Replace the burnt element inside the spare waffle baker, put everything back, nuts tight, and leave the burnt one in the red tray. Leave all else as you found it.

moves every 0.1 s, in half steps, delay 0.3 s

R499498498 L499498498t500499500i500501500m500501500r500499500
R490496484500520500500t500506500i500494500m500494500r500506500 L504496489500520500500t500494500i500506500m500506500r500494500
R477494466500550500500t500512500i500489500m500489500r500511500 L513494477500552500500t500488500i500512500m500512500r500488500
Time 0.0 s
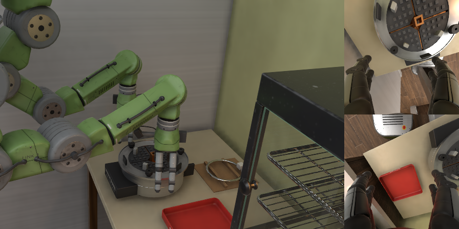C527 R508660475500600500495500600126t518426647i518574647m482574647r482426647e450612425 L473669550500600500505500400126t518574647i518426647m482426647r482574647e418627500

R464490447500578500500i500489500m500489500r500511500 L522490463500582500500t500488500i500512500m500512500r500488500e499496496
R455488434500598500500t500509499i500489499m500489499r500511499 L527488454500602500500t500491500i500511500m500511500r500489500e501490496
R453486427500608500500t500506500i500489500m500489500r500511500e475514473 L530488451500612500500t500494500i500511500m500511500r500489500e503488497
R452488425499612502500t500505500i500489500m500489500r500511500e454522452 L532488451500614500500t500495500i500511500m500511500r500489500e504492499
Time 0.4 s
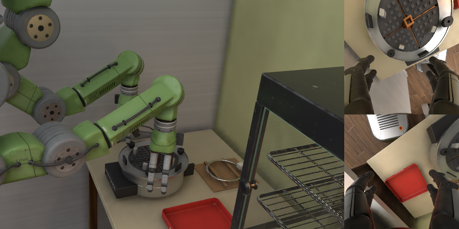C527 R505659470500600500519500598115t518435647i518566647m482566647r482435647e448614423 L475669547500600500480500402114t518565647i518435647m482435647r482565647e418627499

R451488426500612500500t500506500i500488500m500488500r500512500e448514451 L534488452498614499500t500495500i500511500m500511500r500489500e506492500
R453488429499612502500t500507500i500489500m500489500r500511500 L532488451498612499500t500494500i500511500m500511500r500489500
R453486429499610504500t500508500i500489500m500489500r500511500 L532486451498612499500t500492500i500511500m500511500r500489500
R453488429499610504500t500508500i500488500m500488500r500512500 L532488451498614499500t500492500i500511500m500511500r500489500
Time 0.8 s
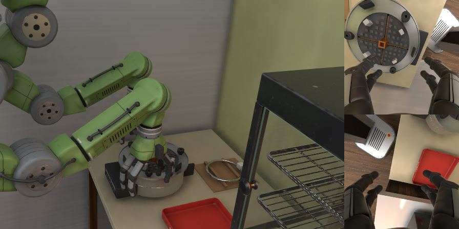C527 R495656455501600500584499554094t518443647i518553647m482553647r482447647e438619412 L482666536500600501414500449093t518556647i518448647m482448647r482552647e418625499

R457488436499598502500t500508500i500488500m500488500r500512500 L532488451500614500500t500491500i500512500m500512500r500488500
R466492448498578501500t500509500i500488500m500488500r500512500 L532488451500614500500t500491500i500512500m500512500r500488500
R477494466498550501500t500509500i500488500m500488500r500512500 L532488451498614499500t500491500i500512500m500512500r500488500
R490498486499522502500t500510500i500488500m500488500r500512500 L531488453498614499500t500490500i500512500m500512500r500488500
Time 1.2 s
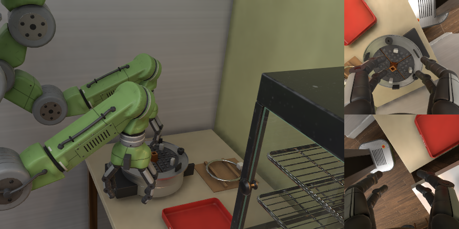C527 R487654442500600501599500486074t518451647i518541647m482541647r482459647e426620402 L489664527500600500402499520074t518549647i518459647m482459647r482541647e421625499

R497500497499506502500t500512500i500487500m500487500r500513500 L531490453498614499500t500488500i500513500m500513500r500487500
Rt500512500i500488500m500488500r500512500 L532490451498612499500t500488500i500513500m500513500r500487500
Rt500512500i500494500m500494500r500506500 L532488451500612500500t500487500i500506500m500506500r500494500
Rt500512500i500495500m500495500r500505500 L532486451500614500500t500487500i500505500m500505500r500495500
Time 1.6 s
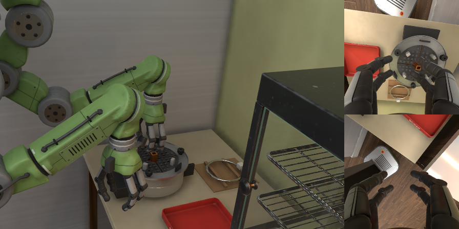C527 R482653434500600501586500448046t518464647i518525647m482525647r482475647e420619398 L497662515500600500461499592046t518536647i518474647m482474647r482526647e426626499

Rt500509500i500498500m500498500r500502500 L514486454498614499500t500498499i500504499m500504499r500496499
Rt500511496i500481492m500481492r500519492 L486488456498614499500t500488495i500521491m500521491r500479491
Rt500502500i500499500m500499500r500501500 L464488460499614498500t500496500i500501500m500501500r500499500
Rt500505498i500493497m500493497r500507497 L455488461499614498500t500490498i500511496m500511496r500489496
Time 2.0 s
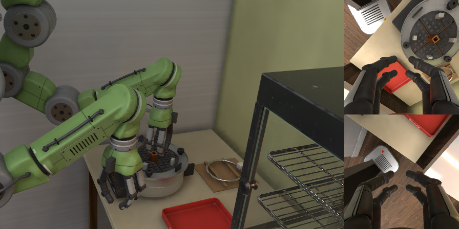C527 R482653434500600500586500448022t518479647i518517647m482517647r482483647e420618398 L504659505499600501543500590021t518520647i518483647m482483647r482517647e432625498

Rt500516494i500482491m500482491r500518491 L453488463500614500500t500482492i500520488m500522487r500478487
Rt500501501i500505502m500505502r500495502 L455488461499614502500t500501501i500495502m500495502r500505502
Ri500510504 L455490461499614502500i500488505m500491503r500509503
Rt500494503 L455490461500614500500i500487505m500490503r500510503
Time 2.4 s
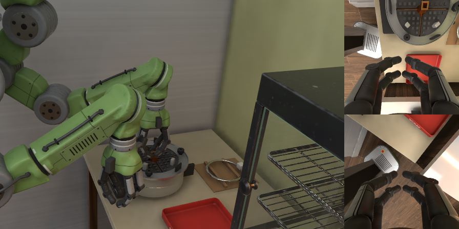C527 R482653434500600500586500448007t518486645i518509644m482509644r482491644e420618398 L497657496501600500596499527003t518513645i518494644m482493644r482507644e426623496

L455490461500614500500
L455488463499614502500m500498501r500502501
Rm500501500r500499500 L458490466499602502500
L466492473499582502500
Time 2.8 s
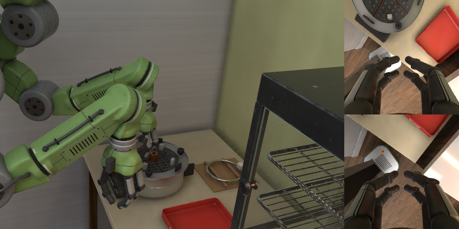C527 R482653434500600500586500448012t518486646i518514646m482514647r482486647e420618398 L488655488501600501584500446012t518515646i518487646m482486646r482514646e417621496

L480494483498552501500
L492498493498522501500
hold
L498500499500500500500
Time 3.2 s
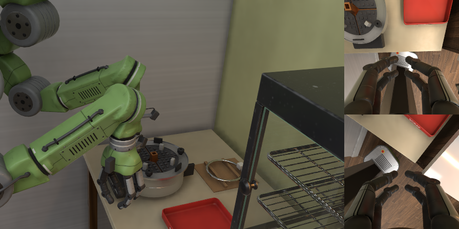C527 R482653434500600500586500448014t518485647i518515647m482515647r482485647e420618398 L480653481500600501530500405014t518515646i518485647m482485647r482515647e410618497

hold
L498500499
hold
hold
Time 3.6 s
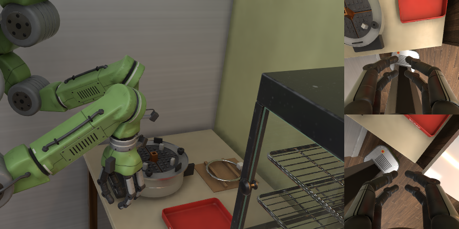C527 R482653434500600500586500448014t518485647i518515647m482515647r482485647e420618398 L479653481500600500525500403014t518515646i518485647m482485647r482515647e409618497

R498498499
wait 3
B502503504
B508512514
B516524527
B522535539
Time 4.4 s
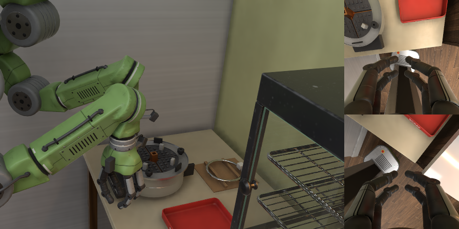C527 R482653434500600500586500448014t518485647i518515647m482515647r482485647e420618398 L479653481500600500526500403014t518515646i518485647m482485647r482515647e409618497

B527544549
B530550556
B532553559
B531551557
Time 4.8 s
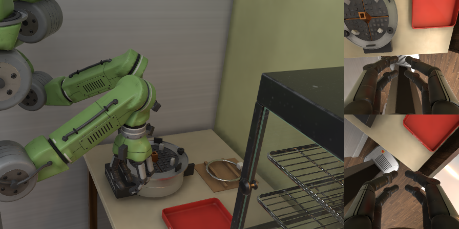C527 R488652453500600501590500456014t518485647i518515647m482515647r482485647e429618409 L482652499501600501534500406014t518515646i518485647m482485647r482515647e411618508

B528547553
B524540545
R494498492 B519530535
B512519522
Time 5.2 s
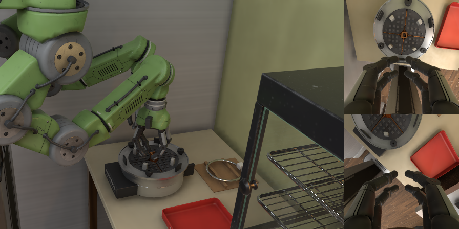C527 R498653493499600500596501472014t518485647i518515647m482515647r482485647e446618438 L484653538500600500550500413014t518515646i518485647m482485647r482515647e412618532

hold
hold
hold
hold
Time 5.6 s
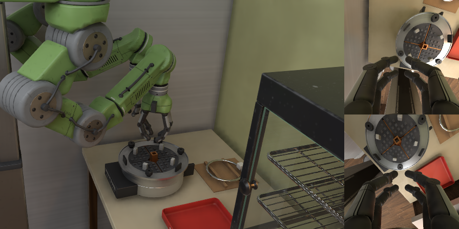C527 R499653515500600500598500481014t518485647i518515647m482515647r482485647e453618457 L481653558500600499558499418014t518515646i518485647m482485647r482515647e409618547

hold
hold
hold
hold
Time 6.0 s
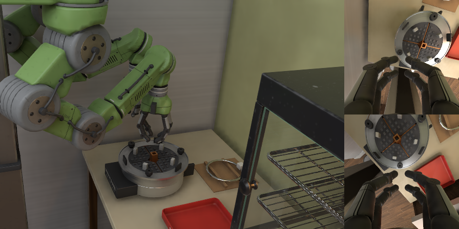C527 R499653512500600501598500481014t518485647i518515647m482515647r482485647e453618458 L481652555500600500557500418014t518515646i518485647m482485647r482515647e409618548

hold
hold
R499504498 L499504498
R498516499e500518500 L498516499e500518500
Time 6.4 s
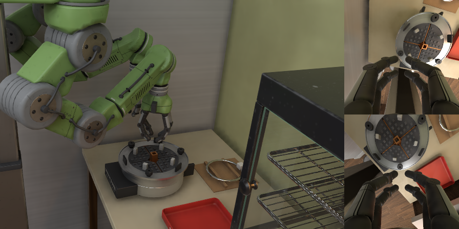C527 R499653514500600500598500481014t518485647i518515647m482515647r482485647e454618458 L481653557500600500557500418014t518515646i518485647m482485647r482515647e410618548

R499532502e500532500 L499532502e500532500
R500546500e500546500 L499546502e500544500
R498548499e500548500 L498548499e500548500
R498548499e500548500 L499548498e500548500
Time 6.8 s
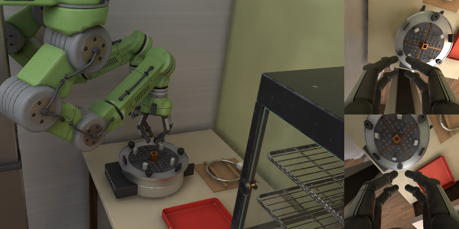C527 R499655513500600500598500481014t518485647i518515647m482515647r482485647e454620458 L481655556500600500557500418014t518515646i518485647m482485647r482515647e409620548

R499548498e500548500 L499548498e500548500
R499546498e500546500 L498546499e500546500
R498542499e500542500 L498542499e500544500
R498536499e500538500 L500536500e500538500
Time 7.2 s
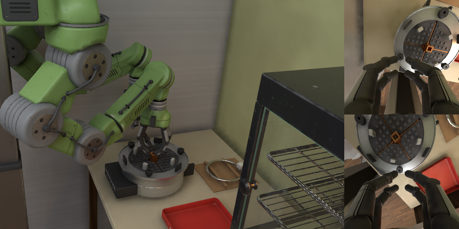C527 R499666513500600500598500481014t518485647i518515647m482515647r482485647e454630458 L481666556500600500557500418014t518515646i518485647m482485647r482515647e409630548

R498526499e502528501 L500524500e501528498
L498510499
hold
hold
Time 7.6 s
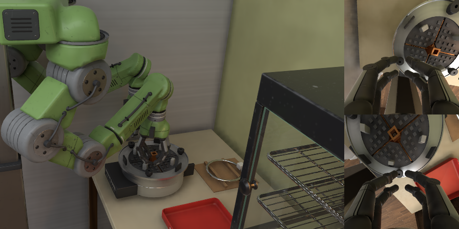C527 R499675513500600500598500481014t518485647i518515647m482515647r482485647e453639458 L481675556500600500557500418014t518515646i518485647m482485647r482515647e409639548

hold
L499500498
R492508498 L489508496
R484514497 L481514494
R486510498 L485510495
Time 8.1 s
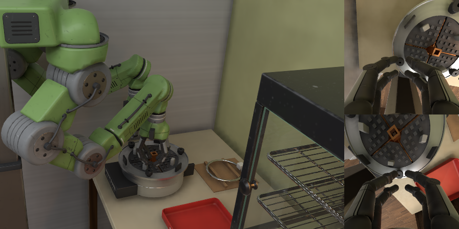C527 R499675513500600500598500481014t518485647i518515647m482515647r482485647e453641458 L481675556500600500557500418014t518515646i518485647m482485647r482515647e409641548

R492504498 L492504498
hold
hold
hold
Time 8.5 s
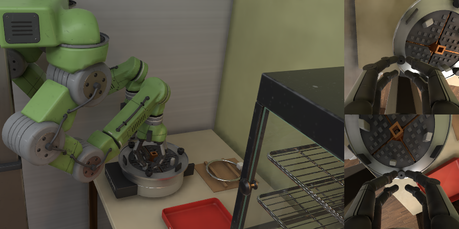C527 R497677513500600500598500481014t518485647i518515647m482515647r482485647e452643457 L478677556500600500557500418014t518515646i518485647m482485647r482515647e407643547

hold
R500522500t500501500i500499500m500499500r500501500 L500520500i500501500m500501500r500499500
R501542498 L500540500t500499500
R501544498 L500544500
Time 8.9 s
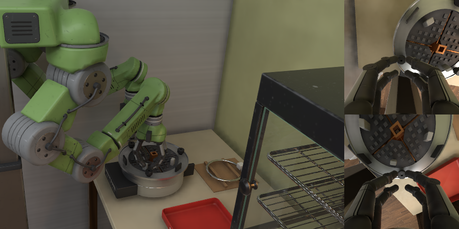C527 R497677513500600500598500481014t518485647i518515647m482515647r482485647e452643456 L478677556500600500557500418014t518515646i518485647m482485647r482515647e407643547

R500534500 L500536500
R500518500 L498520499
R498506499 L498506499
hold
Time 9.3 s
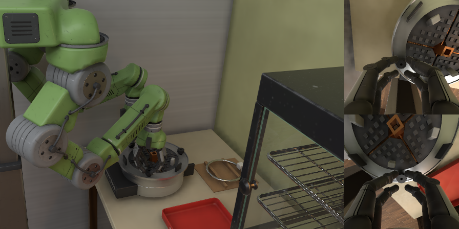C527 R497684513500600500598500481012t518486647i518514647m482514647r482486647e452648456 L478684556500600500557500418013t518514646i518486647m482486647r482514647e406648547

hold
hold
hold
R500500500498498499500t500505500i500495500m500495500r500505500 Lt500495500i500505500m500505500r500495500
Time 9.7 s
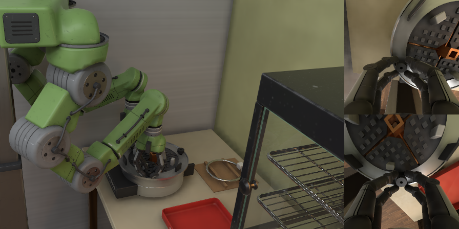C527 R497687513500600500598500481012t518486647i518514647m482514647r482486647e452651456 L478687556500600500557500418012t518514646i518486647m482486647r482514647e406650547

L498500499500498500500
R498500499500496500500t500505500i500495500m500495500r500505500 L498500499500494500500i500505500m500506500r500494500
R497500497500488500500t500505500i500494500m500495500r500505500 L498500499500488500500t500495500i500505500m500506500r500494500
R499498498500464500500t500505500i500495500m500495500r500505500 L498498499500466500500i500505500m500505500r500495500
R499498498500438500500t500503499i500495498m500495498r500505498 L499498498500438500500t500495500i500505500
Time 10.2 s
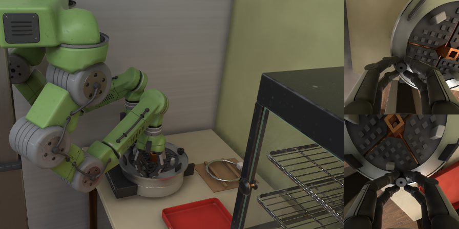C527 R497687513500600499598500482006t518489647i518511647m482511647r482489647e452650456 L478687556500600500558500418006t518511646i518489647m482489647r482511647e406650547

R499500498501410498500t500509495i500485492m500486493r500514493 L499500498500410500500t500493496i500511494m500512494r500489494
R498500499502390499500t500518490i500473484m500474485r500526485 L499500498500390500500t500483491i500524486m500526485r500475486
R499498498502380501500t499523487i500467479m500468479r500533479 L496498499500380500500t500476485i500534477m500536476r500465476
R499498498500380500500t499522486i500467478m500468478r500532478 L499500498500380500500t500477486i500531478m500535476r500467477
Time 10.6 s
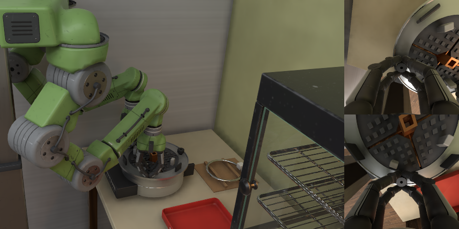C527 R497687513500600499600500508000t519494647i518508648m482507647r482493647e452649456 L478687556500600500577500436000t519507647i518493647m482492648r482506647e405648547

R499498498500380500500 L499498498500380500500e498488499
R499498498501380498500e497484497 L499498498500380500500e502498501
R499498498501380498500t500521487r500533477e497498497 L499500498500380500500e502502501
R499498498500378500500e500504500 L499498498499380502500e502498501
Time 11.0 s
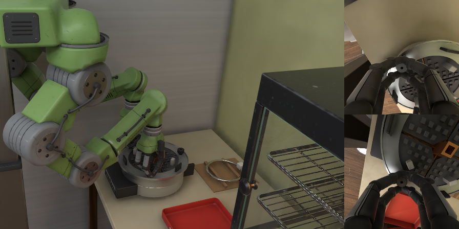C527 R497687513500600500560500580000t519497645i518505646m482502645r482496645e451645455 L478687556500600500599500516000t519505645i518498644m482495646r482503645e404643547

R499498498500378500500i500466476e501504502 L499498498499378502500m500536475e502496501
R498500499500380500500i500465476m500469479e500504500 L498500499502378501500e500498500
R499500498500380500500m500470479e500504500 L498500499502380501500e500502500
R499498498500380500500e500504500 L498500499500380500500m500536474e500502500
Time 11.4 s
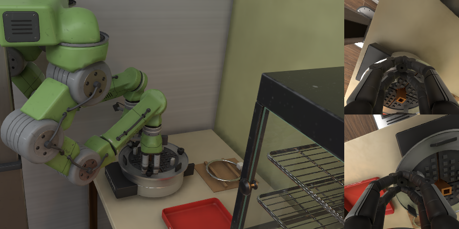C527 R497687513500600500475500597000t519498645i518506646m482502644r482495646e451643454 L478687556500600500550500587000t519506646i518497644m482495647r482502645e404643547

R499500498500378500500i500464475e500504500 L498500499500378500500e500502500
R498500499500378500500 L499498498500378500500e500504500
R499498498500380500500e497486497 L499498498500380500500e502506501
R499498498502380499500e497494497 L499500498500380500500e500506500
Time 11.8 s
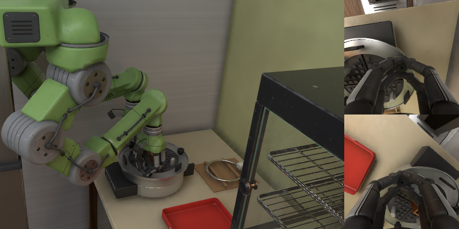C527 R497687513500600500409500541000t519497645i518506647m482501644r482495646e451644455 L478687556500600500463500593000t519506647i518497645m482494648r482501645e404643547

R499500498502380499500e499502498 L497498497500378500500e500506500
R499500498501380498500r500536475e498498499 L499498498500380500500e500506500
R499498498500378500500e500498500 L499500498500380500500m500538473r500470479e502506501
R499498498500378500500e500500500 L499498498500380500500e502504501
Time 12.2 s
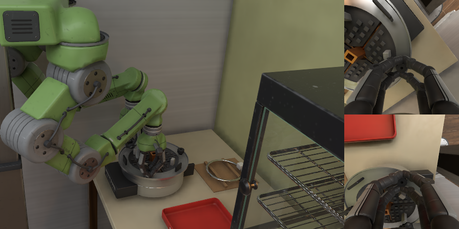C527 R497687513500600500411500454000t519497645i518506647m482501644r482493647e451643454 L478687556500600500404500530000t519506647i518497645m482494648r482500644e404644547

R501500498500380500500e500504500 L499498498500378500500
R499498498500380500500 L499498498500378500500
R499498498502380501500e498500499 L499498498500380500500e498488499
R499500498502380501500r500537474e498504499 L498500499500382500500e500504500
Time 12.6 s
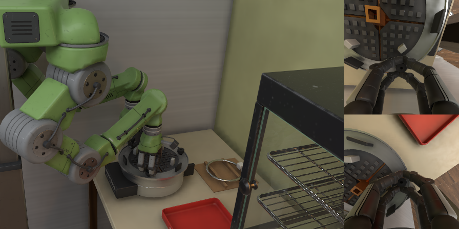C527 R497687513500600500480500402000t519497645i518506647m482500644r482493647e451642454 L478686556500600500417500444000t519506647i518497645m482492648r482500644e405645547

R498500499502390501500 L498500499502390501500e500502500
R498500499500406500500e498498499 L499500498502406501500
R498500499501444498500 L498500499500444500500
R498500499500480500500 L498498499500480500500
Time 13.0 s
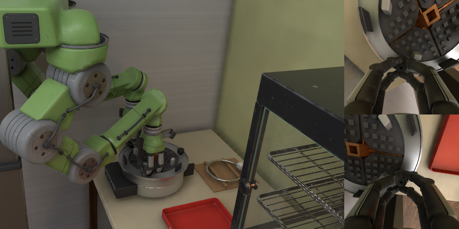C527 R497686513500600500564500423000t519497645i518506647m482500643r482492648e451642454 L478686556500600500492500400000t519506647i518497645m482492648r482500644e404642547

hold
Rt499520488i500467478m500474483r500535477
Rt499517490i500471481m500478486r500531480 Li500531479
R498496499501506498500t500511494i500478488m500486492r500523486 L498496499501506498500t499482489i500523486m500530481r500479487
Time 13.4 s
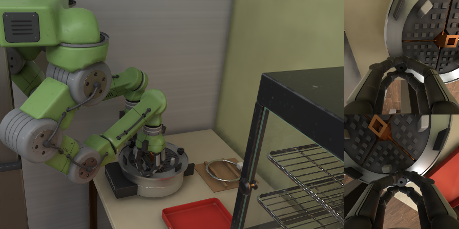C527 R497686513500600500591500458000t519497645i518506647m482500643r482492648e451642454 L478686556499600500536500407000t519506647i518497645m482492648r482500644e404641547

R497494497501518498500t500499499i500494496m500501500r500508495 L498494499501516498500t499496497i500504497m500510493r500498498
R497492497500546500500t500490501i500506499m500512503r500496498 L498492499500546500500t499507500i500491502m500496498r500512503
R498490499500578500500t499490501i500507500m500513503r500495499e501502502 L499490498500578500500t500507500i500489502m500493499r500514503e508516500
R498492499500602500500 L499492498500602500500
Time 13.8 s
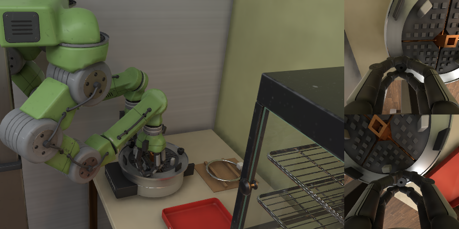C527 R497686513500600500590500457000t519497645i518507647m482500644r482492648e451642454 L478686556500600500534500406000t519506647i518497645m482492648r482500644e404641547

R498496499500614500500 L498496499500614500500r500507501
R500496500500618500500t500499500i500502500r500498500 L498498499500620500500i500498500
R500500500500620500500e501506502 L500500500500620500500r500501500
R498500499499620502500e500494500 L500500500499620502500e506508500
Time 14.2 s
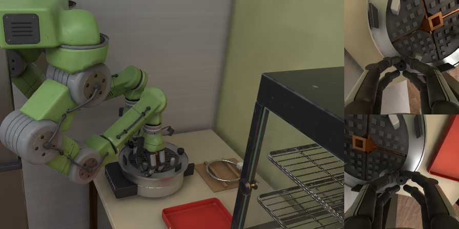C527 R497685512500600500557500418009t518487646i518512646m482512646r482488646e451643455 L478685555500600500483500401009t519513646i518488647m482488646r482512646e405644547

R498500499499620502500e500492500 L498500499499620502500e502498501
R498500499500620500500 L498498499500620500500
R498500499498620499500e502510501 L500498500500620500500e500502500
R500498500500620500500e502502501 L500500500500620500500e500498500
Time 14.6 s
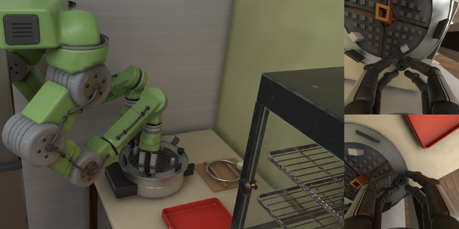C527 R497685513500600500472500404012t518486646i518514647m482514647r482486646e451645455 L478685556500600500413500451012t519514646i518486647m482486647r482514647e406647547

R500500500500620500500e500498500 L498500499500620500500e498498499
R498500499500620500500e500500500 L498500499500620500500e498500499
R498498499499620502500e500500500 L498500499500620500500e500498500
R499500498499620502500e500498500 L498500499500620500500e500500500
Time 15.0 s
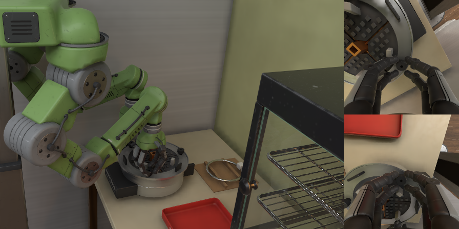C527 R497685513500600500408500462012t518486646i518514647m482514647r482486646e451646455 L478684556500600500407500537012t519514646i518486647m482486647r482514647e406647547

R501500498500620500500e500500500 L500500500500620500500e500500500
R500500500498620499500e500502500 L500498500500620500500e502500501
R500500500500620500500e500498500 L498498499500620500500e500498500
R498498499500620500500e500498500 L498500499500620500500e500500500
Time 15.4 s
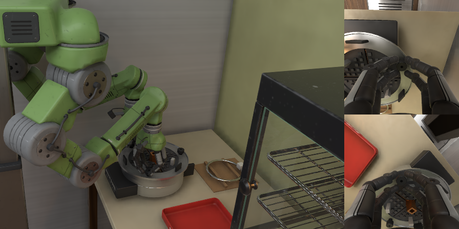C527 R497685512500600500412500548012t518486646i518514647m482514647r482486646e451646455 L478685556500600500471500596012t519514646i518486647m482486647r482514647e406647547

R498498499500620500500e500500500 L498500499500620500500e500502500
R498500499500620500500e500502500 L501500498500620500500e500502500
R500500500500620500500e500500500 L501498498500620500500e500500500
R500500500500620500500e500500500 L498500499500620500500e498500499
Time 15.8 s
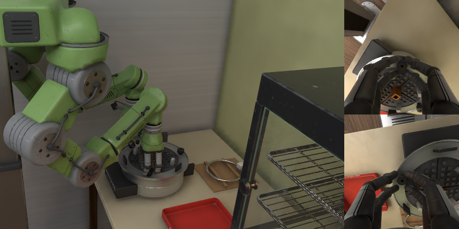C527 R497685512500600500482500598012t518486646i518514647m482514647r482486646e451646455 L478685556500600500556500583012t519514646i518486647m482486647r482514647e406647547

R498500499500620500500e500500500 L498500499498620499500e498502499
R498502499500620500500 L498502499498620499500
R498504499500618500500 L500504500501616498500
R500506500500602500500 L500506500501602498500
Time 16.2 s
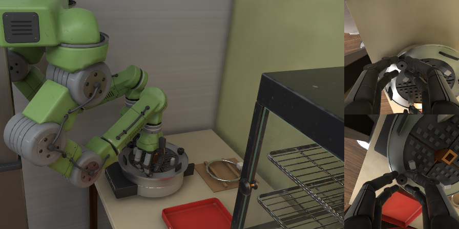C527 R497685513500600499565500576012t518486646i518514647m482514647r482486646e451646455 L478685556499600500600501508012t519514646i518486647m482486647r482514647e406647547

R500508500500580500500 L500508500500580500500
R501506498500546500500 L500506500500546500500
hold
hold
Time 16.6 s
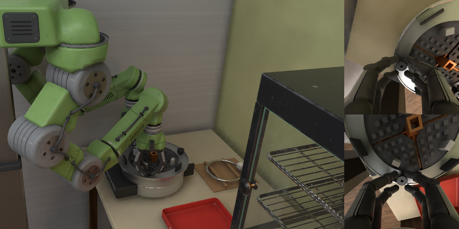C527 R497686513500600499600500502012t518486646i518514647m482514647r482486646e452650456 L478686556500600500573500431012t519514646i518486647m482486647r482514647e407651547

R498498499
hold
hold
Rt500504500i500495500m500495500r500505500 Lt500495500i500505500m500505500r500495500
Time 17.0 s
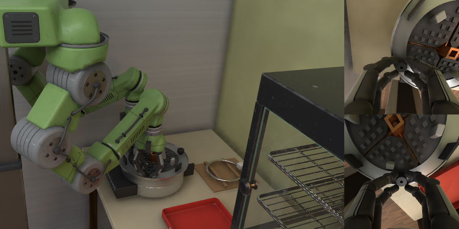C527 R497686512500600500598500481012t518486646i518514647m482514647r482486646e452651456 L478686556500600500557500418012t519514646i518486647m482486647r482514647e407652547

R498500499500498500500 L498498499500498500500
R498500499500494500500t500504500i500495500m500495500 L498498499500494500500t500495500i500505500m500505500r500495500
R498500499500488500500t500504500i500495500m500494500r500505500 L498500499500488500500t500495500i500505500m500506500r500495500
R498498499502466501500t500504500i500494500m500495500r500505500 L498500499500466500500t500495500i500505500m500506500r500495500
R498498499502438501500t500504500m500495500r500505500e495484494 L499500498500438500500t500499499i500502499m500502499r500498499e498496499
R499500498501410498500t500501500i500497499m500497499r500502499 L499500498500410500500t500495498i500508497m500508497r500492497
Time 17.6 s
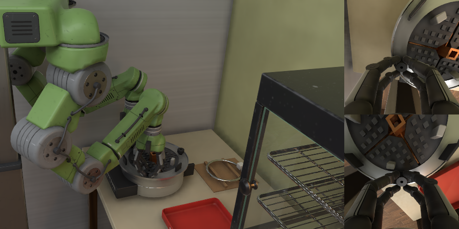C527 R497686512500600499599500484005t518490646i518510647m482510647r482490647e452651456 L478686556500600500559500419003t519509647i518490647m482490647r482510647e407652547

R498500499501390498500t500504498i500492496m500491496r500508496 L498498499500390500500t500492496i500512494m500512494r500488494
R498500499500380500500t500507497i500487494m500488494r500512495 L496498499500380500500i500511495r500488495
R499498498500378500500r500512495 L497498497500380500500i500510496
R499498498500380500500 L499498498502380501500
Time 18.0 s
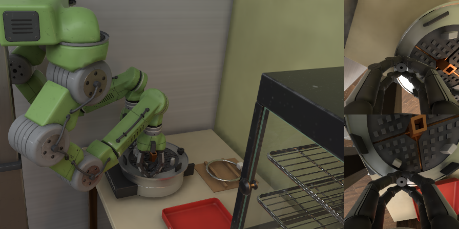C527 R497686513500600500597500526000t518493647i518508648m482507648r482493647e452649455 L478686556500600500587500451000t519507646i518493646m482493647r482507647e406650547

R499498498502380499500 L499498498500380500500m500511495
R498498499502380499500e495492494 L498498499500380500500e496486499
R498498499500380500500e498502499 L498498499500380500500e498496499
R498498499500380500500e503504503 L499498498502380501500e500500500
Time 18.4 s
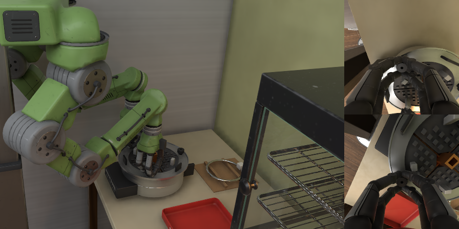C527 R497686513500600499540501592000t518495646i518507647m482505647r482494647e451644455 L478686556500600500593500537000t519507646i518495646m482494647r482506646e405645547

R498498499500380500500e502504501 L498498499502380501500e500500500
R498498499501380498500m500489495e500504500 L498498499500378500500e500500500
R498498499501378498500e500504500 L498498499500378500500e500500500
R498498499500378500500e500504500 L498498499500380500500e500498500
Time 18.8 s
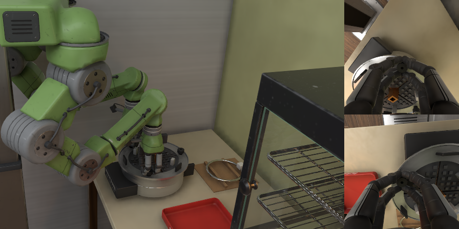C527 R497686513500600500454500589000t518495646i518506647m482505647r482494647e451644454 L478686556500600500529500596000t519507646i518495646m482494647r482506646e404643547

R496498499500380500500e501504502 L498498499500380500500e500498500
R497498497500380500500e502502501 L496498499500378500500e498500499
R499498498501378498500 L496498499500378500500e498500499
R499498498501378498500e497490495 L496498499500380500500e500500500
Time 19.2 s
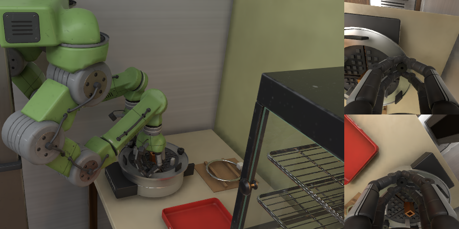C527 R497686513500600500402500519000t518495646i518506647m482505647r482494647e451644455 L478686556500600500444500583000t519507646i518495646m482494647r482505646e404643547

R497498497500380500500e499500498 L496498499500380500500e500502500
R497498497500380500500e502506501 L497498497500378500500e500502500
R498498499502378501500e500506500 L497498497500378500500e500500500
R498498499502378499500e500506500 L497498497500380500500e498496499
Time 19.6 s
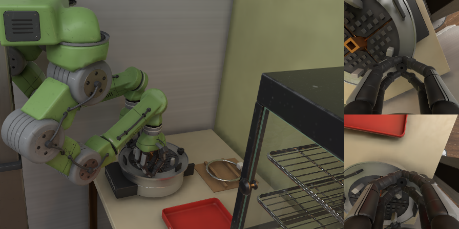C527 R497686513500600500424500436000t518494646i518506647m482505647r482493647e451643454 L478686556500600500400500507000t519506646i518495646m482494647r482505646e404642547

R499498498501378498500e499506498 L497498497500380500500e498496499
R499498498501380498500 L497498497500378500500e500500500
R498498499500382500500e497490497 L499498498500382500500e500502500
R499500498500390500500 L498500499502390501500
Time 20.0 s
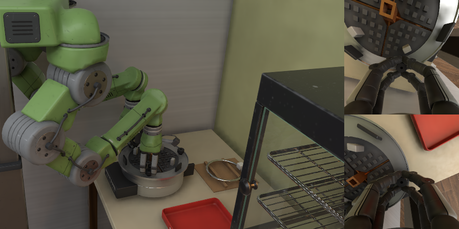C527 R497686513500600500502500400000t518494646i518506647m482505647r482493647e451645455 L478686556500600500432500427000t519506646i518495646m482493647r482505646e404642547

R499500498500406500500e499494498 L498500499502406501500e498492499
R496498499500444500500 L498498499500444500500
R496498499500480500500 L498498499500480500500
Lt499493497i500508496m500510495r500492496
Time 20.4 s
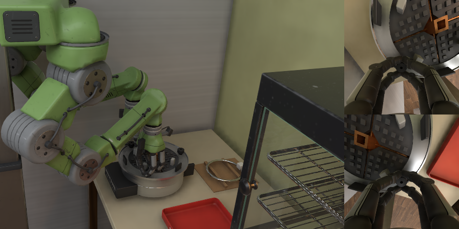C527 R497686513500600500578500437000t518494646i518506647m482505647r482493647e451643454 L478686556500600500512500401000t519506646i518495646m482494647r482505646e404642547

Lt499494498i500507497m500509496r500493497
hold
Lt500494498m500508497
R499498498500504500500t500505498i500490496m500491496r500510496 L496498499500504500500t500495498i500505497m500507497r500494497
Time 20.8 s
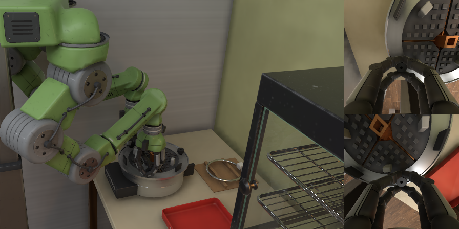C527 R497686513500600500591500459000t519494646i518506647m482505647r482493647e451642454 L478686556499600500536500407000t519506646i518495646m482494647r482505646e404641547

R499496498500510500500t500499499i500497498m500498498r500503498 L496494499500508500500t500500499i500500499m500501499r500500499
R497492497500532500500t500494500i500505499m500506499r500495499 L496492499500530500500t500506500i500494500m500495500r500506500
R496490499500564500500t500492500i500508500m500509500r500493500 L496490499501564498500t500507500i500492500m500492500r500508500
R496492499500592500500i500508500e503504503 L497492497501592498500i500492500m500493500e506522500
R498494499500610500500 L497496497500608500500i500494500
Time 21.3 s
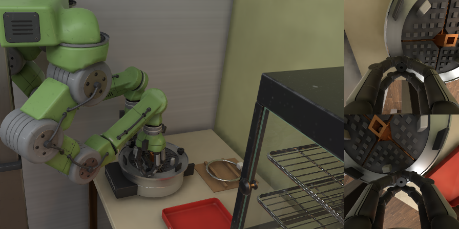C527 R497686513500600500590500456000t519494646i518506647m482505647r482493647e451642454 L478686556499600500533500406000t519507647i518494646m482494647r482506646e404641547

R501498498500618500500i500502500r500498500 L500498500499616502500i500498500
R500498500500620500500e503512503 L502498501499620502500e508504500
R500500500499620502500e500500500 L500500500498620499500e504496501
R500498500500620500500e500496500 L498500499498620499500
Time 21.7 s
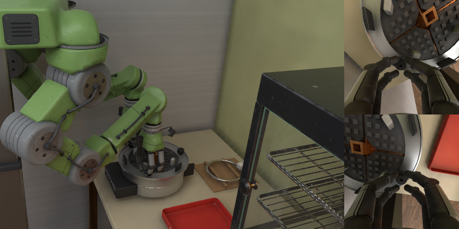C527 R496685512500600500547500412012t519486646i518514647m482513647r482487647e451644455 L478684555500600500473500404011t519513647i518486646m482487647r482513646e404645547

R498500499498620499500e500500500 L498500499500620500500e504510501
R496500499500620500500e500500500 L500498500500620500500e504500501
R498498499500620500500e500498500 L498498499500620500500e502492501
R500500500499620502500e501500502 L498500499500620500500e498494499
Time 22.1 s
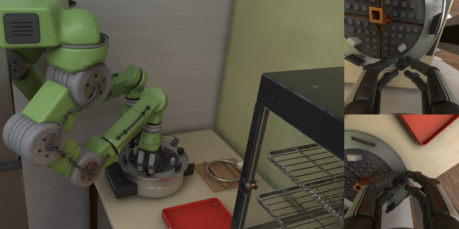C527 R497684512500600500461500408012t519486646i518514647m482514647r482486647e451645455 L478684556500600500408500461012t519514647i518486646m482486647r482514646e405646547

R500500500499620502500e501502502 L498500499500620500500e498494499
R500500500500620500500e500500500 L500500500500620500500e500494500
R498500499500620500500e500500500 L500500500500620500500e500494500
R498500499500620500500e500500500 L499500498498620499500
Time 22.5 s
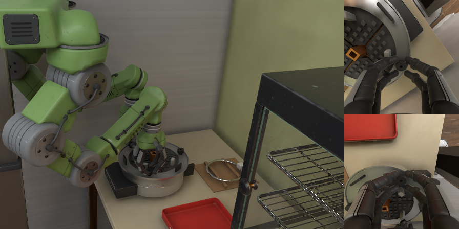C527 R497684512500600500404500472012t519486646i518514647m482514647r482486647e451645455 L478684556500600500412500547012t519514647i518486646m482486647r482514646e405646547

R500498500500620500500e501500502 L498500499498620499500e502510501
R500498500499620502500e501500502 L500498500501620498500e502502501
R499500498499620502500e500498500 L500498500501620498500e498496499
R499500498500620500500e500500500 L498500499500622500500e498496499
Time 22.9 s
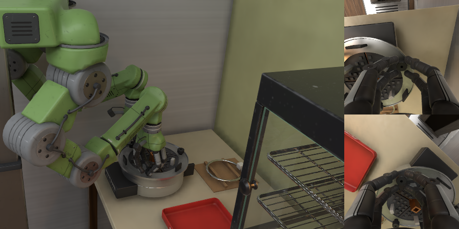C527 R497684513500600500418500558012t519486646i518514647m482514647r482486647e451646455 L478684556499600500481500598012t519514647i518486646m482486647r482514646e405645547

R498500499500620500500e500500500 L498500499500620500500e500496500
R498500499500620500500e500500500 L498498499500620500500e500496500
R500498500500620500500e500500500 L498498499500620500500e500496500
R500498500500620500500e502500501 L499500498501620498500e500496500
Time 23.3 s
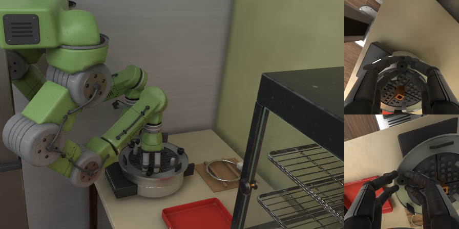C527 R497684512500600500482500598012t519486646i518514647m482514647r482486647e451646455 L478684556500600500556500583012t519514647i518486646m482486647r482514646e405645547

R500500500500620500500 L501502498499620498500
R498504499500620500500 L500504500498620499500
R498506499500610500500e503520503 L500506500500610500500e506512500
R500508500500594500500 L498508499500594500500
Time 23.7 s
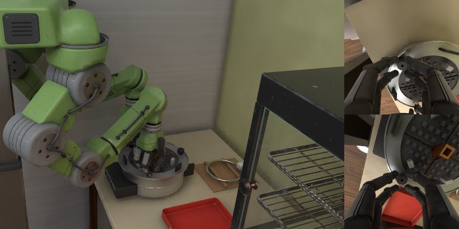C527 R497684512500600500573500568012t519486646i518514647m482514647r482486647e451646455 L478684556500600500600500498012t519514647i518486646m482486647r482514646e405645547

R499508498500564500500 L498506499500564500500
R498504499500528500500 L500502500501528498500
hold
L498498499500500500500
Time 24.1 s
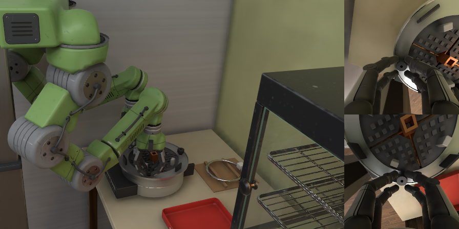C527 R497686512500600500600500494012t519486646i518514647m482514647r482486647e452650456 L478686556499600500567500426012t519514647i518486646m482486647r482514646e406648547

hold
L498500499
hold
Rt500502500i500497500m500497500r500503500 Lt500496500i500502500m500503500r500498500
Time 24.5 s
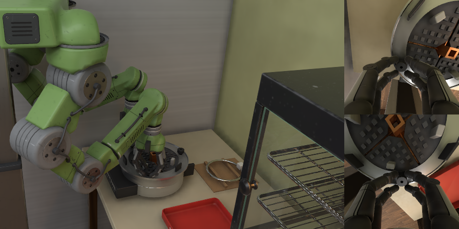C527 R497686512500600500598500481012t519486646i518514647m482514647r482486647e452651456 L478686556500600500557500418012t519514647i518486646m482486647r482514646e406649547

Rt500504500i500495500m500495500r500505500 Lt500494500i500504500m500505500r500495500
R501498498502498501500t500504500i500495500m500495500 L500500500500498500500m500505500
R501498498502496501500t500504500i500495500m500495500r500505500 L500500500500494500500t500494500i500504500m500505500r500495500
R500500500500488500500t500504500i500499500m500495500r500505500 L498498499500488500500t500495499i500504500m500505500r500495500
R498500499500464500500t500504500m500495500r500505500 L498498499500466500500i500504500m500505500r500495500e502508501
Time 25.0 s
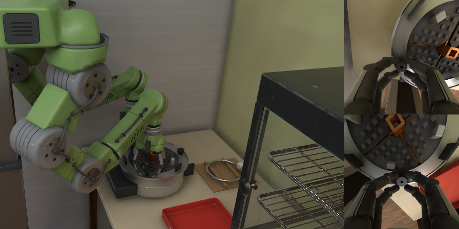C527 R497686512500600500598500482009t519488646i518512647m482512647r482488647e452651456 L478686556500600500557500418008t519511647i518487646m482488647r482513646e406649547

R498498499500438500500t500505500 L498500499500438500500i500504500r500496500
R499498498500410500500t500502499i500494498m500495498r500504498 L498500499500410500500m500502499r500499500
R499500498501390498500t500505498i500488496m500490495r500510495 L496500499500390500500t500495498i500505498m500507497r500494497
R499500498501382498500t500506497i500486495m500487494r500513494e492474491 L497500497500380500500t500491496i500509495m500512494r500489494e492488500
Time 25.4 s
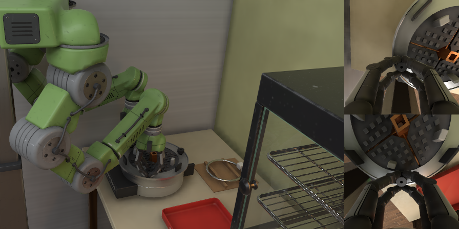C527 R497686513500600500599500489002t519492646i518510647m482507647r482493647e452651456 L478686556500600500564500423000t519506647i518491646m482493647r482508647e406649547

R496498499500380500500m500488495r500512495 L499498498502378501500
R497500497500380500500 L499498498502380501500
R499500498502378499500 L499500498500380500500r500490496
R499498498502378499500e497494497 L498500499500378500500e496490499
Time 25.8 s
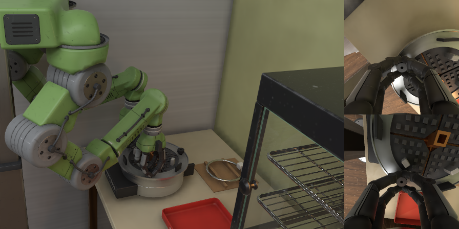C527 R497686513500600500576500565000t519495646i518507647m482506647r482494647e451646455 L478686556500600500600500493000t519506647i518494646m482494647r482506646e405647547

R499500498500380500500e500502500 L498498499500378500500e498498499
R498500499500380500500 L498498499500380500500e500500500
R498500501500380500500e500496500 L498500499500380500500e500500500
R498500499501380498500e500506500 L498500501500380500500e500500500
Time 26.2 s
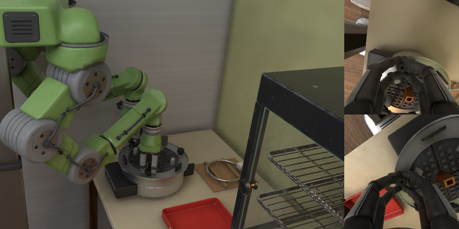C527 R497686512500600501496500600000t519495646i518507647m482505647r482494647e450643454 L478686556500600500567500574000t519505647i518493646m482494647r482506646e404642547

R496498499501378498500e500506500 L498500501500380500500e502500501
R496498499500378500500e500502500 L498500501499378502500e502500501
R496500499500380500500e500502500 L496500499499378502500e502502501
R497500497500380500500 L496500499500380500500e500504500
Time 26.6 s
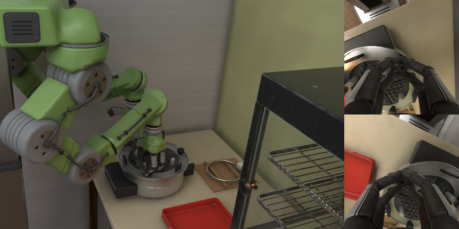C527 R497686513500600500427500569000t519495646i518507647m482505647r482494647e450642454 L478686555500600500496500600000t519505646i518493646m482494647r482505646e404643547

R497498497501380498500e499496498 L496500499502380501500e498502499
R497498497501378498500e500506500 L494500498500378500500e498498499
R497498497501378498500e500508500 L494500498500380500500e498498499
R497498497500380500500e500502500 L497500497500380500500e500498500
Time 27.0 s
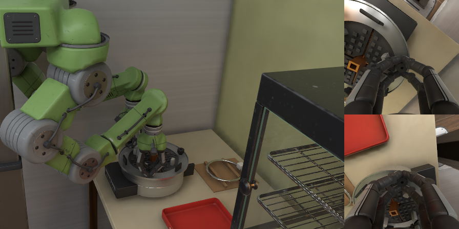C527 R497686513500600500403500475000t519495646i518506647m482505647r482493647e451642454 L478686556500600500413500550000t519504646i518493646m482494647r482505646e404643547

R497500497500380500500e500502500 L499498498500380500500e500500500
R499500498502380501500e498500499 L499498498500380500500e502500501
R499498498502378501500e499498498 L499498498500378500500e500502500
R498498499501378498500e498498499 L498498499500378500500e500502500
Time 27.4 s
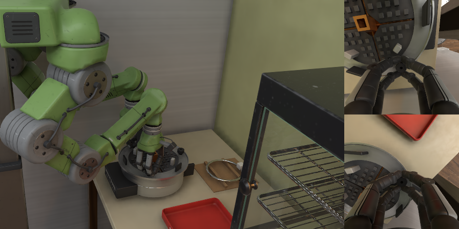C527 R497686513500600500459500409000t519495646i518506647m482504647r482493647e451643454 L478686556500600500407500463000t519504646i518493646m482494646r482504646e404642547

R498498499501380498500r500513494e500500500 L498500499500380500500e500500500
R498498499500390500500 L498500499500390500500
R498498499500406500500e498492499 L498498499500406500500e500492500
R496498499502444501500 L498498499500444500500
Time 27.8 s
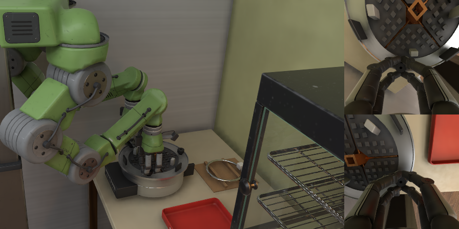C527 R497686512500600500546500411000t519496645i518504646m482505647r482493647e450642454 L478686556500600500471500404000t519504646i518493646m482494647r482504646e404643547

hold
R496498499500498500500 Lt499494497i500508497m500510496r500492496
Lt499495498i500506498m500508497r500494497
hold
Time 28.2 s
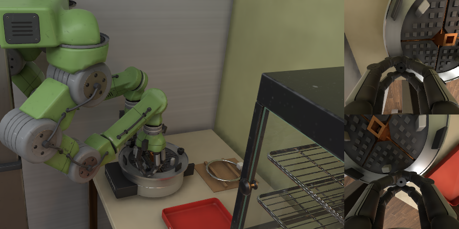C527 R497686513500600500590500457000t519497645i518505646m482505647r482493647e450641454 L478686556500600500535500406000t519504646i518493646m482494647r482505646e404642547

hold
L496498499
L494498498
hold
Lt500494497i500507497m500509496r500492497
Lt500493497i500508496m500510495r500491496
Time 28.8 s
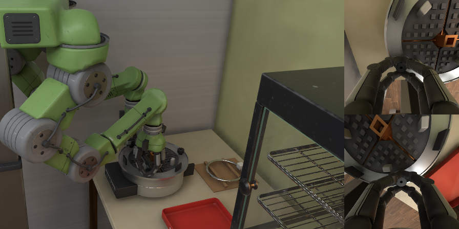C527 R497686513500600500591500459000t519497645i518505646m482505647r482494647e450641454 L478686556500600500535500406000t519505647i518493646m482494647r482506646e404641547

Li500509496m500511495r500490496
R497498497500504500500t499503498i500492496m500491495r500511495 L496498499500502500500t500494497i500508496m500510495r500492496
R497494497500510500500t499497499i500499498m500498497r500504497 L496494499500508500500t499500498i500502498m500503497r500499498
R496492499500532500500t499491501i500507500m500506499r500495499 L496492499500530500500t499507500i500495501m500495500r500506500
R496490499500564500500t500490502i500510501m500508500r500492500e501500502 L494490498500562500500t499509500i500493501m500492500r500508500e506514502
R497490497500592500500t500491502i500510501 L496492499500592500500t500508501r500507501
R499494498500610500500t500496501i500506501m500505501 L498496499500610500500t500506500i500495500
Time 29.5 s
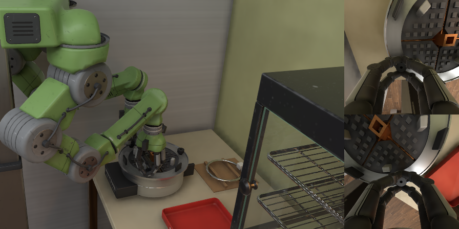C527 R497686513500600500590500456000t519496645i518504646m482506647r482494647e450641454 L478686556500600500533500406000t519505647i518493646m482494646r482506646e403641547

R500498500498618499500i500502500 L500496500500616500500t500502500i500498500
R500500500498620499500 L500500500500620500500t500499500i500499500
R500500500500620500500e501504502 L500500500500620500500t500499500i500501500e502508501
R500500500499620502500 L498500499500620500500
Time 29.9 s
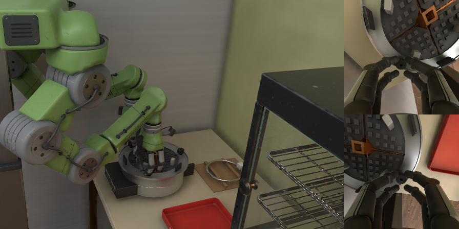C527 R496684512500600500548500412013t519486647i518514647m482513647r482486647e451643454 L477684556500600500472500404012t518514647i518486647m482487646r482513646e405645547

R498498499499620502500e500500500 L499500498500618500500e500502500
R498500499500620500500e498498499 L501500498500620500500e500498500
R498500499498618499500e499496498 L498498499500620500500e500496500
R498500499499620502500e500500500 L498500499500620500500e498500499
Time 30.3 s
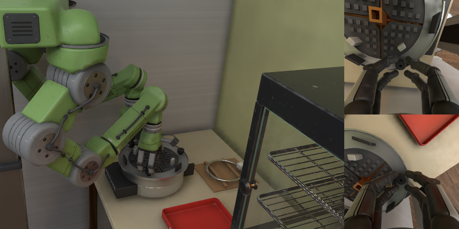C527 R497684512500600500461500408013t518486647i518514646m482514647r482486647e451646455 L477684556500600500408500461013t518514647i518485647m482486646r482514647e405647547

R500498500500620500500e500502500 L500500500500620500500e500500500
R500500500500620500500e500500500 L500498500500620500500e500498500
R498500499499620502500e500496500 L498498499500620500500
R499500498499620502500e500502500 L498500499500620500500e500500500
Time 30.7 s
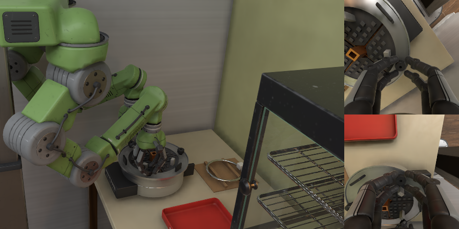C527 R497684512500600500404500472013t518486647i518514646m482514647r482486647e451645455 L477684556500600500412500547012t518514647i518486647m482486646r482514647e405647547

R501500498500620500500e500502500 L500500500500620500500e500496500
R500498500500620500500e500500500 L498500499500620500500e500496500
R498500499499620502500e502500501 L498500499500620500500e500500500
R498498499499620502500e501500502 L500498500500620500500e500498500
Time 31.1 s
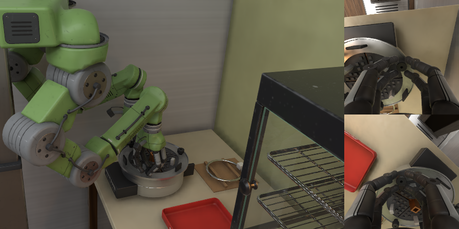C527 R496684512500600500412500548013t518486647i518514646m482514647r482486647e451646455 L478684556500600500471500596012t518514647i518486647m482486646r482514647e405647547

R498500499499620502500e500500500 L500498500500620500500e500500500
R500500500500620500500e500500500 L499500498500620500500e498502499
R500500500498620499500e500500500 L499500498500620500500e498502499
R498498499500622500500e500500500 L498500499500620500500e498500499
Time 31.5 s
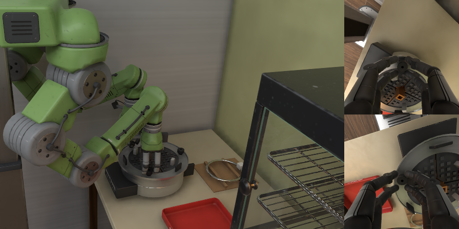C527 R497684512500600500493500600013t518486647i518514646m482514647r482486647e451646455 L478684556500600500565500576012t518514647i518486647m482486646r482514647e405647547

R498500499500620500500 L500500500498620499500
R499504498500620500500 L498504499498620499500
R500506500500610500500e503518505 L500506500501610498500
R500508500500592500500 L500508500501592498500
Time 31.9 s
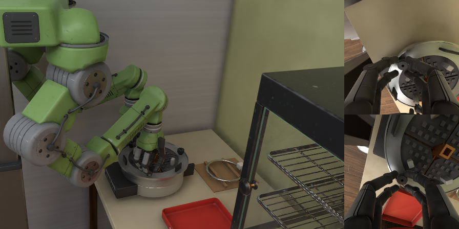C527 R497684512500600500574500568013t518486647i518514646m482514647r482486647e451646455 L477684556500600500600500497012t518514647i518486647m482486646r482514647e405647547

R498506499500562500500 L498506499500564500500
R498502499500530500500 L498502499500530500500
hold
hold
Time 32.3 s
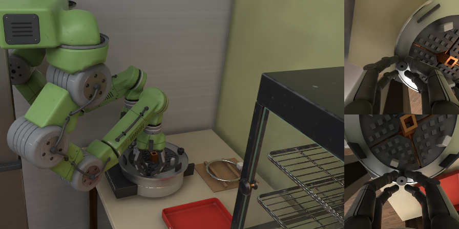C527 R497686512500600500600500494013t518485647i518514646m482514647r482486647e452650456 L478686556500600500568500426012t518514646i518486647m482486646r482514647e406651547

hold
hold
hold
hold
hold
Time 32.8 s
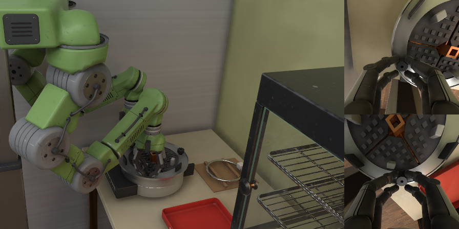C527 R497686512500600500598500481013t518486647i518514646m482514647r482486647e452651456 L477686556500600500557500418012t518514646i518486647m482486646r482514647e406651547

R500498500500498500500t500506500i500495500m500495500r500506500 L502500499t500495500i500505500m500505500r500495500
L502500499500498500500
R500500500500496500500t500506500m500494500r500506500 L500498500500494500500t500495500i500505500r500495500
R500500500500488500500t500506500i500495500m500494500r500506500 L500498500500488500500t500495500i500505500m500505500r500494500
R500500500500464500500t500501500i500495500m500495500r500505500 L500500500500464500500t500499500i500500499m500505500r500494500
R499498498500438500500t500502499i500499499m500498499r500502499 L498500499500438500500i500499500m500505500
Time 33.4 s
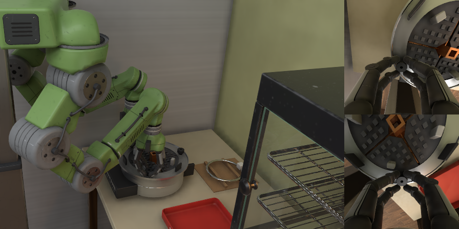C527 R497686512500600500598500482006t518490647i518512647m482511647r482489647e452651456 L478686556500600500558500418006t518511647i518489647m482489647r482511647e407651547

R499500498502410501500t500505497i500495497m500494496r500506496 L498498499500410500500t500497499i500505498m500504498r500496498
R498500499502390499500t500509496i500490495m500488494r500512494 L498498499500390500500t500492497i500511496m500509495r500491495
R498498499501382498500m500489495 L499500498500382500500t500492497i500512496m500510495r500490495
R499498498501380498500e494470492 L499500498502380501500t500493497r500490495e494488500
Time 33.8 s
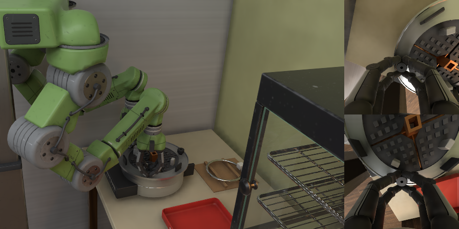C527 R497686513500600500599500516000t519493647i518509647m482507647r482493647e452649456 L478686556500600500582500443003t519509647i518490646m482493647r482506648e406650547

R499498498500380500500 L499498498502380501500
R498498499500380500500 L499498498500380500500
R498500499502380501500e498496499 L499498498500380500500e496484499
R498500499502380501500e500506500 L498498499500380500500i500508496e498496499
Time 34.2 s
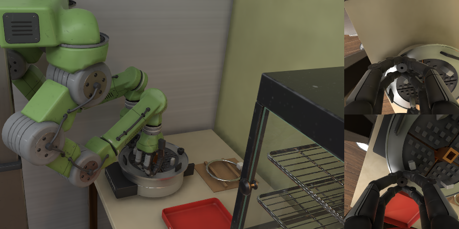C527 R497686513500600500550500586000t519496646i518508646m482506646r482494646e451645455 L478686556500600500596500527000t519507646i518495646m482494646r482505646e405646547

R498498499501380498500 L498498499500380500500e500502500
R498498499501380498500e498498499 L498498499500380500500e500500500
R498500499500378500500e500506500 L498498499500380500500e500498500
R498500499500378500500e502506501 L498498499500380500500e500498500
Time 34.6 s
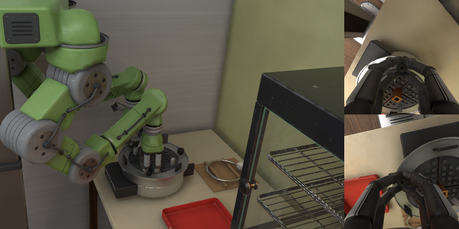C527 R497686513500600500464500593000t519496646i518508646m482506646r482494646e451643454 L478686556500600500540500592000t519507646i518495646m482493646r482505646e404643547

R496498499500380500500e500502500 L498500499500378500500e502500501
R497498497500380500500e498502499 L498498499500378500500e500498500
R497500497502380501500e498502499 L498498499500380500500e500498500
R499500498502378499500 L496498499500380500500e500498500
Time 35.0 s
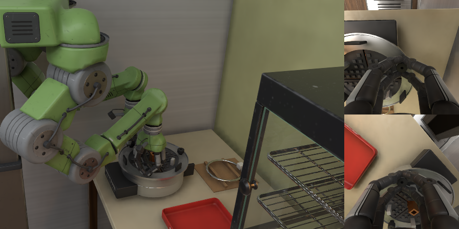C527 R497686513500600500405500530000t519496646i518508646m482506646r482494647e451642454 L478686556500600500453500588000t519507646i518495646m482493646r482505646e404643547

R497500497501378498500e499498498 L496498499500380500500e500500500
R497500497501380498500e500506500 L496500499500378500500e502500501
R499500498501380498500e500506500 L499498498499378502500e502502501
R499498498500378500500e500502500 L499498498499380502500e502500501
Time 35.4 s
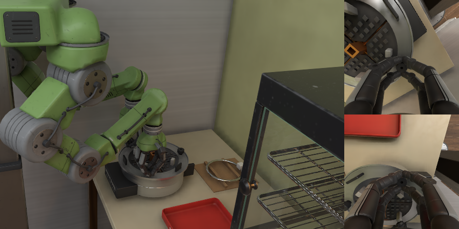C527 R497686513500600500417500444000t519496646i518508646m482505646r482494647e450642454 L478686556500600500402500519000t519506646i518495646m482493646r482505646e404642547

R499500498500378500500e500502500 L499498498500380500500e500500500
R499500498502380501500e500500500 L499498498502378501500e498502499
R499500498502380499500e499498498 L499498498502378501500e498502499
R499500498501380498500e498502499 L499498498500380500500e496498499
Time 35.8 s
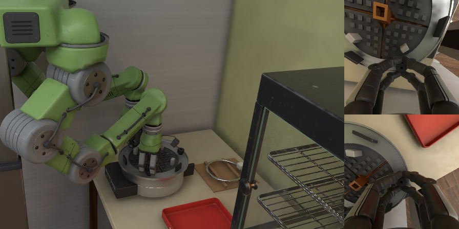C527 R497686513500600500492500400000t519496646i518508646m482505646r482494647e451643454 L478686556500600500424499435000t519506646i518495646m482493646r482505646e404642547

R499498498501390498500 L498498499500390500500e496498499
R498500499500406500500e498492499 L498500499500408500500e500502500
R498500499500444500500 L499500498500444500500
R496500499500480500500
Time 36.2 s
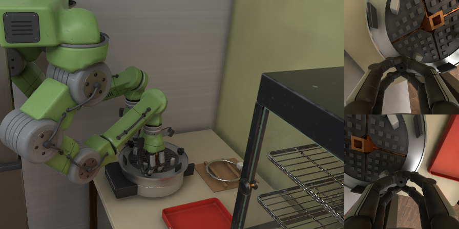C527 R497686513500600500572500430000t519496646i518508646m482505646r482494647e450643454 L478686556500600500502500400000t519506646i518495646m482493646r482505646e404642547

Rt500505498i500492497m500492497r500510496 Lt500495497i500507497m500508496r500493496
Ri500491496m500491496 Lt500494497i500508497m500509496r500492496
R499498498i500490496m500490496r500511495 Lr500491496
R499496498500506500500t499502498i500494497m500494497r500506496 L496496499501506498500t500497498i500504498m500506497r500495497
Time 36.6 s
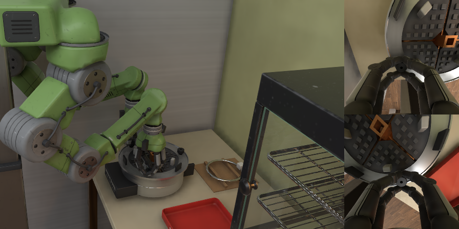C527 R497686513500600500591500459000t519496646i518508646m482505646r482494647e450641454 L478686556500600499536500407000t519506646i518495646m482493646r482505646e404642547

R499494498500518500500t499495500i500501499m500502499r500498499 L496492499500516500500t500503500i500497500m500499499r500503500
R496492499500548500500t499491501i500506501m500508500r500493500 L499492498500546500500t499507501i500492501m500493501r500508501
R496490499500578500500t500491501i500506501r500493501 L499490498500578500500i500492501m500493501r500508501
R496492499500600500500t500493501r500494501 L496492499501602498500i500492501
R498496499500614500500 L498496499501614498500t500502500i500497500
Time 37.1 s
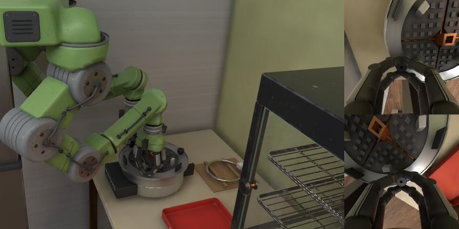C527 R497685513500600500588500453000t519495646i518508646m482506646r482493646e450641454 L478685556500600499531500405000t519507646i518494646m482493646r482506646e404642547

R500498500500620500500t500499500e503514505 L500498500500620500500
R500500500499620502500t500501500e501502502 L500500500500620500500e506512500
R501500498499620502500e502496501 L500500500500620500500
R500498500498620499500 L498498499500620500500e502496501
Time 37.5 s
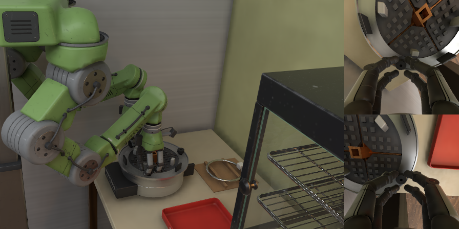C527 R496684512500600500537500407012t519485647i518513647m482513646r482487647e451645455 L478684556501600500462500407012t518513647i518486647m482486647r482513647e405645547

R498500499498620499500e502500501 L498500499500620500500
R498498499500620500500e500496500 L498500499500620500500e500496500
R498500499499620502500e500498500 L500500500500620500500e498494499
R500500500499620502500e500498500 L500500500500620500500
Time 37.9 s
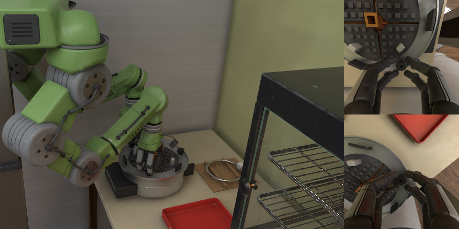C527 R497684512500600500461500408012t519486647i518514647m482514646r482486647e451646455 L478684556500600500408500461012t518514647i518486646m482486647r482514647e406647547

R500500500500620500500e500500500 L498500499500620500500e500500500
R500500500498620499500e500500500 L500498500501620498500e498494499
R498498499500620500500e500500500 L498498499500620500500e498494499
R498500499500620500500e500502500 L498500499500620500500e500500500
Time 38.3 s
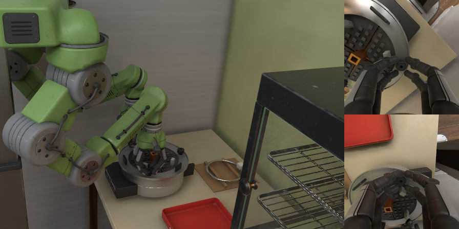C527 R497684512500600500404500472011t519486647i518514647m482514646r482486647e451645455 L478684556500600500412500547012t518514647i518486646m482486647r482514647e406647547

R498500499499620502500e502502501 L498500499500620500500e500498500
R500498500499620502500e502496501 L500500500500620500500
R500498500500620500500e500498500 L501500498500620500500e500502500
R498500499500620500500e500502500 L501498498501620498500e498494499
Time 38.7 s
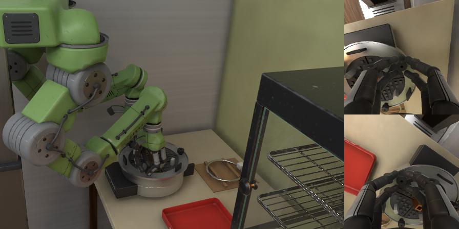C527 R497684512500600500425500566011t519486647i518514647m482514646r482486647e451645455 L478684556500600500493500600012t518514647i518486646m482486647r482514647e406646547

R498500499500620500500e500498500 L498498499500620500500
R499500498500620500500e500500500 L498500499500620500500e498500499
R501500498499620502500e500500500 L500500500498620499500
R500500500499620502500 L498500499498620499500e498496499
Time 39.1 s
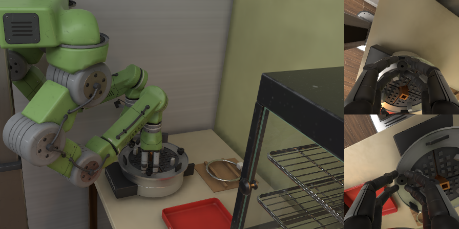C527 R497684513500600500504500600011t519486647i518514647m482514646r482486647e451645455 L478684556500600500573500568012t518514647i518486646m482486647r482514647e406646547

R498502499500620500500e501514502 L498502499501620498500e496492499
R498504499500618500500 L500504500501618498500
R498508499500602500500 L498506499500602500500
R500506500500580500500 L500506500500580500500
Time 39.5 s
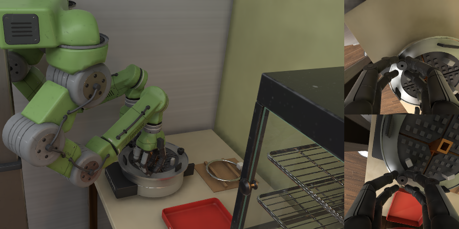C527 R497684512499600500580501559011t519486647i518514647m482514646r482486647e452646456 L478684556499600500599501486012t518514647i518486646m482486647r482514647e406647547

R500504500500544500500 L500506500500546500500
R500502500500514500500
R498500499500502500500
hold
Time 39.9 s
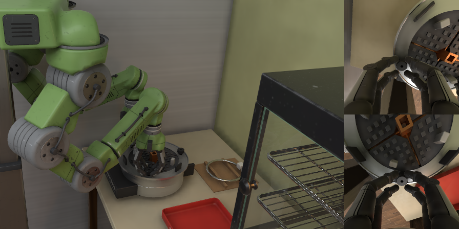C527 R497686512500600500599500488011t519486647i518514647m482514646r482486647e452651456 L478685556500600500563500422012t518514647i518486646m482486647r482514647e406649547

Rt500503500i500497500m500498500r500504500 Lt500497500i500502500m500504500r500496500
Rt500506500i500495500m500495500r500506500 Lt500495500i500505500m500506500r500494500
R500500500500498500500i500495500 L499498498500498500500t500495500
R500500500500494500500t500506500i500494500m500495500r500506499 L499498498500494500500i500505500m500506500r500494500
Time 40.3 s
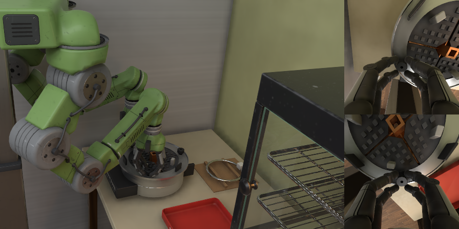C527 R497686512500600500598500481011t519486647i518514647m482514646r482486647e452651456 L478686556500600500557500418012t518514647i518486646m482486647r482514647e406649547

R498500499500488500500t500505499i500494499m500495500r500505499 L498500499500488500500t500500499i500505500m500505500r500495500
R499500498500464500500t500504500i500495500m500495500 L498500499500464500500t500497498i500503498m500504498r500497498e500504500
R499498498500438500500t500503499i500496498m500497499r500503499 L498500499500438500500t500496498i500503498m500504497r500496497
R499498498501414498500t500504498i500494497m500496498r500505498 L498498499500414500500t500495499i500503498m500505497r500495497
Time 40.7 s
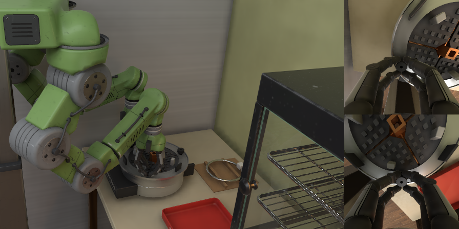C527 R497686513500600500599500484001t519492647i518509647m482509646r482492647e452651456 L478686556500600500559500419005t518510647i518490647m482492647r482508647e406649547

R498500499501398498500t500504498i500493497m500495498r500506498 L498498499500398500500
R497500497500390500500e495474494 L497498497500390500500r500496499e494488498
R497498497500390500500 L497498497501390498500t500497499
R498498499501390498500 L499500498502390501500
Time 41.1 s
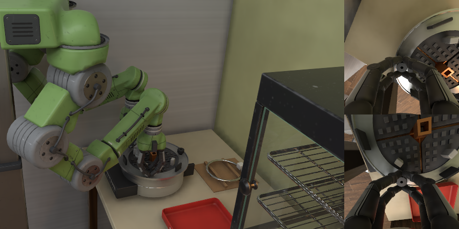C527 R497686513500600500594500535000t519495647i518508647m482507647r482494647e452649456 L478686556499600500591500459000t518508646i518494645m482494646r482506646e406648547

R498500499501388498500 L499500498502388501500
R499500498502388501500e497492497 L499498498500388500500e494482498
R499500498502390501500m500496498e498502499 L498500499500388500500e496494499
R498500499500390500500e500506500 L498500499500388500500e500500500
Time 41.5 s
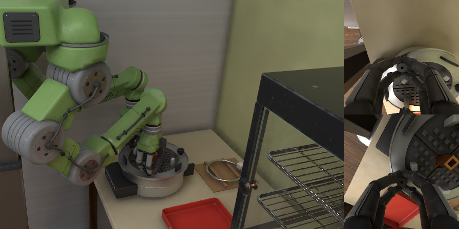C527 R497686513500600500548500588000t519495647i518508647m482507647r482494647e451644455 L478686556500600500596500529000t518508646i518494645m482494646r482506646e405645547

R498500499500388500500 L498498499500390500500e500506500
R498500499500388500500e499494498 L498500499500390500500e500504500
R496498499501390498500e500502500 L498500499500388500500e500498500
R496500499501390498500e500506500 L496498499500388500500e500496500
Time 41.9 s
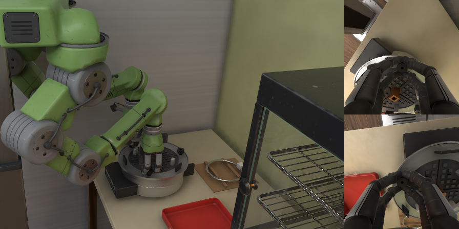C527 R497686513500600500458500591000t519495647i518508647m482507647r482494647e451643454 L478686556500600500533500594000t518508646i518494645m482494646r482506646e404642547

R496500499500388500500e500504500 L496500499500388500500e500498500
R497498497500388500500e500504500 L496500499500390500500e500500500
R497500497500388500500 L496500499499390502500e502504501
R497500497500390500500e499494498 L496500499499390502500e502502501
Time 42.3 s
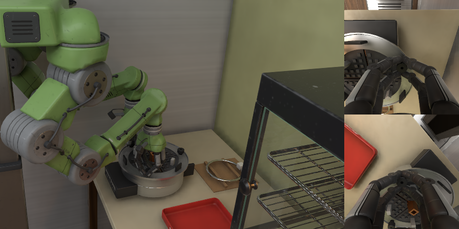C527 R497686513500600500405500531000t519495647i518507647m482507646r482494647e451643454 L478686556500600500453500588000t518507646i518493645m482493646r482506646e404642547

R497500497501388498500e499502498 L496500499500388500500e498498499
R497500497501388498500e499506498 L496500499500388500500e498498499
R497500497500388500500e498504499 L497500497500388500500e498500499
R499500498500390500500 L497500497500388500500e500502500
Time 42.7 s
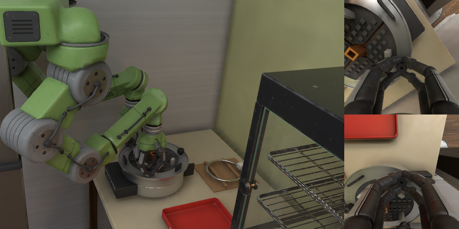C527 R497686513500600500408499460000t519495647i518507647m482506646r482494647e451642454 L478686556500600500407500536000t518507646i518493645m482493647r482506646e404643547

R500498500502390501500e498496499 L499500498500390500500e500502500
R498498499502388501500e500504500 L498500499500390500500e500500500
R498498499502390499500e500508500 L498498499500390500500e500502500
R498498499501396498500 L499498498500394500500
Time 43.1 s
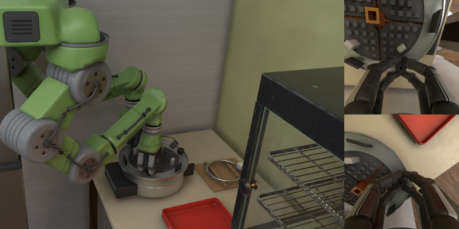C527 R497686512500600500468500405000t519495647i518507647m482507646r482494647e451642454 L478686556500600500411500455000t518507646i518493645m482493647r482506646e404643547

R498498499500406500500e500496500 L499498498500406500500e500494500
R498492499500426500500 L498492499500426500500e502500501
R498484499500446500500e501496502 L498482499500446500500e504498501
R500470500500464500500e505494506 L498466501500468500500e506492500
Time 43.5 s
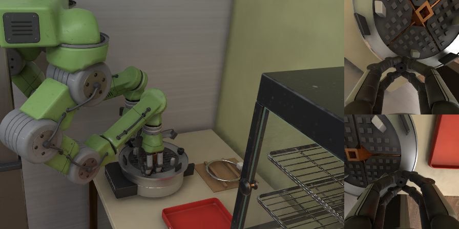C527 R497686512500600500553500415000t519495647i518507647m482507646r482494647e450642454 L478686556500600500479500402000t518507646i518493645m482493647r482506646e404642547

R508462500e505498506 L495460503500494500500e506488500
R543468503500530500500e523492528 L493466508500542500500e504496499
R580480506500574500500 L489482515500586500500e502504499
R604490509500598500500 L489496522500608500500
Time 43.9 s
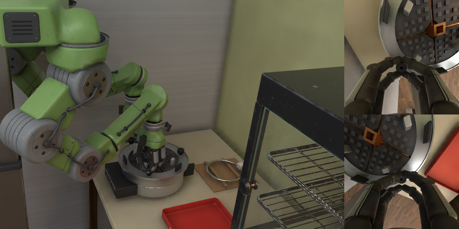C527 R497681513500600500580500440000t519495647i518507647m482507647r482494647e451641455 L478681556500600500513500401000t518507646i518493645m482493646r482506646e404641547

R612496509500606500500e569500555 L489500522500614500500
R616498511500610500500e575490550 L487502521500616500500
R615500508499612498500e578482545 L487502521500616500500
R615500508499612498500e579480541 L485500521502614501500
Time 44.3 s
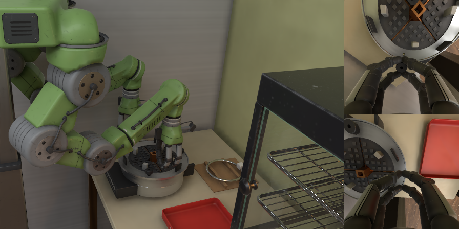C527 R514678514499600500537500407000t519495647i518507647m482507647r482494647e459641463 L475677559500600500452500412000t518507646i518493645m482493646r482506646e405642546

R613500507501612498500 L485500521502614501500
R615500508501612496500 L485502521500616500500
R615500508499612496500i500494498 L485502521500616500500
R615502508499612498500 L485502521500616500500
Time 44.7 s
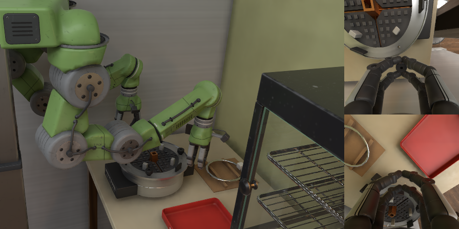C527 R539678516498600499458499409000t519495647i518507647m482507647r482494647e477637474 L473678564500600500402500478000t518507646i518493645m482493646r482506646e404643545

R610510509501608498500 L485500521500616500500
R590540507501588496500t500503498i500495497 L485502521502616501500
R563574505499564496500m500496498 L486506519502614501500
R531598501501536496500e515516505 L486534519500606500500e498528493
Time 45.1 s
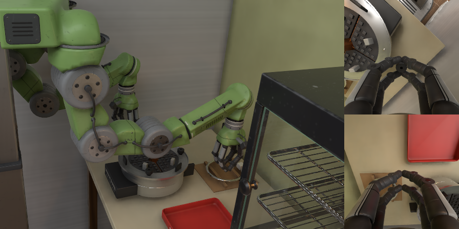C527 R564679518498600499405498469000t519495647i518507647m482507647r482494647e497636482 L470678569500600499420501560000t518507646i518493645m482493646r482506646e403644544

R510604501i500495498r500504498e497506497 L487566515500592500500e494548492
R498592499t500503499 L491594510500558500500
R498570501r500504498 L495606503501526498500
R498552501i500495498 L498596501e483538493
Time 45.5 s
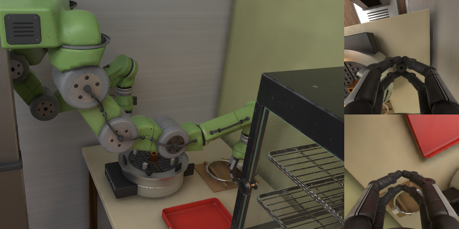C527 R576693519498600499400498508000t519495646i518507647m482507646r482494647e508637485 L468681573500600500479500598000t518507646i518493645m482493646r482506646e402646543

R498536501 L500576500
R496518499501502498500m500496498 L499552498
Ri500496498 L497534497
Rt500502498 L498518499
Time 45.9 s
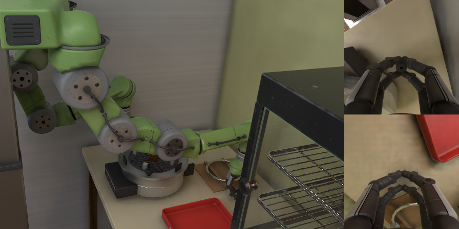C527 R576709519499600500400499508000t519494647i518507647m482507646r482494647e508639485 L467702574500600499507501600000t518507646i518493645m482493646r482506646e400658541

hold
hold
hold
R488470498500514500500t500502499m500497498r500503498 Lt500499500i500501500m500502499r500499499
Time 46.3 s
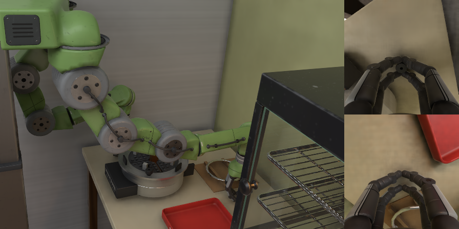C527 R576711519500600500400500509000t519495646i518507647m482507646r482494647e507640484 L467711574500600499507501600000t518507646i518493645m482493646r482506646e398660540

R471438498500530500500t500499500i500499499m500500499r500500499 Lt500500501i500499501m500500499r500501500
R451416495500552500500t500494500i500505500m500504500r500494500 Lt500504500i500495501m500496500r500504500
R435406493499574502500t500491501i500509501m500507501r500491501 Lt500508500i500491501m500492500r500508500
R425402494499588502500i500508501m500507501 Li500493500
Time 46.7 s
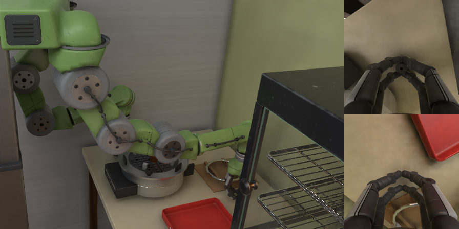C527 R574707519500600500401500516000t519494646i518507646m482507646r482494646e506641484 L467711574500600500507500600000t518507646i518493646m482493646r482507646e398660540

R418410494499596502500r500495500 Li500496500
R410434493499606504500m500502500e444492485 Le502502501
R402460493498614506500
R398482492498618506500t500501500
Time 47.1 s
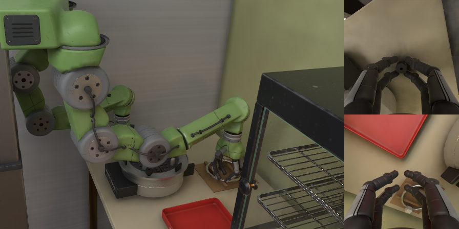C527 R560687518502600501425501566013t519485647i518514647m482514647r482487647e496643481 L467711574500600500506500600012t518514646i518486646m482487646r482513646e398660540

R398496492499618504500i500499500
R398500492499618504500m500499500 L499498498
R398500492499620504500r500501500
R399500490499620504500
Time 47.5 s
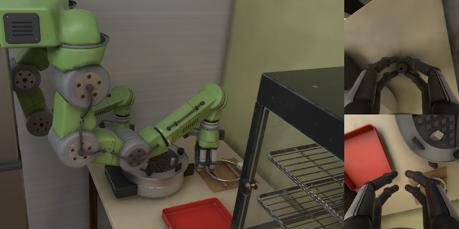C527 R540680516501600500499500600014t519485647i518515647m482515647r482485646e482645476 L467711574500600500506500600014t518515646i518485646m482485646r482515646e399660540

R399500490499618502500
R400502490499618502500
R402502491499614502500
R416500493501598504500
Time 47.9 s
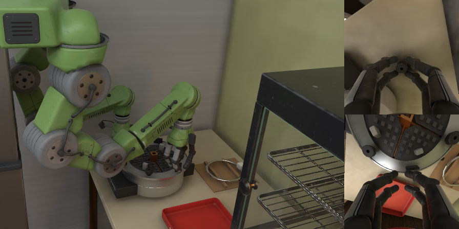C527 R518680514501600500576499565013t519486647i518514647m482514647r482486646e466646468 L467711574500600500507500600014t518515646i518485646m482485646r482515646e399660540

R437500493501574504500
R464500495499542502500
R486500498499516502500
hold
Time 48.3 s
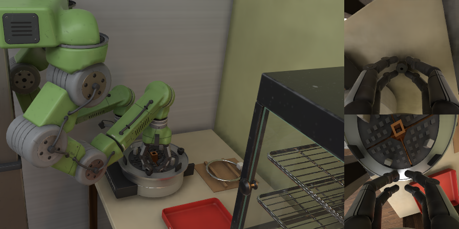C527 R500680513501600500600499494013t519486647i518514647m482514647r482486646e454646459 L467711574500600500506500600014t518515646i518485646m482485646r482515646e399660540

hold
R500522500500500500500
R500540500
R500530500
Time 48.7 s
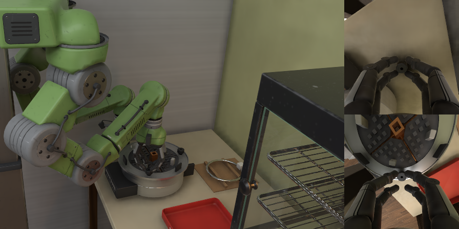C527 R497680512500600500598500482013t519486647i518514647m482514647r482486646e452645456 L467711574500600500506500600014t518515646i518485646m482485646r482515646e399660540

hold
R498500499
hold
R498500499t500503500i500496500m500497500r500502500
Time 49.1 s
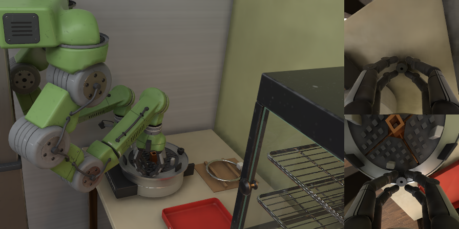C527 R497686513500600500598500482013t519486647i518514647m482514647r482486646e452650456 L467711574500600500506500600014t518515646i518485646m482485646r482515646e399660540

Rt500505500i500494500m500495500r500504500
Rt500505500r500504500
R498500499500498500500t500505500i500494499m500495500r500505500
Rt500505500i500494499m500495500r500505500
R498500499500494500500t500505500m500495500r500505500
R498498499500488500500t500501499i500498499m500498499r500501499
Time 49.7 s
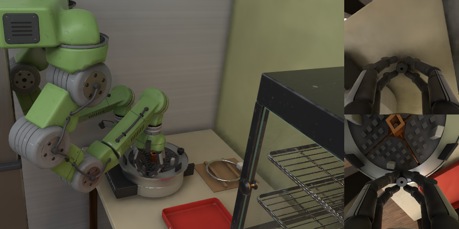C527 R497686513500600500598500482004t519490647i518510647m482510647r482489646e452650456 L467711574500600500506500600014t518515646i518485646m482485646r482515646e399660540

R499498498500464500500t500504498i500494498m500495498r500505498
R499500498500438500500
R498500499500410500500
R498500499501392498500i500494498
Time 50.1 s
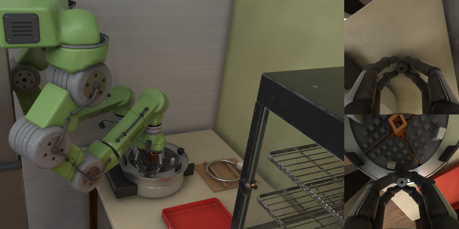C527 R497686513500600500599500487000t519494647i518508647m482507647r482493647e452650456 L467711574500600500506500600014t518515646i518485646m482485646r482515646e399660540

R501500498501384498500
R501500498500382500500m500495498
R498498499500382500500
R498498499502382501500
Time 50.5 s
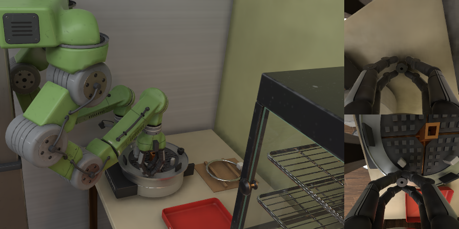C527 R497686513500600500588500547000t519494646i518507647m482506647r482493646e452647455 L467711574500600500506500600014t518515646i518485646m482485646r482515646e399660540

R500500500502382501500e499496498
R501500498500382500500e500506500
R498498499501380498500e500504500
R498500499501380498500e500500500
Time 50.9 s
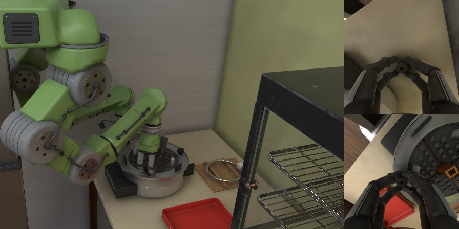C527 R497686513500600500520500598000t519494647i518507647m482506647r482493646e451643454 L467711574500600500506500600014t518515646i518485646m482485646r482515646e399660540

R498500499500382500500
R498500499500384500500e500494500
R499500498500392500500e500504500 Le500496500
R499498498500404500500e501508502
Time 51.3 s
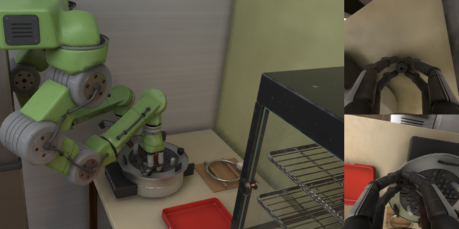C527 R497686513500600500437500578000t519494647i518506647m482506647r482493646e451643454 L467711574500600500506500600014t518515646i518485646m482485646r482515646e399661540

R501492498500424500500
R500482500500444500500e503492503
R506466500500464500500e506490508
R520458502501480498500e512486516
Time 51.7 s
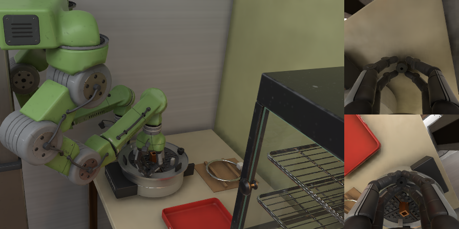C527 R497686513500600500400500509000t519494647i518506647m482506647r482493646e451643454 L467711574500600500507500600014t518515646i518485646m482485646r482515646e399660540

R557468505500496500500e531488535
R596484509500508500500e553492552
R620494510500514500500e568494559
R625500509501516498500e579494556
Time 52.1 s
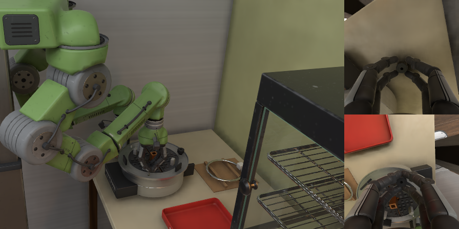C527 R499680513500600500402500479000t519494647i518506647m482506647r482493646e452641456 L467711574500600500507500600014t518515646i518485646m482485646r482515646e399660540

R627500510501516498500e583490551
R625500509501516498500e586486545
R623500509501516496500
R625500509501516496500
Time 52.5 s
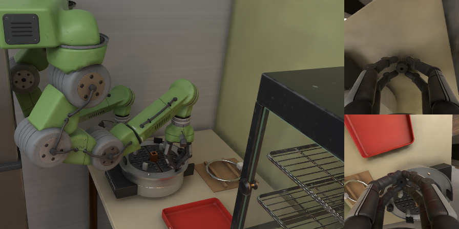C527 R522678515499600500401499487000t519494647i518506647m482506647r482493646e466639468 L467711574500600500507500600014t518515646i518485646m482485646r482515646e398660540

R625500509501516496500
R623504509501514496500
R611528507501514496500
R594558506501512496500
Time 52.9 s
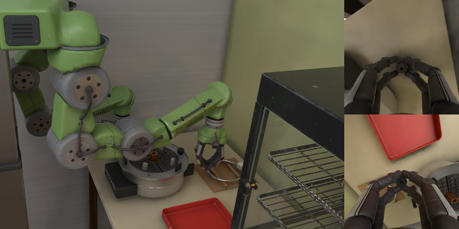C527 R549678517498600499400498498000t519494647i518506647m482506647r482493646e486635478 L467711574500600500506500600014t518515646i518485646m482485646r482515646e398660540

R557590505502508494500
R525608501
R504602501
R498582501
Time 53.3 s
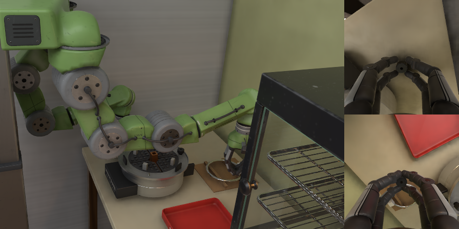C527 R573685519498600499400498507000t519494647i518506647m482506647r482493646e506632484 L467711574500600500506500600014t518515646i518485646m482485646r482515646e398660540

R496560501
R496542501
R498522501
hold
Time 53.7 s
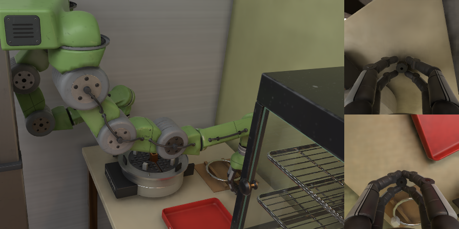C527 R576705519499600499400499508000t519494647i518506647m482506647r482493646e508638485 L467711574500600500506500600014t518515646i518485646m482485646r482515646e398660540

hold
hold
hold
hold
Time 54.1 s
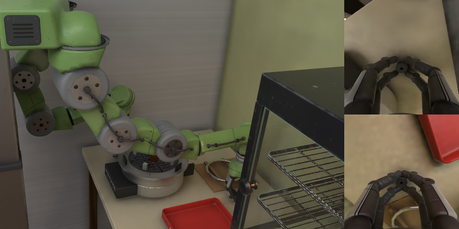C527 R576711519500600500400500509000t519494647i518506647m482506647r482493646e507640485 L467711574500600500506500600014t518515646i518485646m482485646r482515646e398660540

Rt500501499i500498498m500499499r500501499
Rt500495500i500504499m500505500r500496500
Rt500492500i500508500m500508500r500492500
Rt500492500i500508500m500508500
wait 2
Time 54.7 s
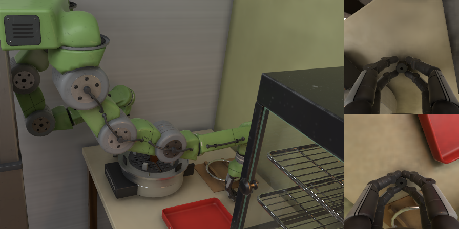C527 R576711519500600500400500509000t519493646i518507646m482507646r482492646e507640485 L467711574500600500506500600014t518515646i518485646m482485646r482515646e398660540

hold
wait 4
R493472502500512500500 L498476499500494500500t500506500i500494500m500494500r500506500
R486442506500526500500 L498450499500488500500t500508500i500492500m500492500r500508500
R473418515500548500500 L498428499500476500500
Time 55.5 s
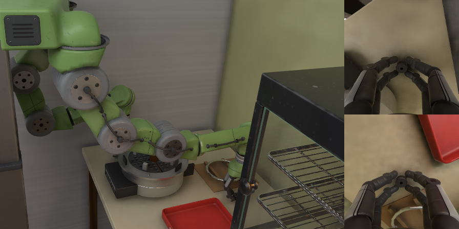C527 R576711519500600500400500509014t519485646i518515646m482515646r482485646e507640485 L467711574500600500506500600014t518515646i518485646m482485646r482515646e398660540

R458404523499570502500 L498414499500464500500
R451398529499584502500 L498404499499456502500
R446402532499592502500 L504402501499454502500
R441424534499602502500 L525414506499462502500
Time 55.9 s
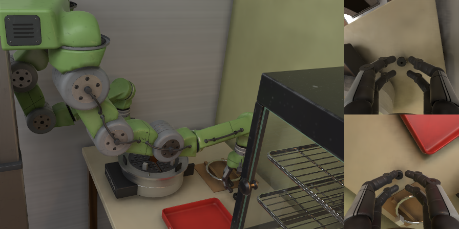C527 R573701521501600500404501528014t519485646i518515646m482515646r482485646e504640484 L467702574501600500497500600027t518522646i518479646m482479646r482521646e399657541

R436448537499610504500 L546432512500472500500
R436472539501612504500e473500515 L554456515500484500500e556474528
R433488540499612502500 L548476513
R431494540499612502500 L529490507
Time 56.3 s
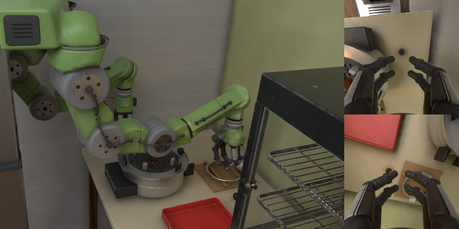C527 R562681528501600500443501582014t519485646i518515646m482515646r482485646e499638487 L469682575500600500466500594029t518523646i518477646m482477646r482523647e403644543

R431494540499612502500
R429494539501610502500
R429496539501610502500
R434494538499610502500
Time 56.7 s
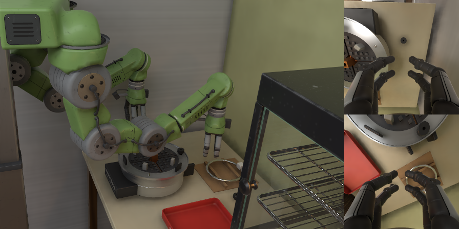C527 R548677536501600500522500598014t519485646i518515646m482515646r482485646e492641490 L479676577499600500460500591029t518523646i518477646m482477646r482523647e413640548

R436494537499606502500
R447496530499590502500
R459496523502568501500
R478498512502538501500
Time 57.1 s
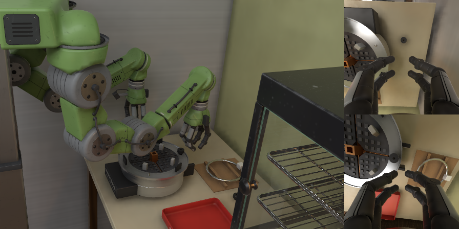C527 R535676544500600500581500559014t519485646i518515646m482515646r482485646e485642492 L479676577500600500460500592029t518523646i518477646m482477646r482523647e413640548

R491498503500514500500
R498498499500504500500
hold
hold
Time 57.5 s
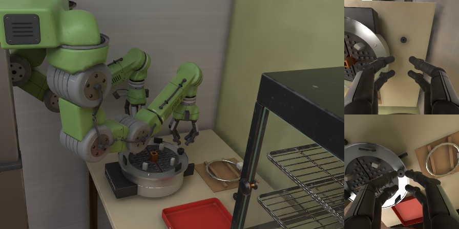C527 R525676550500600500600500502014t519485646i518515646m482515646r482485646e481641493 L479676578500600500460500592029t518523646i518477646m482477646r482523647e413640548

hold
R499524498t500502499i500497499m500497499r500503499e498506493
R497550497t500507497i500489496m500489496r500511496e492518491
R497554497t500503500i500496499m500496499r500504499e496530493 Le502498501
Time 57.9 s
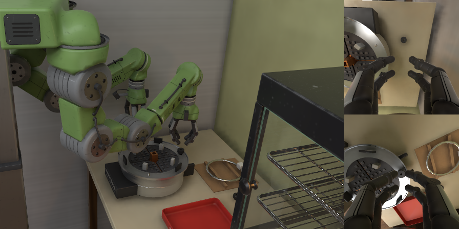C527 R525676550500600500600500500014t519485646i518515646m482515646r482485646e481641494 L479676577500600500460500592029t518523646i518477646m482477646r482523647e413640548

R499540498t500507498i500489496m500489496r500511496
R499520498t500496502i500506502m500506502r500494502
R499506498
Ri500509503
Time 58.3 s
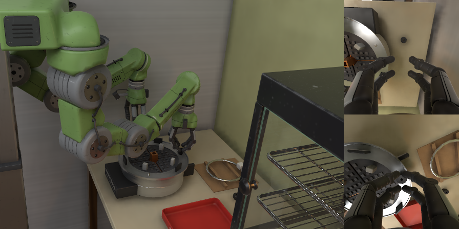C527 R525685550500600500600500500003t519489645i518509644m482508644r482492644e480645492 L479676577500600500460500592029t518523646i518477646m482477646r482523647e413640548

Ri500504502
Rt500502500i500499501m500499501r500501501
R498498499500498500500t500505500i500495500m500496501r500504501
Ri500494499
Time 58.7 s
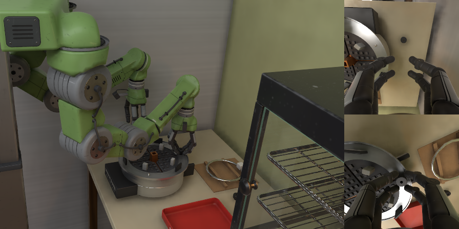C527 R525687550500600500600500500012t519486646i518514646m482513646r482487646e480647492 L479676577500600500460500592029t518523646i518477646m482477646r482523647e413640548

Rt500505500i500494500m500495500r500505500
R499498498500498500500t500505500i500495500m500494500r500506500
R499498498500494500500t500505500i500495500m500494500r500506500
R499500498500488500500t500503498i500494497m500494497r500506497
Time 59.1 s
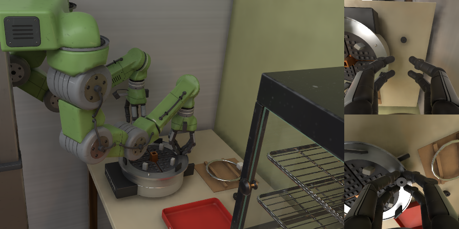C527 R524687550500600500600500501004t519490646i518510647m482511647r482490647e480647492 L479676577500600500460500592029t518523646i518477646m482477646r482523647e413640548

R499500498502466501500t499511495i500483492m500484492r500516492
R499500498502438501500t499517491i500475486m500476486r500524486
R501498498500410500500t499520489i500471483m500472483r500528483
R499496498500390500500t500521488i500469481m500469481r500531481
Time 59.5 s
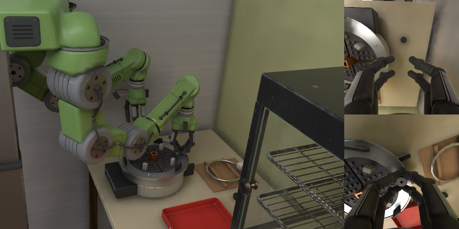C527 R524687550500600500600500506000t519494647i518508647m482507647r482493647e480646492 L479676578500600500460500592029t518523646i518477646m482477646r482523647e413640548

R499496498501382498500t500521487i500469479m500469479r500532479
R499498498502380499500t500522486i500467477m500468478r500533477
R499498498502380501500
R499498498500378500500e499474498
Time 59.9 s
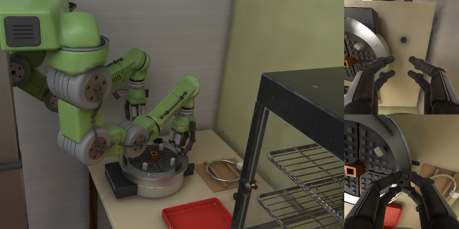C527 R524687550500600500570500571000t519497645i518504646m482503645r482496646e479644491 L479676578500600500460500592029t518523646i518477646m482477646r482523647e413640548

R499498498500378500500
R499498498501380498500
R499498498502380499500i500465476
R499498498500380500500
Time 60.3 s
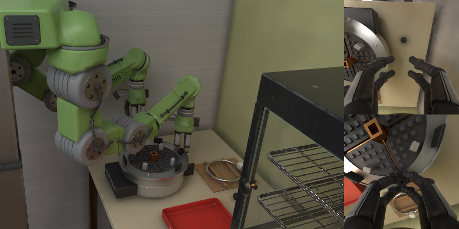C527 R525687550500600500488500599000t519497645i518506646m482502645r482496646e479640491 L479676577500600500460500592029t518523646i518477646m482477646r482523647e413639547

R499498498500380500500r500535475
R499498498501380498500
R499498498502380499500
R499498498502380501500
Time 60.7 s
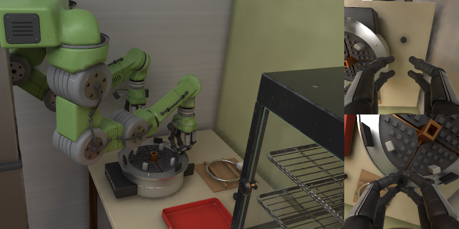C527 R525687551500600500415500553000t519497645i518506646m482501644r482495647e478636490 L479676578500600500460500592029t518523646i518477646m482477646r482523647e413639547

R499498498500378500500
R499498498501378498500
R499498498502380499500
R499498498502380501500
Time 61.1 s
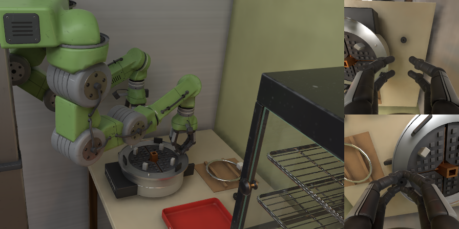C527 R524686551499600500405499468000t519497645i518506646m482501644r482493647e478632490 L479676577500600500460500592029t518523646i518477646m482477646r482523647e413639547

R499498498500380500500
R501498498501378498500e500494500
R501498498502378499500
R499498498502380501500e500500500
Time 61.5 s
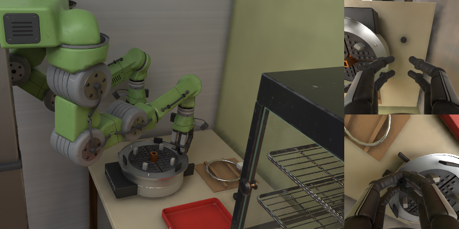C527 R524686550499600500466500406000t519497645i518506646m482501644r482493648e478629489 L479676577500600500460500592029t518523646i518477646m482477646r482523647e413639547

R499498498502380501500e502504501
R499500498502382501500
R498498499501390498500
R498498499501406498500e500502500 Le502498501
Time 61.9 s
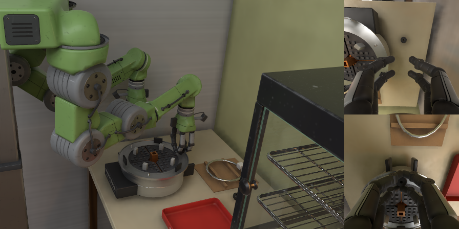C527 R525686550500600500553500415000t519497645i518506646m482501644r482493648e478627489 L479676577500600500460500592029t518523646i518477646m482477646r482523647e413639548

R499498498500444500500
R499498498500480500500
Rt499520488i500467479m500473482r500535477
Rt499518490i500470482m500476485r500532480
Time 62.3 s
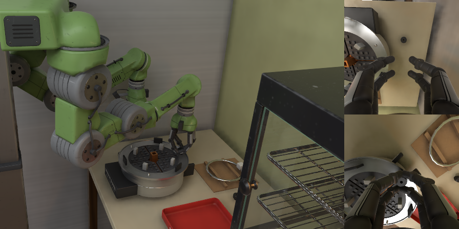C527 R525686551500600500595500468000t519497645i518506646m482501644r482493648e478627489 L479676577500600500460500592029t518523646i518477646m482477646r482523647e413639548

Rt499515492i500474485m500479488r500528483
R499500498502506501500t500509494i500481489m500486492r500521488
R499500498500518500500t500498499i500496496m500501499r500506495
R497500497500546500500t500491501i500506500m500511502r500495499
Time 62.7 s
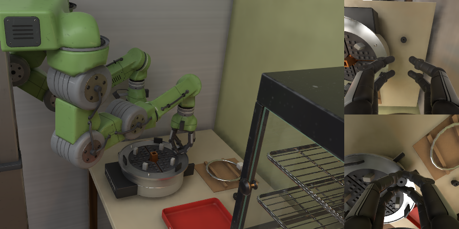C527 R525686550500600500597500477000t519497645i518506647m482501644r482493648e478627489 L479676578500600500460500592029t518523646i518477646m482477646r482523647e413639547

R496500499500578500500t499491501i500508500m500512502r500494499
R499498498500602500500i500507501
R501498498500614500500
R499498498499618502500t500499500
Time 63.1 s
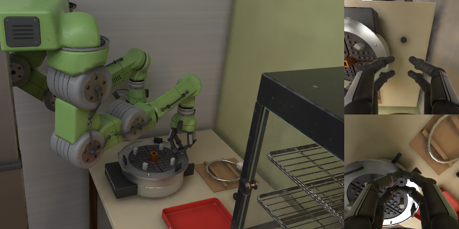C527 R524686550500600500589500453001t519491646i518508646m482507645r482491646e478628489 L479676578500600500460500592029t518523646i518477646m482477646r482523647e413639547

R499498498499620502500
R500498500498620499500
R500500500498620499500
R498500499500620500500
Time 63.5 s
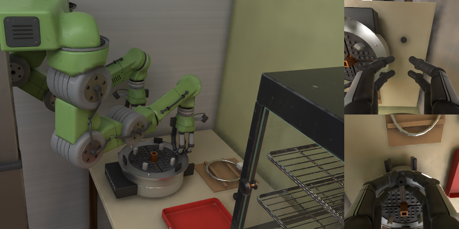C527 R524686550499600500524500403011t518486646i518514646m482514646r482486647e478632489 L479676577500600500460500592029t518523646i518477646m482477646r482523647e413639547

R499500498500620500500
R499498498500620500500
R499498498499620502500
R499498498498620501500
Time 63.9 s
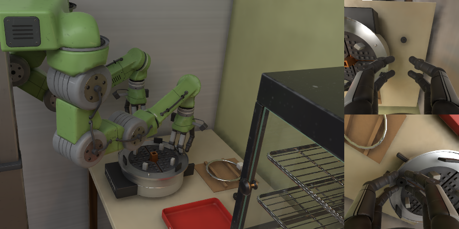C527 R524686550500600500439500420012t518486646i518514646m482514646r482486647e478637490 L479676578500600500460500592029t518523646i518477646m482477646r482523647e413639547

R498500499498620501500
R498498499500620500500
R499498498500620500500
R501498498498620499500
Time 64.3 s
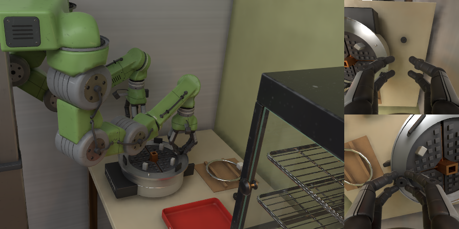C527 R524686550500600500400500497012t518486646i518514646m482514646r482486647e479641491 L479676577500600500460500592029t518523646i518477646m482477646r482523647e413639547

R501500498498620499500
R498500499500618500500e501504502
R498500499499618502500
R499498498499620502500e502500501
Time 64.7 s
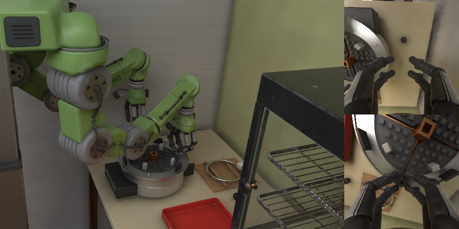C527 R525686550500600500436500576012t518486646i518514646m482514646r482486647e480646492 L479676577500600500460500592029t518523646i518477646m482477646r482523647e413639547

R499498498500622500500e501500498
R499500498500620500500
R499500498500620500500e502506501
R501498498500620500500
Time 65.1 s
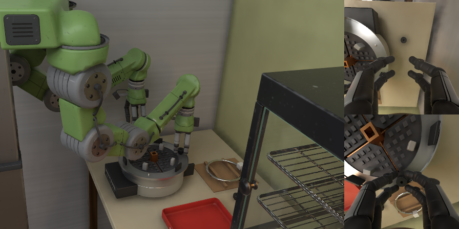C527 R524686550499600500519500598012t518486646i518514646m482514646r482486647e480647492 L479676577500600500460500592029t518523646i518477646m482477646r482523647e413639547

R498498499500616500500
R498498499500602500500
R499498498500580500500
R499498498500546500500
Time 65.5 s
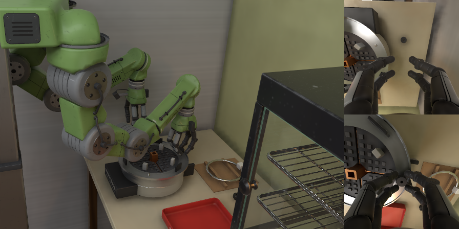C527 R525686550500600500583500556012t518486646i518514646m482514646r482486647e480648492 L479676577500600500460500592029t518523646i518477646m482477646r482523647e413639547

hold
hold
hold
Rt500505500i500496500m500495500r500505500
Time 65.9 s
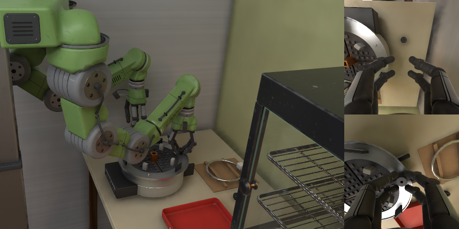C527 R524686550500600500600500501012t518486646i518514646m482514646r482486647e481650493 L479676578500600500460500592029t518523646i518477646m482477646r482523647e413639547

hold
R501498498500498500500i500495500r500505500
R499498498500496500500t500505500i500495500m500495500r500505500
R499498498500494500500t500505500i500495500m500495500r500505500
R498500499500488500500t501500500i500495500m500495500r500505500
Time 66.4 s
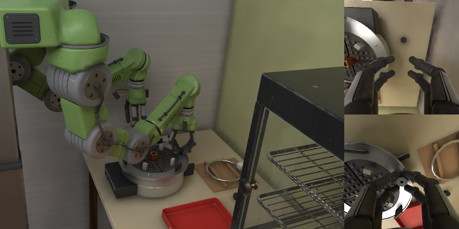C527 R524686550500600500600500501006t518489646i518511646m482511647r482489647e480650493 L479676577500600500460500592029t518523646i518477646m482477646r482523647e413639547

R499500498500466500500t500502498i500496498m500497498r500503498
R499498498500438500500t500503498i500495497m500496497r500505497
R499498498500410500500t500506498i500493497m500493497r500508497
R499498498502390499500t500506498i500492497m500492497r500508497
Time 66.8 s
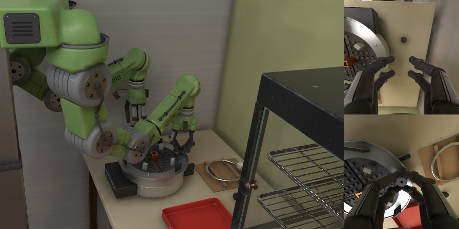C527 R524686550500600500600500506000t518493647i518508647m482507647r482493647e481650493 L479676578500600500460500592029t518523646i518477646m482477646r482523647e413639547

R499498498502382501500t500506498i500491496m500491497r500509496
R499500498500380500500i500490495m500491496r500510495
R499500498500380500500t500506497
R499498498502380499500m500491496
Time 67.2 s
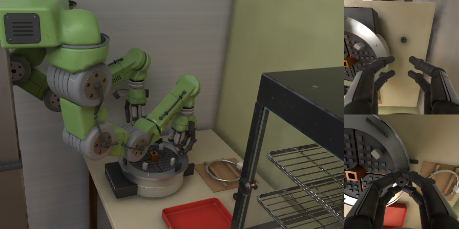C527 R525686550500600500584500554000t519494646i518507646m482506646r482494647e480648492 L479676578500600500460500592029t518523646i518477646m482477646r482523647e413639547

R499498498502380499500
R499498498500380500500t500506498
R499498498500378500500
R499498498500378500500
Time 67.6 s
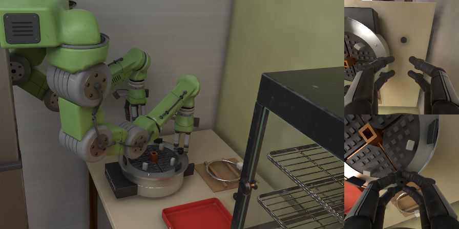C527 R525686550500600500500500600000t519495646i518507646m482506646r482494646e479645491 L479676578500600500460500592029t518523646i518477646m482477646r482523647e413639547

R499498498501380498500
R496498499502380499500
R497498497502380501500
R499498498500380500500i500489496m500491496
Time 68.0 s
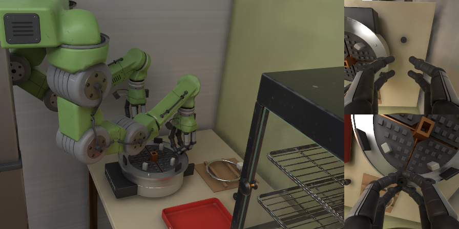C527 R525686550500600500422500562000t519495646i518507646m482506646r482494646e479641491 L479676578500600500460500592029t518523646i518477646m482477646r482523647e413639547

R499498498501380498500r500511495
R499498498501378498500
R499498498500378500500m500491496
R499498498502380501500
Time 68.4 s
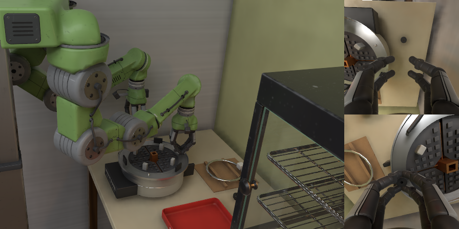C527 R525686551500600500402499478000t519495646i518507646m482506646r482494646e479637490 L479676578500600500460500592029t518523646i518477646m482477646r482523647e413639547

R499498498502380501500
R499498498502380499500
R499498498502380499500
R499498498500380500500
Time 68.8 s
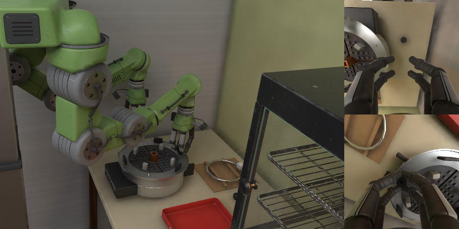C527 R524686551500600500456500410000t519495646i518507647m482505646r482494646e478633490 L479676578500600500460500592029t518523646i518477646m482477646r482523647e413639547

R499498498500380500500
R499498498502382501500
R499500498502390501500i500489495
R499500498501406498500e500500500
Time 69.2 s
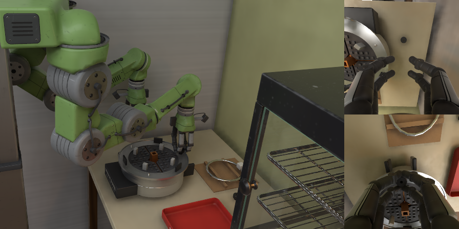C527 R524686550500600500543500410000t519495646i518507647m482505646r482494646e478629490 L479676577500600500460500592029t518523646i518477646m482477646r482523647e413639547

R499498498501444498500
R499498498500480500500
Rt500505498i500491496m500492497r500510496
Rt500504498i500492497m500494498r500508497
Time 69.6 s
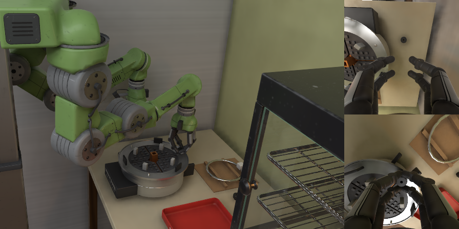C527 R525686551500600500595500468000t519495646i518507647m482505646r482494646e478627489 L479676577500600500460500592029t518523646i518477646m482477646r482523647e413639547

hold
R499500498500506500500t500501499i500496498m500497498r500504498
R499500498500516500500t500496500i500502499m500503499r500498499
R499498498500546500500t500492500i500507500m500508500r500493500
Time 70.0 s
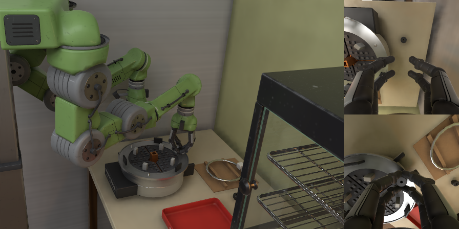C527 R525686550500600500597500477000t519495646i518507647m482506646r482494647e478627489 L479676578500600500460500592029t518523646i518477646m482477646r482523647e413639547

R499498498500580500500i500507500r500493500
R499498498500602500500t500495500i500506500
R499500498500614500500i500503500
R499500498500620500500i500501500
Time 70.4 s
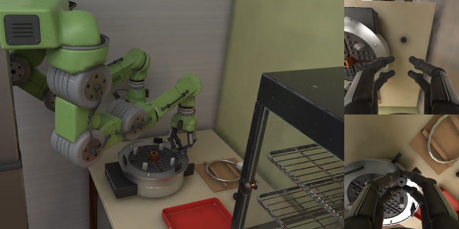C527 R525686550500600500589500454005t519489646i518510646m482510646r482490646e478628489 L479676577500600500460500592029t518523646i518477646m482477646r482523647e413639547

R498498499500620500500
R498498499500620500500
R499498498498620499500
R499500498498620501500
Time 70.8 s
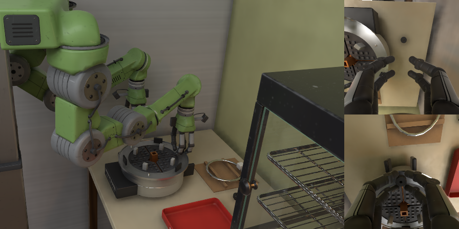C527 R525686550500600500524500403012t519486646i518514646m482514646r482486646e478632489 L479676577500600500460500592029t518523646i518477646m482477646r482523647e413639547

R498500499499618502500
R500500500500620500500
R498498499500620500500
R499498498498620499500
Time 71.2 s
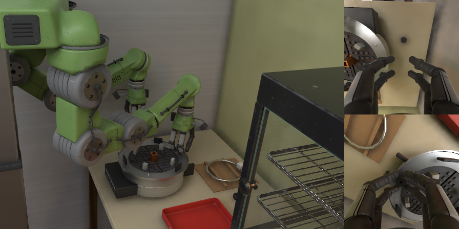C527 R524686550499600500439499421012t519486646i518514646m482514647r482486646e478637490 L479676577500600500460500592029t518523646i518477646m482477646r482523647e413639547

R499498498498620499500
R498498499500620500500
R499500498499618502500
R501500498499620502500
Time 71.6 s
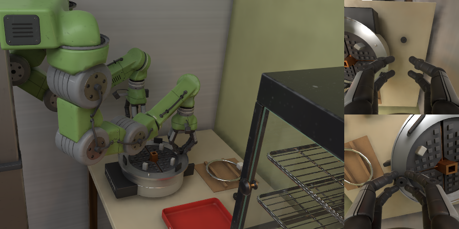C527 R524686550500600500401500486012t519486646i518514646m482514647r482486646e479641491 L479676577500600500460500592029t518523646i518477646m482477646r482523647e413639547

R501500498500620500500
R498498499500620500500e503508503
R498498499500620500500e502500501
R499498498500620500500
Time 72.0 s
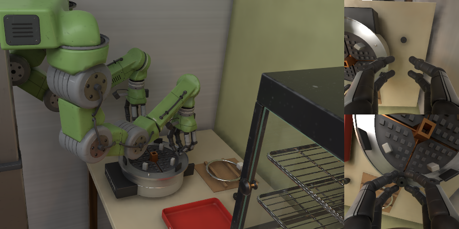C527 R524686550500600500435500576012t519486646i518514646m482514647r482486646e480645492 L479676577500600500460500592029t518523646i518477646m482477646r482523647e413639547

R499500498500620500500
R499498498499620502500
R499498498499618502500
R499500498500618500500
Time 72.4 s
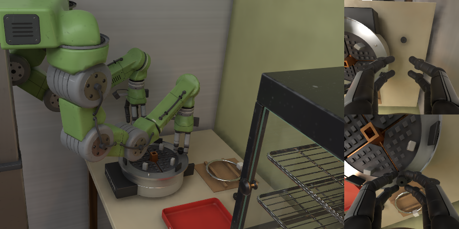C527 R524686550500600500519500598012t519486646i518514646m482514647r482486646e480647492 L479676577500600500460500592029t518523646i518477646m482477646r482523647e413639547

R498498499500616500500
R498498499500602500500
R499498498500580500500
R499500498500546500500
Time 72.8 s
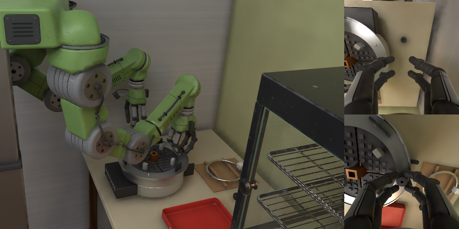C527 R524686550500600500588500547012t519486646i518514646m482514647r482486646e481651493 L479676578500600500460500592029t518523646i518477646m482477646r482523647e413639547

Re499476496
R501498498
Re499476498
hold
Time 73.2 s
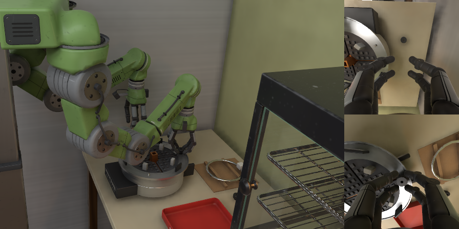C527 R524686550500600500600500500012t519486646i518514646m482514647r482486646e481652493 L479676577500600500460500592029t518523646i518477646m482477646r482523647e413639547

hold
Rt500502500i500498500m500497500r500502500
R499498498500498500500t500505500i500495500m500495500r500505500
hold
R499500498500498500500t500505500i500495500m500495500r500505500
R497500497500496500500t500504500i500495500m500495500r500505500
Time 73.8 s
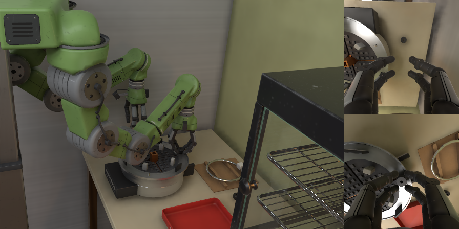C527 R525686550500600500600500501011t519487646i518514646m482513647r482487646e481652493 L479676577500600500460500592029t518523646i518477646m482477646r482523647e413639547

R499498498500488500500t500504500i500495500m500495500r500505500
R499500498500464500500t500501499i500498499m500498499r500502499
R499500498500438500500t500503498i500495497m500495497r500505497
R499498498500410500500t500504498i500493497m500494497r500506497
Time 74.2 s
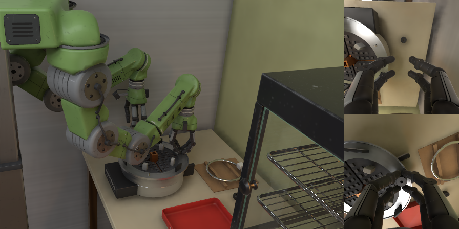C527 R524686550500600500600500503001t519492647i518509647m482508647r482492647e481651493 L479676578500600500460500592029t518523646i518477646m482477646r482523647e413639547

R499498498500390500500m500493497r500507497
R499498498500382500500t499505499i500492497m500492497r500508497
R499498498502380501500i500491497m500491497r500509497
R499500498502380501500t500505498i500490496m500491496r500510496
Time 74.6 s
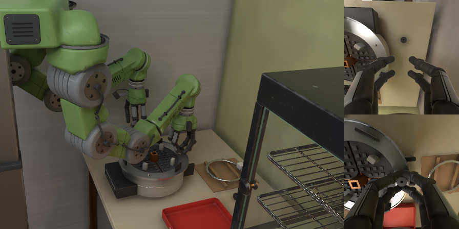C527 R524686550500600500593500536000t519494646i518508646m482506646r482494646e481650493 L479676578500600500460500592029t518523646i518477646m482477646r482523647e413639547

R499498498502380499500t500506497i500489495m500490495
R499500498501380498500r500511495
R499500498500380500500i500489495
R499498498500378500500
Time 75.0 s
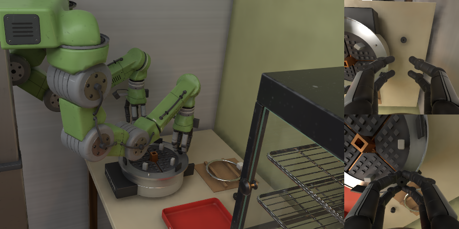C527 R524686550499600500522500598000t518495646i518507647m482506646r482494646e480647492 L479676578500600500460500592029t518523646i518477646m482477646r482523647e413639547

R499498498502378501500m500490496
R497500497502380501500
R497500497501380498500
R497500497501380498500
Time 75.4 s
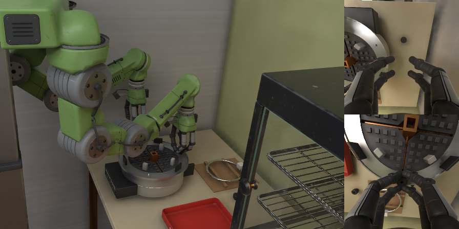C527 R525686550500600500437500578000t519496646i518507647m482505646r482494646e479643491 L479676578500600500460500592029t518523646i518477646m482477646r482523647e413639547

R497500497500380500500
R497500497500380500500
R497500497502380501500
R497500497502380501500
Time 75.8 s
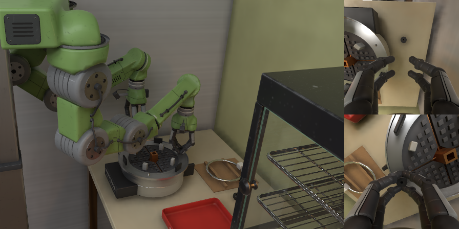C527 R525686550500600500400500500000t519495646i518507647m482505646r482494646e479640491 L479676578500600500460500592029t518523646i518477646m482477646r482523647e413639547

R499498496501380498500
R499498498501380498500
R499500498500380500500
R499498498502380501500
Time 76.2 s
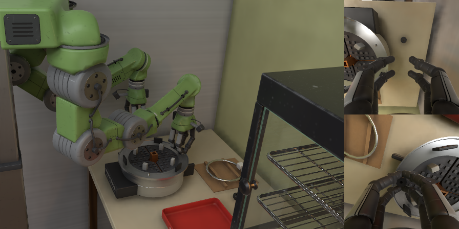C527 R524686550499600500429500429000t519495646i518507647m482505646r482493646e478636490 L479676578500600500460500592029t518523646i518477646m482477646r482523647e413639547

R499498498502378501500
R498498499502378501500
R496498499500382500500
R496498499502390499500
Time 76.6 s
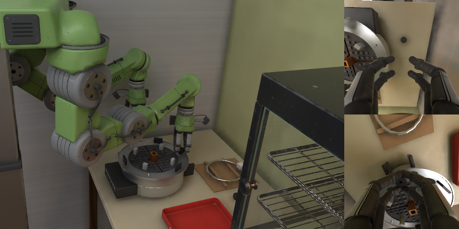C527 R525686550500600500522500402000t519496646i518507647m482505646r482494646e478632489 L479676577500600500460500592029t518523646i518477646m482477646r482523647e413639547

R496500499502406501500
R497500497500444500500
R497498497500480500500
hold
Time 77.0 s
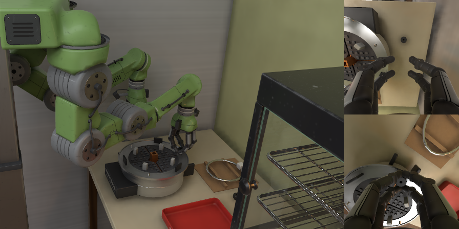C527 R525686550500600500588500453000t519496646i518507647m482505646r482494646e478628489 L479676578500600500460500592029t518523646i518477646m482477646r482523647e413639547

hold
R495500496500508500500
R495500496500518500500t499502499i500493497m500495497r500506497
R495500496500548500500t499495500i500501499m500502499r500498499
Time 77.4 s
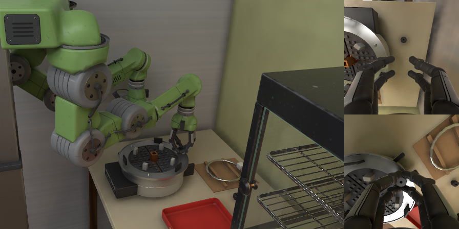C527 R525686550500600500597500477000t519496646i518507647m482505646r482494646e478627489 L479676578500600500460500592029t518523646i518477646m482477646r482523647e413639547

R495500496499580502500t499491501i500506500m500508500r500493500
R497498497499604502500i500507500r500492500
R499498498500618500500t500493501i500507501r500494501
R499498498498622499500
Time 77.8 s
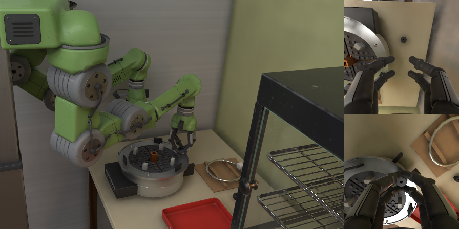C527 R525686550500600500592500462000t519494646i518507646m482507646r482494646e477628489 L479676578500600500460500592029t518523646i518477646m482477646r482523647e413639547

R499500498498620499500t500499500i500501500
R500498500500620500500
R500498500500620500500
R499498498500620500500
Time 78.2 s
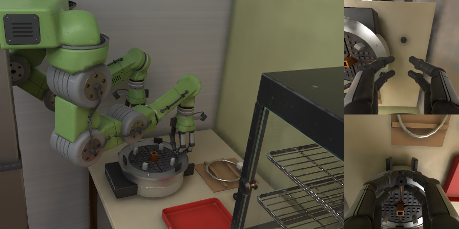C527 R524686550500600500545500411012t518486647i518514647m482513647r482487646e478632489 L479676577500600500460500592029t518523646i518477646m482477646r482523647e413639547

R499500498498618499500
R499500498498618499500
R498498499500620500500
R498498499500620500500
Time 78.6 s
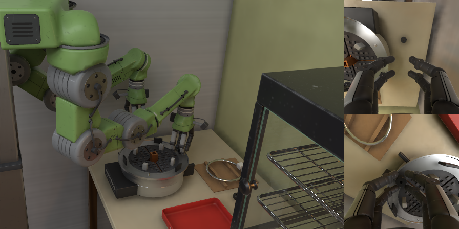C527 R524686550500600500448500414013t518486647i518514647m482514647r482486647e478637490 L479676577500600500460500592029t518523646i518477646m482477646r482523647e413639547

R499500498499620502500
R501500498499620502500
R501498498500620500500
R498498499498620499500
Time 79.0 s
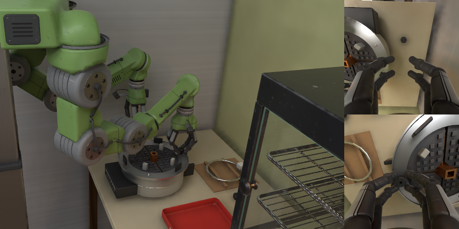C527 R524686550500600500401500486013t518486647i518514647m482514647r482486647e478641490 L479676577500600500460500592029t518523646i518477646m482477646r482523647e413639547

R498498499499620502500
R498498499500620500500e503510503
R499500498500620500500
R499500498500620500500e504502501
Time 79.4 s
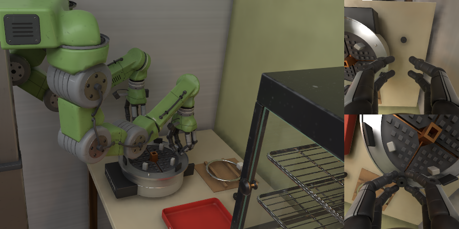C527 R524686550500600500427500568013t518486647i518514647m482514647r482486647e479645492 L479676577500600500460500592029t518523646i518477646m482477646r482523647e413639547

R501498498500620500500
R499498498499620502500
R499500498499618502500
R498498499500620500500
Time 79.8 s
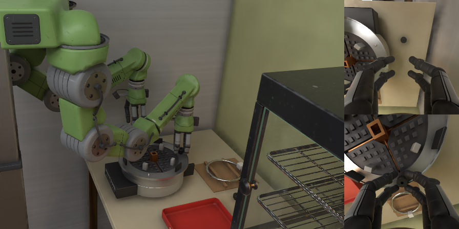C527 R524686550500600500497500600012t518486647i518514647m482514647r482486647e480647492 L479676577500600500460500592029t518523646i518477646m482477646r482523647e413639547

R498498499500618500500
R499498498500602500500
R499498498500578500500
R499500498500544500500
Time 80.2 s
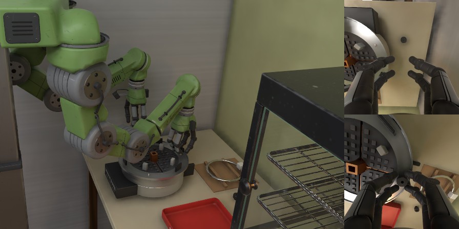C527 R524686550500600500582500557012t518486647i518514647m482514647r482486647e480650493 L479676577500600500460500592029t518523646i518477646m482477646r482523647e413639547

R499500498500516500500
hold
Re499480498
hold
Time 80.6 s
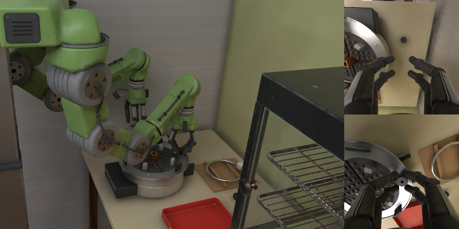C527 R524686550500600500600500502012t518486647i518514647m482514647r482486647e481651493 L479676577500600500460500592029t518523646i518477646m482477646r482523647e413639547

hold
Rt500503500i500497500m500497500r500503500
R500498500500498500500t500505500i500495500m500495500r500505500
Rt500505500r500505500
R501498498500498500500t500505500i500495500m500495500r500505500
R499498498500494500500t500505500i500495500m500495500r500505500
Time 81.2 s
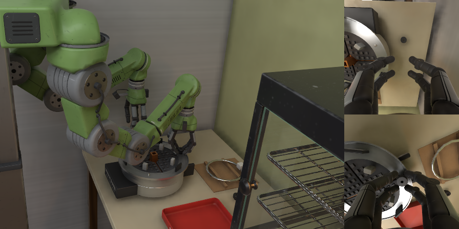C527 R524686550500600500600500501012t518486647i518514647m482514647r482486647e481651493 L479676577500600500460500592029t518523646i518477646m482477646r482523647e413639547

R499498498500488500500t500505500i500495500m500495500r500505500
R499498498501464498500t500503498i500496498m500496498r500504498
R499498498501438498500t500505498i500493497m500493497r500508497
R499498498500410500500
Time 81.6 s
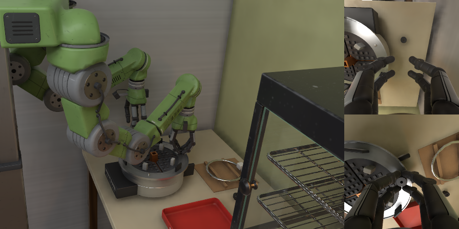C527 R524686550499600500600501503000t518492647i518508647m482508647r482492647e481651493 L479676578500600500460500592029t518523646i518477646m482477646r482523647e413639547

R499498498500390500500t500505498i500492497m500493497r500508497
R499498498500382500500t500505498i500491497m500492497r500509497
R499498498500380500500t500506498i500490496m500491496r500510496
R499498498502380501500t500506497i500489495m500490495r500511495
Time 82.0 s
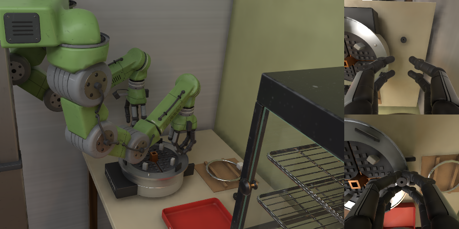C527 R524686550500600500589500545000t518495646i518507647m482506647r482494647e480650493 L479676578500600500460500592029t518523646i518477646m482477646r482523647e413639547

R499498498502380501500t500507497i500488495m500489495r500512495
R499498498500380500500
R499498498500378500500
R499498498502380501500
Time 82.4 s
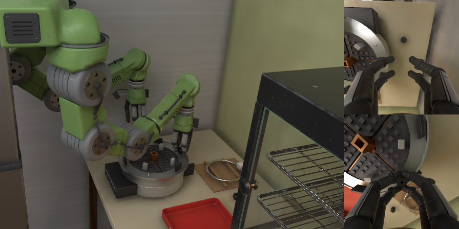C527 R524686550500600500522500598000t519495647i518507647m482506647r482494647e480647492 L479676578500600500460500592029t518523646i518477646m482477646r482523647e413639547

R499498498502380501500
R497498497501380498500
R496498499501380498500
R497498497500380500500
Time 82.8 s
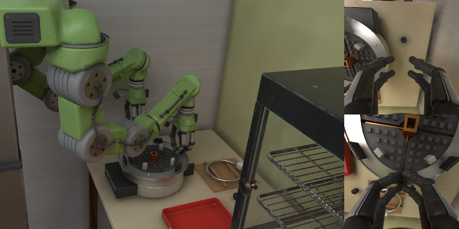C527 R525686550500600500437500578000t519496646i518507647m482506646r482494647e479643491 L479676578500600500460500592029t518523646i518477646m482477646r482523647e413639547

R497498497502378501500
R499498498502380501500r500512494
R497498497500380500500
R497498497501380498500
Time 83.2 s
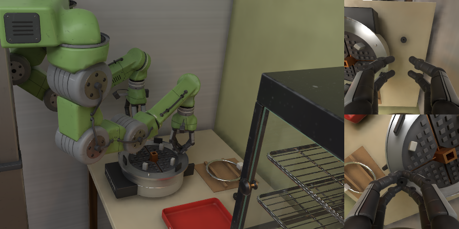C527 R525686550500600500401500511000t519495646i518507647m482506646r482494647e479639491 L479676578500600500460500592029t518523646i518477646m482477646r482523647e413639547

R499498498502380499500
R499498498502380501500
R499498496500378500500
R499498498500380500500
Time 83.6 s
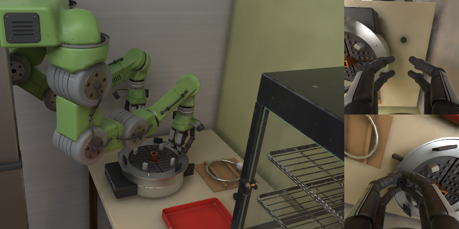C527 R524686550500600500438500422000t519495647i518507647m482505646r482494647e478636490 L479676578500600500460500592029t518523646i518477646m482477646r482523647e413639547

R499498498502380499500
R499498498502380499500
R499498498500382500500
R496498499500390500500
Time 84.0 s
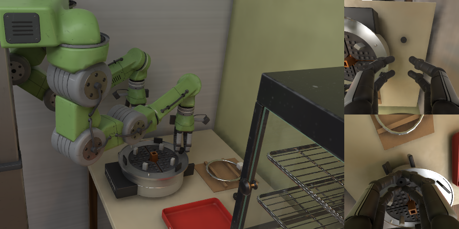C527 R524686550500600499511499401000t519495646i518507647m482505646r482494647e478631490 L479676577500600500460500592029t518523646i518477646m482477646r482523647e413639547

R496498499502406501500
R497498497500444500500
R497498497500480500500
hold
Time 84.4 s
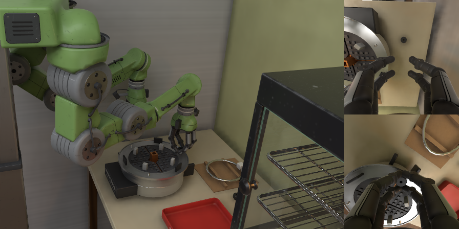C527 R525686550500600500588500453000t519496646i518507647m482506646r482494647e478628489 L479676578500600500460500592029t518523646i518477646m482477646r482523647e413639547

hold
R497500497500508500500r500511495
R497500497500518500500t499503498i500493496m500494497r500507496
R497498497500548500500t499496499i500501498m500502499r500498498
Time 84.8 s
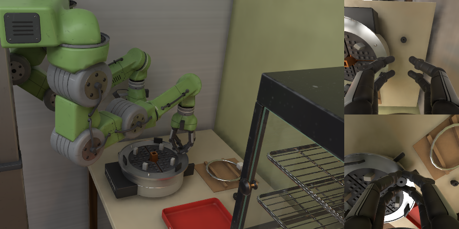C527 R525686550500600500597500477000t519496646i518507647m482506646r482494647e478627489 L479676578500600500460500592029t518523646i518477646m482477646r482523647e413639547

R497498497500580500500t500491500i500506500m500507500r500492500
R497498497500604500500i500507500m500507500r500492500
R497500497500616500500t500493501i500507501
R499500498500620500500t500497500i500505500
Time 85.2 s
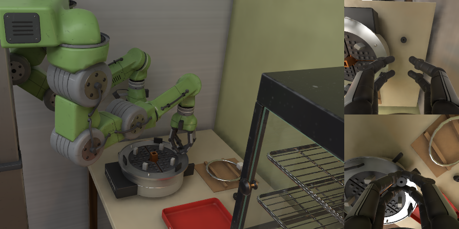C527 R525686550500600500592500462000t519494646i518507646m482507646r482494646e478627489 L479676578500600500460500592029t518523646i518477646m482477646r482523647e413639547

R501498498500620500500t500499500i500502500
R500498500500620500500i500499500m500501500
R498500499499620502500i500499500e503512503
R498498499499620502500
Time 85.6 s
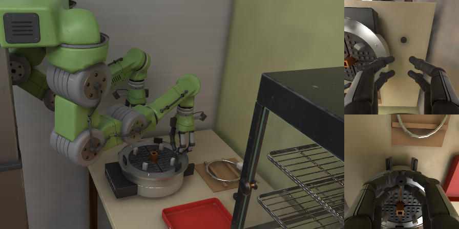C527 R524686550500600500535500406013t519486647i518514647m482513646r482487646e478632489 L479676577500600500460500592029t518523646i518477646m482477646r482523647e413639547

R499498498498620499500
R499498498498620499500
R499500498500620500500
R500498500500620500500
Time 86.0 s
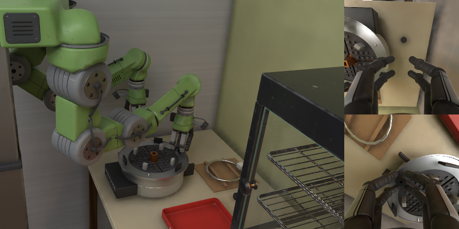C527 R524686550500600500459500409013t519486646i518514647m482514646r482486646e478635490 L479676577500600500460500592029t518523646i518477646m482477646r482523647e413639547

R499500498500620500500
R499500498500620500500
R499498498499620502500
R500498500499620502500
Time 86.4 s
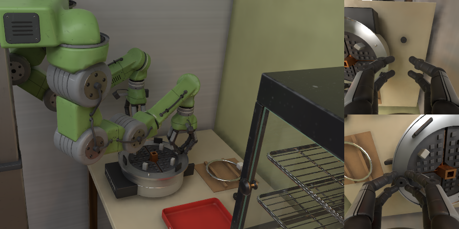C527 R524686550500600500401500486013t519486646i518514647m482514646r482486646e479640490 L479676577500600500460500592029t518523646i518477646m482477646r482523647e413639547

R500500500498620499500
R499500498498620499500
R499498498500620500500e503508503
R499498498500620500500
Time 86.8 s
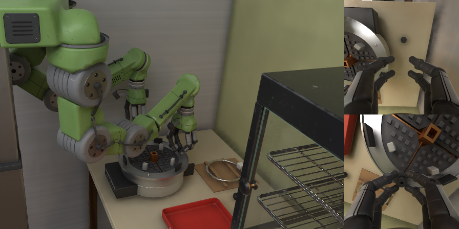C527 R524686550500600500427500568013t519486646i518514647m482514646r482486646e479644491 L479676577500600500460500592029t518523646i518477646m482477646r482523647e413639547

R499498498500620500500e504502501
R498498499500620500500e502498501
R499500498500620500500e502496499
R499500498500620500500
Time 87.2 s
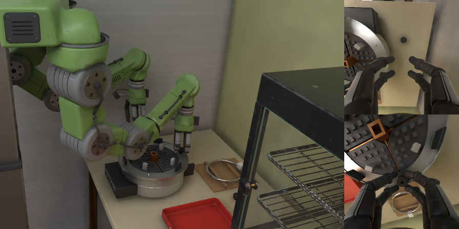C527 R524686550500600499508501600013t519486646i518514647m482514646r482486646e480647492 L479676577500600500460500592029t518523646i518477646m482477646r482523647e413639547

R499498498500616500500
R498498499500600500500
R498498499500580500500
R499498498500546500500
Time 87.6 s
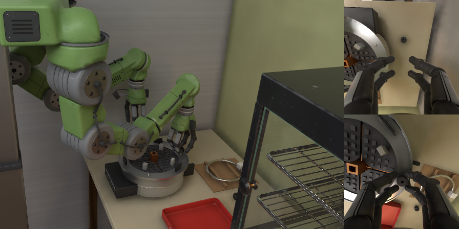C527 R524686550500600499583500556013t519486646i518514647m482514646r482486646e480647492 L479676578500600500460500592029t518523646i518477646m482477646r482523647e413639547

hold
R499500498
hold
Rt500503500i500497500m500498500r500502500
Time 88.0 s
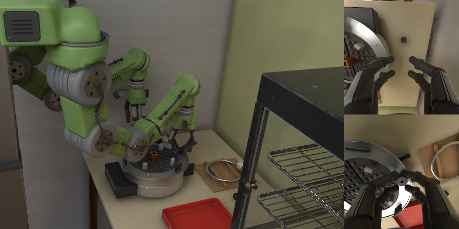C527 R524686550500600500600500502013t519486646i518514647m482514646r482486646e480649493 L479676578500600500460500592029t518523646i518477646m482477646r482523647e413639547

Rt500505500i500495500m500495500r500504500
Rr500504500
Rt500505500i500495500m500495500r500505500
R500498500500498500500t500505500i500494500m500495500r500505500
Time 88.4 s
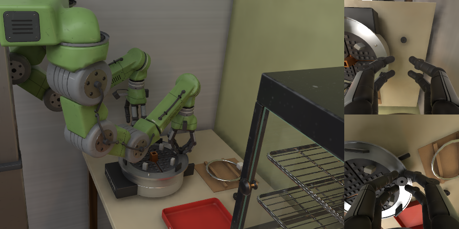C527 R524686550500600500600500501010t519487647i518513647m482513646r482487646e480649493 L479676577500600500460500592029t518523646i518477646m482477646r482523647e413639547

R498498499500494500500t500505500m500495500r500505500
R499498498500488500500t500502500i500497499m500498500r500502500
R499498498502464501500t500503498i500494497m500495498r500505498
R499500498502438501500t500504498i500493497r500505498
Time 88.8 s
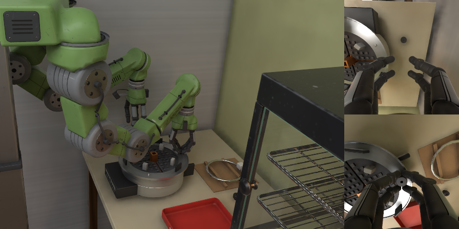C527 R524686550500600500600500502001t519492647i518509647m482508647r482491646e480649493 L479676578500600500460500592029t518523646i518477646m482477646r482523647e413639547

R499500498501414498500m500495498
R499498498501398498500
R499498498500390500500
R499498498500390500500
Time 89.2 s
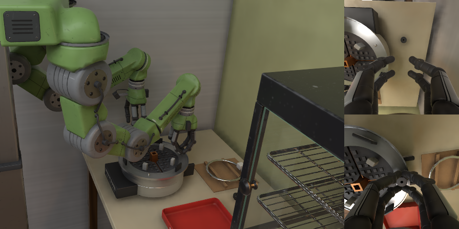C527 R524686550500600500594500535000t519494646i518507647m482506647r482493646e480648493 L479676578500600500460500592029t518523646i518477646m482477646r482523647e413639547

R499498498502390501500
R499498498502390501500
R499498498501388498500
R499500498501388498500
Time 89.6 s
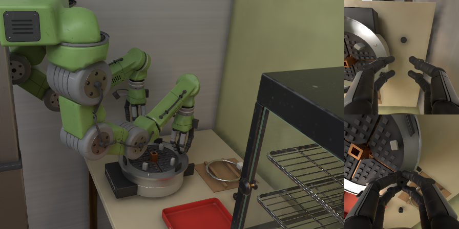C527 R524686550500600500539500592000t519495646i518507647m482506647r482493647e480646492 L479676578500600500460500592029t518523646i518477646m482477646r482523647e413639547

R499500498500390500500
R499498498500390500500
R498498499500390500500
R497500497500388500500
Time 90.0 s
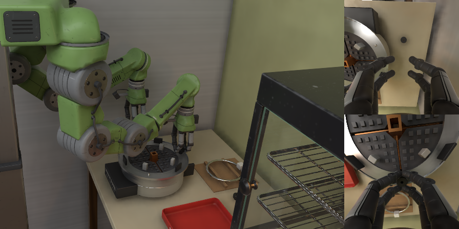C527 R525686550500600500459500591000t519495646i518507647m482506647r482493647e479643491 L479676577500600500460500592029t518523646i518477646m482477646r482523647e413639547

R497500497502388501500
R497498497502388499500
R497498497501390498500
R497500497500390500500
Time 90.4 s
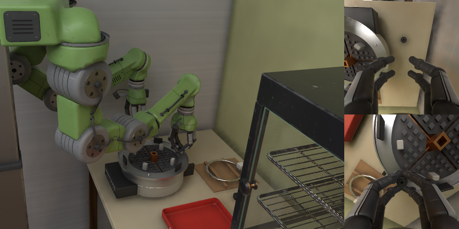C527 R525686550500600500409500541000t519495646i518507647m482506646r482493647e479639491 L479676578500600500460500592029t518523646i518477646m482477646r482523647e413639547

R499500498500390500500
R499498498500390500500
R499498498501388498500
R499500498502388499500
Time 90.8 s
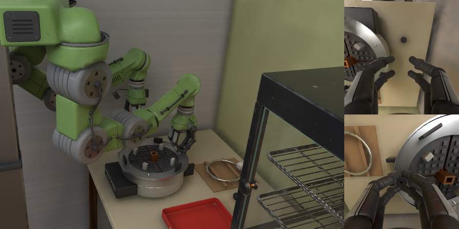C527 R524686550500600500412500452000t519494646i518507647m482505646r482492647e478636490 L479676578500600500460500592029t518523646i518477646m482477646r482523647e413639547

R499498498502390501500
R499498498500390500500
R499500498500390500500
R499500498502390501500
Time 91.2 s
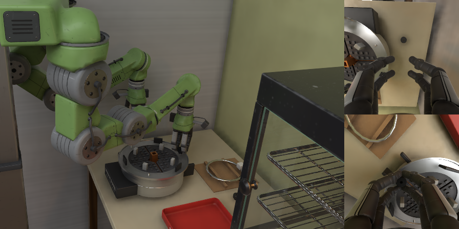C527 R524686550500600500467500406000t519494646i518507647m482506646r482493647e478632490 L479676577500600500460500592029t518523646i518477646m482477646r482523647e413639547

R499498498502396499500
R499496498501406498500
R499492498500424500500
R499482498500446500500e502496501
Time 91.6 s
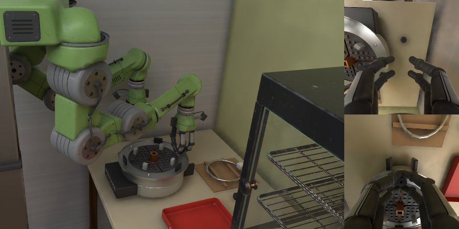C527 R524686550500600500554500416000t519494646i518507647m482506647r482493647e478629489 L479676578500600500460500592029t518523646i518477646m482477646r482523647e413639547

R501468496500468500500
R509458490500492500500 L502498492
R534466473500540500500 L520498469
R558482453500584500500e512496495 L542500440e520506508
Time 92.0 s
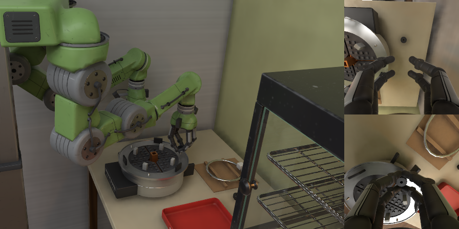C527 R524683550500600500588500453000t519494646i518507647m482506647r482493647e478627489 L479676577500600500460500592029t518523646i518477646m482477646r482523647e413639547

R575494441500608500500 L557500415
R580498437499614502500 L568500402
R580500437500616500500 L572498396
R578500438500616500500 L569498400
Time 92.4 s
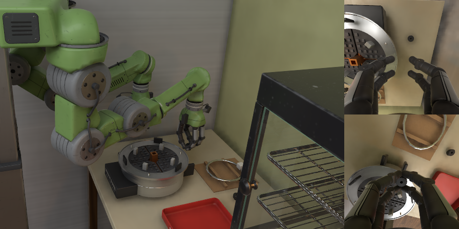C527 R533678543500600500564500423000t519494646i518507647m482506647r482493647e480624488 L485676569500600500460500592029t518523646i518477646m482477646r482523647e415639548

R575500439498616499500 L556498415
R575500439498616499500 L541498435
R575500439499614498500 L524498463
R575500439499614498500 L509498486
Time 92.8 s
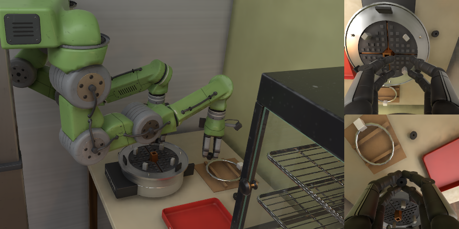C527 R551678530499600500483500401000t519494646i518507647m482506647r482493647e489627485 L500676548499600501460499592029t518523646i518477646m482477646r482523647e425637548

R575500439498616499500
R575504441500614500500
R567532445501602498500
R555566456499584498500
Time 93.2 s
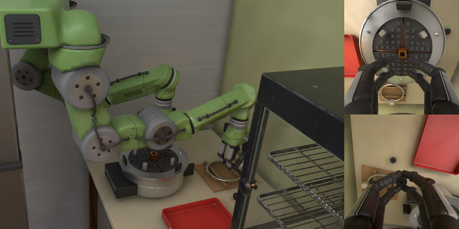C527 R567678517499600500414499448000t519494646i518507647m482506647r482493647e499629482 L504676541500600500460500592029t518523646i518477646m482477646r482523647e431636547

R531594474499550498500
R511606491501520498500
R498598499501504498500
R496576501
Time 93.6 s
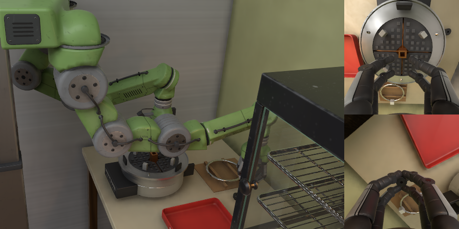C527 R581688507499600500401499515000t519494646i518507647m482506647r482493647e509632479 L504676541500600500460500592029t518523646i518477646m482477646r482523647e431636547

R495556503
R497538503
R498518501
hold
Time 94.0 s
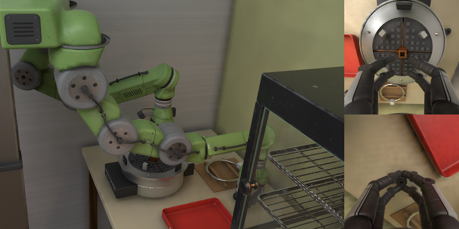C527 R582707506499600500402499519000t519494646i518507647m482506647r482493647e510638479 L504676541500600500460500592029t518523646i518477646m482477646r482523647e430636547

hold
hold
hold
R498500501
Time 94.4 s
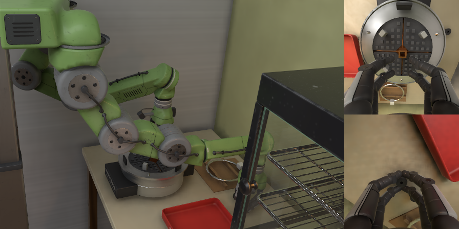C527 R582711506500600500402500519000t519494646i518507647m482506647r482493647e510640479 L504676541500600500460500592029t518523646i518477646m482477646r482523647e431636547

hold
R496498501
hold
hold
hold
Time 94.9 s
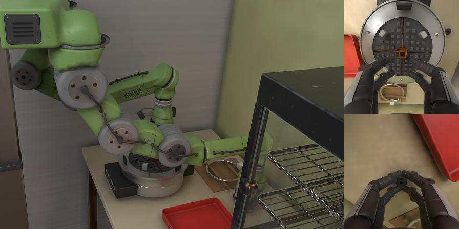C527 R582711506500600500402500519000t519494646i518507647m482506647r482493647e510640479 L504676541500600500460500592029t518523646i518477646m482477646r482523647e431636547

Rt500502499i500496498m500497498r500504498 L498526501
Rt500497500i500501499m500502499r500499499 L497554503500502500500
Rt500493500i500506500m500507500r500494500e502496501 L497558503e498546499
Rt500491500i500508500m500508500r500492500 L498544501
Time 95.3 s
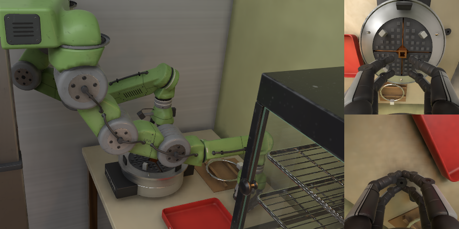C527 R582711506500600500402500519000t519494646i518507647m482506647r482493647e510640479 L504676541500600500460500592029t518523646i518477646m482477646r482523647e431636547

L498524499
hold
hold
hold
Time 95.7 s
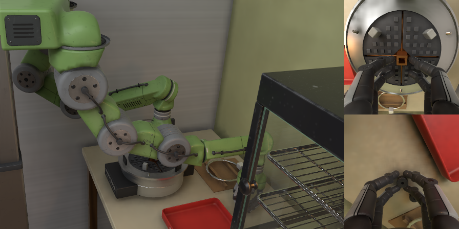C527 R582711506500600500402500519009t519487646i518512647m482512646r482488646e510640479 L504688542500600500461500592029t518523646i518477646m482477646r482523646e430644547

R500476500500494500500t500497500i500503500m500504500r500497500 Lt500498500i500502500m500502500r500498500
R498450499500484500500t500492500i500509500m500509500r500491500 Lt500495500i500504500m500504500r500496500
R498424501500466500500t500487500i500514500m500514500r500486500 Li500504500
R496410501500448500500t500483500i500517500m500517500r500483500 Lt500496500i500504500m500504500r500496500
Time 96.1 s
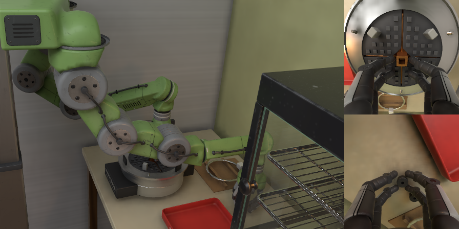C527 R582711506500600500402500518014t519485646i518515647m482514646r482485646e510640479 L504688542500600500461500592029t518523646i518477646m482477646r482523646e430645547

R498402499500440500500t500482500i500519500m500519500r500481500 Lt500495500i500504500m500504500r500496500
R498406499500442500500t500482500i500519500m500519500r500481500 Lt500501500i500504500m500504500r500496500
R498420499500456500500t500486500i500515500m500516500r500485500 L498500499t500501500i500499500m500504500r500496500
R496440499499470502500m500510500r500490500 Li500499500m500504500r500496500
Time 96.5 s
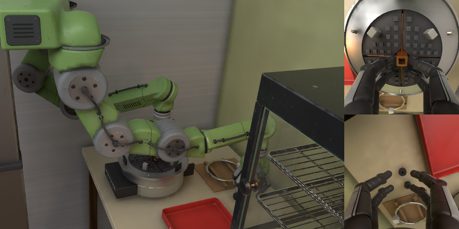C527 R582694507500600500401501489044t519469647i518529647m482529646r482471647e509636479 L504688542500600500461500592021t518518647i518481646m482482646r482519646e430645547

R498466499 Lm500504500r500496500
Rr500498500 Lm500504500r500496500
Lm500504500r500496500
R498498499 Lm500504500r500496500
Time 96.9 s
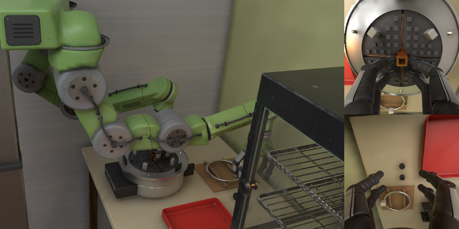C527 R582679506501600501408501461077t519453647i518546647m482547647r482454647e510628479 L504688542500600500461500592022t518519647i518481647m482486646r482514646e430645547

Lm500504500r500496500
Lm500504500r500496500
Lm500504500r500496500
Lm500504500r500496500
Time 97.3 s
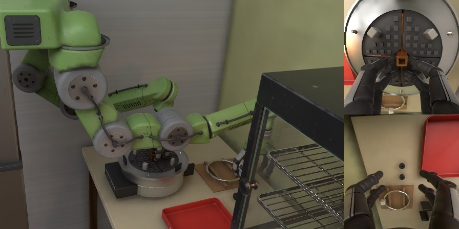C527 R582678506500600500408500461078t519453647i518547647m482547647r482453647e510627479 L504688542500600500461500592022t518519647i518481647m482490646r482510646e430645547

Lt500483493i500524490m500521488r500479488
Lt500468483i500544473m500540469r500460469
Lt500459472i500553455m500549450r500451450
Li500552456r500452452
Lm500548452
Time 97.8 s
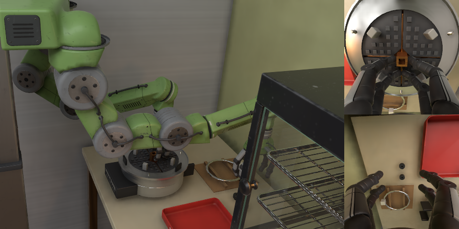C527 R582678506500600500408500461078t519453647i518547647m482547647r482453647e510627479 L504688542500600500461500592018t518517646i518483646m482494646r482506646e430645547

Lm500547453r500453453
L498490499
L498482499
L498468499
L500454500
L498448499
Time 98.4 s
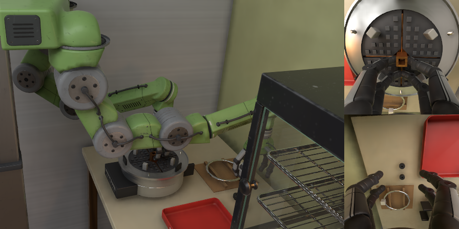C527 R582678506500600500408500461078t519453647i518547647m482547647r482453647e510627479 L504688542500600500461500592014t518515645i518485646m482496645r482504645e429645547

L498440499
L499454498
hold
hold
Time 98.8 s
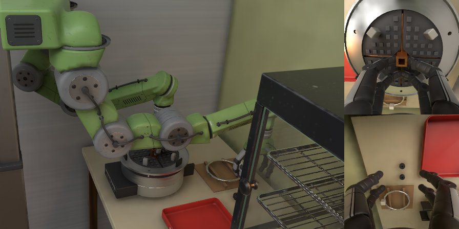C527 R582678506500600500408500461078t519453647i518547647m482547647r482453647e510627479 L504681542501600500461500592014t518515645i518485646m482496645r482504645e430641547

hold
R467498511500498500500 L513490533
R434498524 L528490567
R410498535 L538492589
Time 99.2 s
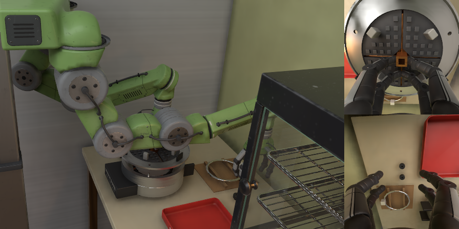C527 R582678506500600500408500461078t519453647i518547647m482547647r482453647e510627479 L504677542500600500461500592014t519515645i518485646m482496645r482504645e430638547

R397498542 L541492596
R390500544 L544492601e554488529
R391500542 L545492600e553482533
R391498542 L543492599
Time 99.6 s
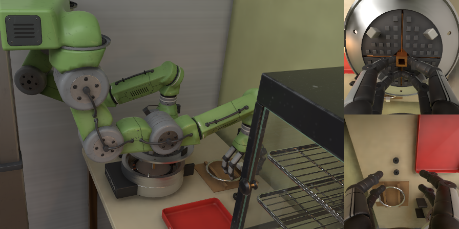C527 R571678511500600500408501461078t519452647i518547647m482547647r482453647e501631479 L510677553500600500461500592014t519515645i518484646m482496645r482504645e436638549

R391500542 L543490599
R391500542 L544490601
R391500542 L545490600
R391498542499498502500e450500493 L543502593502498499500
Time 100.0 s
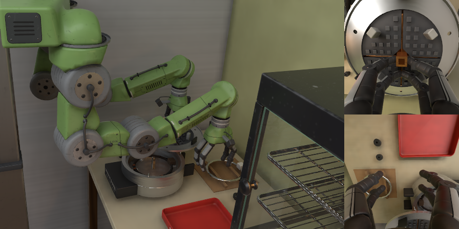C527 R548678520501600500408501461078t519452647i518547647m482547647r482453647e485636478 L520677574500600499461500592014t518515645i518484646m482496645r482504645e447635556

R389498541 L536518580
R390500539 L520544550
R396500537 L508566521
R413498530 L499580502
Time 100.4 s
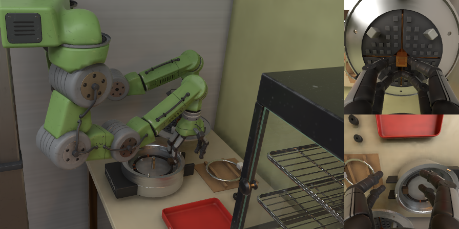C527 R526678529501600500408501460078t519452647i518547647m482547647r482453647e472638477 L530679596499600499460500592014t518515645i518484646m482496645r482504645e460633567

R433498521 L499576498
R461498511 L499558498
R484500504499500502500 L499540498
L499524498
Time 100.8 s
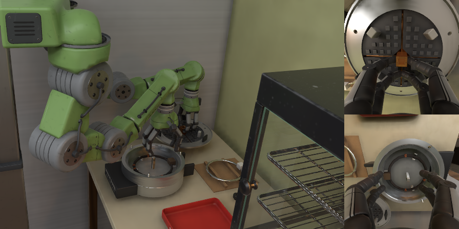C527 R505678538501600500408501460078t519452647i518547647m482547647r482453647e464639475 L533694603500600500460500592014t518515645i518484646m482496645r482504645e463638570

L499518498
L499504498
hold
hold
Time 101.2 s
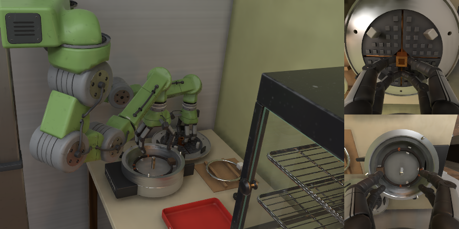C527 R500678540500600500408500460078t519452647i518547647m482547647r482453647e463639475 L533706603500600500460500592014t518515645i518484646m482496645r482504645e462643570

hold
hold
hold
R497498495
hold
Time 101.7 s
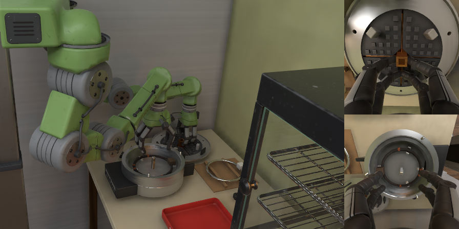C527 R500678539500600500408500460078t519452647i518547647m482547647r482453647e463639475 L533707603500600500460500592014t518515645i518485646m482496645r482504645e462643570

hold
hold
R497528495e499508496
R497560497
R497576497
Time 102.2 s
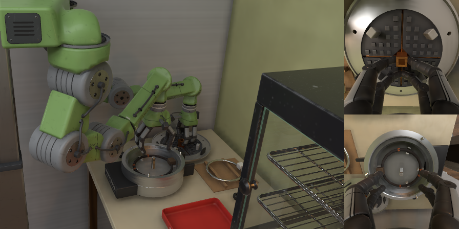C527 R500678539500600500408500460078t519452647i518547647m482547647r482453647e463639475 L533707603500600500460500592014t518515645i518485646m482496645r482504645e462643570

R497574497
R497564497
R499546498
R499524498
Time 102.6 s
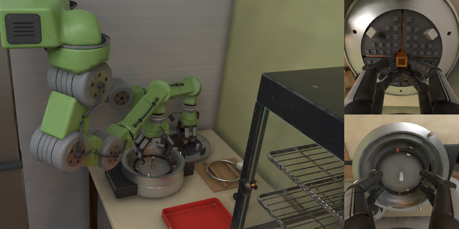C527 R500691539500600499408500460078t519452647i518547647m482547647r482453647e462644474 L533707603500600500460500592014t518515645i518485646m482496645r482504645e462643570

hold
hold
Ri500501500
Rt500491500i500510500m500510500r500490500
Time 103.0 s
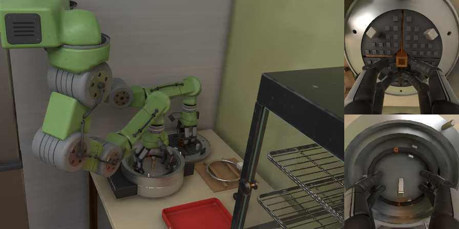C527 R500699539500600500408500460079t519452647i518547647m482547647r482453647e462650473 L533707603500600500460500592014t518515645i518485646m482496645r482504645e462643570

Rt500487500i500517499m500513500r500483499
Ri500520497r500479497
Rt500492499i500524495m500516498r500474494
Rt499483497i500525494m500521496r500474493
Rt499479496i500525494m500525494r500475493
Rt499477495
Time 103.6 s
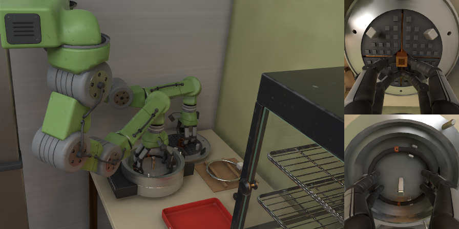C527 R500699539500600500409500459088t519446647i518550647m482551647r482448648e462650473 L533707603500600500460500592014t518515645i518484646m482496645r482504645e462643570

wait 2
Rt501490498i500514499m500517498r500492500
Rt502485496i500517498m500522496r500488499
Rt503478494i500521497m500526494r500487499
Rt504472491i500525494r500482497
R498502493t504469489r500478494
R498486493t505469489i500526494r500475493
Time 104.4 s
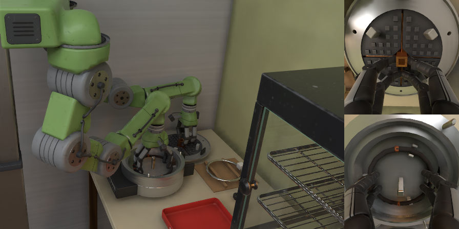C527 R499699539500600500409500459090t518445648i518551647m482551648r482445647e462650473 L533707603500600500460500592014t518515645i518484646m482496645r482504645e462643570

R500466494
R501438496
R502420494500500500500
R514420475
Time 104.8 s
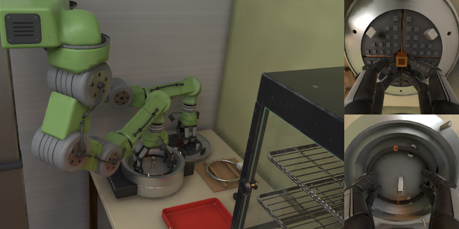C527 R499697539500600500409500459091t519443646i518549648m482549648r482443648e462649473 L533707603500600500460500592014t518515645i518484646m482496645r482504645e462643570

R528432450
R543460428
R553486416
R557496411
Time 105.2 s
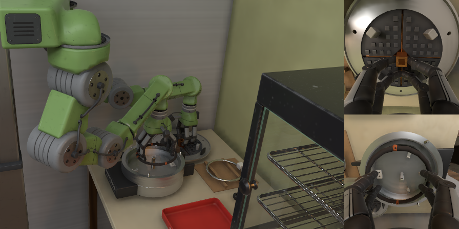C527 R502682536500600501409500459091t520442646i518549648m482548648r482442648e462642473 L533707603500600500460500592014t518515645i518484646m482496645r482504645e462643570

R557496411e499504477 Le504494501
R555498408e500506481
R555500408e500500485
R555504410e504496489
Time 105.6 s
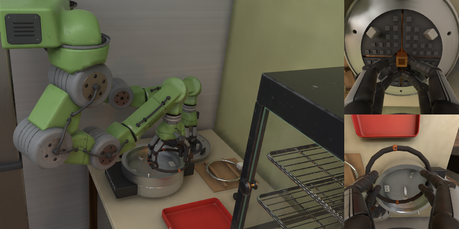C527 R513679518499600501409500459091t520442646i518549648m482548648r482442648e461639466 L533707603500600500460500592014t518515645i518485646m482496645r482504645e462643570

R557508411e509500492
R554520412
R553530416
R550542419
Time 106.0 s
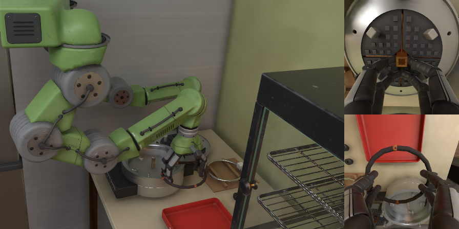C527 R525680500499600501409499459091t520442646i518549648m482548648r482442648e461639462 L533707603500600500460500592014t518515645i518485646m482496645r482504645e462643570

R546548426
R536544438
R527532452
R515516473
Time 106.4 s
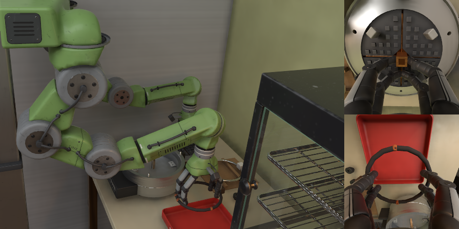C527 R537688482499600500409499459091t520442646i518549648m482548648r482442648e465641461 L533707603500600500460500592014t518515645i518485646m482496645r482504645e462643570

R503504490
hold
R498498499
R499502498
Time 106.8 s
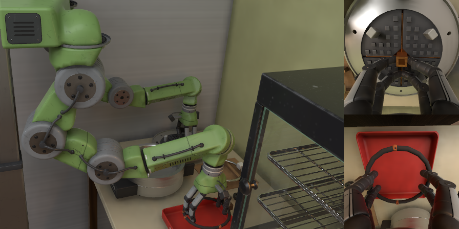C527 R542694474499600500409499459091t520442646i518549648m482548648r482442648e468645460 L533707603500600500460500592014t518515645i518485646m482496645r482504645e462643570

R499524498501500498500e496506499
R497550497
R495564496
R497562497
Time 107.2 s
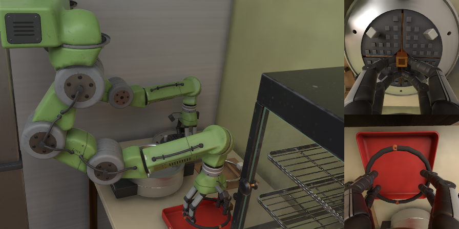C527 R542694475499600500409499459091t520442646i518549648m482548648r482442648e468645460 L533707603500600500460500592014t518515645i518485646m482496645r482504645e462643570

R497550497
R497532497
R497516497
hold
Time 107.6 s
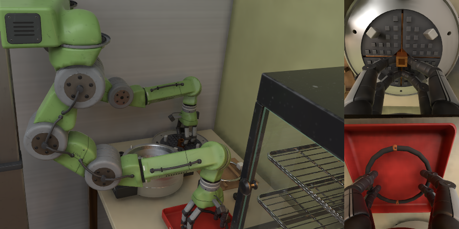C527 R542708474499600500409499459091t520442646i518549648m482548648r482442648e466649460 L533707603500600500460500592014t518515645i518485646m482496645r482504645e462643570

R498502499t497496500i500519497m500522496r500496498
Rt496494501i500525495m500526495r500495497
Rt497500501i500500499m500501499r500499499
Rt500505499i500498499m500498499r500502499
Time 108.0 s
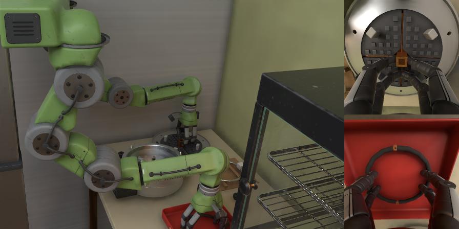C527 R542711474500600500409499459091t520442646i518549648m482548648r482442648e466651460 L533707603500600500460500592014t518515645i518485646m482496645r482504645e462643570

Ri500497499m500498499r500504499
Rt501505499i500496500m500497500r500504500
R498496499500502500500t501504500m500497500r500505500
R500472506500514500500t500503500i500497500r500504500
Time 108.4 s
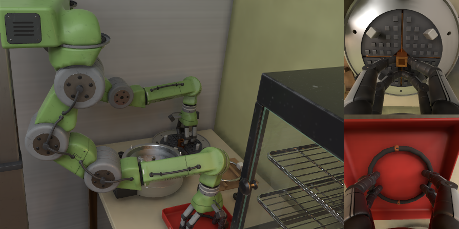C527 R542711474500600500409500459090t517445648i518551647m482551647r482445647e466651460 L533707603500600500460500592014t518515645i518485646m482496645r482504645e462643570

R506444521501530498500t500516499i500474497m500474497r500527497
R515426546501552498500t500534493i500450486m500450486r500551486
R522424572502570501500t500498500i500501500m500501500r500499500
R532444594502572499500i500520502m500520502r500480502
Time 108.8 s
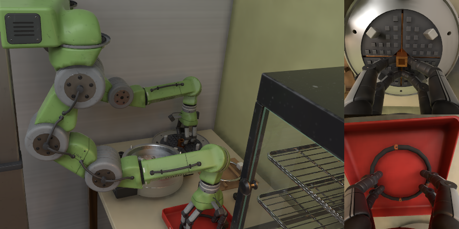C527 R542707475500600500406500466079t518452647i518547647m482548647r482452646e466650460 L533707603500600500460500592014t518515645i518485646m482496645r482504645e462643570

R539470606502566499500
R539488612502560499500r500484501
R538494616502556499500
R539496617505554497500
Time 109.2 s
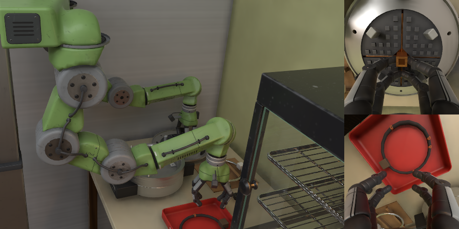C527 R548694492502600500401502514065t518457647i518538647m482538647r482462646e474647464 L533707603500600500460500592014t518515645i518485646m482496645r482504645e462643570

R540498615505554497500
R538498614505554497500
R540498615506552495500
R540498615506552495500
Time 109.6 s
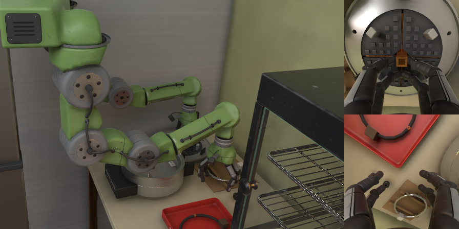C527 R557693517502600501415502553078t518453647i518547646m482547647r482453647e488646477 L533707603500600500460500592014t519515645i518485646m482496645r482504645e462643570

R537498610506552495500
R532496594506544495500
R524496570507532496500
R514498538505518497500
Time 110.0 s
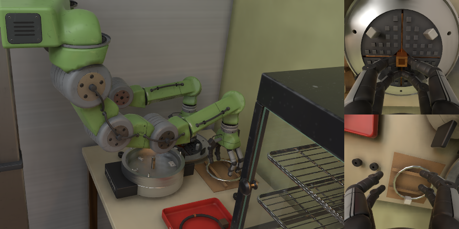C527 R566693543504600501443502582078t518453647i518547646m482547646r482453647e500639493 L533707603500600500460500592014t519515645i518484646m482496645r482504645e462643570

R503500509
R499500498502502499500
hold
hold
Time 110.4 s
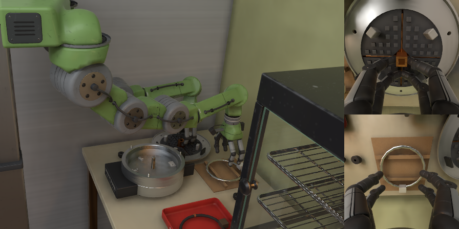C527 R570693556506600501461501592078t518453647i518547646m482547646r482453647e508628504 L533707603500600500460500592014t519515645i518484646m482496645r482504645e462643570

hold
R496524499
R494550500502500499500
R492562500502502499500
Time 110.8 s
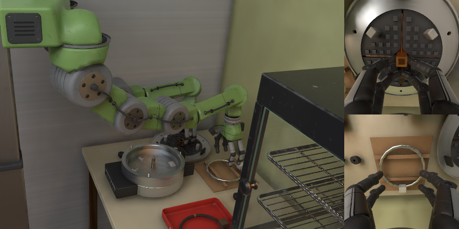C527 R570693556506600502461500592078t518453647i518547646m482547646r482453647e507628504 L533707603500600500460500592014t519515645i518484646m482496645r482504645e462643570

R494558500
R496548499501502498500
R498538499
R499520498
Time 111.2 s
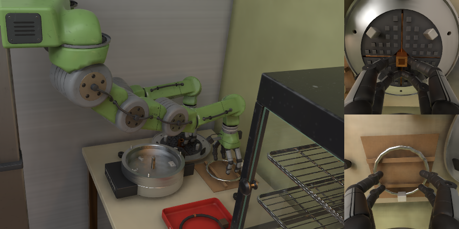C527 R570704556506600503462500592078t518453647i518547646m482547646r482453647e507630504 L533707603500600500460500592014t519515645i518484646m482496645r482504645e462643570

hold
hold
Rt500490500i500510500m500511500r500490500
Rt500480498i500517499m500513500r500487500
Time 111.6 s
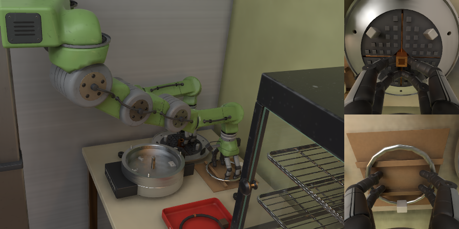C527 R570711557507600503462500593078t518453646i518547646m482547646r482453647e509628506 L533707603500600500460500592014t519515645i518484646m482496645r482504645e462643570

Rt500476496i500521497m500515499
Rt500481496i500523495m500519497r500482497
Rt500479496i500525494m500525495r500476495
Rt500478495m500526494r500474494
Rt500476494
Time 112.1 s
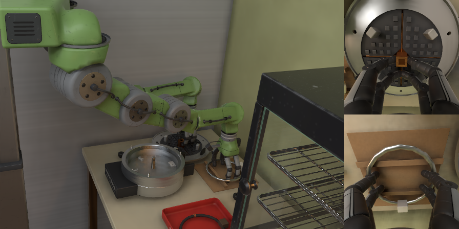C527 R570711557507600503462499593089t518445647i518550647m482550647r482450648e509628505 L533707603500600500460500592014t519515645i518484646m482496645r482504645e462643570

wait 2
R494484494
R490462493
R483434493500498500500
R475412492
R468402490499496502500
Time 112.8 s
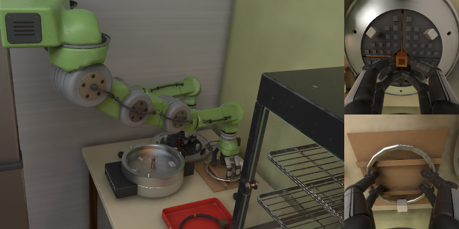C527 R570709557507600504462499593093t518442647i518551647m482549648r482447648e508629505 L533707603500600500460500592014t519515645i518484646m482496645r482504645e462643570

R459402490
R440414484496498505500e474494490 Le506498502
R420436480498498508500
R405462477498500508500
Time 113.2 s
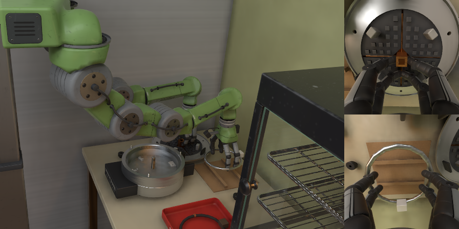C527 R566696556507600504462499592094t517441647i518551646m482549647r482446648e503634501 L533707603500600500460500592014t519515645i518484646m482496645r482504645e462643570

R397484475498500508500
R395494474497500510500
R393496473497500510500
R393496475497500510500
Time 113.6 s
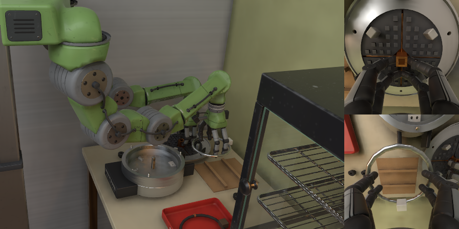C527 R553681553504600504460498592095t517441647i518551646m482549647r482446648e494637497 L533707603500600500460500592014t519515645i518484646m482496645r482504645e462643570

R394498476498500508500
R395498474498500508500
R395502474497500510500
R405516477499500510500
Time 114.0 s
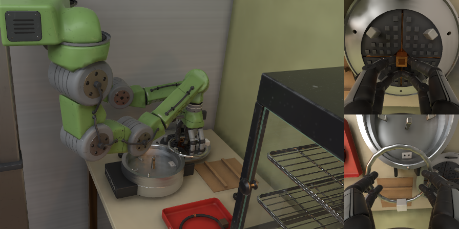C527 R528680547499600502460497592095t517441647i518551646m482549647r482446648e481642490 L533707603500600500460500592014t519515645i518484646m482496645r482504645e462643570

R420534480
R450548487498500506500
R479550494
R494532498
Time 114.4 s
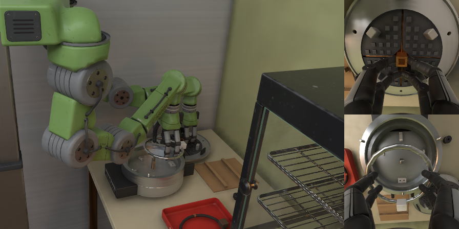C527 R509680542495600502461496592095t517441647i518551646m482549647r482446648e469645481 L533707603500600500460500592014t518515645i518484646m482496645r482504645e462643570

R499512498
R499500498
hold
hold
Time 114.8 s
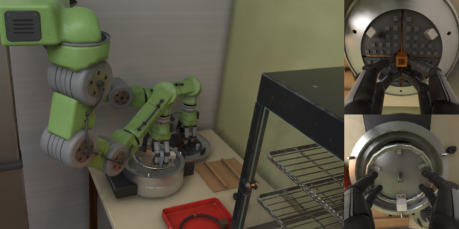C527 R500691540492600501461496592095t517441647i518551646m482549647r482446648e466652478 L533707603500600500460500592014t519515645i518484646m482496645r482504645e462643570

R499498498
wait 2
R501514498 Le504510501
R502530501502502499500e499520498
R502528501
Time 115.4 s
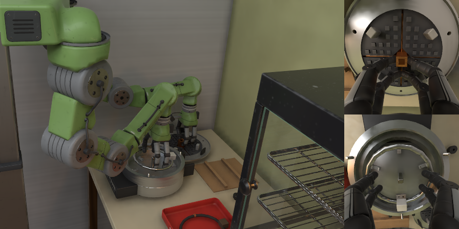C527 R500691540491600501461496592095t517441647i518551646m482549647r482446648e466652478 L533707603500600500460500592014t519515645i518484646m482496645r482504645e462643570

R501516498
R499508498
R499502498e502496501
Re502494501
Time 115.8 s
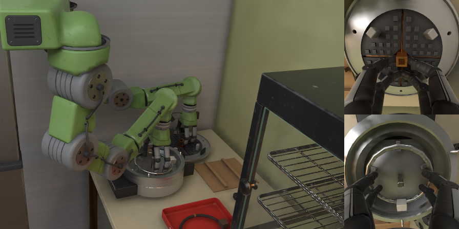C527 R501696541492600502461495592095t517441647i518551646m482549647r482446648e466655477 L533707603500600500460500592014t519515645i518484646m482496645r482504645e462645570

hold
hold
Rt501505500i500496500m500499499r500500499
Rt501511500i500494500m500497499r500505499
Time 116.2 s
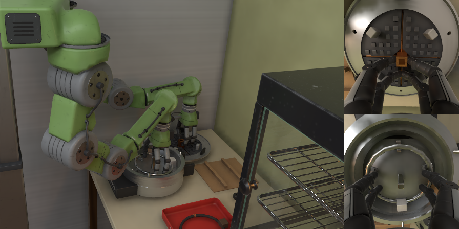C527 R501697541492600502461495592095t517441647i518551646m482549647r482445648e466655477 L533707603500600500460500592014t519515645i518484646m482496645r482504645e462644570

Rt501515500r500509499
R497494497t500502500i500494501m500495500r500511500
R495474496501500498500t500501500i500495500m500495500r500505500
R497452491500500494500i500496500r500505500
R497442482499502489500t500512500i500486499m500487499r500513499
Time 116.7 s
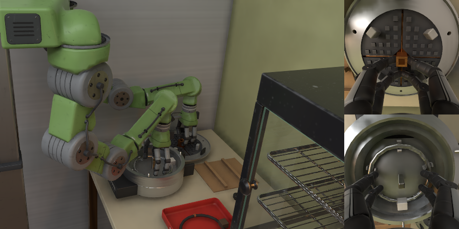C527 R501697540492600501461496592088t518443647i518547646m482547646r482449647e466655477 L533707603500600500460500592014t519515645i518485646m482496645r482504645e462644570

R499444477497502489500t500534496i500461490m500461490r500540490
R499464483498500493500t500507500i500501500m500501500r500499500
R500486492t500501500r500490501
R499496498498500499500t500492501i500521504m500521504r500480504
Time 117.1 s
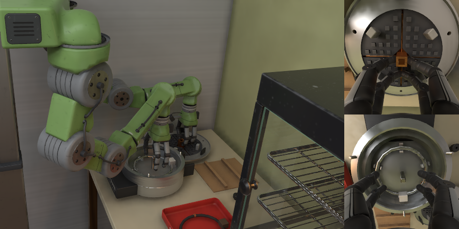C527 R501689539497600502461497592079t518446647i518541646m482541646r482458647e464651475 L533707603500600500460500592014t519515645i518484646m482496645r482504645e462644570

Rt500498500i500511501m500511501r500490501
Ri500504500
Re495470490
Re495470490
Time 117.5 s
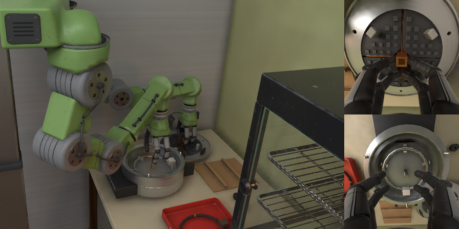C527 R501684537500600500462500592064t518459647i518538646m482538646r482462647e464648474 L533707603500600500460500592014t519515645i518484646m482496645r482504645e462644570

Re495472490
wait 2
R527498487501490498500t500503500i500497500m500497500r500502500 L498484499
R560498475501478498500t500508500i500492500m500492500r500508500e517480499 L498470499e504496501
R583498467502470501500t500512500i500488500m500488500r500512500 L501442498
R594496460502466501500t500512500i500488500m500488500r500512500 L501416496
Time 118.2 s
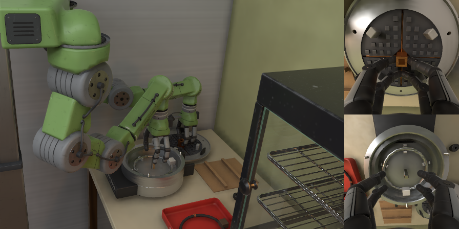C527 R501684537500600500462500592068t518458646i518542647m482542647r482458647e464648475 L533707603500600500460500592014t519515645i518484646m482496645r482504645e462644570

R599496457501464498500t500512500i500488500m500488500r500513500e541476509 L499400498e510480503
R601496458501464496500t500512500i500488500m500488500r500513500 L497388495
R603496458501462498500t500512500i500488500m500488500r500513500 L493392481
R603498458501462498500t500502500i500498500m500498500r500503499 L483408459
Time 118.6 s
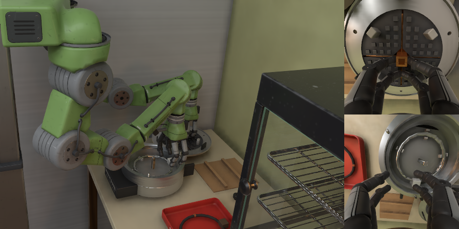C527 R518684531499600500444499583047t518469647i518532647m482532647r482468647e469644475 L533699603501600500460500592014t519515645i518484646m482496645r482504645e462643570

R603502458501464496500t500512496i500482494m500482494r500518493 L469444432
R601504458501464496500t500502500i500498500m500497500r500503500 L458472412
R601508458499462496500t500503501i500496501m500496501r500502501 L453490402499502504500
R601512458499462496500t500508497i500488496m500488495r500511496 L455492402
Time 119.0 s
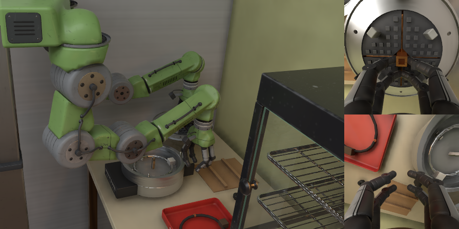C527 R537684524499600500425499567023t518482647i518521647m482520647r482480647e480639477 L531681600501600501460500591014t518515645i518484646m482496645r482504645e461638568

R600516460501464496500t500524488i500467481m500467481r500533481 L455492402
R595516462501466496500t500498501i500502501m500502501r500498501 L455492402
R579514468501472496500 L455492402
R560510475501478496500i500511505m500510504r500490504 L453492402
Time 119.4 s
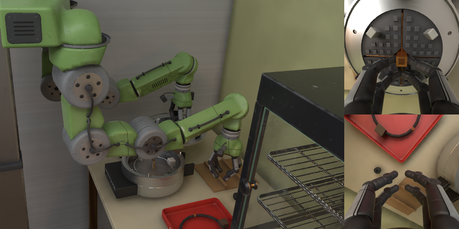C527 R562687514499600500409499541010t518487646i518513646m482513646r482487646e495635479 L522677580501600501460499592014t519515645i518484646m482496645r482504645e450639558

R531504487501488496500 L451492401
L454494406e460488479
Rm500501500r500499500 L463502424e471498487
R498496501 L473510446e480504492
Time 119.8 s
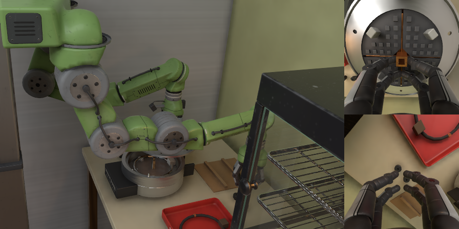C527 R579690508499600500403499522009t518487646i518511646m482511646r482489646e508630479 L514677562501600501460499592014t519515645i518484646m482496645r482504645e438639551

L486508471497502503500e493500496
L495498490e498494499
Le504494501
R496498499 L496492499
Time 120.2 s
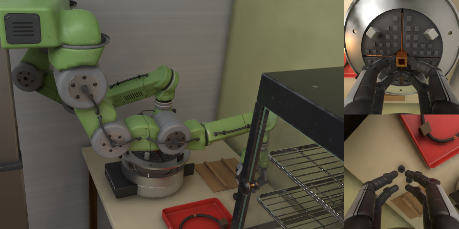C527 R581690507500600501402500519014t518485647i518515647m482515646r482485646e509630479 L505679543501600501460499592014t519515645i518484646m482496645r482504645e430640547

hold
hold
hold
hold
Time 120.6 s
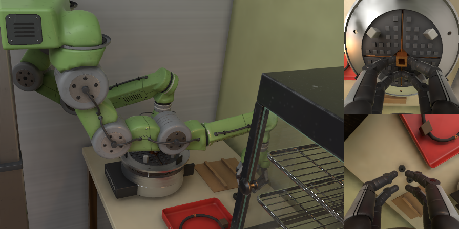C527 R582690507500600501402500519014t518485647i518515647m482515646r482485646e509630479 L504680542500600501461500592014t519515645i518484646m482496645r482504645e430640547

hold
hold
hold
R496496501
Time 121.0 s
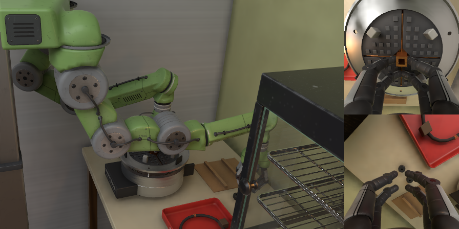C527 R581690507500600501402500519014t518485647i518515647m482515646r482485646e509630479 L504680542500600500461500592014t519515645i518484646m482496645r482504645e430640547

hold
hold
hold
L496500499498500501500
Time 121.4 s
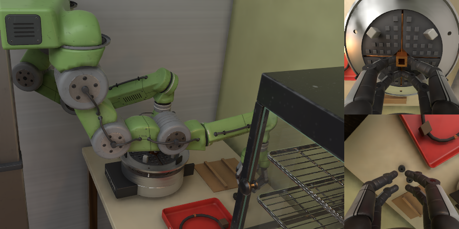C527 R581690507500600501402500519014t518485647i518515647m482515646r482485646e509630479 L504680542500600500461500592014t519515645i518484646m482496645r482504645e430640547

L496508499496498501500
L498512501496498501500
L498508501
L498502499
hold
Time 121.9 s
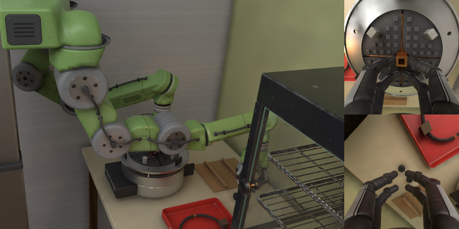C527 R581690507500600501402500519014t518485647i518515647m482515646r482485646e509630479 L504682542500600499461501592014t518515645i518484646m482496645r482504645e430641547

hold
hold
hold
hold
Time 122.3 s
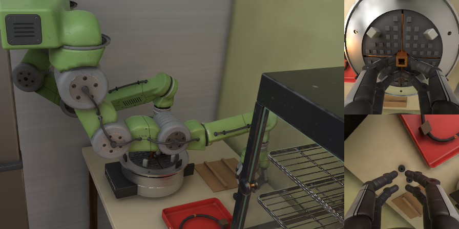C527 R581690507500600501402500519014t518485647i518515647m482515646r482485646e509630479 L504684542500600498460502592014t518515645i518484646m482496645r482504645e429643547

L498494499499502502500
L498498499
L496504499
L496506499
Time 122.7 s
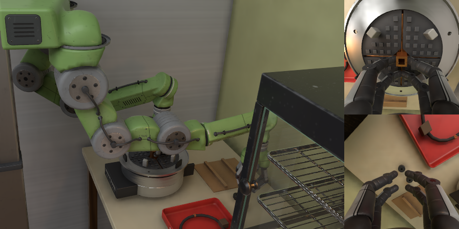C527 R581690507500600501402500519014t518485647i518515647m482515646r482485646e509630479 L504684542500600498460502592014t518515645i518484646m482496645r482504645e429643547

L496506499
L498502501
hold
L498492499
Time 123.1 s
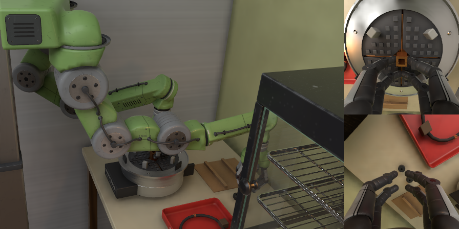C527 R581690507500600501402500519014t518485647i518515647m482515646r482485646e509630479 L504687542500600498461502592014t519515645i518484646m482496645r482504645e429644547

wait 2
L498500499500500500500t500478489i500532483m500529481r500471481
Lt500501500i500501500m500501500r500499500
Li500499500m500499500r500501500
Lt500501500i500499500m500499500r500501500
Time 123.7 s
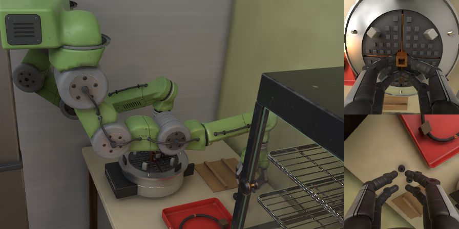C527 R581690507500600501402500519014t518485647i518515647m482515646r482485646e509630479 L504688542500600498461501592014t519515645i518484646m482496645r482504645e429645547

Lt500501499i500499499m500499499r500501499
Lt500502499i500498499m500499499r500501499
Lt500508500i500493500m500489500r500511500
Lt500508501i500492500m500486501r500514501
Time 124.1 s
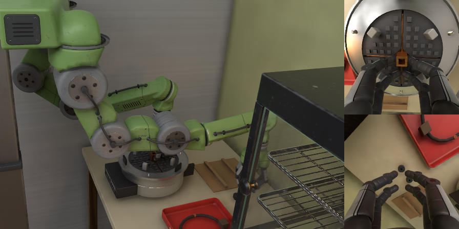C527 R581690507500600501402500519014t518485647i518515647m482515646r482485646e509630479 L504688542500600498461502592020t519518646i518482646m482493646r482507646e429645547

Lt500505501i500495500m500487501r500513501
Lt500500501i500500501m500490501r500510501
L496488499500510500500t500497501m500492501
L498466499500526500500m500493501r500502500
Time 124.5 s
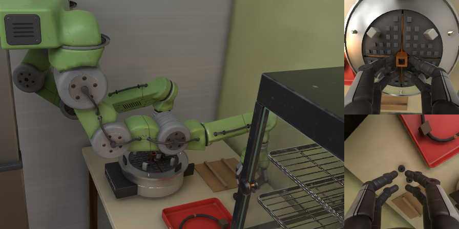C527 R581690507500600501402500519014t518485647i518515647m482515646r482485646e509630479 L504688542500600498461501592031t519524646i518477646m482486645r482514645e429645547

L483456514501544498500i500501500m500498501
L455466538501558498500m500501501
L429480560500552500500m500502500
L415492572500530500500r500500501
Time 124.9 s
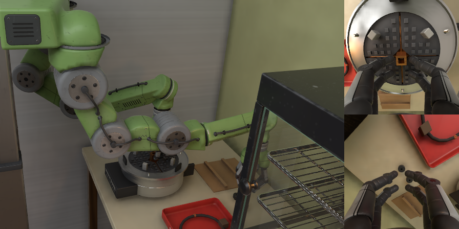C527 R581690507500600501402500519014t518485647i518515647m482515646r482485646e509630479 L504685542500600498470501595031t519523647i518476647m482476646r482523646e430643547

R498498501 L407498578502514501500
L406500580504508501500
L409508579503508503500
L412520575501508502500
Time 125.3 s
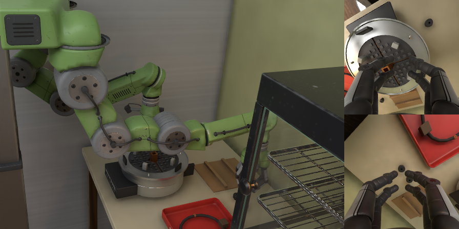C527 R581690507500600501402500519014t518485647i518515647m482515646r482485646e509630479 L491680553501600498503502600030t519523647i518477647m482476647r482523646e418643548

L430534558501506502500
L461550532
L484548512
L494528505
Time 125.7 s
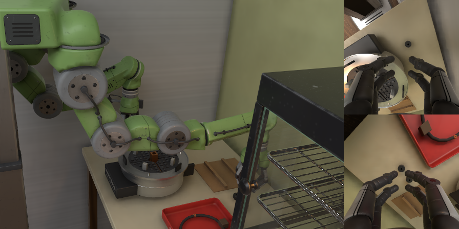C527 R581690507500600501402500519014t518485647i518515647m482515646r482485646e509630479 L472682570501600499510501600030t519523647i518477647m482477647r482523647e404646544

L498508501502500501500
hold
hold
R499528498 L496528501t500494500i500505500m500505500r500494500
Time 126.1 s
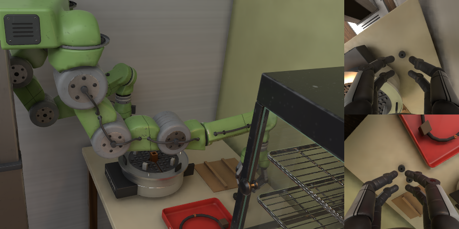C527 R581690507500600501402500519014t518485647i518515647m482515646r482485646e509630479 L467690574500600499511501599030t519523647i518477647m482477647r482523647e402652542

R499558498 L496558501
R499574498 L498572501500498500500t500494500i500505500m500505500r500494500
R499572498500500500500 L497572503t500497500i500505500m500505500r500495500
R499560498 L498560501t500491497i500512496m500512496r500487496
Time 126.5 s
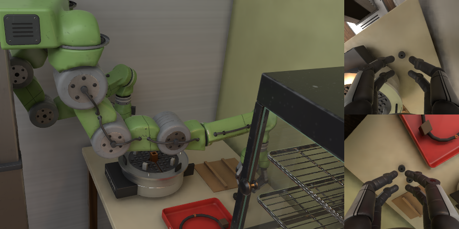C527 R581692507500600501402500519014t518485647i518515647m482515646r482485646e509631479 L467693574500600500511500599028t519522647i518478647m482477647r482523647e401653542

R498542499 L498542499502500499500t500499500i500502500m500502500r500498500
R498520499 L496520499i500500501m500500501
L496506499i500496502m500497502
R498498499
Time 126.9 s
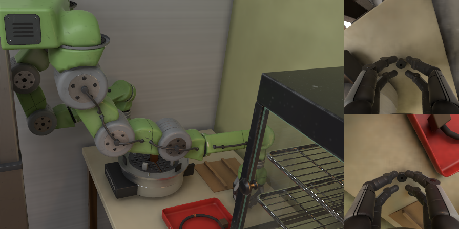C527 R581708507499600500402499519014t518485647i518515647m482515646r482485646e510635479 L467708575499600499510501599013t519514647i518485646m482485646r482514647e399660541

Lr500501500
hold
hold
hold
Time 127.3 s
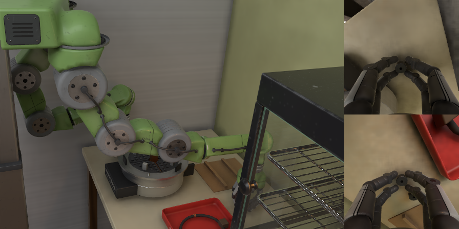C527 R581710507500600500402500519014t518485647i518515647m482515646r482485646e510636479 L467710575500600500510500599014t519515647i518485647m482485647r482515647e398661540

L501498498
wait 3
Rt500506500i500495500m500495500r500505500 Lt500494500i500506500m500505500r500495500
hold
Rt500506500i500494500 Lt500494500m500505500r500494500
Rt500506500i500494500m500495500r500505500 Lt500494500i500506500m500506500r500494500
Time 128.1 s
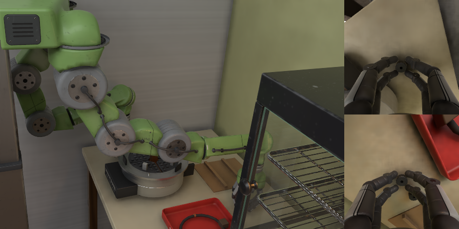C527 R581710507500600500402500519014t518485647i518515647m482515646r482485646e510636479 L467710574500600500510500599014t519515647i518485647m482485647r482515647e399661540

Rt500506500i500494500m500495500r500505500 Lt500495500i500506500m500506500r500494500
Ri500495500m500495500r500505500 Lt500498499i500503499m500503499r500497499
Rt500502499i500497499m500499500r500501500 Lt500495498i500507497m500506497r500493497
Rt500506498i500492497m500494498r500506498 Lt500494498i500507497m500507497
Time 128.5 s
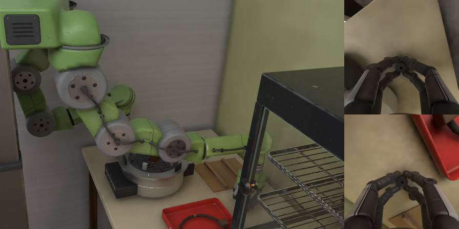C527 R581710507500600500402500519002t518492647i518509647m482510647r482490646e510636479 L467710574500600500510500599001t519508647i518491647m482491647r482509647e399661540

Rt500505498r500505498
Rt500505498i500492497r500506498 Lt500495498m500506498
R494486500500494500500i500493497r500504498 L498484499500490500500
R484464499500482500500m500496498 L499456498500476500500
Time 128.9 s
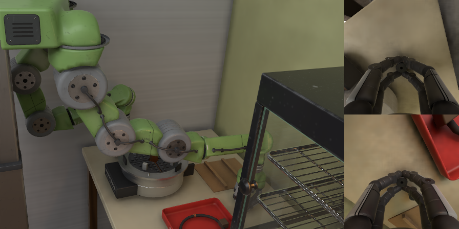C527 R581710507500600500402500519000t518494647i518507648m482508647r482493647e510636479 L467710574500600500510500599000t519506647i518493647m482493646r482506646e399661540

R466440500500462500500 L499426496500452500500
R447420503500442500500m500495498 L502398494500424500500
R436408503500428500500r500505498 L503388490500404500500
R430404504500422500500i500492497 L506394487500392500500
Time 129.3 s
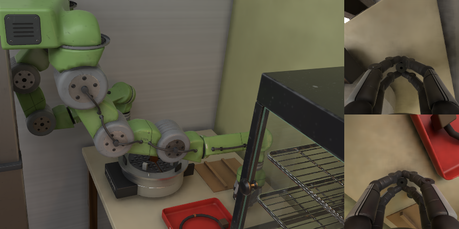C527 R581708507500600500401500515000t518495647i518507647m482507647r482494647e508636479 L467708574500600500505500600000t519505647i518493647m482494647r482506646e399659541

R421414505498416501500e472484496 L509420484498384499500e508432509
R408428507498406501500e477500501 L513452479498380499500e510468509
R395454508499402502500i500493497e471510498 L514480475498380499500e507492511
R385480506500400500500e464514493 L515492473500380500500e507500511
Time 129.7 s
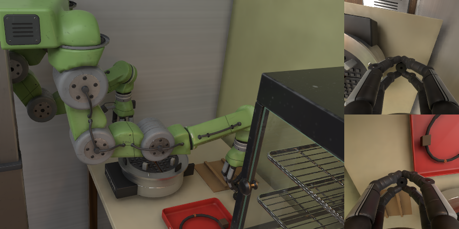C527 R568689508501600501406502465000t518495647i518507647m482507647r482494646e497634476 L468684572500600501440499580000t519505647i518493647m482494647r482506646e400645542

R379494507500400500500e459516491 L513496473500380500500e506500508
R377500506500400500500 L513498473498380499500e506500508
R377502506500400500500e448506480 L513500471498380499500e506500508
R377502506499400502500 L515500471500380500500e508500507
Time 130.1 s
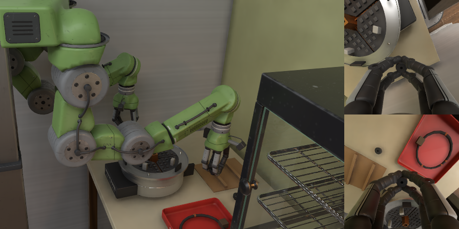C527 R547678509500600500451500413000t518495647i518507647m482507647r482494646e482638473 L471678567500600501400500504000t519505647i518493647m482494647r482506646e402641544

R378504509501400502500e455506476 L515500473500380500500e508500507
R381502507499400502500 L515498473501380498500e508500507
R394508505499414502500 L514504475501394498500e507504504
R418518502499434502500 L510514480498416499500e503506503
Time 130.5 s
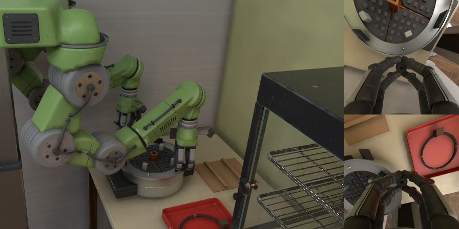C527 R521677511501600500523500403000t518495647i518507647m482507647r482494646e464643466 L474678561500600500434500425000t519505647i518493647m482494647r482506646e403640546

R449520501499458502500 L506516487498444499500
L502508494
R496502501499496502500 L501502498501494498500
hold
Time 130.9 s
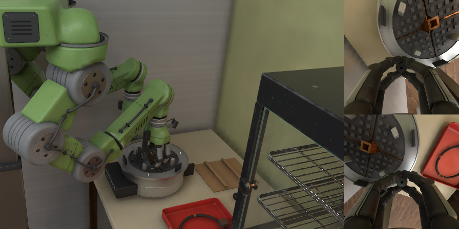C527 R500679512501600500575499434000t518495647i518507647m482507647r482494646e453643457 L477679556500600500505500400000t519505647i518493647m482494647r482506646e405641547

R498500499499500502500
Re494476492
Re494480492
hold
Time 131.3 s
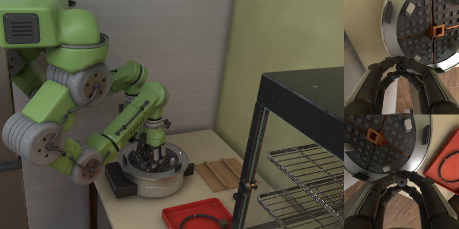C527 R497680512501600500580499440000t518495647i518507647m482507647r482494646e452644456 L478680556500600500516500401000t519505647i518493647m482494647r482506646e405641547

hold
R498512499502478501500 L501510498500480500500
R499522502502462501500 L502522499500464500500
R499524502500470500500 L501524498500470500500
R499520502501484498500 L500520500500484500500
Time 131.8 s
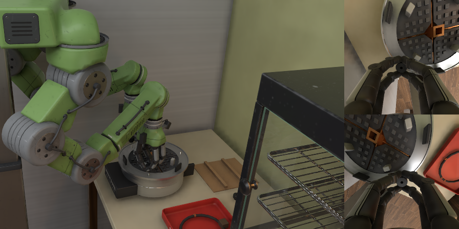C527 R497681512500600500581500442000t518495647i518507647m482507647r482494646e452644456 L478681556501600500517500402000t519505647i518493647m482494647r482506646e405641547

R498514499 L500512500
Re495478494 L498504499
hold
Re497472497
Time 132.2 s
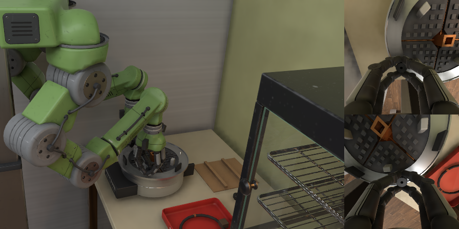C527 R497686513500600500591500459000t518495647i518507647m482507647r482494646e451646455 L478686556500600500535500407000t519505647i518493647m482494647r482506646e404642547

Re497472497
Re497472497
Re497472497
Re497472497
R498500499500516500500t500506497i500492496m500494497 L498498499500516500500t500496499i500507497m500508497r500492497
R499500498500544500500i500491496r500506497e498494499 L498500499500542500500t500495498i500508496m500509496r500490496
R499500498500572500500m500493497r500507497e497486497 L498500499500572500500t500495497i500510495m500510495r500489495
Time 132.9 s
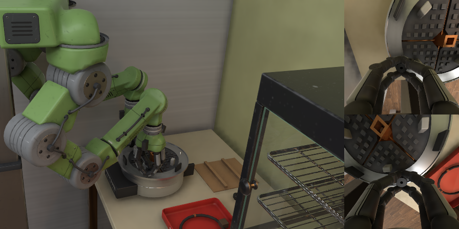C527 R497686513500600500591500458000t518495647i518507647m482506646r482494646e451647455 L478686556500600500535500406000t519503646i518495646m482494647r482506646e404643547

R499498498500594500500t500507497i500490496m500493497 L496500499500596500500t499496497i500509496m500509496r500490496
R499498498499608502500m500492497r500508497 L497500497500608500500t499496498i500508497m500508497r500491497
R499500498499612502500t500509496i500489495m500491496r500509496e501506502 L499500498500610500500i500509496m500509496r500490496
R499500498500612500500i500488495m500490496r500510496e500496500 L498498499500612500500t500495498i500510495r500489495
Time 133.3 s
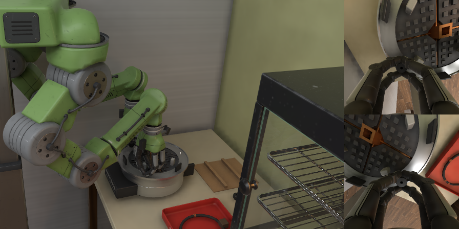C527 R497686513500600500575500434000t518494647i518506647m482506646r482494646e451645455 L478686556500600500506500400000t519502646i518494646m482494646r482506647e404644547

R499498498500612500500t500510496 L496498499500612500500i500511495m500511495e502502501
R498498499500612500500e500496500 L498500499500612500500
R498500499500614500500 L498500499500612500500e498492499
R498500499499614502500e500496500 L498498499500612500500
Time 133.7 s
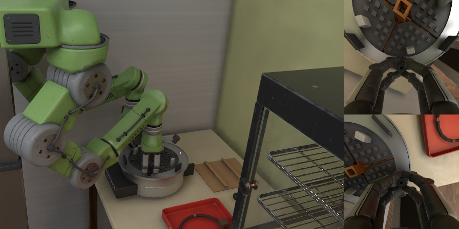C527 R497686513500600500513500401000t518494647i518506647m482506646r482494646e451646455 L478686556500600500440500420000t518502646i518494647m482494647r482506647e406649547

R498500499499612502500 L499500498500612500500e500496500
R499500498498612501500i500488494e500496500 L499500498500612500500
R499498498498612499500e500496500 L499498498500612500500e500498500
R499498498500612500500e500498500 L499498498500614500500
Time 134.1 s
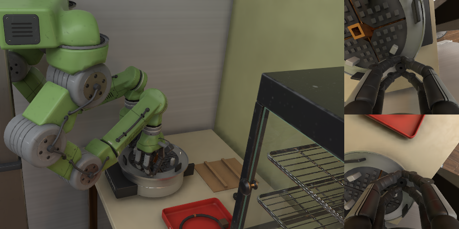C527 R497686513500600501428501431000t518495647i518506647m482506647r482495646e451647455 L478686556500600500400500501000t519503646i518493647m482494646r482506647e405648547

R499500498500612500500e500502500 L499500498500614500500e498496499
R499500498500612500500e500498500 L499500498500612500500
R498500499500612500500e500498500 L499498498500612500500e498498499
R499498498500612500500e500500500 L499498498500612500500e496496499
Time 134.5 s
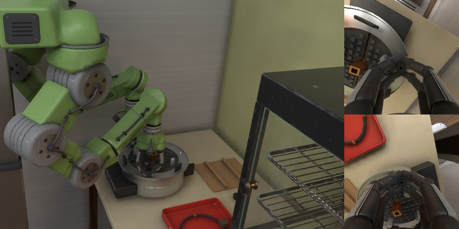C527 R497686513500600500400500507000t518495647i518506647m482506647r482495646e451647455 L478686556500600500434500575000t519504646i518493647m482495646r482506647e406649547

R499498498499614502500e500502500 L497498497500612500500e496494499
R499500498502614501500e500502500 L497500497500612500500e496498499
R498498499500612500500e500498500 L497500497500614500500
R499498498500612500500e500498500 L497498497500614500500e498502499
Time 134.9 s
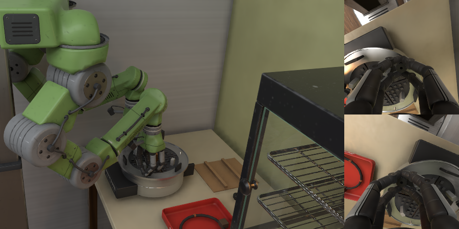C527 R497686513500600500438500578000t518495647i518506647m482506647r482495646e451646455 L478686556500600500511500599000t519504646i518493647m482495646r482506647e406648547

R499498498500612500500e500500500 L498498499498612499500e496496499
R498498499500612500500e500500500 L498498499498612499500r500488495e496496499
R498500499500612500500e500500500 L498500499501612498500e498500499
R499500498500612500500t500506497i500491496m500492497r500506497e500502500 L498500499501612498500e498498499
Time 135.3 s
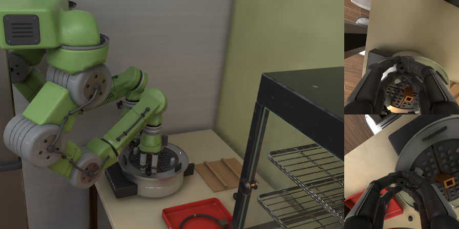C527 R497686513500600500506500600000t519495647i518506647m482507647r482495646e451647455 L478686556500600500575500566000t519504646i518493647m482495646r482507647e406648547

R499498498500612500500 L498498499500612500500
R500498500500610500500t500509496i500488494m500489495r500509496 L499498498500608500500
R500500500500602500500 L499498498501602498500
R501498498502574501500t500508497i500490496m500491496r500508497 L499498498501576498500
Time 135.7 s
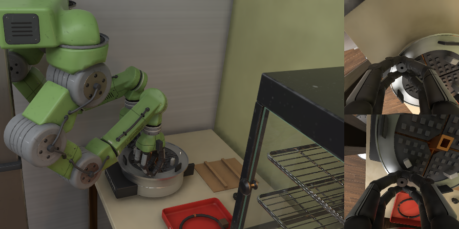C527 R497686513500600500584500554000t519495647i518506647m482507647r482495646e451647455 L478686556500600500598500479000t519504646i518493647m482495646r482507647e405648547

R501498498502536501500t500508496 L499498498500536500500
Rt500507496m500492496
Rt500507497i500491496m500493497r500507497
Rt500508496i500490495m500491496r500508496
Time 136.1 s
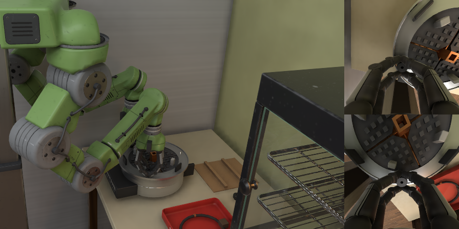C527 R497686513500600500599500486000t519494648i518506647m482506647r482495646e452651456 L478686556500600500560500420000t519504646i518493647m482495646r482506647e406651547

R499498498500496500500t500507497i500492496m500493497r500507497 L499498498500496500500t499495497i500511495m500508496r500490495
R499494498500490500500t500501498i500498498m500499498r500501498 L499494498500490500500t499501499i500504497m500501498r500497498
R499492498500470500500t499494499i500506499m500505500r500494500 L499492496500468500500t499508500i500496499m500494500r500505499
R499492498500438500500t499492499i500508499m500507500r500492500e495476494 L499490496500436500500t500509500i500493499m500492500r500508500e498492499
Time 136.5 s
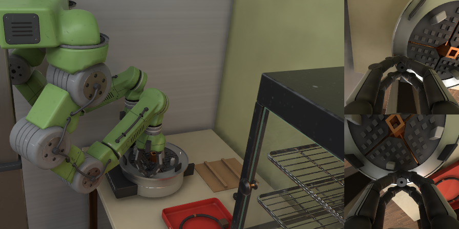C527 R497686513500600500598500482000t519494647i518506647m482506647r482494647e452651456 L478686556500600500557500418000t519504646i518493647m482495646r482506647e406651547

R499492498501408498500i500507500 L499492498500408500500t500508501
R498496499501390498500 L498496499500390500500t500506500
R498498499500382500500m500502500 L498498499500382500500t500502500
R498498499500382500500 L500496500500380500500
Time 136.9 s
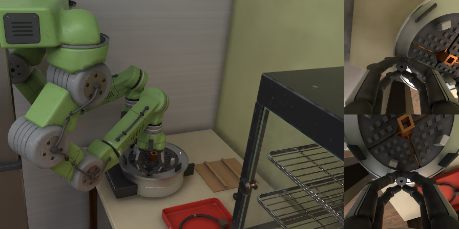C527 R497685513500600500600500506004t518489646i518509646m482510646r482490646e452648456 L478685556500600500575500434004t519510646i518490646m482491646r482509646e406649547

R498500499501382498500 L500498500500380500500t500499500
R498500499501380498500e497494497 L500500500502380501500e496490501
R500498500500380500500e500504500 L499500498502382501500e498500499
R500498500500380500500e503506503 L501498498500380500500e500500500
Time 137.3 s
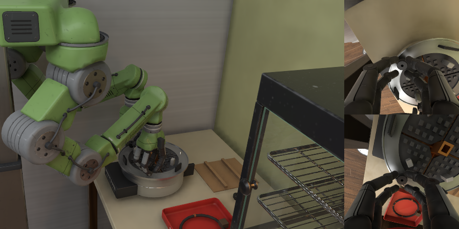C527 R497684512500600500562500579012t518486646i518513646m482514647r482486646e451643455 L478684556500600499599500513013t519515646i518486646m482486646r482514647e405644547

R500498500500380500500e502504501 L500498500500380500500e500498500
R498500499500380500500e504502501 L498500499500380500500e500500500
R498500499500380500500e500502500 L498500499500380500500e500500500
R499500498501380498500 L498500499500380500500e500502500
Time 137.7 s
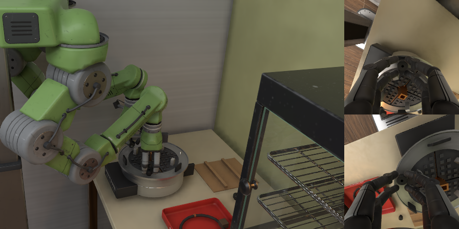C527 R497684513500600500477500597012t518486646i518514646m482514647r482486646e451643455 L478684555500600500552500585012t519514646i518486646m482486646r482514647e404642547

R500500500501380498500e499494498 L498500499500380500500e502504501
R500500500500380500500e500502500 L500498500500380500500e502502501
R500498500500380500500e502504501 L500500500500380500500e502500501
R500498500500380500500e500500500 L500498500500380500500e500500500
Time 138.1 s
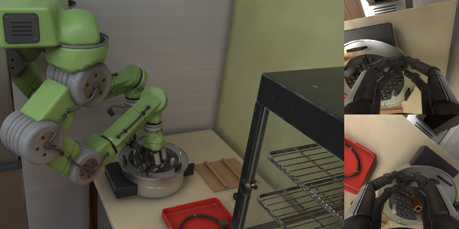C527 R497684512500600500410500544012t518486646i518514646m482514647r482486646e451643454 L478684556500600500466500594012t519514646i518486646m482486646r482514647e404642547

R498500499501380498500e498500499 L498500499500380500500e500500500
R498500499501380498500e499502498 L498498499500380500500e500498500
R499500498500378500500e498502499 L498498499500380500500e500498500
R501498498500380500500e500502500 L500500500500380500500e500498500
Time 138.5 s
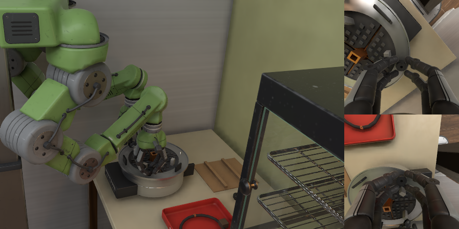C527 R497684513500600500410500457012t518486646i518514646m482514647r482486646e451643455 L478684556500600500406500533012t519514646i518486646m482486646r482514647e404643547

R500498500500380500500e500504500 L500500500500380500500e498498499
R498500499502380501500 L500500500500380500500e498502499
R498502499502380501500e497496497 L498500499500378500500e498506499
R498504499501380498500e499504498 L498502499500380500500e498504499
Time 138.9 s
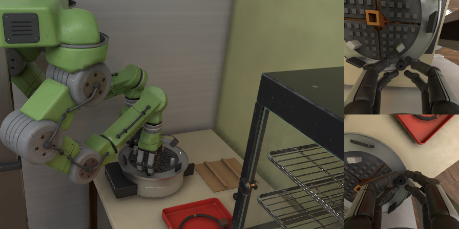C527 R497684512500600500477500403012t518486646i518514646m482514647r482486646e451643455 L478684556500600500415500447012t519514646i518486646m482486646r482514647e404642547

R500506500501390498500 L498506499500390500500
R500506500500408500500 L501508498500408500500
R501506498500436500500 L501506498500438500500e496496501
L498502499501472498500
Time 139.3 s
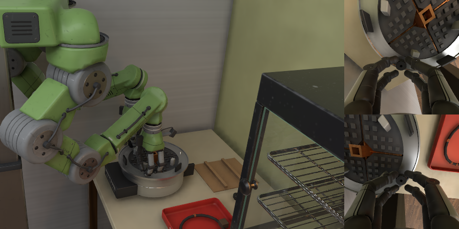C527 R497685512500600500561500421012t518486646i518514646m482514647r482486646e451643454 L478684556500600500488500401012t519514646i518486646m482486646r482514647e404643547

R498500499502494501500 L498500499
L500500500500500500500
R500500500500500500500
hold
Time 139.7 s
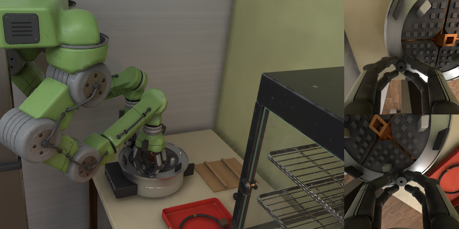C527 R497686512500600500591500458012t518486646i518514646m482514647r482486646e450641454 L478686556500600500535500406012t519514646i518486646m482486646r482514647e403641547

hold
Rt500504500i500495500m500495500r500505500 Lt500496500i500505500m500505500r500495500
hold
R498498499501502498500t500504500m500495500 Lt500496500r500495500
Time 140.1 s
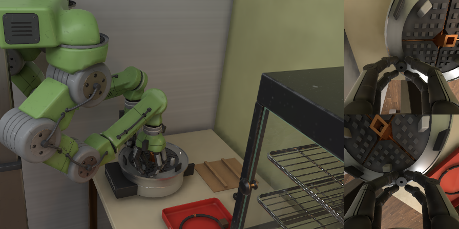C527 R497686513500600500591500459012t518486646i518514646m482514647r482486646e450641454 L478686556500600500536500407012t519514646i518486646m482486646r482514647e404641547

Rt500504500i500495500m500495500r500505500 L498498499500502500500t500496500i500505500m500505500r500494500
R498500499500506500500t500502500i500495500m500495500r500505500 L498498499500506500500t500496500i500505500m500505500r500495500
R499500498500512500500t500499500i500495500m500495500r500505500 L498500499500512500500t500496500i500506500m500505500r500495500
R501500498500536500500t500503499i500496498m500496498r500504498 L499500498500536500500t500499500i500503499m500502499r500498499
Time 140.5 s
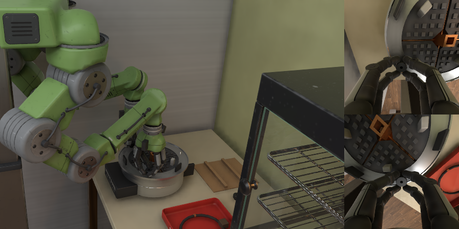C527 R497686513500600500591500458004t518489646i518509647m482509647r482491646e450641454 L478686556500600500535500406004t519510646i518489647m482491646r482509647e404641547

R498500499499562502500i500496497 L499500498500562500500t500497498i500507496m500506496r500493496
R498500499499590502500t500506498i500496497m500495497r500505497 L499500498500590500500t500495498i500508496m500508496r500491496
R499500498500610500500i500495498m500494497r500506497 L498500499500610500500i500509496m500509497r500491496
R499500498500618500500t500505498m500493497r500507497 L498500499500618500500t500495498i500509496m500509497r500490496
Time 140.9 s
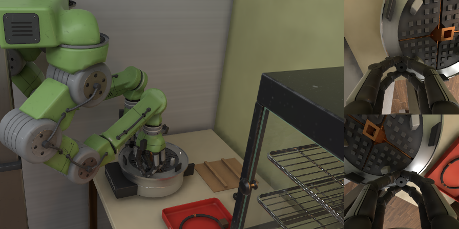C527 R497686513500600500584500447000t518490647i518506647m482507647r482493647e450642454 L478686556500600500523500403000t519507647i518492648m482493647r482507648e404642547

R498498499500620500500i500494498m500492497e503508503 L498498499500620500500t500495498i500510496m500510496r500489496
R498498499499620502500t500506497i500493497m500491496r500508496 L499500498500620500500t500494497i500511495m500511495r500488495
R498500499499620502500t500507497i500492496m500490496r500509496e501500502 L499500498500620500500e502510501
R498500499498620499500e500498500 L498500499500620500500e498498499
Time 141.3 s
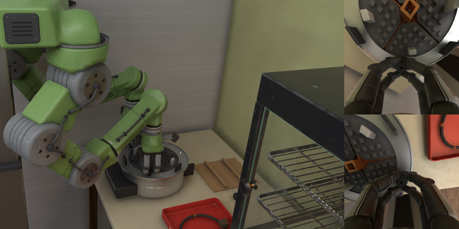C527 R497686513500600501513501401000t518492646i518505646m482506646r482494646e451646455 L478686556500600500440500420000t519505646i518493646m482494647r482506647e405645547

R499500498498622499500e500496500 L498500499500620500500
R499500498500622500500e500500500 L499500498500620500500e500500500
R501498498499620502500e500498500 L499498498500622500500
R500498500499620502500e500498500 L499500498500622500500e500496500
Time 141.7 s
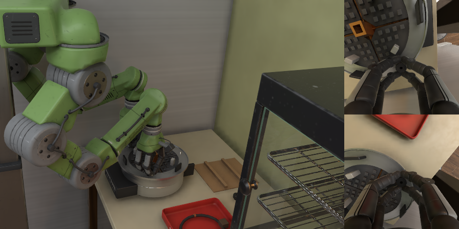C527 R497686513500600500440500420000t518492646i518504645m482506646r482494646e451647455 L478686556500600500401500485000t519505646i518493646m482494647r482506647e405648547

R499500498500620500500e500500500 L501500498500620500500e498494499
R499500498500622500500e500500500 L499500498500620500500
R499500498500620500500e500502500 L499500498500620500500e498500499
R499498498500620500500e500500500 L499500498500620500500
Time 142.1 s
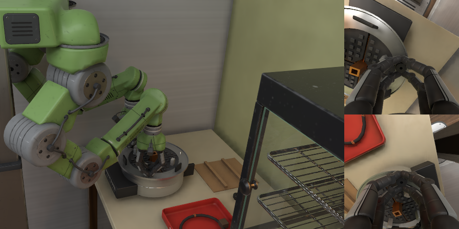C527 R497686513500600500400500508000t518492646i518504645m482506646r482494646e451647455 L478686556500600500435500576000t519505646i518493646m482494646r482506647e405649547

R499500498500620500500e500502500 L497500497500620500500e498494499
R499500498499622502500e500498500 L497500497500620500500
R499500498499622502500e500498500 L497500497500620500500e498498499
R499500498500620500500e500502500 L497500497500620500500e496494499
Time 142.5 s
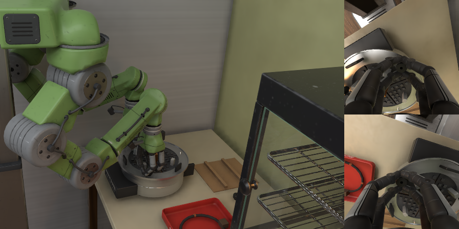C527 R497686513500600500435500576000t518493646i518504645m482506646r482495646e451647455 L478686556500600500507500600000t519505646i518493646m482494646r482506647e406649547

R499500498500620500500e500500500 L497498497500620500500
R499500498500620500500e500502500 L498500499501622498500e498500499
R499500498500622500500e500500500 L500500500501622498500
R499500498500622500500 L501500498500620500500e500498500
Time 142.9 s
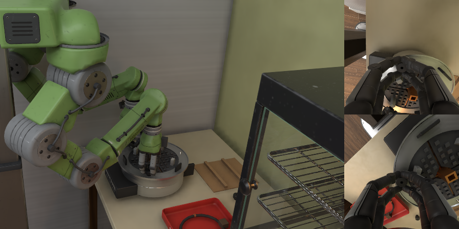C527 R497686513500600500530500595000t518493646i518504645m482506646r482495646e451647455 L478686556500600500588500547000t519505646i518493646m482495646r482506647e406648547

R499500498500618500500 L501500498500618500500
R500498500500610500500 L499498498500610500500t499495498
R501500498500594500500 L499498498501594498500
R499500498502556501500 L499500496500556500500
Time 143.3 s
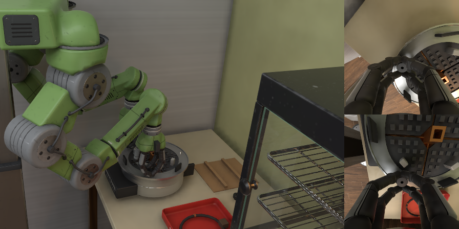C527 R497686513500600500589500546000t518493646i518504645m482506646r482495646e451648455 L478686556500600500596500471000t519505645i518493646m482494646r482506647e406649547

L499500496500520500500
R499498498500502500500
Rt500504499i500495498m500493497r500506498
hold
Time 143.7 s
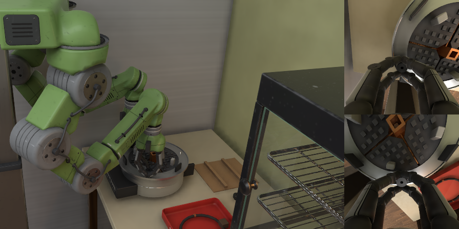C527 R497686513500600500598500481000t518493646i518504645m482506646r482495646e452652456 L478686556500600500557500418000t519505646i518493646m482494646r482506647e406651547

R501498498500498500500 Li500511496
R499496498500494500500t500502499i500499499m500497498r500503498 L499496496500494500500t500498499i500507497m500506497r500493496
R499494498500484500500t500497499i500505500m500503499r500497499 L499494496500482500500t500505500i500499499m500498499r500502498
R499492498500454500500t500494500i500509501m500507500r500493500 L497492495500452500500t500509501i500494500m500493500r500508500
R499492498500422500500i500509501m500507500r500493500 L497490497500420500500i500493500m500493500r500508500
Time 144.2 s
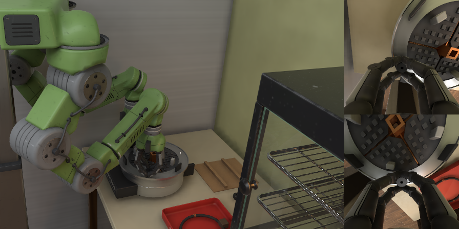C527 R497686513500600500598500482000t518492647i518505646m482506646r482494646e452651456 L478686556500600500557500418000t519505646i518493646m482494646r482506647e406651547

R499494498501398498500i500508501r500494501e494474494 L497492497500396500500t499506501i500493501e496486499
R498496499502386499500i500503500 L498496499500384500500t499502500i500496500
R498498499502382501500 L500498500500380500500i500499500
R500500500500380500500i500499500 L500500500500380500500
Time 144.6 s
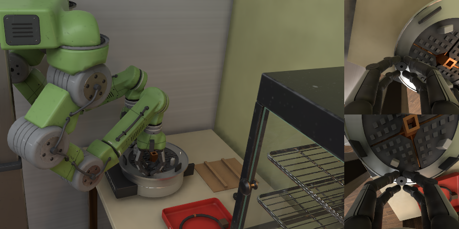C527 R497685513500600500599500515008t518487646i518512646m482511646r482489646e452649456 L478685556500600500581500441007t519512647i518489646m482489646r482511646e406648547

R500498500501380498500 L500498500500380500500
R498498499501380498500e499490498 L498498499500380500500e496486499
R498500499500380500500e500498500 L498500499500380500500e500500500
R500500500500380500500e502502501 L500500500500380500500e500502500
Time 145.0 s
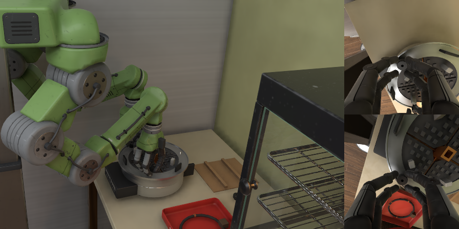C527 R497685512500600500553500585012t518486647i518515646m482514646r482486647e451644455 L478684555500600500597500524012t518514647i518486646m482486647r482514646e405644547

R500500500501380498500e500500500 L500500500500382500500e500500500
R500500500501380498500e498500499 L498500499500380500500e500500500
R499498498500380500500e500500500 L499498498500380500500e502500501
R499498498500380500500e500500500 L498498499500380500500e502500501
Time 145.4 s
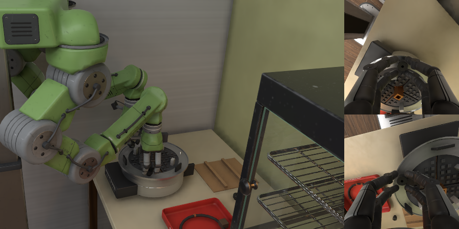C527 R497684513500600500467500594012t518486647i518514647m482514646r482486647e451642454 L478684556500600500542500591012t518514647i518486646m482486647r482514646e404642547

R498500499501380498500e500500500 L500500500500380500500e502500501
R498500499501380498500e500500500 L500500500500380500500e502500501
R500500500500380500500e502500501 L500500500500380500500e502500501
R500500500500380500500e501500502 L498500499500380500500e502500501
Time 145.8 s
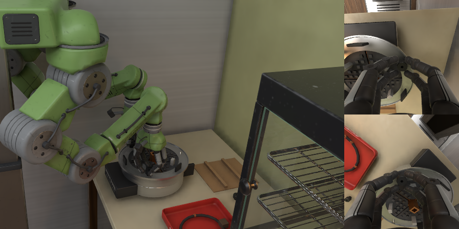C527 R497684512500600500406500533012t518486647i518514647m482514646r482486647e451642454 L478684555500600500456500590012t518514647i518486646m482486647r482514646e404642547

R500500500501380498500e500500500 L498500499500380500500e502500501
R498498499501380498500e498500499 L498498499500380500500e502500501
R498498499501380498500e500500500 L498498499500380500500e500500500
R499500498500380500500e500500500 L501500498498380499500e500500500
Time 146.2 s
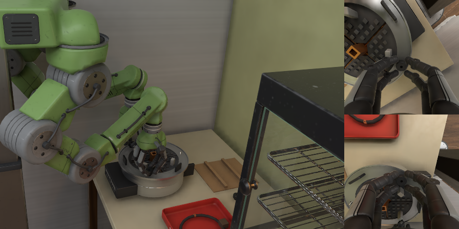C527 R497685513500600500415500447012t518486647i518514647m482514646r482486647e451642455 L478684556500600500402500522012t518514647i518486646m482486647r482514646e404642547

R499500498500380500500e500502500 L501500498500380500500e500498500
R500500500500380500500e500502500 L498500499500380500500e500500500
R500502500502380501500e500502500 L498502499500380500500e498502499
R500504500502382501500 L500504500500382500500e498502499
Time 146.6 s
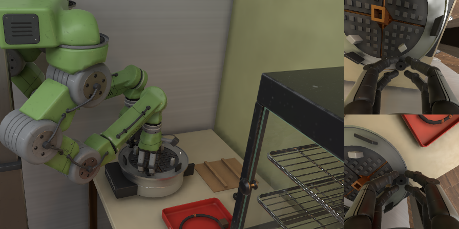C527 R497685512500600500488500401012t518486647i518514647m482514646r482486647e451642454 L478684556500600500422500438012t518514647i518486646m482486647r482514646e404642547

R498506499501398498500e497496497 L500506500500398500500e498502499
R498508499501422498500e499508498 L498508499500420500500
R500506500500456500500e500510500 L498506499502454501500
R500500500500484500500
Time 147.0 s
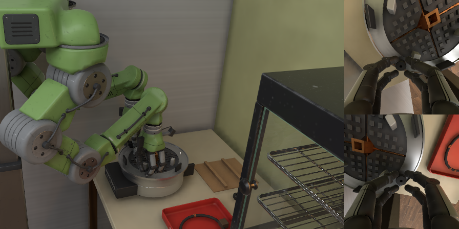C527 R497685512500600500569500428012t518486647i518514647m482514646r482486647e451642454 L478685556500600500499500400012t518514647i518486646m482486647r482514646e404642547

hold
hold
Rt500505500i500495500m500496500r500505500 Lt500495500i500505500m500505500r500495500
L500498500
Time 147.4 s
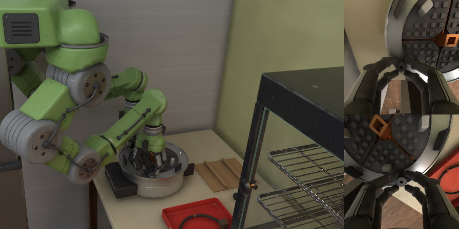C527 R497686512500600500591500458012t518486647i518514647m482514646r482486647e451643454 L478686556499600500536500407012t518514647i518486646m482486647r482514646e404642547

R498498499500502500500t500505500i500495500m500496500r500505500 L500498500499502498500t500495500m500505500
R498500499500504500500t500505500i500495500m500496500r500505500 Lt500495500i500505500m500505500r500495500
R498500499500506500500t500506500i500495500m500496500r500505500 L498500499500506500500t500495500i500505500m500505500r500495500
R501500498500512500500i500495500m500496501r500505500 L498500499502514501500t500495500i500505500m500505500
R501500498500534500500i500500499m500495500 L498500499500536500500t500497498i500505498m500504498r500496498
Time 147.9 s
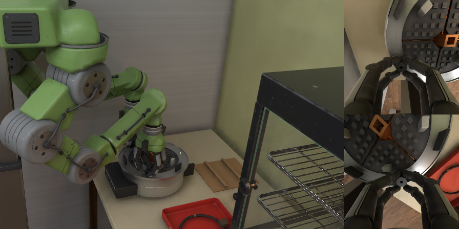C527 R497686513500600500591500458004t518490647i518510647m482511646r482490647e451642454 L478686556500600500535500406004t518510647i518490647m482490647r482509646e404642547

R498500499500562500500t500504498i500494497m500496498r500505498 L498500499500562500500t500495498i500508497m500508497r500493497
R498500499500590500500t500506497i500493497m500494497r500507497e501506502 L498500499500590500500m500507497e508522500
R499498498500610500500t500507497i500490497m500493496r500508496 L499500498500610500500t500495498i500508497m500508497r500492497
R499498498500618500500t500508497i500490496m500491496r500509496 L499498498500618500500t500495498i500509497m500508497r500491497
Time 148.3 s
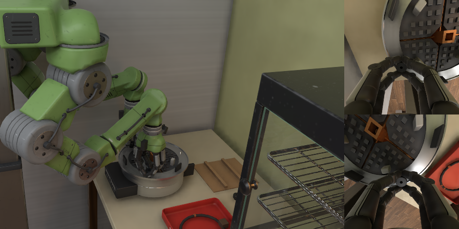C527 R497686513500600500584500446000t519494648i518507647m482508647r482494647e451643454 L478686556500600500522500403000t518506647i518492647m482493647r482507647e404643547

R499500498500620500500t500508496i500489495r500510495e503516503 L498498499500620500500t500494498i500510496m500509496r500490496e504506501
R499500498499622502500t500510496i500488495m500489496r500511495e501504502 L498500499500620500500t500494497i500511495m500510495e502498501
R498498499499622502500e500498500 L499500498500620500500t500493497i500512495m500511495r500489495e500494500
R498498499500620500500e500498500 L499498498500620500500e500494500
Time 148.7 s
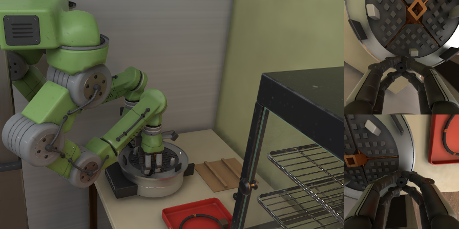C527 R497686513500600500524500403000t519494647i518506647m482507646r482495647e451646455 L478686556500600500449500414000t518505646i518493647m482494647r482506647e405647547

R498500499500620500500e500500500 L498498499500622500500e500494500
R498500499500620500500e500500500 L499500498501622498500e500494500
R499498498499620502500m500489495 L499498498501620498500
R499498498499622502500e502500501 L499498498500620500500
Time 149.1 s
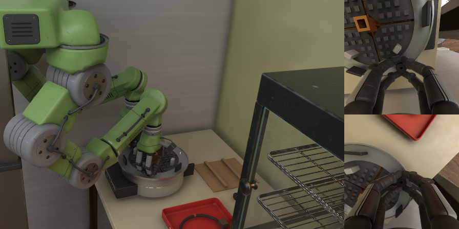C527 R497686513500600500439500420000t519495648i518506647m482507647r482495647e451647455 L478686556500600500401500485000t518505646i518493647m482495647r482506647e405646547

R501500498500622500500e500496500 L499500498500620500500e506510500
R501500498500620500500e500492500 L499498498500620500500
R499498498500620500500t499505497i500492496m500493497r500507497 L499498498500622500500r500488495e500500500
R499498498499620502500e502500501 L499500498500622500500
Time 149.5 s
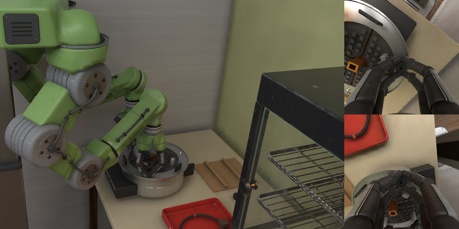C527 R497686513500600500400500498000t519495647i518506647m482507647r482495647e451647455 L478686556500600500427500568000t518505647i518493647m482495647r482506647e405647547

R501500498499620502500t500506497e500494500 L499498498501620498500e498498499
R499500496500620500500t500510496i500488495m500489495r500511495e500492500 L499498498501620498500e496496501
R499498496500622500500t500509496 L497498497502622499500e498496499
R499498498500622500500t500508496i500489495m500489495r500509495e500502500 L497498497502622501500e500498500
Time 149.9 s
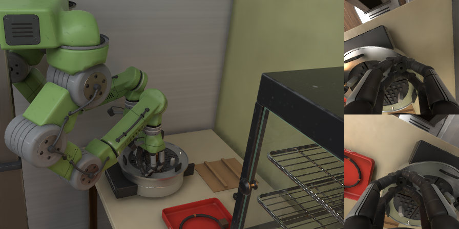C527 R497686513500600500435500576000t519494647i518506647m482507647r482495647e451647455 L478686556500600500508501600000t518505647i518493647m482495647r482506647e406649547

R499498498500620500500t500506497i500490496m500491496r500507497e500494500 L499498498500620500500e500498500
R499500498500620500500e500496500 L499500498500620500500e500496500
R499500498500622500500t499507496i500489495m500490495r500509496e500500500 L499498498501620498500r500488495
R499498498499620502500e500498500 L499498498501622498500e500508500
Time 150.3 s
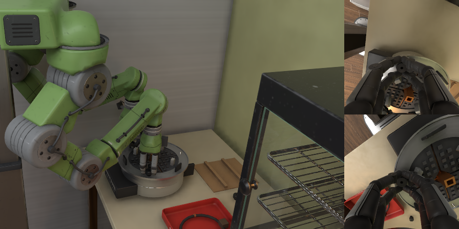C527 R497686513500600500520500598000t519495647i518506647m482507647r482496646e451647455 L478686556500600500583500556000t519505647i518493647m482495647r482507647e405648547

R499498498499618502500t500508496i500488495m500489495 L499498498500620500500
R499500498500610500500r500510495 L499498498500610500500
R499498498501594498500 L499498498500592500500
R499498498500556500500 L499498498500556500500i500511495r500489495
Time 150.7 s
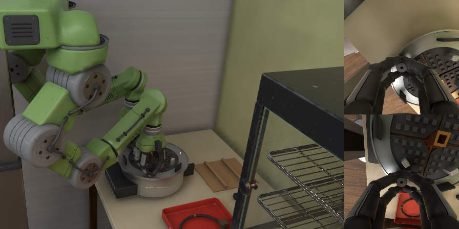C527 R497686513500600500589500546000t519495647i518506647m482508647r482496646e451647455 L478686556500600500596500471000t519505647i518493647m482495647r482506647e406649547

hold
R499498498500502500500t499508497i500490495m500490496r500509496
Rt499507498i500491497m500492497r500507497
Rt499506497i500491496
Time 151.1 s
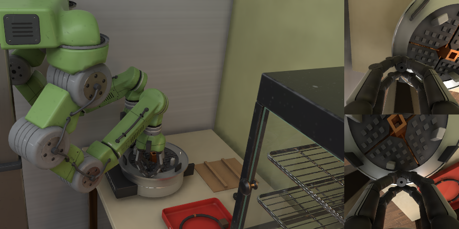C527 R497686513500600500598500483000t519495647i518506647m482507647r482496646e452650456 L478686556500600500558500419000t519505647i518493647m482495647r482506647e407651547

R497496497500494500500t500503498i500495498m500495498r500503498 L499496498500494500500t500497498i500507496m500505497r500493496
R497494497500484500500t500497499i500502499m500501499r500496500 L499494498500484500500t500504499i500499498m500497499r500501498
R497492497500454500500t500492499i500507499m500506499r500491500 L497490497501454498500t500509500i500494499m500492500r500507499
R497490497502420499500i500507499m500506500r500491500 L497490497501422498500i500493500m500492500r500508500
R496492499502396499500t500494500i500507500 L497492497500398500500r500506501
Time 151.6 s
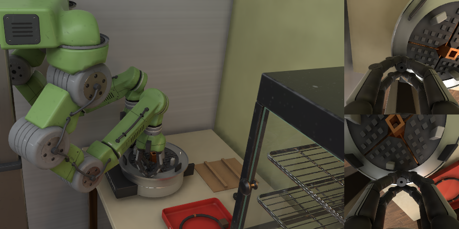C527 R497686513500600500598500482000t519494647i518506647m482508647r482496647e452650456 L478686556500600500558500418000t519505647i518493647m482495647r482506647e407651547

R498496499500386500500t500498500 L498496499499386502500
R500498500500382500500i500502500 L499498502500380500500
R500500500500380500500 L499500502500380500500
R500500500501380498500i500499500 L500500500500380500500e496490499
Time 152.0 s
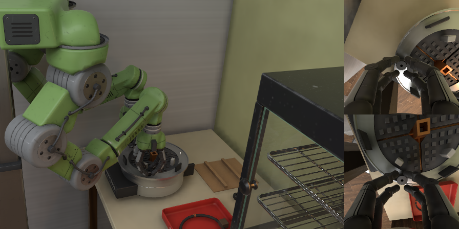C527 R497685512500600501594499535010t519487646i518513646m482513646r482487647e451647455 L478684555500600500591500459010t519513647i518487647m482487647r482513646e405647547

R498498499501380498500e499492498 L499500498500380500500e500500500
R498498499500380500500e500502500 L499498498500380500500e502500501
R500498500500380500500e502502501 L498500499499380502500e502500501
R500500500500380500500e500500500 L500498500500380500500e502500501
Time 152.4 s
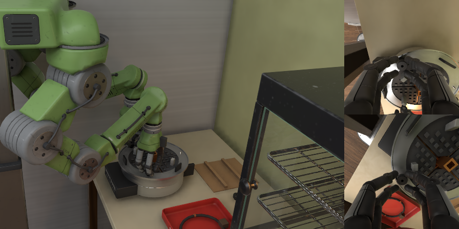C527 R497685512500600500543500590013t519486646i518515647m482514647r482486647e451642454 L478684556500600500594500535012t519514647i518486647m482486647r482514647e404642547

R498500499501380498500e500502500 L500500500500380500500e500498500
R498500499501380498500e500502500 L498500499500380500500e500498500
R498500499500380500500e500500500 L498500499500380500500e500498500
R498500499500380500500e502498501 L500498500500380500500e502500501
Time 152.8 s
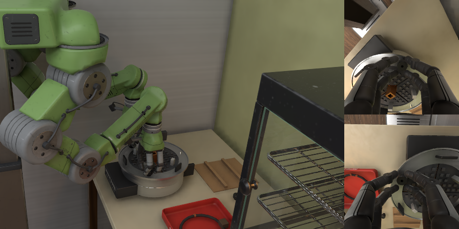C527 R497684513500600500447500585012t519486646i518514647m482514647r482486647e451642454 L478684556500600500521500598012t519514647i518486647m482486647r482514647e404642547

R500498500500380500500e500498500 L500498500500380500500e502500501
R501500498500380500500e500500500 L498500499500380500500e502500501
R501500498501380498500e500500500 L498500499498380499500e500500500
R498500499501380498500e498500499 L498500499498380499500e500500500
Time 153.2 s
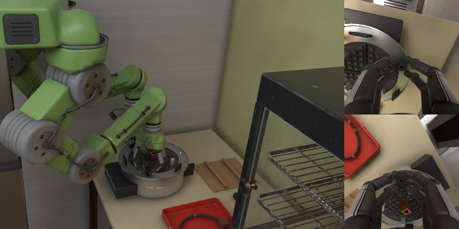C527 R497684513500600500401500512012t519486646i518514647m482514647r482486647e451642454 L478684556500600500437500578012t519514647i518486647m482486647r482514647e404642547

R498498499501380498500e500500500 L500498500500380500500e502502501
R498498499500380500500e500502500 L500500500500380500500e502502501
R498500499500380500500e500502500 L498500499500380500500e500500500
R500500500500380500500e500500500 L498500499500380500500e500498500
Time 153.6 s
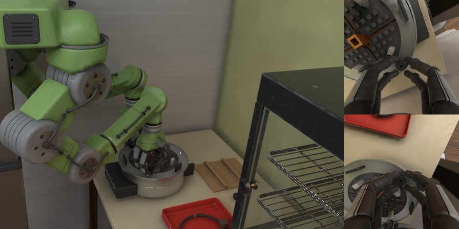C527 R497685513500600500428500430012t519486646i518514647m482514647r482486647e451642454 L478684556500600500400500500012t519514647i518486647m482486647r482514647e404642547

R500500500502378501500e500500500 L499498498500380500500e500500500
R498502499502380501500e499500498 L501502498500380500500e500502500
R499504498501384498500e499500498 L500504500500382500500e498498499
R501506498501398498500 L498506499500398500500e496500499
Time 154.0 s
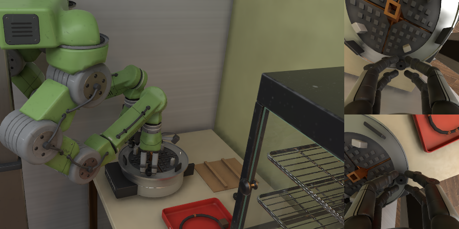C527 R497685512500600500510500400012t519486646i518514647m482514647r482486647e451642454 L478684556500600500437500422012t519514647i518486647m482486647r482514647e404642547

R500508500500420500500e499500498 L498508499500420500500
R498506499500454500500e498504499 L500506500500454500500
hold
R500498500
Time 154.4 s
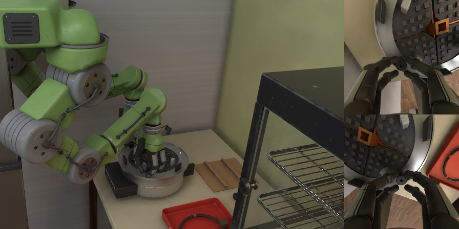C527 R497685512500600500580500441012t519486646i518514647m482514647r482486647e450642454 L478685556500600500516500401012t519514647i518486647m482486647r482514647e404642547

hold
Rt500502500i500497500m500497500r500503500 Lt500497500i500503500m500503500r500497500
Rt500504500i500495500m500495500r500505500 Lt500495500i500505500m500505500r500495500
Rt500504500i500495500m500495500r500505500 Lt500495500i500506500m500505500r500495500
Rt500504500i500495500m500495500r500505500 Lt500495500i500506500m500505500r500495500
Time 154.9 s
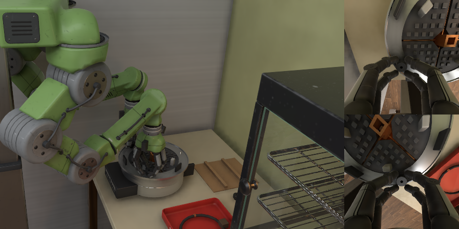C527 R497686512500600500591500458012t519486646i518514647m482514647r482486647e450642454 L478686556500600500536500407012t519514647i518486647m482486647r482514647e404642547

R500500500500502500500t500504500i500495500m500495500r500505500 L498498499500502500500t500495500i500506500m500505500r500494500
R500500500500506500500t500504500i500495500m500495500r500505500 L498500499500506500500i500506499m500505500
R498500499500512500500t500504501r500504500 L499500498500514500500t500497498i500506497m500504498r500496498
R498498499500536500500t500502499i500495498m500495498r500505498 L499500498500536500500m500504497r500496497
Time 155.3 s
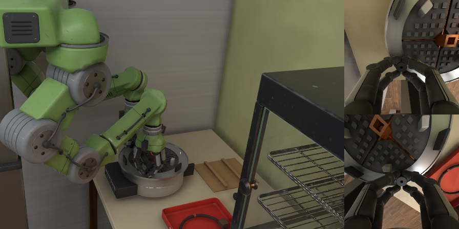C527 R497686512500600500591500458004t519490646i518510647m482509647r482490647e450642454 L478686556500600500536500407003t519509647i518490647m482490647r482509647e404642547

R498498499500562500500t500505498i500492497m500492497r500508497e501504502 L498500499501562498500t500495498i500508497m500507497r500493497e502518501
R499500498500590500500 L498498499501590498500
R499500498500610500500t500505498i500491497m500491496r500509497 L498498499500610500500t500495499i500509497m500507498r500493498
R498500499500618500500t500506498i500491496m500490496r500509496 L499500498500618500500t499495498i500510496m500508497r500491497
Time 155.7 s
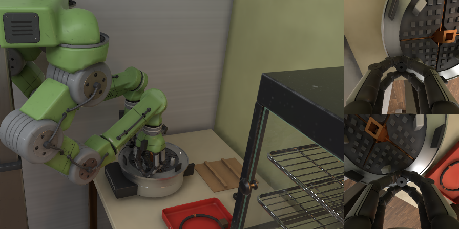C527 R497686513500600500587500451000t519493647i518507648m482506648r482493648e451643454 L478686556500600500527500404000t519506647i518493647m482493647r482506647e404642547

R498500499500620500500t500507497i500490495m500489495r500510495e503514503 L499500498500620500500t499494497i500511495m500509496r500491496e502510501
R498500499499620502500t500508497i500490495m500488495r500511495e500500500 L499500498500620500500i500512495m500510496r500490495e502500501
R499500498499620502500i500489494m500487494r500512494e500496500 L498500499500620500500t500493497i500513494m500511495r500489495e500496500
R499500498500622500500t500508496i500489495e500500500 L498500499500620500500e500496500
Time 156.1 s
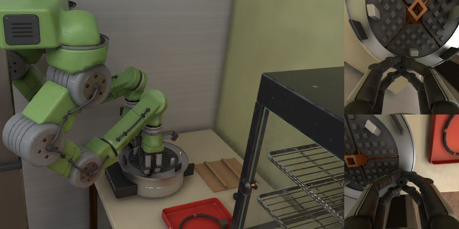C527 R497686513500600500535500406000t519493647i518505647m482506647r482494647e451647455 L478686556501600500459500409000t519505647i518493647m482494647r482506647e405647547

R498500499500622500500e500502500 L499500498500620500500e500496500
R498500499500620500500 L499500498500622500500
R501500498499620502500e501500502 L499500498500622500500
R501498498499622502500r500512495e500494500 L499498498500622500500e504510501
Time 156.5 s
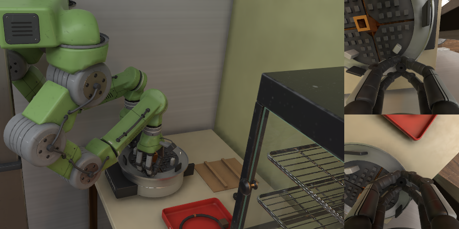C527 R497686513500600500439500420000t519493647i518504647m482506647r482495647e451647455 L478686556500600500401500485000t519504646i518493647m482494647r482506647e405646547

R499500498499620502500e500496500 L499500498500620500500e500502500
R499500498500620500500e500500500 L499500498501620498500e500500500
R499500498500620500500e500498500 L499498498501620498500e498500499
R499500498500622500500e500496500 L497500497502622501500
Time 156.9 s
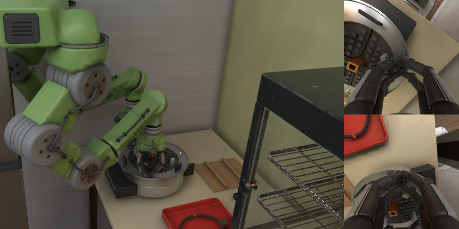C527 R497686513500600500400500498000t519493647i518504647m482506647r482495647e451647455 L478686556500600500427500568000t519504646i518493647m482494646r482506647e405648547

R499500498499622502500 L497500497502622501500e500498500
R499500498499620502500e501500502 L497500497500620500500
R499500498499620502500 L497500497500620500500e498496499
R499500498500620500500e500498500 L497500497501620498500e496496499
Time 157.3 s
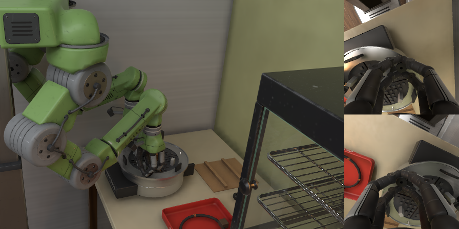C527 R497686513500600501436500577000t519493647i518505647m482506647r482495647e451647455 L478686556500600500508500600000t519504646i518493647m482494646r482506647e406649547

R499500498500622500500e499496498 L498498499501620498500e498498499
R499498498500622500500e500498500 L498500499500620500500e500502500
R499500498500620500500e500504500 L499500498502622501500e500500500
R498500499500620500500 L499498498501622498500
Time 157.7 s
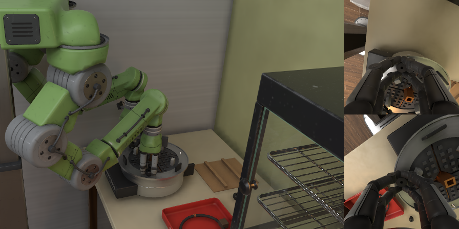C527 R497686513500600500519500598000t519493647i518505647m482506647r482495647e451647455 L478686556500600500582500557000t519505646i518493647m482495646r482506647e405648547

R498500499499620502500 L498500499500620500500
R499500498501610502500 L499500498500610500500
R499500498500592500500 L499498498500592500500
R498498499500556500500 L499498498500556500500
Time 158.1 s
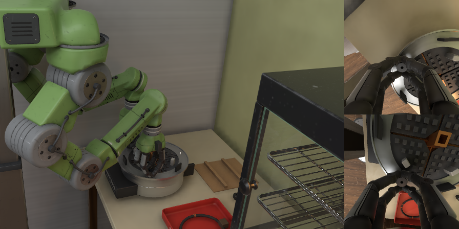C527 R497687513500600500583500556000t519493647i518505647m482506647r482495647e451648455 L478686556500600500598500482000t519505646i518493647m482495646r482506647e406649547

hold
R499500498t499507497i500491495m500489495r500510495
R499500498500500500500t499506498i500492496m500490496r500508496
Rm500491496
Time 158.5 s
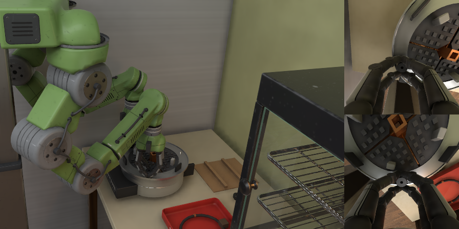C527 R497687513500600500598500483000t519493647i518505647m482506647r482495647e452652456 L478686556500600500558500419000t519504646i518493647m482495646r482506647e407652547

R499496498500494500500t500503499i500496498m500495497r500504498 L499496496500494500500t499497498i500508496m500506497r500493496
R499494498500482500500t500497499i500504499m500502498r500497499 L499494496500482500500t499504499i500499498m500498499r500502498
R499492498501452498500t500493500i500508500m500507499r500492500 L499492498501452498500t500509500i500494499m500492500r500508499
R499490498501422498500i500508500m500507500e495474494 L497490497501420498500i500493499r500508500e496494499
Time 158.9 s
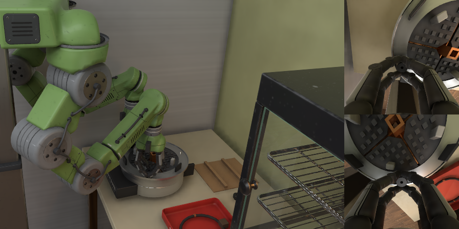C527 R497687513500600500598500482000t518493647i518505647m482506648r482495647e452652456 L478686556500600500557500418000t519504646i518493647m482494646r482506647e407652547

R497492497500400500500i500508500r500494500 L497492497500396500500t500508501i500494501
R498496499500386500500i500504500 L498496499500384500500t500503501
R500500500501380498500 L500498500500380500500t500501500
R500498500502380499500 L500498500500380500500
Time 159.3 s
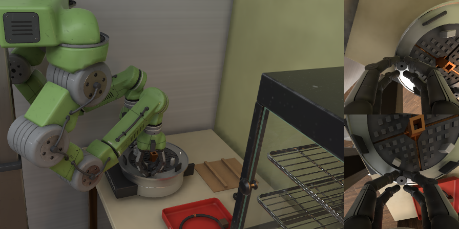C527 R497685512500600500597500524009t519487647i518512647m482512647r482488647e452649456 L478685556500600500586500449009t519513646i518488646m482488646r482512646e406650547

R498498499500382500500 L500500500500382500500
R498500499500382500500e499490498 L498500499500382500500e494484500
R498500499501380498500e500502500 L498498499500380500500e496494499
R500498500501380498500e498506499 L500498500500380500500e498498499
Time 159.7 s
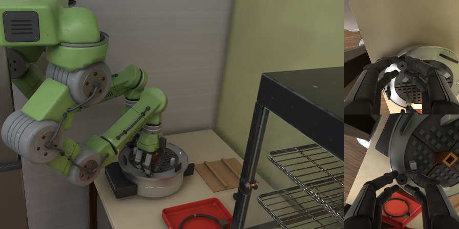C527 R497685512500600500543500590012t519486647i518514646m482514647r482486647e451644455 L478685556500600500594500535013t519514647i518486647m482486646r482514646e405645547

R500498500500380500500e502504501 L501500498500380500500e500498500
R500500500500380500500e501504502 L501500498500380500500e500500500
R500500500500380500500e502504501 L498500499500380500500e500500500
R498500499501380498500e501504502 L498500499500380500500e500500500
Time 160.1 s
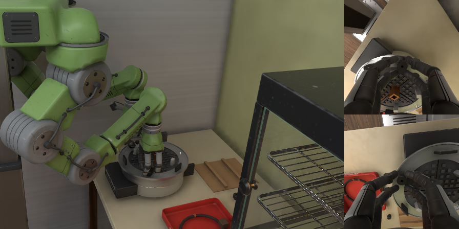C527 R497685512501600500467500594013t519486647i518514646m482514647r482486647e451643454 L478685556500600500542500591013t519514646i518486647m482486646r482514646e404643547

R499500498501380498500e500504500 L500498500500380500500e500502500
R499498498500380500500e502502501 L500498500500380500500e500502500
R500498500500380500500 L498498499500380500500e500502500
R500500500501380498500e498490499 L498500499498380499500e498498499
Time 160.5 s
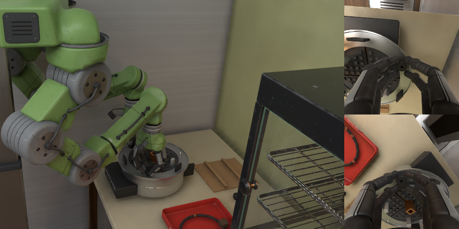C527 R497685512500600500403500523013t519486647i518514646m482514647r482486647e451644455 L478685555500600500446500584013t519514646i518486647m482486646r482514646e404642547

R498500499501380498500e499500498 L500500500498380499500e500498500
R498498499501380498500e500506500 L500500500500380500500e500500500
R498500499500378500500e500506500 L500500500500380500500e500500500
R500500500500380500500e502506501 L498500499500380500500e500500500
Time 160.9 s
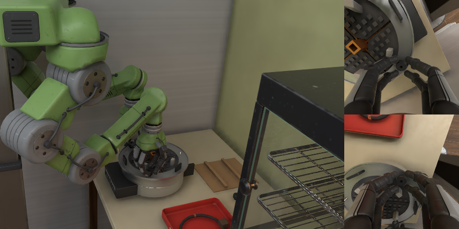C527 R497685512500600500421500439013t519486647i518514646m482514647r482486647e451643454 L478685556500600500401500511012t519514646i518486647m482486646r482514646e404642547

R500500500500380500500e501506502 L498498499500380500500e500500500
R500500500502380499500 L499498498500380500500e500504500
R498502499502380499500e495494494 L498502499500380500500e500498500
R498504499500382500500e497500497 L500506500500382500500e498498499
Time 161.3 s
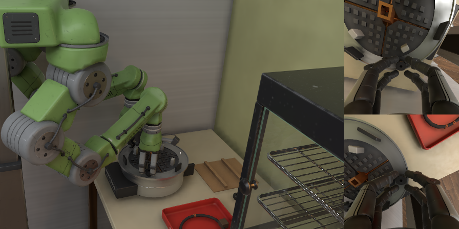C527 R497685512500600500498500400013t519486647i518514646m482514647r482486647e451644455 L478685556500600500429500430012t519514646i518486647m482486646r482514646e404642547

R498506499500398500500 L498508499500398500500
R500508500500420500500 L498508499500420500500
R501506498501454498500 L500504500500454500500
hold
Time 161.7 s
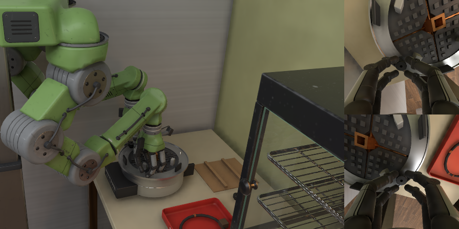C527 R497686513500600500575500434013t519486647i518514646m482514647r482486647e451644454 L478686556500600500508500400012t519514646i518486647m482486646r482514646e404642547

R498498499500498500500
hold
hold
R500500500500502500500t500504500i500498500m500497500r500503500 Lt500497500i500503500m500502500r500498500
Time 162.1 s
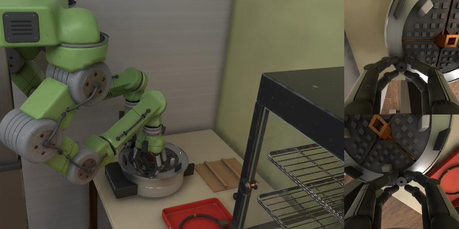C527 R497687512500600500591500458012t519486647i518514646m482514647r482486647e450643454 L478686556500600500536500407012t519514646i518486647m482486646r482514646e403640547

Rt500506500i500496500m500494500r500505500 Lt500495500i500506500m500504500r500496500
R498500499500502500500i500495500
R498500499500502500500t500506500i500495500m500494500r500505500 L498500499500502500500t500495500i500506499m500505500r500496500
R499500498500506500500t500505499i500495500m500495499r500505500 L498500499500506500500t500495500i500506499m500505500r500496500
R501498498500512500500i500495500r500505500 L499498498500512500500t500495500r500496500
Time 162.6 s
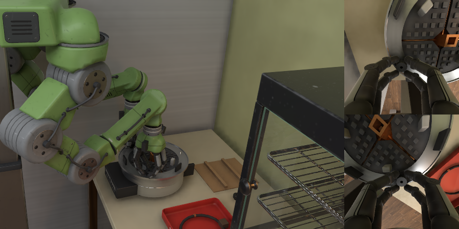C527 R497687513500600500591500458008t519489647i518513646m482512647r482488647e450642454 L478686556500600500535500406008t519512646i518488647m482488646r482512646e403640547

R501498498500536500500t500502499i500499499m500498499r500501499e502498501 L499498498500536500500t500501500m500504500r500496500e502514501
R499500498500562500500t500510495i500487493m500486493r500513493 L498500499500562500500t500495498i500508497m500506498r500494498
R499500498500590500500t500520489i500475485m500473484r500526484 L498500499500590500500t500486493i500521489m500519490r500481490
R498498499500610500500t500526485i500467479m500466477r500533478 L499498498500610500500t500477488i500532480m500530481r500470481
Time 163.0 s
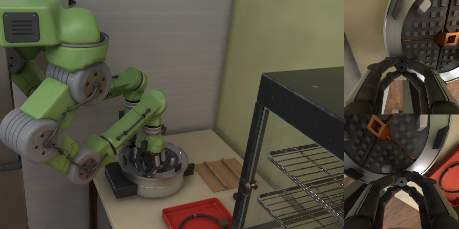C527 R497687513500600500589500455000t519493647i518509647m482507647r482492647e450643454 L478687556500600500532500405000t519508647i518492647m482492647r482509646e403641547

R498498499500618500500i500469480 L499498498500618500500t499476485i500535476m500533477r500468478
R499500498500620500500e503512503 L497498497500620500500t499478486m500532478
R499498498499620502500 L497500497500620500500
R499498498499620502500e501500502 L498500499500620500500e502508501
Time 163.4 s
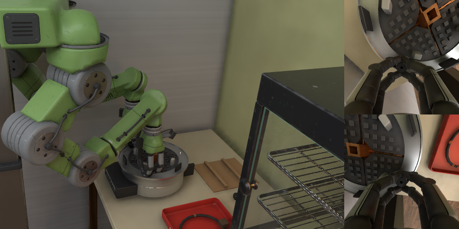C527 R497687513500600500545500411000t519496646i518506645m482504646r482495646e451645454 L478687556500600500470500405000t519504646i518493647m482495646r482506646e404645547

R498500499500620500500e500496500 L498498499500620500500e500494500
R498500499498622499500e500496500 L499500498500622500500e496494499
R498498499499622502500e501498502 L499500498500622500500
R500498500499620502500e500496500 L499498498500620500500e502504501
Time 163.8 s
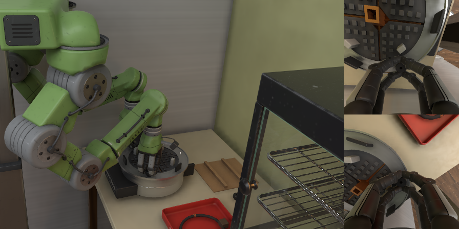C527 R497687512500600501459500409000t519496646i518506645m482504646r482495645e451648455 L478687556500600500407500464000t519503645i518493647m482496646r482505645e405648547

R501500498500620500500e500498500 L499500498500620500500e500496500
R501500498500620500500t499523486e500500500 L499500498500620500500e498492499
R499500498500620500500e500500500 L497500497500620500500
R499500498499622502500e500498500 L497500497500622500500e502506501
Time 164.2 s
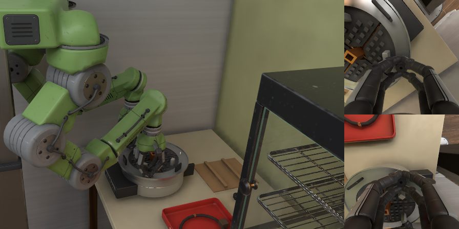C527 R497687513500600500403500476000t519496646i518506645m482504646r482495645e451647455 L478687556501600500414500550000t519503645i518493647m482496646r482505645e405649547

R499500496499622502500e500496500 L497500495502622501500e498500499
R499500496500622500500e498496499 L497500495502620501500e498496499
R499500496498620499500 L497498497500620500500r500468479e498498499
R499500498499620502500e501504502 L497498497500620500500e498498499
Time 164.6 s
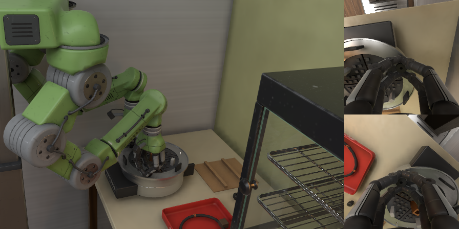C527 R497687513500600500420500560000t519496646i518506645m482505646r482495645e451647455 L478687556500600500485501599000t518503645i518493647m482496645r482506645e405649547

R498498499500620500500e500498500 L497500497501622498500e498500499
R498498499500620500500m500469479e500500500 L498500499501622498500e496498499
R499498498500620500500e500502500 L498500499500620500500m500529480r500470480e498496499
R499500498499622502500t500520487i500475484m500471481r500527483e500502500 L498500499500620500500i500533478e500494500
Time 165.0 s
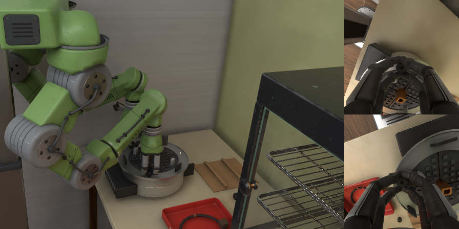C527 R497687513500600500497500600000t519498645i518504644m482503645r482497645e451647455 L478687556500600500568500574000t519503645i518493647m482496645r482506646e405648547

R499500498499622502500t500516491i500480489m500476486r500521488 L501498498500622500500
R500500500500620500500t500519489i500477487m500472483r500524485e503514503 L501498496501620498500e504506501
R502500499500610500500t500522487i500475484m500470481r500526483 L503498497501610498500i500535476
R501500498500592500500t500525484i500471481m500467477r500529480 L502498494500594500500t499482489
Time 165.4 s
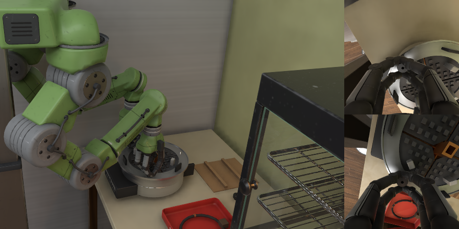C527 R497687512500600500576500565000t519496646i518504644m482505646r482496645e451647455 L477687556500600500600500493000t519501644i518494647m482498645r482505645e405648547

R499500498500556500500t499524485i500473482r500528481 L499500496500558500500
Rt499519489i500480488m500473483r500521487
R497500497500504500500i500480489 L499498498t499484490r500467478
Rt500522487i500477486m500469480r500524485
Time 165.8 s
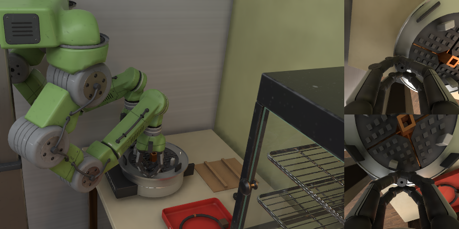C527 R497687513500600500600500490000t519496646i518502644m482505647r482498644e452651456 L478687556500600500564500423000t519499643i518494647m482498644r482506646e406650547

R499500498t500524485i500474483m500466477r500528482
R499498498500498500500t499525484i500473482m500465476r500529481 Li500537475
R499496498500494500500t499518489i500481489m500474484r500520488
R499494498500484500500t499503496i500497498m500492494r500503497 Li500538474
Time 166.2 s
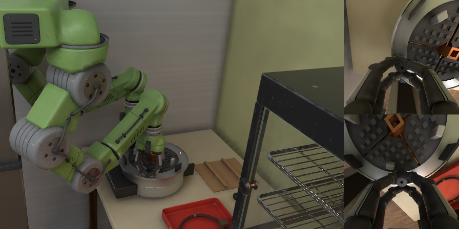C527 R497687513500600500598500481000t519494647i518503644m482506647r482497644e452651456 L478687556500600500557500418000t519498643i518492648m482498645r482507646e406650547

R499492498502452501500t500493499i500510503m500506499r500490502 Le504512501
R499490498502420499500t500493500i500511503m500507500r500490502 Lt499486492i500535477m500526483r500470481
R499492498501398498500 Lt499492496i500526485m500518490r500478488
R497494497501388498500i500507502 Lt499496498i500521489m500513494r500484492
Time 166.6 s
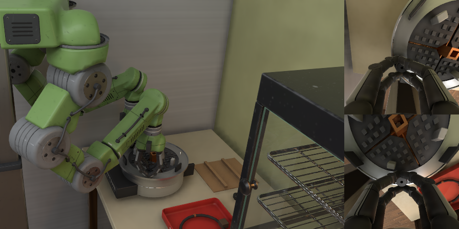C527 R497686513500600500600500491000t519493647i518504644m482507646r482496644e452651456 L478687556500600500557500418000t519498643i518491648m482498645r482507646e406650547

R498498499500384500500i500502500m500502500e494472492 Lt499494497i500524487m500516492r500480490
R498500499500382500500 Lt499491495i500528484m500520489r500477487
R498500499500382500500r500499500 Lt499489494i500531481m500523486r500473484
R499500498501382498500e499496498 Lt499486492i500534478m500526483r500470482
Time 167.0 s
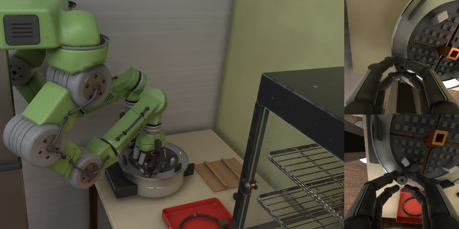C527 R497685512500600500578500562012t519487647i518514647m482513647r482487646e451647455 L478687556500600500557500418000t519499643i518490649m482497645r482507647e406652547

R501498498502382499500e500504500 Lt499485491i500537476m500529481r500468479
R500498500502382501500e502504501 Lt499484490i500538474m500530480r500467478
R498498499500382500500e502500501
R499500498501382498500
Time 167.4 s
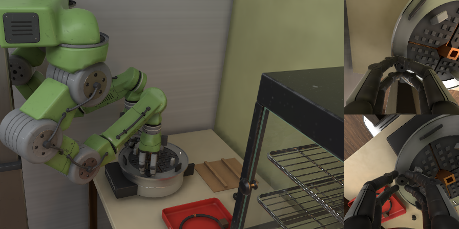C527 R497685512500600500502500600012t519486647i518514646m482514646r482486646e450642454 L478687556500600500557500418000t519498643i518491648m482497645r482507646e406652547

R499502498501382498500e499496498
R498506499501386498500e502506501 Lt499487492i500535477m500527483r500470481
R498506499501400498500 Lt499485491i500537475m500528481r500468479
R499506498500422500500e500500500 Li500538474m500530480r500467478
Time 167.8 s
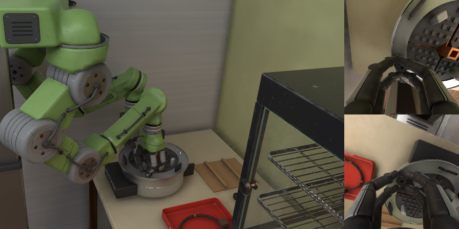C527 R497685512500600501424500565012t519486647i518514646m482514646r482486646e450642454 L478687556500600500557500418000t519498642i518491648m482497645r482507646e406652547

R499504498500454500500
hold
R498500499
hold
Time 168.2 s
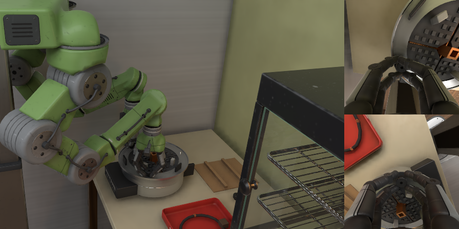C527 R497687512500600500400500508012t519486647i518514646m482514646r482486646e450642454 L478687556500600500557500418000t519498642i518491648m482497645r482507646e406652547

Rt500503499i500498500m500498500r500502500
Rt500506499i500496500m500495500r500504500
Rt500505500r500504500
R500498500500502500500t500504500i500496500m500495500r500504500
R500498500500504500500t500504500i500496500m500495500r500505500
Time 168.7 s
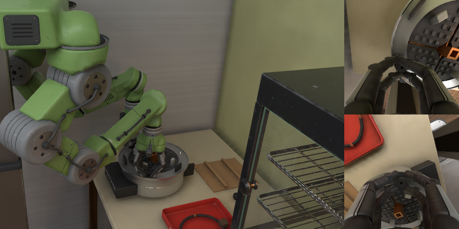C527 R497687513500600500400500501010t519488646i518513646m482513646r482487646e450643454 L478687556500600500557500418000t519498642i518491648m482497645r482507646e406652547

R498500499500506500500t500504500i500496500m500495500r500505500
R498500499500512500500i500496500m500499500r500505500
R498500499500534500500t500501500i500499500m500498499r500502499
R499500498500562500500t500511495i500485493m500484492r500515493
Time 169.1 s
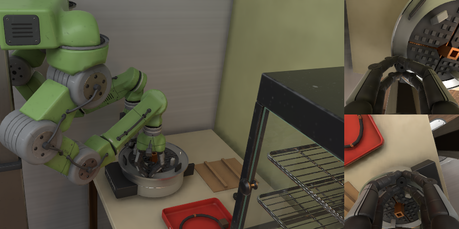C527 R497687513500600500400500503001t519493646i518509646m482509647r482490647e450643454 L478687556500600500557500418000t519498642i518491648m482497645r482507646e406652547

R499500498500590500500t500519489i500473484m500471483r500527484
R499498498498608499500t500524485i500466478m500465477r500533478
R498498499498616501500m500469479e503508505 Lt499487492i500535477m500527483r500470481
R499500498500620500500e502500501 Lt499493496i500527485m500518490r500478488
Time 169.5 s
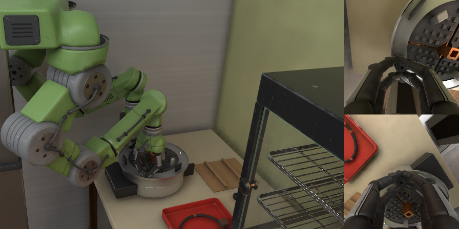C527 R497687513500600500407500536000t519495646i518507646m482506646r482494646e451645454 L478687556500600500557500418000t519498642i518491648m482497645r482507646e406652547

R499500498500620500500t499523486e498498499 Lt499495498i500523488m500515493r500482491
R499500498500618500500e500500500 Lt499496499i500521489m500513494r500484492
R499498498500618500500i500470480e500500500 Lt499493497i500525486m500517491r500480489
R497498497500620500500e500500500 Lt500491495i500528484m500520488r500477487
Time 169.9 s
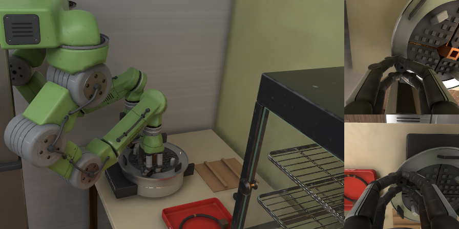C527 R497687513500600500457500590000t519496646i518506646m482504646r482496645e451647455 L478687556500600500557500418000t519498643i518491648m482497645r482507646e406652547

R499498498502620501500e500500500 Lt499488493i500532481m500523485r500473484
R498500499502618501500i500469479m500467477 Lt499486492i500534478m500526483r500470481
R498500499500618500500 Lt499485491i500537475m500529481r500468479
R498500499499618502500t500520488i500473483m500470480r500525484e505512506 Lt499484490i500539474m500530480r500466478
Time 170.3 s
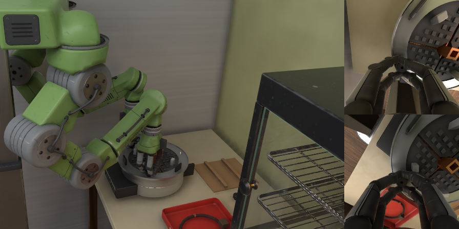C527 R497687513500600500552500585000t519496646i518505645m482505646r482497645e451647455 L478687556500600500557500418000t519499643i518491649m482497645r482507647e406652547

R498498499499610502500m500469480r500526484
R499498498500592500500t500522486i500471481m500467478r500527482
R498498499501556498500t499523486i500471480m500465476r500528481
R498498499500520500500t499521488i500474483m500469480r500524484
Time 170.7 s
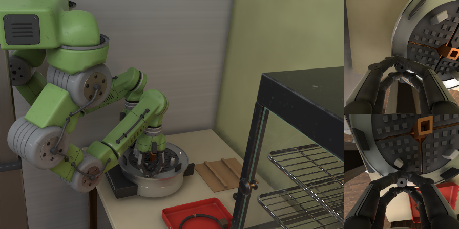C527 R497687513500600500599500515000t519496646i518503645m482506647r482499644e452650456 L478687556500600500557500418000t519498642i518491648m482497645r482507646e406652547

Rt499517491i500480488m500474485r500519489
Rt500520489i500476486m500471482r500522487
Rt500521487i500475484m500469480r500523485 Li500538474m500529480r500467478
Rt499514491i500482490m500477486r500515491 Lt499492495i500529482m500520487r500476485
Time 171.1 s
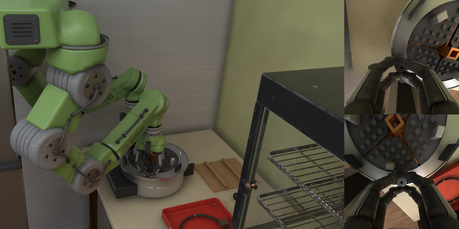C527 R497687513500600500598500481000t519495647i518503645m482506647r482499644e452652456 L478687556500600500557500418000t519498642i518491648m482497645r482507646e406652547

Rt499501497i500498498m500493495r500499499 Lt499507501i500510493m500502497r500494495
Rt499492499i500510501m500506498r500487502 Lt499517504i500495498m500488502r500507500
R499500498t500492500i500511502m500507499r500487503 Lt499517504i500493498m500487502r500509500
Rr500489503 Lt499516505r500508501
R499496498500498500500i500507502r500493502 L497496495500498500500t500511503
R498480499500486500500i500503500r500497500 L499480498500488500500t500503501
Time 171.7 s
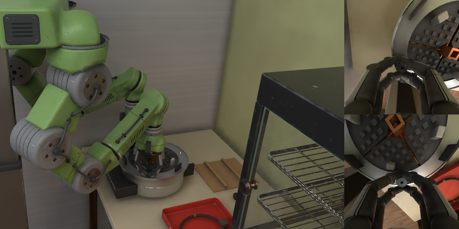C527 R497687513500600500598500481001t518490646i518507645m482509646r482494644e452652456 L478687556500600500558500418000t519503642i518489647m482493645r482509645e406652547

R502464501500468500500i500501500r500499500 L499466502500472500500
R516464501501436498500 L500466515500444500500t500498500
R537474503501408498500 L501472532500416500500
R570486505500394500500 L502482561500404500500
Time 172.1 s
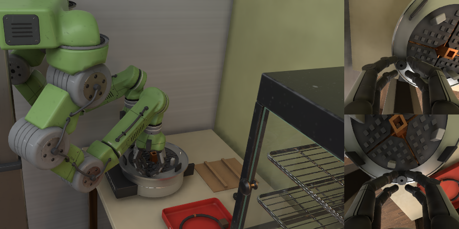C527 R497684513500600500599500489014t519485647i518515647m482515647r482485646e452650456 L478684555500600500563500422018t518518647i518484646m482484646r482516646e406650547

R600494508500390500500 L505490587500408500500
R615498508501390498500 L505494585502424501500
R619500509501390496500 L502496568502442501500
R617498509502388499500 L499498537502468501500
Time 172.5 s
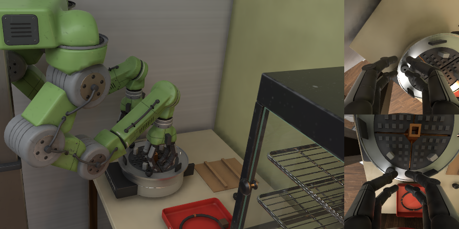C527 R508679513499600500584501554014t519485647i518515647m482515647r482485646e456642460 L478679565500600499596499472016t518516647i518484646m482484647r482516646e408643547

R615498508502388499500
R613504507501390496500
R609512506502388494500
R603520506503388497500 L499500498500500500500
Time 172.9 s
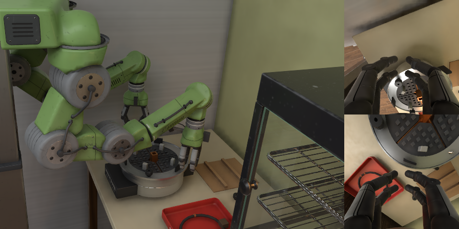C527 R533680516498600500518501598014t519485647i518515647m482515647r482485646e471636471 L479678577500600500600500507016t518516647i518484646m482484647r482516646e412641547

R598526507503390497500
R594530508503390497500
R590530507504394495500 L498498499
R576526505504410495500
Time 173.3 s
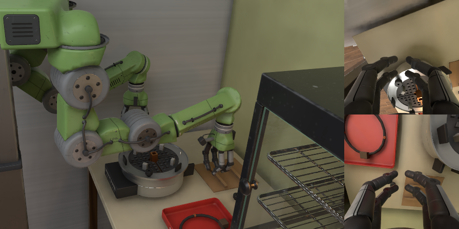C527 R556683517498600499440499580014t519485647i518515647m482515647r482485646e488630478 L479678577500600500600500507016t518516647i518484646m482484647r482516646e412641547

R555520504501432496500
R530510503501462496500
R510502501501486496500
hold
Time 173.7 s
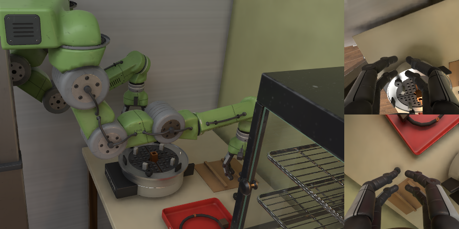C527 R573690519498600500402498521014t519485647i518515647m482515647r482485646e504624483 L479678577500600500600500507016t518516647i518484646m482484647r482516646e412641547

hold
hold
L500500500
R500504500
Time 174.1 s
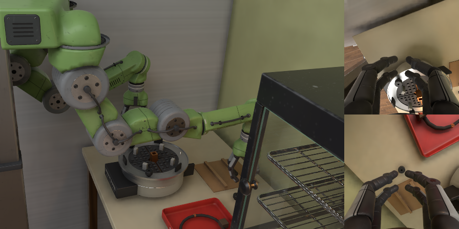C527 R576690519500600500400500509014t519485647i518515647m482515647r482485646e507623484 L479678577500600500600500507016t518516647i518484646m482484647r482516646e412641547

R498528499
R498554499
R498570499
R498572499
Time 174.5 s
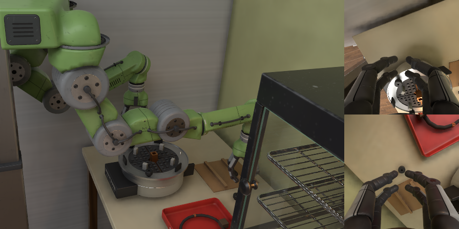C527 R576691519500600500400500509014t519485647i518515647m482515647r482485646e507623484 L479678577500600500600500507016t518516647i518484646m482484647r482516646e412641547

R498560499
R499542498
R498520499
hold
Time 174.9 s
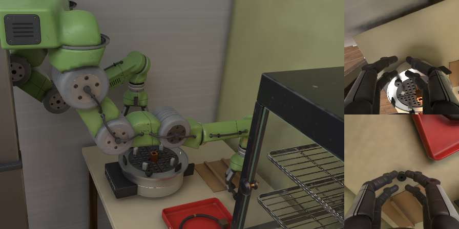C527 R576707519499600500400499509014t519485647i518515647m482515647r482485646e509629485 L479678577500600500600500507016t518516647i518484646m482484647r482516646e412641547

R498498499
hold
Rt500503500i500497500m500497500r500502500
Rt500505500i500495500m500495500r500504500
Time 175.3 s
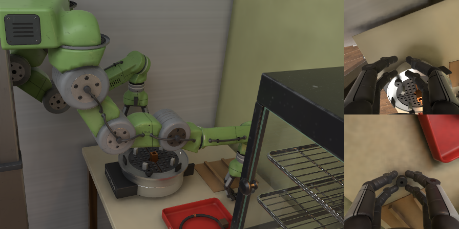C527 R576711519500600500400500509014t519485647i518515647m482515647r482485646e509631485 L479678577500600500600500507016t518516647i518484646m482484647r482516646e412641547

Ri500495500r500504500
Rt500505500i500495500m500495500r500505500
Rt500505500i500495500m500495500r500505500
Rt500505500i500495500m500495500r500505500
Rt500504500i500495500m500495500r500505500
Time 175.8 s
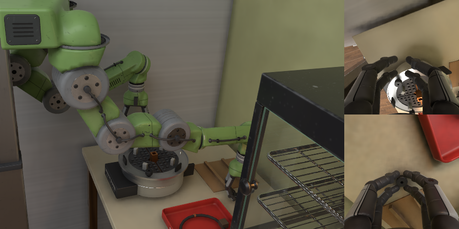C527 R576711519500600500400500509006t519489647i518511647m482511647r482488646e509631485 L479678577500600500600500507016t518516647i518484646m482484647r482516646e412641547

Rt500501499i500497499m500498499r500501499
R498494499500498500500t500505498i500493497m500494497r500506498
R491474503500486500500i500493497m500493497e490506499
R483446509500470500500m500494498e480502498
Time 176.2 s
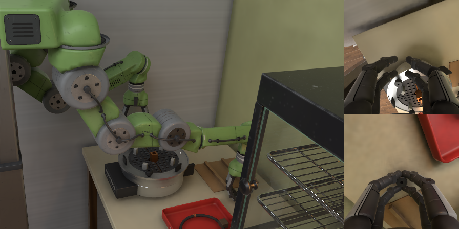C527 R576711519500600500400500509000t519494647i518507648m482507647r482493647e509631485 L479678577500600500600500507016t518516647i518484646m482484647r482516646e412641547

R468420517500446500500
R458400523500424500500
R448396528500408500500
R442400532500400500500
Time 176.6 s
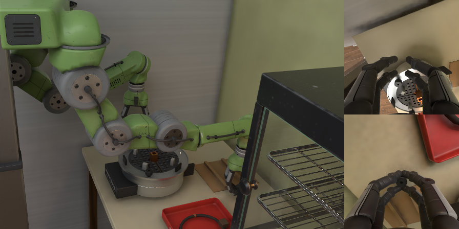C527 R575705520500600500400500499000t519494647i518507647m482506647r482493647e506632485 L479678577500600500600500507016t518516647i518484646m482484647r482516646e412641547

R434424538499392502500
R426454544498386501500e463480512
R418478548498382501500e459500512
R416492548499382502500
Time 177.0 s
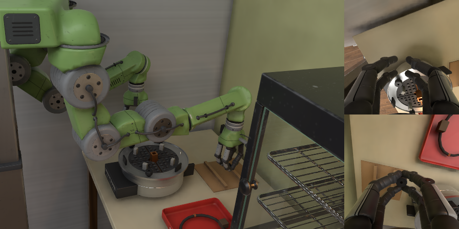C527 R563682527502600501427502432000t519494647i518507647m482506647r482493647e498625485 L479678577500600500600500507016t518516647i518484646m482484647r482516646e412641547

R416500548499382502500
R416500548499382502500e462500509
R416500548499384502500e465512512
R421500545500388500500e467516511 Le502500501
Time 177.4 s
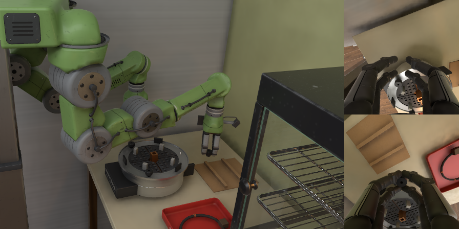C527 R548678536501600500494500400000t519494647i518507647m482506647r482493647e489623487 L479678577500600500600500507016t518516647i518484646m482484647r482516646e412641547

R436510539500408500500
R452518527501432502500
R475514513501464502500
R491504501502488501500
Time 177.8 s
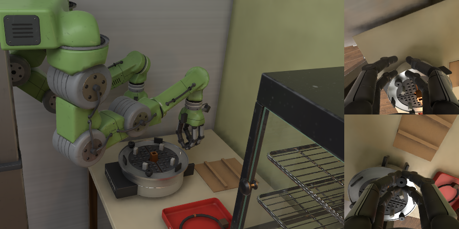C527 R529678548501600500577499437000t519494647i518507647m482506647r482493647e480625489 L479678577500600500600500507016t518516647i518484646m482484647r482516646e412641547

hold
hold
hold
hold
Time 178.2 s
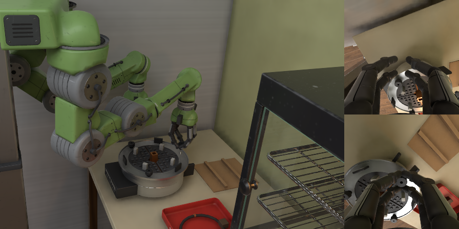C527 R524681551500600500590500456000t519494647i518507647m482506647r482493647e478625489 L479678577500600500600500507016t518516647i518484646m482484647r482516646e412641547

R500510500500480500500
R500520500500462500500
R498524499500470500500
R499520498500486500500
R499512498500494500500
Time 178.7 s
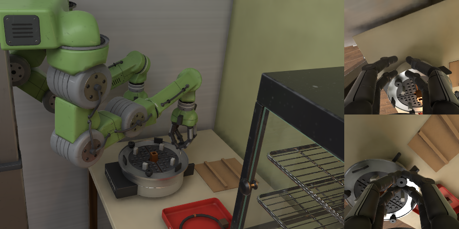C527 R525681550500600500592500461000t519494647i518507647m482506647r482493647e478626489 L479678577500600500600500507016t518516647i518484646m482484647r482516646e412641547

hold
hold
hold
hold
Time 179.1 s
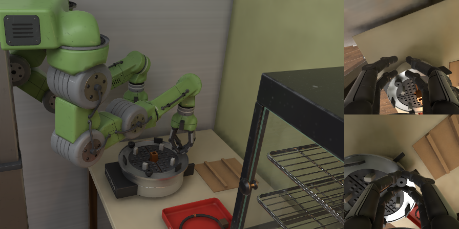C527 R525686550500600500597500476000t519494647i518507647m482506647r482493647e478627489 L479678577500600500600500507016t518516647i518484646m482484647r482516646e412641547

hold
hold
R499500498
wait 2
R499500498500530500500
R499498498500560500500
R499498496500586500500
R499498496500604500500t500505498i500492497m500493497r500506497
R499500498500610500500t500506497i500491496m500492496r500507496
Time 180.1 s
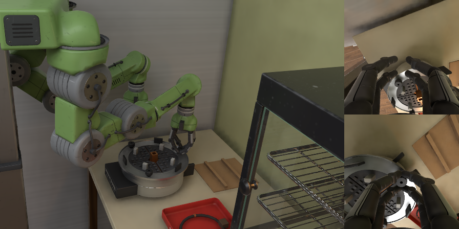C527 R525686550500600500595500468000t519494647i518507647m482506647r482493647e478627489 L479678577500600500600500507016t518516647i518484646m482484647r482516646e412641547

R499500498500612500500t500507497i500491496m500491496r500508496
R499498498498612499500t500508496i500490495m500490495r500509496
R499498498500612500500i500489495m500490495r500510496
R499498498500612500500
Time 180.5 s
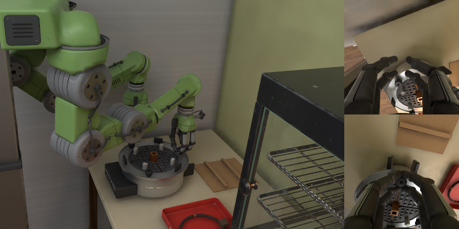C527 R525686550500600500559500419000t519494647i518506647m482506647r482493647e478631489 L479678577500600500600500507016t518516647i518484646m482484647r482516646e412641547

R499498498500612500500
R501498498500612500500
R501498498500612500500
R501498498500612500500m500489495
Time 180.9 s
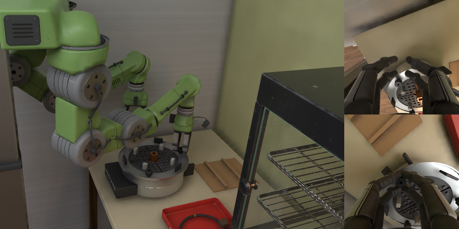C527 R524686550500600500469500405000t519494647i518506647m482505646r482494646e478636490 L479678577500600500600500507016t518516647i518484646m482484647r482516646e412641547

R501498498500612500500
R501498498499614502500
R501498496499612502500
R501498496500612500500
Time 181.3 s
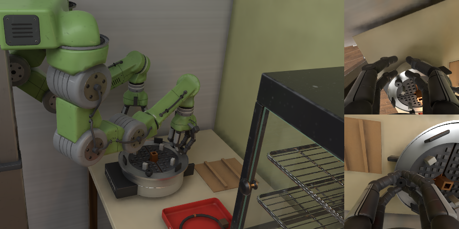C527 R524686550500600500409500458000t519494647i518506647m482506647r482494646e478640490 L479678577500600500600500507016t518516647i518484646m482484647r482516646e412641547

R501498496498612499500
R501498496498612499500
R501498496500612500500
R499498496500612500500e500506500
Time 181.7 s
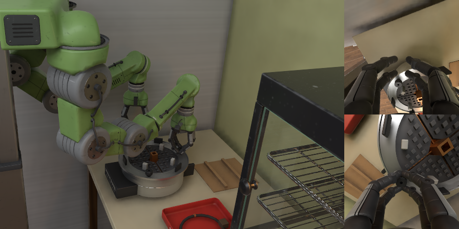C527 R524686550500600500405500530000t519494647i518506647m482506647r482494646e479644491 L479678577500600500600500507016t518516647i518484646m482484647r482516646e412641547

R499498496500614500500
R499498496500614500500e502500501
R499500496500612500500e501498498
R499500496500612500500
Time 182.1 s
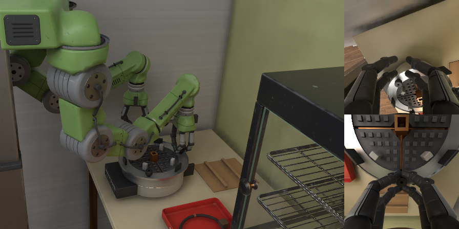C527 R524686550500600500467500595000t519494647i518506647m482506647r482494646e480646492 L479678577500600500600500507016t518516647i518484646m482484647r482516646e412640547

R499500498500612500500e504504501
R499498498500612500500e502498499
R499498498500610500500
R501500498500604500500
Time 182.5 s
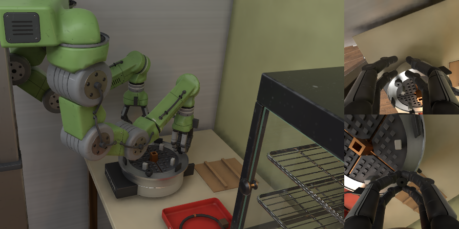C527 R524686550500600500539500592000t519494647i518506647m482506647r482494646e480647492 L479678577500600500600500507016t518516647i518484646m482484647r482516646e412640547

R501498496500592500500t499508497
R499498496500556500500
R499500498500520500500
hold
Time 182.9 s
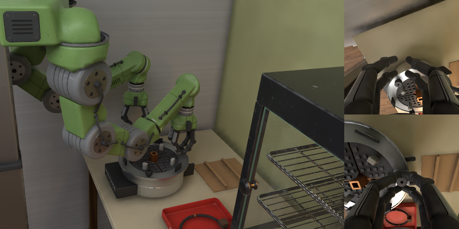C527 R524686550500600500594500534000t519494647i518506647m482506647r482494646e480648493 L479678577500600500600500507016t518516647i518484646m482484647r482516646e412640547

R499498496t500507497i500491496m500491496r500508497
Rt500506497i500492496m500492496r500506497
Rt500507497i500491496m500491496r500507497
Rr500508496
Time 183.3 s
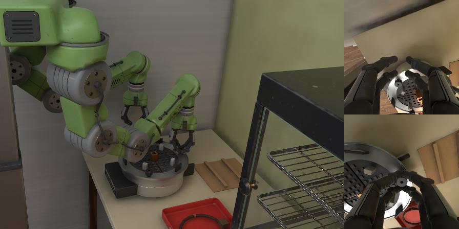C527 R524686550500600500600500500000t519494647i518506647m482506647r482494646e480649493 L479678577500600500600500507016t518516647i518484646m482484647r482516646e412640547

R499500496500494500500t500504498i500495497m500495497r500504498
R499500496500484500500t499497499i500503499m500502499r500497499
R501498496501454498500t499492500i500508500m500508500r500493500
R501498496502422499500i500508500r500493500
R499498498502396501500t500494500i500508501
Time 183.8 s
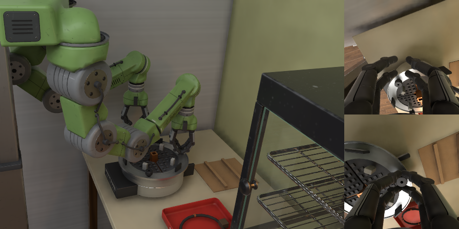C527 R524686550500600500600500503000t519494647i518506647m482506646r482494646e480649493 L479678577500600500600500507016t518516647i518484646m482484647r482516646e412640547

R499498498500384500500t500498500
R498498499500380500500i500501500
R498498499500380500500
R499500498500380500500
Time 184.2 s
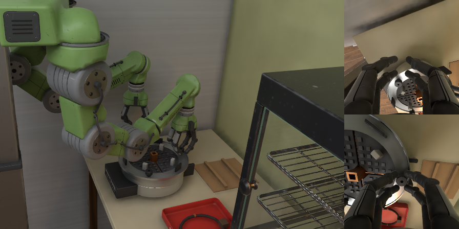C527 R525686550500600500586500551011t518486647i518513647m482513646r482487646e480648492 L479678577500600500600500507016t518516647i518484646m482484647r482516646e412640547

R499500498501382498500
R499498498502380501500
R498498499502380501500
R499498498500380500500
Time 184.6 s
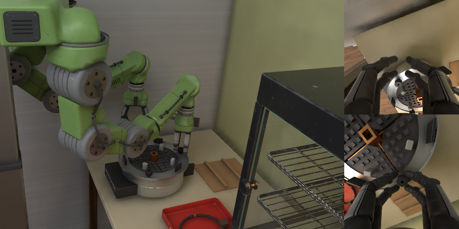C527 R525686550500600500503500600013t518486647i518515647m482514647r482486646e479644491 L479678577500600500600500507016t518516647i518484646m482484647r482516646e412640547

R499498498501380498500
R498498499501380498500
R498500499500380500500
R498498499500380500500
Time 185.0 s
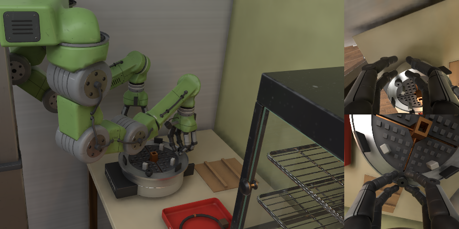C527 R525686550500600500424500565013t518486647i518515647m482514647r482486646e479641491 L479678577500600500600500507016t518516647i518484646m482484647r482516646e412640547

R499498498500380500500
R499498498502380501500
R499498498502380499500
R499500498502380499500
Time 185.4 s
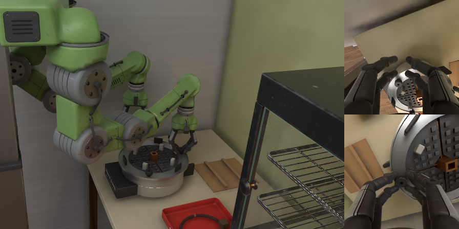C527 R524686550500600500400500493013t518486647i518515647m482514647r482486646e478637490 L479678577500600500600500507016t518516647i518484646m482484647r482516646e412640547

R499500498500380500500
R501498498500380500500
R500498500501382498500
R498498499502380499500
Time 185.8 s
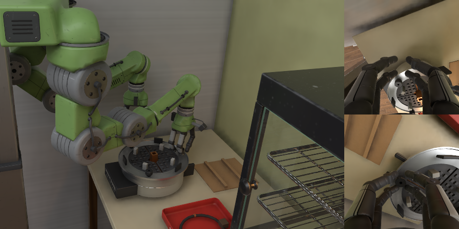C527 R524686550500600500453500412013t518486647i518515647m482514647r482486646e478634489 L479678577500600500600500507016t518516647i518484646m482484647r482516646e412640547

R499498498502380501500
R499498498500380500500
R499498498501384498500
R499500498500398500500e500498500
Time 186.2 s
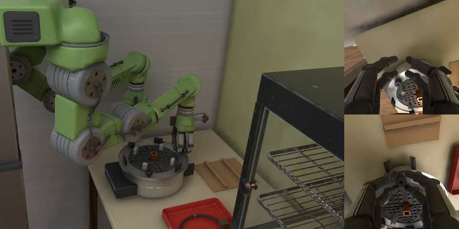C527 R525686550500600500528500404013t518486647i518515647m482514647r482486646e478630489 L479678577500600500600500507016t518516647i518484646m482484647r482516646e412640547

R499500498500420500500
R500498500502454501500
hold
R499498498
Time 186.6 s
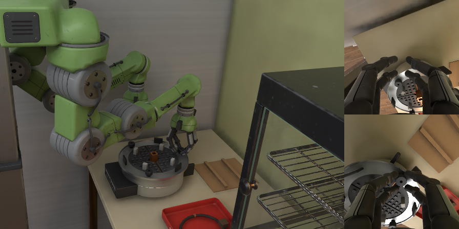C527 R525686550500600499593500463013t518486647i518515647m482514647r482486646e478627489 L479679577500600500600500507016t518516647i518484646m482484647r482516646e412640547

hold
Rt500503500i500497500m500497500r500502500
Rt500505500i500495500m500495500r500504500
Rt500505500i500495500
R498498499500502500500t500501500i500495500m500495500r500504501
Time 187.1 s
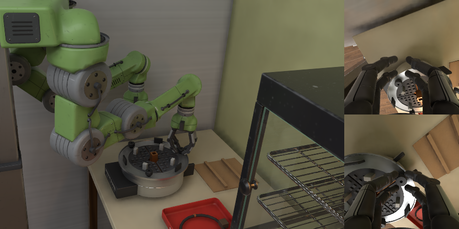C527 R525686550500600500597500476013t518486647i518515647m482514647r482486646e478627489 L479678577500600500600500507016t518516647i518484646m482484647r482516646e412640547

Rt500499499i500495500m500495500r500504500
R499500498500506500500i500495500m500495500r500505500
R499500498500512500500t500502499i500499499m500499499r500501499
R499500498500536500500t500506498i500494497m500495497r500505497
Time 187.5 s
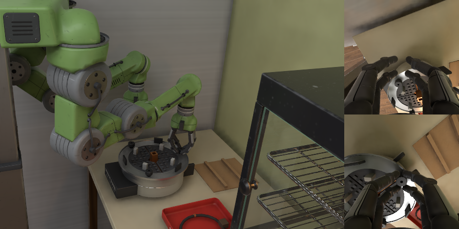C527 R524686550500600500597500475004t518489647i518509647m482508647r482490647e478627489 L479678577500600500600500507016t518516647i518484646m482484647r482516646e412640547

R499498498500562500500t500505499i500496498m500496498r500504498
R499498498500590500500i500496498m500496498
R499498498498610499500t500503499i500497498m500496498r500505498
R499500498498618499500i500496498m500494498r500506498
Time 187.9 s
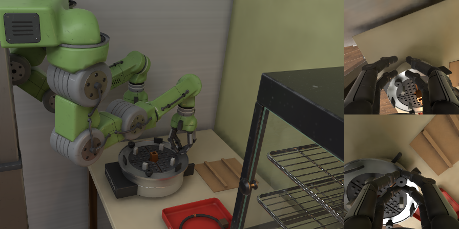C527 R525686550500600500590500457000t518491646i518506646m482506646r482493646e478627489 L479678577500600500600500507016t518516647i518484646m482484647r482516646e412640547

R499498498500620500500t500504498i500495498m500493497r500507497
R499498498500620500500t500505498r500507497
R499498498500620500500t500506498i500494497m500491496r500508496
R499498498500620500500t500498501i500500502m500501501r500503501
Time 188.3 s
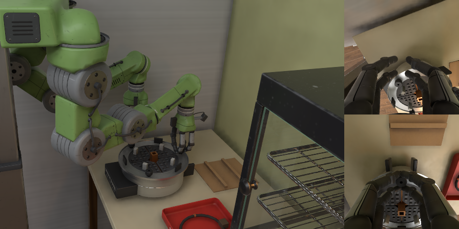C527 R524686550500600500531500405000t518491646i518505645m482506646r482493646e478631490 L479678577500600500600500507016t518516647i518484646m482484647r482516646e412640547

R499498498500620500500t500501500i500498500m500496499r500503499
R499500498498620499500t500505498i500493497m500491496r500508496
R499500498498620499500r500508495
R501500498500622500500t500507497i500492496m500489495r500509496
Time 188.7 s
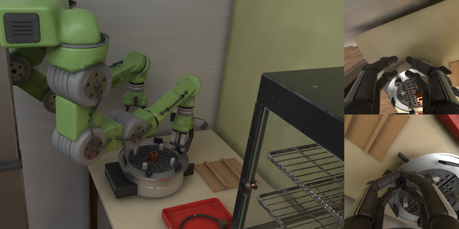C527 R524686550500600500446500416000t518491646i518505646m482507647r482494647e478636490 L479678577500600500600500507016t518516647i518484646m482484647r482516646e412640547

R501498498500622500500
R501498496500620500500
R501500496500620500500
R501498496500620500500
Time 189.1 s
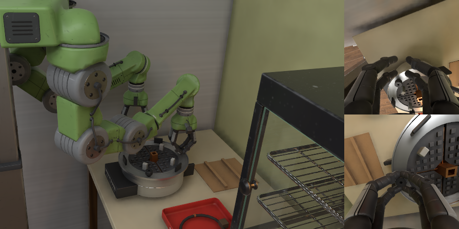C527 R524686550500600500400500490000t518492646i518504645m482506646r482494646e478640491 L479678577500600500600500507016t518516647i518484646m482484647r482516646e412640547

R499498496500620500500e503510503
R499498496500620500500
R499498496499622502500
R499498496500620500500e504508501
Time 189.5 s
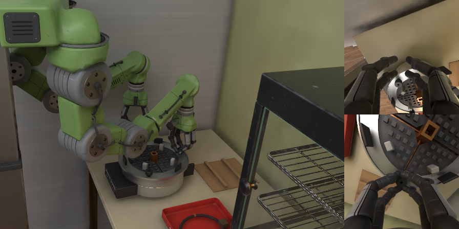C527 R524686551501600500430501571000t518492646i518504646m482506646r482495646e479644491 L479678577500600500600500507016t518516647i518484646m482484647r482516646e412640547

R499498496500620500500e502502499
R499500496500620500500e502500499
R499500498500622500500
R499498498500622500500e502502501
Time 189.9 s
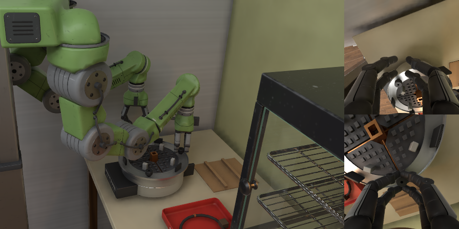C527 R525686550500600500501500600000t518492646i518504646m482506646r482495646e480647492 L479678577500600500600500507016t518516647i518484646m482484647r482516646e412640547

R499498498500618500500
R499500496500610500500
R499498496500594500500
R499498496500556500500
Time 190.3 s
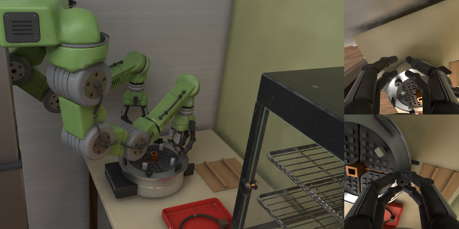C527 R524686550500600499585500553000t518492646i518504646m482506646r482495646e480647492 L479678577500600500600500507016t518516647i518484646m482484647r482516646e412640547

hold
hold
hold
R499498496502494501500t500505498i500494497m500491496r500507497
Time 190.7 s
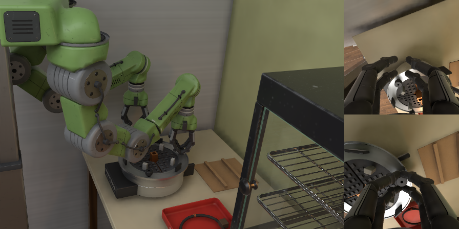C527 R524686550500600499600500501000t518492646i518504646m482506646r482494646e480649493 L479678577500600500600500507016t518516647i518484646m482484647r482516646e412640547

R499498496502482501500t500501499i500500499m500498498r500501498
R499500496500452500500t500496500i500508501m500505500r500494500
R499500496501420498500t500494501i500510501m500508501r500492501
R499498498501396498500t500495501i500510501m500507501
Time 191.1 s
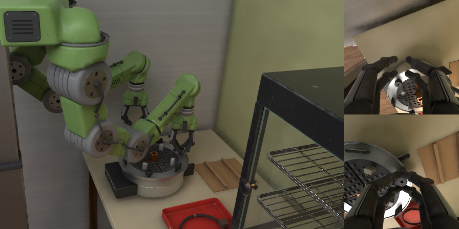C527 R524686550500600500600500501000t518492646i518504646m482506646r482494646e480649493 L479678577500600500600500507016t518516647i518484646m482484647r482516646e412640547

R501498498500384500500i500509501r500496501
R501498498500380500500i500504500
R499498498500380500500i500501500
R499500498500380500500i500498500
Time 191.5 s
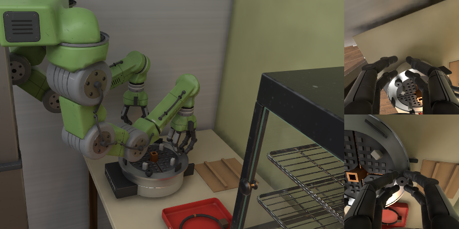C527 R524686550500600500580500560011t518486647i518513646m482513647r482487647e480648492 L479678577500600500600500507016t518516647i518484646m482484647r482516646e412640547

R498498499500380500500
R498498499500380500500
R498498499502380501500
R499500498502380501500
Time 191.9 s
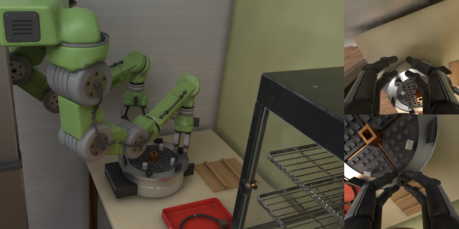C527 R525686550500600500503500600013t518486647i518515647m482514647r482486647e479645491 L479678577500600500600500507016t518516647i518484646m482484647r482516646e412640547

R499498498501380498500
R499498498501380498500
R499500498500380500500
R499500498500380500500
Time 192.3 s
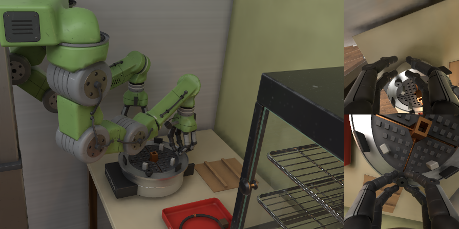C527 R525686550500600500424500565012t518486647i518514647m482514647r482486647e479641491 L479678577500600500600500507016t518516647i518484646m482484647r482516646e412640547

R499498498500380500500
R498498499500380500500
R498498499502380499500
R499498498502380499500
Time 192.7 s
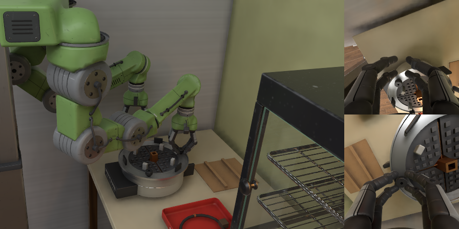C527 R524686550500600500402500482012t518486647i518514647m482514647r482486647e478637490 L479678577500600500600500507016t518516647i518484646m482484647r482516646e412640547

R499498498500382500500
R499498498500380500500
R501500498500380500500
R501500498502380499500
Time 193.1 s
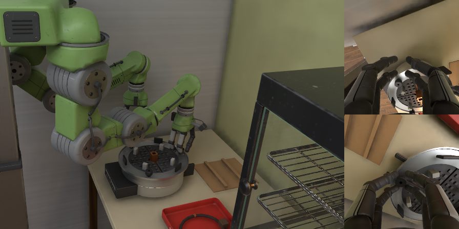C527 R524686550500600500443500418012t518486647i518514647m482514647r482486647e478634489 L479678577500600500600500507016t518516647i518484646m482484647r482516646e412640547

R498498499502380499500
R497498497500380500500
R499498498500384500500
R500498500500400500500e502496501
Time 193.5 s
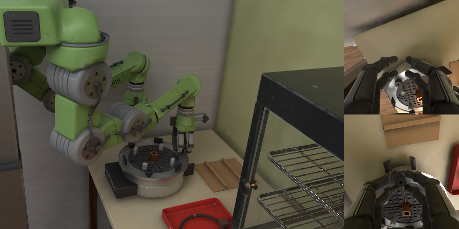C527 R525686550500600500539500408012t518486647i518514647m482514647r482486647e478630489 L479678577500600500600500507016t518516647i518484646m482484647r482516646e412640547

R498498499500420500500
R499498498500454500500
R499498498502484501500
hold
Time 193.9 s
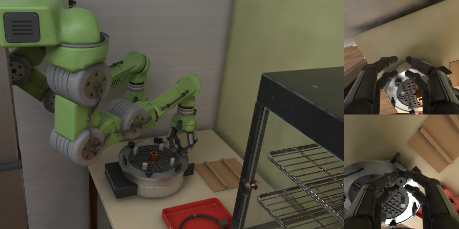C527 R525686550500600499593500463012t518486647i518514647m482514647r482486647e478627489 L479679577500600500600500507016t518516647i518484646m482484647r482516646e412640547

hold
Rt500503500i500497500m500496500r500503500
Rt500506500i500495500m500494500r500506500
R498500499500502500500i500495500
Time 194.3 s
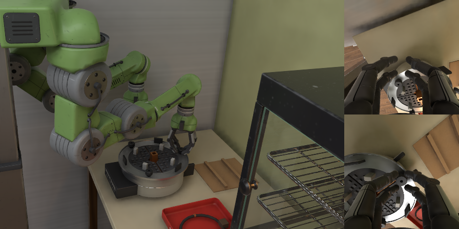C527 R524686550500600500597500476012t518486647i518514647m482514647r482486647e477627489 L479678577500600500600500507016t518516647i518484646m482484647r482516646e412640547

Rt500501500i500495500m500494500r500506500
R501498498500506500500i500495500m500495500r500506500
R501498498500512500500i500494500
R499500498500536500500t500506498i500495497m500495497r500505497
R497500497500562500500t500507498i500495497m500494496r500506496
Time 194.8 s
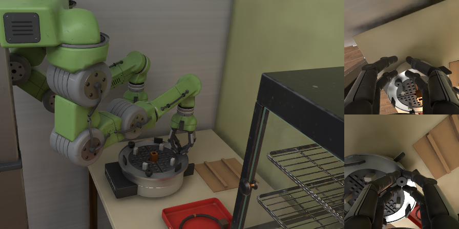C527 R524686550500600500597500475003t518490647i518510647m482508647r482492647e478627489 L479678577500600500600500507016t518516647i518484646m482484647r482516646e412640547

R497500497498590499500
R499498498498610499500t500505498i500496498m500493497r500506497
R499498498500618500500t500505498i500495498m500492497r500507497
R499498496500620500500t500506498i500494498m500491497r500508497
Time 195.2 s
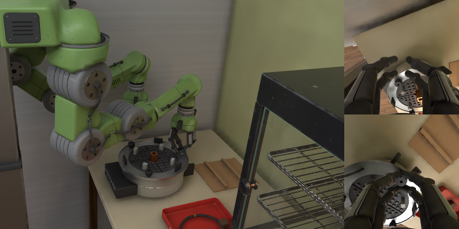C527 R524686550500600500587500451000t519492646i518506646m482506647r482494647e478628489 L479678577500600500600500507016t518516647i518484646m482484647r482516646e412640547

R499498496500622500500i500493497m500490496r500509496
R499500498500622500500t500507497i500492496m500489495r500510495
R499500498498620499500
R499500498498620499500
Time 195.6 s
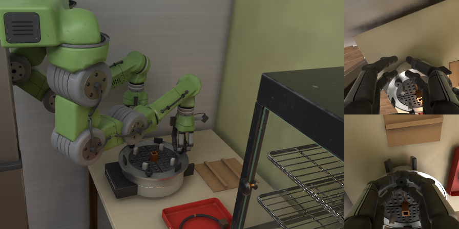C527 R524686550500600500521500402000t519493646i518505646m482506646r482494646e478633489 L479678577500600500600500507016t518516647i518484646m482484647r482516646e412640547

R501500498500620500500r500510496
R501498498500620500500
R501498498500620500500
R501500498500620500500
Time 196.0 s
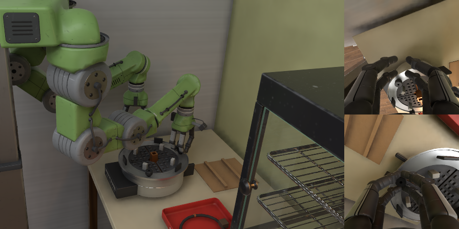C527 R524686550500600500445500416000t519493646i518505646m482506647r482494646e478637490 L479678577500600500600500507016t518516647i518484646m482484647r482516646e412640547

R501500496500622500500
R501500496500622500500
R501500496500620500500
R499500496499620502500
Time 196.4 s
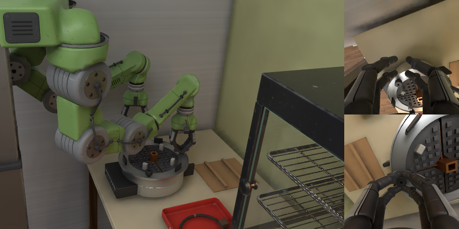C527 R524686550500600500400500501000t519493646i518505646m482506647r482494646e479642491 L479678577500600500600500507016t518516647i518484646m482484647r482516646e412640547

R499500496499620502500
R499500496500620500500
R499500496500620500500e501506502
R499500498500620500500
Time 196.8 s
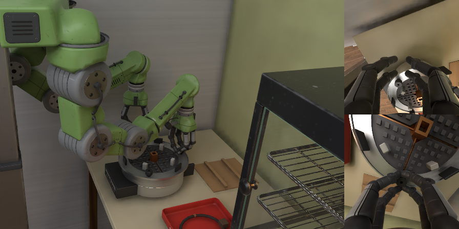C527 R524686550500600500439500579000t519494646i518505646m482506647r482495646e479646492 L479678577500600500600500507016t518516647i518484646m482484647r482516646e412640547

R499500498499620502500
R499500498499620502500
R499498498500622500500
R499498498500620500500
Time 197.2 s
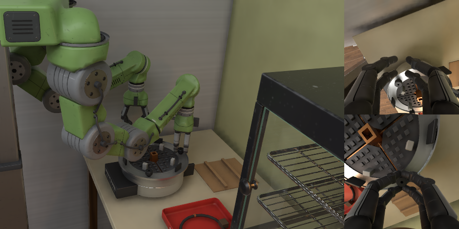C527 R524686550501600500523500597000t519494646i518505646m482506647r482495646e480648492 L479678577500600500600500507016t518516647i518484646m482484647r482516646e412640547

R499500496500610500500
R499500496500592500500
R499498498500556500500
hold
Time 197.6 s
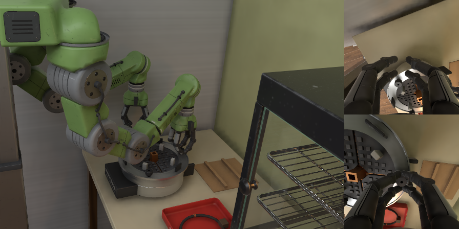C527 R524686550500600500591500543000t519494646i518505646m482506647r482495646e481651493 L479678577500600500600500507016t518516647i518484646m482484647r482516646e412640547

Rt500506498i500494497m500490496r500508496
Rt500504498i500495498m500492497r500507497
hold
R499500496500494500500t500502499i500498499m500496498r500503498
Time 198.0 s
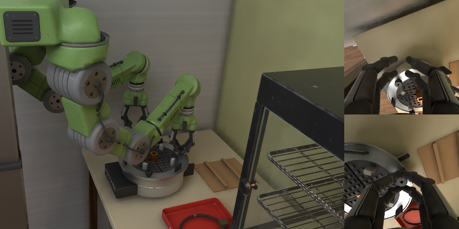C527 R524686550500600500600500499000t519494646i518505646m482506647r482495646e481652493 L479678577500600500600500507016t518516647i518484646m482484647r482516646e412640547

R499500496500482500500t500497500i500504500m500502499r500496500
R499498496500454500500t500493500i500508501m500507500r500492500
R499498496500422500500i500508501
R499500498500398500500i500508501
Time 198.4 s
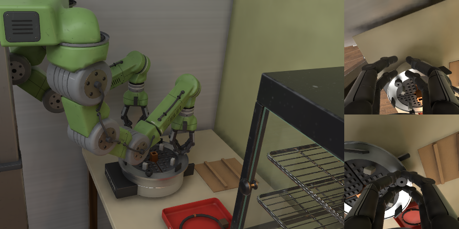C527 R524686550500600500600500502000t519493646i518506646m482506647r482494646e481652493 L479678577500600500600500507016t518516647i518484646m482484647r482516646e412640547

R501500498501386498500m500503500
R500498500502382499500i500501500
R498498499500380500500
R499498498500380500500
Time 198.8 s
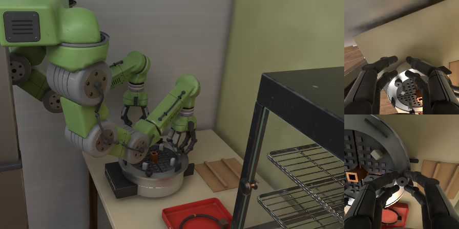C527 R524686550500600499586500551011t519487646i518513646m482513647r482487646e480650493 L479678577500600500600500507016t518516647i518484646m482484647r482516646e412640547

R499498498500380500500
R499498498500380500500
R498498499500380500500
R498498499500380500500
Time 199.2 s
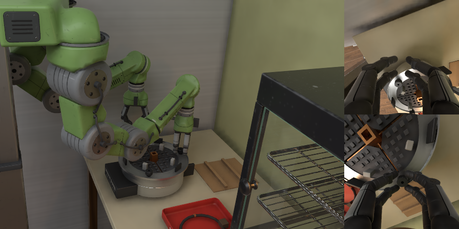C527 R525686550500600500503500600012t519486646i518514646m482514647r482486646e480647492 L479678577500600500600500507016t518516647i518484646m482484647r482516646e412640547

R499500498500380500500
R499498498502380501500
R499498498502380501500
R501498498501380498500
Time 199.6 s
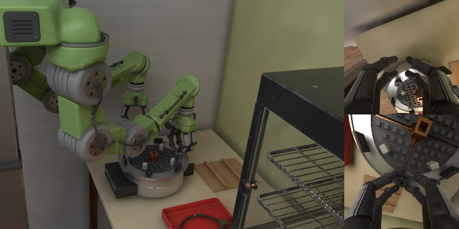C527 R524686550500600499424500565012t519486646i518514646m482514647r482486646e479644491 L479678577500600500600500507016t518516647i518484646m482484647r482516646e412640547

R499500498501382498500
R498498499500380500500
R498498499500380500500
R499498498502380501500
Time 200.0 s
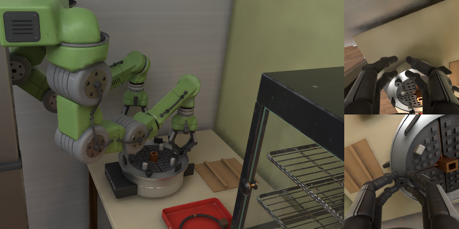C527 R525686550500600500402500482012t519486646i518514646m482514647r482486646e479640491 L479678577500600500600500507016t518516647i518484646m482484647r482516646e412640547

R499500498502380501500
R499498498501382498500
R499498498501380498500
R499498498502380501500
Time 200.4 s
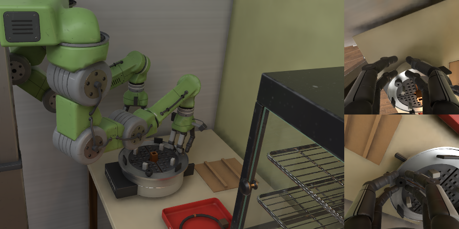C527 R524686550500600500453500412012t519486646i518514646m482514647r482486646e478636490 L479678577500600500600500507016t518516647i518484646m482484647r482516646e412640547

R500498500502380501500
R498498499500380500500
R499498498501384498500
R499500498501400498500
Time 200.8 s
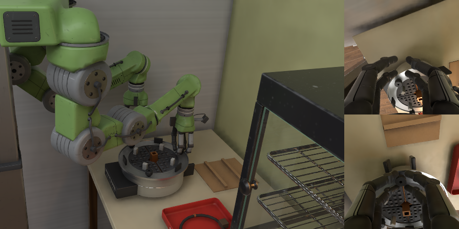C527 R524686550500600500538500408012t519486646i518514646m482514647r482486646e478632489 L479678577500600500600500507016t518516647i518484646m482484647r482516646e412640547

R499500498500420500500
R499498498500454500500
hold
R499500498500498500500
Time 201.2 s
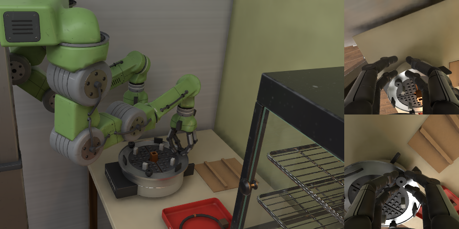C527 R524686550501600500593499463012t519486646i518514646m482514647r482486646e477629489 L479678577500600500600500507016t518516647i518484646m482484647r482516646e412640547

R500498500
hold
hold
Rt500502500i500498500m500497500r500502500
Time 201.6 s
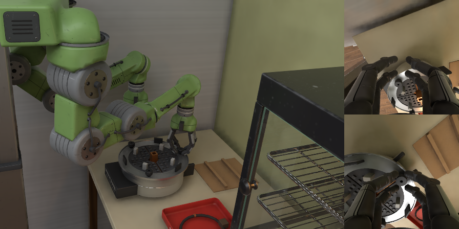C527 R524686550501600500597499476012t519486646i518514646m482514647r482486646e477628489 L479678577500600500600500507016t518516647i518484646m482484647r482516646e412640547

R499500498502502501500t500504500i500495500m500495500r500505500
Rm500495500
R497498497500502500500t500504500i500495500m500495500r500505500
R498498499500504500500t499499500i500495500m500495500r500505500
R498498499500512500500i500498500m500495500r500505500
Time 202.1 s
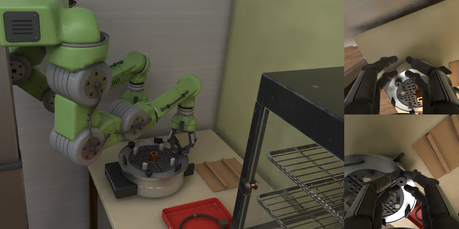C527 R525686550500600500597500475007t519489646i518512647m482511647r482489647e478628489 L479678577500600500600500507016t518516647i518484646m482484647r482516646e412640547

R499498498500536500500t500502499i500496498m500497498r500503498e500488500 Le500502500
R499500498500562500500t500505498i500495497m500496497r500504497
R499500498500590500500t500505499
R499500498500610500500t500504499i500496498m500495498r500505498
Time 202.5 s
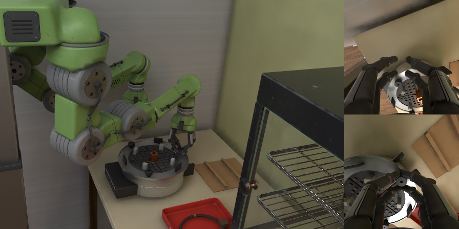C527 R524686550500600500595500468004t518488646i518508647m482507647r482493647e478628489 L479678577500600500600500507016t518516647i518484646m482484647r482516646e412640547

R499498498500618500500i500496499m500494498
R499498498500620500500t500504498i500495498m500493497r500506497
R499498498500620500500t500505498m500492497r500507497
R499498498500622500500i500494497m500491496r500508496
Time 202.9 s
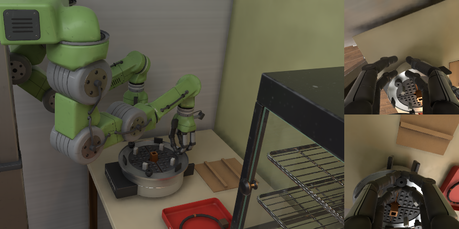C527 R524686550500600500551500414000t518492646i518505645m482507646r482494646e478629489 L479678577500600500600500507016t518516647i518484646m482484647r482516646e412640547

R499498498500622500500
R499500498499620502500t500505498
R499500498499620502500r500508497
R499498498500620500500
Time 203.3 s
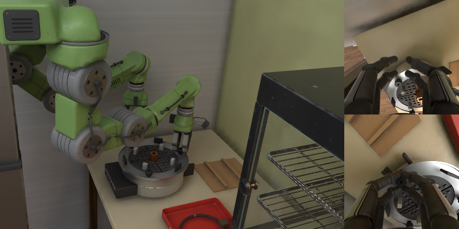C527 R524686550500600500465500406000t519492646i518505645m482506646r482494645e478634489 L479678577500600500600500507016t518516647i518484646m482484647r482516646e412640547

R499498498498620499500
R501500498498620499500
R501500498500620500500
R499498496500622500500t500505498
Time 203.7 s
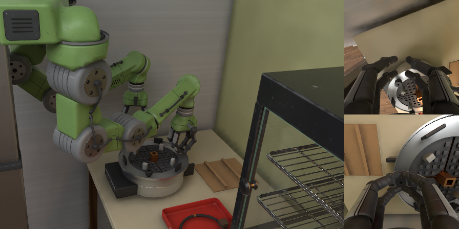C527 R524686550500600500405500468000t519492646i518504645m482506646r482494646e478638490 L479678577500600500600500507016t518516647i518484646m482484647r482516646e412640547

R499500496499620502500
R499500496499620502500
R499500496500620500500
R499500496500620500500
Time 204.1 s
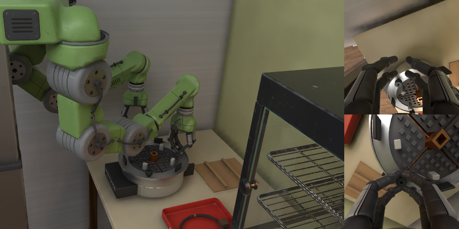C527 R524686550500600500416500554000t519493646i518505645m482506646r482495646e479642491 L479678577500600500600500507016t518516647i518484646m482484647r482516646e412640547

R499500496500620500500
R499500498500620500500
R499500498499622502500
R499500498499620502500
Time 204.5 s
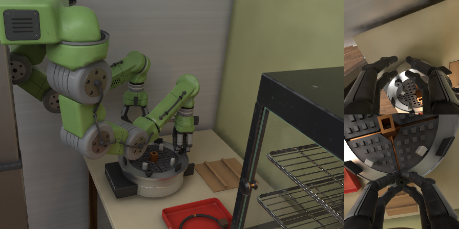C527 R524686550500600500479500598000t519493646i518505645m482507646r482495646e479646492 L479678577500600500600500507016t518516647i518484646m482484647r482516646e412640547

R499498498500620500500
R499498498500618500500
R499500498500610500500
R499500498500594500500
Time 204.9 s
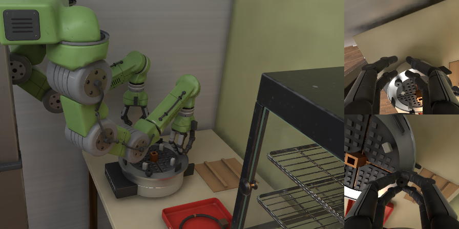C527 R524687550500600500571500570000t519493646i518505645m482507646r482495646e480649493 L479678577500600500600500507016t518516647i518484646m482484647r482516646e412640547

R499498498500556500500
hold
Rt500504498i500495498m500492497r500506497
Rt500503499i500496499m500494498r500505498
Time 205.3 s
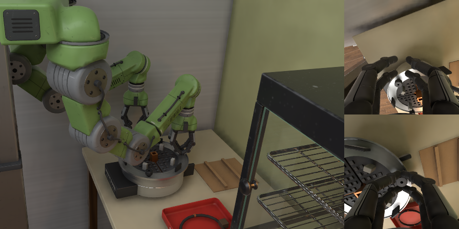C527 R524687550500600500600500503000t519493646i518505645m482507646r482495646e481652493 L479678577500600500600500507016t518516647i518484646m482484647r482516646e412640547

Ri500497499
R499500496500494500500t500501500i500499500m500497499r500502499
R499500496500484500500t500497500i500505500m500503499r500496500
R499500498500454500500t500494500i500508501m500507500r500492500
R499500498500422500500i500509502r500493501
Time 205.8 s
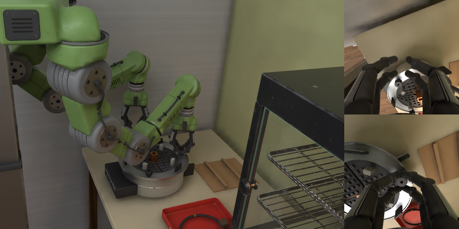C527 R524687550500600500600500500000t519492646i518505645m482507646r482495646e481652493 L479678577500600500600500507016t518516647i518484646m482484647r482516646e412640547

R499498498500398500500t500496501i500509502
R499498498502386499500i500504501r500497501
R499498498502380499500i500501500
R499498498500380500500i500499500
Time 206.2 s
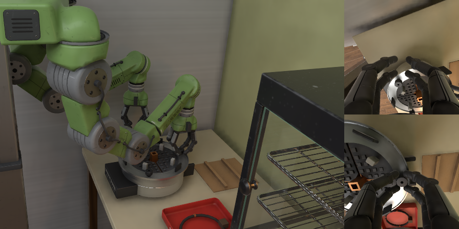C527 R524687550500600499591500542010t519487646i518512646m482513646r482488646e481651493 L479678577500600500600500507016t518516647i518484646m482484647r482516646e412640547

R501498498500380500500
R498498499500380500500
R498498499500380500500
R499498498501380498500
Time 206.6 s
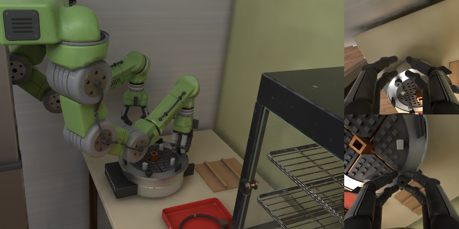C527 R524687550500600500525500597013t519486647i518515647m482514646r482486647e480649492 L479678577500600500600500507016t518516647i518484646m482484647r482516646e412640547

R499500498502380499500
R499498498500380500500
R499498498500382500500
R498498499500380500500
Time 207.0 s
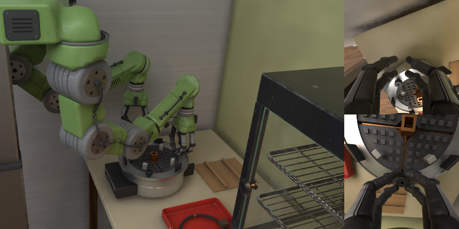C527 R524687550500600500440500580013t519486647i518514647m482514646r482486647e479645491 L479678577500600500600500507016t518516647i518484646m482484647r482516646e412640547

R499500498500380500500
R499498498501380498500
R499498498502380499500
R498500499502380501500
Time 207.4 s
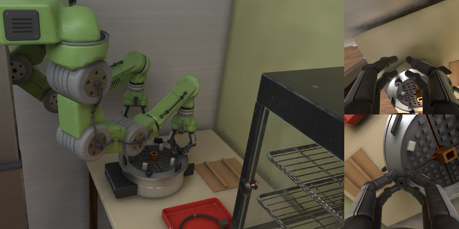C527 R524687550500600500401500515012t519486647i518514647m482514646r482486647e479642491 L479678577500600500600500507016t518516647i518484646m482484647r482516646e412640547

R501498498500382500500
R499498498501382498500
R499498498501380498500
R498498499502378501500
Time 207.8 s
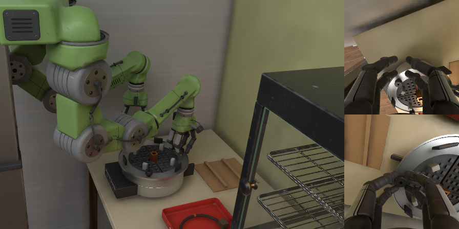C527 R524687550500600500426500432012t519486647i518514647m482514646r482486647e478638490 L479678577500600500600500507016t518516647i518484646m482484647r482516646e412640547

R498498499502380501500
R499500498500380500500
R499498498501380498500
R499498498502384499500
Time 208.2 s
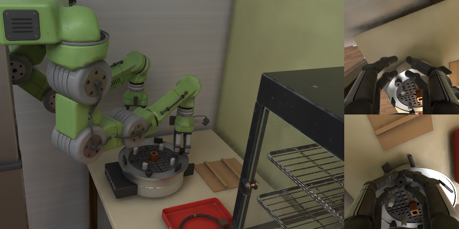C527 R524687550500600500517500402012t519486647i518514647m482514646r482486647e478635490 L479678577500600500600500507016t518516647i518484646m482484647r482516646e412640547

R499498498502400501500
R499500498500420500500
R500498500500454500500
R500498500500484500500
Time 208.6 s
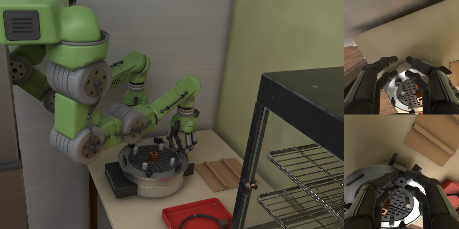C527 R524687550500600500586500449012t519486647i518514647m482514646r482486647e477631489 L479678577500600500600500507016t518516647i518484646m482484647r482516646e412640547

Re499466498
Re499468498 Le500502500
hold
hold
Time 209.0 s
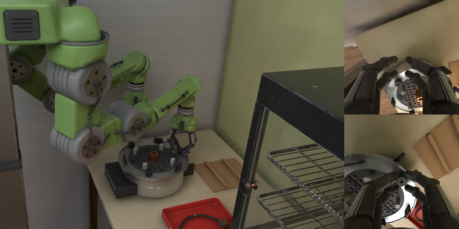C527 R524687550500600500597500476012t519486647i518514647m482514646r482486647e478629489 L479678577500600500600500507016t518516647i518484646m482484647r482516646e412640547

R499500498t500504500i500497500m500498500r500503500
Rt500506500i500494500m500496500r500506500
R499498498500502500500m500496500
Ri500494500m500495501r500506500
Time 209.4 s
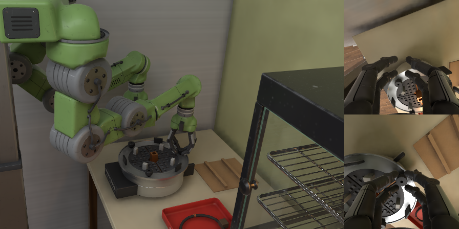C527 R524687550500600500597500476012t519486647i518514647m482514646r482486647e478625489 L479678577500600500600500507016t518516647i518484646m482484647r482516646e412641547

R499498498500506500500t500500499i500494499m500495500r500506499
R499500498500512500500i500499499m500495500r500505500
R499500498500536500500t500507497i500492496m500493497r500507497
R499498498500562500500t500516493i500479489m500481490r500519490
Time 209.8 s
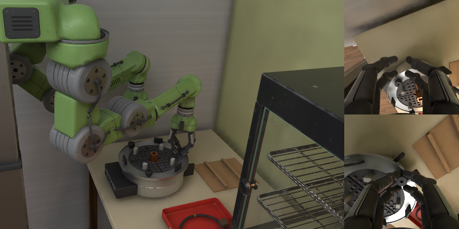C527 R524687550500600500597500474003t519490647i518509648m482509647r482492647e478625489 L479678577500600500600500507016t518516647i518484646m482484647r482516646e412640547

R499498498500590500500t500523488i500469481m500470480r500530480
R499498498500610500500t499523487i500468479m500468478r500532478
R497498497500620500500
R497498497500620500500
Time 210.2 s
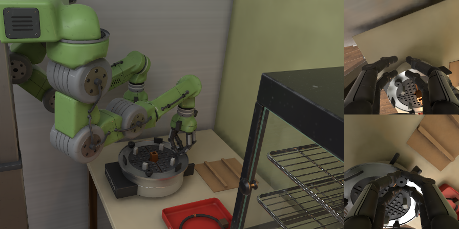C527 R524687550500600500587500451000t519494646i518506646m482507646r482495646e478626489 L479678577500600500600500507016t518516647i518484646m482484647r482516646e412640547

R497498497498620499500
R497498497498622499500
R499498498500622500500
R499498498500620500500
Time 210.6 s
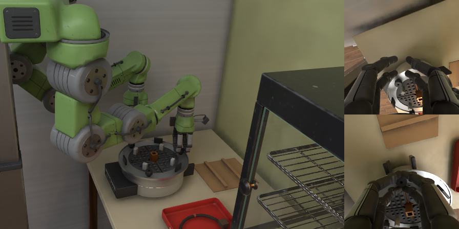C527 R524687550500600500510500400000t519494645i518504645m482506646r482496646e478631489 L479678577500600500600500507016t518516647i518484646m482484647r482516646e412640547

R499498496500620500500t500522487
R499498498500620500500m500471480r500529480
R499498498499622502500
R499498496499620502500m500470480
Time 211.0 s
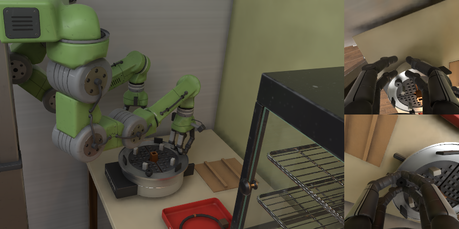C527 R524687550500600500436500423000t519494645i518504645m482504645r482498645e478635490 L479678577500600500600500507016t518516647i518484646m482484647r482516646e412640547

R499498496500620500500
R501498496500620500500
R501498496500622500500
R499498496500622500500
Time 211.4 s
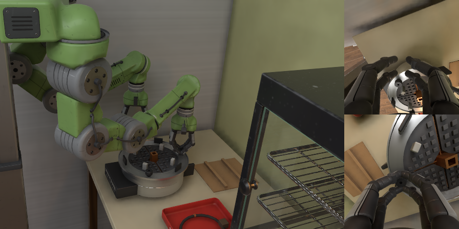C527 R524687550500600500401500512000t519495645i518504645m482505645r482498645e478639490 L479678577500600500600500507016t518516647i518484646m482484647r482516646e412640547

R499498496500620500500
R499498496499620502500
R499498496499620502500
R499498496500622500500m500467479
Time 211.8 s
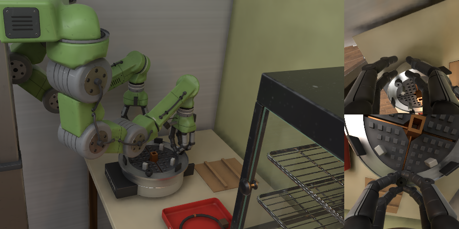C527 R524687551501600500448500585000t519495645i518504645m482507646r482498645e479643491 L479678577500600500600500507016t518516647i518484646m482484647r482516646e412640547

R497498495500622500500
R499498498500620500500
R499498498499620502500
R501498498500618500500
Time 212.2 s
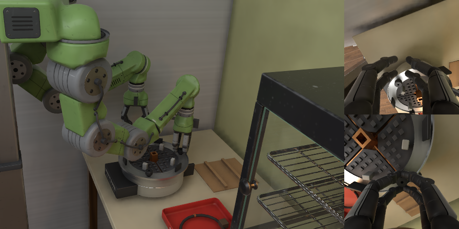C527 R524687550500600500534500594000t519496645i518503645m482506645r482499644e480647492 L479678577500600500600500507016t518516647i518484646m482484647r482516646e412640547

R501498498500610500500
R502498499500594500500
R501498496500556500500
R499498496500520500500t499517491i500479488m500475485r500520488
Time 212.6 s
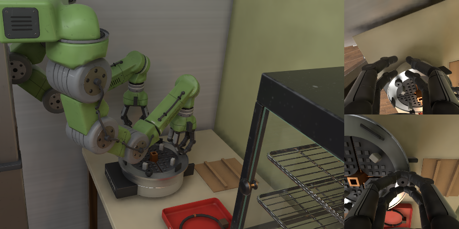C527 R524687550500600500594500534000t519495645i518503645m482506646r482500644e480650493 L479678577500600500600500507016t518516647i518484646m482484647r482516646e412640547

R497500495500504500500
Rt499520489i500476485m500470482r500522486
R499500496500498500500t500521488i500474484m500468481r500524485
R499500496500494500500t500515491i500482489m500476486r500516490
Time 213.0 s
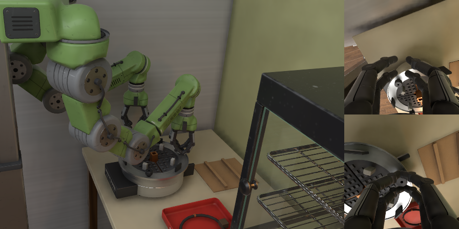C527 R524687550500600500600500500000t519494646i518502644m482508647r482500644e481651493 L479678577500600500600500507016t518516647i518484646m482484647r482516646e412640547

R499500496500482500500t500503497i500498498m500492495r500500499
R499500496500452500500t500494500i500510502m500504499r500488503
R499500496500422500500t500494500i500511502m500505500r500487503
R499500496500404500500i500510502
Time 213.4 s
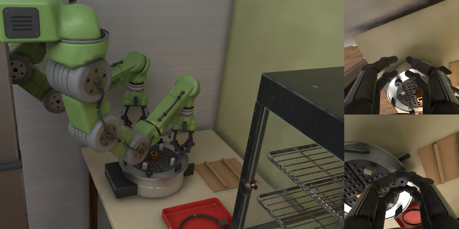C527 R524686550500600500600500503000t519493647i518502645m482509647r482499644e481651493 L479678577500600500600500507016t518516647i518484646m482484647r482516646e412640547

R499500496501396498500i500508502
R498498499501396498500i500505501
R498498499500396500500i500501500m500501500
R500498500500396500500
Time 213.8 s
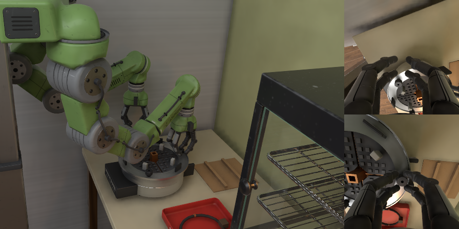C527 R524687550500600500582500557010t519487646i518512646m482513647r482487646e480650493 L479678577500600500600500507016t518516647i518484646m482484647r482516646e412640547

R499500498500396500500
R499498498502396501500
R499498498500396500500
R498498499500396500500
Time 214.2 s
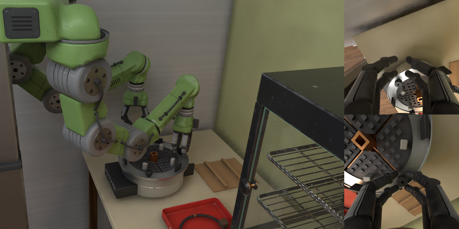C527 R524687550500600500518500598013t519486646i518515647m482514647r482486647e480648492 L479678577500600500600500507016t518516647i518484646m482484647r482516646e412640547

R498500499500398500500
R499498498501408498500
R499498498501424498500
R499498498500456500500
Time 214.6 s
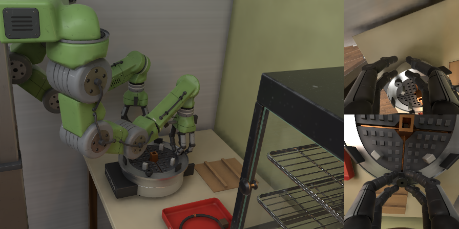C527 R524687550500600500444500583012t519486646i518515646m482514647r482486647e479645491 L479678577500600500600500507016t518516647i518484646m482484647r482516646e412640547

hold
R499500498500498500500
hold
Rt500502500i500498500m500497500r500503500
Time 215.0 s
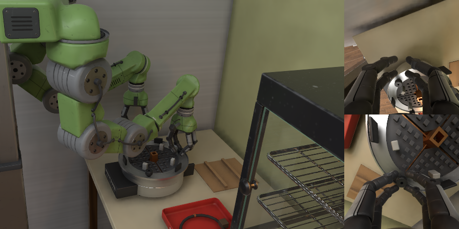C527 R524687550500600500414500550012t519486646i518515646m482514647r482486647e479643491 L479678577500600500600500507016t518516647i518484646m482484647r482516646e412640547

R500498500t500505500i500495500m500495500r500505500
Rm500495500r500505500
R500498500502502501500t500505500i500495500m500494500r500505500
R498500499502504501500t500505500i500495500m500494500r500506500
R498500499500506500500t500505500i500495500r500501500
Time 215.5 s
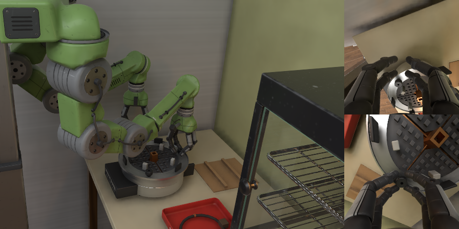C527 R524687550500600500413500550009t519488646i518513647m482512647r482488647e479643491 L479678577500600500600500507016t518516647i518484646m482484647r482516646e412640547

R499498498500512500500t500501500i500497500m500498499r500502499
R499498498500534500500t500506496i500490495m500488494r500511494
R499498498500560500500t499512493i500482490m500480489r500520490
R499498498500584500500t499516491i500477487m500474486r500524487
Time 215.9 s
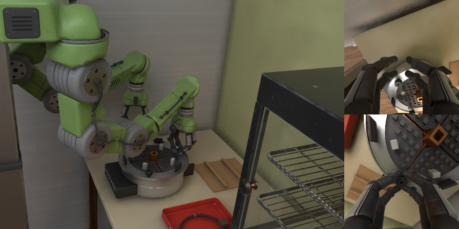C527 R524687550500600500415500552000t519494647i518508647m482507648r482492647e479643491 L479678577500600500600500507016t518516647i518484646m482484647r482516646e412640547

R499498498500598500500t500518490i500475485m500473484r500526485
R499496498500604500500t500520489i500473483m500471482r500528483
R499498498500606500500t500520488i500473482m500469479r500529481
R499500498500606500500t500519489i500476484m500471481r500525484
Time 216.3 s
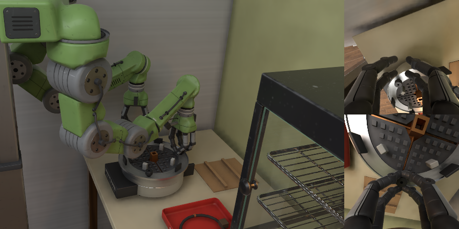C527 R524687550500600500443500582000t518495646i518506646m482505646r482495646e479645491 L479678577500600500600500507016t518516647i518484646m482484647r482516646e412640547

R499498498499604502500t500521488i500473482m500468479r500528482
R499498498499604502500t500516491i500480488m500475485r500521488e505504504
R499498498500606500500t500517491i500478487m500474485r500521487e502500501
R499498498500604500500t499515491i500481489m500475485r500520488
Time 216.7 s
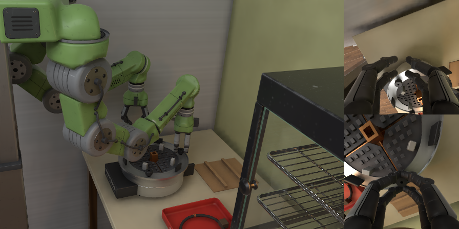C527 R524687550500600500507500600000t519496646i518503645m482505646r482497645e480648492 L479678577500600500600500507016t518516647i518484646m482484647r482516646e412640547

R499498498500604500500t499517490i500479487m500473483r500521487
R501498498500600500500t500517491i500480489m500474485r500520489
R502498499500590500500t500519490i500479488m500472483r500522487
R501500498500556500500t500520488i500477485m500470480r500523485
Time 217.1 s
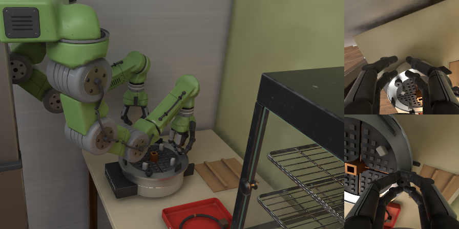C527 R524687550500600500581500559000t519495646i518503644m482506647r482498644e480649492 L479678577500600500600500507016t518516647i518484646m482484647r482516646e412640547

R499498498500520500500t500517490i500482489m500474484r500519489
R497498497
Rt500520489i500479487m500470481r500522487
Rt499521488i500478486m500468480r500523486 Lt500503500i500497500m500497500r500503500
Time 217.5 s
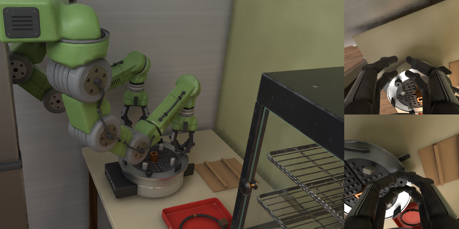C527 R525687550500600500600500502000t519494646i518501644m482507647r482499644e481651493 L479678577500600500600500507016t518516647i518484646m482484647r482516646e412640547

Rt499512493i500488493m500479488r500512493 Lt500509500i500492500m500492500r500509500
Rt500494498i500509500m500501496r500490500 Lt500512500i500489500m500489500r500512500
Rt500481500i500524503m500518499r500475503
Rt500481500i500526503m500519499r500474503 Lm500494500
Rt500485501i500524504r500478503
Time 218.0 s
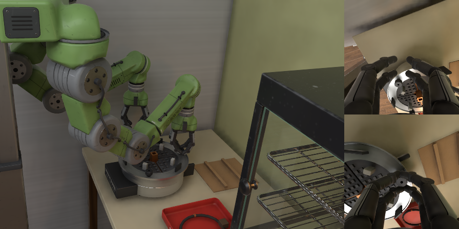C527 R524687550500600500600500501000t519493647i518502644m482508648r482499644e481651493 L479678577500600500600500507021t518519647i518481646m482481647r482518646e412640547

R499496498500498500500i500511501r500490501
R498480499500488500500i500503500
R503464497500474500500
R520462483501450498500i500499500
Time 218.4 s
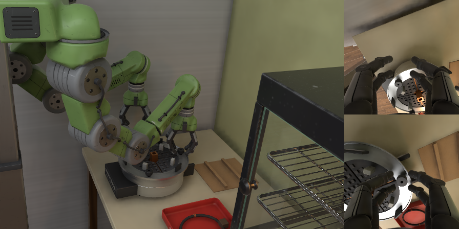C527 R524687550500600500600500501035t519474646i518525646m482525646r482476646e481651493 L479678577500600500600500507039t518528647i518473646m482472647r482528646e412640547

R540470466500434500500
R562480448500446500500
R579486434500468500500
R584492430500480500500
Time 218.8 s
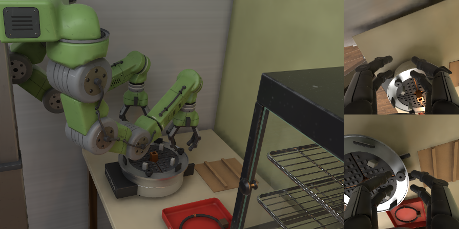C527 R526681549500600500598500521040t519472647i518528646m482528646r482472646e481646493 L479678577500600500600500507039t518528647i518473646m482472647r482528646e412640547

R586492430501484498500
R586492432501484498500
R584490432500482500500
R584490430498482499500
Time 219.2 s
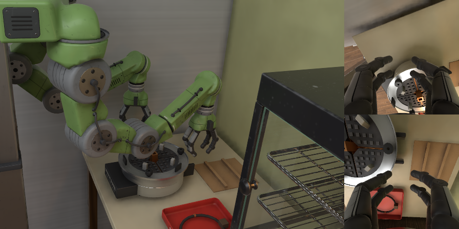C527 R542678537500600500587500549040t519472647i518528646m482528646r482472646e488642488 L479678577500600500600500507039t518528647i518473646m482472647r482528646e412640547

R584492430499484498500
R584490432501484498500
R581490435501484498500
R567492445501486498500
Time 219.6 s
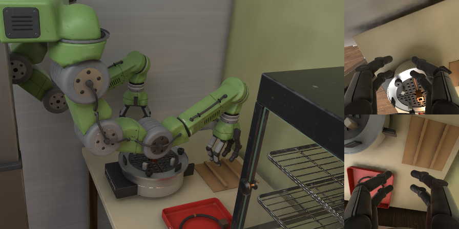C527 R561676522499600500580501560040t519472647i518528646m482528646r482472646e499638484 L479678577500600500600500507039t518528647i518473646m482472647r482528646e412640547

R550494459501490498500
R525494479
R506496494499498498500
Re489466496
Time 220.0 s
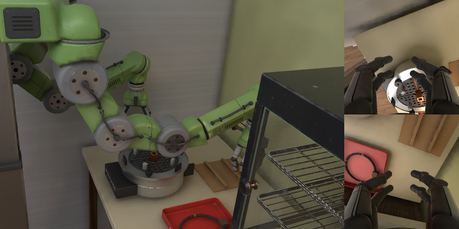C527 R576675510499600500574501568040t519472647i518528646m482528646r482472646e510633480 L479678577500600500600500507039t518528647i518473646m482472647r482528646e412640547

Re489464496
hold
hold
Re491466495
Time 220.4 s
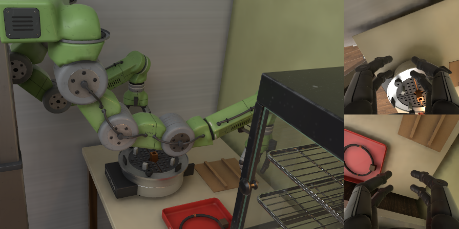C527 R582675506500600500571500571040t519472647i518528646m482528646r482472646e512631479 L479678577500600500600500507039t518528647i518473646m482472647r482528646e412640547

Re491466495
R496498501
hold
hold
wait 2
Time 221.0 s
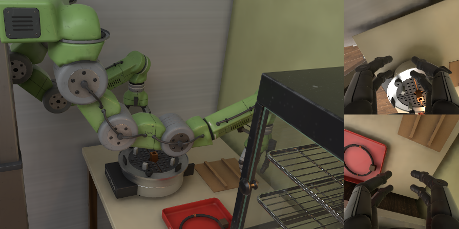C527 R581675506500600500571500571040t519472647i518528646m482528646r482472646e512631479 L479678577500600500600500507039t518528647i518473646m482472647r482528646e412640547

hold
hold
hold
hold
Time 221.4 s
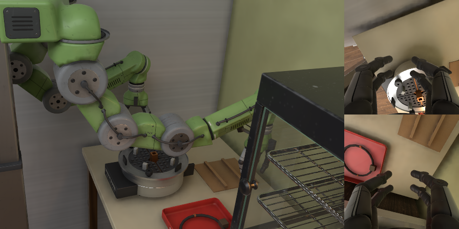C527 R581675506500600500571500571040t519472647i518528646m482528646r482472646e512631479 L479678577500600500600500507039t518528647i518473646m482472647r482528646e412640547

hold
hold
hold
hold
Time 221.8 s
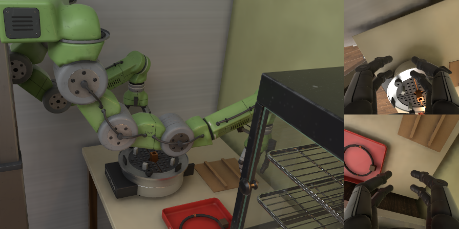C527 R581675506500600500571500571040t519472647i518528646m482528646r482472646e512631479 L479678577500600500600500507039t518528647i518473646m482472647r482528646e412640547

done
